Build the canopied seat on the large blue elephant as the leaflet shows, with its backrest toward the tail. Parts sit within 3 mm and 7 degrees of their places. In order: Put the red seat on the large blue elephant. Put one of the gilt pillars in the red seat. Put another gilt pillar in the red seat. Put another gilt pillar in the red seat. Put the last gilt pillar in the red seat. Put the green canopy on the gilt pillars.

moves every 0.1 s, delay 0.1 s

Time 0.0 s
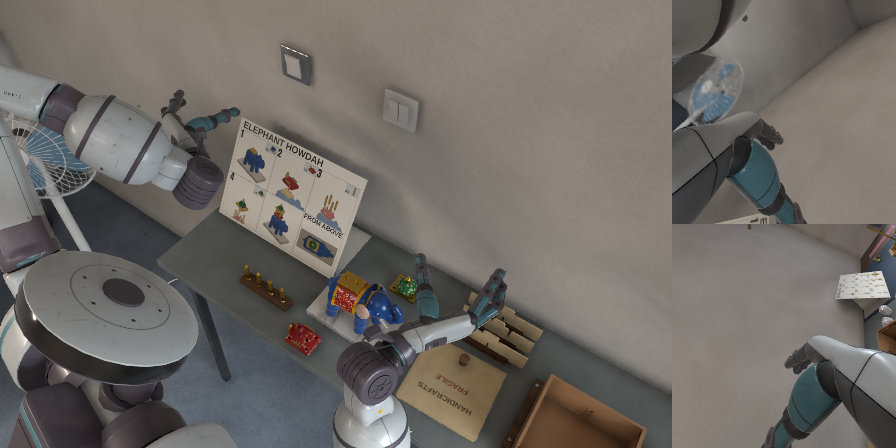C549 R556703398530483594595498469119t521486652i530630654m506630655e514820313 L425694509538509592592500462119t521513652i530370654m506370654e337636456

hold
B500499500
B499496500
B497492500
B495487500
B494483500
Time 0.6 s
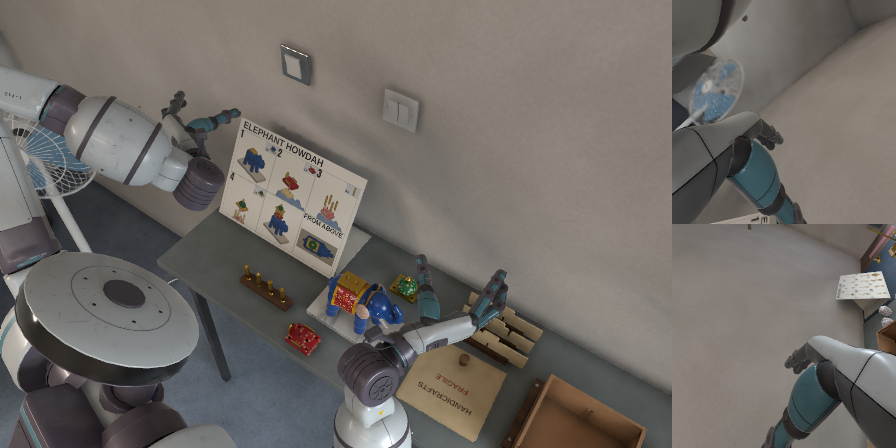C549 R557703397530483594595498469119t521486652i530630654m506630655e514820312 L425695508538509592592500462119t521513652i530370654m506370654e337636454

B493479500
B492476500
B491473499
B490470499
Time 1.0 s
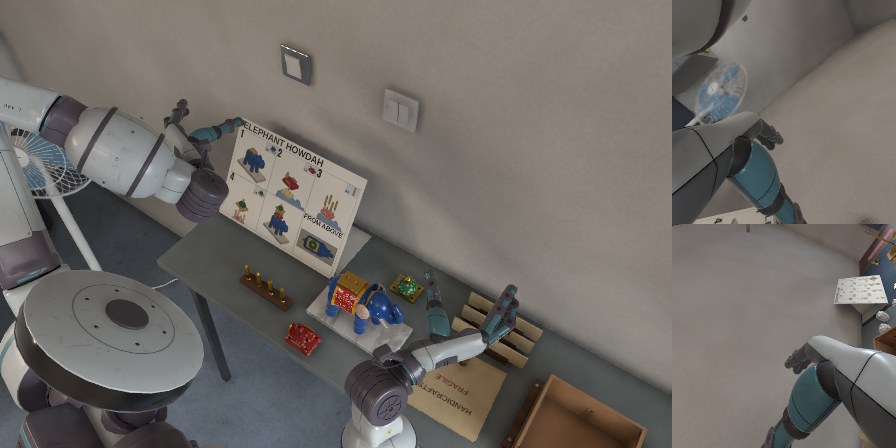C549 R560703388530483594595498469119t521486652i530630654m506630655e518820303 L429695499538509592592500462119t521513652i530370654m506370654e340636445

B489468500
B488466500
B488465500
B488463500
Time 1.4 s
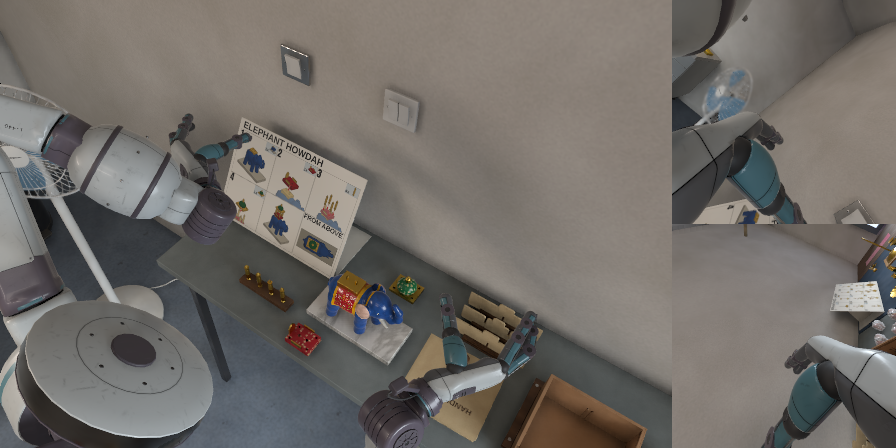C549 R566703373530483594595498469119t521486652i530630654m506630655e523820289 L434694485538509592592500462119t521513652i530370654m506370654e346636432

B487462500
B487462499
B487463499
B487464500
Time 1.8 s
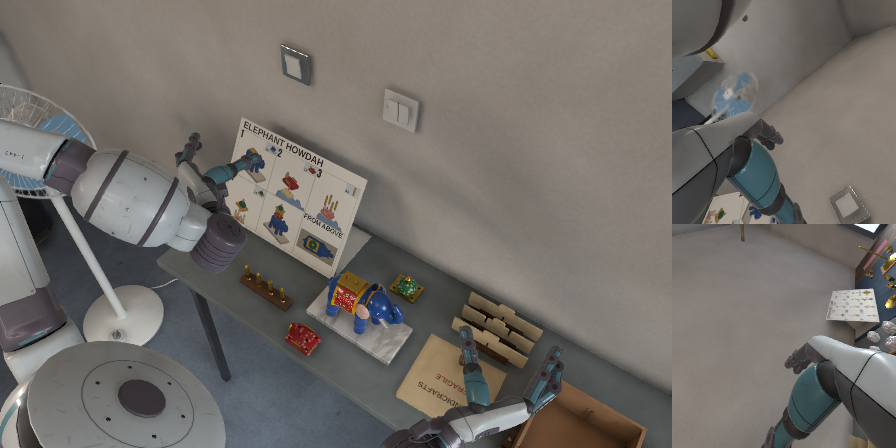C549 R571703359530483594595498469119t521486652i530630654m506630655e529820273 L440695471538509592592500462119t521513652i530370654m506370654e352636415

B488465500
B489466500
B489468500
B490471500
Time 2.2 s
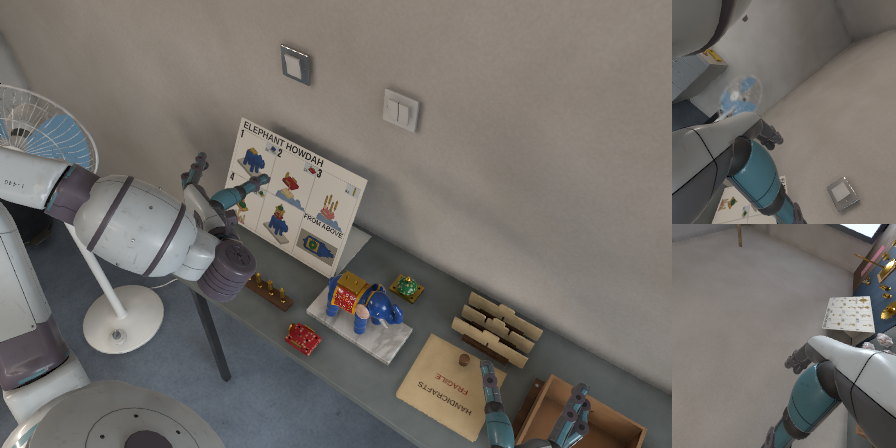C549 R578703341531483594595498469119t521486652i530630654m506630655e535820257 L447694453538509592592500461119t521513652i530370654m506370654e358636400

B491474499
B492477499
B494481500
B495485500
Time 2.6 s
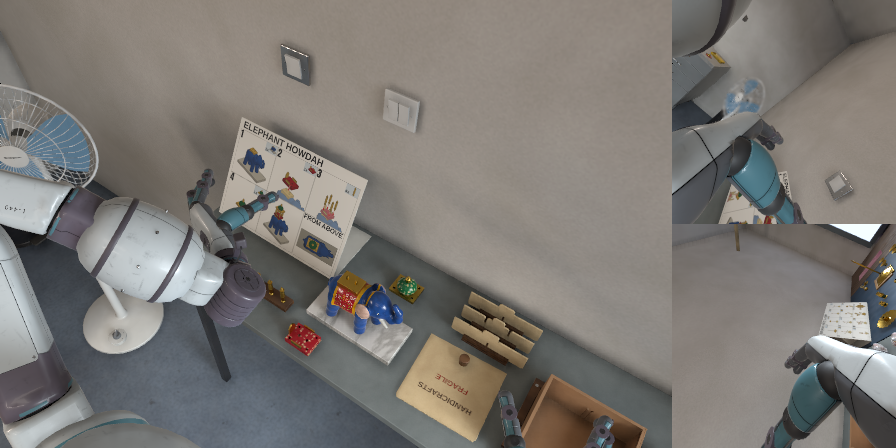C549 R582703329531483594595498468119t521486652i530630654m506630655e539820245 L451694441538509592592500461119t521513652i530370654m506370654e363636388

B496488500
B497492500
hold
hold
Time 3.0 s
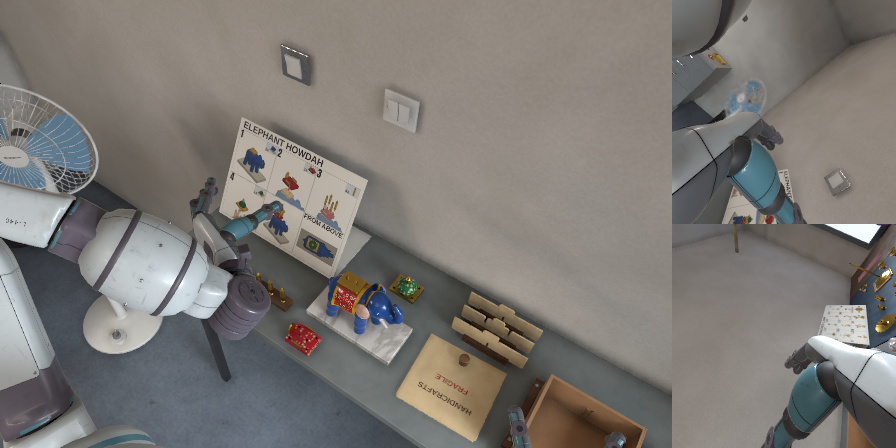C549 R584703324531483594595498469119t521486652i530630654m506630655e541820240 L453694436538509592592500461119t521513652i530370654m506370654e365636383

hold
hold
Li498500500m500515500
Li495500500m500548488
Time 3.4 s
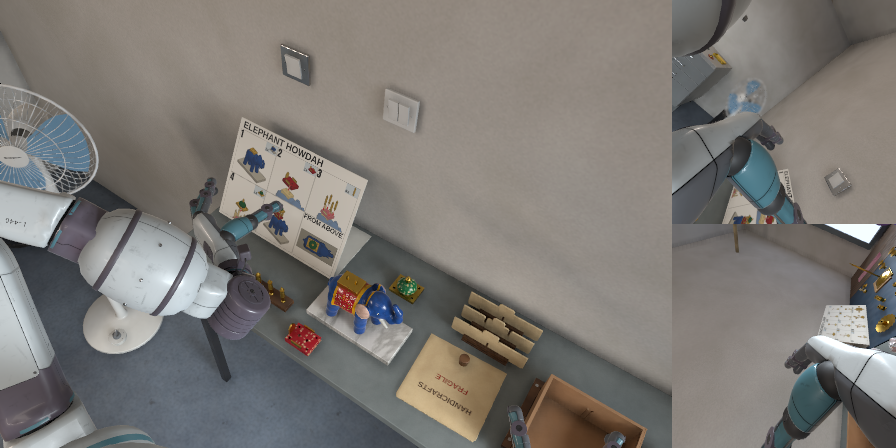C549 R584703324531483594595498469119t521486652i530630654m506630655e541820240 L453695437538509592592500461119t521513652i530370654m506370654e365636383

Li493500499m502568459
Li494500499m503554442
Lm503524455
hold
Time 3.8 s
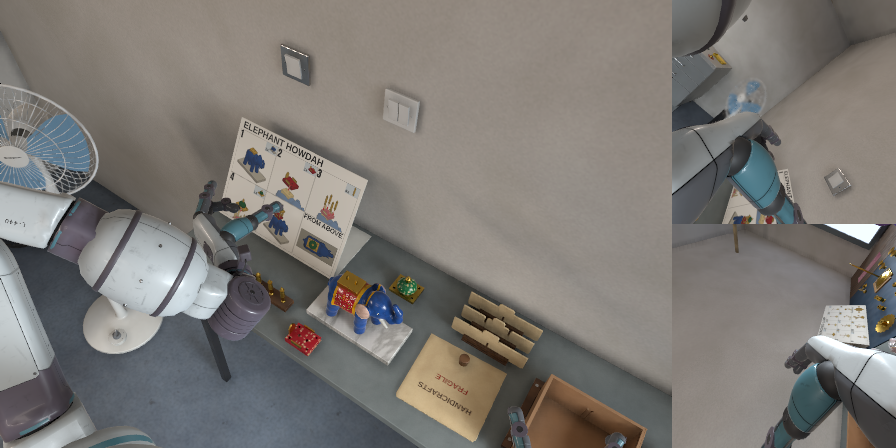C549 R584703324531483594595498468119t521486652i530630654m506630655e541820240 L453694436538509592592500461088t521514652i523371653m508440614e365636383

Lm500501494
hold
hold
Ri499500500m500492500
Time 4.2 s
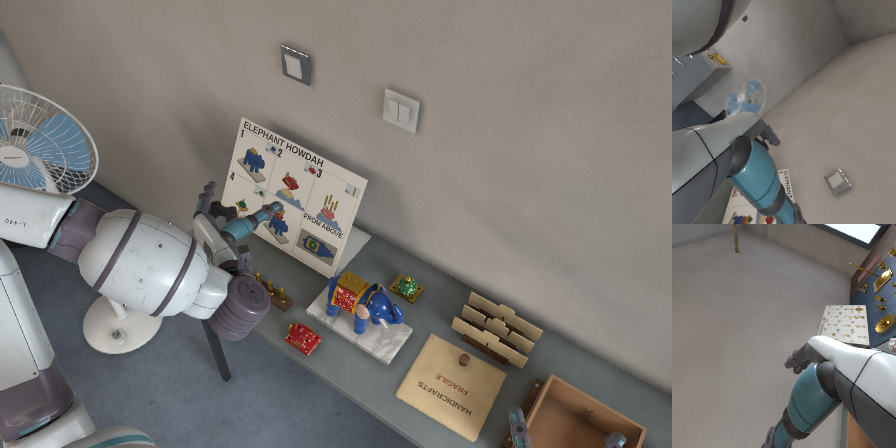C549 R584703324531483594595498468119t521486652i530630654m506630655e541820240 L453694436538509592592500461085t521514652i522371653m509446593e365636383

Ri496500500m500468494
Ri493500499m501439471
Ri493500499m502438446
Rm502463453
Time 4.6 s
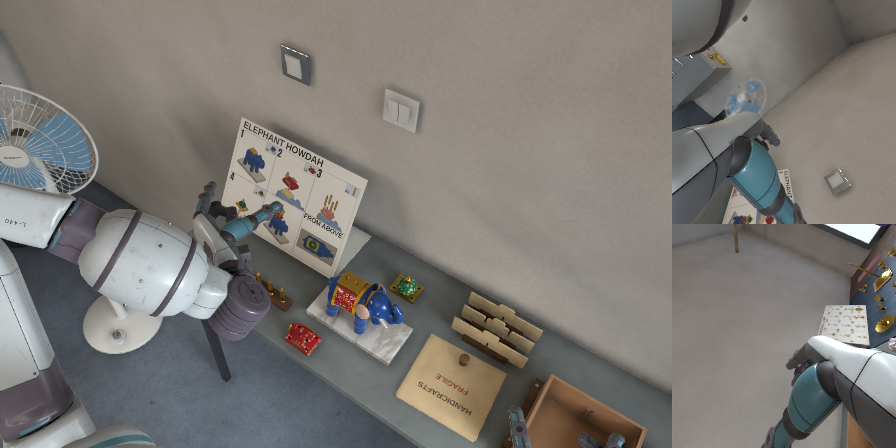C549 R584703324531483594595498468097t521486652i524629653m506578636e541820240 L453694436538509592592500461085t521514652i522371653m509446593e365636383

hold
Rm501497491
Rm501499493
hold
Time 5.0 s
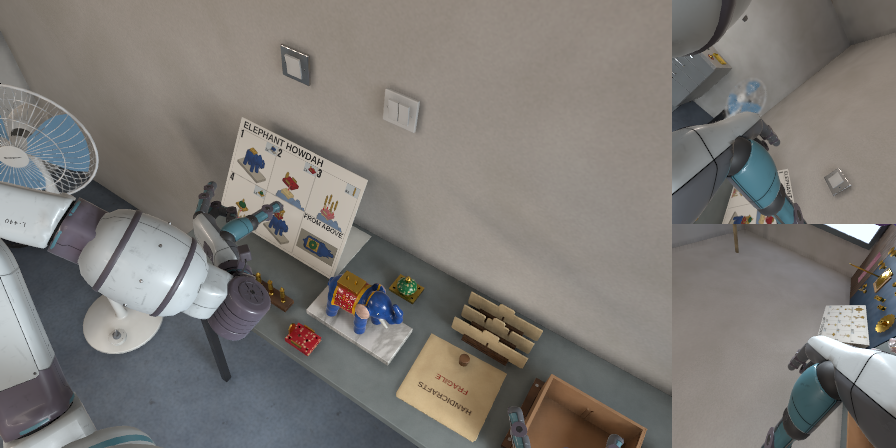C549 R584703324531483594595498468085t521486652i522629653m508555597e541820240 L453694436538509592592500461085t521514652i522371653m509446593e365636383

hold
hold
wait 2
R498503506499498500500t500501500i500495501 L504506504498500501500t500499500i500505501
R495506514497496499500t500504501i500489502 L509513508496501502500t500496501i500511502
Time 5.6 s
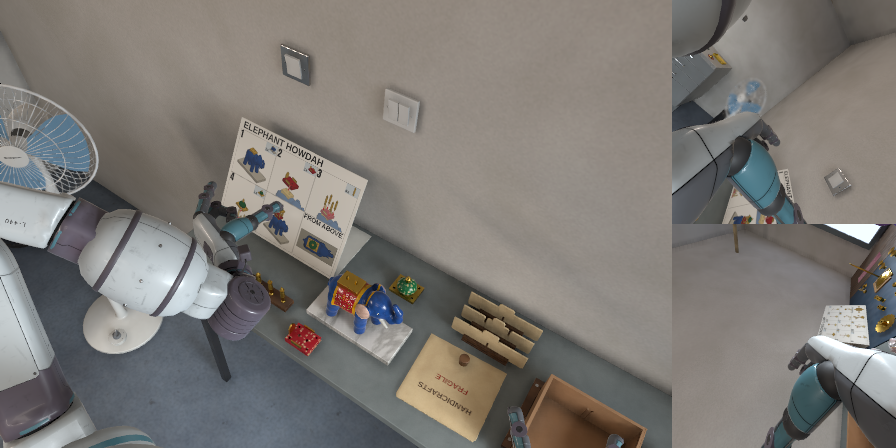C549 R584703324531483594595498468085t521486652i521629653m509555593e541820240 L453694436538509592592500461085t521514652i522371653m509446593e365636383

R492511527494492498500t500507501i500487501 L516526511493502504500t500493501i500513501
R489515537491489497500t500509501i500488501e509493492 L520538511490503506500t500491501i500508501
R489517542489487496500t500510500i500490500e514490490 L520545506488503507500t500490500i500506500
R489518543489486496500t500510500i500490500e516487491 L518547499487504507500t500490500i500506500
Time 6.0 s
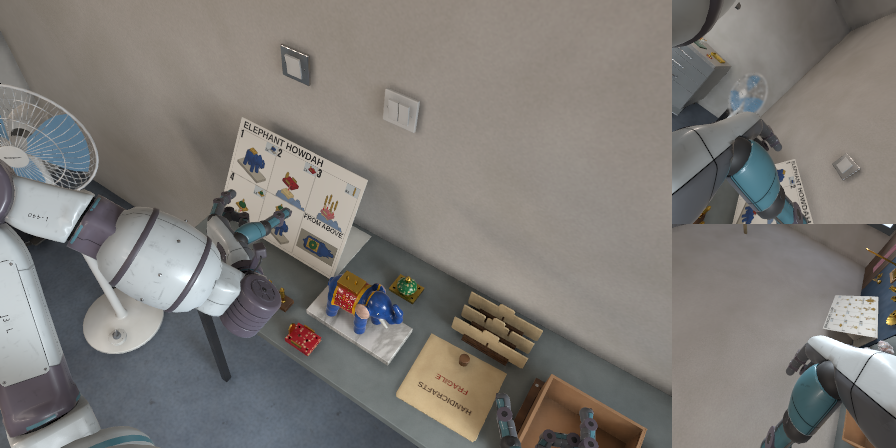C549 R580707335520490597598493479070t522494653i522615654m509555593e543819239 L459706440540521589591501459071t522506653i522384654m509446593e372638389

R488517542489485496500t500510500i500489500e518485492 L515548493486504508500t500497501i500505501
R488515541488485496500t500511500i500494500e520482495 L512548490485504508500t500485501i501517500m500500497e515519523
R489515540488485496500t500511500i500495500e522479497 L510548486485504508500t500497500i500501500m500500501e509527528
R490515540489486496500t500501500i500499500e522478499 L508548485485504508500m500500501e511523522
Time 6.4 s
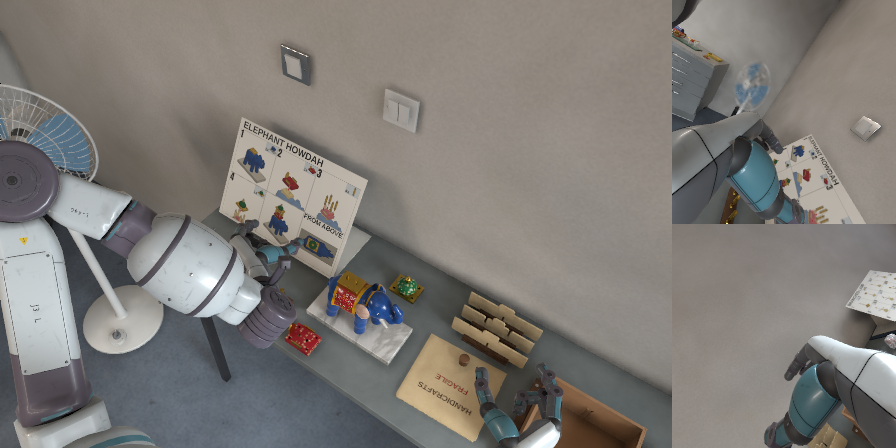C549 R575715354499507600599485502051t522507653i522602655m509555593e550813237 L466728437540543581589503454056t522496654i522394655m509446592e382644397

R491514535490487497500t500508500i501488499m500500498 L507543484486504507500t500502499i499493500
R493511529491488497500t500501500i500499500m499500500 L506535484488504506500t500501500i500497500
R494508521493491498500t500504500m500500501 L503526487491503505500i500499500
R495505515495494499500t500502500 L502518491494502503500
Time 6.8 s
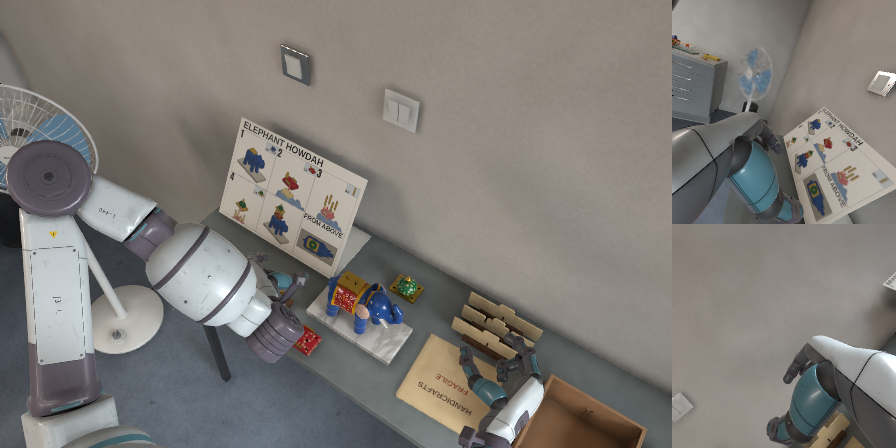C549 R570722370481522596596482523040t522514653i522595654m508555592e558805238 L470747430538562569586503449055t522494653i522391655m509446593e389651405

R497503508 L501509495496501501500
R500501502499499499500
L499500500
hold
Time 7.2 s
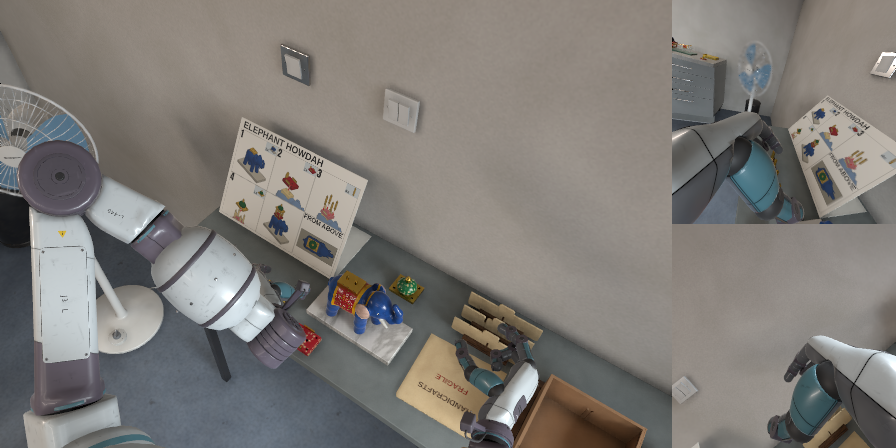C549 R568724374476527593594482529041t522516653i522599654m509555593e560802240 L470753428538567564585502448056t522495654i522390655m509446593e391652406

R498501501t500498500i500502500 L500500501i500501500
R493505503i500503500 L500497506500503501500t500496500i500504500
R484509506 L499493513500507501500t500493500i500508500
R471515509498498499500e492509506 L499486521500512500500t500490500i500510500
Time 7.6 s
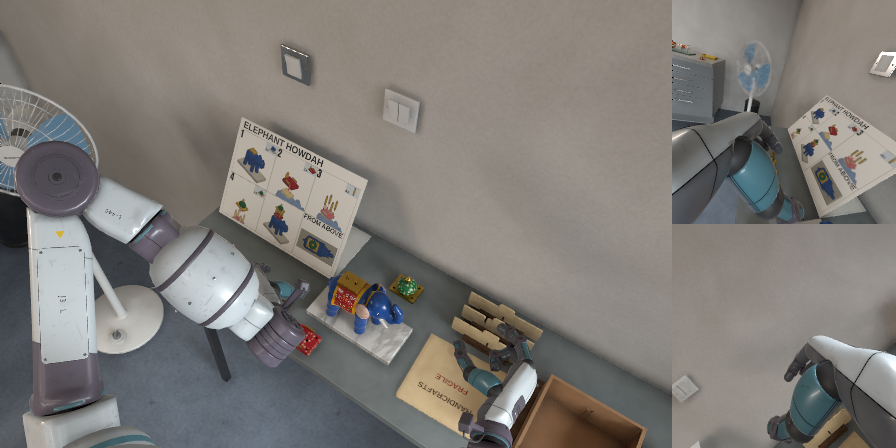C549 R567725374476527593594482529042t522515653i522601654m509555593e560803240 L470752429538567563584503446055t522494654i522392655m509446593e389652406

R459521511496496499500e492507506 L498482528500515500500t500490500i500511500
R454523511493494498500 L495485531500517500500t500491500i500511500
R455523512492493497500 L491492530500517500500t500491500i501511500
R458522512491492497500 L485504525500517500500t500491500i501510500
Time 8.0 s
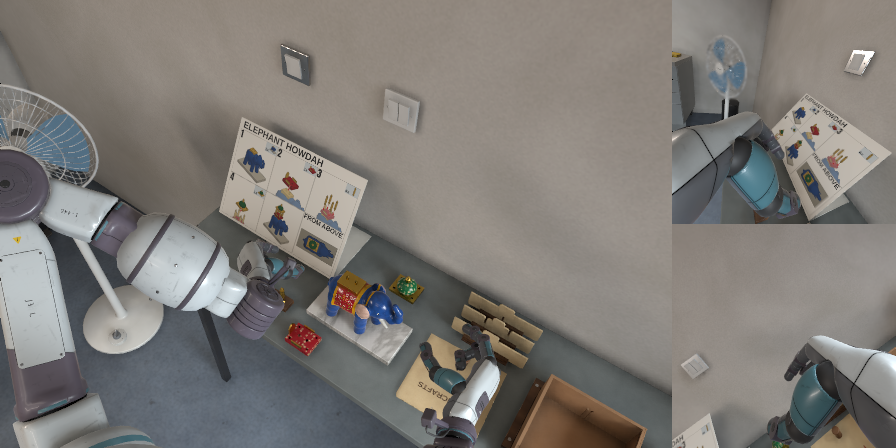C549 R551733378472532590592482535044t522514653i522602654m509555593e556806243 L470746439550568554571503430036t522482654i522405655m509446593e366657404

R460521512491492497500 L482514518500517500500t500490500i501510500e441534490
R459521513491491497500 L481520513500517500500t499490500i500506500e455511480
R458524514490491497500 L480522511500518500500t500497500i500502500e466495473
R458526515490491496500 L479523510500519500500t501490497i502512497m500500498e467497473
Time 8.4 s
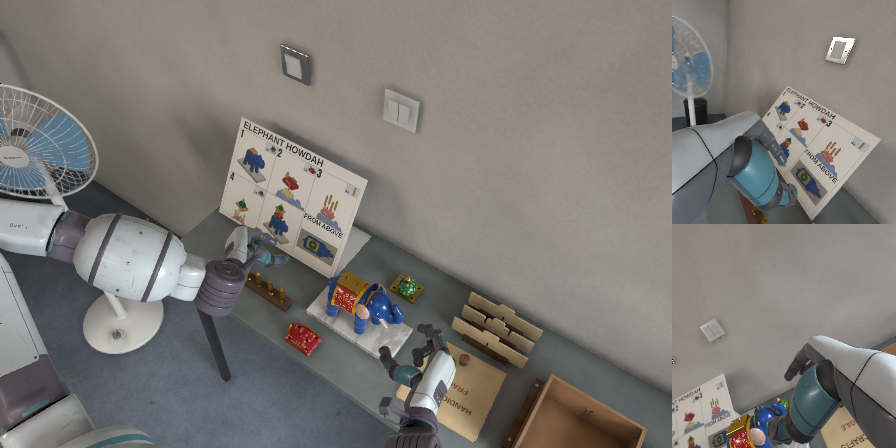C549 R532743384464545581586483548044t522514653i522602654m509555593e555806249 L464751448561569538551502414019t521470654i523417655m509446593e342668399

R458526517490490496500 L478523510500519500500t500498500i500502500m499500500e469502476
R458527520489490496500 L477524511500518500500t500499500i499500500m500500501e469512480
R460527521489491497500 L477524512499518501500t501490498i501508498m500500498e467522484
R461529523490491497500 L478524512499518501500t500499500i500498500m501500500e468527487
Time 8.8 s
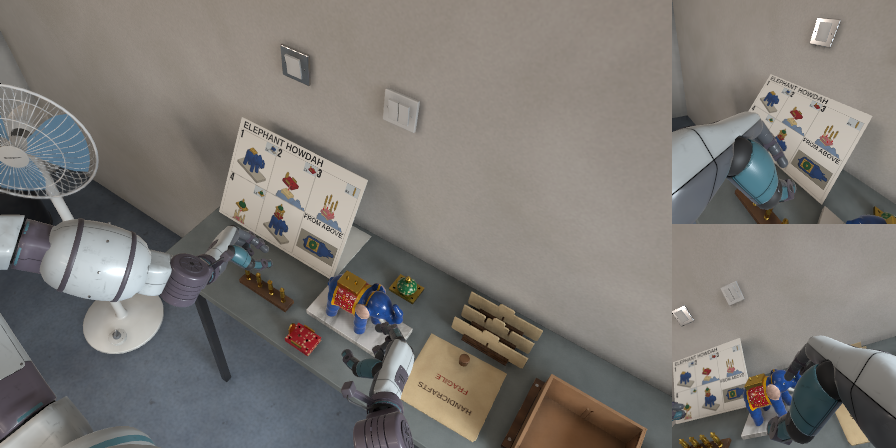C549 R513756391456559568578487562044t522514653i522602654m509555593e554805259 L455761451569569520525503403012t522466653i523421654m508446593e329669389

R463529524490491496500 L478523513500518500500m500500501e473526489
R465531526490491496500 L479524514499519500500t499504501e480524492
R467532528491491497500 L479524515499519501500e486520496
R471532530492492497500 L478524517499518501500e494514501
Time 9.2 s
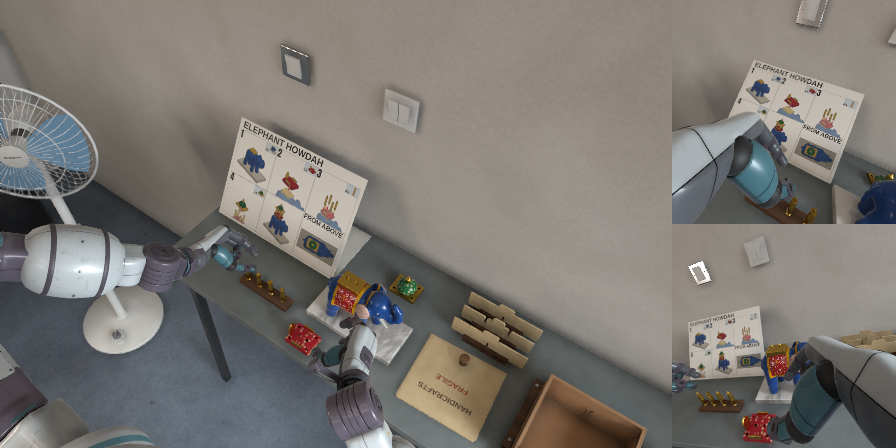C549 R496769401451570552568493573044t522514653i522602654m509555593e551803272 L446771456571570499497502400011t522464653i523420654m509446593e317681385

R474531530492493497500 L478523518499518501500
R480526525494495498500 L478522520500518500500
R487517517e492499512 L478521521500517500500e518496518
R493509509 L481517518499514500500e523493520
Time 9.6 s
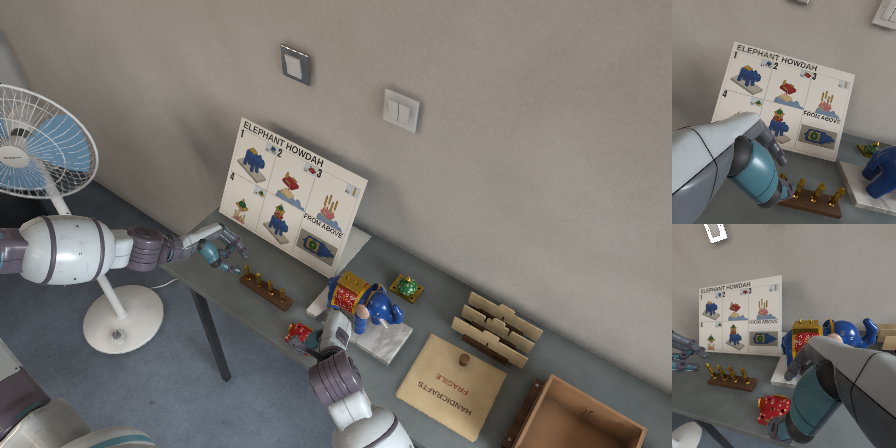C549 R485783412450578538560500580044t522514653i522602654m509555593e545801284 L437782463568571479470501405011t522464653i523420654m508446593e318684388

R498503503 L487511513500510501500e520493516
R500501499500500500500 L493507508500506501500e512497510
Le505499504
hold
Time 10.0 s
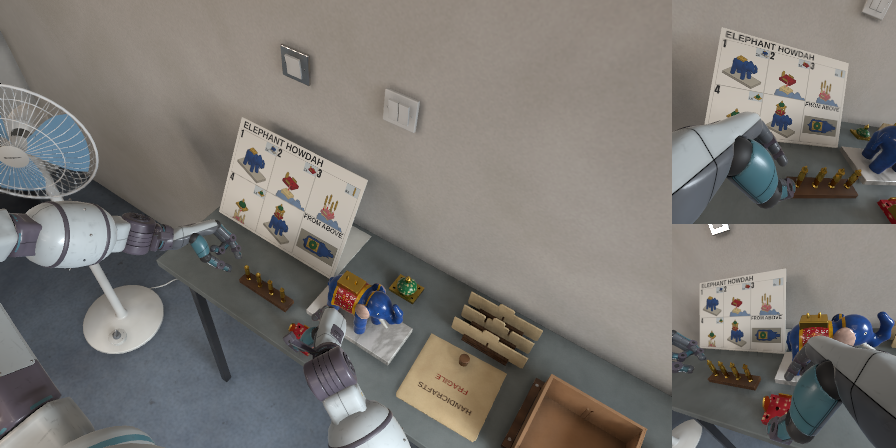C549 R483786415449578537559500581044t522514653i522602654m509555593e544801285 L431787468563571468454500411011t522464653i523420654m508446593e326682395

hold
hold
hold
R499499503498498496500
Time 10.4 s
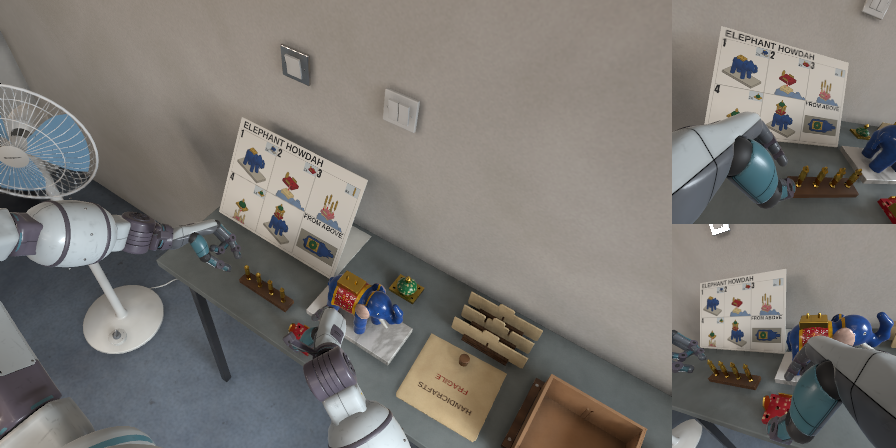C549 R483785415449578537559500581044t522514653i522602654m509555593e544801285 L431787468563571468454500411011t522464653i523420654m508446593e326682395

R498498505496496492500 L499500500
R497497506494494488500
R496497507493492486500
R496497507492492485500
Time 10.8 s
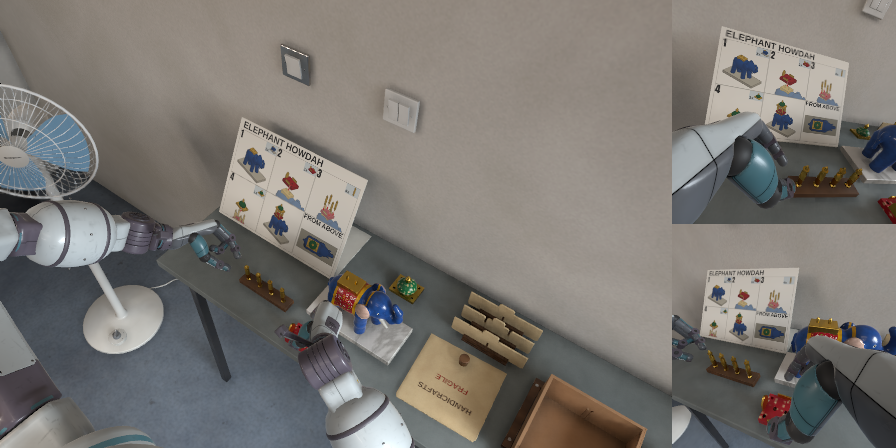C549 R482785416458586528553498585044t522514653i522602654m509555593e546795290 L431787468563571468454500411011t522464653i523420654m508446593e326682395

R497497507492492484500
R496498507492492484500
R496498507492492484500e501466525
R496498507492492485500e499466524
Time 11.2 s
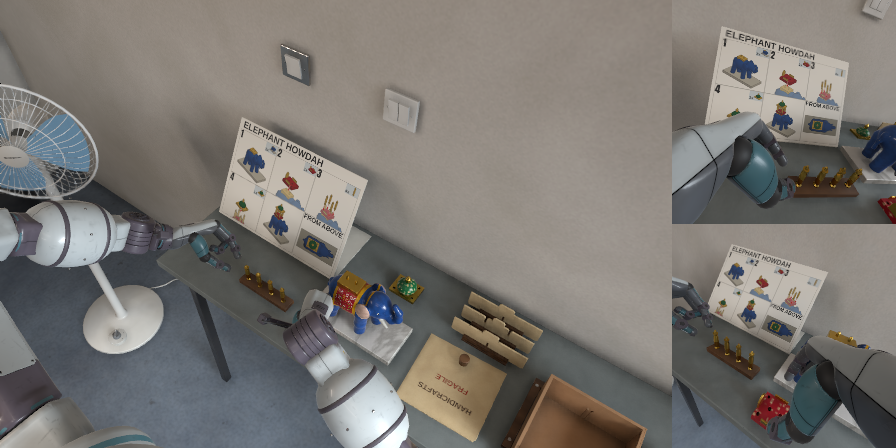C549 R481785419478597513542497591044t522514653i522602654m509555593e547781302 L431788468563571468454500411011t522464653i523420654m508446593e326682395

R497498507493492485500e502460522
R496499506494493487500e505456519
R498499505495496490500e505459515
R499499502497498495500e503475508
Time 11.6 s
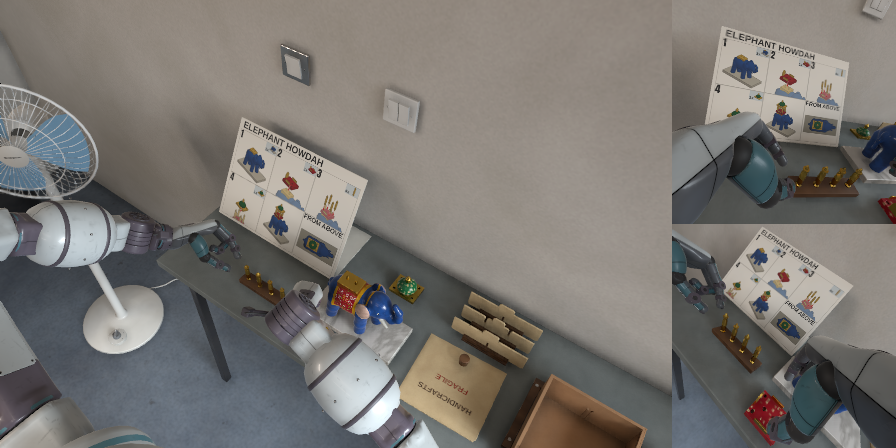C549 R481784421498600502531499595044t522514653i522602654m509555593e548764311 L430788468563571468454500411011t522464653i523420654m508446593e326682395

hold
R500500500
hold
R500501500
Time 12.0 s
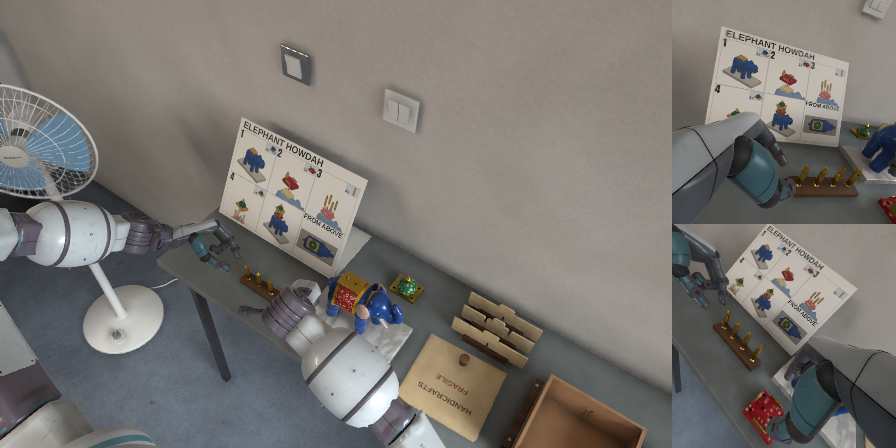C549 R481784421500600500530500595044t522514653i522602654m509555593e549758313 L431787468563571468454500411011t522464653i523420654m508446593e326682395

R500504499500503500500e501497500
R500507498500507500500e501493502
R500510496500512500500e501488503
R500513495500515500500e500485505
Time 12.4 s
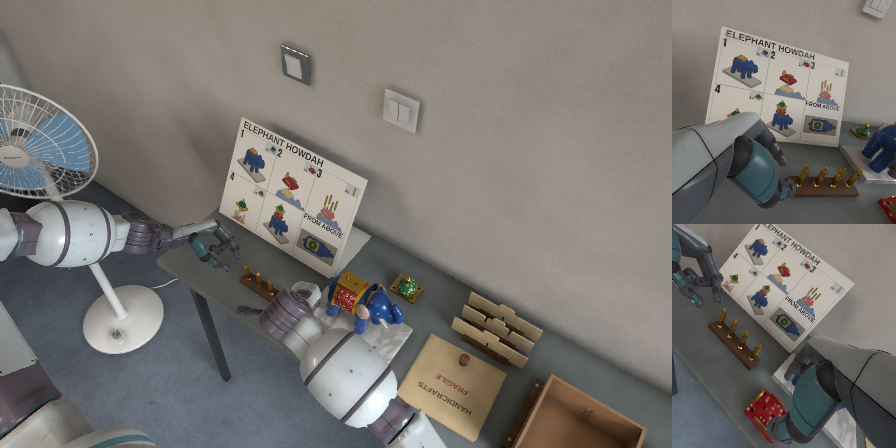C549 R481786421500600500537500593044t522514653i522602654m509555593e549756314 L431788468563571468454500411011t522464653i523420654m508446593e326682395

R500513496500516500500e498484507
R500514497500514500500e497483508
R500516499500509500500e498485506
R501517499499504500500e499493503
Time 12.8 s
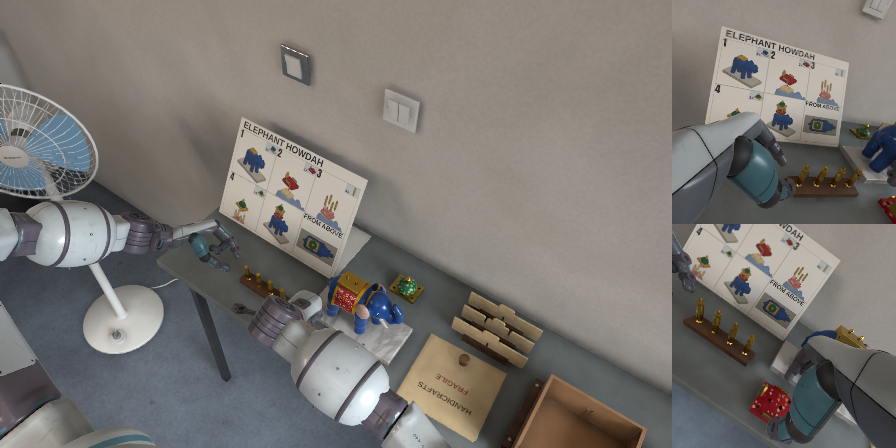C549 R480793419500600501556500583044t522514653i522602654m509555593e548750316 L430788468563571468454500411011t522464653i523420654m508446593e326682395

R500516499e499502500
R500513500500500500500t500502500i500498500
R500508500t500506500i500495500
R500504500
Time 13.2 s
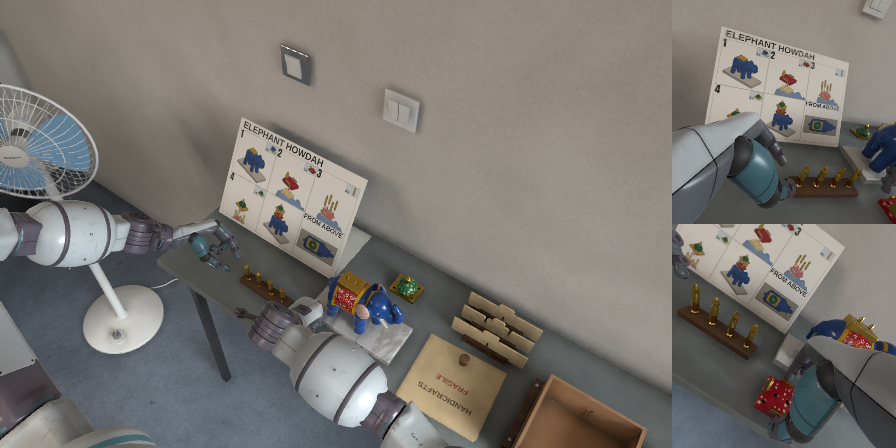C549 R481799419500600500558500581042t522515653i522601654m509555593e548749317 L431787468563571468454500411011t522464653i523420654m508446593e326682395

Ri500495500
Rt500498500i500495500
Ri500495500
Ri500495500
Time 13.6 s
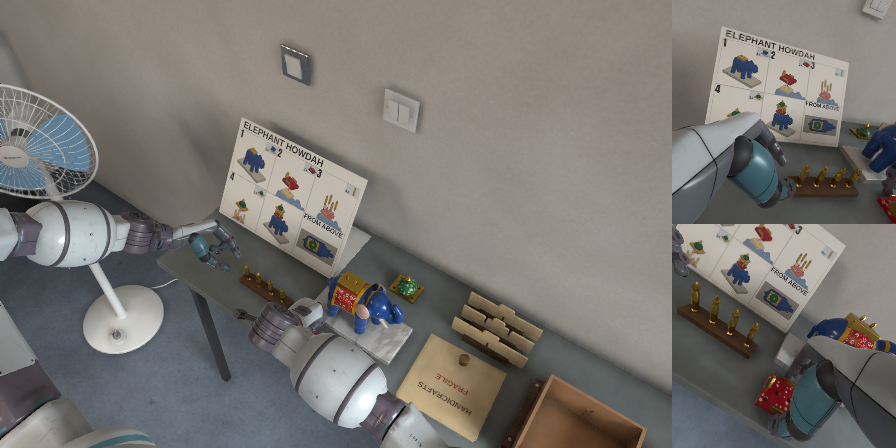C549 R481799419500600500558500581036t522518653i522595655m509555593e548750316 L431788468563571468454500411011t522464653i523420654m508446593e326682395

Ri501495500
Ri501495500
Rt500506500m500500499
Rt501518498i502486497m500500496
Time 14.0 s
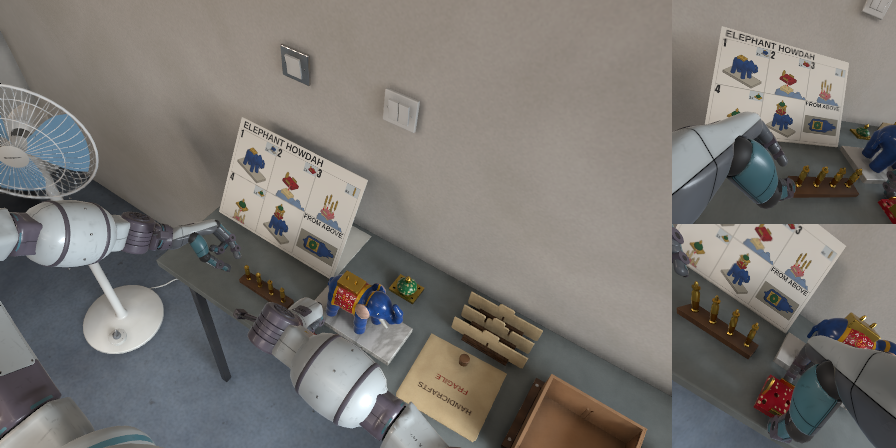C549 R481799419500600500558500581036t522516653i522590655m509555593e548750316 L431788468563571468454500411011t522464653i523420654m508446593e326682395

Rt502529495i503476494
Rt502530494i504473492m500500496
R500499500t502531494i504471492m500500496
R500492500m500500496
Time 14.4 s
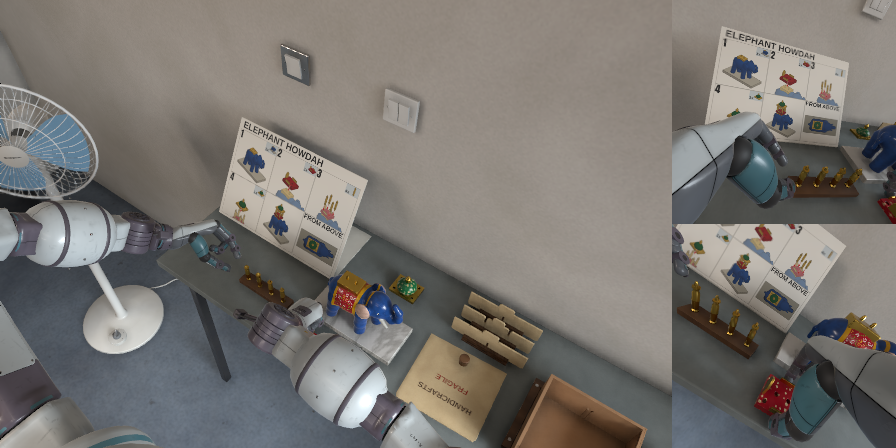C549 R480800419500600500558500581032t522520653i522589654m509555588e548750316 L431788468563571468454500411011t522464653i523420654m508446593e326682395

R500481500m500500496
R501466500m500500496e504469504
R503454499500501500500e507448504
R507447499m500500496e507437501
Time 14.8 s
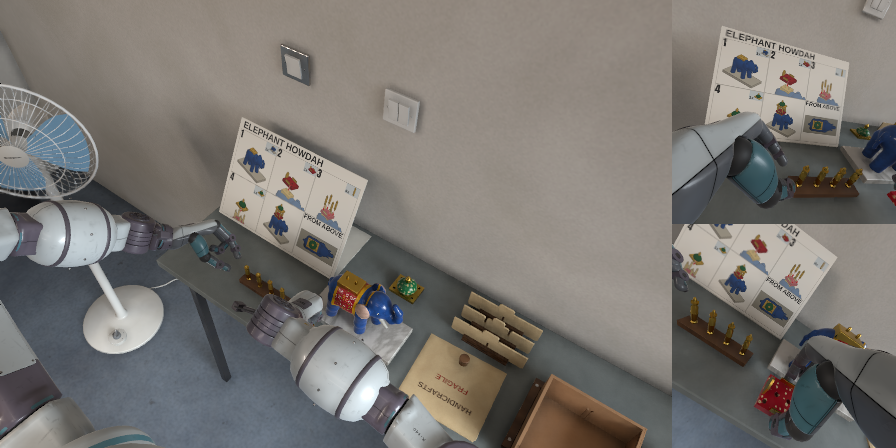C549 R481789419500600500558500581032t521519653i522589654m509555583e549744317 L431788468563571468454500411011t522464653i523420654m508446593e326682395

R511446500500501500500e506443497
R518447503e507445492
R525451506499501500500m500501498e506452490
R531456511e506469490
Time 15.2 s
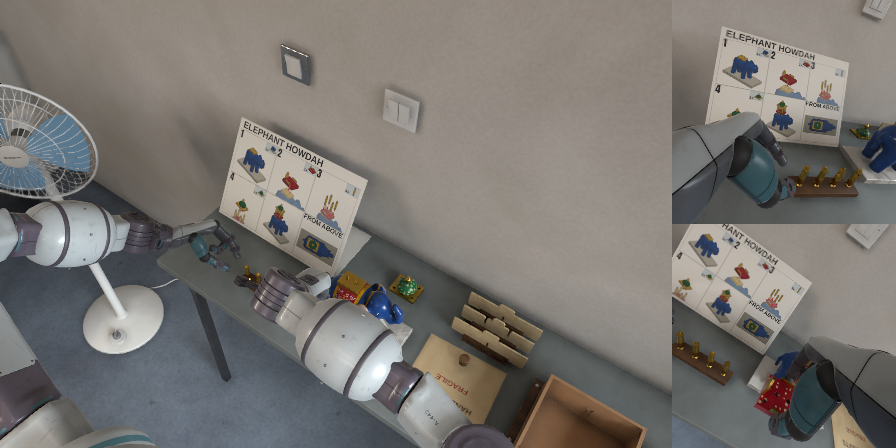C549 R487766420501600500559499581032t521519653i522589654m509555580e552719316 L430788468563571468454500411011t522464653i523420654m508446593e326682395

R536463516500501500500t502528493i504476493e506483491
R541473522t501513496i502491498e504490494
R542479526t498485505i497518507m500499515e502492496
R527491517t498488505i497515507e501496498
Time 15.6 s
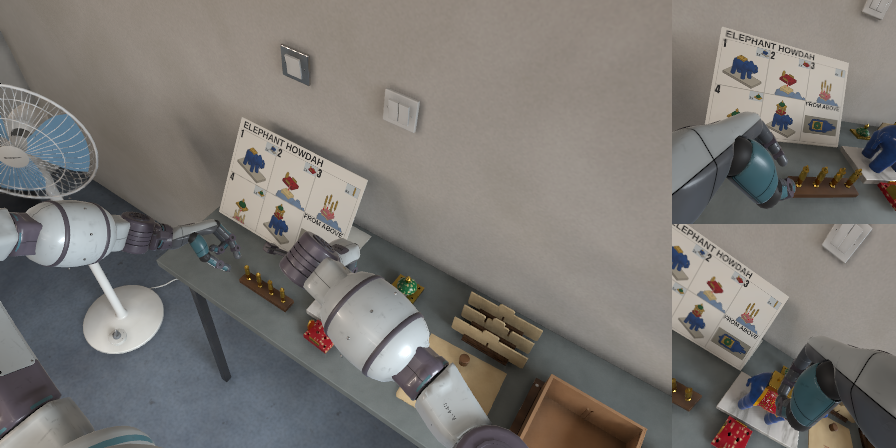C549 R503751427500600499560500580000t523547649i527563649m509556579e554709312 L431787468563571468454500411011t522464653i523420654m508446593e326682395

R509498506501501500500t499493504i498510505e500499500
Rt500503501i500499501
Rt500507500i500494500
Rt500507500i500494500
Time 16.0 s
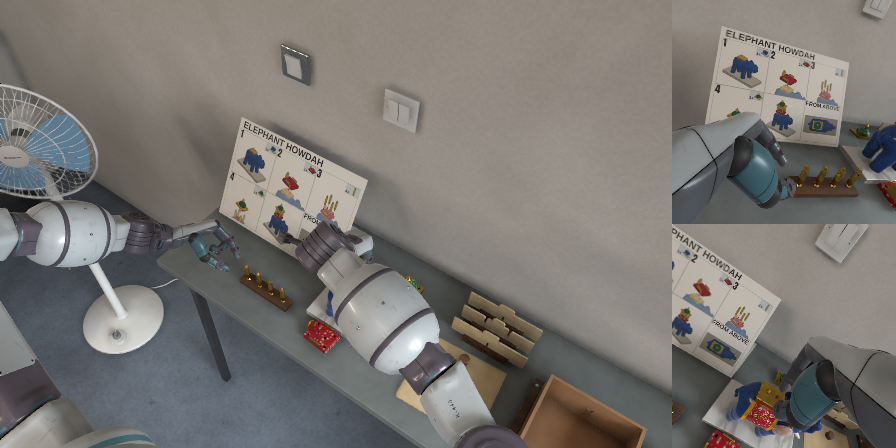C549 R508750430500600500561500579005t522539653i524575655m509555593e554708312 L430788468563571468454500411011t522464653i523420654m508446593e326682395

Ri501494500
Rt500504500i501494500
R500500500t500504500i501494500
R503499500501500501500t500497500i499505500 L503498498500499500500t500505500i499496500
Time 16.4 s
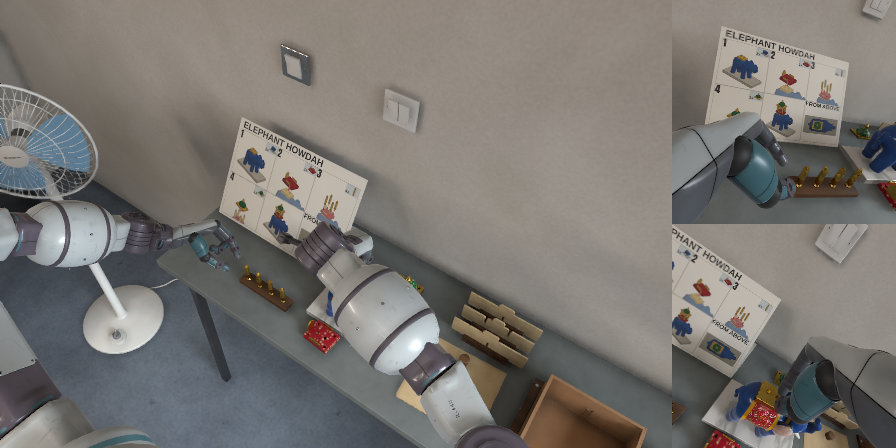C549 R508750430500600500561500579000t522546653i525568656m509555593e554708312 L431788468563571468454500411011t522464653i523420654m508446593e326682395

R509499500502500504500t500492500i499510499 L508495494500497500500t500508500i499492500e502493498
R518500499504499507500t500489500i498514500 L518487490500493501500t500511500i499490500e505484495
R528500498508498511500t500489500i499513500 L529477486500488502500t500511500i499489500e502481491
R533500498510498514500t500489500i499511500 L536469483500484503500t500511500i499489500
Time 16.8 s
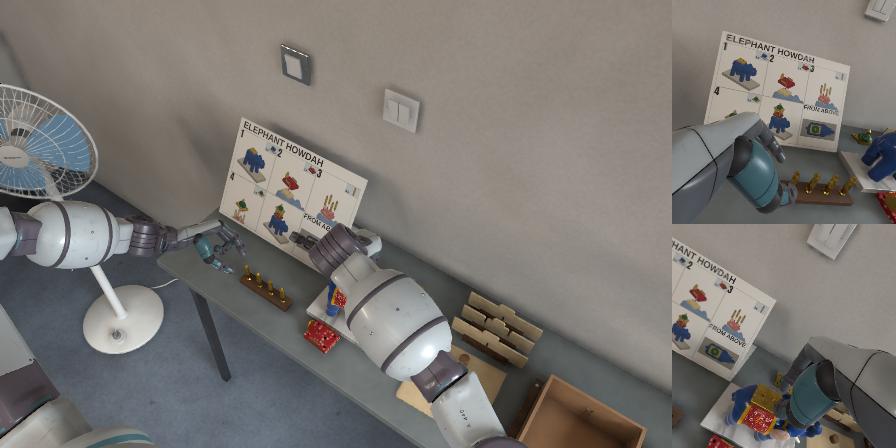C549 R513750431493600504560501580008t522538653i523578655m509555593e558710309 L436784466564571473462499408025t521473653i522411654m508446593e327678393

R533499498511498516500t500489500i499511500 L538465482499482504500t500511500i499489500
R530500499511498516500t500489500i498511500 L538466483499482503500t500511500i499489500e492505495
R530501499510498515500t500488500i499511500 L538468483500482503500t500511500i500489500e496512503
R530502499510498515500t500491500i499508500 L538470481500481503500t500509500i500492500e504512511
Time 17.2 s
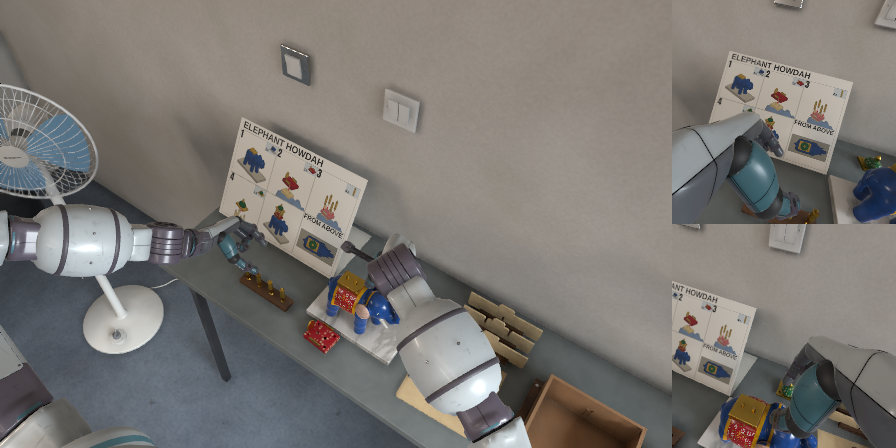C549 R526749430471594519557501582029t521524653i522593655m509555593e569723295 L453769459566574489488497401046t521487653i521396655m508446593e324676389

R531501499511498515500 L539473479500481503500e513514520
R529501498510499514500 L535479480500484503500
R522501498507499510500 L526488484500488502500
R514500500505499507500e504512488 L518493488500491501500
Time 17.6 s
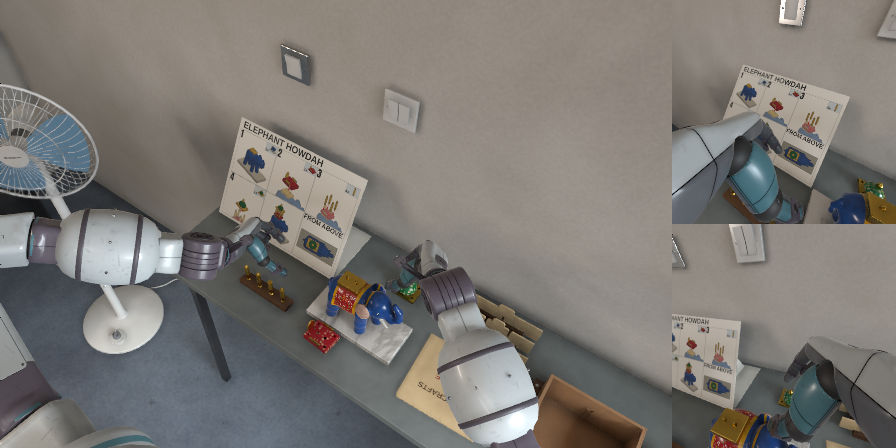C549 R538749430452582530555501584039t521517653i521599655m509555593e575736284 L468759450563577506514497401056t521494653i521390655m508446593e328682397

R511500500505500506500 L514496489499493501500
R512500499505500506500 L515496488499494501500e516514518
R513502499504499505500 L515497487500493501500e519510517
R510501500503499504500 L514500486500492501500e526493514
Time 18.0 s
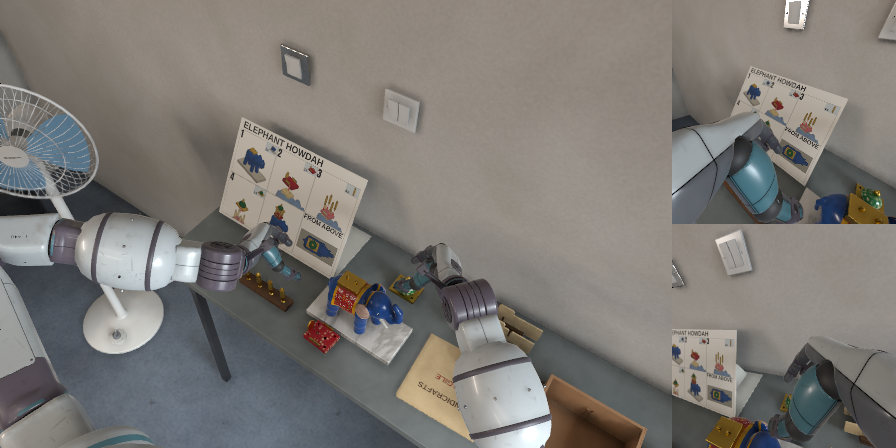C549 R543749430445576535554500584039t521517653i521599655m509555593e576742280 L474756445561579513525496403056t521494653i521390654m508446593e335690405

R507500500502500503500 L514503485500492501500
R506499499502500503500 L514503484500493501500
R506500499502500503500 L514504483500493501500
R505501500 L514509480499491502500
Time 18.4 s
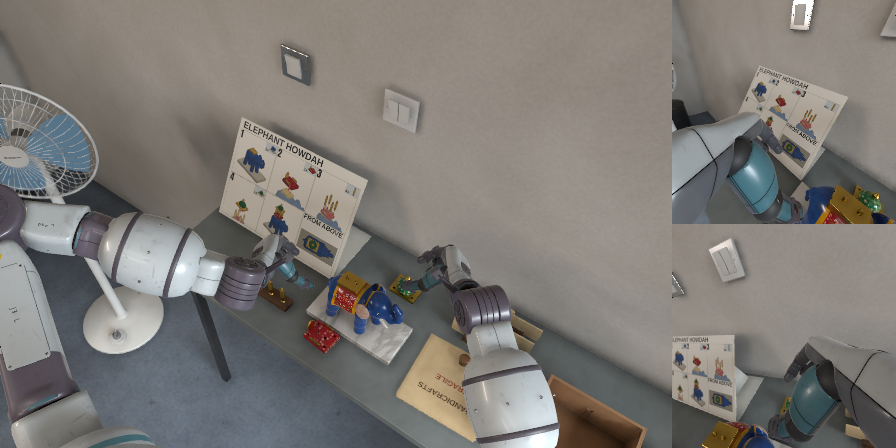C549 R546749430441572537553500585039t521517653i521599655m509555593e577745278 L480757439557579520537497407056t521494653i521390655m508446593e348681410

L514518474499487503500
L514525469499485503500
L511534465499484503500
L507540465499482503500
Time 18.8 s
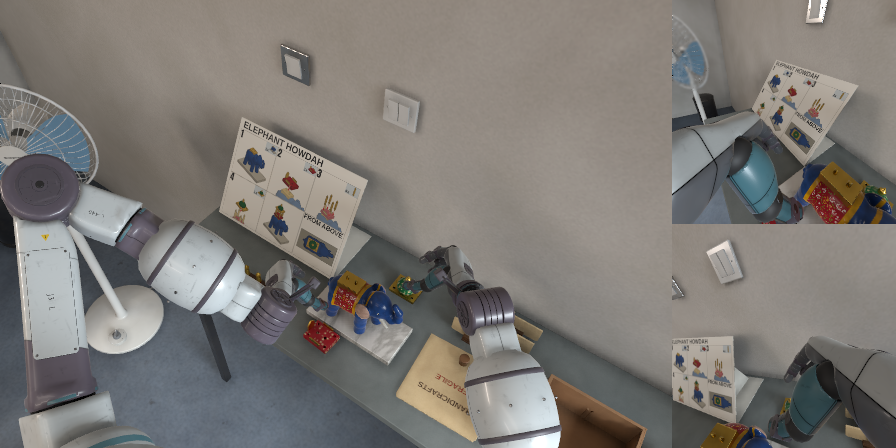C549 R547749430440571538553500585039t521517653i521599655m509555593e577746278 L485766428550581530555498416056t521494653i521390654m508446593e375667413

L503543468499482503500
R500500500 L500541473499484503500
L498532481499489503500e543523510
L497520489499493502500e518527512
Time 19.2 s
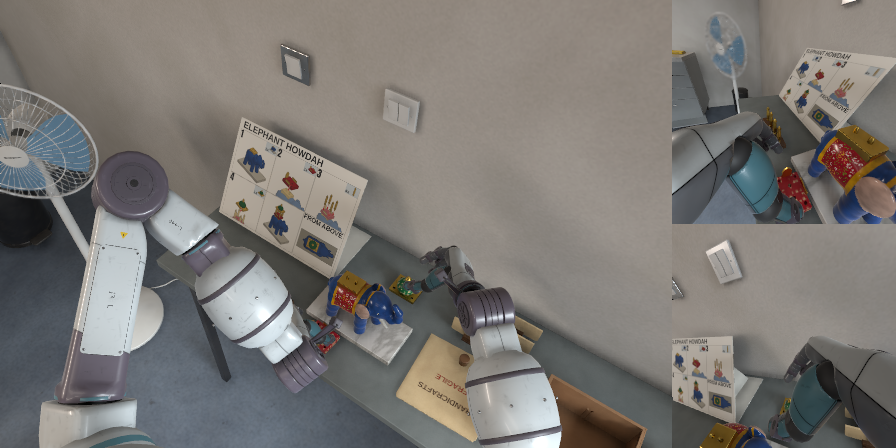C549 R547749430440571538553500585039t521517653i521599655m509555593e577746278 L486784415538583541574500432056t521494653i521390654m508446593e411667416

L497509496e503516508
hold
L500500500
hold
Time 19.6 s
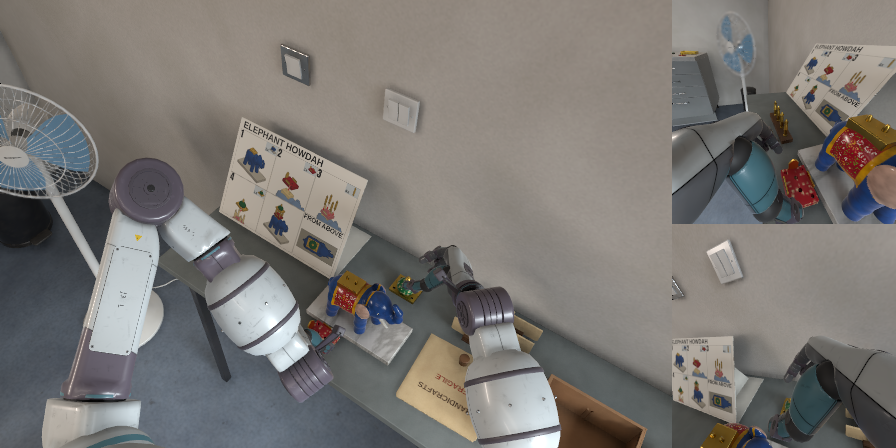C549 R547749430440571538553500585039t521517653i521599655m509555593e577746278 L485787413535584542577500436056t521494653i521390654m508446593e415675420

hold
L500501501
L502507502e498513507
L504514505e497526512
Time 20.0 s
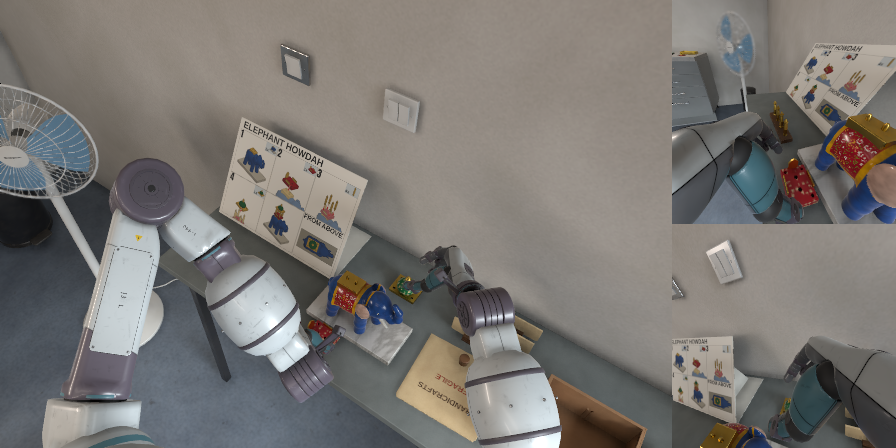C549 R547749430440571538553500585039t521517653i521599655m509555593e577746278 L485788413535584542576500435056t521494653i521390654m508446593e415675420

L506523510e503525510
L509528512500501500500e511521506
L508523510e508517505
L506515506t500496500i500502500e503515505
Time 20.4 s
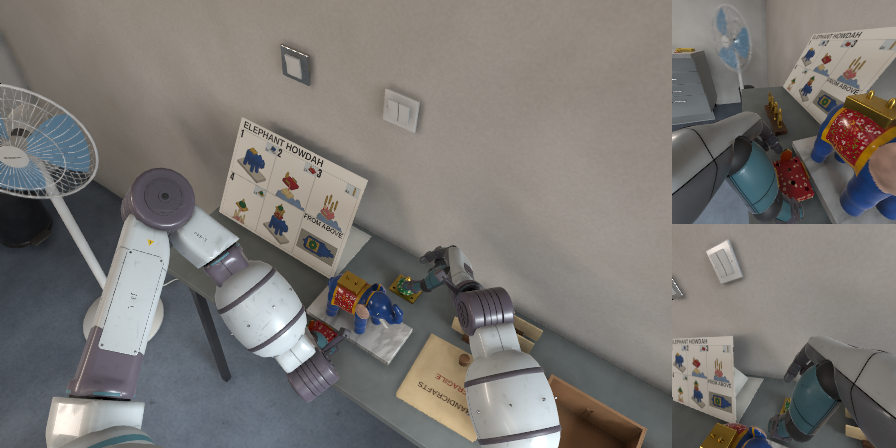C549 R547749430440571538553500585039t521517653i521599655m509555593e577746278 L488798417535584542576501435056t521494653i521390654m508446593e417685424

L503507503t500493500i500505500e499511504
L501503502i500505500e499504502
Lt500494500i500505500
Lt499495500i500505500
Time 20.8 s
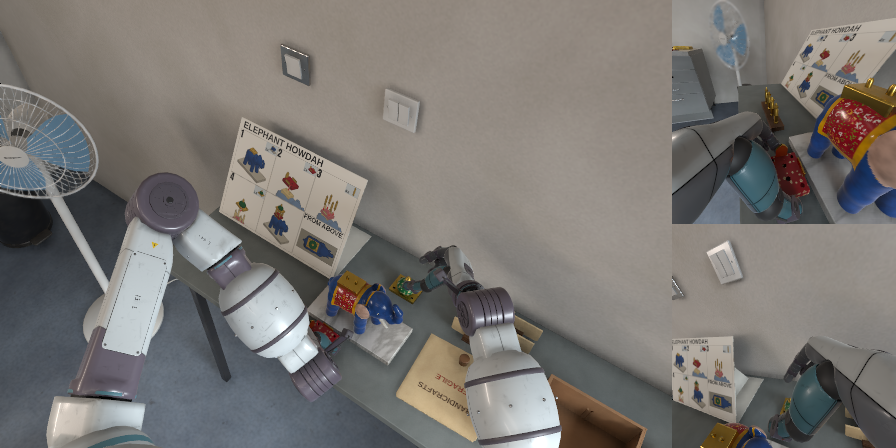C549 R547748430441571538553500585039t521517653i521599655m509555593e577746278 L489800418535584541576500435049t522489653i521394654m508446593e418690425

Lt499495500i500505500
Li500505500
Lt499500500i500501500
Lt500490500i501511500m500500498
Lt500478498i502522498m500501496
Lt501469495i503530495
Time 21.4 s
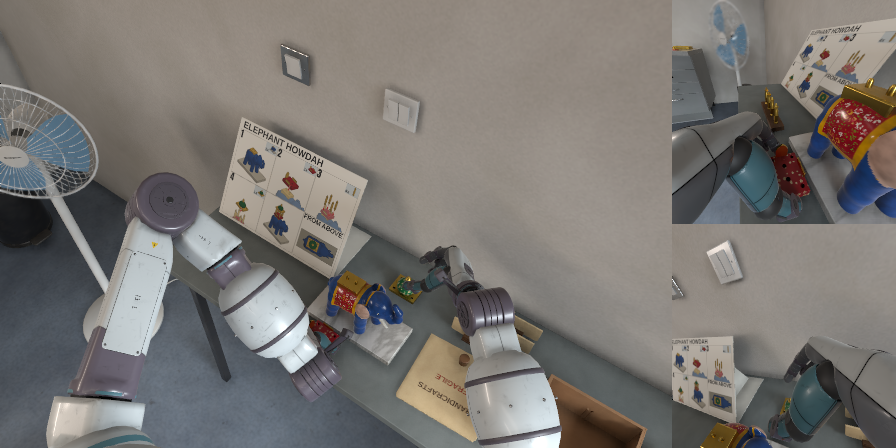C549 R547749430440571538553500585039t521517653i521599655m509555593e577746278 L489800418536584542576500435044t523487653i522399655m508446592e418690425

Lm500500496
Lt501468495i504531495m500500496
L500500500t501469495m500500496
L500494500m500500496
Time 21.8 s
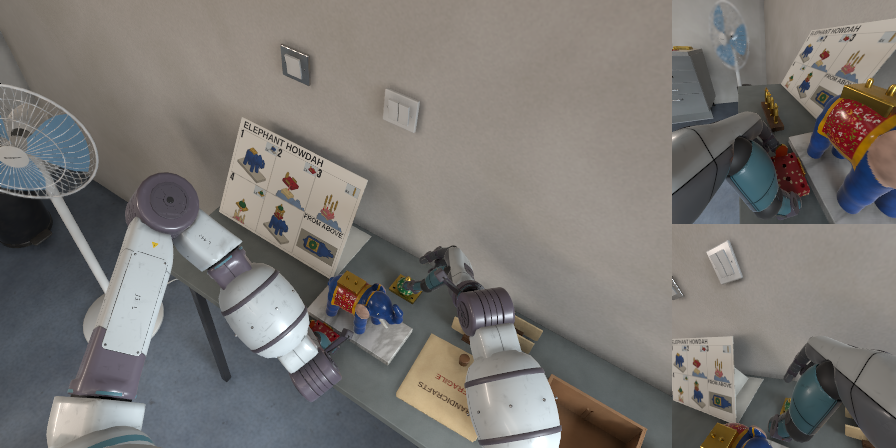C549 R547749430440571538553500585039t521517653i521599655m509555593e577746278 L489800418535584542576500435042t523485653i522399655m508446587e418689425

L500485500
L499470499500499500500m500500496
L498458499
L497451500500498500500m500500497e476477493
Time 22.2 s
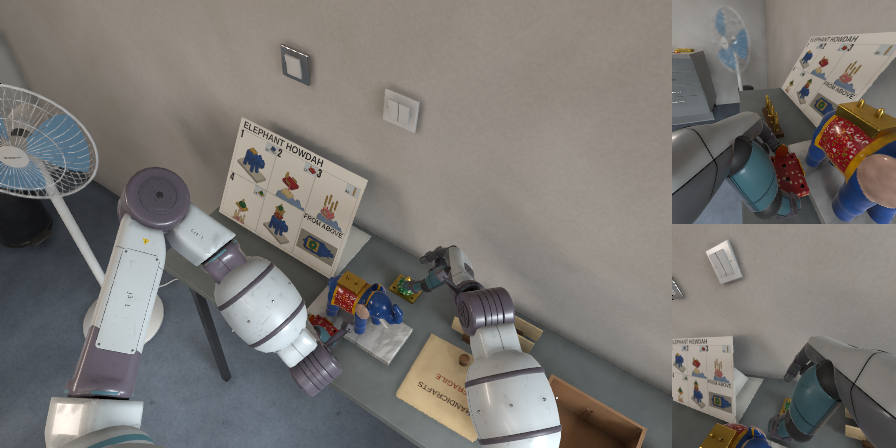C549 R547749430440571538553500585039t521517653i521599655m509555593e577746278 L489791418535584542576500435042t521485653i522399655m508446582e415685424

L497450503500497500500t503469495m500499498e474479493
L500451508e476478491
L504452512500498500500m500498498e479480491
L507453516500497500500e483483492
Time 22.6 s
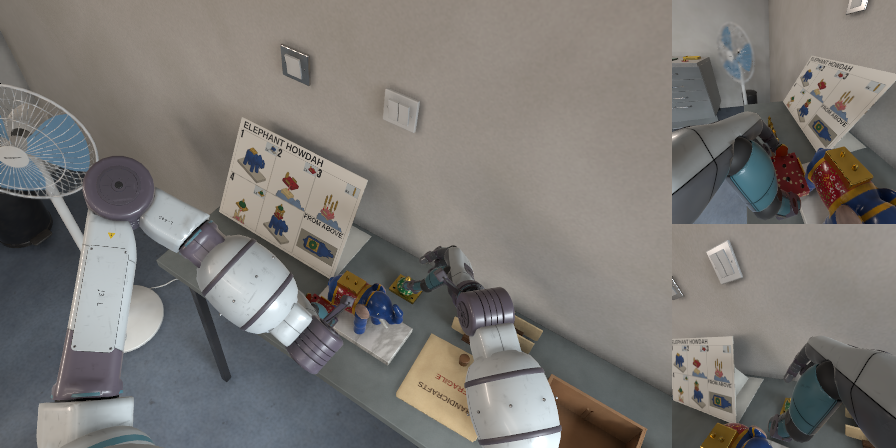C549 R547749430440571538553500585039t521517653i521599655m509555593e577746278 L488770421534584542578500438043t522485653i522399655m508445580e403675421

L508457517e488486492
L507468513501499500500
L504479507501499500500
L501490503
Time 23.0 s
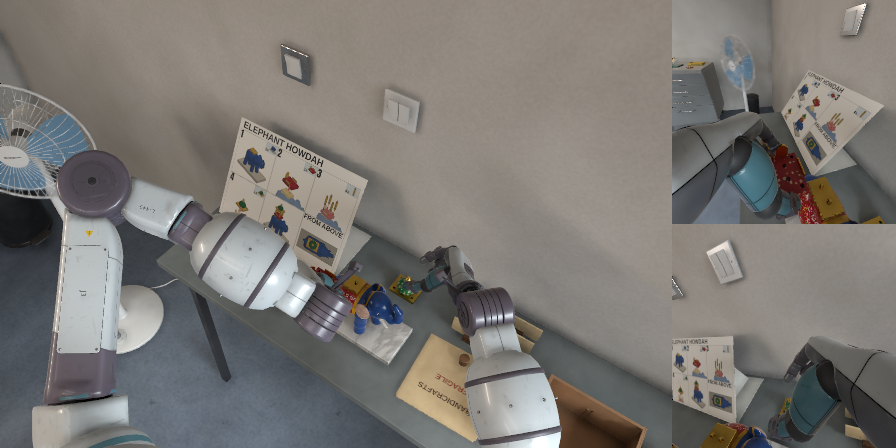C549 R547749430440571538553500585039t521517653i521599655m509555593e577746278 L491753427533584543580500440043t522485653i522399655m508444578e397669418

L500497501
hold
hold
L506500502
L514500505
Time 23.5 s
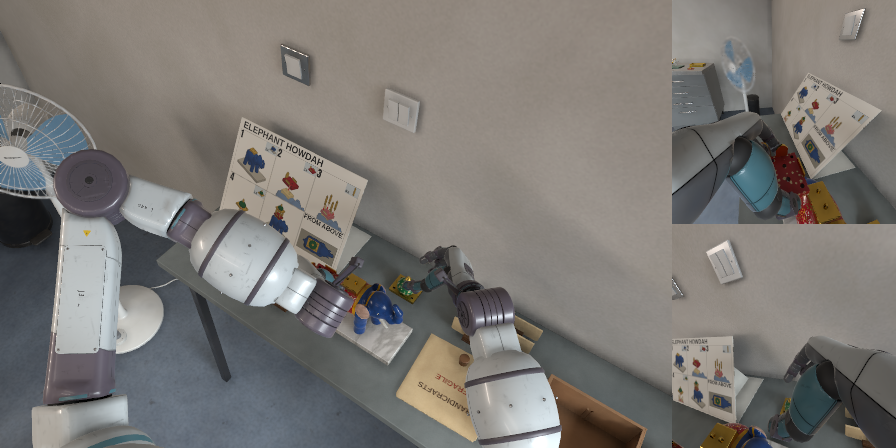C549 R547749430440571538553500585039t521517653i521599655m509555593e577746278 L492752427533584544580500440043t522485653i522399655m508444578e397668417

L525500509500499500500
L533500511500498500500e531499499
L531504510
L524508508
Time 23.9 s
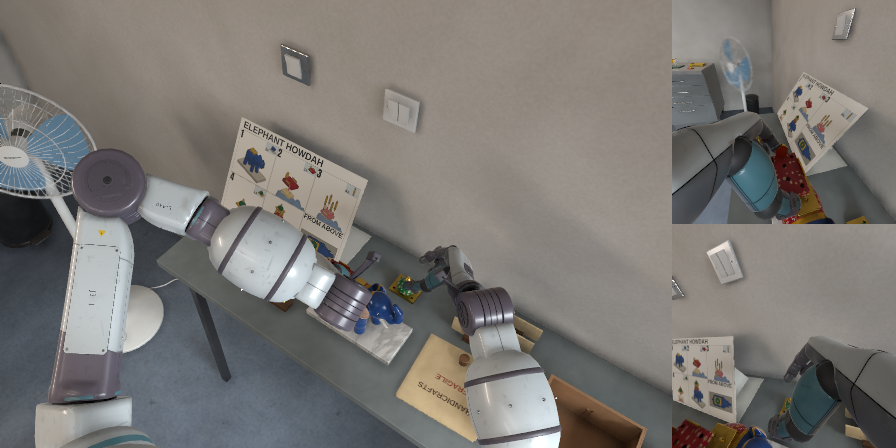C549 R547749430441571538553500585039t521517653i521599655m509555593e577746278 L501752431532584544581500442043t522485653i522399655m508444578e406667416

L512510505501500499500
L502509502
L499506500t504469495i503530495
hold
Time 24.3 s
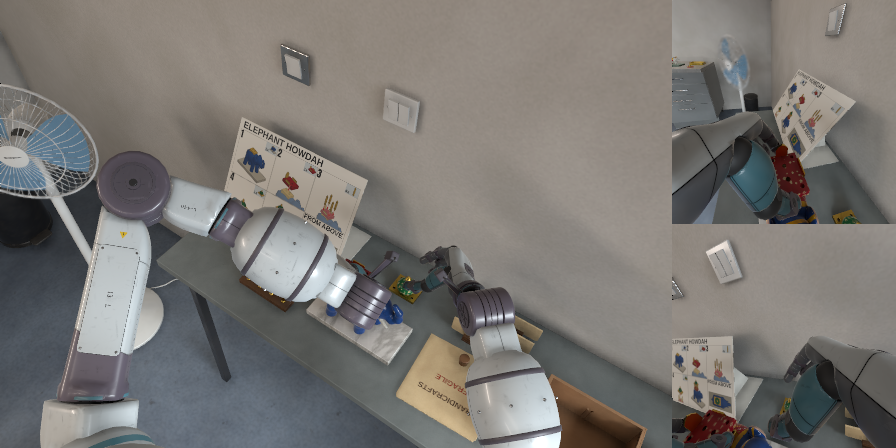C549 R547749430440571538553500585039t521517653i521599655m509555593e577746278 L508756433532583545581500442043t522485653i522399655m508444578e414668416

L500500499
hold
hold
L500501499500501500500
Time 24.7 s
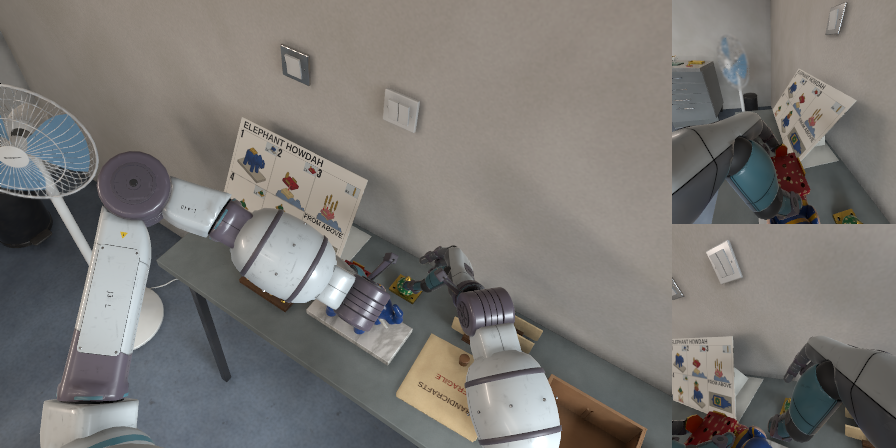C549 R547749430440571538553500585039t521517653i521599655m509555593e577746278 L508756433532583545581500442043t523485653i522399655m508444578e414668417

L501502499501502501500
L501503500
L501503500500500500500
L500503500
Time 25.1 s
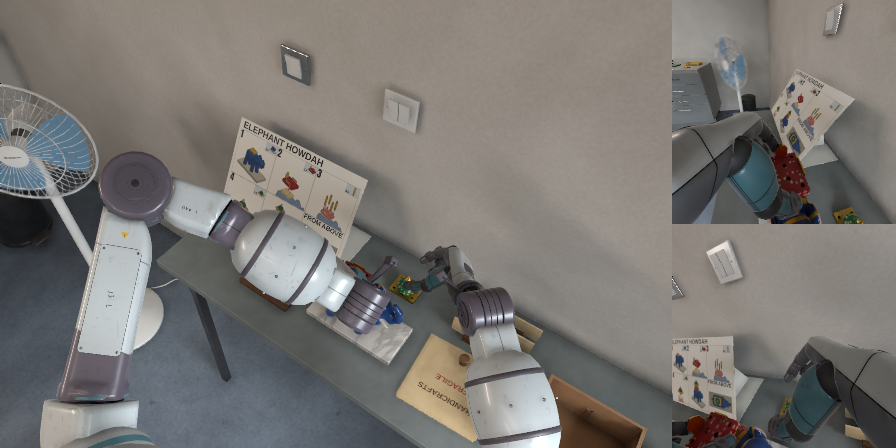C549 R547749430440571538553500585039t521517653i521599655m509555593e577746278 L508757433532583545580501440043t523485653i522399655m508444578e414668416

hold
L500503500
L500504500
L500504500
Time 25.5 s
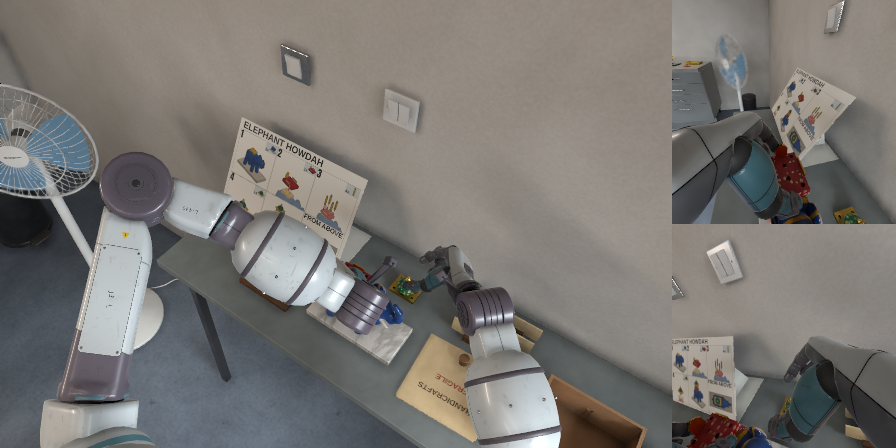C549 R547749430440571538553500585039t521517653i521599655m509555593e577746278 L508759433532583545580501441043t523485653i522399655m508444578e414669417

L501504500
L501505499
Lt501469495
L500500500
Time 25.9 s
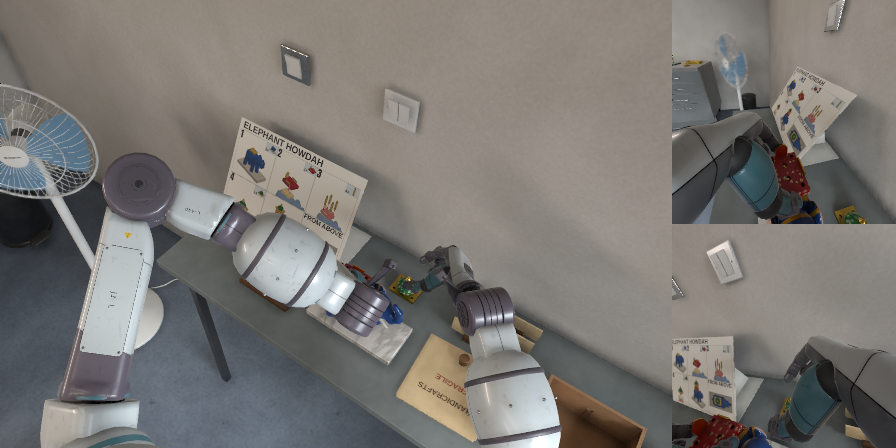C549 R547749430440571538553500585039t521517653i521599655m509555593e577746278 L508760433532583545581501441043t524485653i522399655m508444578e415669417

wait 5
Lt500474496i503526496
Lt500489499i501511499
Lt500501500i500499500
hold
Lt500501500
Li500501500
Lt500502500i500499500
L500499499t499506500i500495500m500501503
L499493497t498510500i500490500m500502508
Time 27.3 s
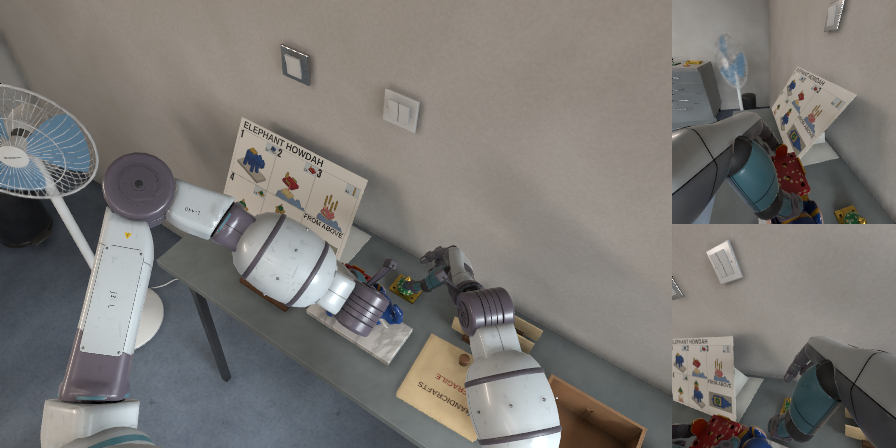C549 R547749430440571538553500585039t521517653i521599655m509555593e577746278 L508760433532583545580501441048t524488653i522396654m508444578e415669417

L496485495t498507500i500492500m500502509
L489476494500504499500t499503500i500497500m500501509
L481471495500509499500i500501500m500500506
L468474501500514498500m500499504e435503502
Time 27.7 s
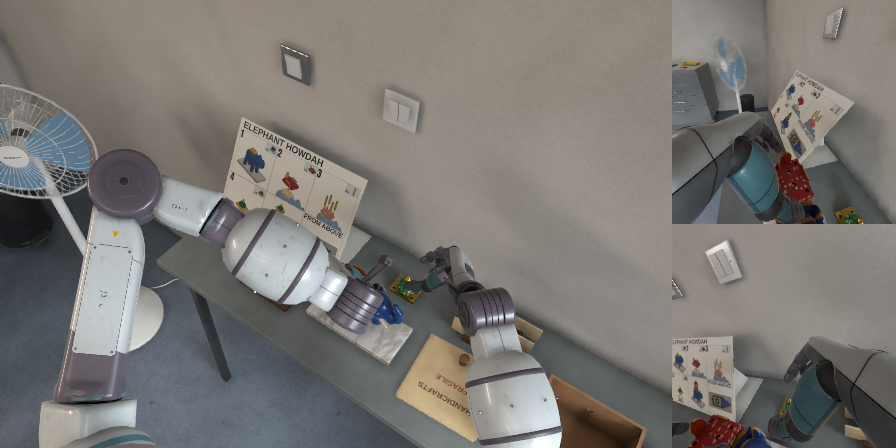C549 R547749430440571538553500585039t521517653i521599655m509555593e577746278 L505752431535583544578500437058t522496653i521388655m508446589e410666416

L459481508500516498500t500498500i500502500m500499503e417517505
L458491512500516497500t500495500i500505500e415530504
L462497513501516497500t500492500i500508500m500500501e419539501
L467501513501515498500t500490500i500510500e427542497
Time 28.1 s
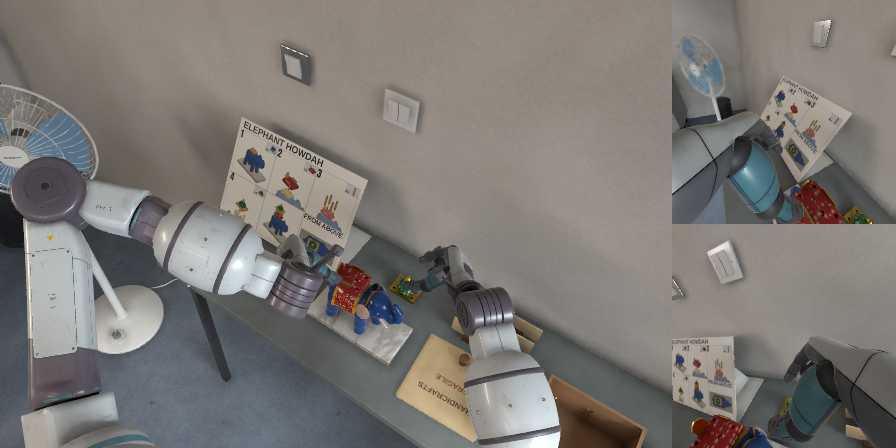C549 R546749430441571538553500585039t521517653i521599655m509555593e577746278 L489745434547582534561498421054t522493653i522392655m508445593e378672417

L470504513501513498500t500489500i500510500e435546494
L472506512500512498500t500490500i500510500e440557493
L475507512500511498500t500491500i501511500
L477508512501511498500t500491500i501511500
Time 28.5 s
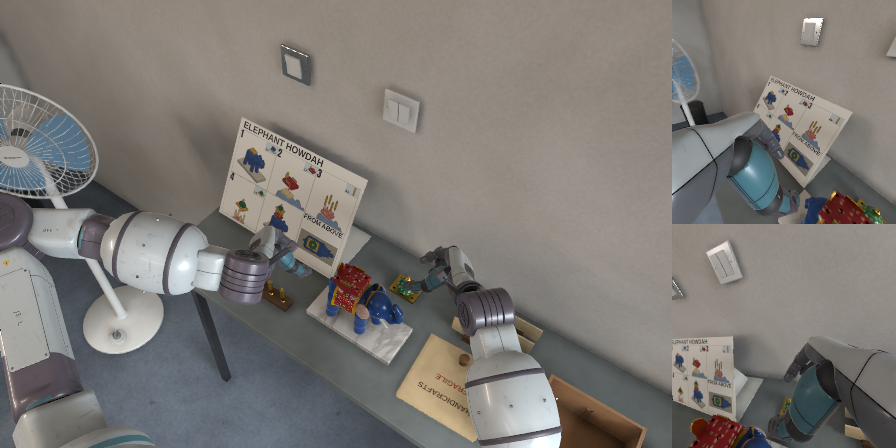C549 R547749430441571538553500585039t521517653i521599655m509555593e577746277 L476747439555580524543497410035t522480653i522405655m508445593e348693415

L479508512501511498500t500491500i501511500
L480510511500511498500t499491500i500506500
L479511512500511498500t500491500i500505500e474582479
L479512513500511498500t500496500i500504500e477573475
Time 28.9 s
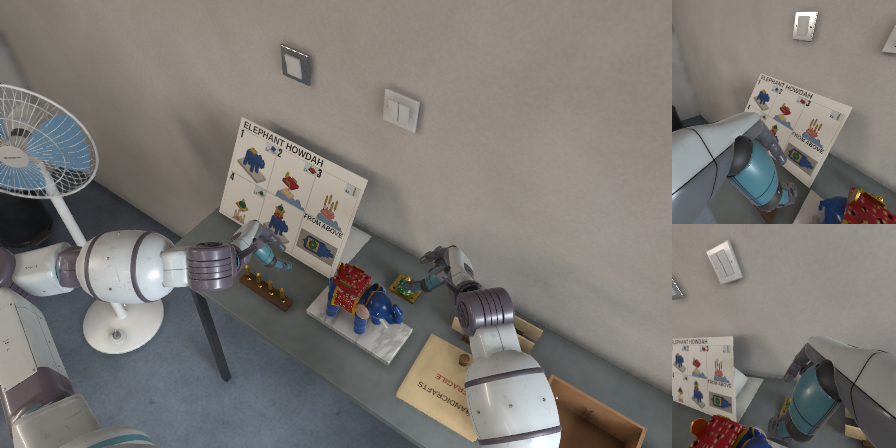C549 R547749430441571538553500585039t521517653i521599655m509555593e577746277 L467750443560579514527496404018t521469654i523416655m508445593e331726409

L476515515501512497500t500500499i500501500e476566467
L473517517501515497500t500492498i501509498m500500498e479566462
L470522520500517497500t500498500i500501500m500501500e485568460
L471524521501518497500t501494499i501506499m500500499e489557462
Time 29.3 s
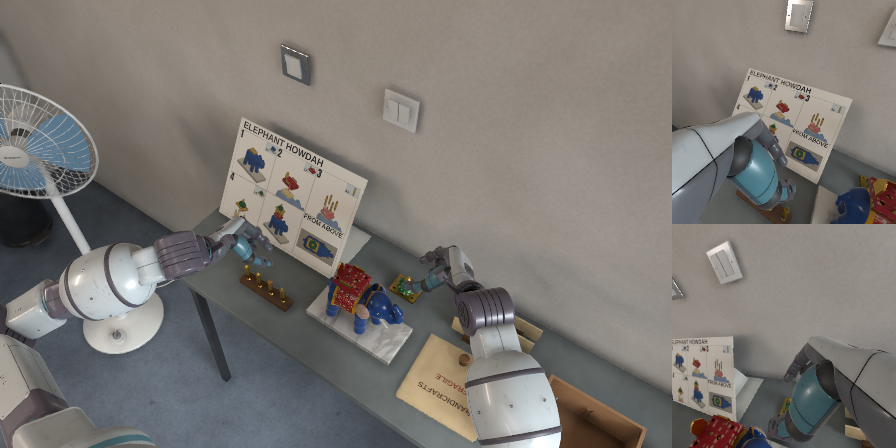C549 R547749430440571538553500585039t521517653i521599655m509555593e577746277 L457757449564577501506496400009t521463652i524422654m508446592e321756396

L473526521501518497500t500503501i500497501m500500501
L474528521501518497500t500502501
L474530521501518497500i499496501
L475531522500517497500t500501500
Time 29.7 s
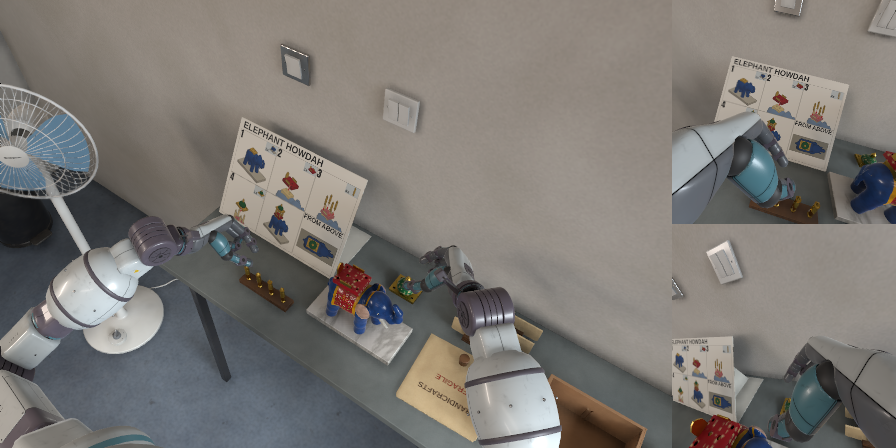C549 R547749430440571538553500585039t521517653i521599655m509555593e577746278 L445769458565574484478497402010t521464653i524421655m509446593e317775382

L476534522500517497500
L477535522501517497500e506513497
L480531519501515498500e509511502
L485521514500510499500
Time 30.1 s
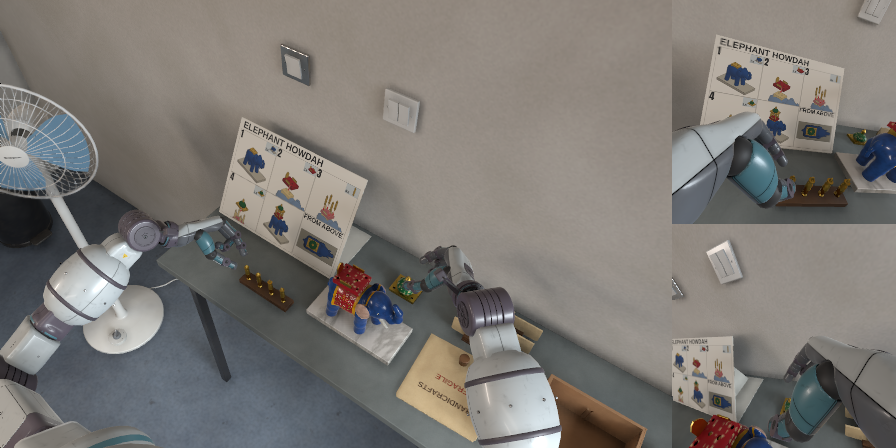C549 R547749430441571538553500585039t521517653i521599655m509555593e577746278 L434783467562571467454499411011t521464653i523420655m509446593e317780378

L490511508500506499500
L495504503
hold
hold
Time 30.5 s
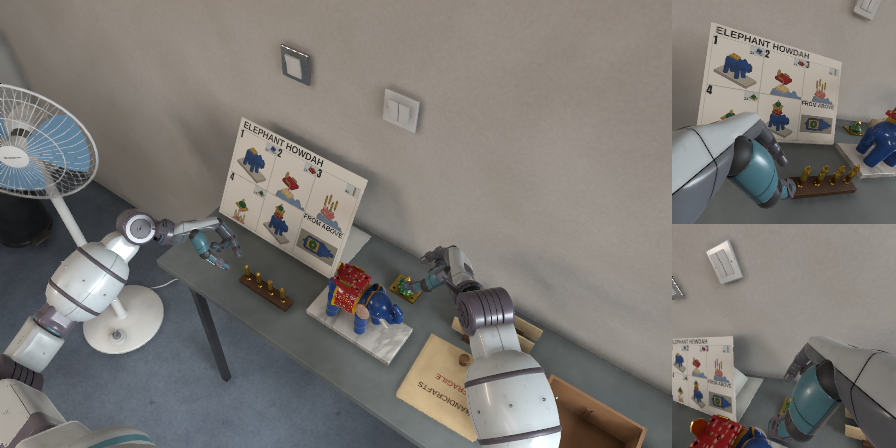C549 R547749430440571538553500585039t521517653i521599655m509555593e577746278 L431788469560570462447500415011t521464653i523420655m509446593e320782379

hold
L505501498
L510503494
L516504490
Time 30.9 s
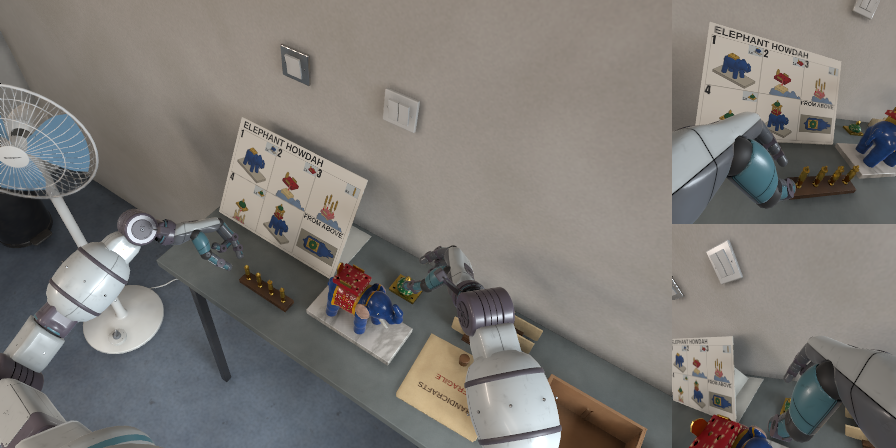C549 R547749430440571538553500585039t521517653i521599655m509555593e577746278 L431788469560570462447500415011t521464653i523420655m509446593e320782379

L520505488
L517504490
L511503494t500498500i500502500
L506502496t500495500i501506500
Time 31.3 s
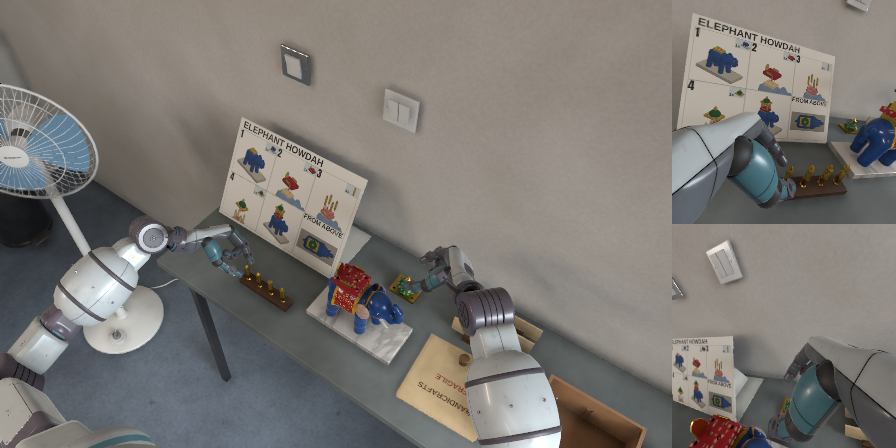C549 R547749430440571538553500585039t521517653i521599655m509555593e577746278 L439790464560571462447500415011t521464653i523420655m509446593e320782380

L503501498
Lt500496500i501506500
Lt500496500i501506500
Lt500496500i501505500
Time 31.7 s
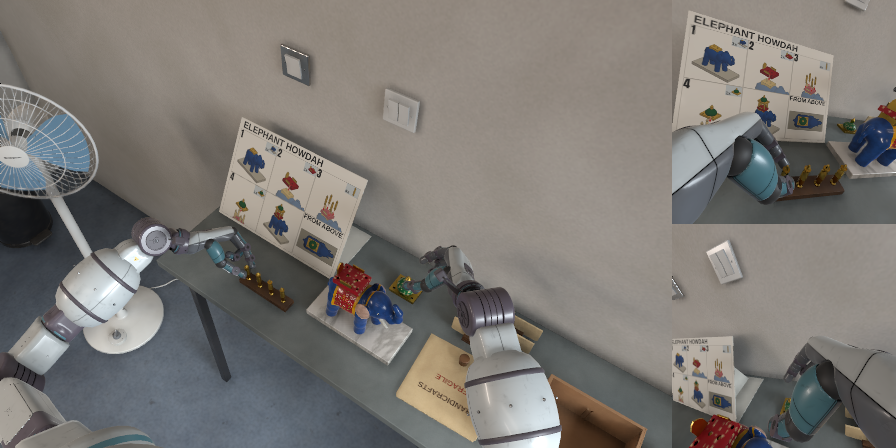C549 R547749430440571538553500585039t521517653i521599655m509555593e577746278 L441790464560571462447500415003t522459653i524426655m509446593e320783380

Lt500496500i501506500
Lt500497499i500504499
Lt500491497i501510496m500500497
Lt501485495i502515494m500501496
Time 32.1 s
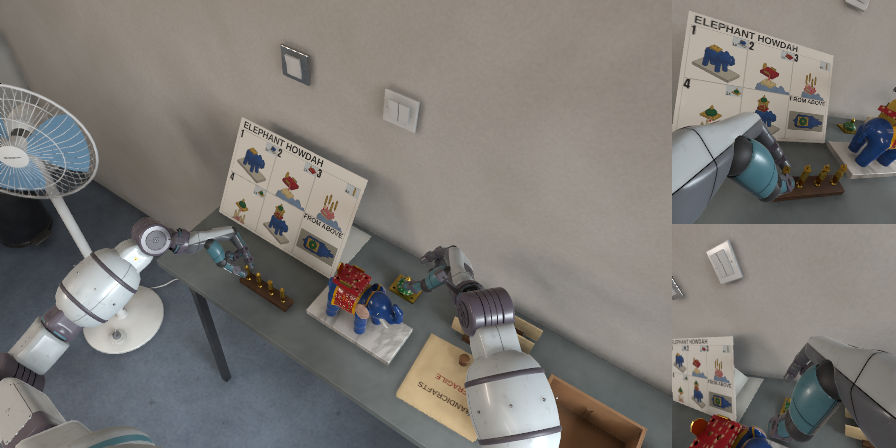C549 R547749430440571538553500585039t521517653i521599655m509555593e577746278 L441790464560571462447500415000t521458653i524430656m509446593e320783380

Lt502484495i503515494m500500496
L500499500t502484495i503516494m500500496
L500493500m500500496
L501485500t502484495m500500496
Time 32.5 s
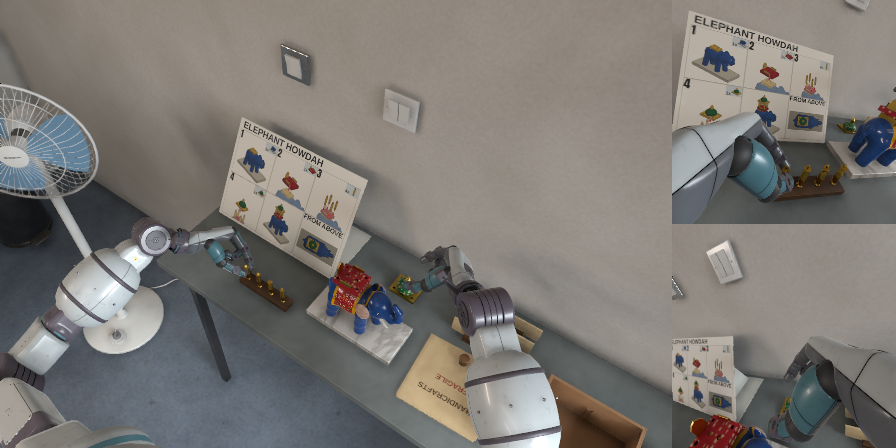C549 R547749430440571538553500585039t521517653i521599655m509555593e577746278 L440790464560570462447500415000t521457653i525431655m509446587e320783380

L507479501500499500500m500500496
L516476502500498500500
L528473502500498500500t503484495m500500496
L537471501500497500500
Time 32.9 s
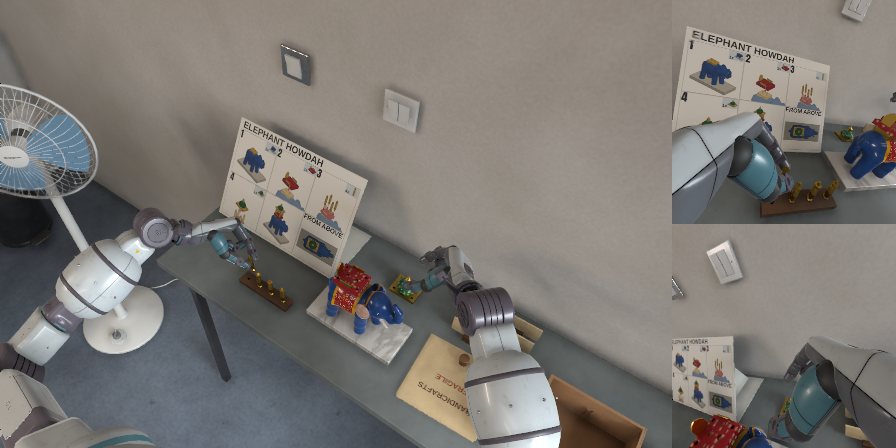C549 R547749430440571538553500585039t521517653i521599655m509555593e577746278 L445780464561570464449500414000t521456653i525431655m509446583e321778384

L542470499500496500500
L544472497500495500500m500499498
L544472495501495500500
L544473493501495499500
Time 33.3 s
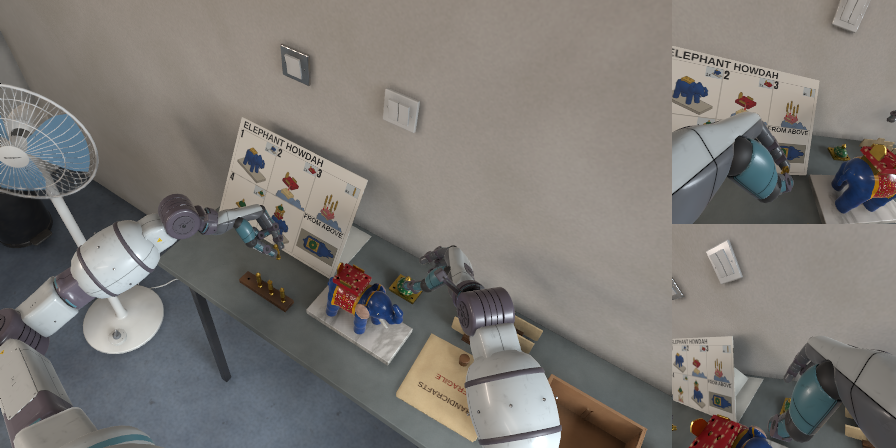C549 R547749430440571538553500585039t521517653i521599655m509555593e577746278 L464768464562571467454499411000t521456653i525431655m509445579e324764396

L542476490500495499500
L540478489500495499500
L537480489501495499500
L533482488501496500500
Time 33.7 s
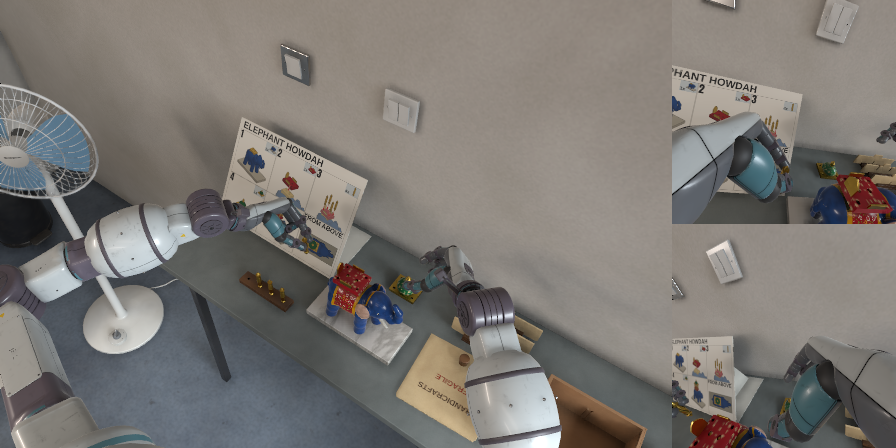C549 R547749430440571538553500585039t521517653i521599655m509555593e577746278 L482757460565571472460500408000t521456653i525431655m509445579e329739407

L531483487500496500500t504484495m500499500e520427511
L535482483500496499500e529435510
L540482479500496499500e535438509
L542480476500496500500e538446508
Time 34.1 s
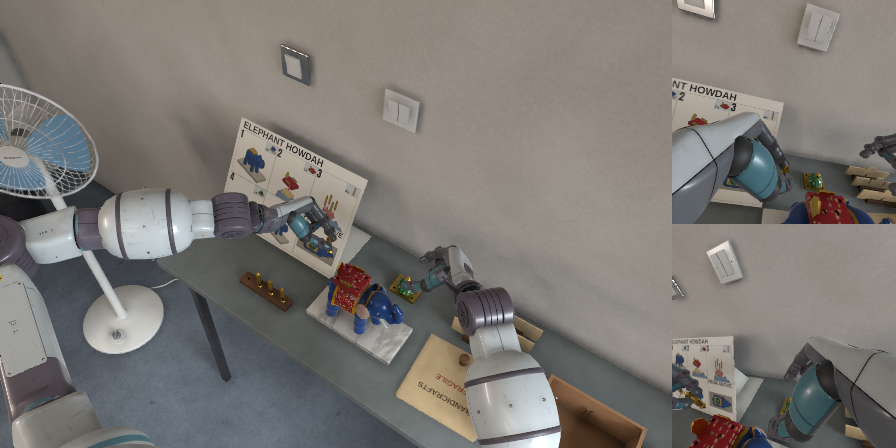C549 R547749430440571538553500585039t521517653i521599655m509555593e577746278 L495751455566571475465500406000t521456653i525431655m509444579e338707413

L540481475500496500500
L530486481
L519490488500498500500
L508495495
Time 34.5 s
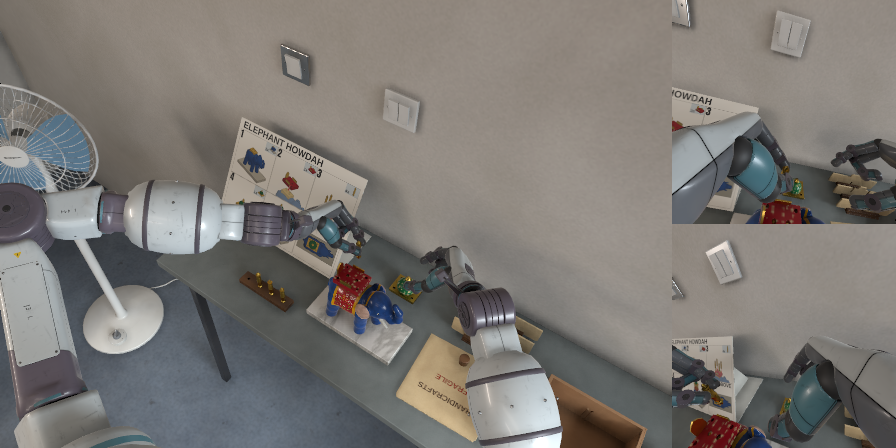C549 R547749430440571538553500585039t521517653i521599655m509555593e577746278 L513743445567571479470500405000t521456653i525431655m509444579e354687415

hold
hold
hold
L502500493
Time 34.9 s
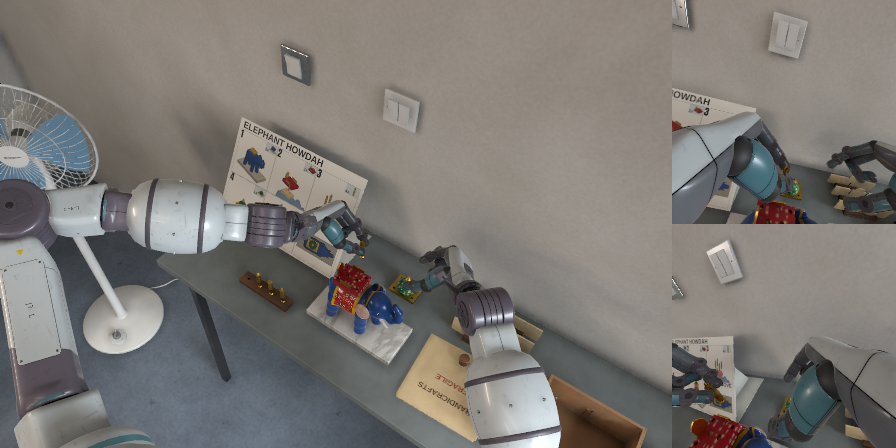C549 R547749430440571538553500585039t521517653i521599655m509555593e577746278 L514742444567571479471500404000t521456653i525431655m509444579e356685416

L503500486
L504502480t505484495i502515495
L505506478
L503510485
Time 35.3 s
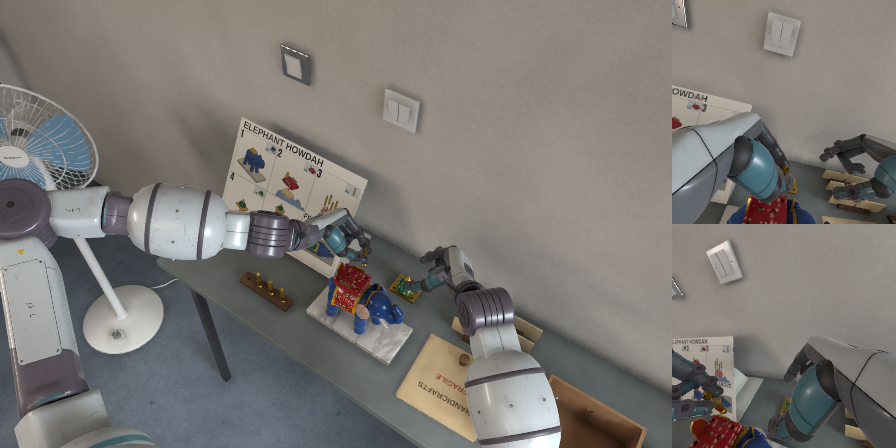C549 R547749430440571538553500585039t521517653i521599655m509555593e577746278 L515742437568571480471500404000t522456653i525431655m509444579e357685416

L501511494
L500507500
hold
hold
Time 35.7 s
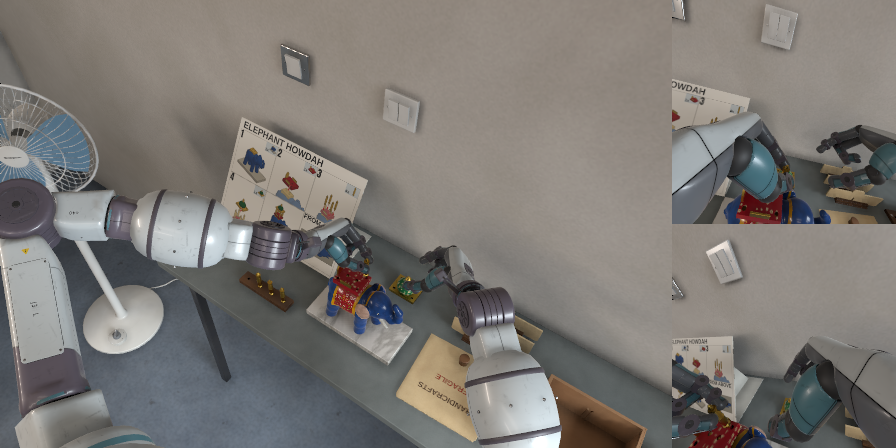C549 R547749430440571538553500585039t521517653i521599655m509555593e577746278 L516746435567571480471500404000t522456653i525431655m509444579e358686417

hold
L501500500
L502502501
L502504501
L501503500
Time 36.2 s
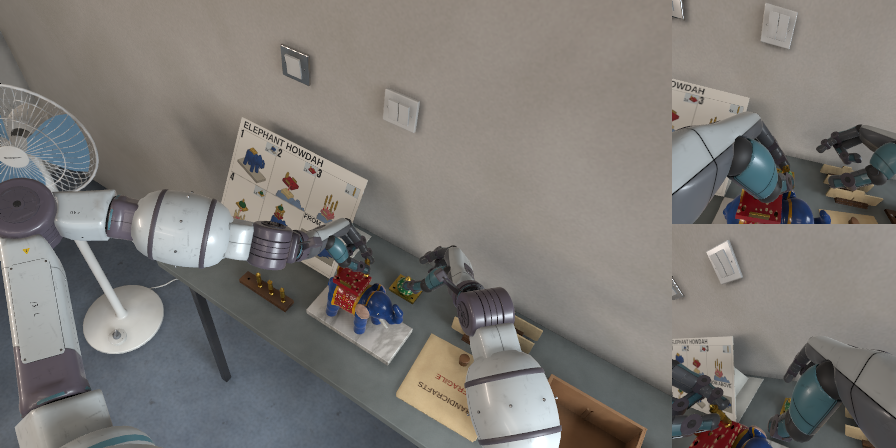C549 R547749430440571538553500585039t521517653i521599655m509555593e577746278 L516747435567571479471500404000t522456653i525431655m509444579e359686417

L500502500
L499502500
L499503500
L500503500
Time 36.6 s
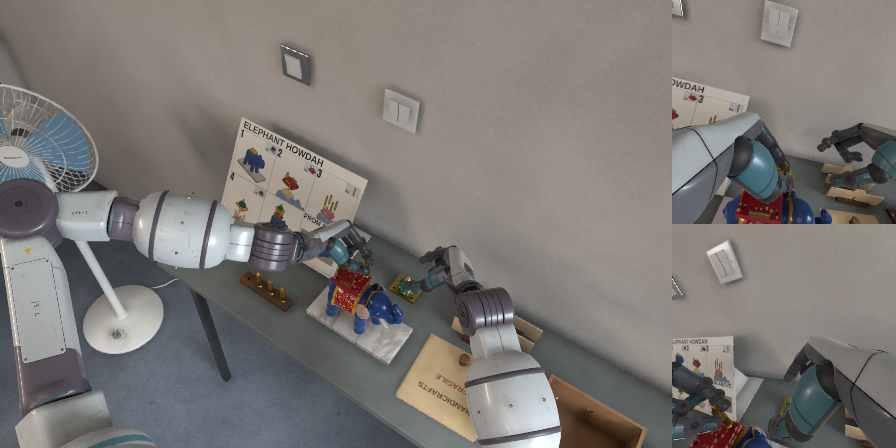C549 R547749430440571538553500585039t521517653i521599655m509555593e577746278 L516748435567571479471500404000t522456653i525431655m509444579e359686417

L500504500
L500505500
L500505500
hold
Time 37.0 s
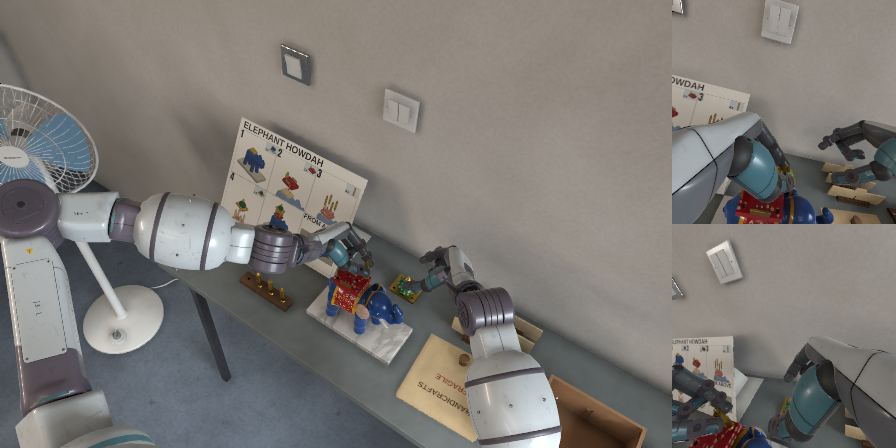C549 R547749430440571538553500585039t521517653i521599655m509555593e577746278 L516750435567571479471500404000t522456653i525431655m509444579e359687418

hold
Lt502489497i501511496
L500501500t500497499i500503499
Lt500501500i500499500
hold
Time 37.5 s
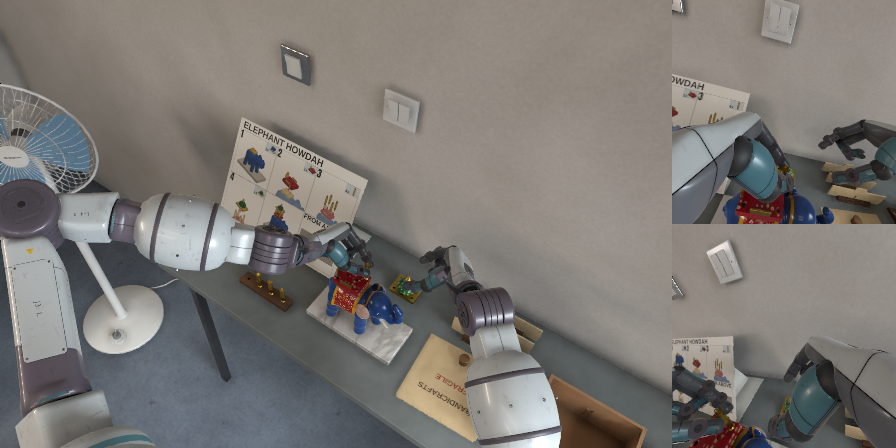C549 R547749430440571538553500585039t521517653i521599655m509555593e577746278 L516750435568571480471500404000t522457653i524430655m509444579e359687418

Lt500501500i500499500
hold
Lt500503500i500497500
L499499500t500507500i499491500m500500502
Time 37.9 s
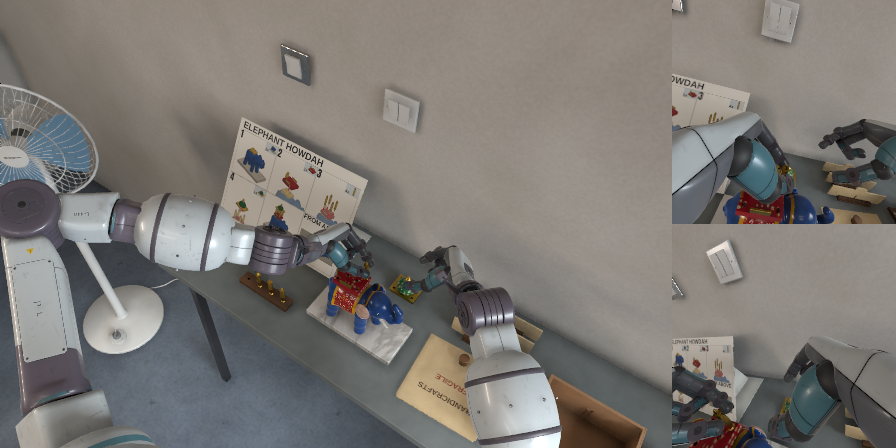C549 R547749430440571538553500585039t521517653i521599655m509555593e577746278 L516750435567571479471500404002t522459653i524428655m509444579e359687418

L495494501t500508500i499490499m500502508
L489489503t500505500m500501505
L478487507500501500500t499501500i499497500m500501508
L467489511500502500500m500499505
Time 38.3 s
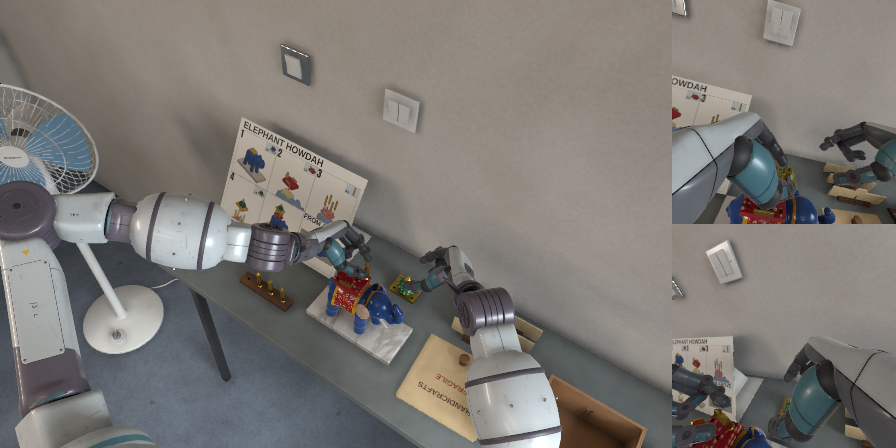C549 R547749430440571538553500585039t521517653i521599655m509555593e577746278 L514748436567571480471500404013t522466653i524419654m509445585e356688417

L462497514500503500500
L461506515500504500500m500500504
L463512515499505500500t500498500i500503500
L467514513499505500500t501494499i501506499m500501500
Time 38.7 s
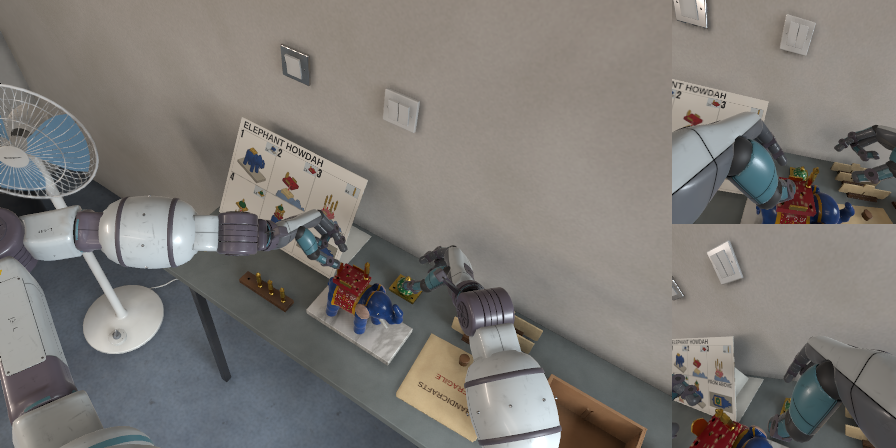C549 R547749430440571538553500585039t521517653i521599655m509555593e577746278 L498746441567571477467501406014t521466653i523418655m509445590e339705412

L470515512500505500500t500499500i500501500m500500501e480582488
L467519513500505500500e485573483
L461523516500505501500e483565477
L458526517500506500500
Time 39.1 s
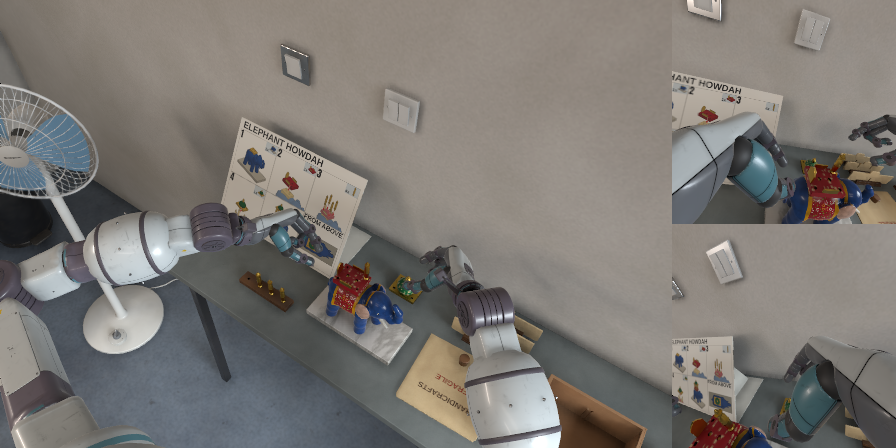C549 R547749430441571538553500585039t521517653i521599655m509555593e577746277 L484753446565570471460500408010t522463653i523420655m509446592e328740406

L459528518500507500500
L461530518500507501500
L462531517500506501500
L463532517500506501500
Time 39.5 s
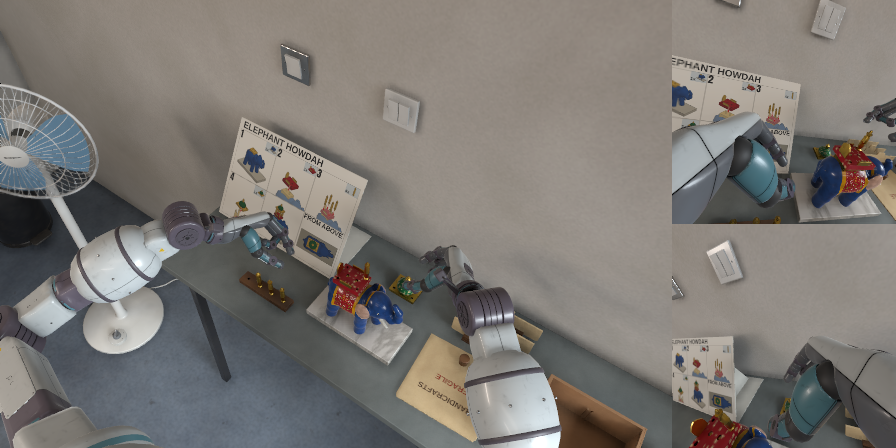C549 R547749430441571538553500585039t521517653i521599655m509555593e577746278 L465765454562570466451500413011t521464653i523420655m509445593e323763395

L463533517500506501500
L464533516500506500500
L466532515500505500500
L472525513500504501500
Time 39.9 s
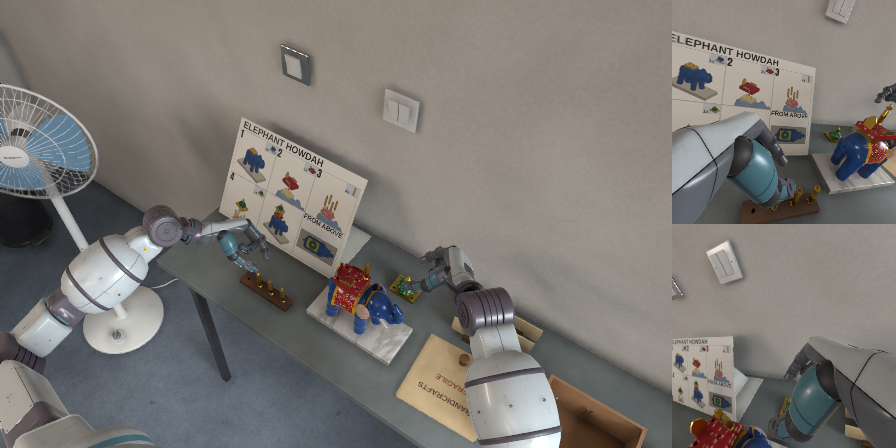C549 R547749430440571538553500585039t521517653i521599655m509555593e577746278 L449779460559570460443501418011t521464653i523420655m509445593e321775386

L480516509500503501500
L489508505
hold
hold
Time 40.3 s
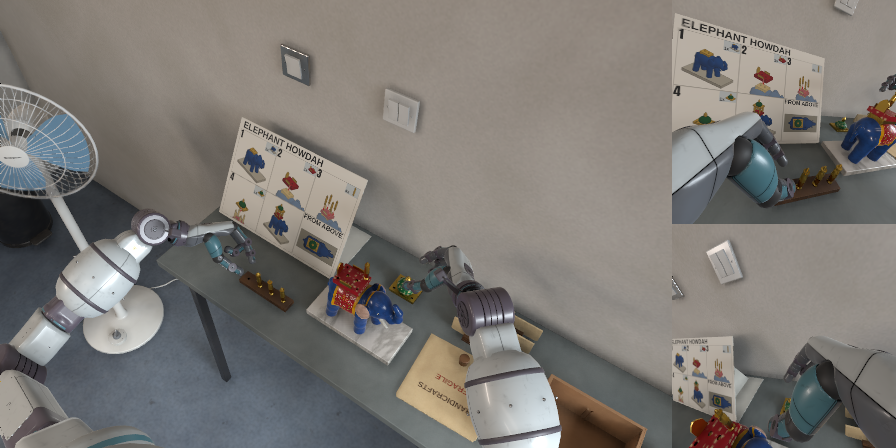C549 R547749430440571538553500585039t521517653i521599655m509555593e577746278 L440787464557570458440501420011t521464653i523420655m509445593e321780383

L505501497
L509503493
L515505489
L519506486
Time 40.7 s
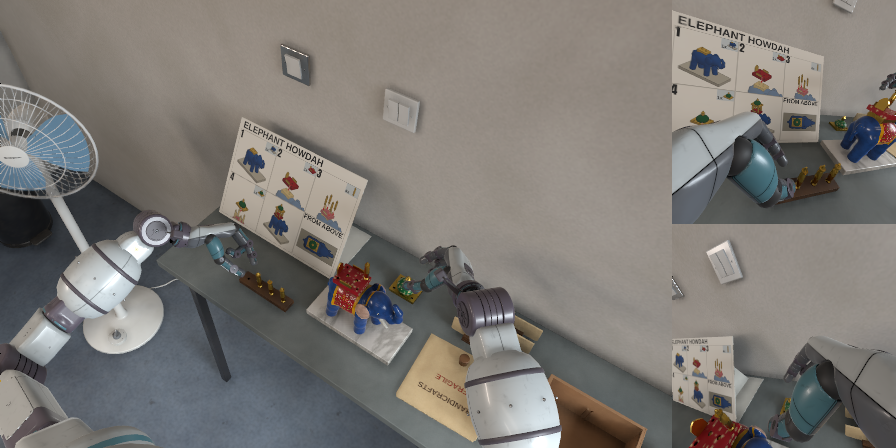C549 R547749430440571538553500585039t521517653i521599655m509555593e577746278 L441788463557571458440500420011t521464653i523420655m509445593e321779383

L516505488
L511503492t500499500i500502500
L505501496t500496500i501506500
L502501498
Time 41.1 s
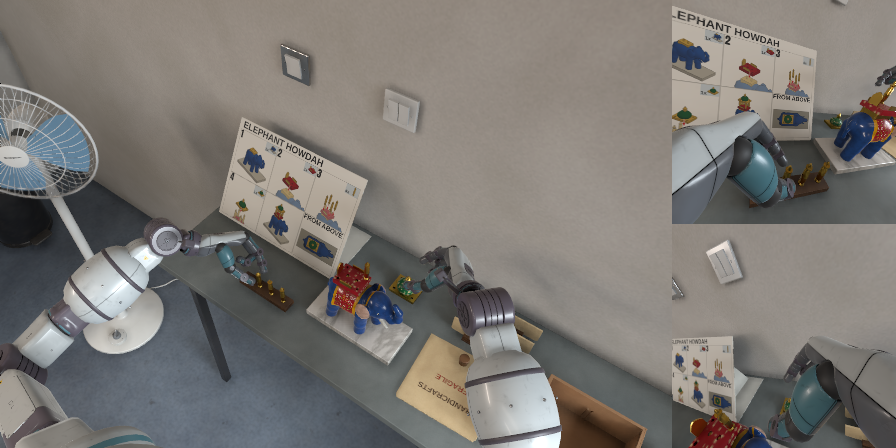C549 R547749430440571538553500585039t521517653i521599655m509555593e577746278 L448790458557571458440500420011t521464653i523420655m509445593e321780384

Lt500496500i501506500
Lt500496500i501506500
Lt500496500i501506500
Lt500496500i501506500
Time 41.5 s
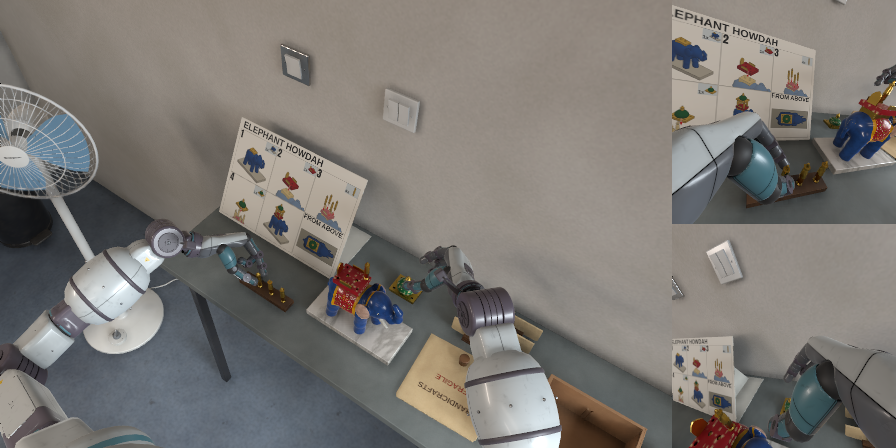C549 R547749430440571538553500585039t521517653i521599655m509555593e577746278 L449790458557571458440500420002t522459653i524428655m509445593e321780383

Lt500497499i500504498
Lt500491497i501510496m500500497
Lt501485495i502515494m500501496
Lt502484494i503515494m500500496
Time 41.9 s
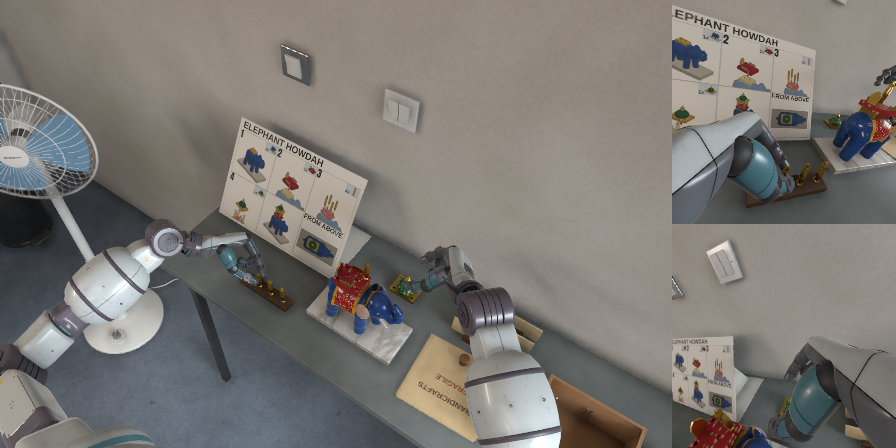C549 R547749430440571538553500585039t521517653i521599655m509555593e577746278 L449790458557571458440500420000t522458653i524430655m509445592e321780383

L500499500t502484495i503516494m500500496
L500493500m500500496
L501485500m500500496
L506475500500497500500m500500496
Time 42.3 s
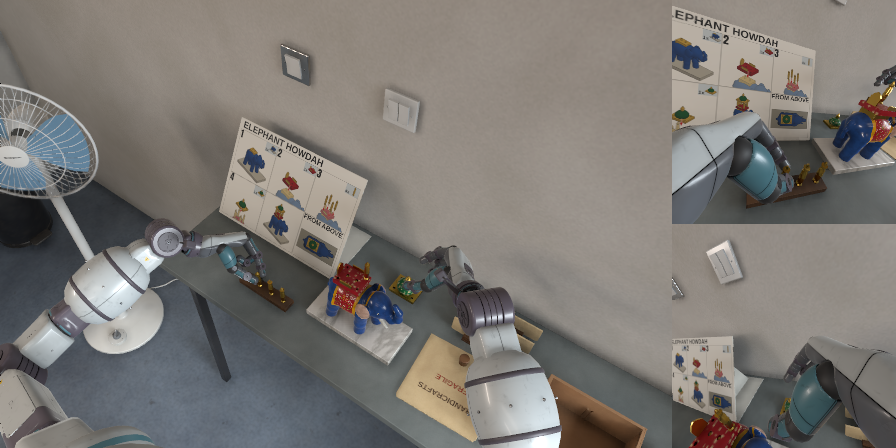C549 R547749430440571538553500585039t521517653i521599655m509555593e577746278 L449789458557571458440500420000t521457653i525431655m509446586e321779384

L513467500500493500500
L520462499500491500500m500500496
L527461498500489500500
L531461497500487500500
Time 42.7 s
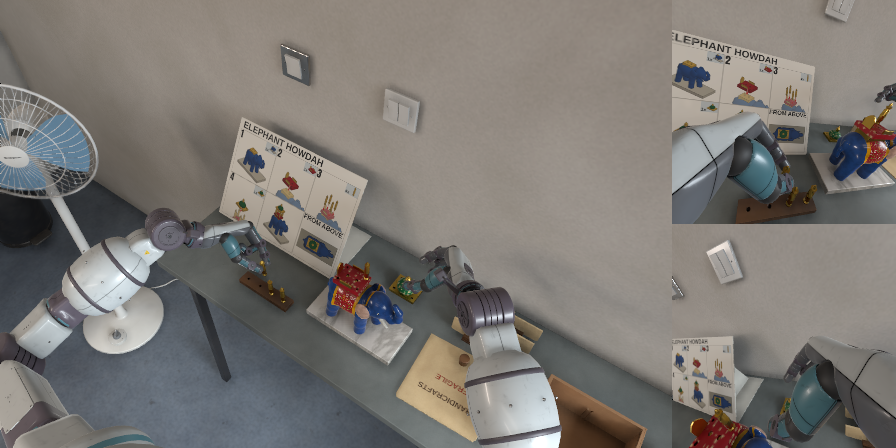C549 R547749430440571538553500585039t521517653i521599655m509555593e577746278 L454776458560571462447500415000t521457653i525431655m509446582e321773388

L533462495500487500500m500499498
L535464493500487499500
L536466492501486499500
L536468490501486500500
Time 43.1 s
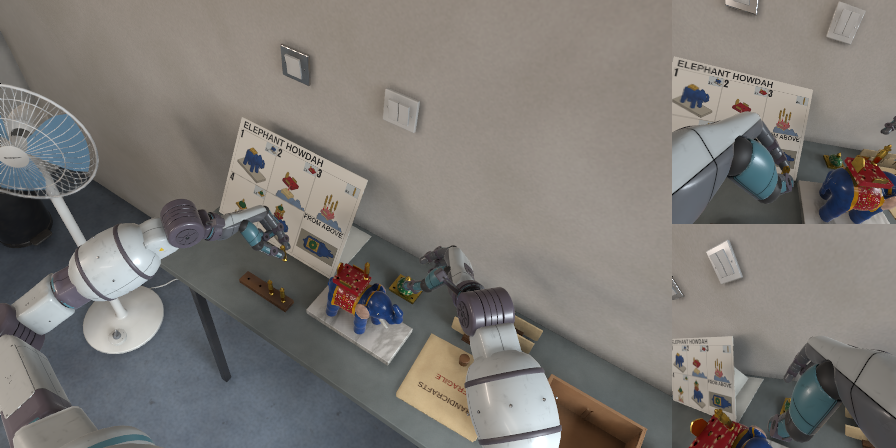C549 R547749430440571538553500585039t521517653i521599655m509555593e577746278 L469759457566571474464499407000t521457653i525431655m509445579e324757398

L537471487500487500500
L535475486500488499500
L531479487500489499500
L530483486500490500500e527426514
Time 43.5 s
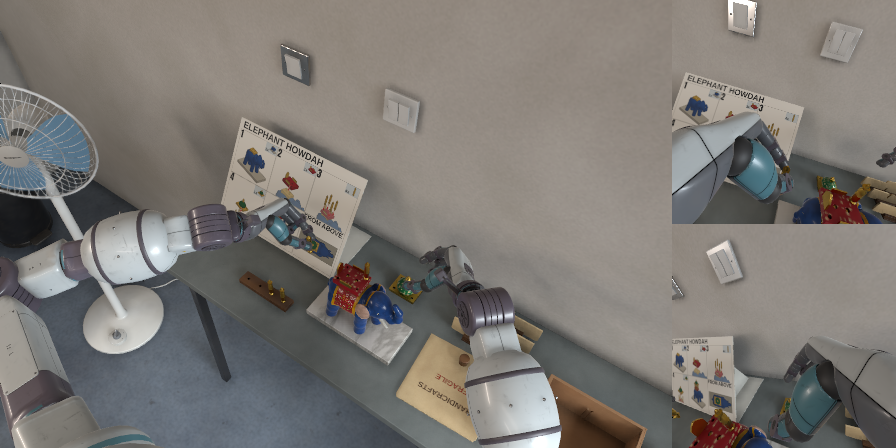C549 R547749430440571538553500585039t521517653i521599655m509555593e577746278 L485747452570571488483500401000t521457653i525431655m509444579e330729409

L533486483500490500500
L536491480500490500500
L531499482500492500500
L521509486500494500500
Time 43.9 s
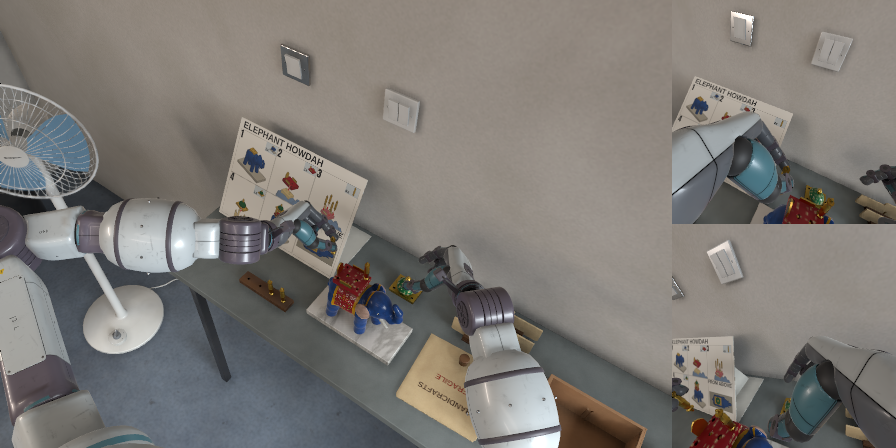C549 R547749430440571538553500585039t521517653i521599655m509555593e577746278 L499741446571571499499500400000t521457653i525431655m509444579e345697414

L509514493500496500500
L502513499
L499508501
Lt503484495i502515495
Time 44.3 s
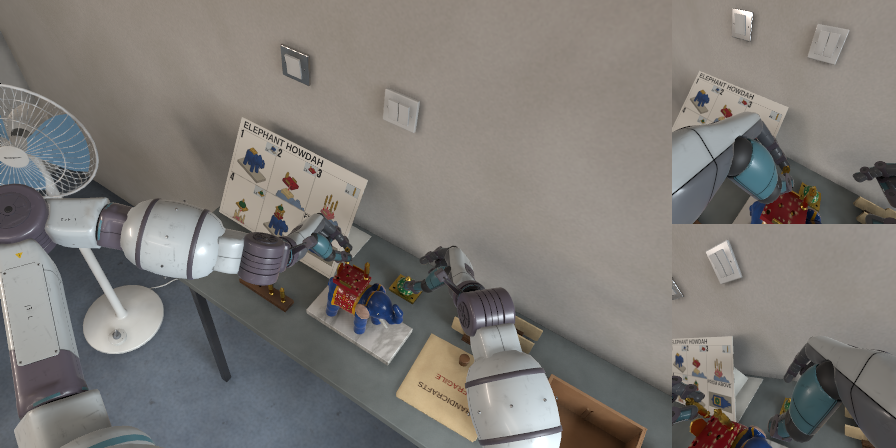C549 R547749430440571538553500585039t521517653i521599655m509555593e577746277 L505745442570571504505500400000t521457653i525431655m509444579e355689416

hold
hold
L501501500
L501502500
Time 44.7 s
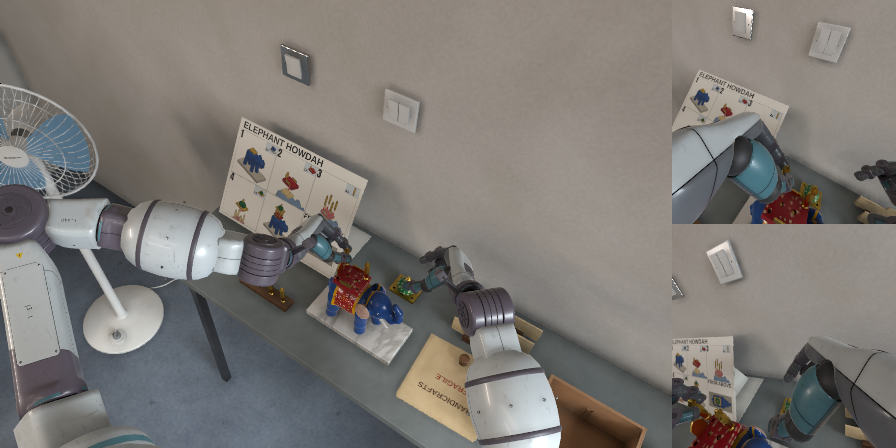C549 R547749430440571538553500585039t521517653i521599655m509555593e577746277 L504746442571571504505500400000t521457653i525431655m509444579e354690417

L501503500
L501503499
L500503499
L500503500
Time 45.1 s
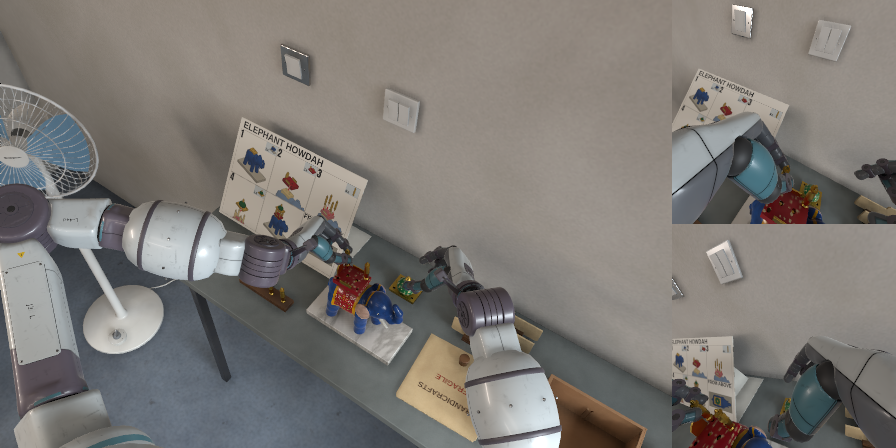C549 R547749430440571538553500585039t521517653i521599655m509555593e577746277 L505747442571571504505500400000t521457653i525431655m509444579e355689417

L500503500
L500503500
L500503500
L500504500
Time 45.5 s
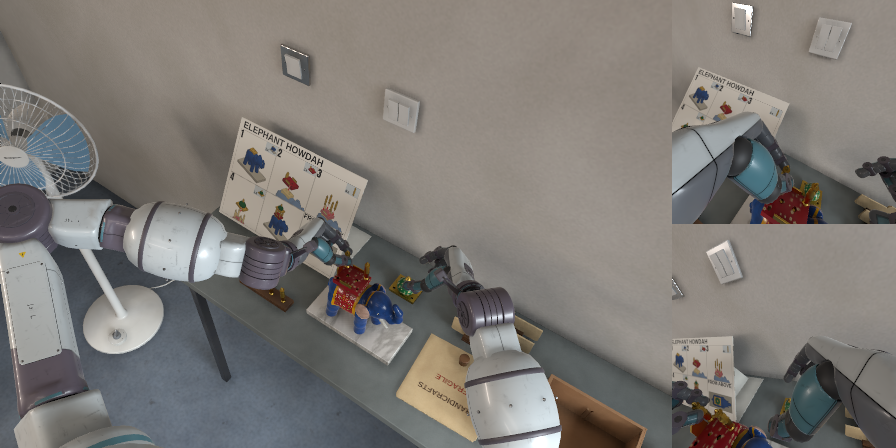C549 R547749430440571538553500585039t521517653i521599655m509555593e577746278 L505748442571571504505500400000t521457653i525431655m509444579e355690417

L500505500
L500504500
hold
L500500500
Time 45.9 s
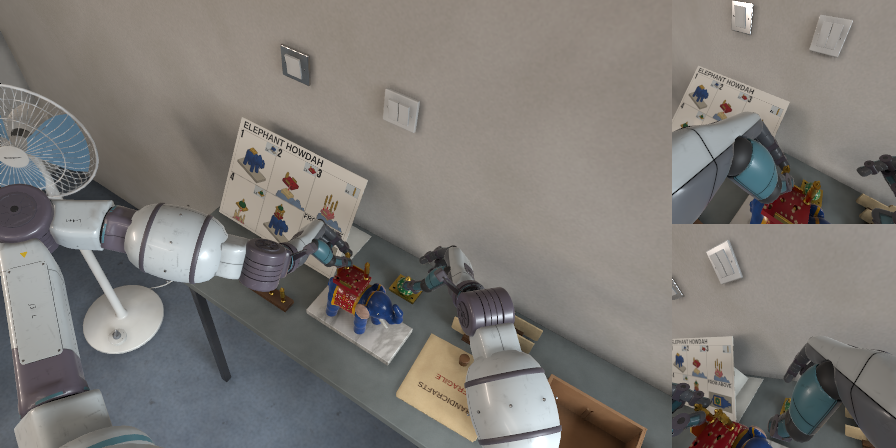C549 R547749430440571538553500585039t521517653i521599655m509555593e577746278 L505750442571571504505501400000t522457653i525431655m509444579e356690417

hold
hold
hold
hold
hold
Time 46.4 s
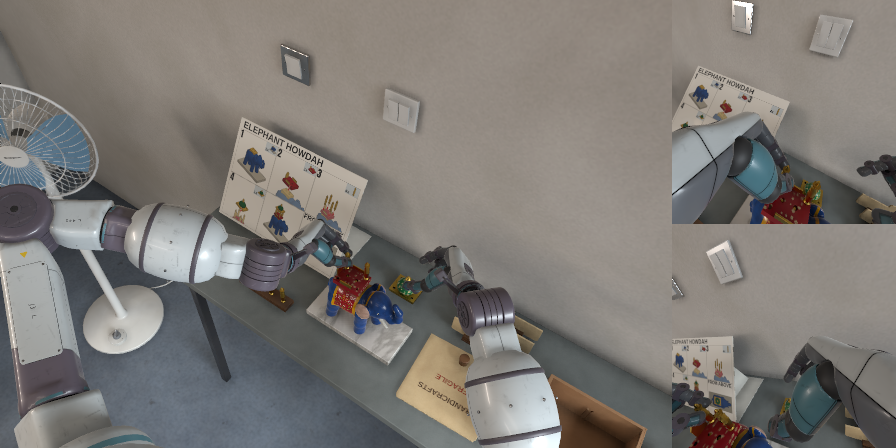C549 R547749430440571538553500585039t521517653i521599655m509555593e577746277 L505750442571571504505500400000t522457653i525431655m509444579e356690417

Lt502490497i501510496
L500500500500499500500t500498499i500502499
Lt500501500i500499500
hold
Li500499500
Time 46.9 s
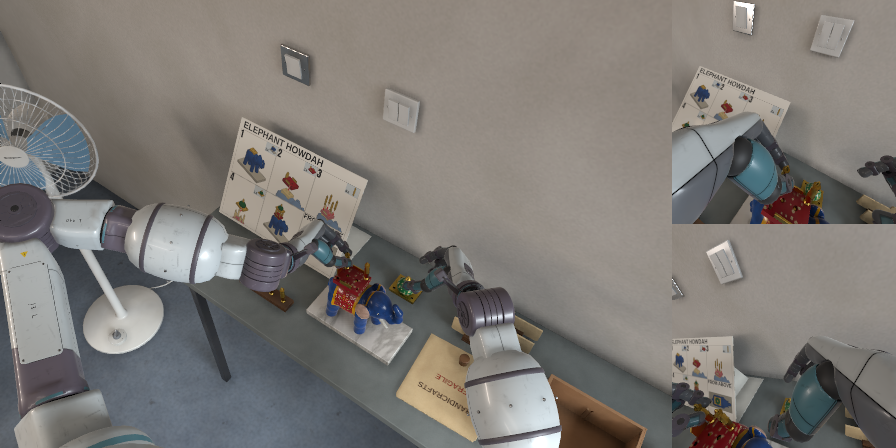C549 R547749430440571538553500585039t521517653i521599655m509555593e577746277 L505750442571571505506501400001t521458653i524429655m509444579e356690417

Lt500501500
Lt501504500i500497500
L499499500t500509500i499490499m500501505
L494494499
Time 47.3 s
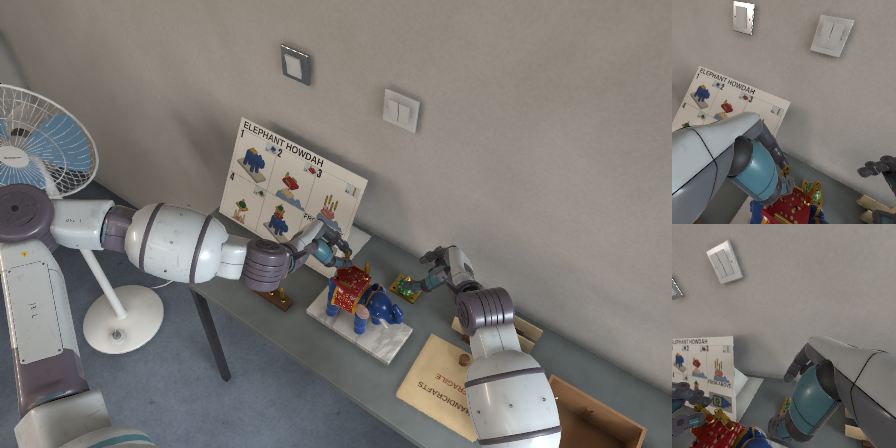C549 R547749430440571538553500585039t521517653i521599655m509555593e577746277 L505750442571571504506500400003t521460653i524428655m509444579e356690417

L487490499t500504500i499493500m500501509
L479491501500501500500t500500501m500500507
L472498504499502500500m500499505
L468508506499503500500t500499500i500501500m500500503
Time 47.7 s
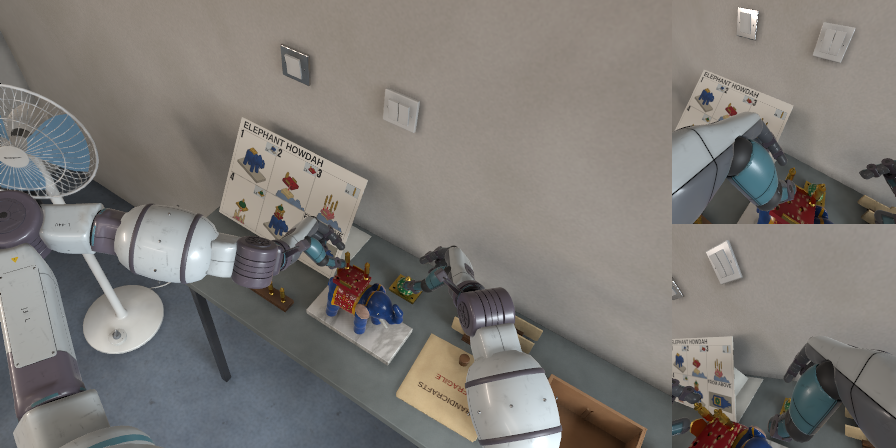C549 R547749430440571538553500585039t521517653i521599655m509555593e577746277 L500747442570571504505501400014t521467653i523418655m509446588e349695415

L468517507500503501500m500500503
L469521507500504501500t500498500i500502500m500500503
L470524507500505501500t500495499i500503499e471581482
L468526508500505501500t500499500i500501500e472575475
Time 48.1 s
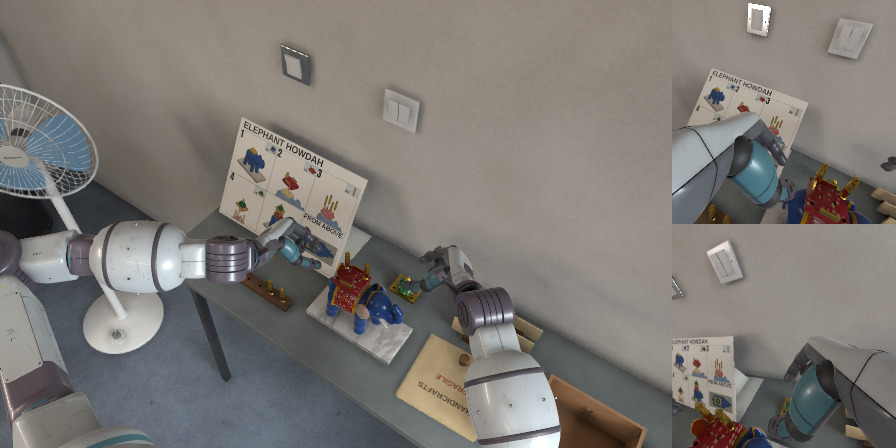C549 R547749430440571538553500585039t521517653i521599655m509555593e577746278 L486752444570572500500500400013t521465653i523419655m509446592e333721411

L464529509500505501500e473568468
L462532510500506501500e475564463
L460537510500506501500e476558459
L460537510500506501500
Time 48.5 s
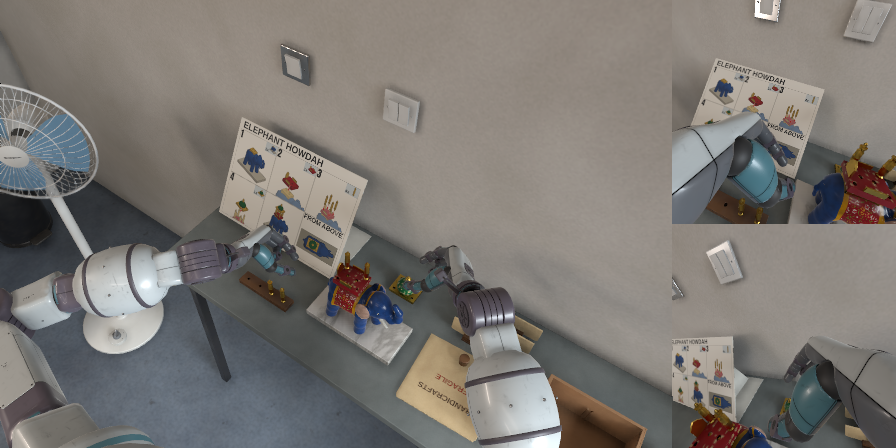C549 R547749430440571538553500585039t521517653i521599655m509555593e577746277 L470765448568573494492500400011t521464653i523420655m509445592e321753397

L460536510500506501500
L460535510500506501500
L465530508500505501500
L475521506500503501500
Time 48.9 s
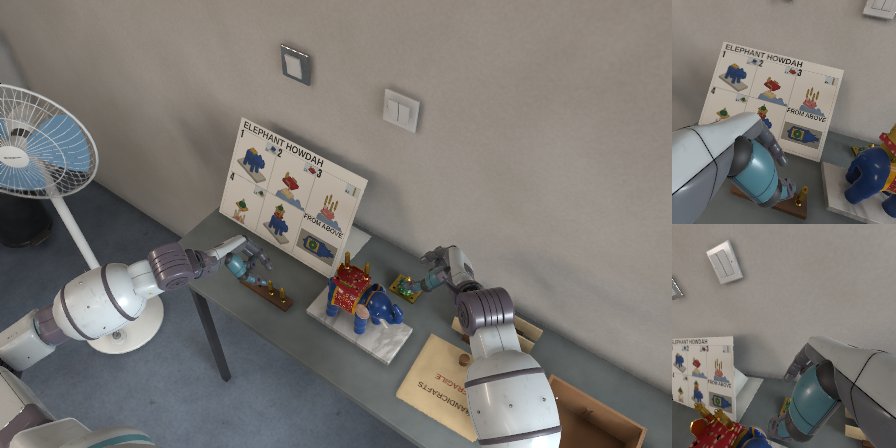C549 R547749430440571538553500585039t521517653i521599655m509555593e577746277 L453781452566574488482500402011t521464653i523420655m509445593e312769379

L486511504
L495504502
L499501500
hold
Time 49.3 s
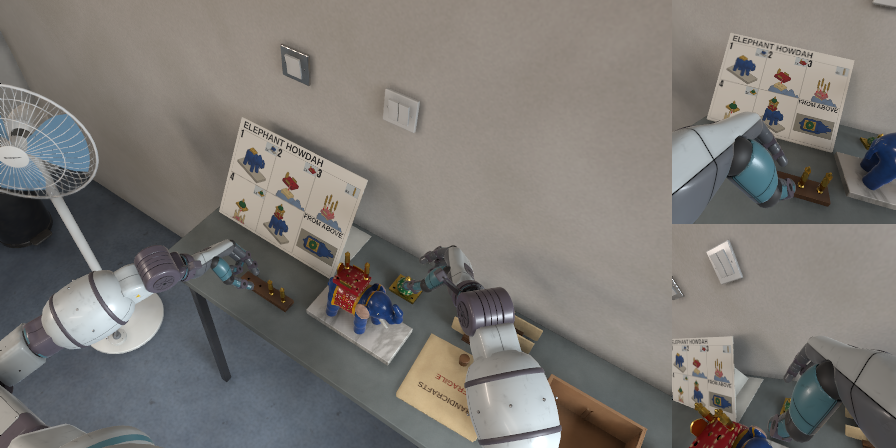C549 R547749430440571538553500585039t521517653i521599655m509555593e577746277 L445787454566574486480500402011t521464653i523420655m509445593e309772373

hold
L505501499
L511503498
L519505496
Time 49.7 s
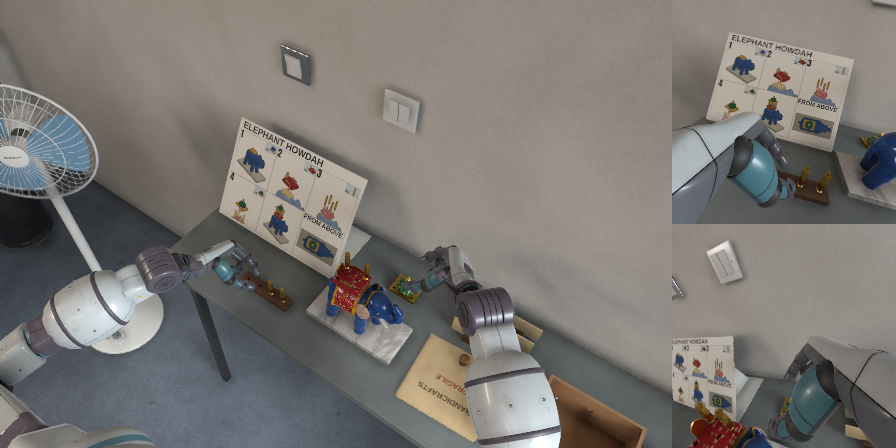C549 R547749430440571538553500585039t521517653i521599655m509555593e577746278 L446787453566574486480500402011t521464653i523420655m509445593e309772374

L523507495
L519505495
L513503497t500499500i500501500
L507502498t500496500i500505500
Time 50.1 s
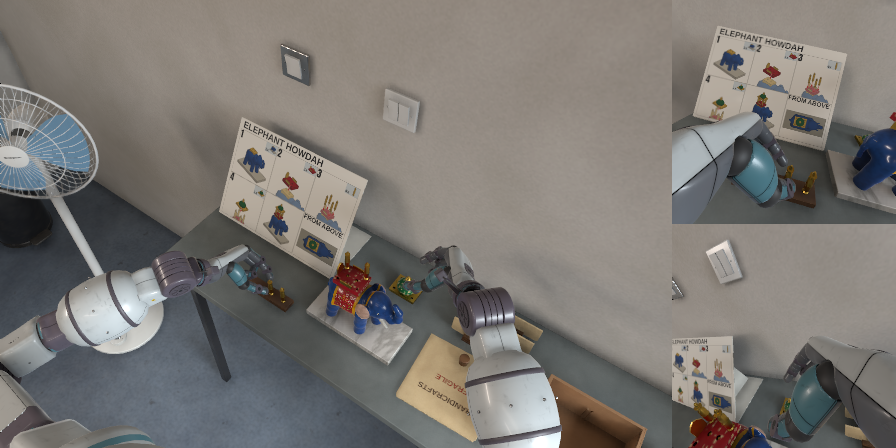C549 R547749430440571538553500585039t521517653i521599655m509555593e577746277 L455790451565574486480500402011t521464653i523420655m509445593e312770379

hold
Lt500496500i501505500
Lt500496500i501505500
Lt500496500i501505500
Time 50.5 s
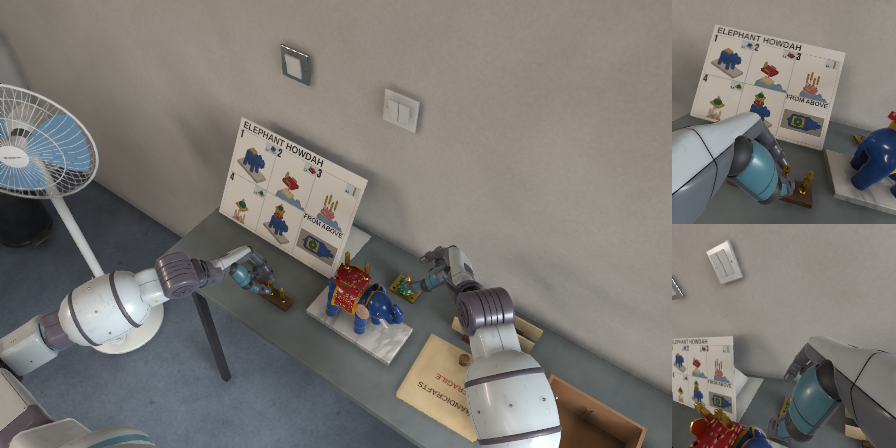C549 R547749430440571538553500585039t521517653i521599655m509555593e577746278 L456790451566574486480500402004t522460653i524425655m509445593e313770380

Lt500496500i500505500
Lt500500499i500501500
Lt500494498i501506498m500500499
Lt501488496i502512495m500501496
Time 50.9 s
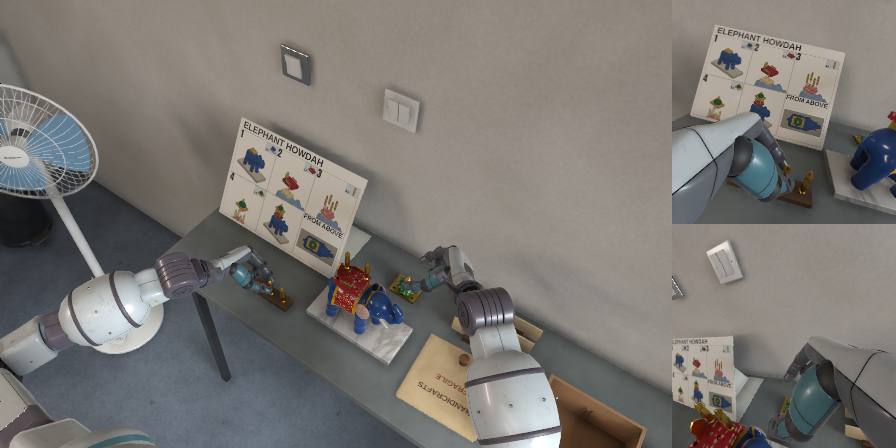C549 R547749430440571538553500585039t521517653i521599655m509555593e577746278 L456790451566574486480500402001t522458653i524428655m509445593e313770380

Lt502484495i503515494
L501499500m500500496
L501492500m500500496
L500484500m500500496
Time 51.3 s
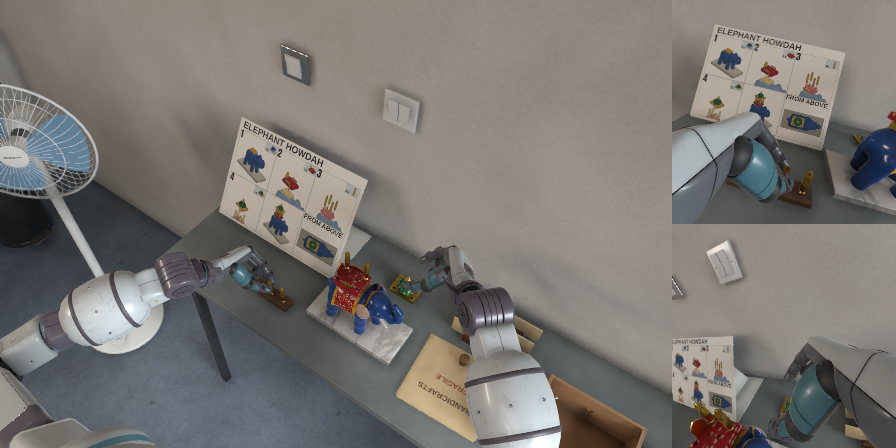C549 R547749430440571538553500585039t521517653i521599655m509555593e577746278 L456790451566574486480500402000t522456653i525430654m509446588e313770381

L502471498500498500500m500500496
L506459496500496500500
L513454492500494500500i501514495m500500496
L520456488500493500500
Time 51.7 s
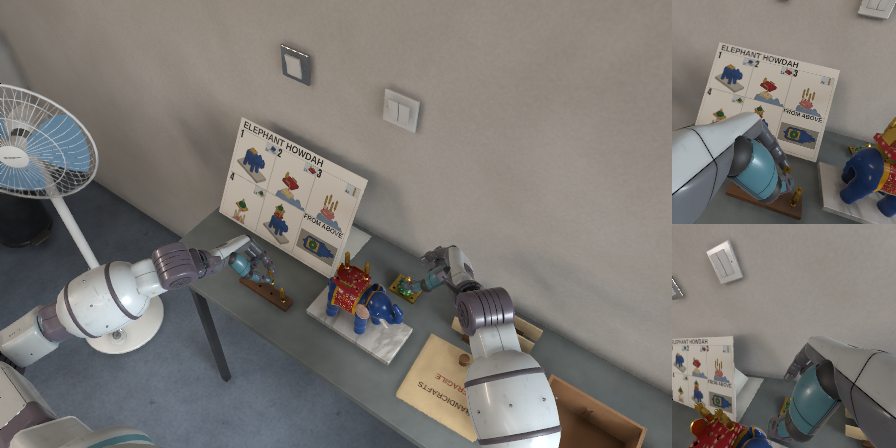C549 R547749430440571538553500585039t521517653i521599655m509555593e577746278 L458775450566574489484500401000t521456653i525430654m509446583e314767384

L526458486500493500500
L530461485500492501500m500499498e518451537
L533466484500492501500e521439538
L535469482500493500500
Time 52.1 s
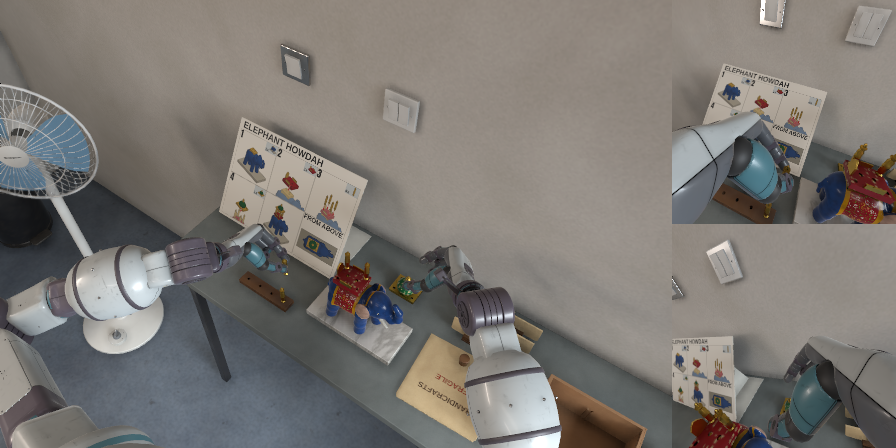C549 R547749430440571538553500585039t521517653i521599655m509555593e577746278 L470758444567574497496500400000t521456653i524430654m509445580e321753397

L534474483500493500500
L532477484500493500500
L534479484500493500500e538426522
L538481482500493500500e548429520
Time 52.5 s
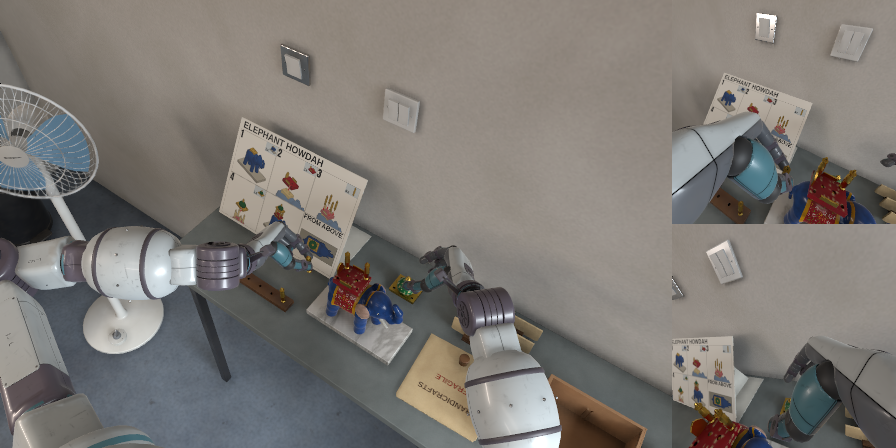C549 R547749430440571538553500585039t521517653i521599655m509555593e577746278 L484746437567574505507500400000t521456653i524430654m509445579e333721411

L542484480499493500500e557432517
L545486480500493500500e563436513
L542494481500494501500e563447509
L532505485500495501500
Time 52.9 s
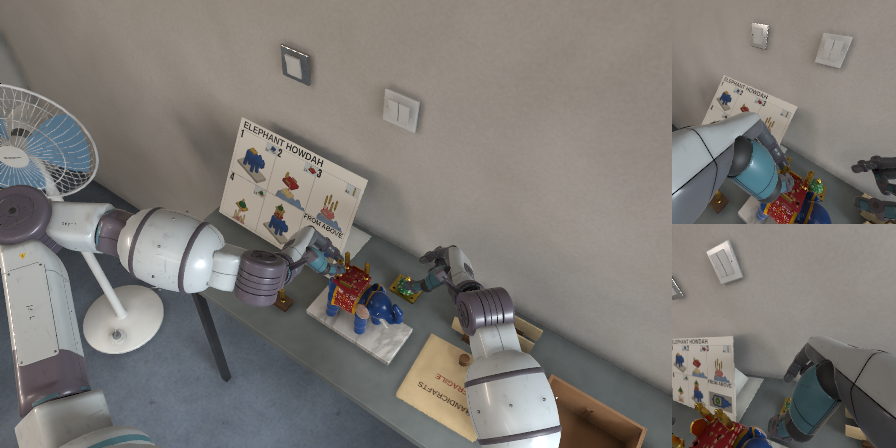C549 R547749430440571538553500585039t521517653i521599655m509555593e577746278 L503740429566574512518500402000t521456653i524430654m509445579e357691418

L520512491500496500500
L508514497
L501512500
L499507500
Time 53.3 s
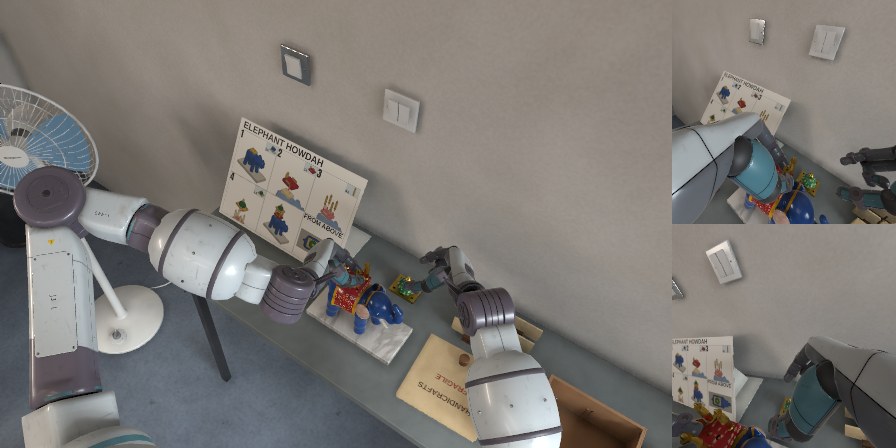C549 R547749430440571538553500585039t521517653i521599655m509555593e577746277 L510745426565574515523500403000t521456653i524430654m509445579e374681420

hold
hold
hold
hold
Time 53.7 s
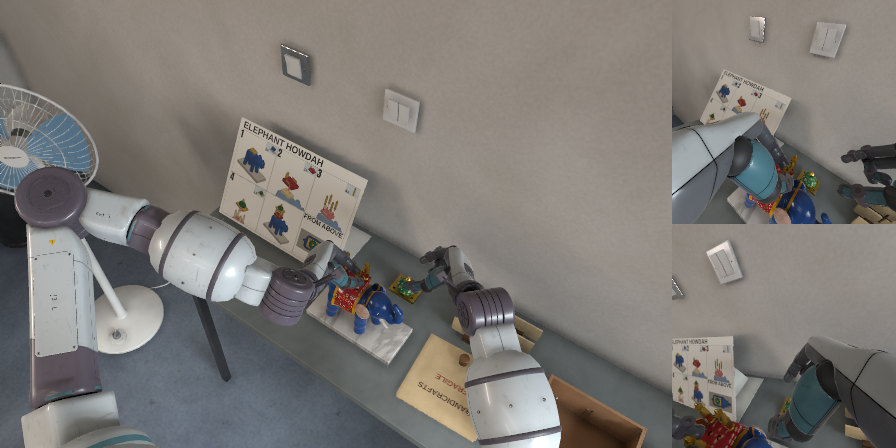C549 R547749430440571538553500585039t521517653i521599655m509555593e577746277 L510746426565574515522500403000t521456653i524430654m509445579e374682420

L500502502
L500503502
L500503501
L500503500
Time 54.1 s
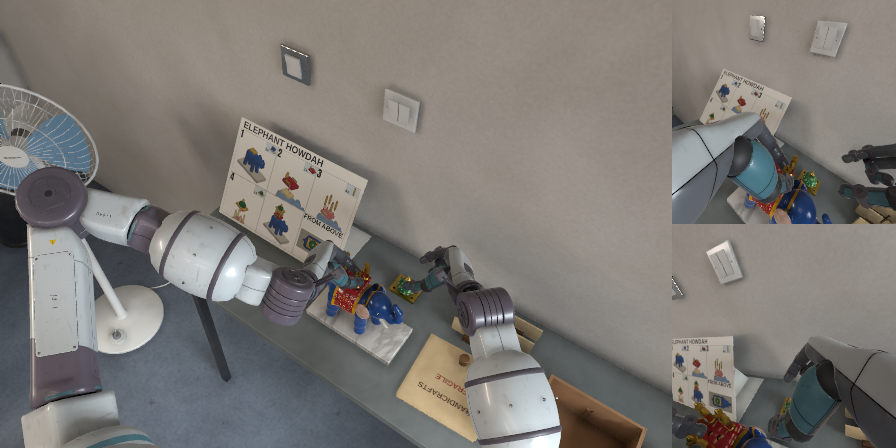C549 R547749430440571538553500585039t521517653i521599655m509555593e577746277 L510747426565574515522500403000t521456653i524430654m509445579e374682421

L500503500
L500503500
L500503500
L500503500
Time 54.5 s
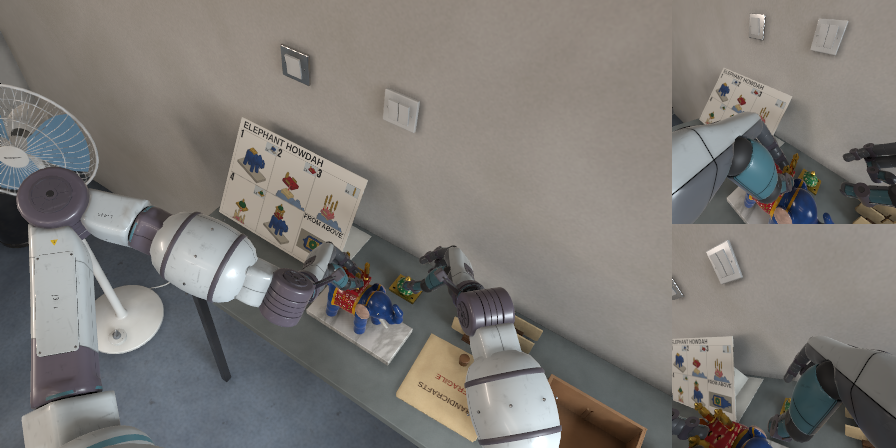C549 R547749430440571538553500585039t521517653i521599655m509555593e577746277 L510748426565574515522500403000t521456653i524430654m509445579e374683421

L500504500
L500505500
hold
L500500500
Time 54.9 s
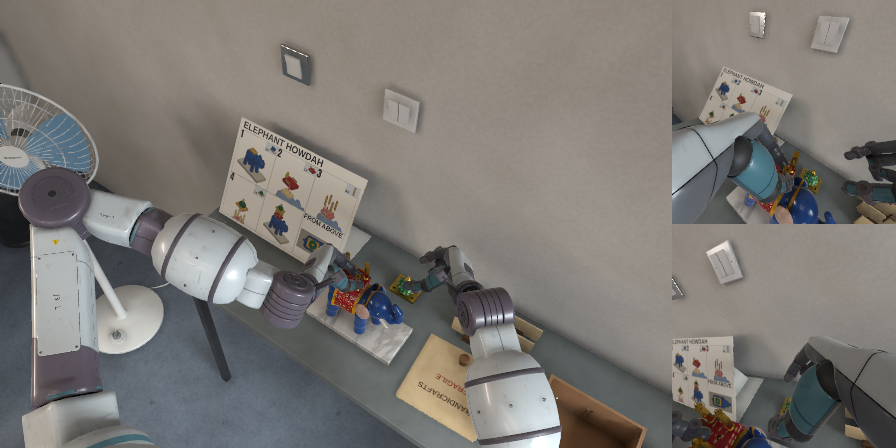C549 R547749430440571538553500585039t521517653i521599655m509555593e577746277 L510750426565574515522500403000t522456652i524430654m509445579e374683421

hold
hold
hold
hold
hold
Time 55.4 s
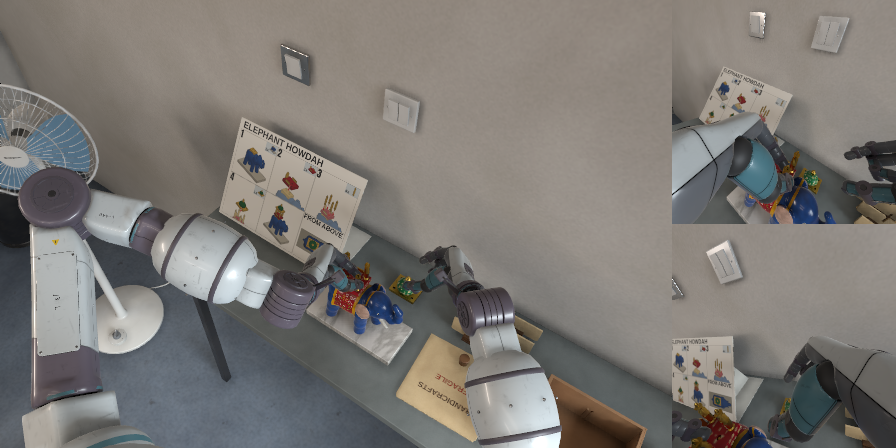C549 R547749430440571538553500585039t521517653i521599655m509555593e577746277 L510750426565574515522500403000t522456652i524430654m509445579e374683421

L500500500500499500500t502487496i502512496m500499499
Lt501495499i501505499m500499500
Lt500501500i500500499m500501500
Li500500499m500501501
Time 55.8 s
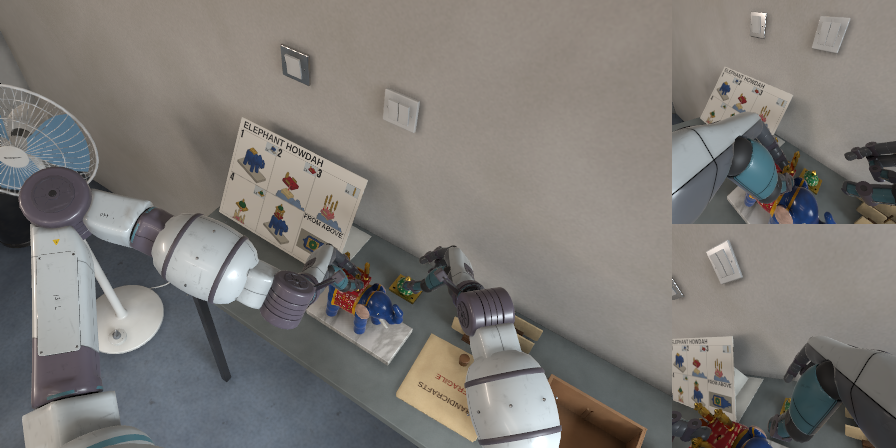C549 R547749430440571538553500585039t521517653i521599655m509555593e577746277 L510750426565574515523500403000t522456653i524429655m509444579e375683421

Lt500501500i500499500
hold
Lt500502500i500498500
L499499500t500507500i499493500m500500502
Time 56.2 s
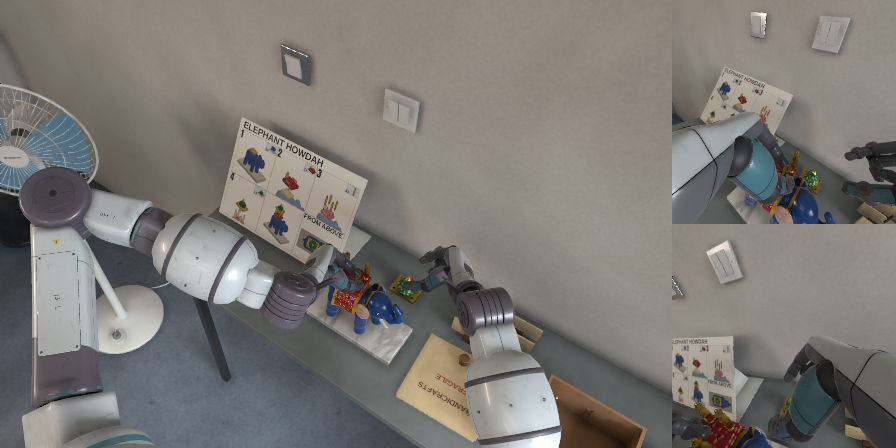C549 R547749430440571538553500585039t521517653i521599655m509555593e577746277 L510750426565574515523500403002t521458653i524428655m509445580e375683421

L495495499t500508500i498491500m500503505
L490491498t500505500i499493500m500501508
L484490498500501500500t500501500m500500505
L478493500500503500500m500500503
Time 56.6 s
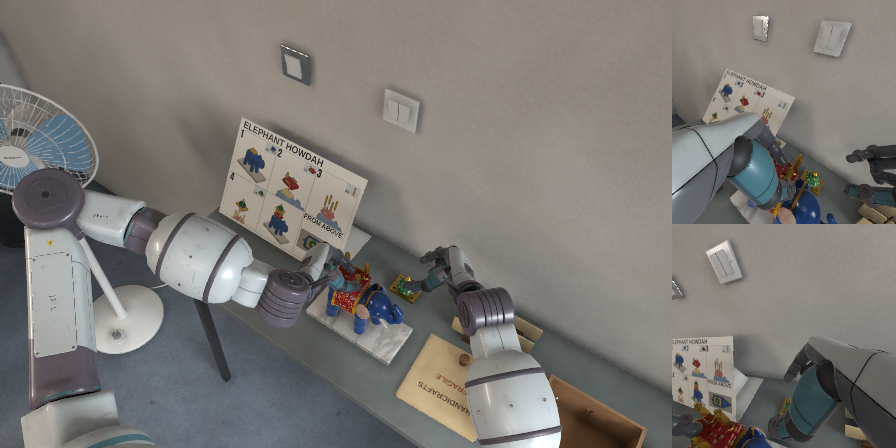C549 R547749430440571538553500585039t521517653i521599655m509555593e577746277 L507747426565574515523500403012t521466653i523419655m509447586e372683420

L469504507500505500500m500500503
L462516512500507500500
L461524515500508500500m500500503
L463526516500508500500m499499504e442563482
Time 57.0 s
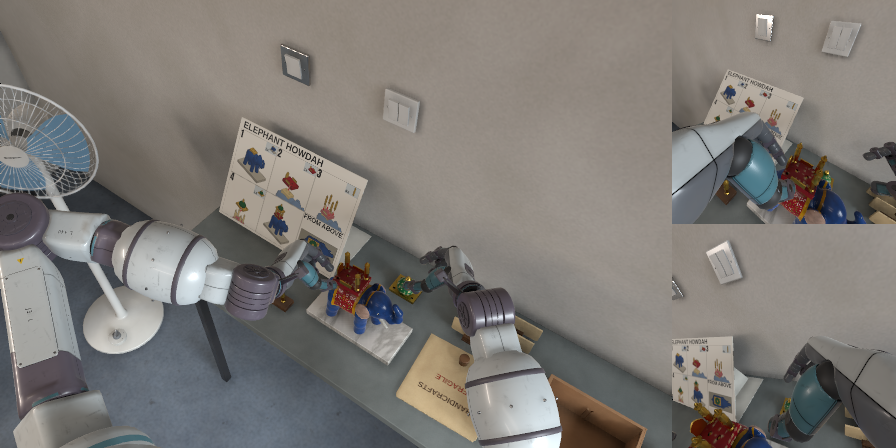C549 R547749430440571538553500585039t521517653i521599655m509555593e577746277 L493750429566575510515500401012t521465653i523418654m509447589e353696418

L468526514500508499500e451568478
L474525511500507499500t500495499i500505499m500499500
L474526512500507500500t500499500i500501500m500499501e467573474
L470529516500508500500t500497500i500502500m500499500e465571465
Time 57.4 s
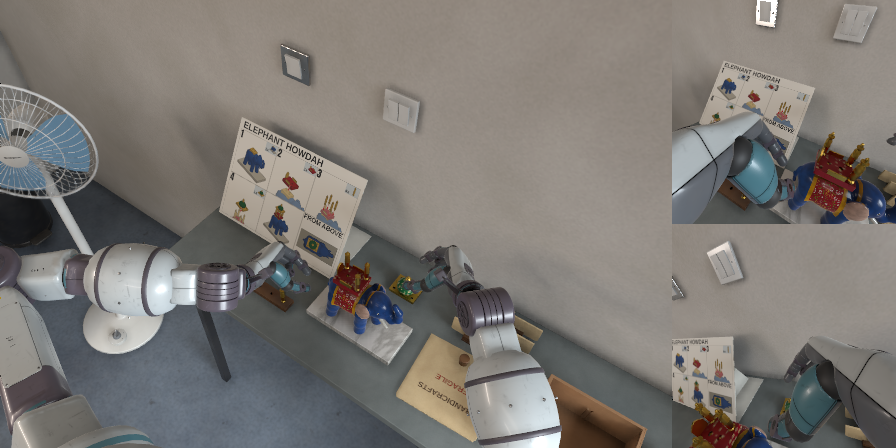C549 R547749430441571538553500585039t521517653i521599655m509555593e577745277 L480762434567574502503500400009t521463652i523421654m509446592e331726409

L466532518500509500500t501492498i501507498m500500497
L465532518500509499500t501500500i500501500m500501500
L466533517500508499500t500504501i500497501m500500501e478550458
L468532517500508500500i499495502e482537463
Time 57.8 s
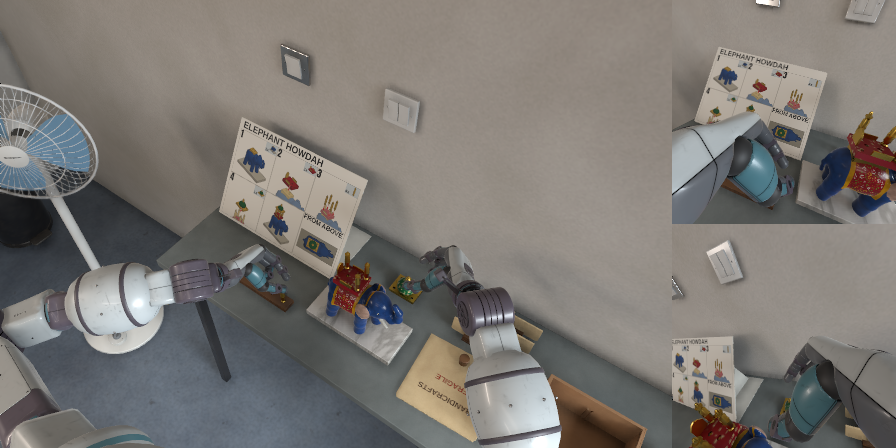C549 R547749430441571538553500585039t521517653i521599655m509555593e577746277 L465775442567574493489500401005t522460652i524423654m509446591e317754393

L470529516500507500500e484522469
L477521512500505500500
L485513507
L494505503501501500500
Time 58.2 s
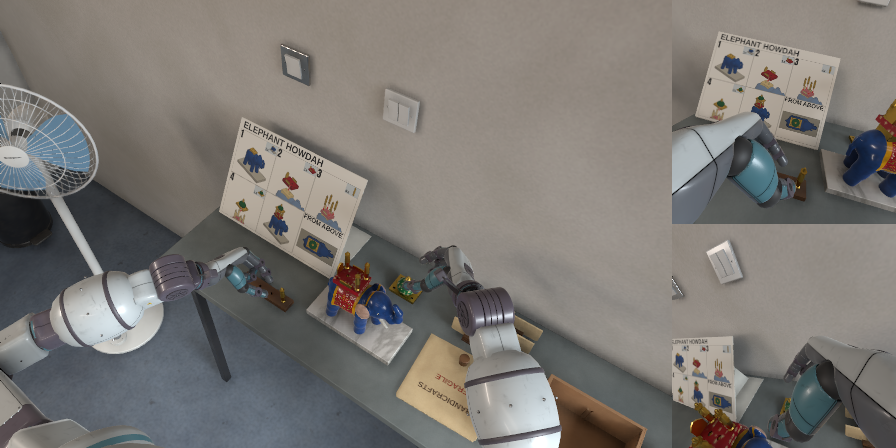C549 R547749430440571538553500585039t521517653i521599655m509555593e577746277 L454786447566574486480499402011t522464653i523420655m508445592e310765379

hold
L500500500500500500500
hold
hold
L505501499
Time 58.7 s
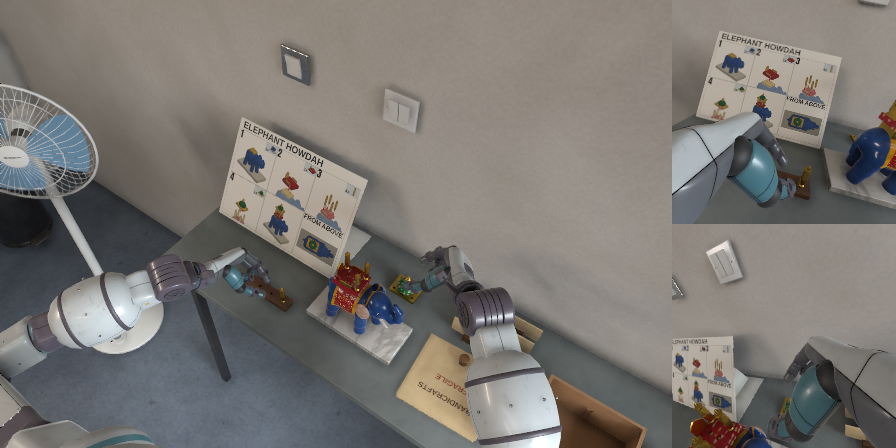C549 R547749430440571538553500585039t521517653i521599655m509555593e577746277 L453787447566574486480500402011t522464653i523420655m508445592e309766378

L512503497
L519505496
L522506496
L519504496
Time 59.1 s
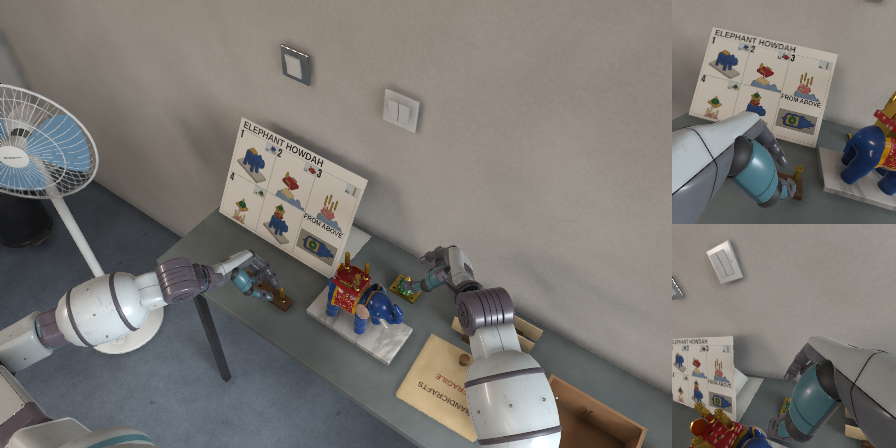C549 R547749430440571538553500585039t521517653i521599655m509555593e577746277 L459789446566574486480500402011t522464653i523420655m508445593e311765381

L513503497t500498500i501503500
L507502498t500495500i501506500
Lt500495500i501506500
L501500500t500495500i501506500
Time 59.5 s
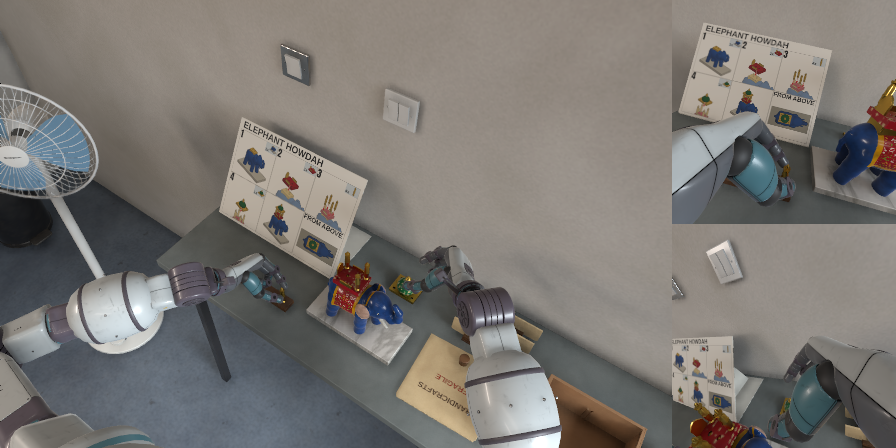C549 R547749430440571538553500585039t521517653i521599655m509555593e577746278 L464790445566574486480500402006t522461653i524424655m508445593e315762386

Lt500496500i501506500
Lt499496500i500506500
Lt499500500i500502500
Lt501494498i501507497m500500499
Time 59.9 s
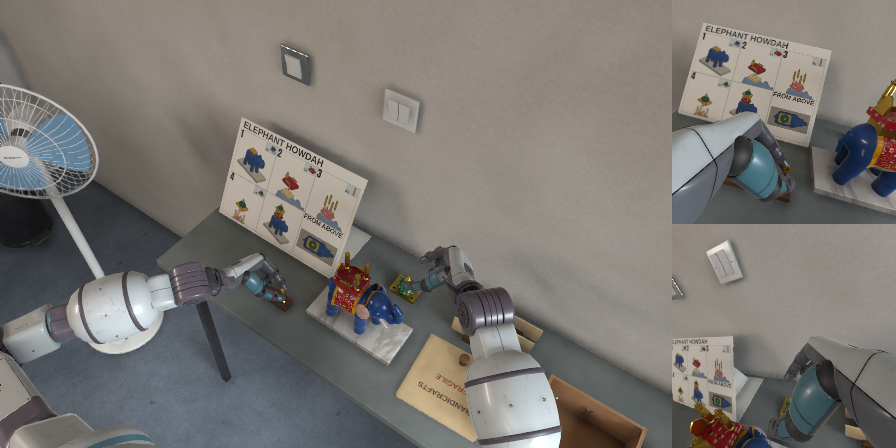C549 R547749430440571538553500585039t521517653i521599655m509555593e577746277 L464790445566574486480500402000t521458654i524429656m508445593e315762387

Lt501488496i502513495m500501496
Lt502483494i503516493
Li503515494m500500496
L500498500t502484495i503516494m500500496
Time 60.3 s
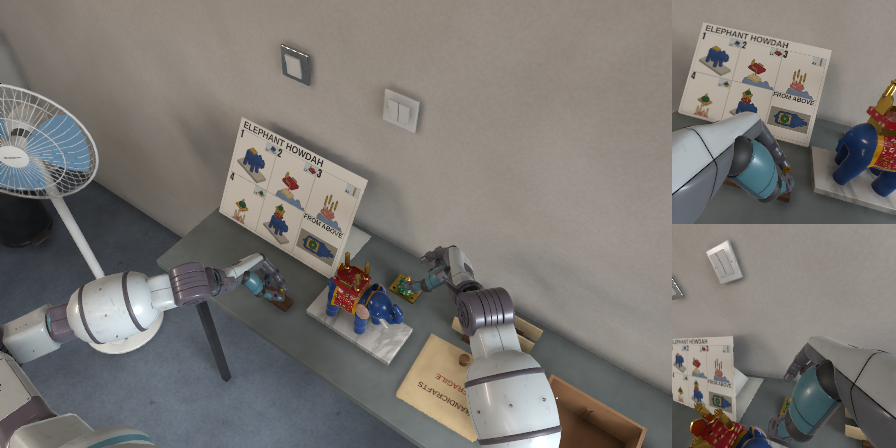C549 R547749430440571538553500585039t521517653i521599655m509555593e577746277 L464790445566574486480500402000t521456653i525430655m509446589e315762387

L500493500m500500496
L500485500500499500500m500500496
L501475499500495500500
L502466497500490500500m500500496
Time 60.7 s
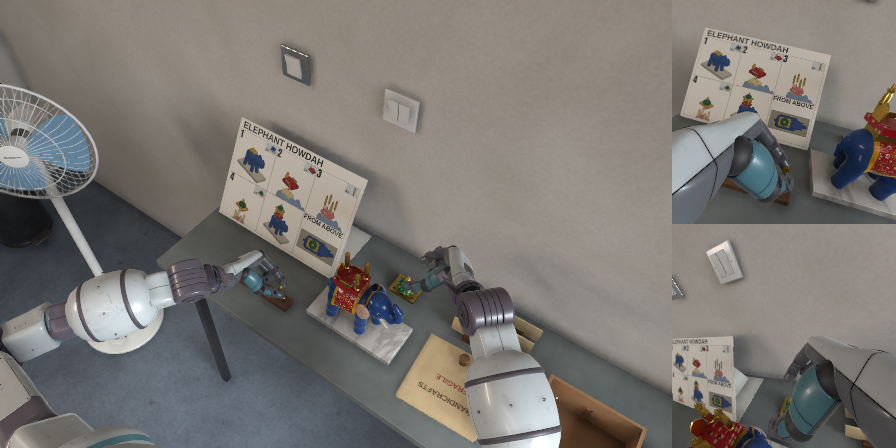C549 R547749430440571538553500585039t521517653i521599655m509555593e577746277 L464785445566574488481500402000t521456653i526430655m509446584e315762387

L505462495500486500500
L509460494500484500500m500499497e514474525
L512460493500483501500
L515462492500483501500
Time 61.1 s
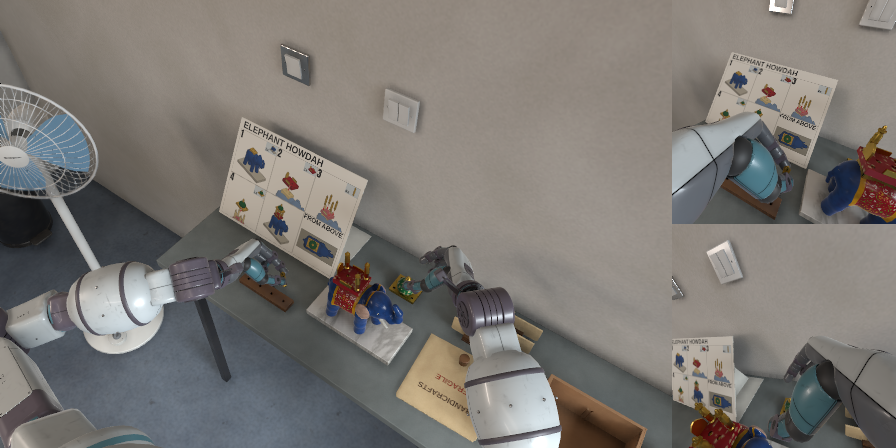C549 R547749430440571538553500585039t521517653i521599655m509555593e577746277 L467769444567574502503500400000t521456653i526430655m509445580e319757393

L516468492500484500500
L516472493500485500500
L516475493500486501500
L517477493500487501500
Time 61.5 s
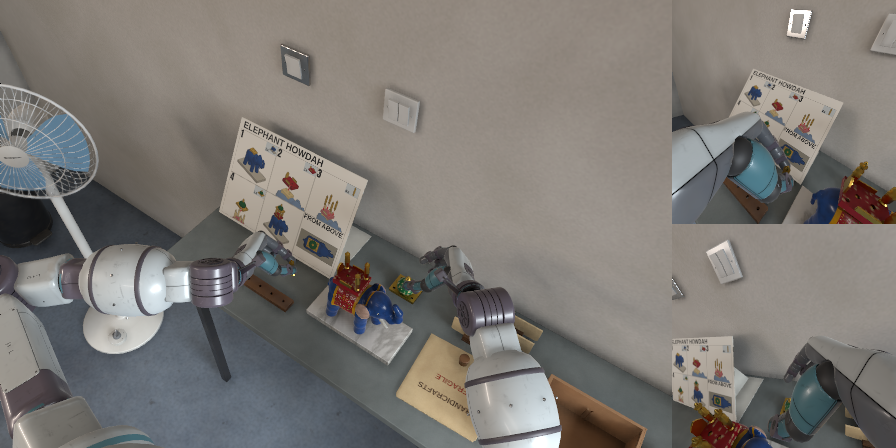C549 R547749430440571538553500585039t521517653i521599655m509555593e577746277 L472757441566574516524500403000t521456653i526430655m509445580e329732408

L519479493500487501500e542425518
L521481492499487501500e548429514
L524483491499487501500e554431510
L527483491500487501500e560436506
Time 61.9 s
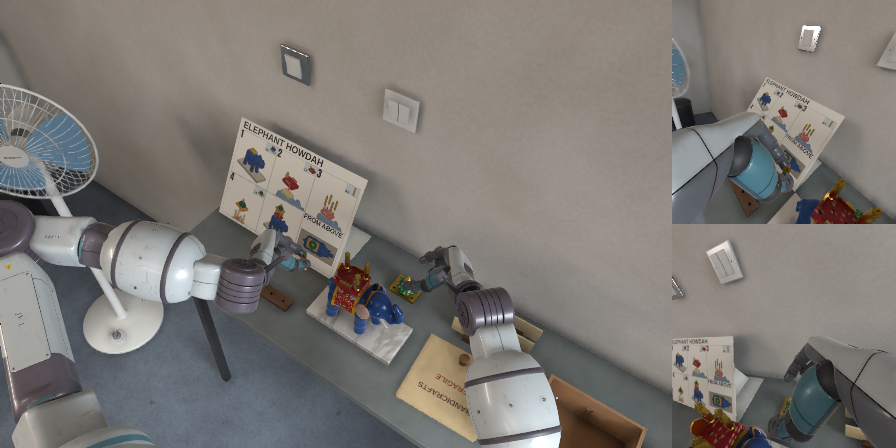C549 R547749430440571538553500585039t521517653i521599655m509555593e577746278 L481747439560574530545499411000t521456653i526430655m509445580e346699416

L531487490500486501500t503484495m500499499e567443504
L534489489500485501500
L532497490500487501500
L526505492500490500500
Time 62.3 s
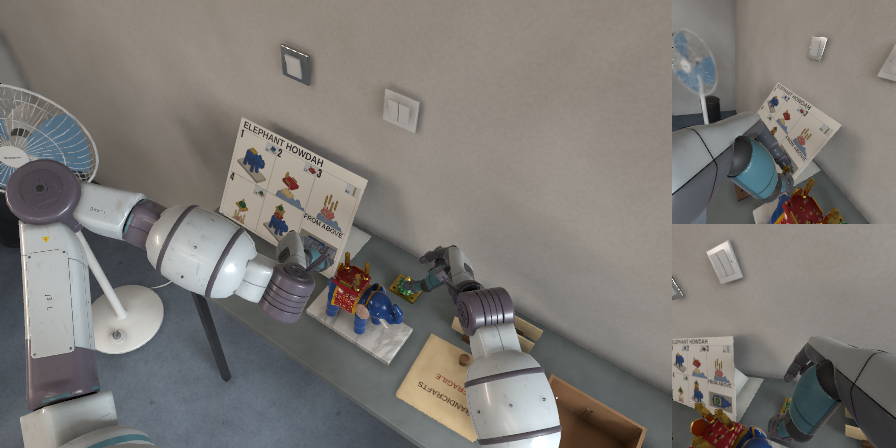C549 R547749430440571538553500585039t521517653i521599655m509555593e577746278 L494741435552574542563500422000t522456653i526430655m509444579e375674417

L515511496500494500500
L504513499
L499509501
L499503500499500500500
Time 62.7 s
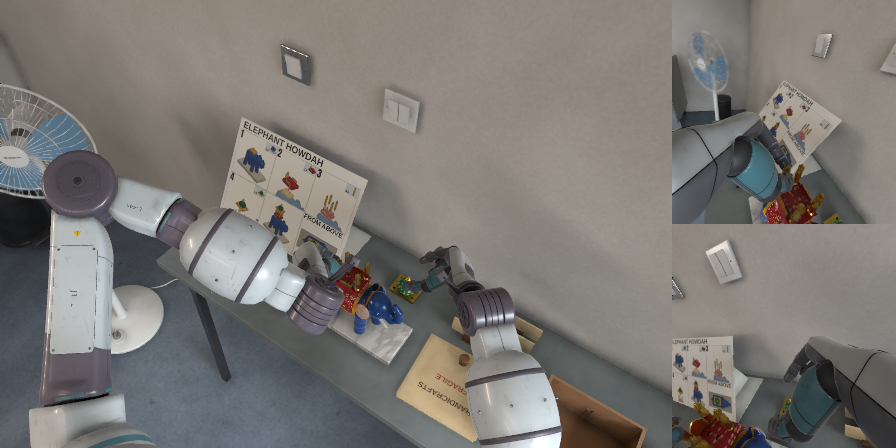C549 R547749430440571538553500585039t521517653i521599655m509555593e577746277 L500746433549574546568500427000t522456653i526430655m509444579e391669417

hold
L500500500
hold
L500502500
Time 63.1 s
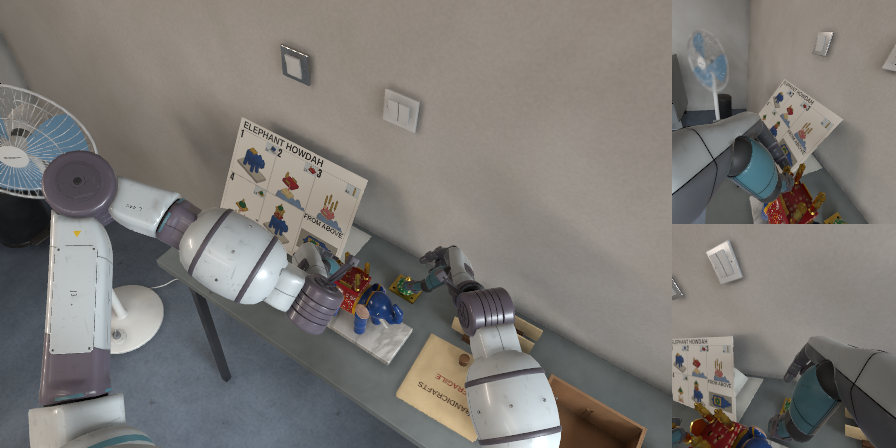C549 R547749430440571538553500585039t521517653i521599655m509555593e577746277 L500746433549574546569500427000t522456653i526430655m509444579e391669417

L501503500
L501503500
L501503500t504484495
L500503500
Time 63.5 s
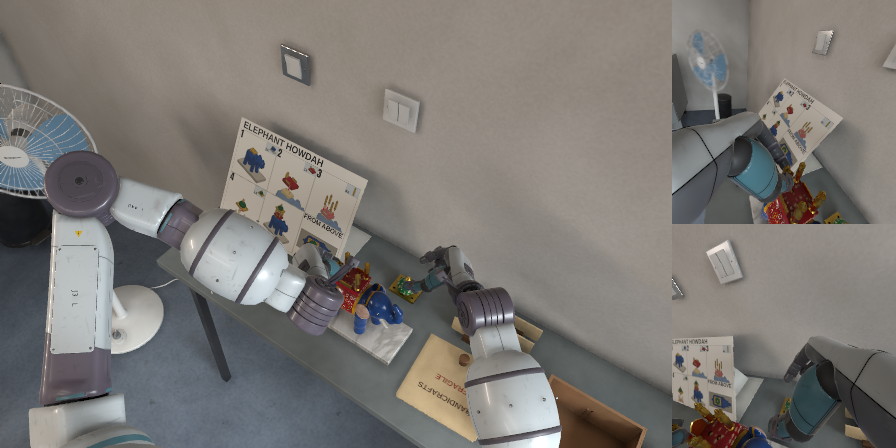C549 R547749430440571538553500585039t521517653i521599655m509555593e577746277 L500747433549574546569500427000t522456653i526430655m509444579e392669417

L500503500
L500502500
L500502500
L500504500
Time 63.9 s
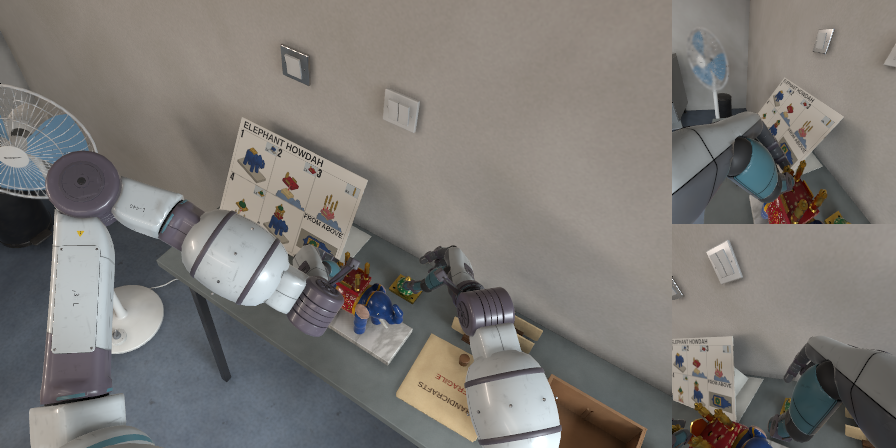C549 R547749430440571538553500585039t521517653i521599655m509555593e577746277 L500748433549574546569500427000t522456653i526430655m509444579e392669418

L500505500
L500504500
L500502499
L500500500
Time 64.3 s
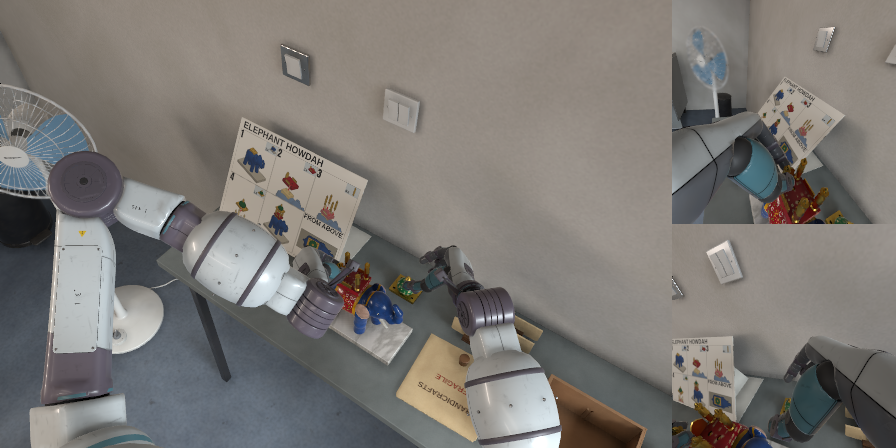C549 R547749430440571538553500585039t521517653i521599655m509555593e577746277 L500750433549574546569500427000t523456653i526430655m509444579e393670418

hold
hold
hold
hold
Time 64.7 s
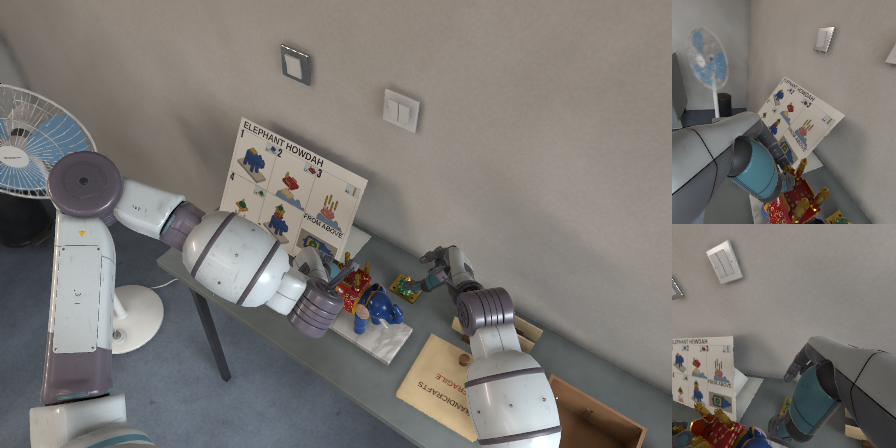C549 R547749430440571538553500585039t521517653i521599655m509555593e577746277 L500750433549574546569500427000t523456653i526430655m509444579e393670418

hold
R503508503500501500500 Lt503488496i501512496
R506518508500502500500 L500500500500499500500t501496499i500504499
R510532513501504501500 Lt500501500i501500500
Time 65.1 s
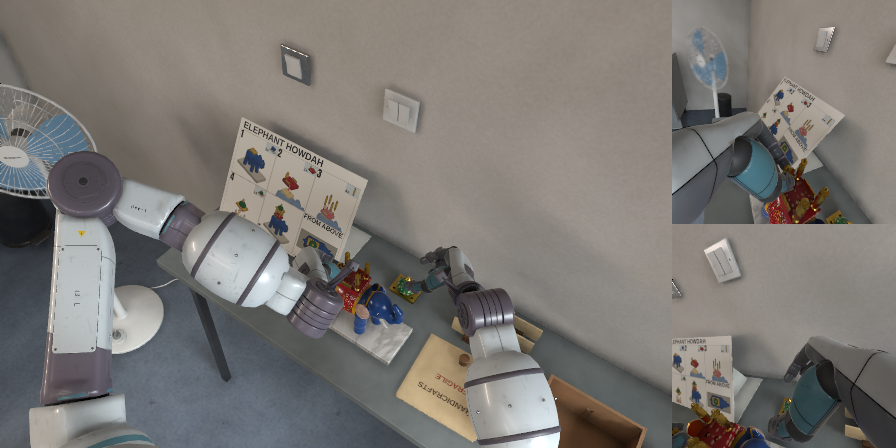C549 R548751431441571538554500584039t521517653i521599655m509555593e576746278 L500750433549574546569500427000t523456653i525430655m509444579e393670418

R514541517501506502500 Li501500500
R516548519501508502500e492522506 Lt500501500i500499500
R515549521502509501500e491521507
R514548521502508501500e488522509 Lt500503500i499497500
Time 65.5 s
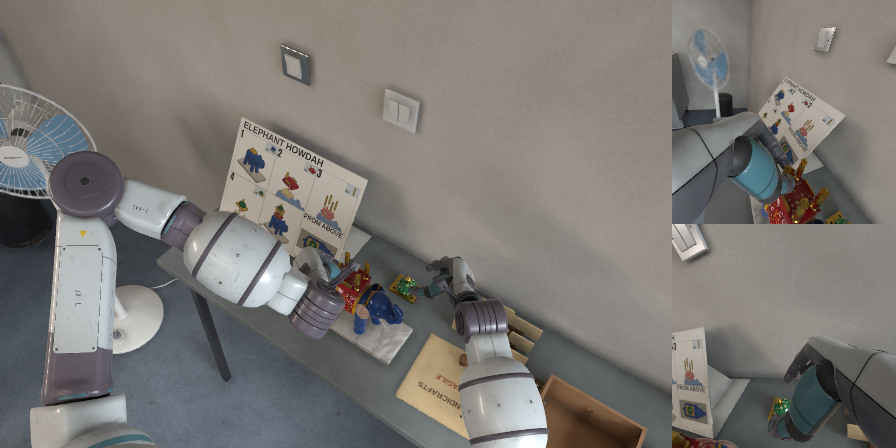C549 R554769439443569544562500579039t521517653i521599655m509555593e573755280 L500750433548574546569500428002t523458653i526428655m509444579e393670418

R513545519501507501500e487521511 L499499499t500507500i499492499m500501504
R510535515501506501500e489516509 L496494496t499508500i498491499m500502509
R507524510501504500500 L492489493500501500500t499504500m500502509
R503510505 L487485493501505500500m500500507
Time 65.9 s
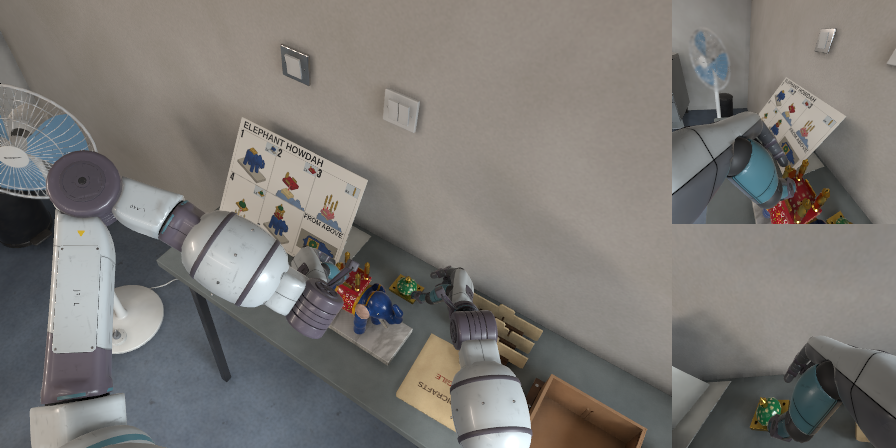C549 R559786447445567550568501573039t521517653i521599655m509555593e568763285 L499748432549574546569500428012t522465653i524420654m509446585e392669418

L483486497501509499500m500500505
L479491507500513499500
R500500500500501500500 L478500517500517499500m500500503
L482508523501519498500
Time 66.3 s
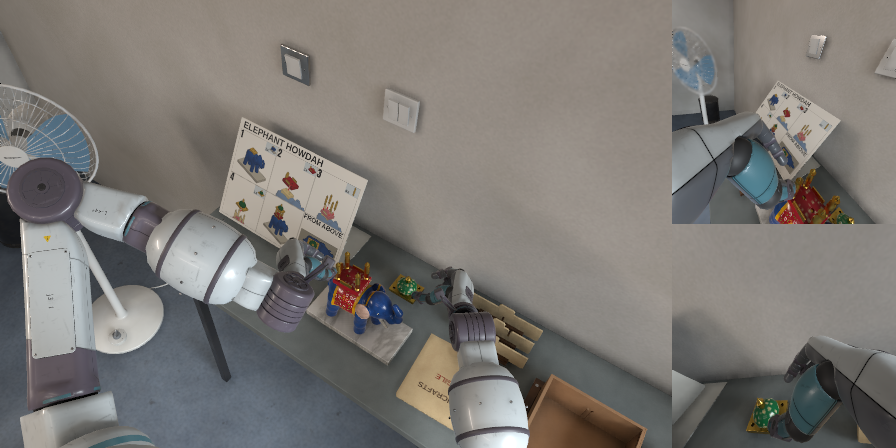C549 R559788447446567551569500572039t521517653i521599655m509555593e567764286 L491743432556574538557500418013t522465653i524418654m509446591e376673417

L486514525501519498500e436560498
L490517525501519498500e444564495
L493518525501519498500e450567493
L493518526501519498500
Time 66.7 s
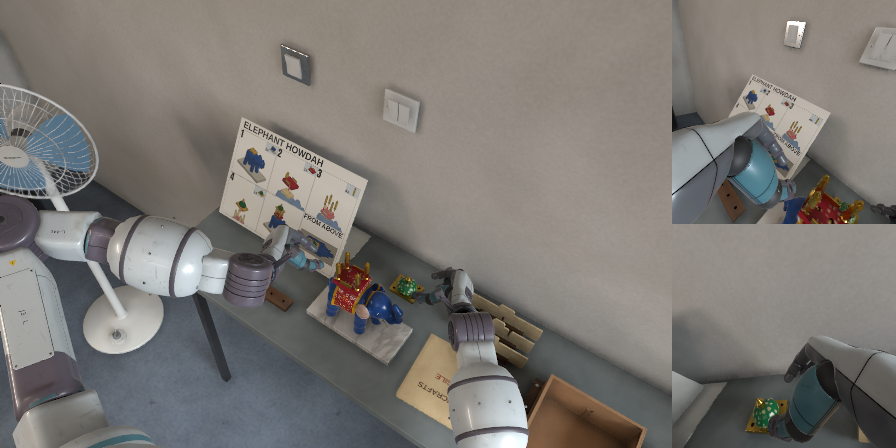C549 R559788447447567551569500572039t521517653i521599655m509555593e567765286 L487749442565573521531499405013t521465653i524418654m509446593e349696416

L492518526501518498500
L492514521501514497500
L493510516501509498500
L496505508500505499500
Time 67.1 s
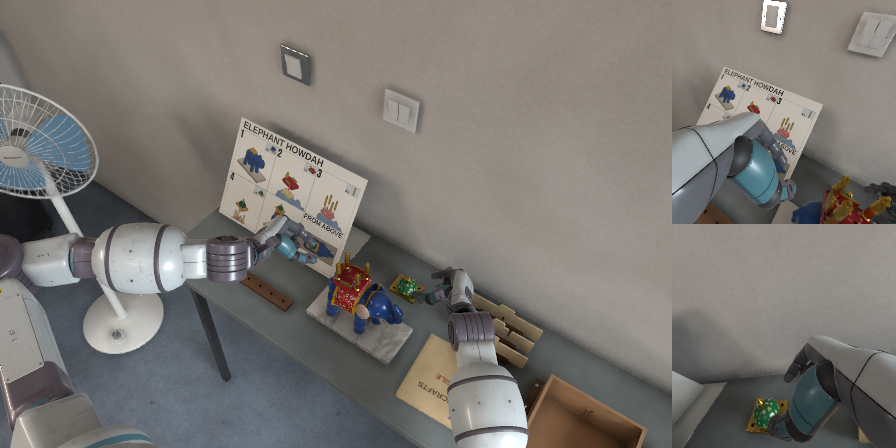C549 R559788447447567551569500572039t521517653i521599655m509555593e567764285 L484756451570571506508500400013t521465653i524418654m509446593e334720411

hold
L500500500
hold
hold
hold
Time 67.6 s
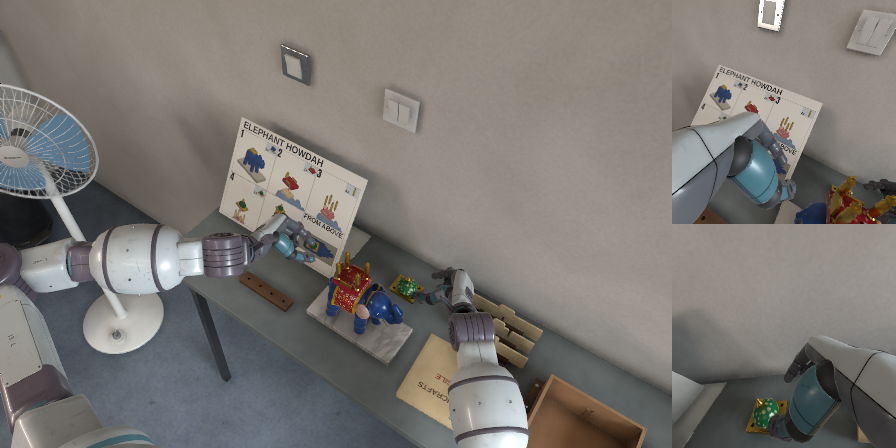C549 R559788447447567551569500572039t521517653i521599655m509555593e567764285 L483756452571571503505500400013t521465653i524418654m509446593e332725410

R495504503
R489510506500499500500
R482518511
R479522515
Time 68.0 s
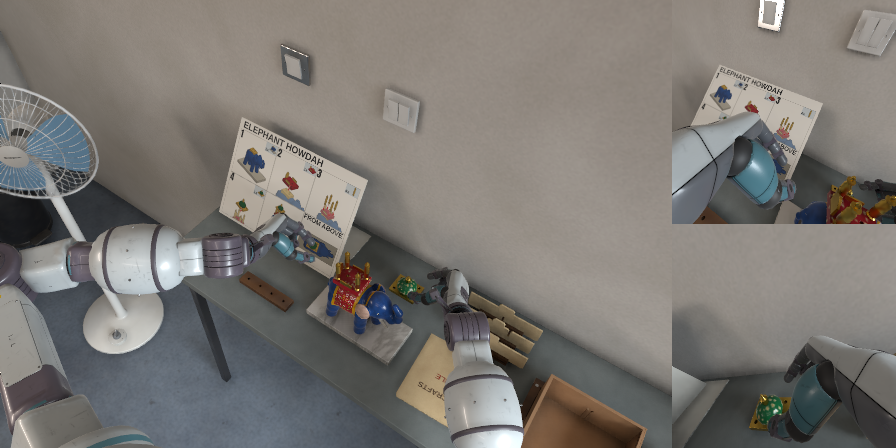C549 R556791449446567551569500573039t521517653i521599655m509555593e566766287 L483756452571571504505500400013t521465653i524418654m509446593e332725410

R482519514
R489512509t500504500i500497500
R495506504t500507500i500494500
hold
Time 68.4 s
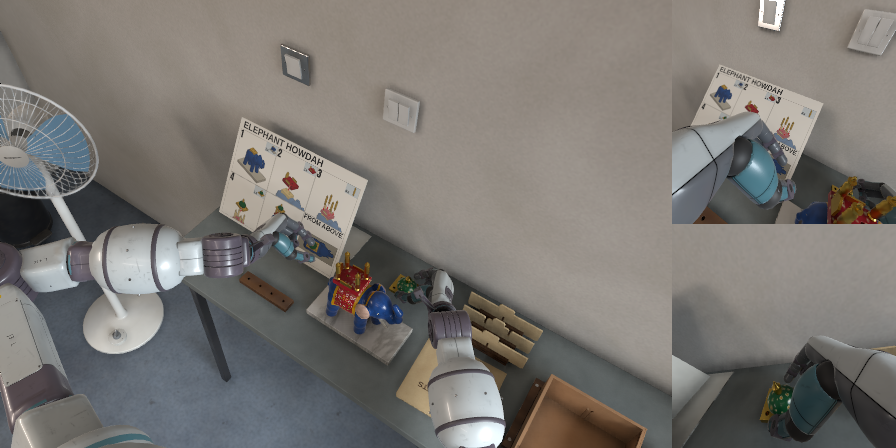C549 R550798454446567551569500573036t521519653i521597655m509555593e561770292 L483757453571571504505500400013t521465653i524418654m509446593e332724410

Rt500504500i501493500
R499500501t500498500i501493500
R499500501500499500500t500499500i500497500
Rt500506499i500494499m500500499
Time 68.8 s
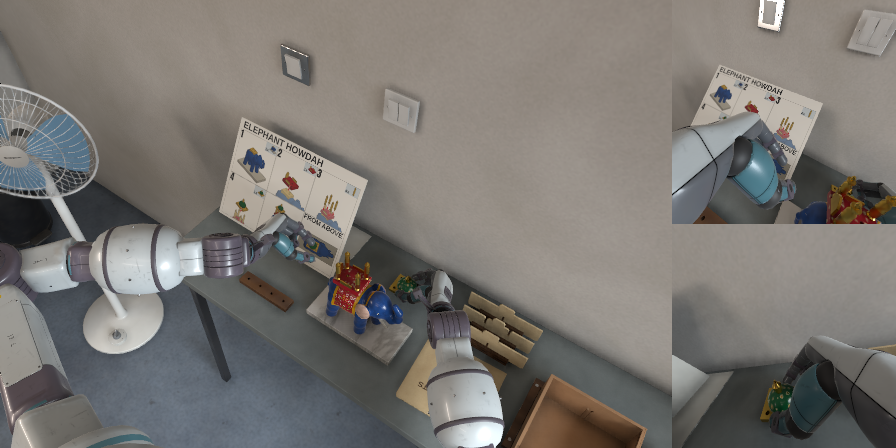C549 R549798454446567551569500573031t521521653i522590655m509555593e560770292 L483757453571571504505500400013t521465653i524418654m509446593e332725410

Rt501514498i501490498m500499496
Rt501518497i502485497
Rm500500496
Rt501518497i502484496m500500496
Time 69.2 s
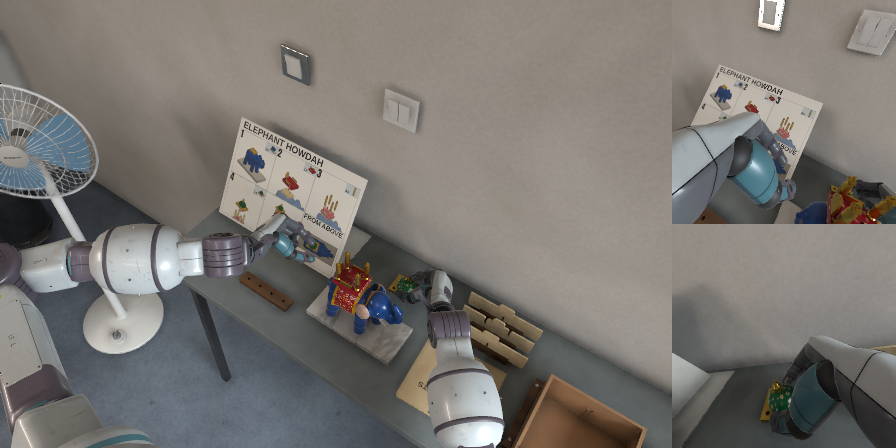C549 R549798454446567550568500573027t521524653i522589655m509554589e560770292 L483757453571571503505500400013t521465653i524418654m509446593e332725410

R501499500m500500496
R500493500m500500496e504494500
R499484499e506490500
R497470499t502517497i502484497m500500496e507486500
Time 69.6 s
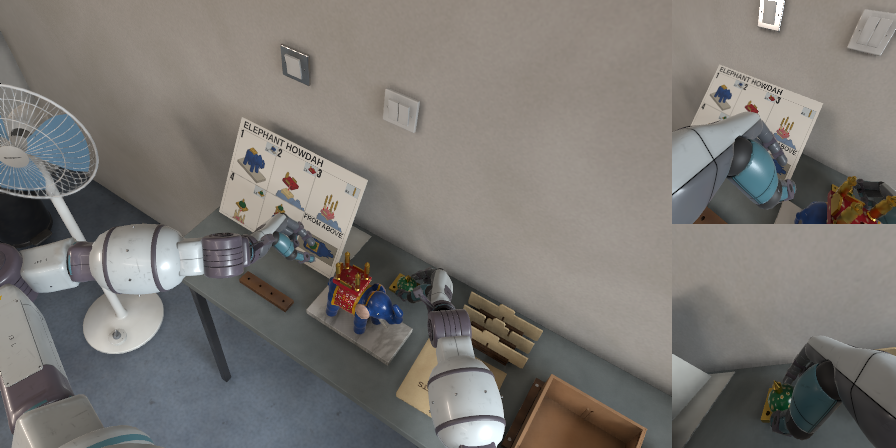C549 R549796454446567550568500573027t521524653i522589655m509554584e561769292 L483757453571571503505500400013t521465653i524418654m509446593e332725410

R494458498e507482501
R491451497m500500496e508479501
R488451496e507478501
R486452495m500501498e507478501
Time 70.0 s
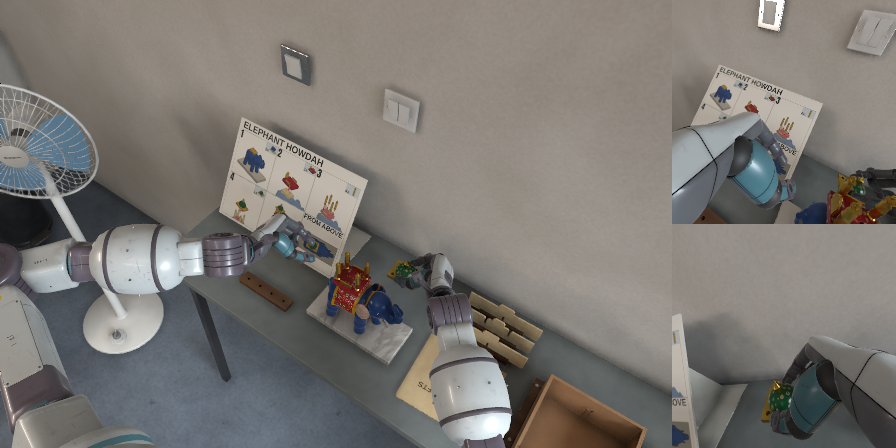C549 R546778453446567551568500573027t521524653i522589655m509554580e564762292 L483757453571571503505500400013t521465653i524418654m509446593e332725410

R483452494e506478501
R481454492e506479502
R479454491e505478502
R477457489
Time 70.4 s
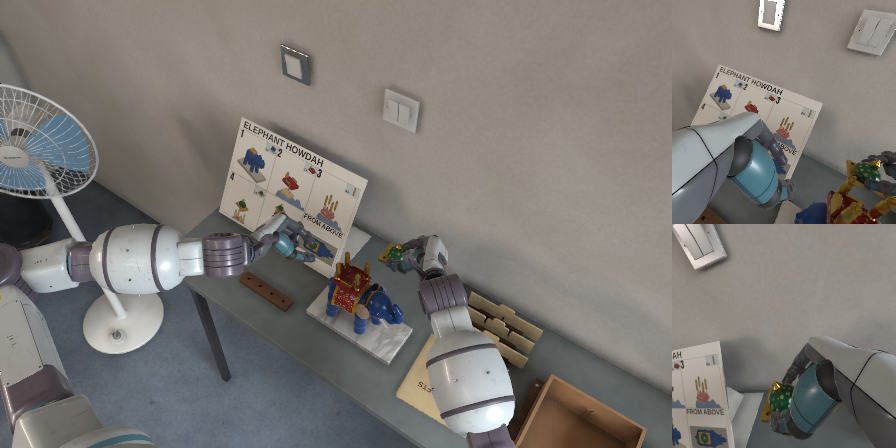C549 R539758450446567551568500573028t521524653i522589655m509555579e567752293 L483757453571571503505500400013t521465653i524418654m509446593e332725410

R475457489
R473461487
R473463487e503479502
R480473490
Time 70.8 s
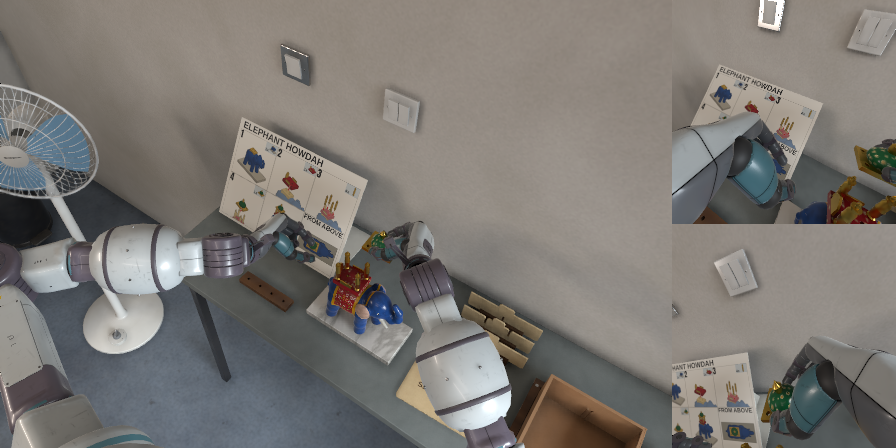C549 R527740445446567551568500573028t521524653i522589655m509555579e568745293 L483757453571571503505500400013t521465653i524418654m509446593e332725410

R488482494499499500500t503517497
R495492498
R499496500
R500500500500500500500
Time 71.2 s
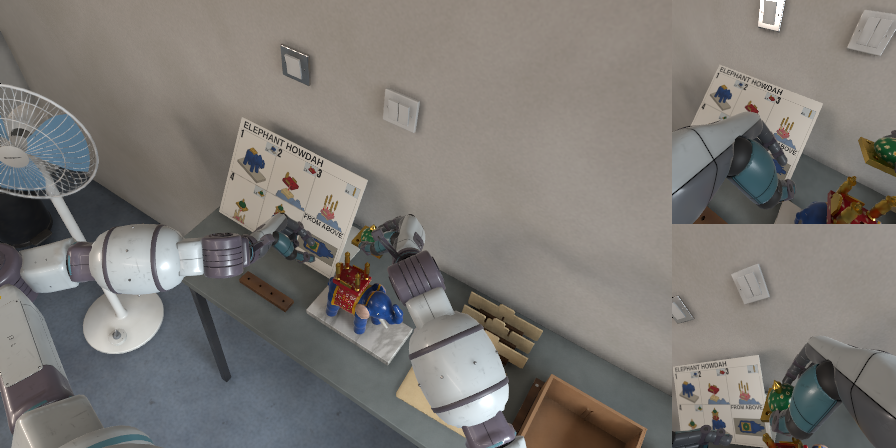C549 R523733443446568550568500573028t522524653i522589655m509555579e569739294 L483757453571571503505500400013t521465653i524418654m509446593e332725410

hold
hold
R497500497500499501500
R493500492499498504500
R487501486498497507500
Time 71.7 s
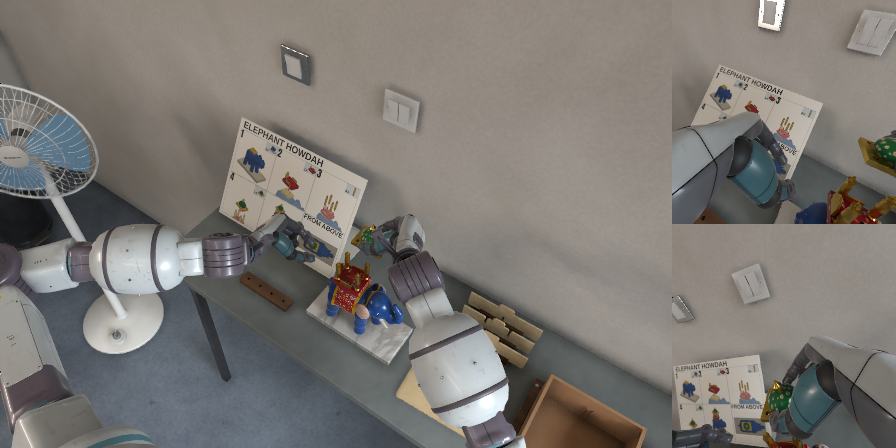C549 R522733442445567550568500574028t522524653i522589655m509555579e569740294 L483757453571571503505500400013t521465653i524418654m509446593e332725410

R482501482497496510500
R482505483497496510500
R486509487498496508500e502510494
R493511493
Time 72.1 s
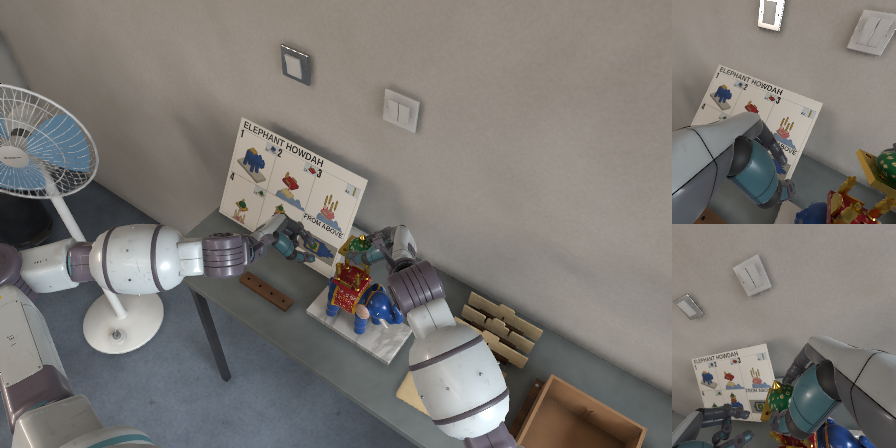C549 R515734435435561545563511577028t522524653i522589655m509555579e570744291 L483756452571571503505500400013t521465653i524418654m509446593e332725410

R498510498
R500506500
hold
hold
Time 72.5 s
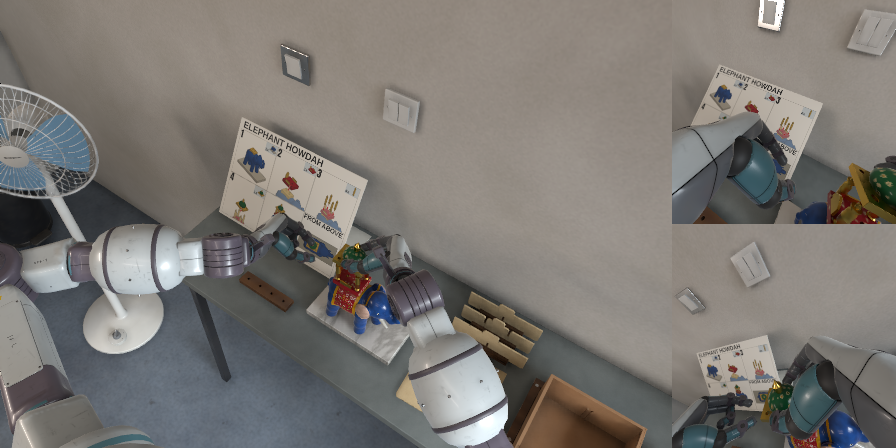C549 R513738434432559543561514578028t522524653i522589655m509555579e570747289 L483757453571571503505500400013t521465653i524418654m509446593e332725410

hold
R499501501500499502500
R499504502501499503500
R499505501
R500505500
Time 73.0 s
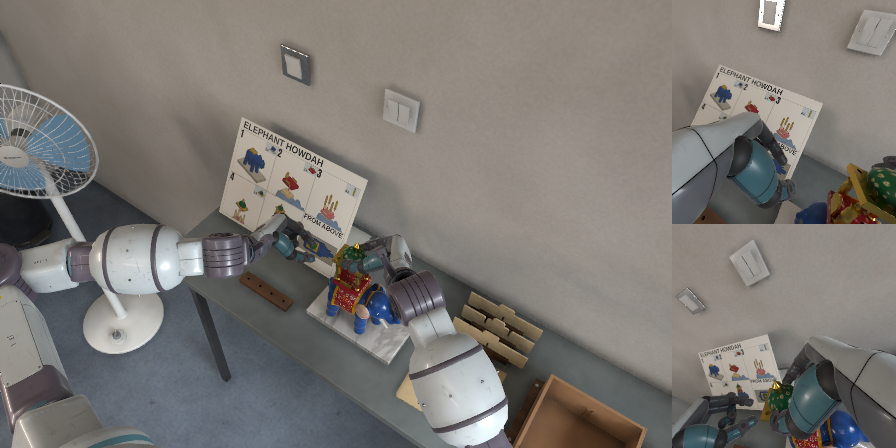C549 R512739434430558543560515578028t522524653i522589655m509555579e570749289 L483757453571571504505500400013t521465653i524418654m509446593e332725410

R500505500
R500505500
R500499500
hold
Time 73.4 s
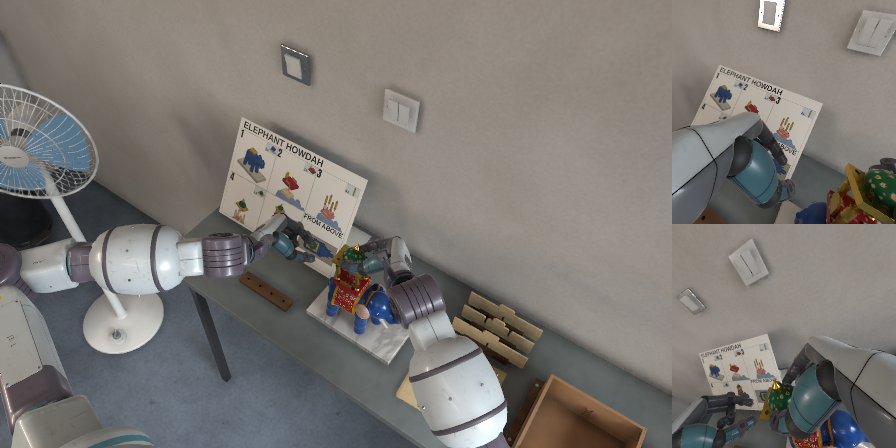C549 R512739434430557543560515579028t522524653i522589655m509555579e570750289 L483756452571571504505500400013t521465653i524418654m509446593e332725410

hold
hold
hold
hold
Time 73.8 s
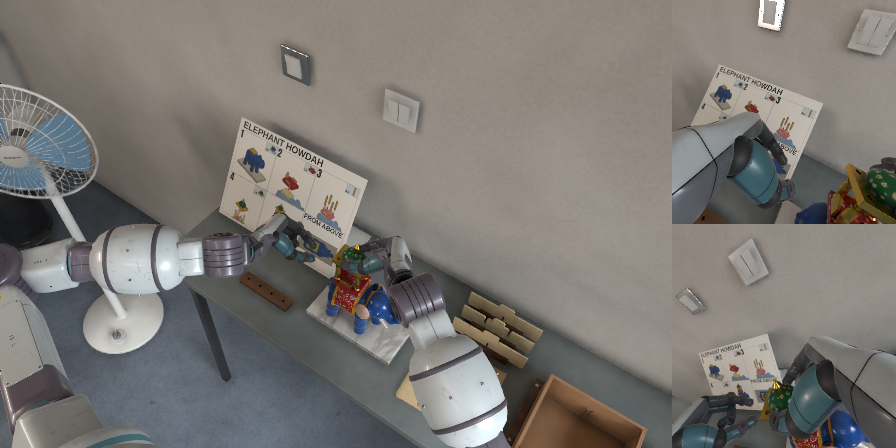C549 R512739434430557543560515578028t522524653i522589655m509555579e570750289 L483757453571571503505500400013t521465653i524418654m509446593e332725410

hold
R499501501500499501500
R499502501
R500503500
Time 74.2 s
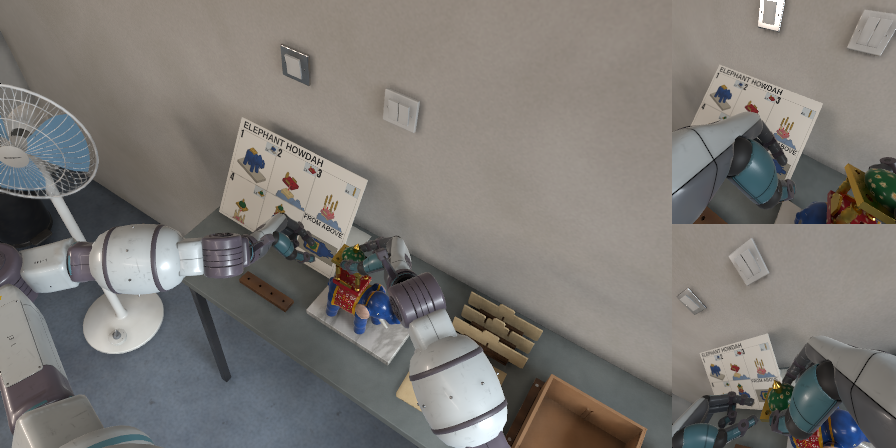C549 R512739434429556542559515579028t522524653i522589655m509555579e570750289 L483757453571571504505500400013t521465653i524418654m509446593e332725410

R500504500
R500505500
R500500500500500500500
hold
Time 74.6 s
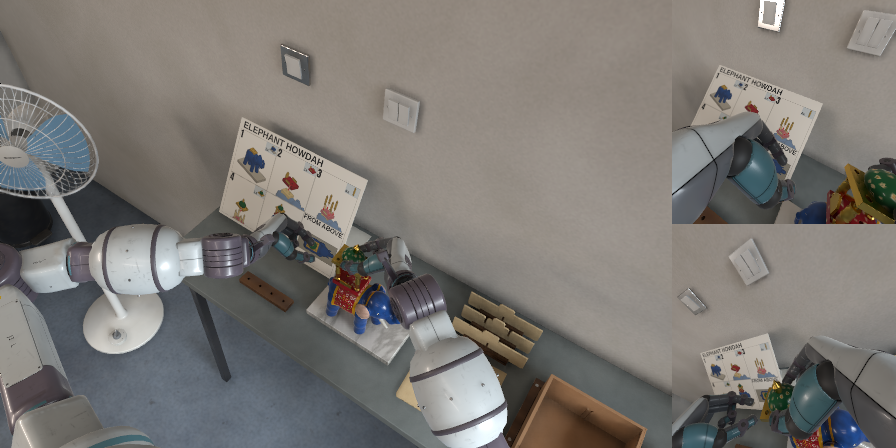C549 R512740434429556543559515579028t522524653i522589655m509555579e570751289 L483756452571571504505500400013t521465653i524418654m509446593e332725410

hold
hold
hold
hold
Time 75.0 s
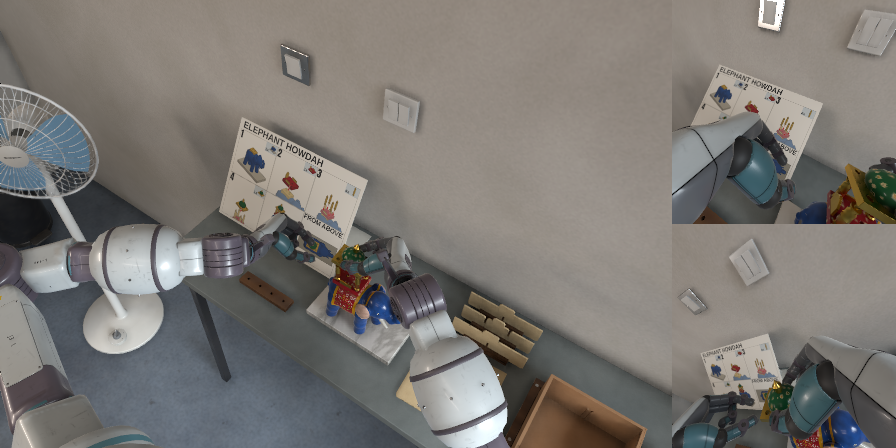C549 R512739434429556543559515579028t522524653i522589655m509555579e570751289 L483757452571571504505500400013t521465653i524418654m509446593e332725410

R500499501
R499497501
hold
R500498500
hold
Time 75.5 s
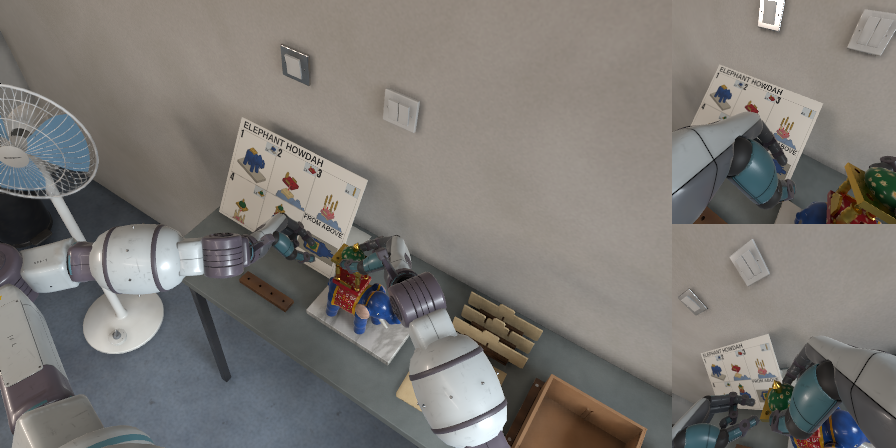C549 R512739435429556542559515579028t522524653i522589655m509555579e570750289 L483757453571571503505500400013t521465653i524418654m509446593e332725410

hold
hold
R500500498499501500500
R499501497499503499500
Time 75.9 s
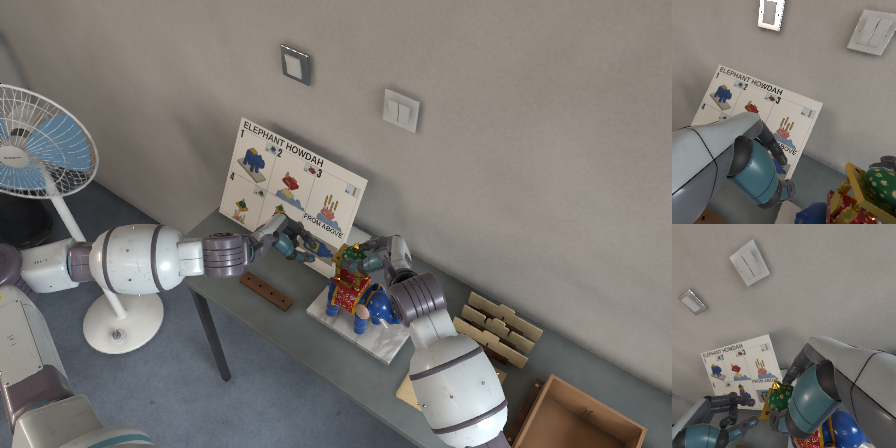C549 R512739434429556542559515579028t522524653i522589655m509555579e570750289 L483757453571571503505500400013t521465653i524418654m509446593e332725410

R499501497
R500502499
R501503500
R500503500
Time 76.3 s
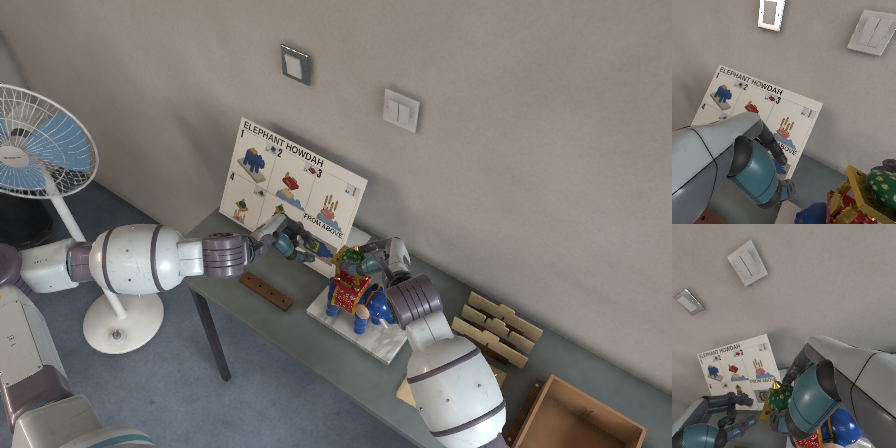C549 R512739434431557544562515577028t522524653i522589655m509555579e570750289 L483756452571571503505500400013t521465653i524418654m509446593e332725410

R500504500
R500505500
R500500500
hold
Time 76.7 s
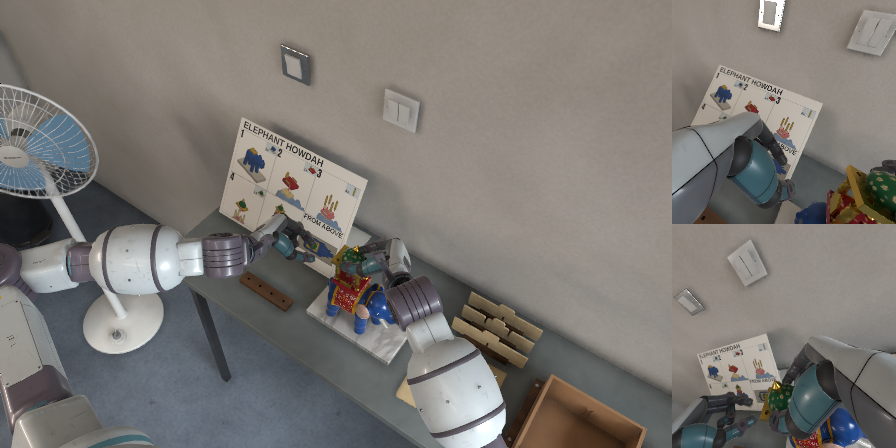C549 R512740433431557544562515577028t522524653i522589655m509555579e570751289 L483756452571571504505500400013t521465653i524418654m509446593e332725410

hold
hold
hold
hold
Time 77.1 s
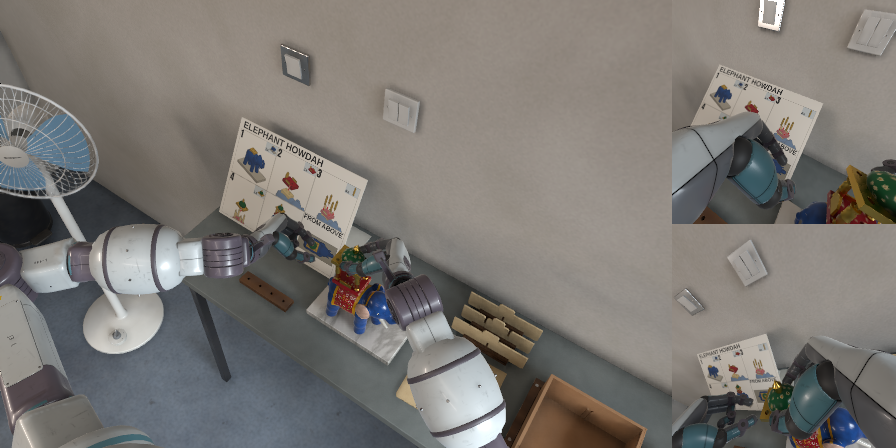C549 R512739433431557544562515577028t522524653i522589655m509555579e570750289 L483757453571571503505500400013t521465653i524418654m509446593e332725410

R500499501
R500497501
R500497500
hold
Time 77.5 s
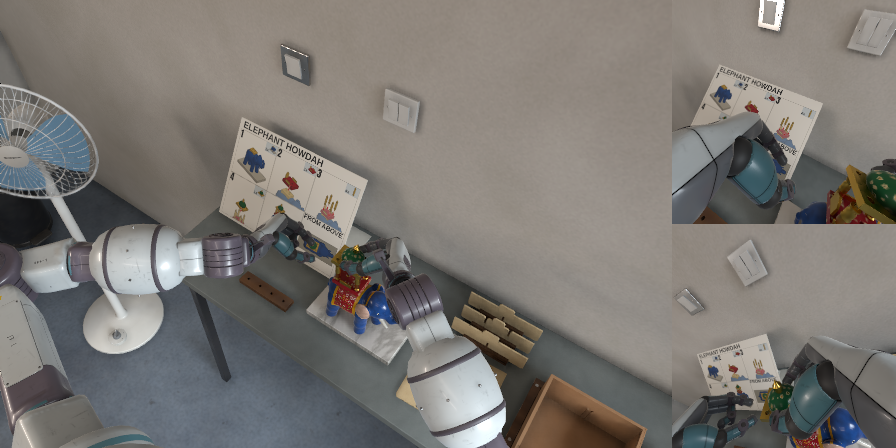C549 R512739434431557544562515577028t522524653i522589655m509555579e570750289 L483757453571571503505500400013t521465653i524418654m509446593e332725410

hold
hold
R500500500500501501500
R499501500500502501500
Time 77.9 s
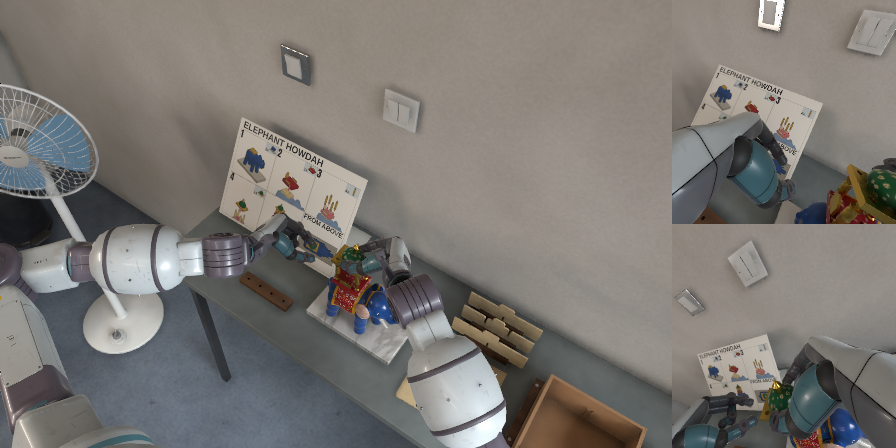C549 R512739434431557544562515577028t522524653i522589655m509555579e570750289 L483757453571571504505500400013t521465653i524418654m509446593e332725410

R499502500
R499502500
R500503500
R500504500
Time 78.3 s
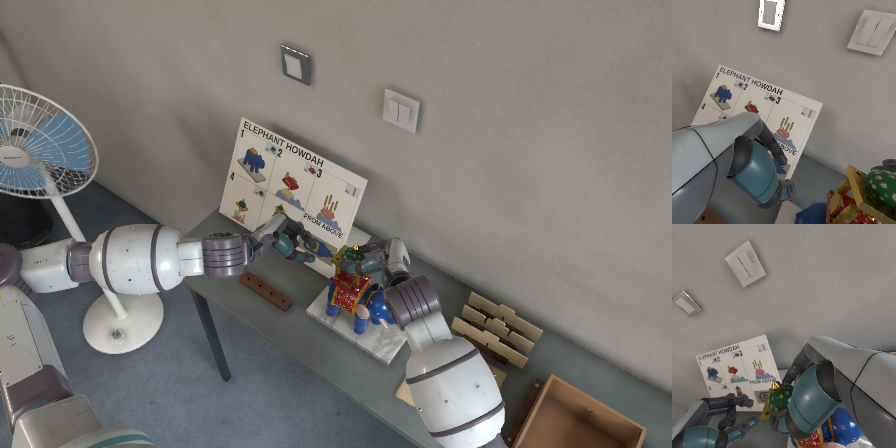C549 R512739434431557545563516576028t522524653i522589655m509555579e570750289 L483756452571571504505500400013t521465653i524418654m509446593e332725410

R500500500t499517497
hold
hold
hold
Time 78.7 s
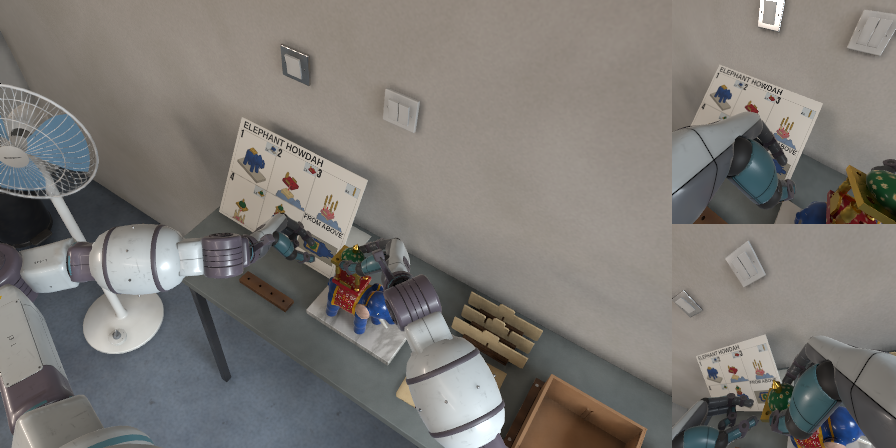C549 R512739434431557545563516576028t522524653i522589655m509555579e570751289 L483757453571571504505500400013t521465653i524418654m509446593e332725410

hold
hold
hold
R500499501
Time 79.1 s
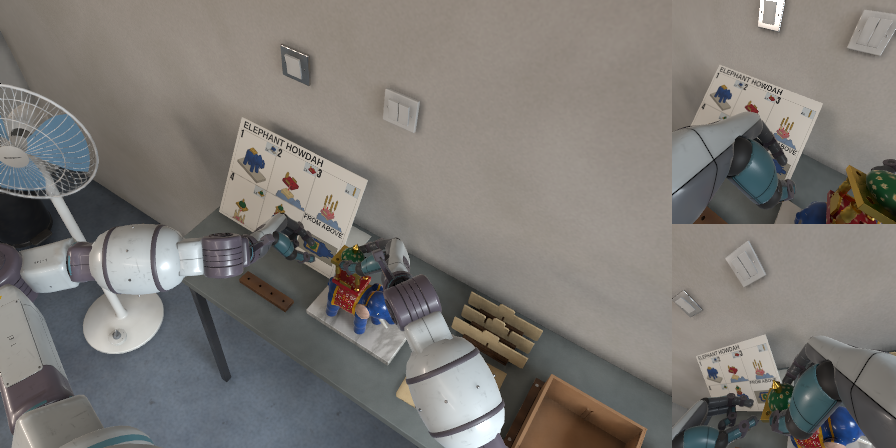C549 R512739434431557545563516576028t522524653i522589655m509555579e570751289 L483757452571571504505500400013t521465653i524418654m509446593e332725410

R500497501
R500497500
hold
hold
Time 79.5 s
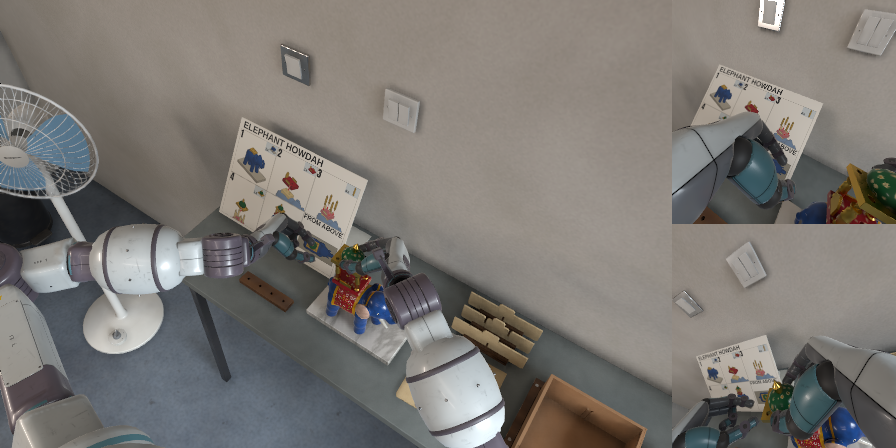C549 R512738434431557545563516576027t521524653i522589655m509555579e570750289 L483757453571571503505500400013t521465653i524418654m509446593e332725410

hold
Rt503517497
R502500500
R503501500501499500500
R503502500
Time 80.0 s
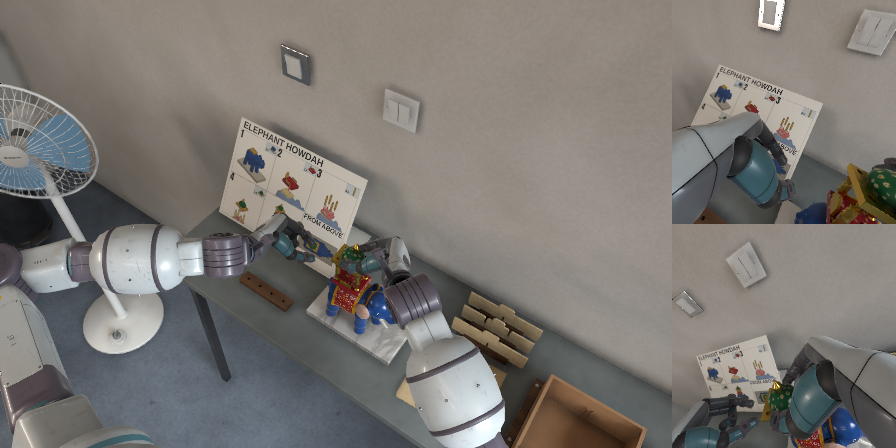C549 R512738434431557545563516576028t521524653i522589655m509555579e570750289 L483757453571571503505500400013t521465653i524418654m509446593e332725410

R501503500
R500502500
R500502500
R500503500
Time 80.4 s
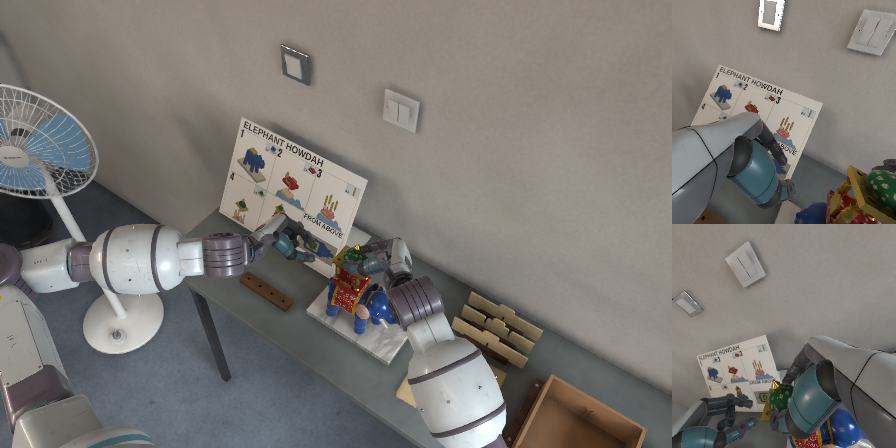C549 R513739434431556545562515577028t522524653i522589655m509555579e570751289 L483757453571571503505500400013t521465653i524418654m509446593e332725410

R500503500
R500504500
R500505500
R500506500
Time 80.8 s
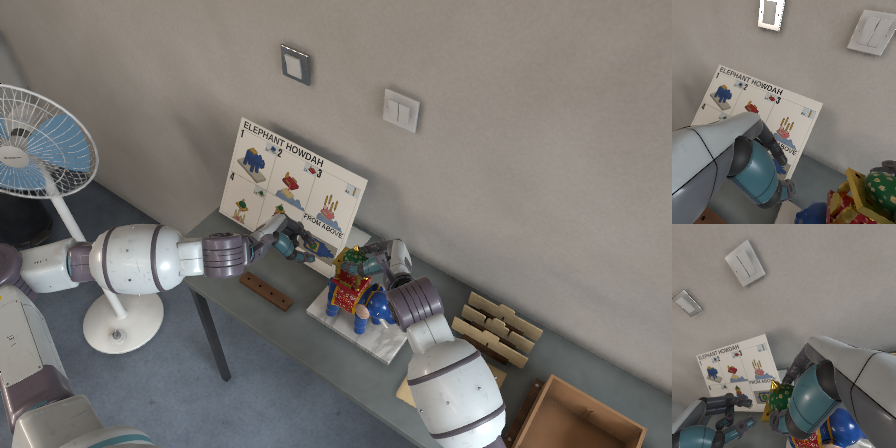C549 R513740434431556545562515577028t522524653i522589655m509555579e570752288 L483756452571571504505500400013t521465653i524418654m509446593e332725410

R500500500
hold
R500500501
hold
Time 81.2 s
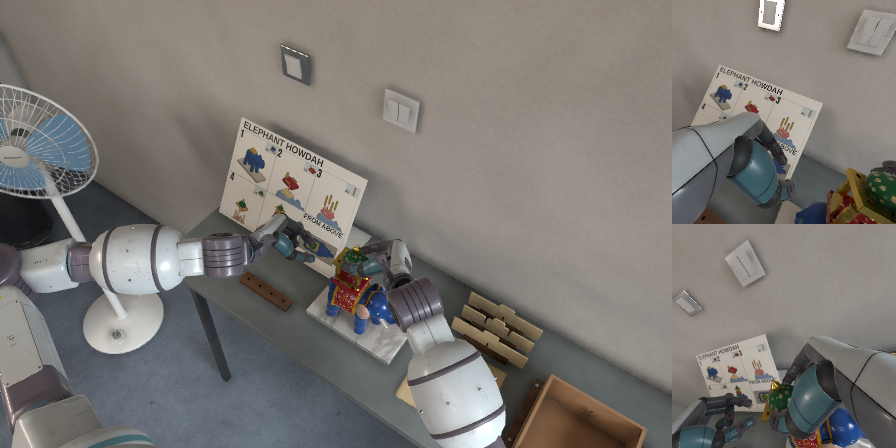C549 R513740434431556545562515577028t522524653i522589655m509555579e570752288 L483757453571571503505500400013t521465653i524418654m509446593e332725410

hold
hold
R500499500
R500497500
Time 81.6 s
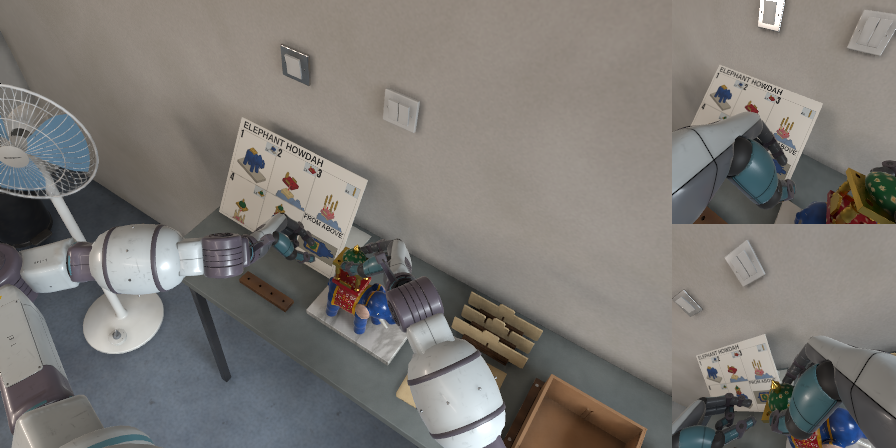C549 R513740434431556545562515577028t522524653i522589655m509555579e570752288 L483757452571571504505500400013t521465653i524418654m509446593e332725410

R500496500
R500495500
R500493500
R500493500
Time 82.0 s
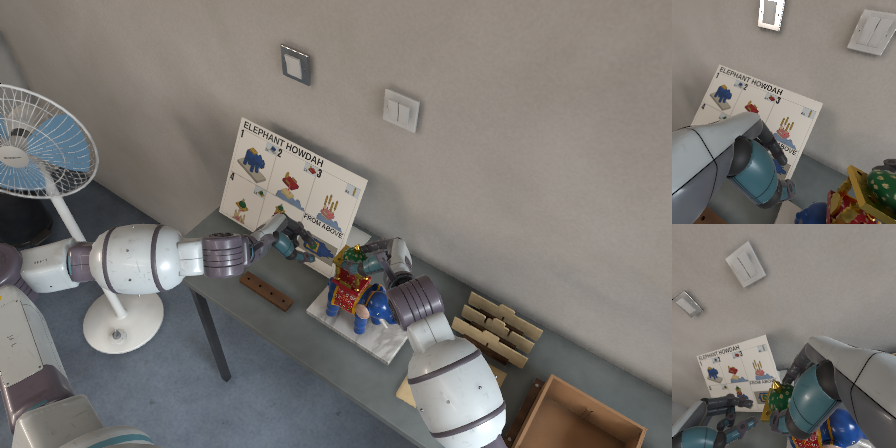C549 R513739434431556545562515577028t522524653i522589655m509555579e570751289 L483757453571571503505500400013t521465653i524418654m509446593e332725410

R500496500
hold
hold
R499500499502501497500
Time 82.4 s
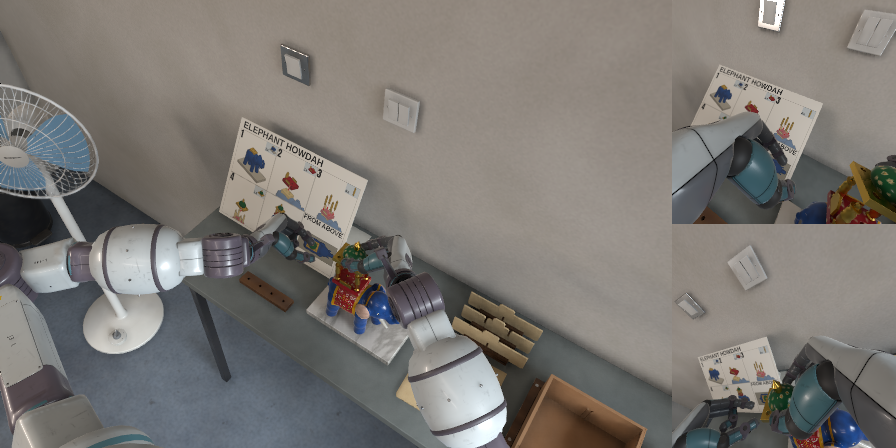C549 R513737434431556545562515577028t522524653i522589655m509555579e570750289 L483757453571571504505500400013t521465653i524418654m509446593e332725410

R497501498505502493500
R496501498506503492500
R496502499506503493500
hold
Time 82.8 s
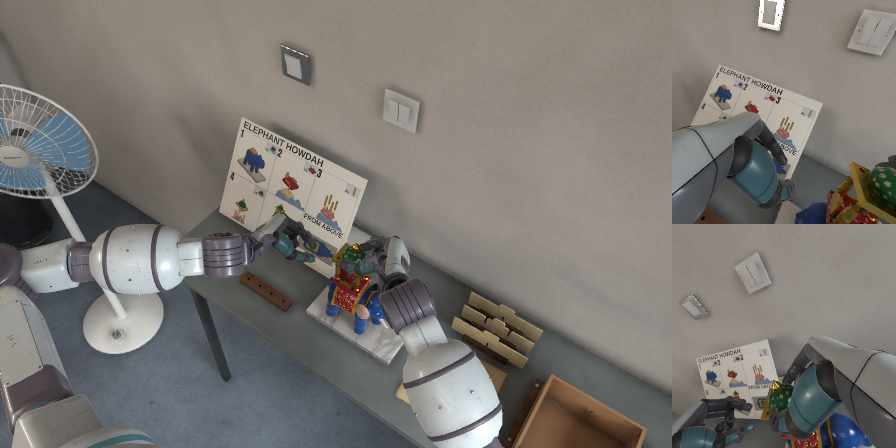C549 R512737434437559550565506576028t522524653i522589655m509555579e570751288 L483757453571571503505500400013t521465653i524418654m509446593e332725410

hold
R500499499500500500500
hold
R500500500
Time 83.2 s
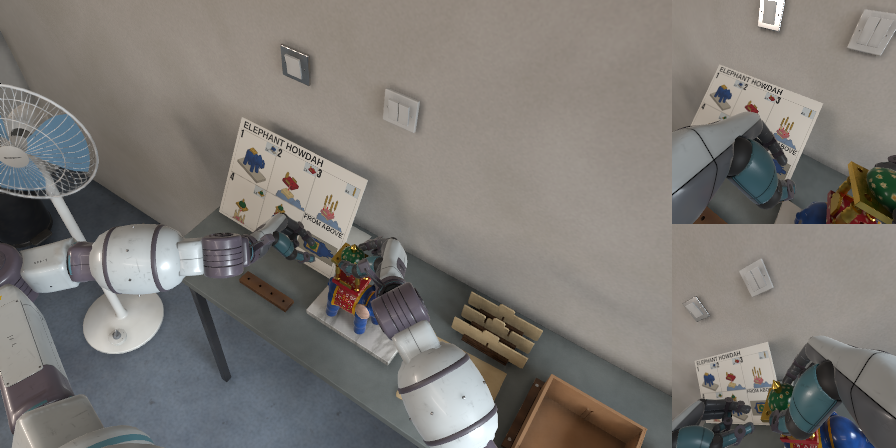C549 R512738434439560553566501575028t522524653i522589655m509555579e570752288 L483757453571571503505500400013t521465653i524418654m509446593e332725410

R500501500499500499500
R500502500498501498500
R500502500
R500502500
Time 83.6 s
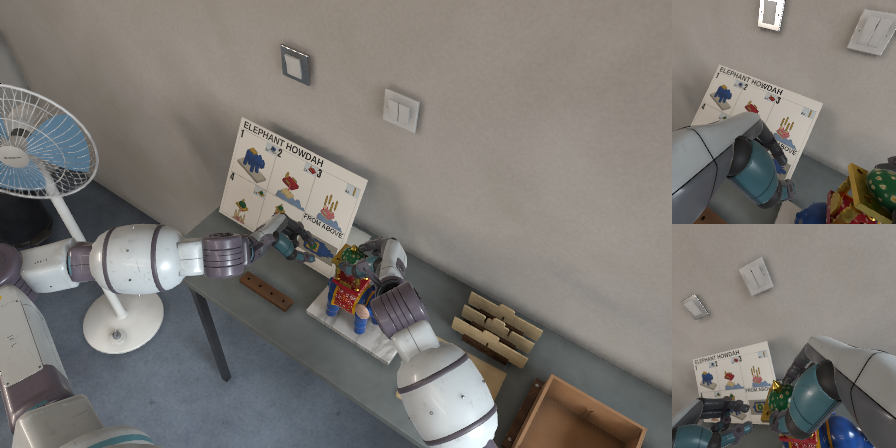C549 R512739433441561552567501574028t522524653i522589655m509555579e570751288 L483757453571571503505500400013t521465653i524418654m509446593e332725410

R500503500
R500502500e501499498
R500502500e501499498
R500502500e501500498
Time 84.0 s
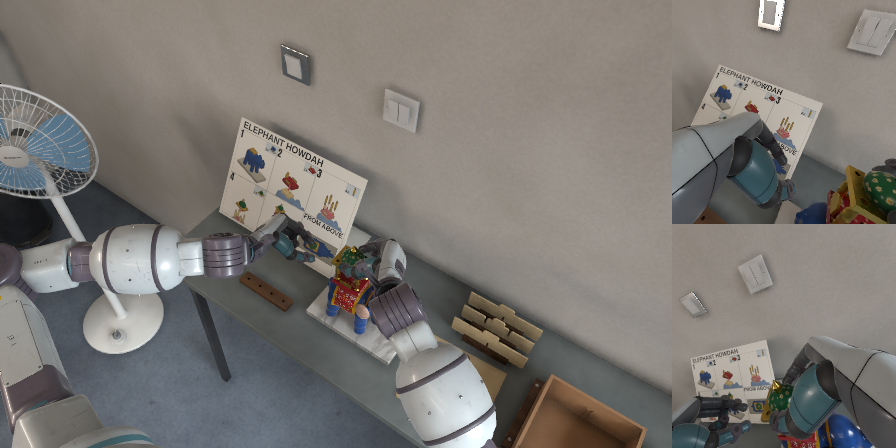C549 R512740434441562552567501574028t522524653i522589655m509555579e570751288 L483757453571571503505500400013t521465653i524418654m509446593e332725410

R500505500
R500505500
R500504499
R500500500t500517497
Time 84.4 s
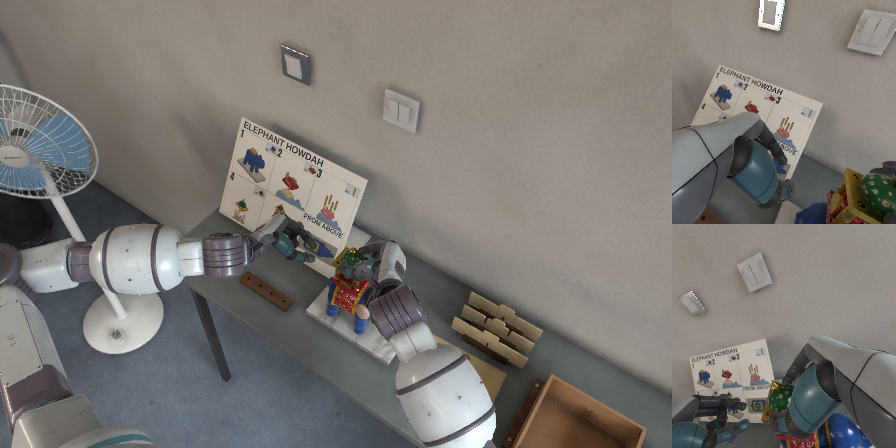C549 R512741434441562552567501574028t522524653i522589655m509555579e570752288 L483757453571571503505500400013t521465653i524418654m509446593e332725410

hold
hold
hold
hold
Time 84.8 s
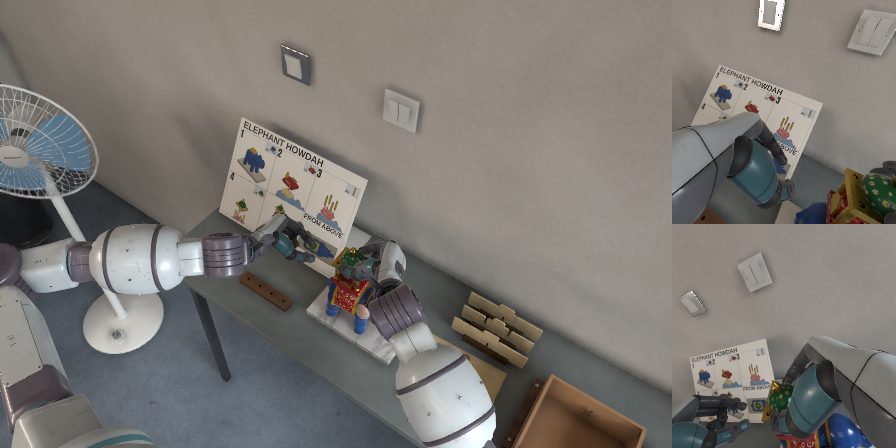C549 R512741434441562552567501574028t521524653i522589655m509555579e570752288 L483757453571571504505500400013t521465653i524418654m509446593e332725410

hold
R500500500500499500500t501513498i502487498
Rt500505499i500495499
Rt500499500i500501500
hold
Rt500499500
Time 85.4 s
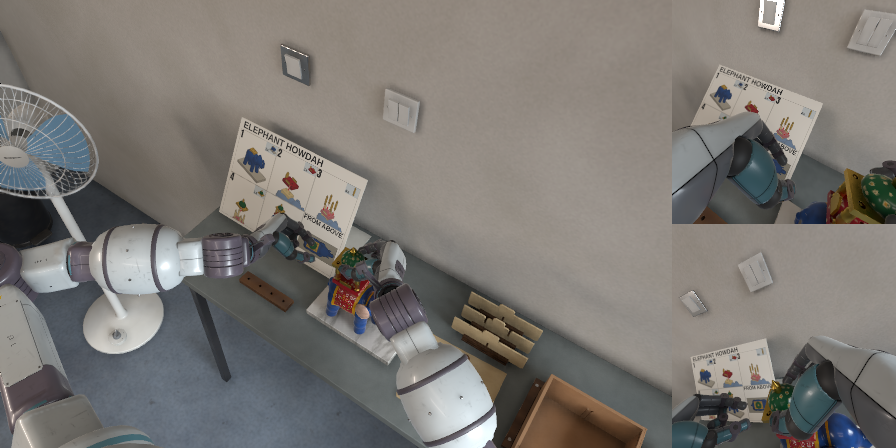C549 R512741433441562552566501575029t521523653i522591655m509555579e570752288 L483757453571571504505500400013t521465653i524418654m509446593e332725410

Ri500501500
Rt500498500i500502500
R501500499
R503496498t500495500i499505500m500499503
R506489495t500493500i500508500m500500507
R510480491t500491500i500510500m500498509
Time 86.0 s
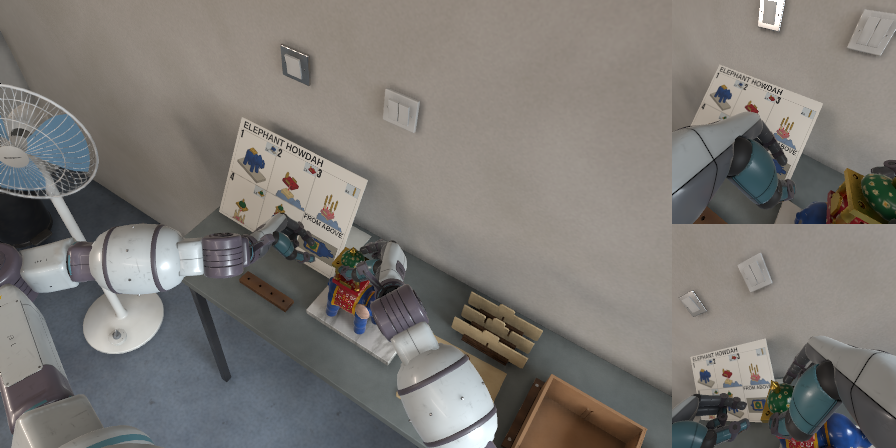C549 R512740433441562552566501575034t521520653i522594655m509555579e570752287 L483757453571571503505500400013t521465653i524418654m509446593e332725410

R515472486t500492500i500509500m500499509
R519467483t500496500m500500507e511480487
R522466481t500498500e512479484
R522466481e511481484
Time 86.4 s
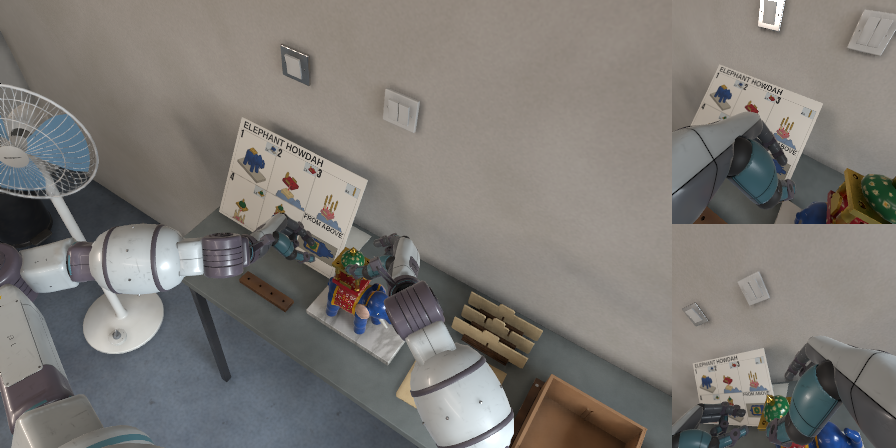C549 R517731429441562552566501575047t521511653i521605655m509553590e574746283 L483757453571571503505500400013t521465653i524418654m509446593e332725410

R520470483e509484486
R514477488e506488490
R509486493e503492495
R504494497e502497496
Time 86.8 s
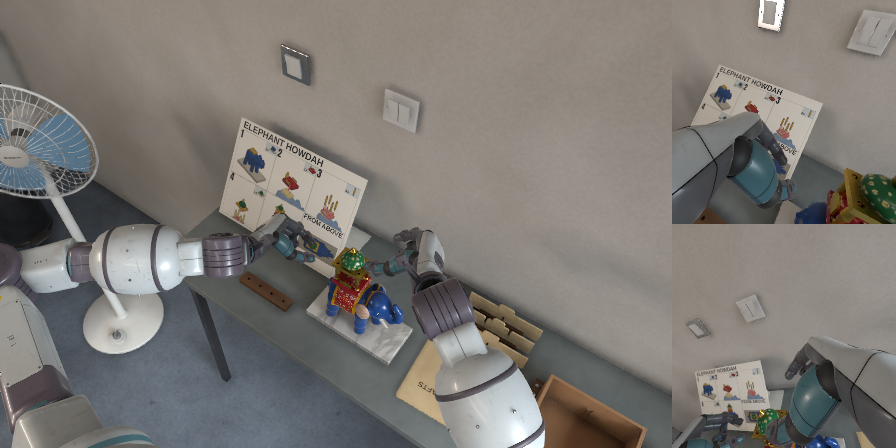C549 R527716420441562552566501575050t521510653i521606655m509554592e578739277 L483756452571571503505500400013t521465653i524418654m509446593e332725410

hold
hold
hold
hold
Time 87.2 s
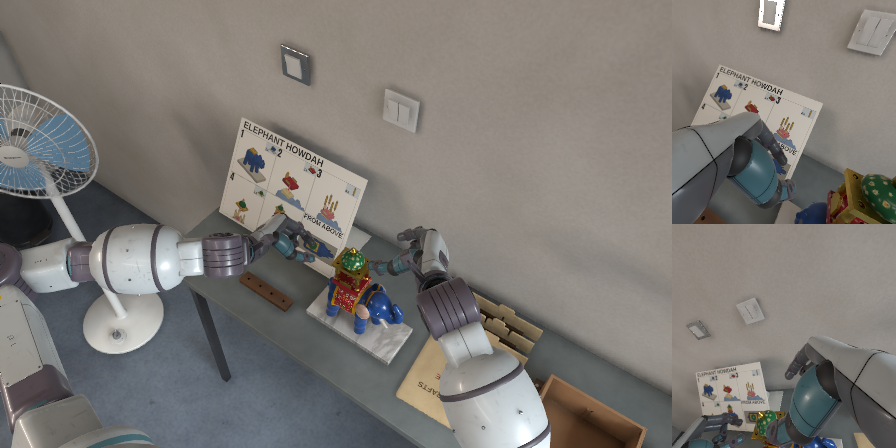C549 R528715419441562552566501575050t521510653i521606655m509554592e578738276 L483757453571571503505500400013t521465653i524418654m509446593e332725410

hold
hold
hold
hold
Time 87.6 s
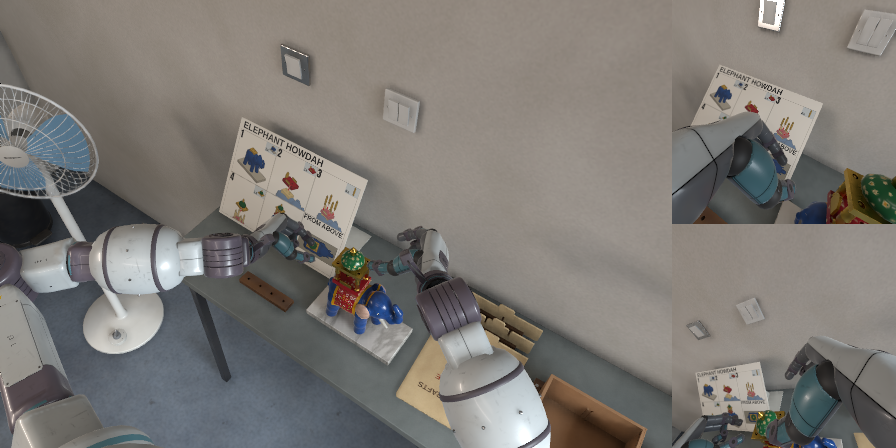C549 R528715419441562552566501575050t521510653i521606655m509554592e578738276 L483757453571571503505500400013t521465653i524418654m509446593e332725410

hold
hold
hold
hold
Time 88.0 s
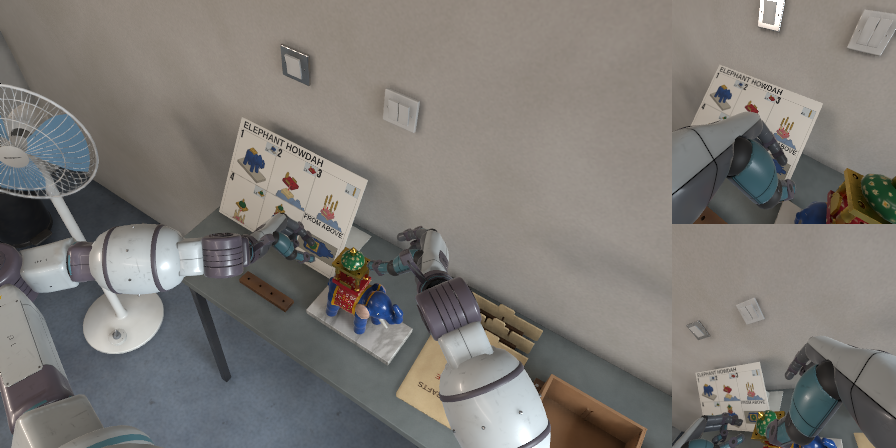C549 R528715419441562552566501575050t521510653i521606655m509554592e578738276 L483757453571571503505500400013t521465653i524418654m509446593e332725410

done
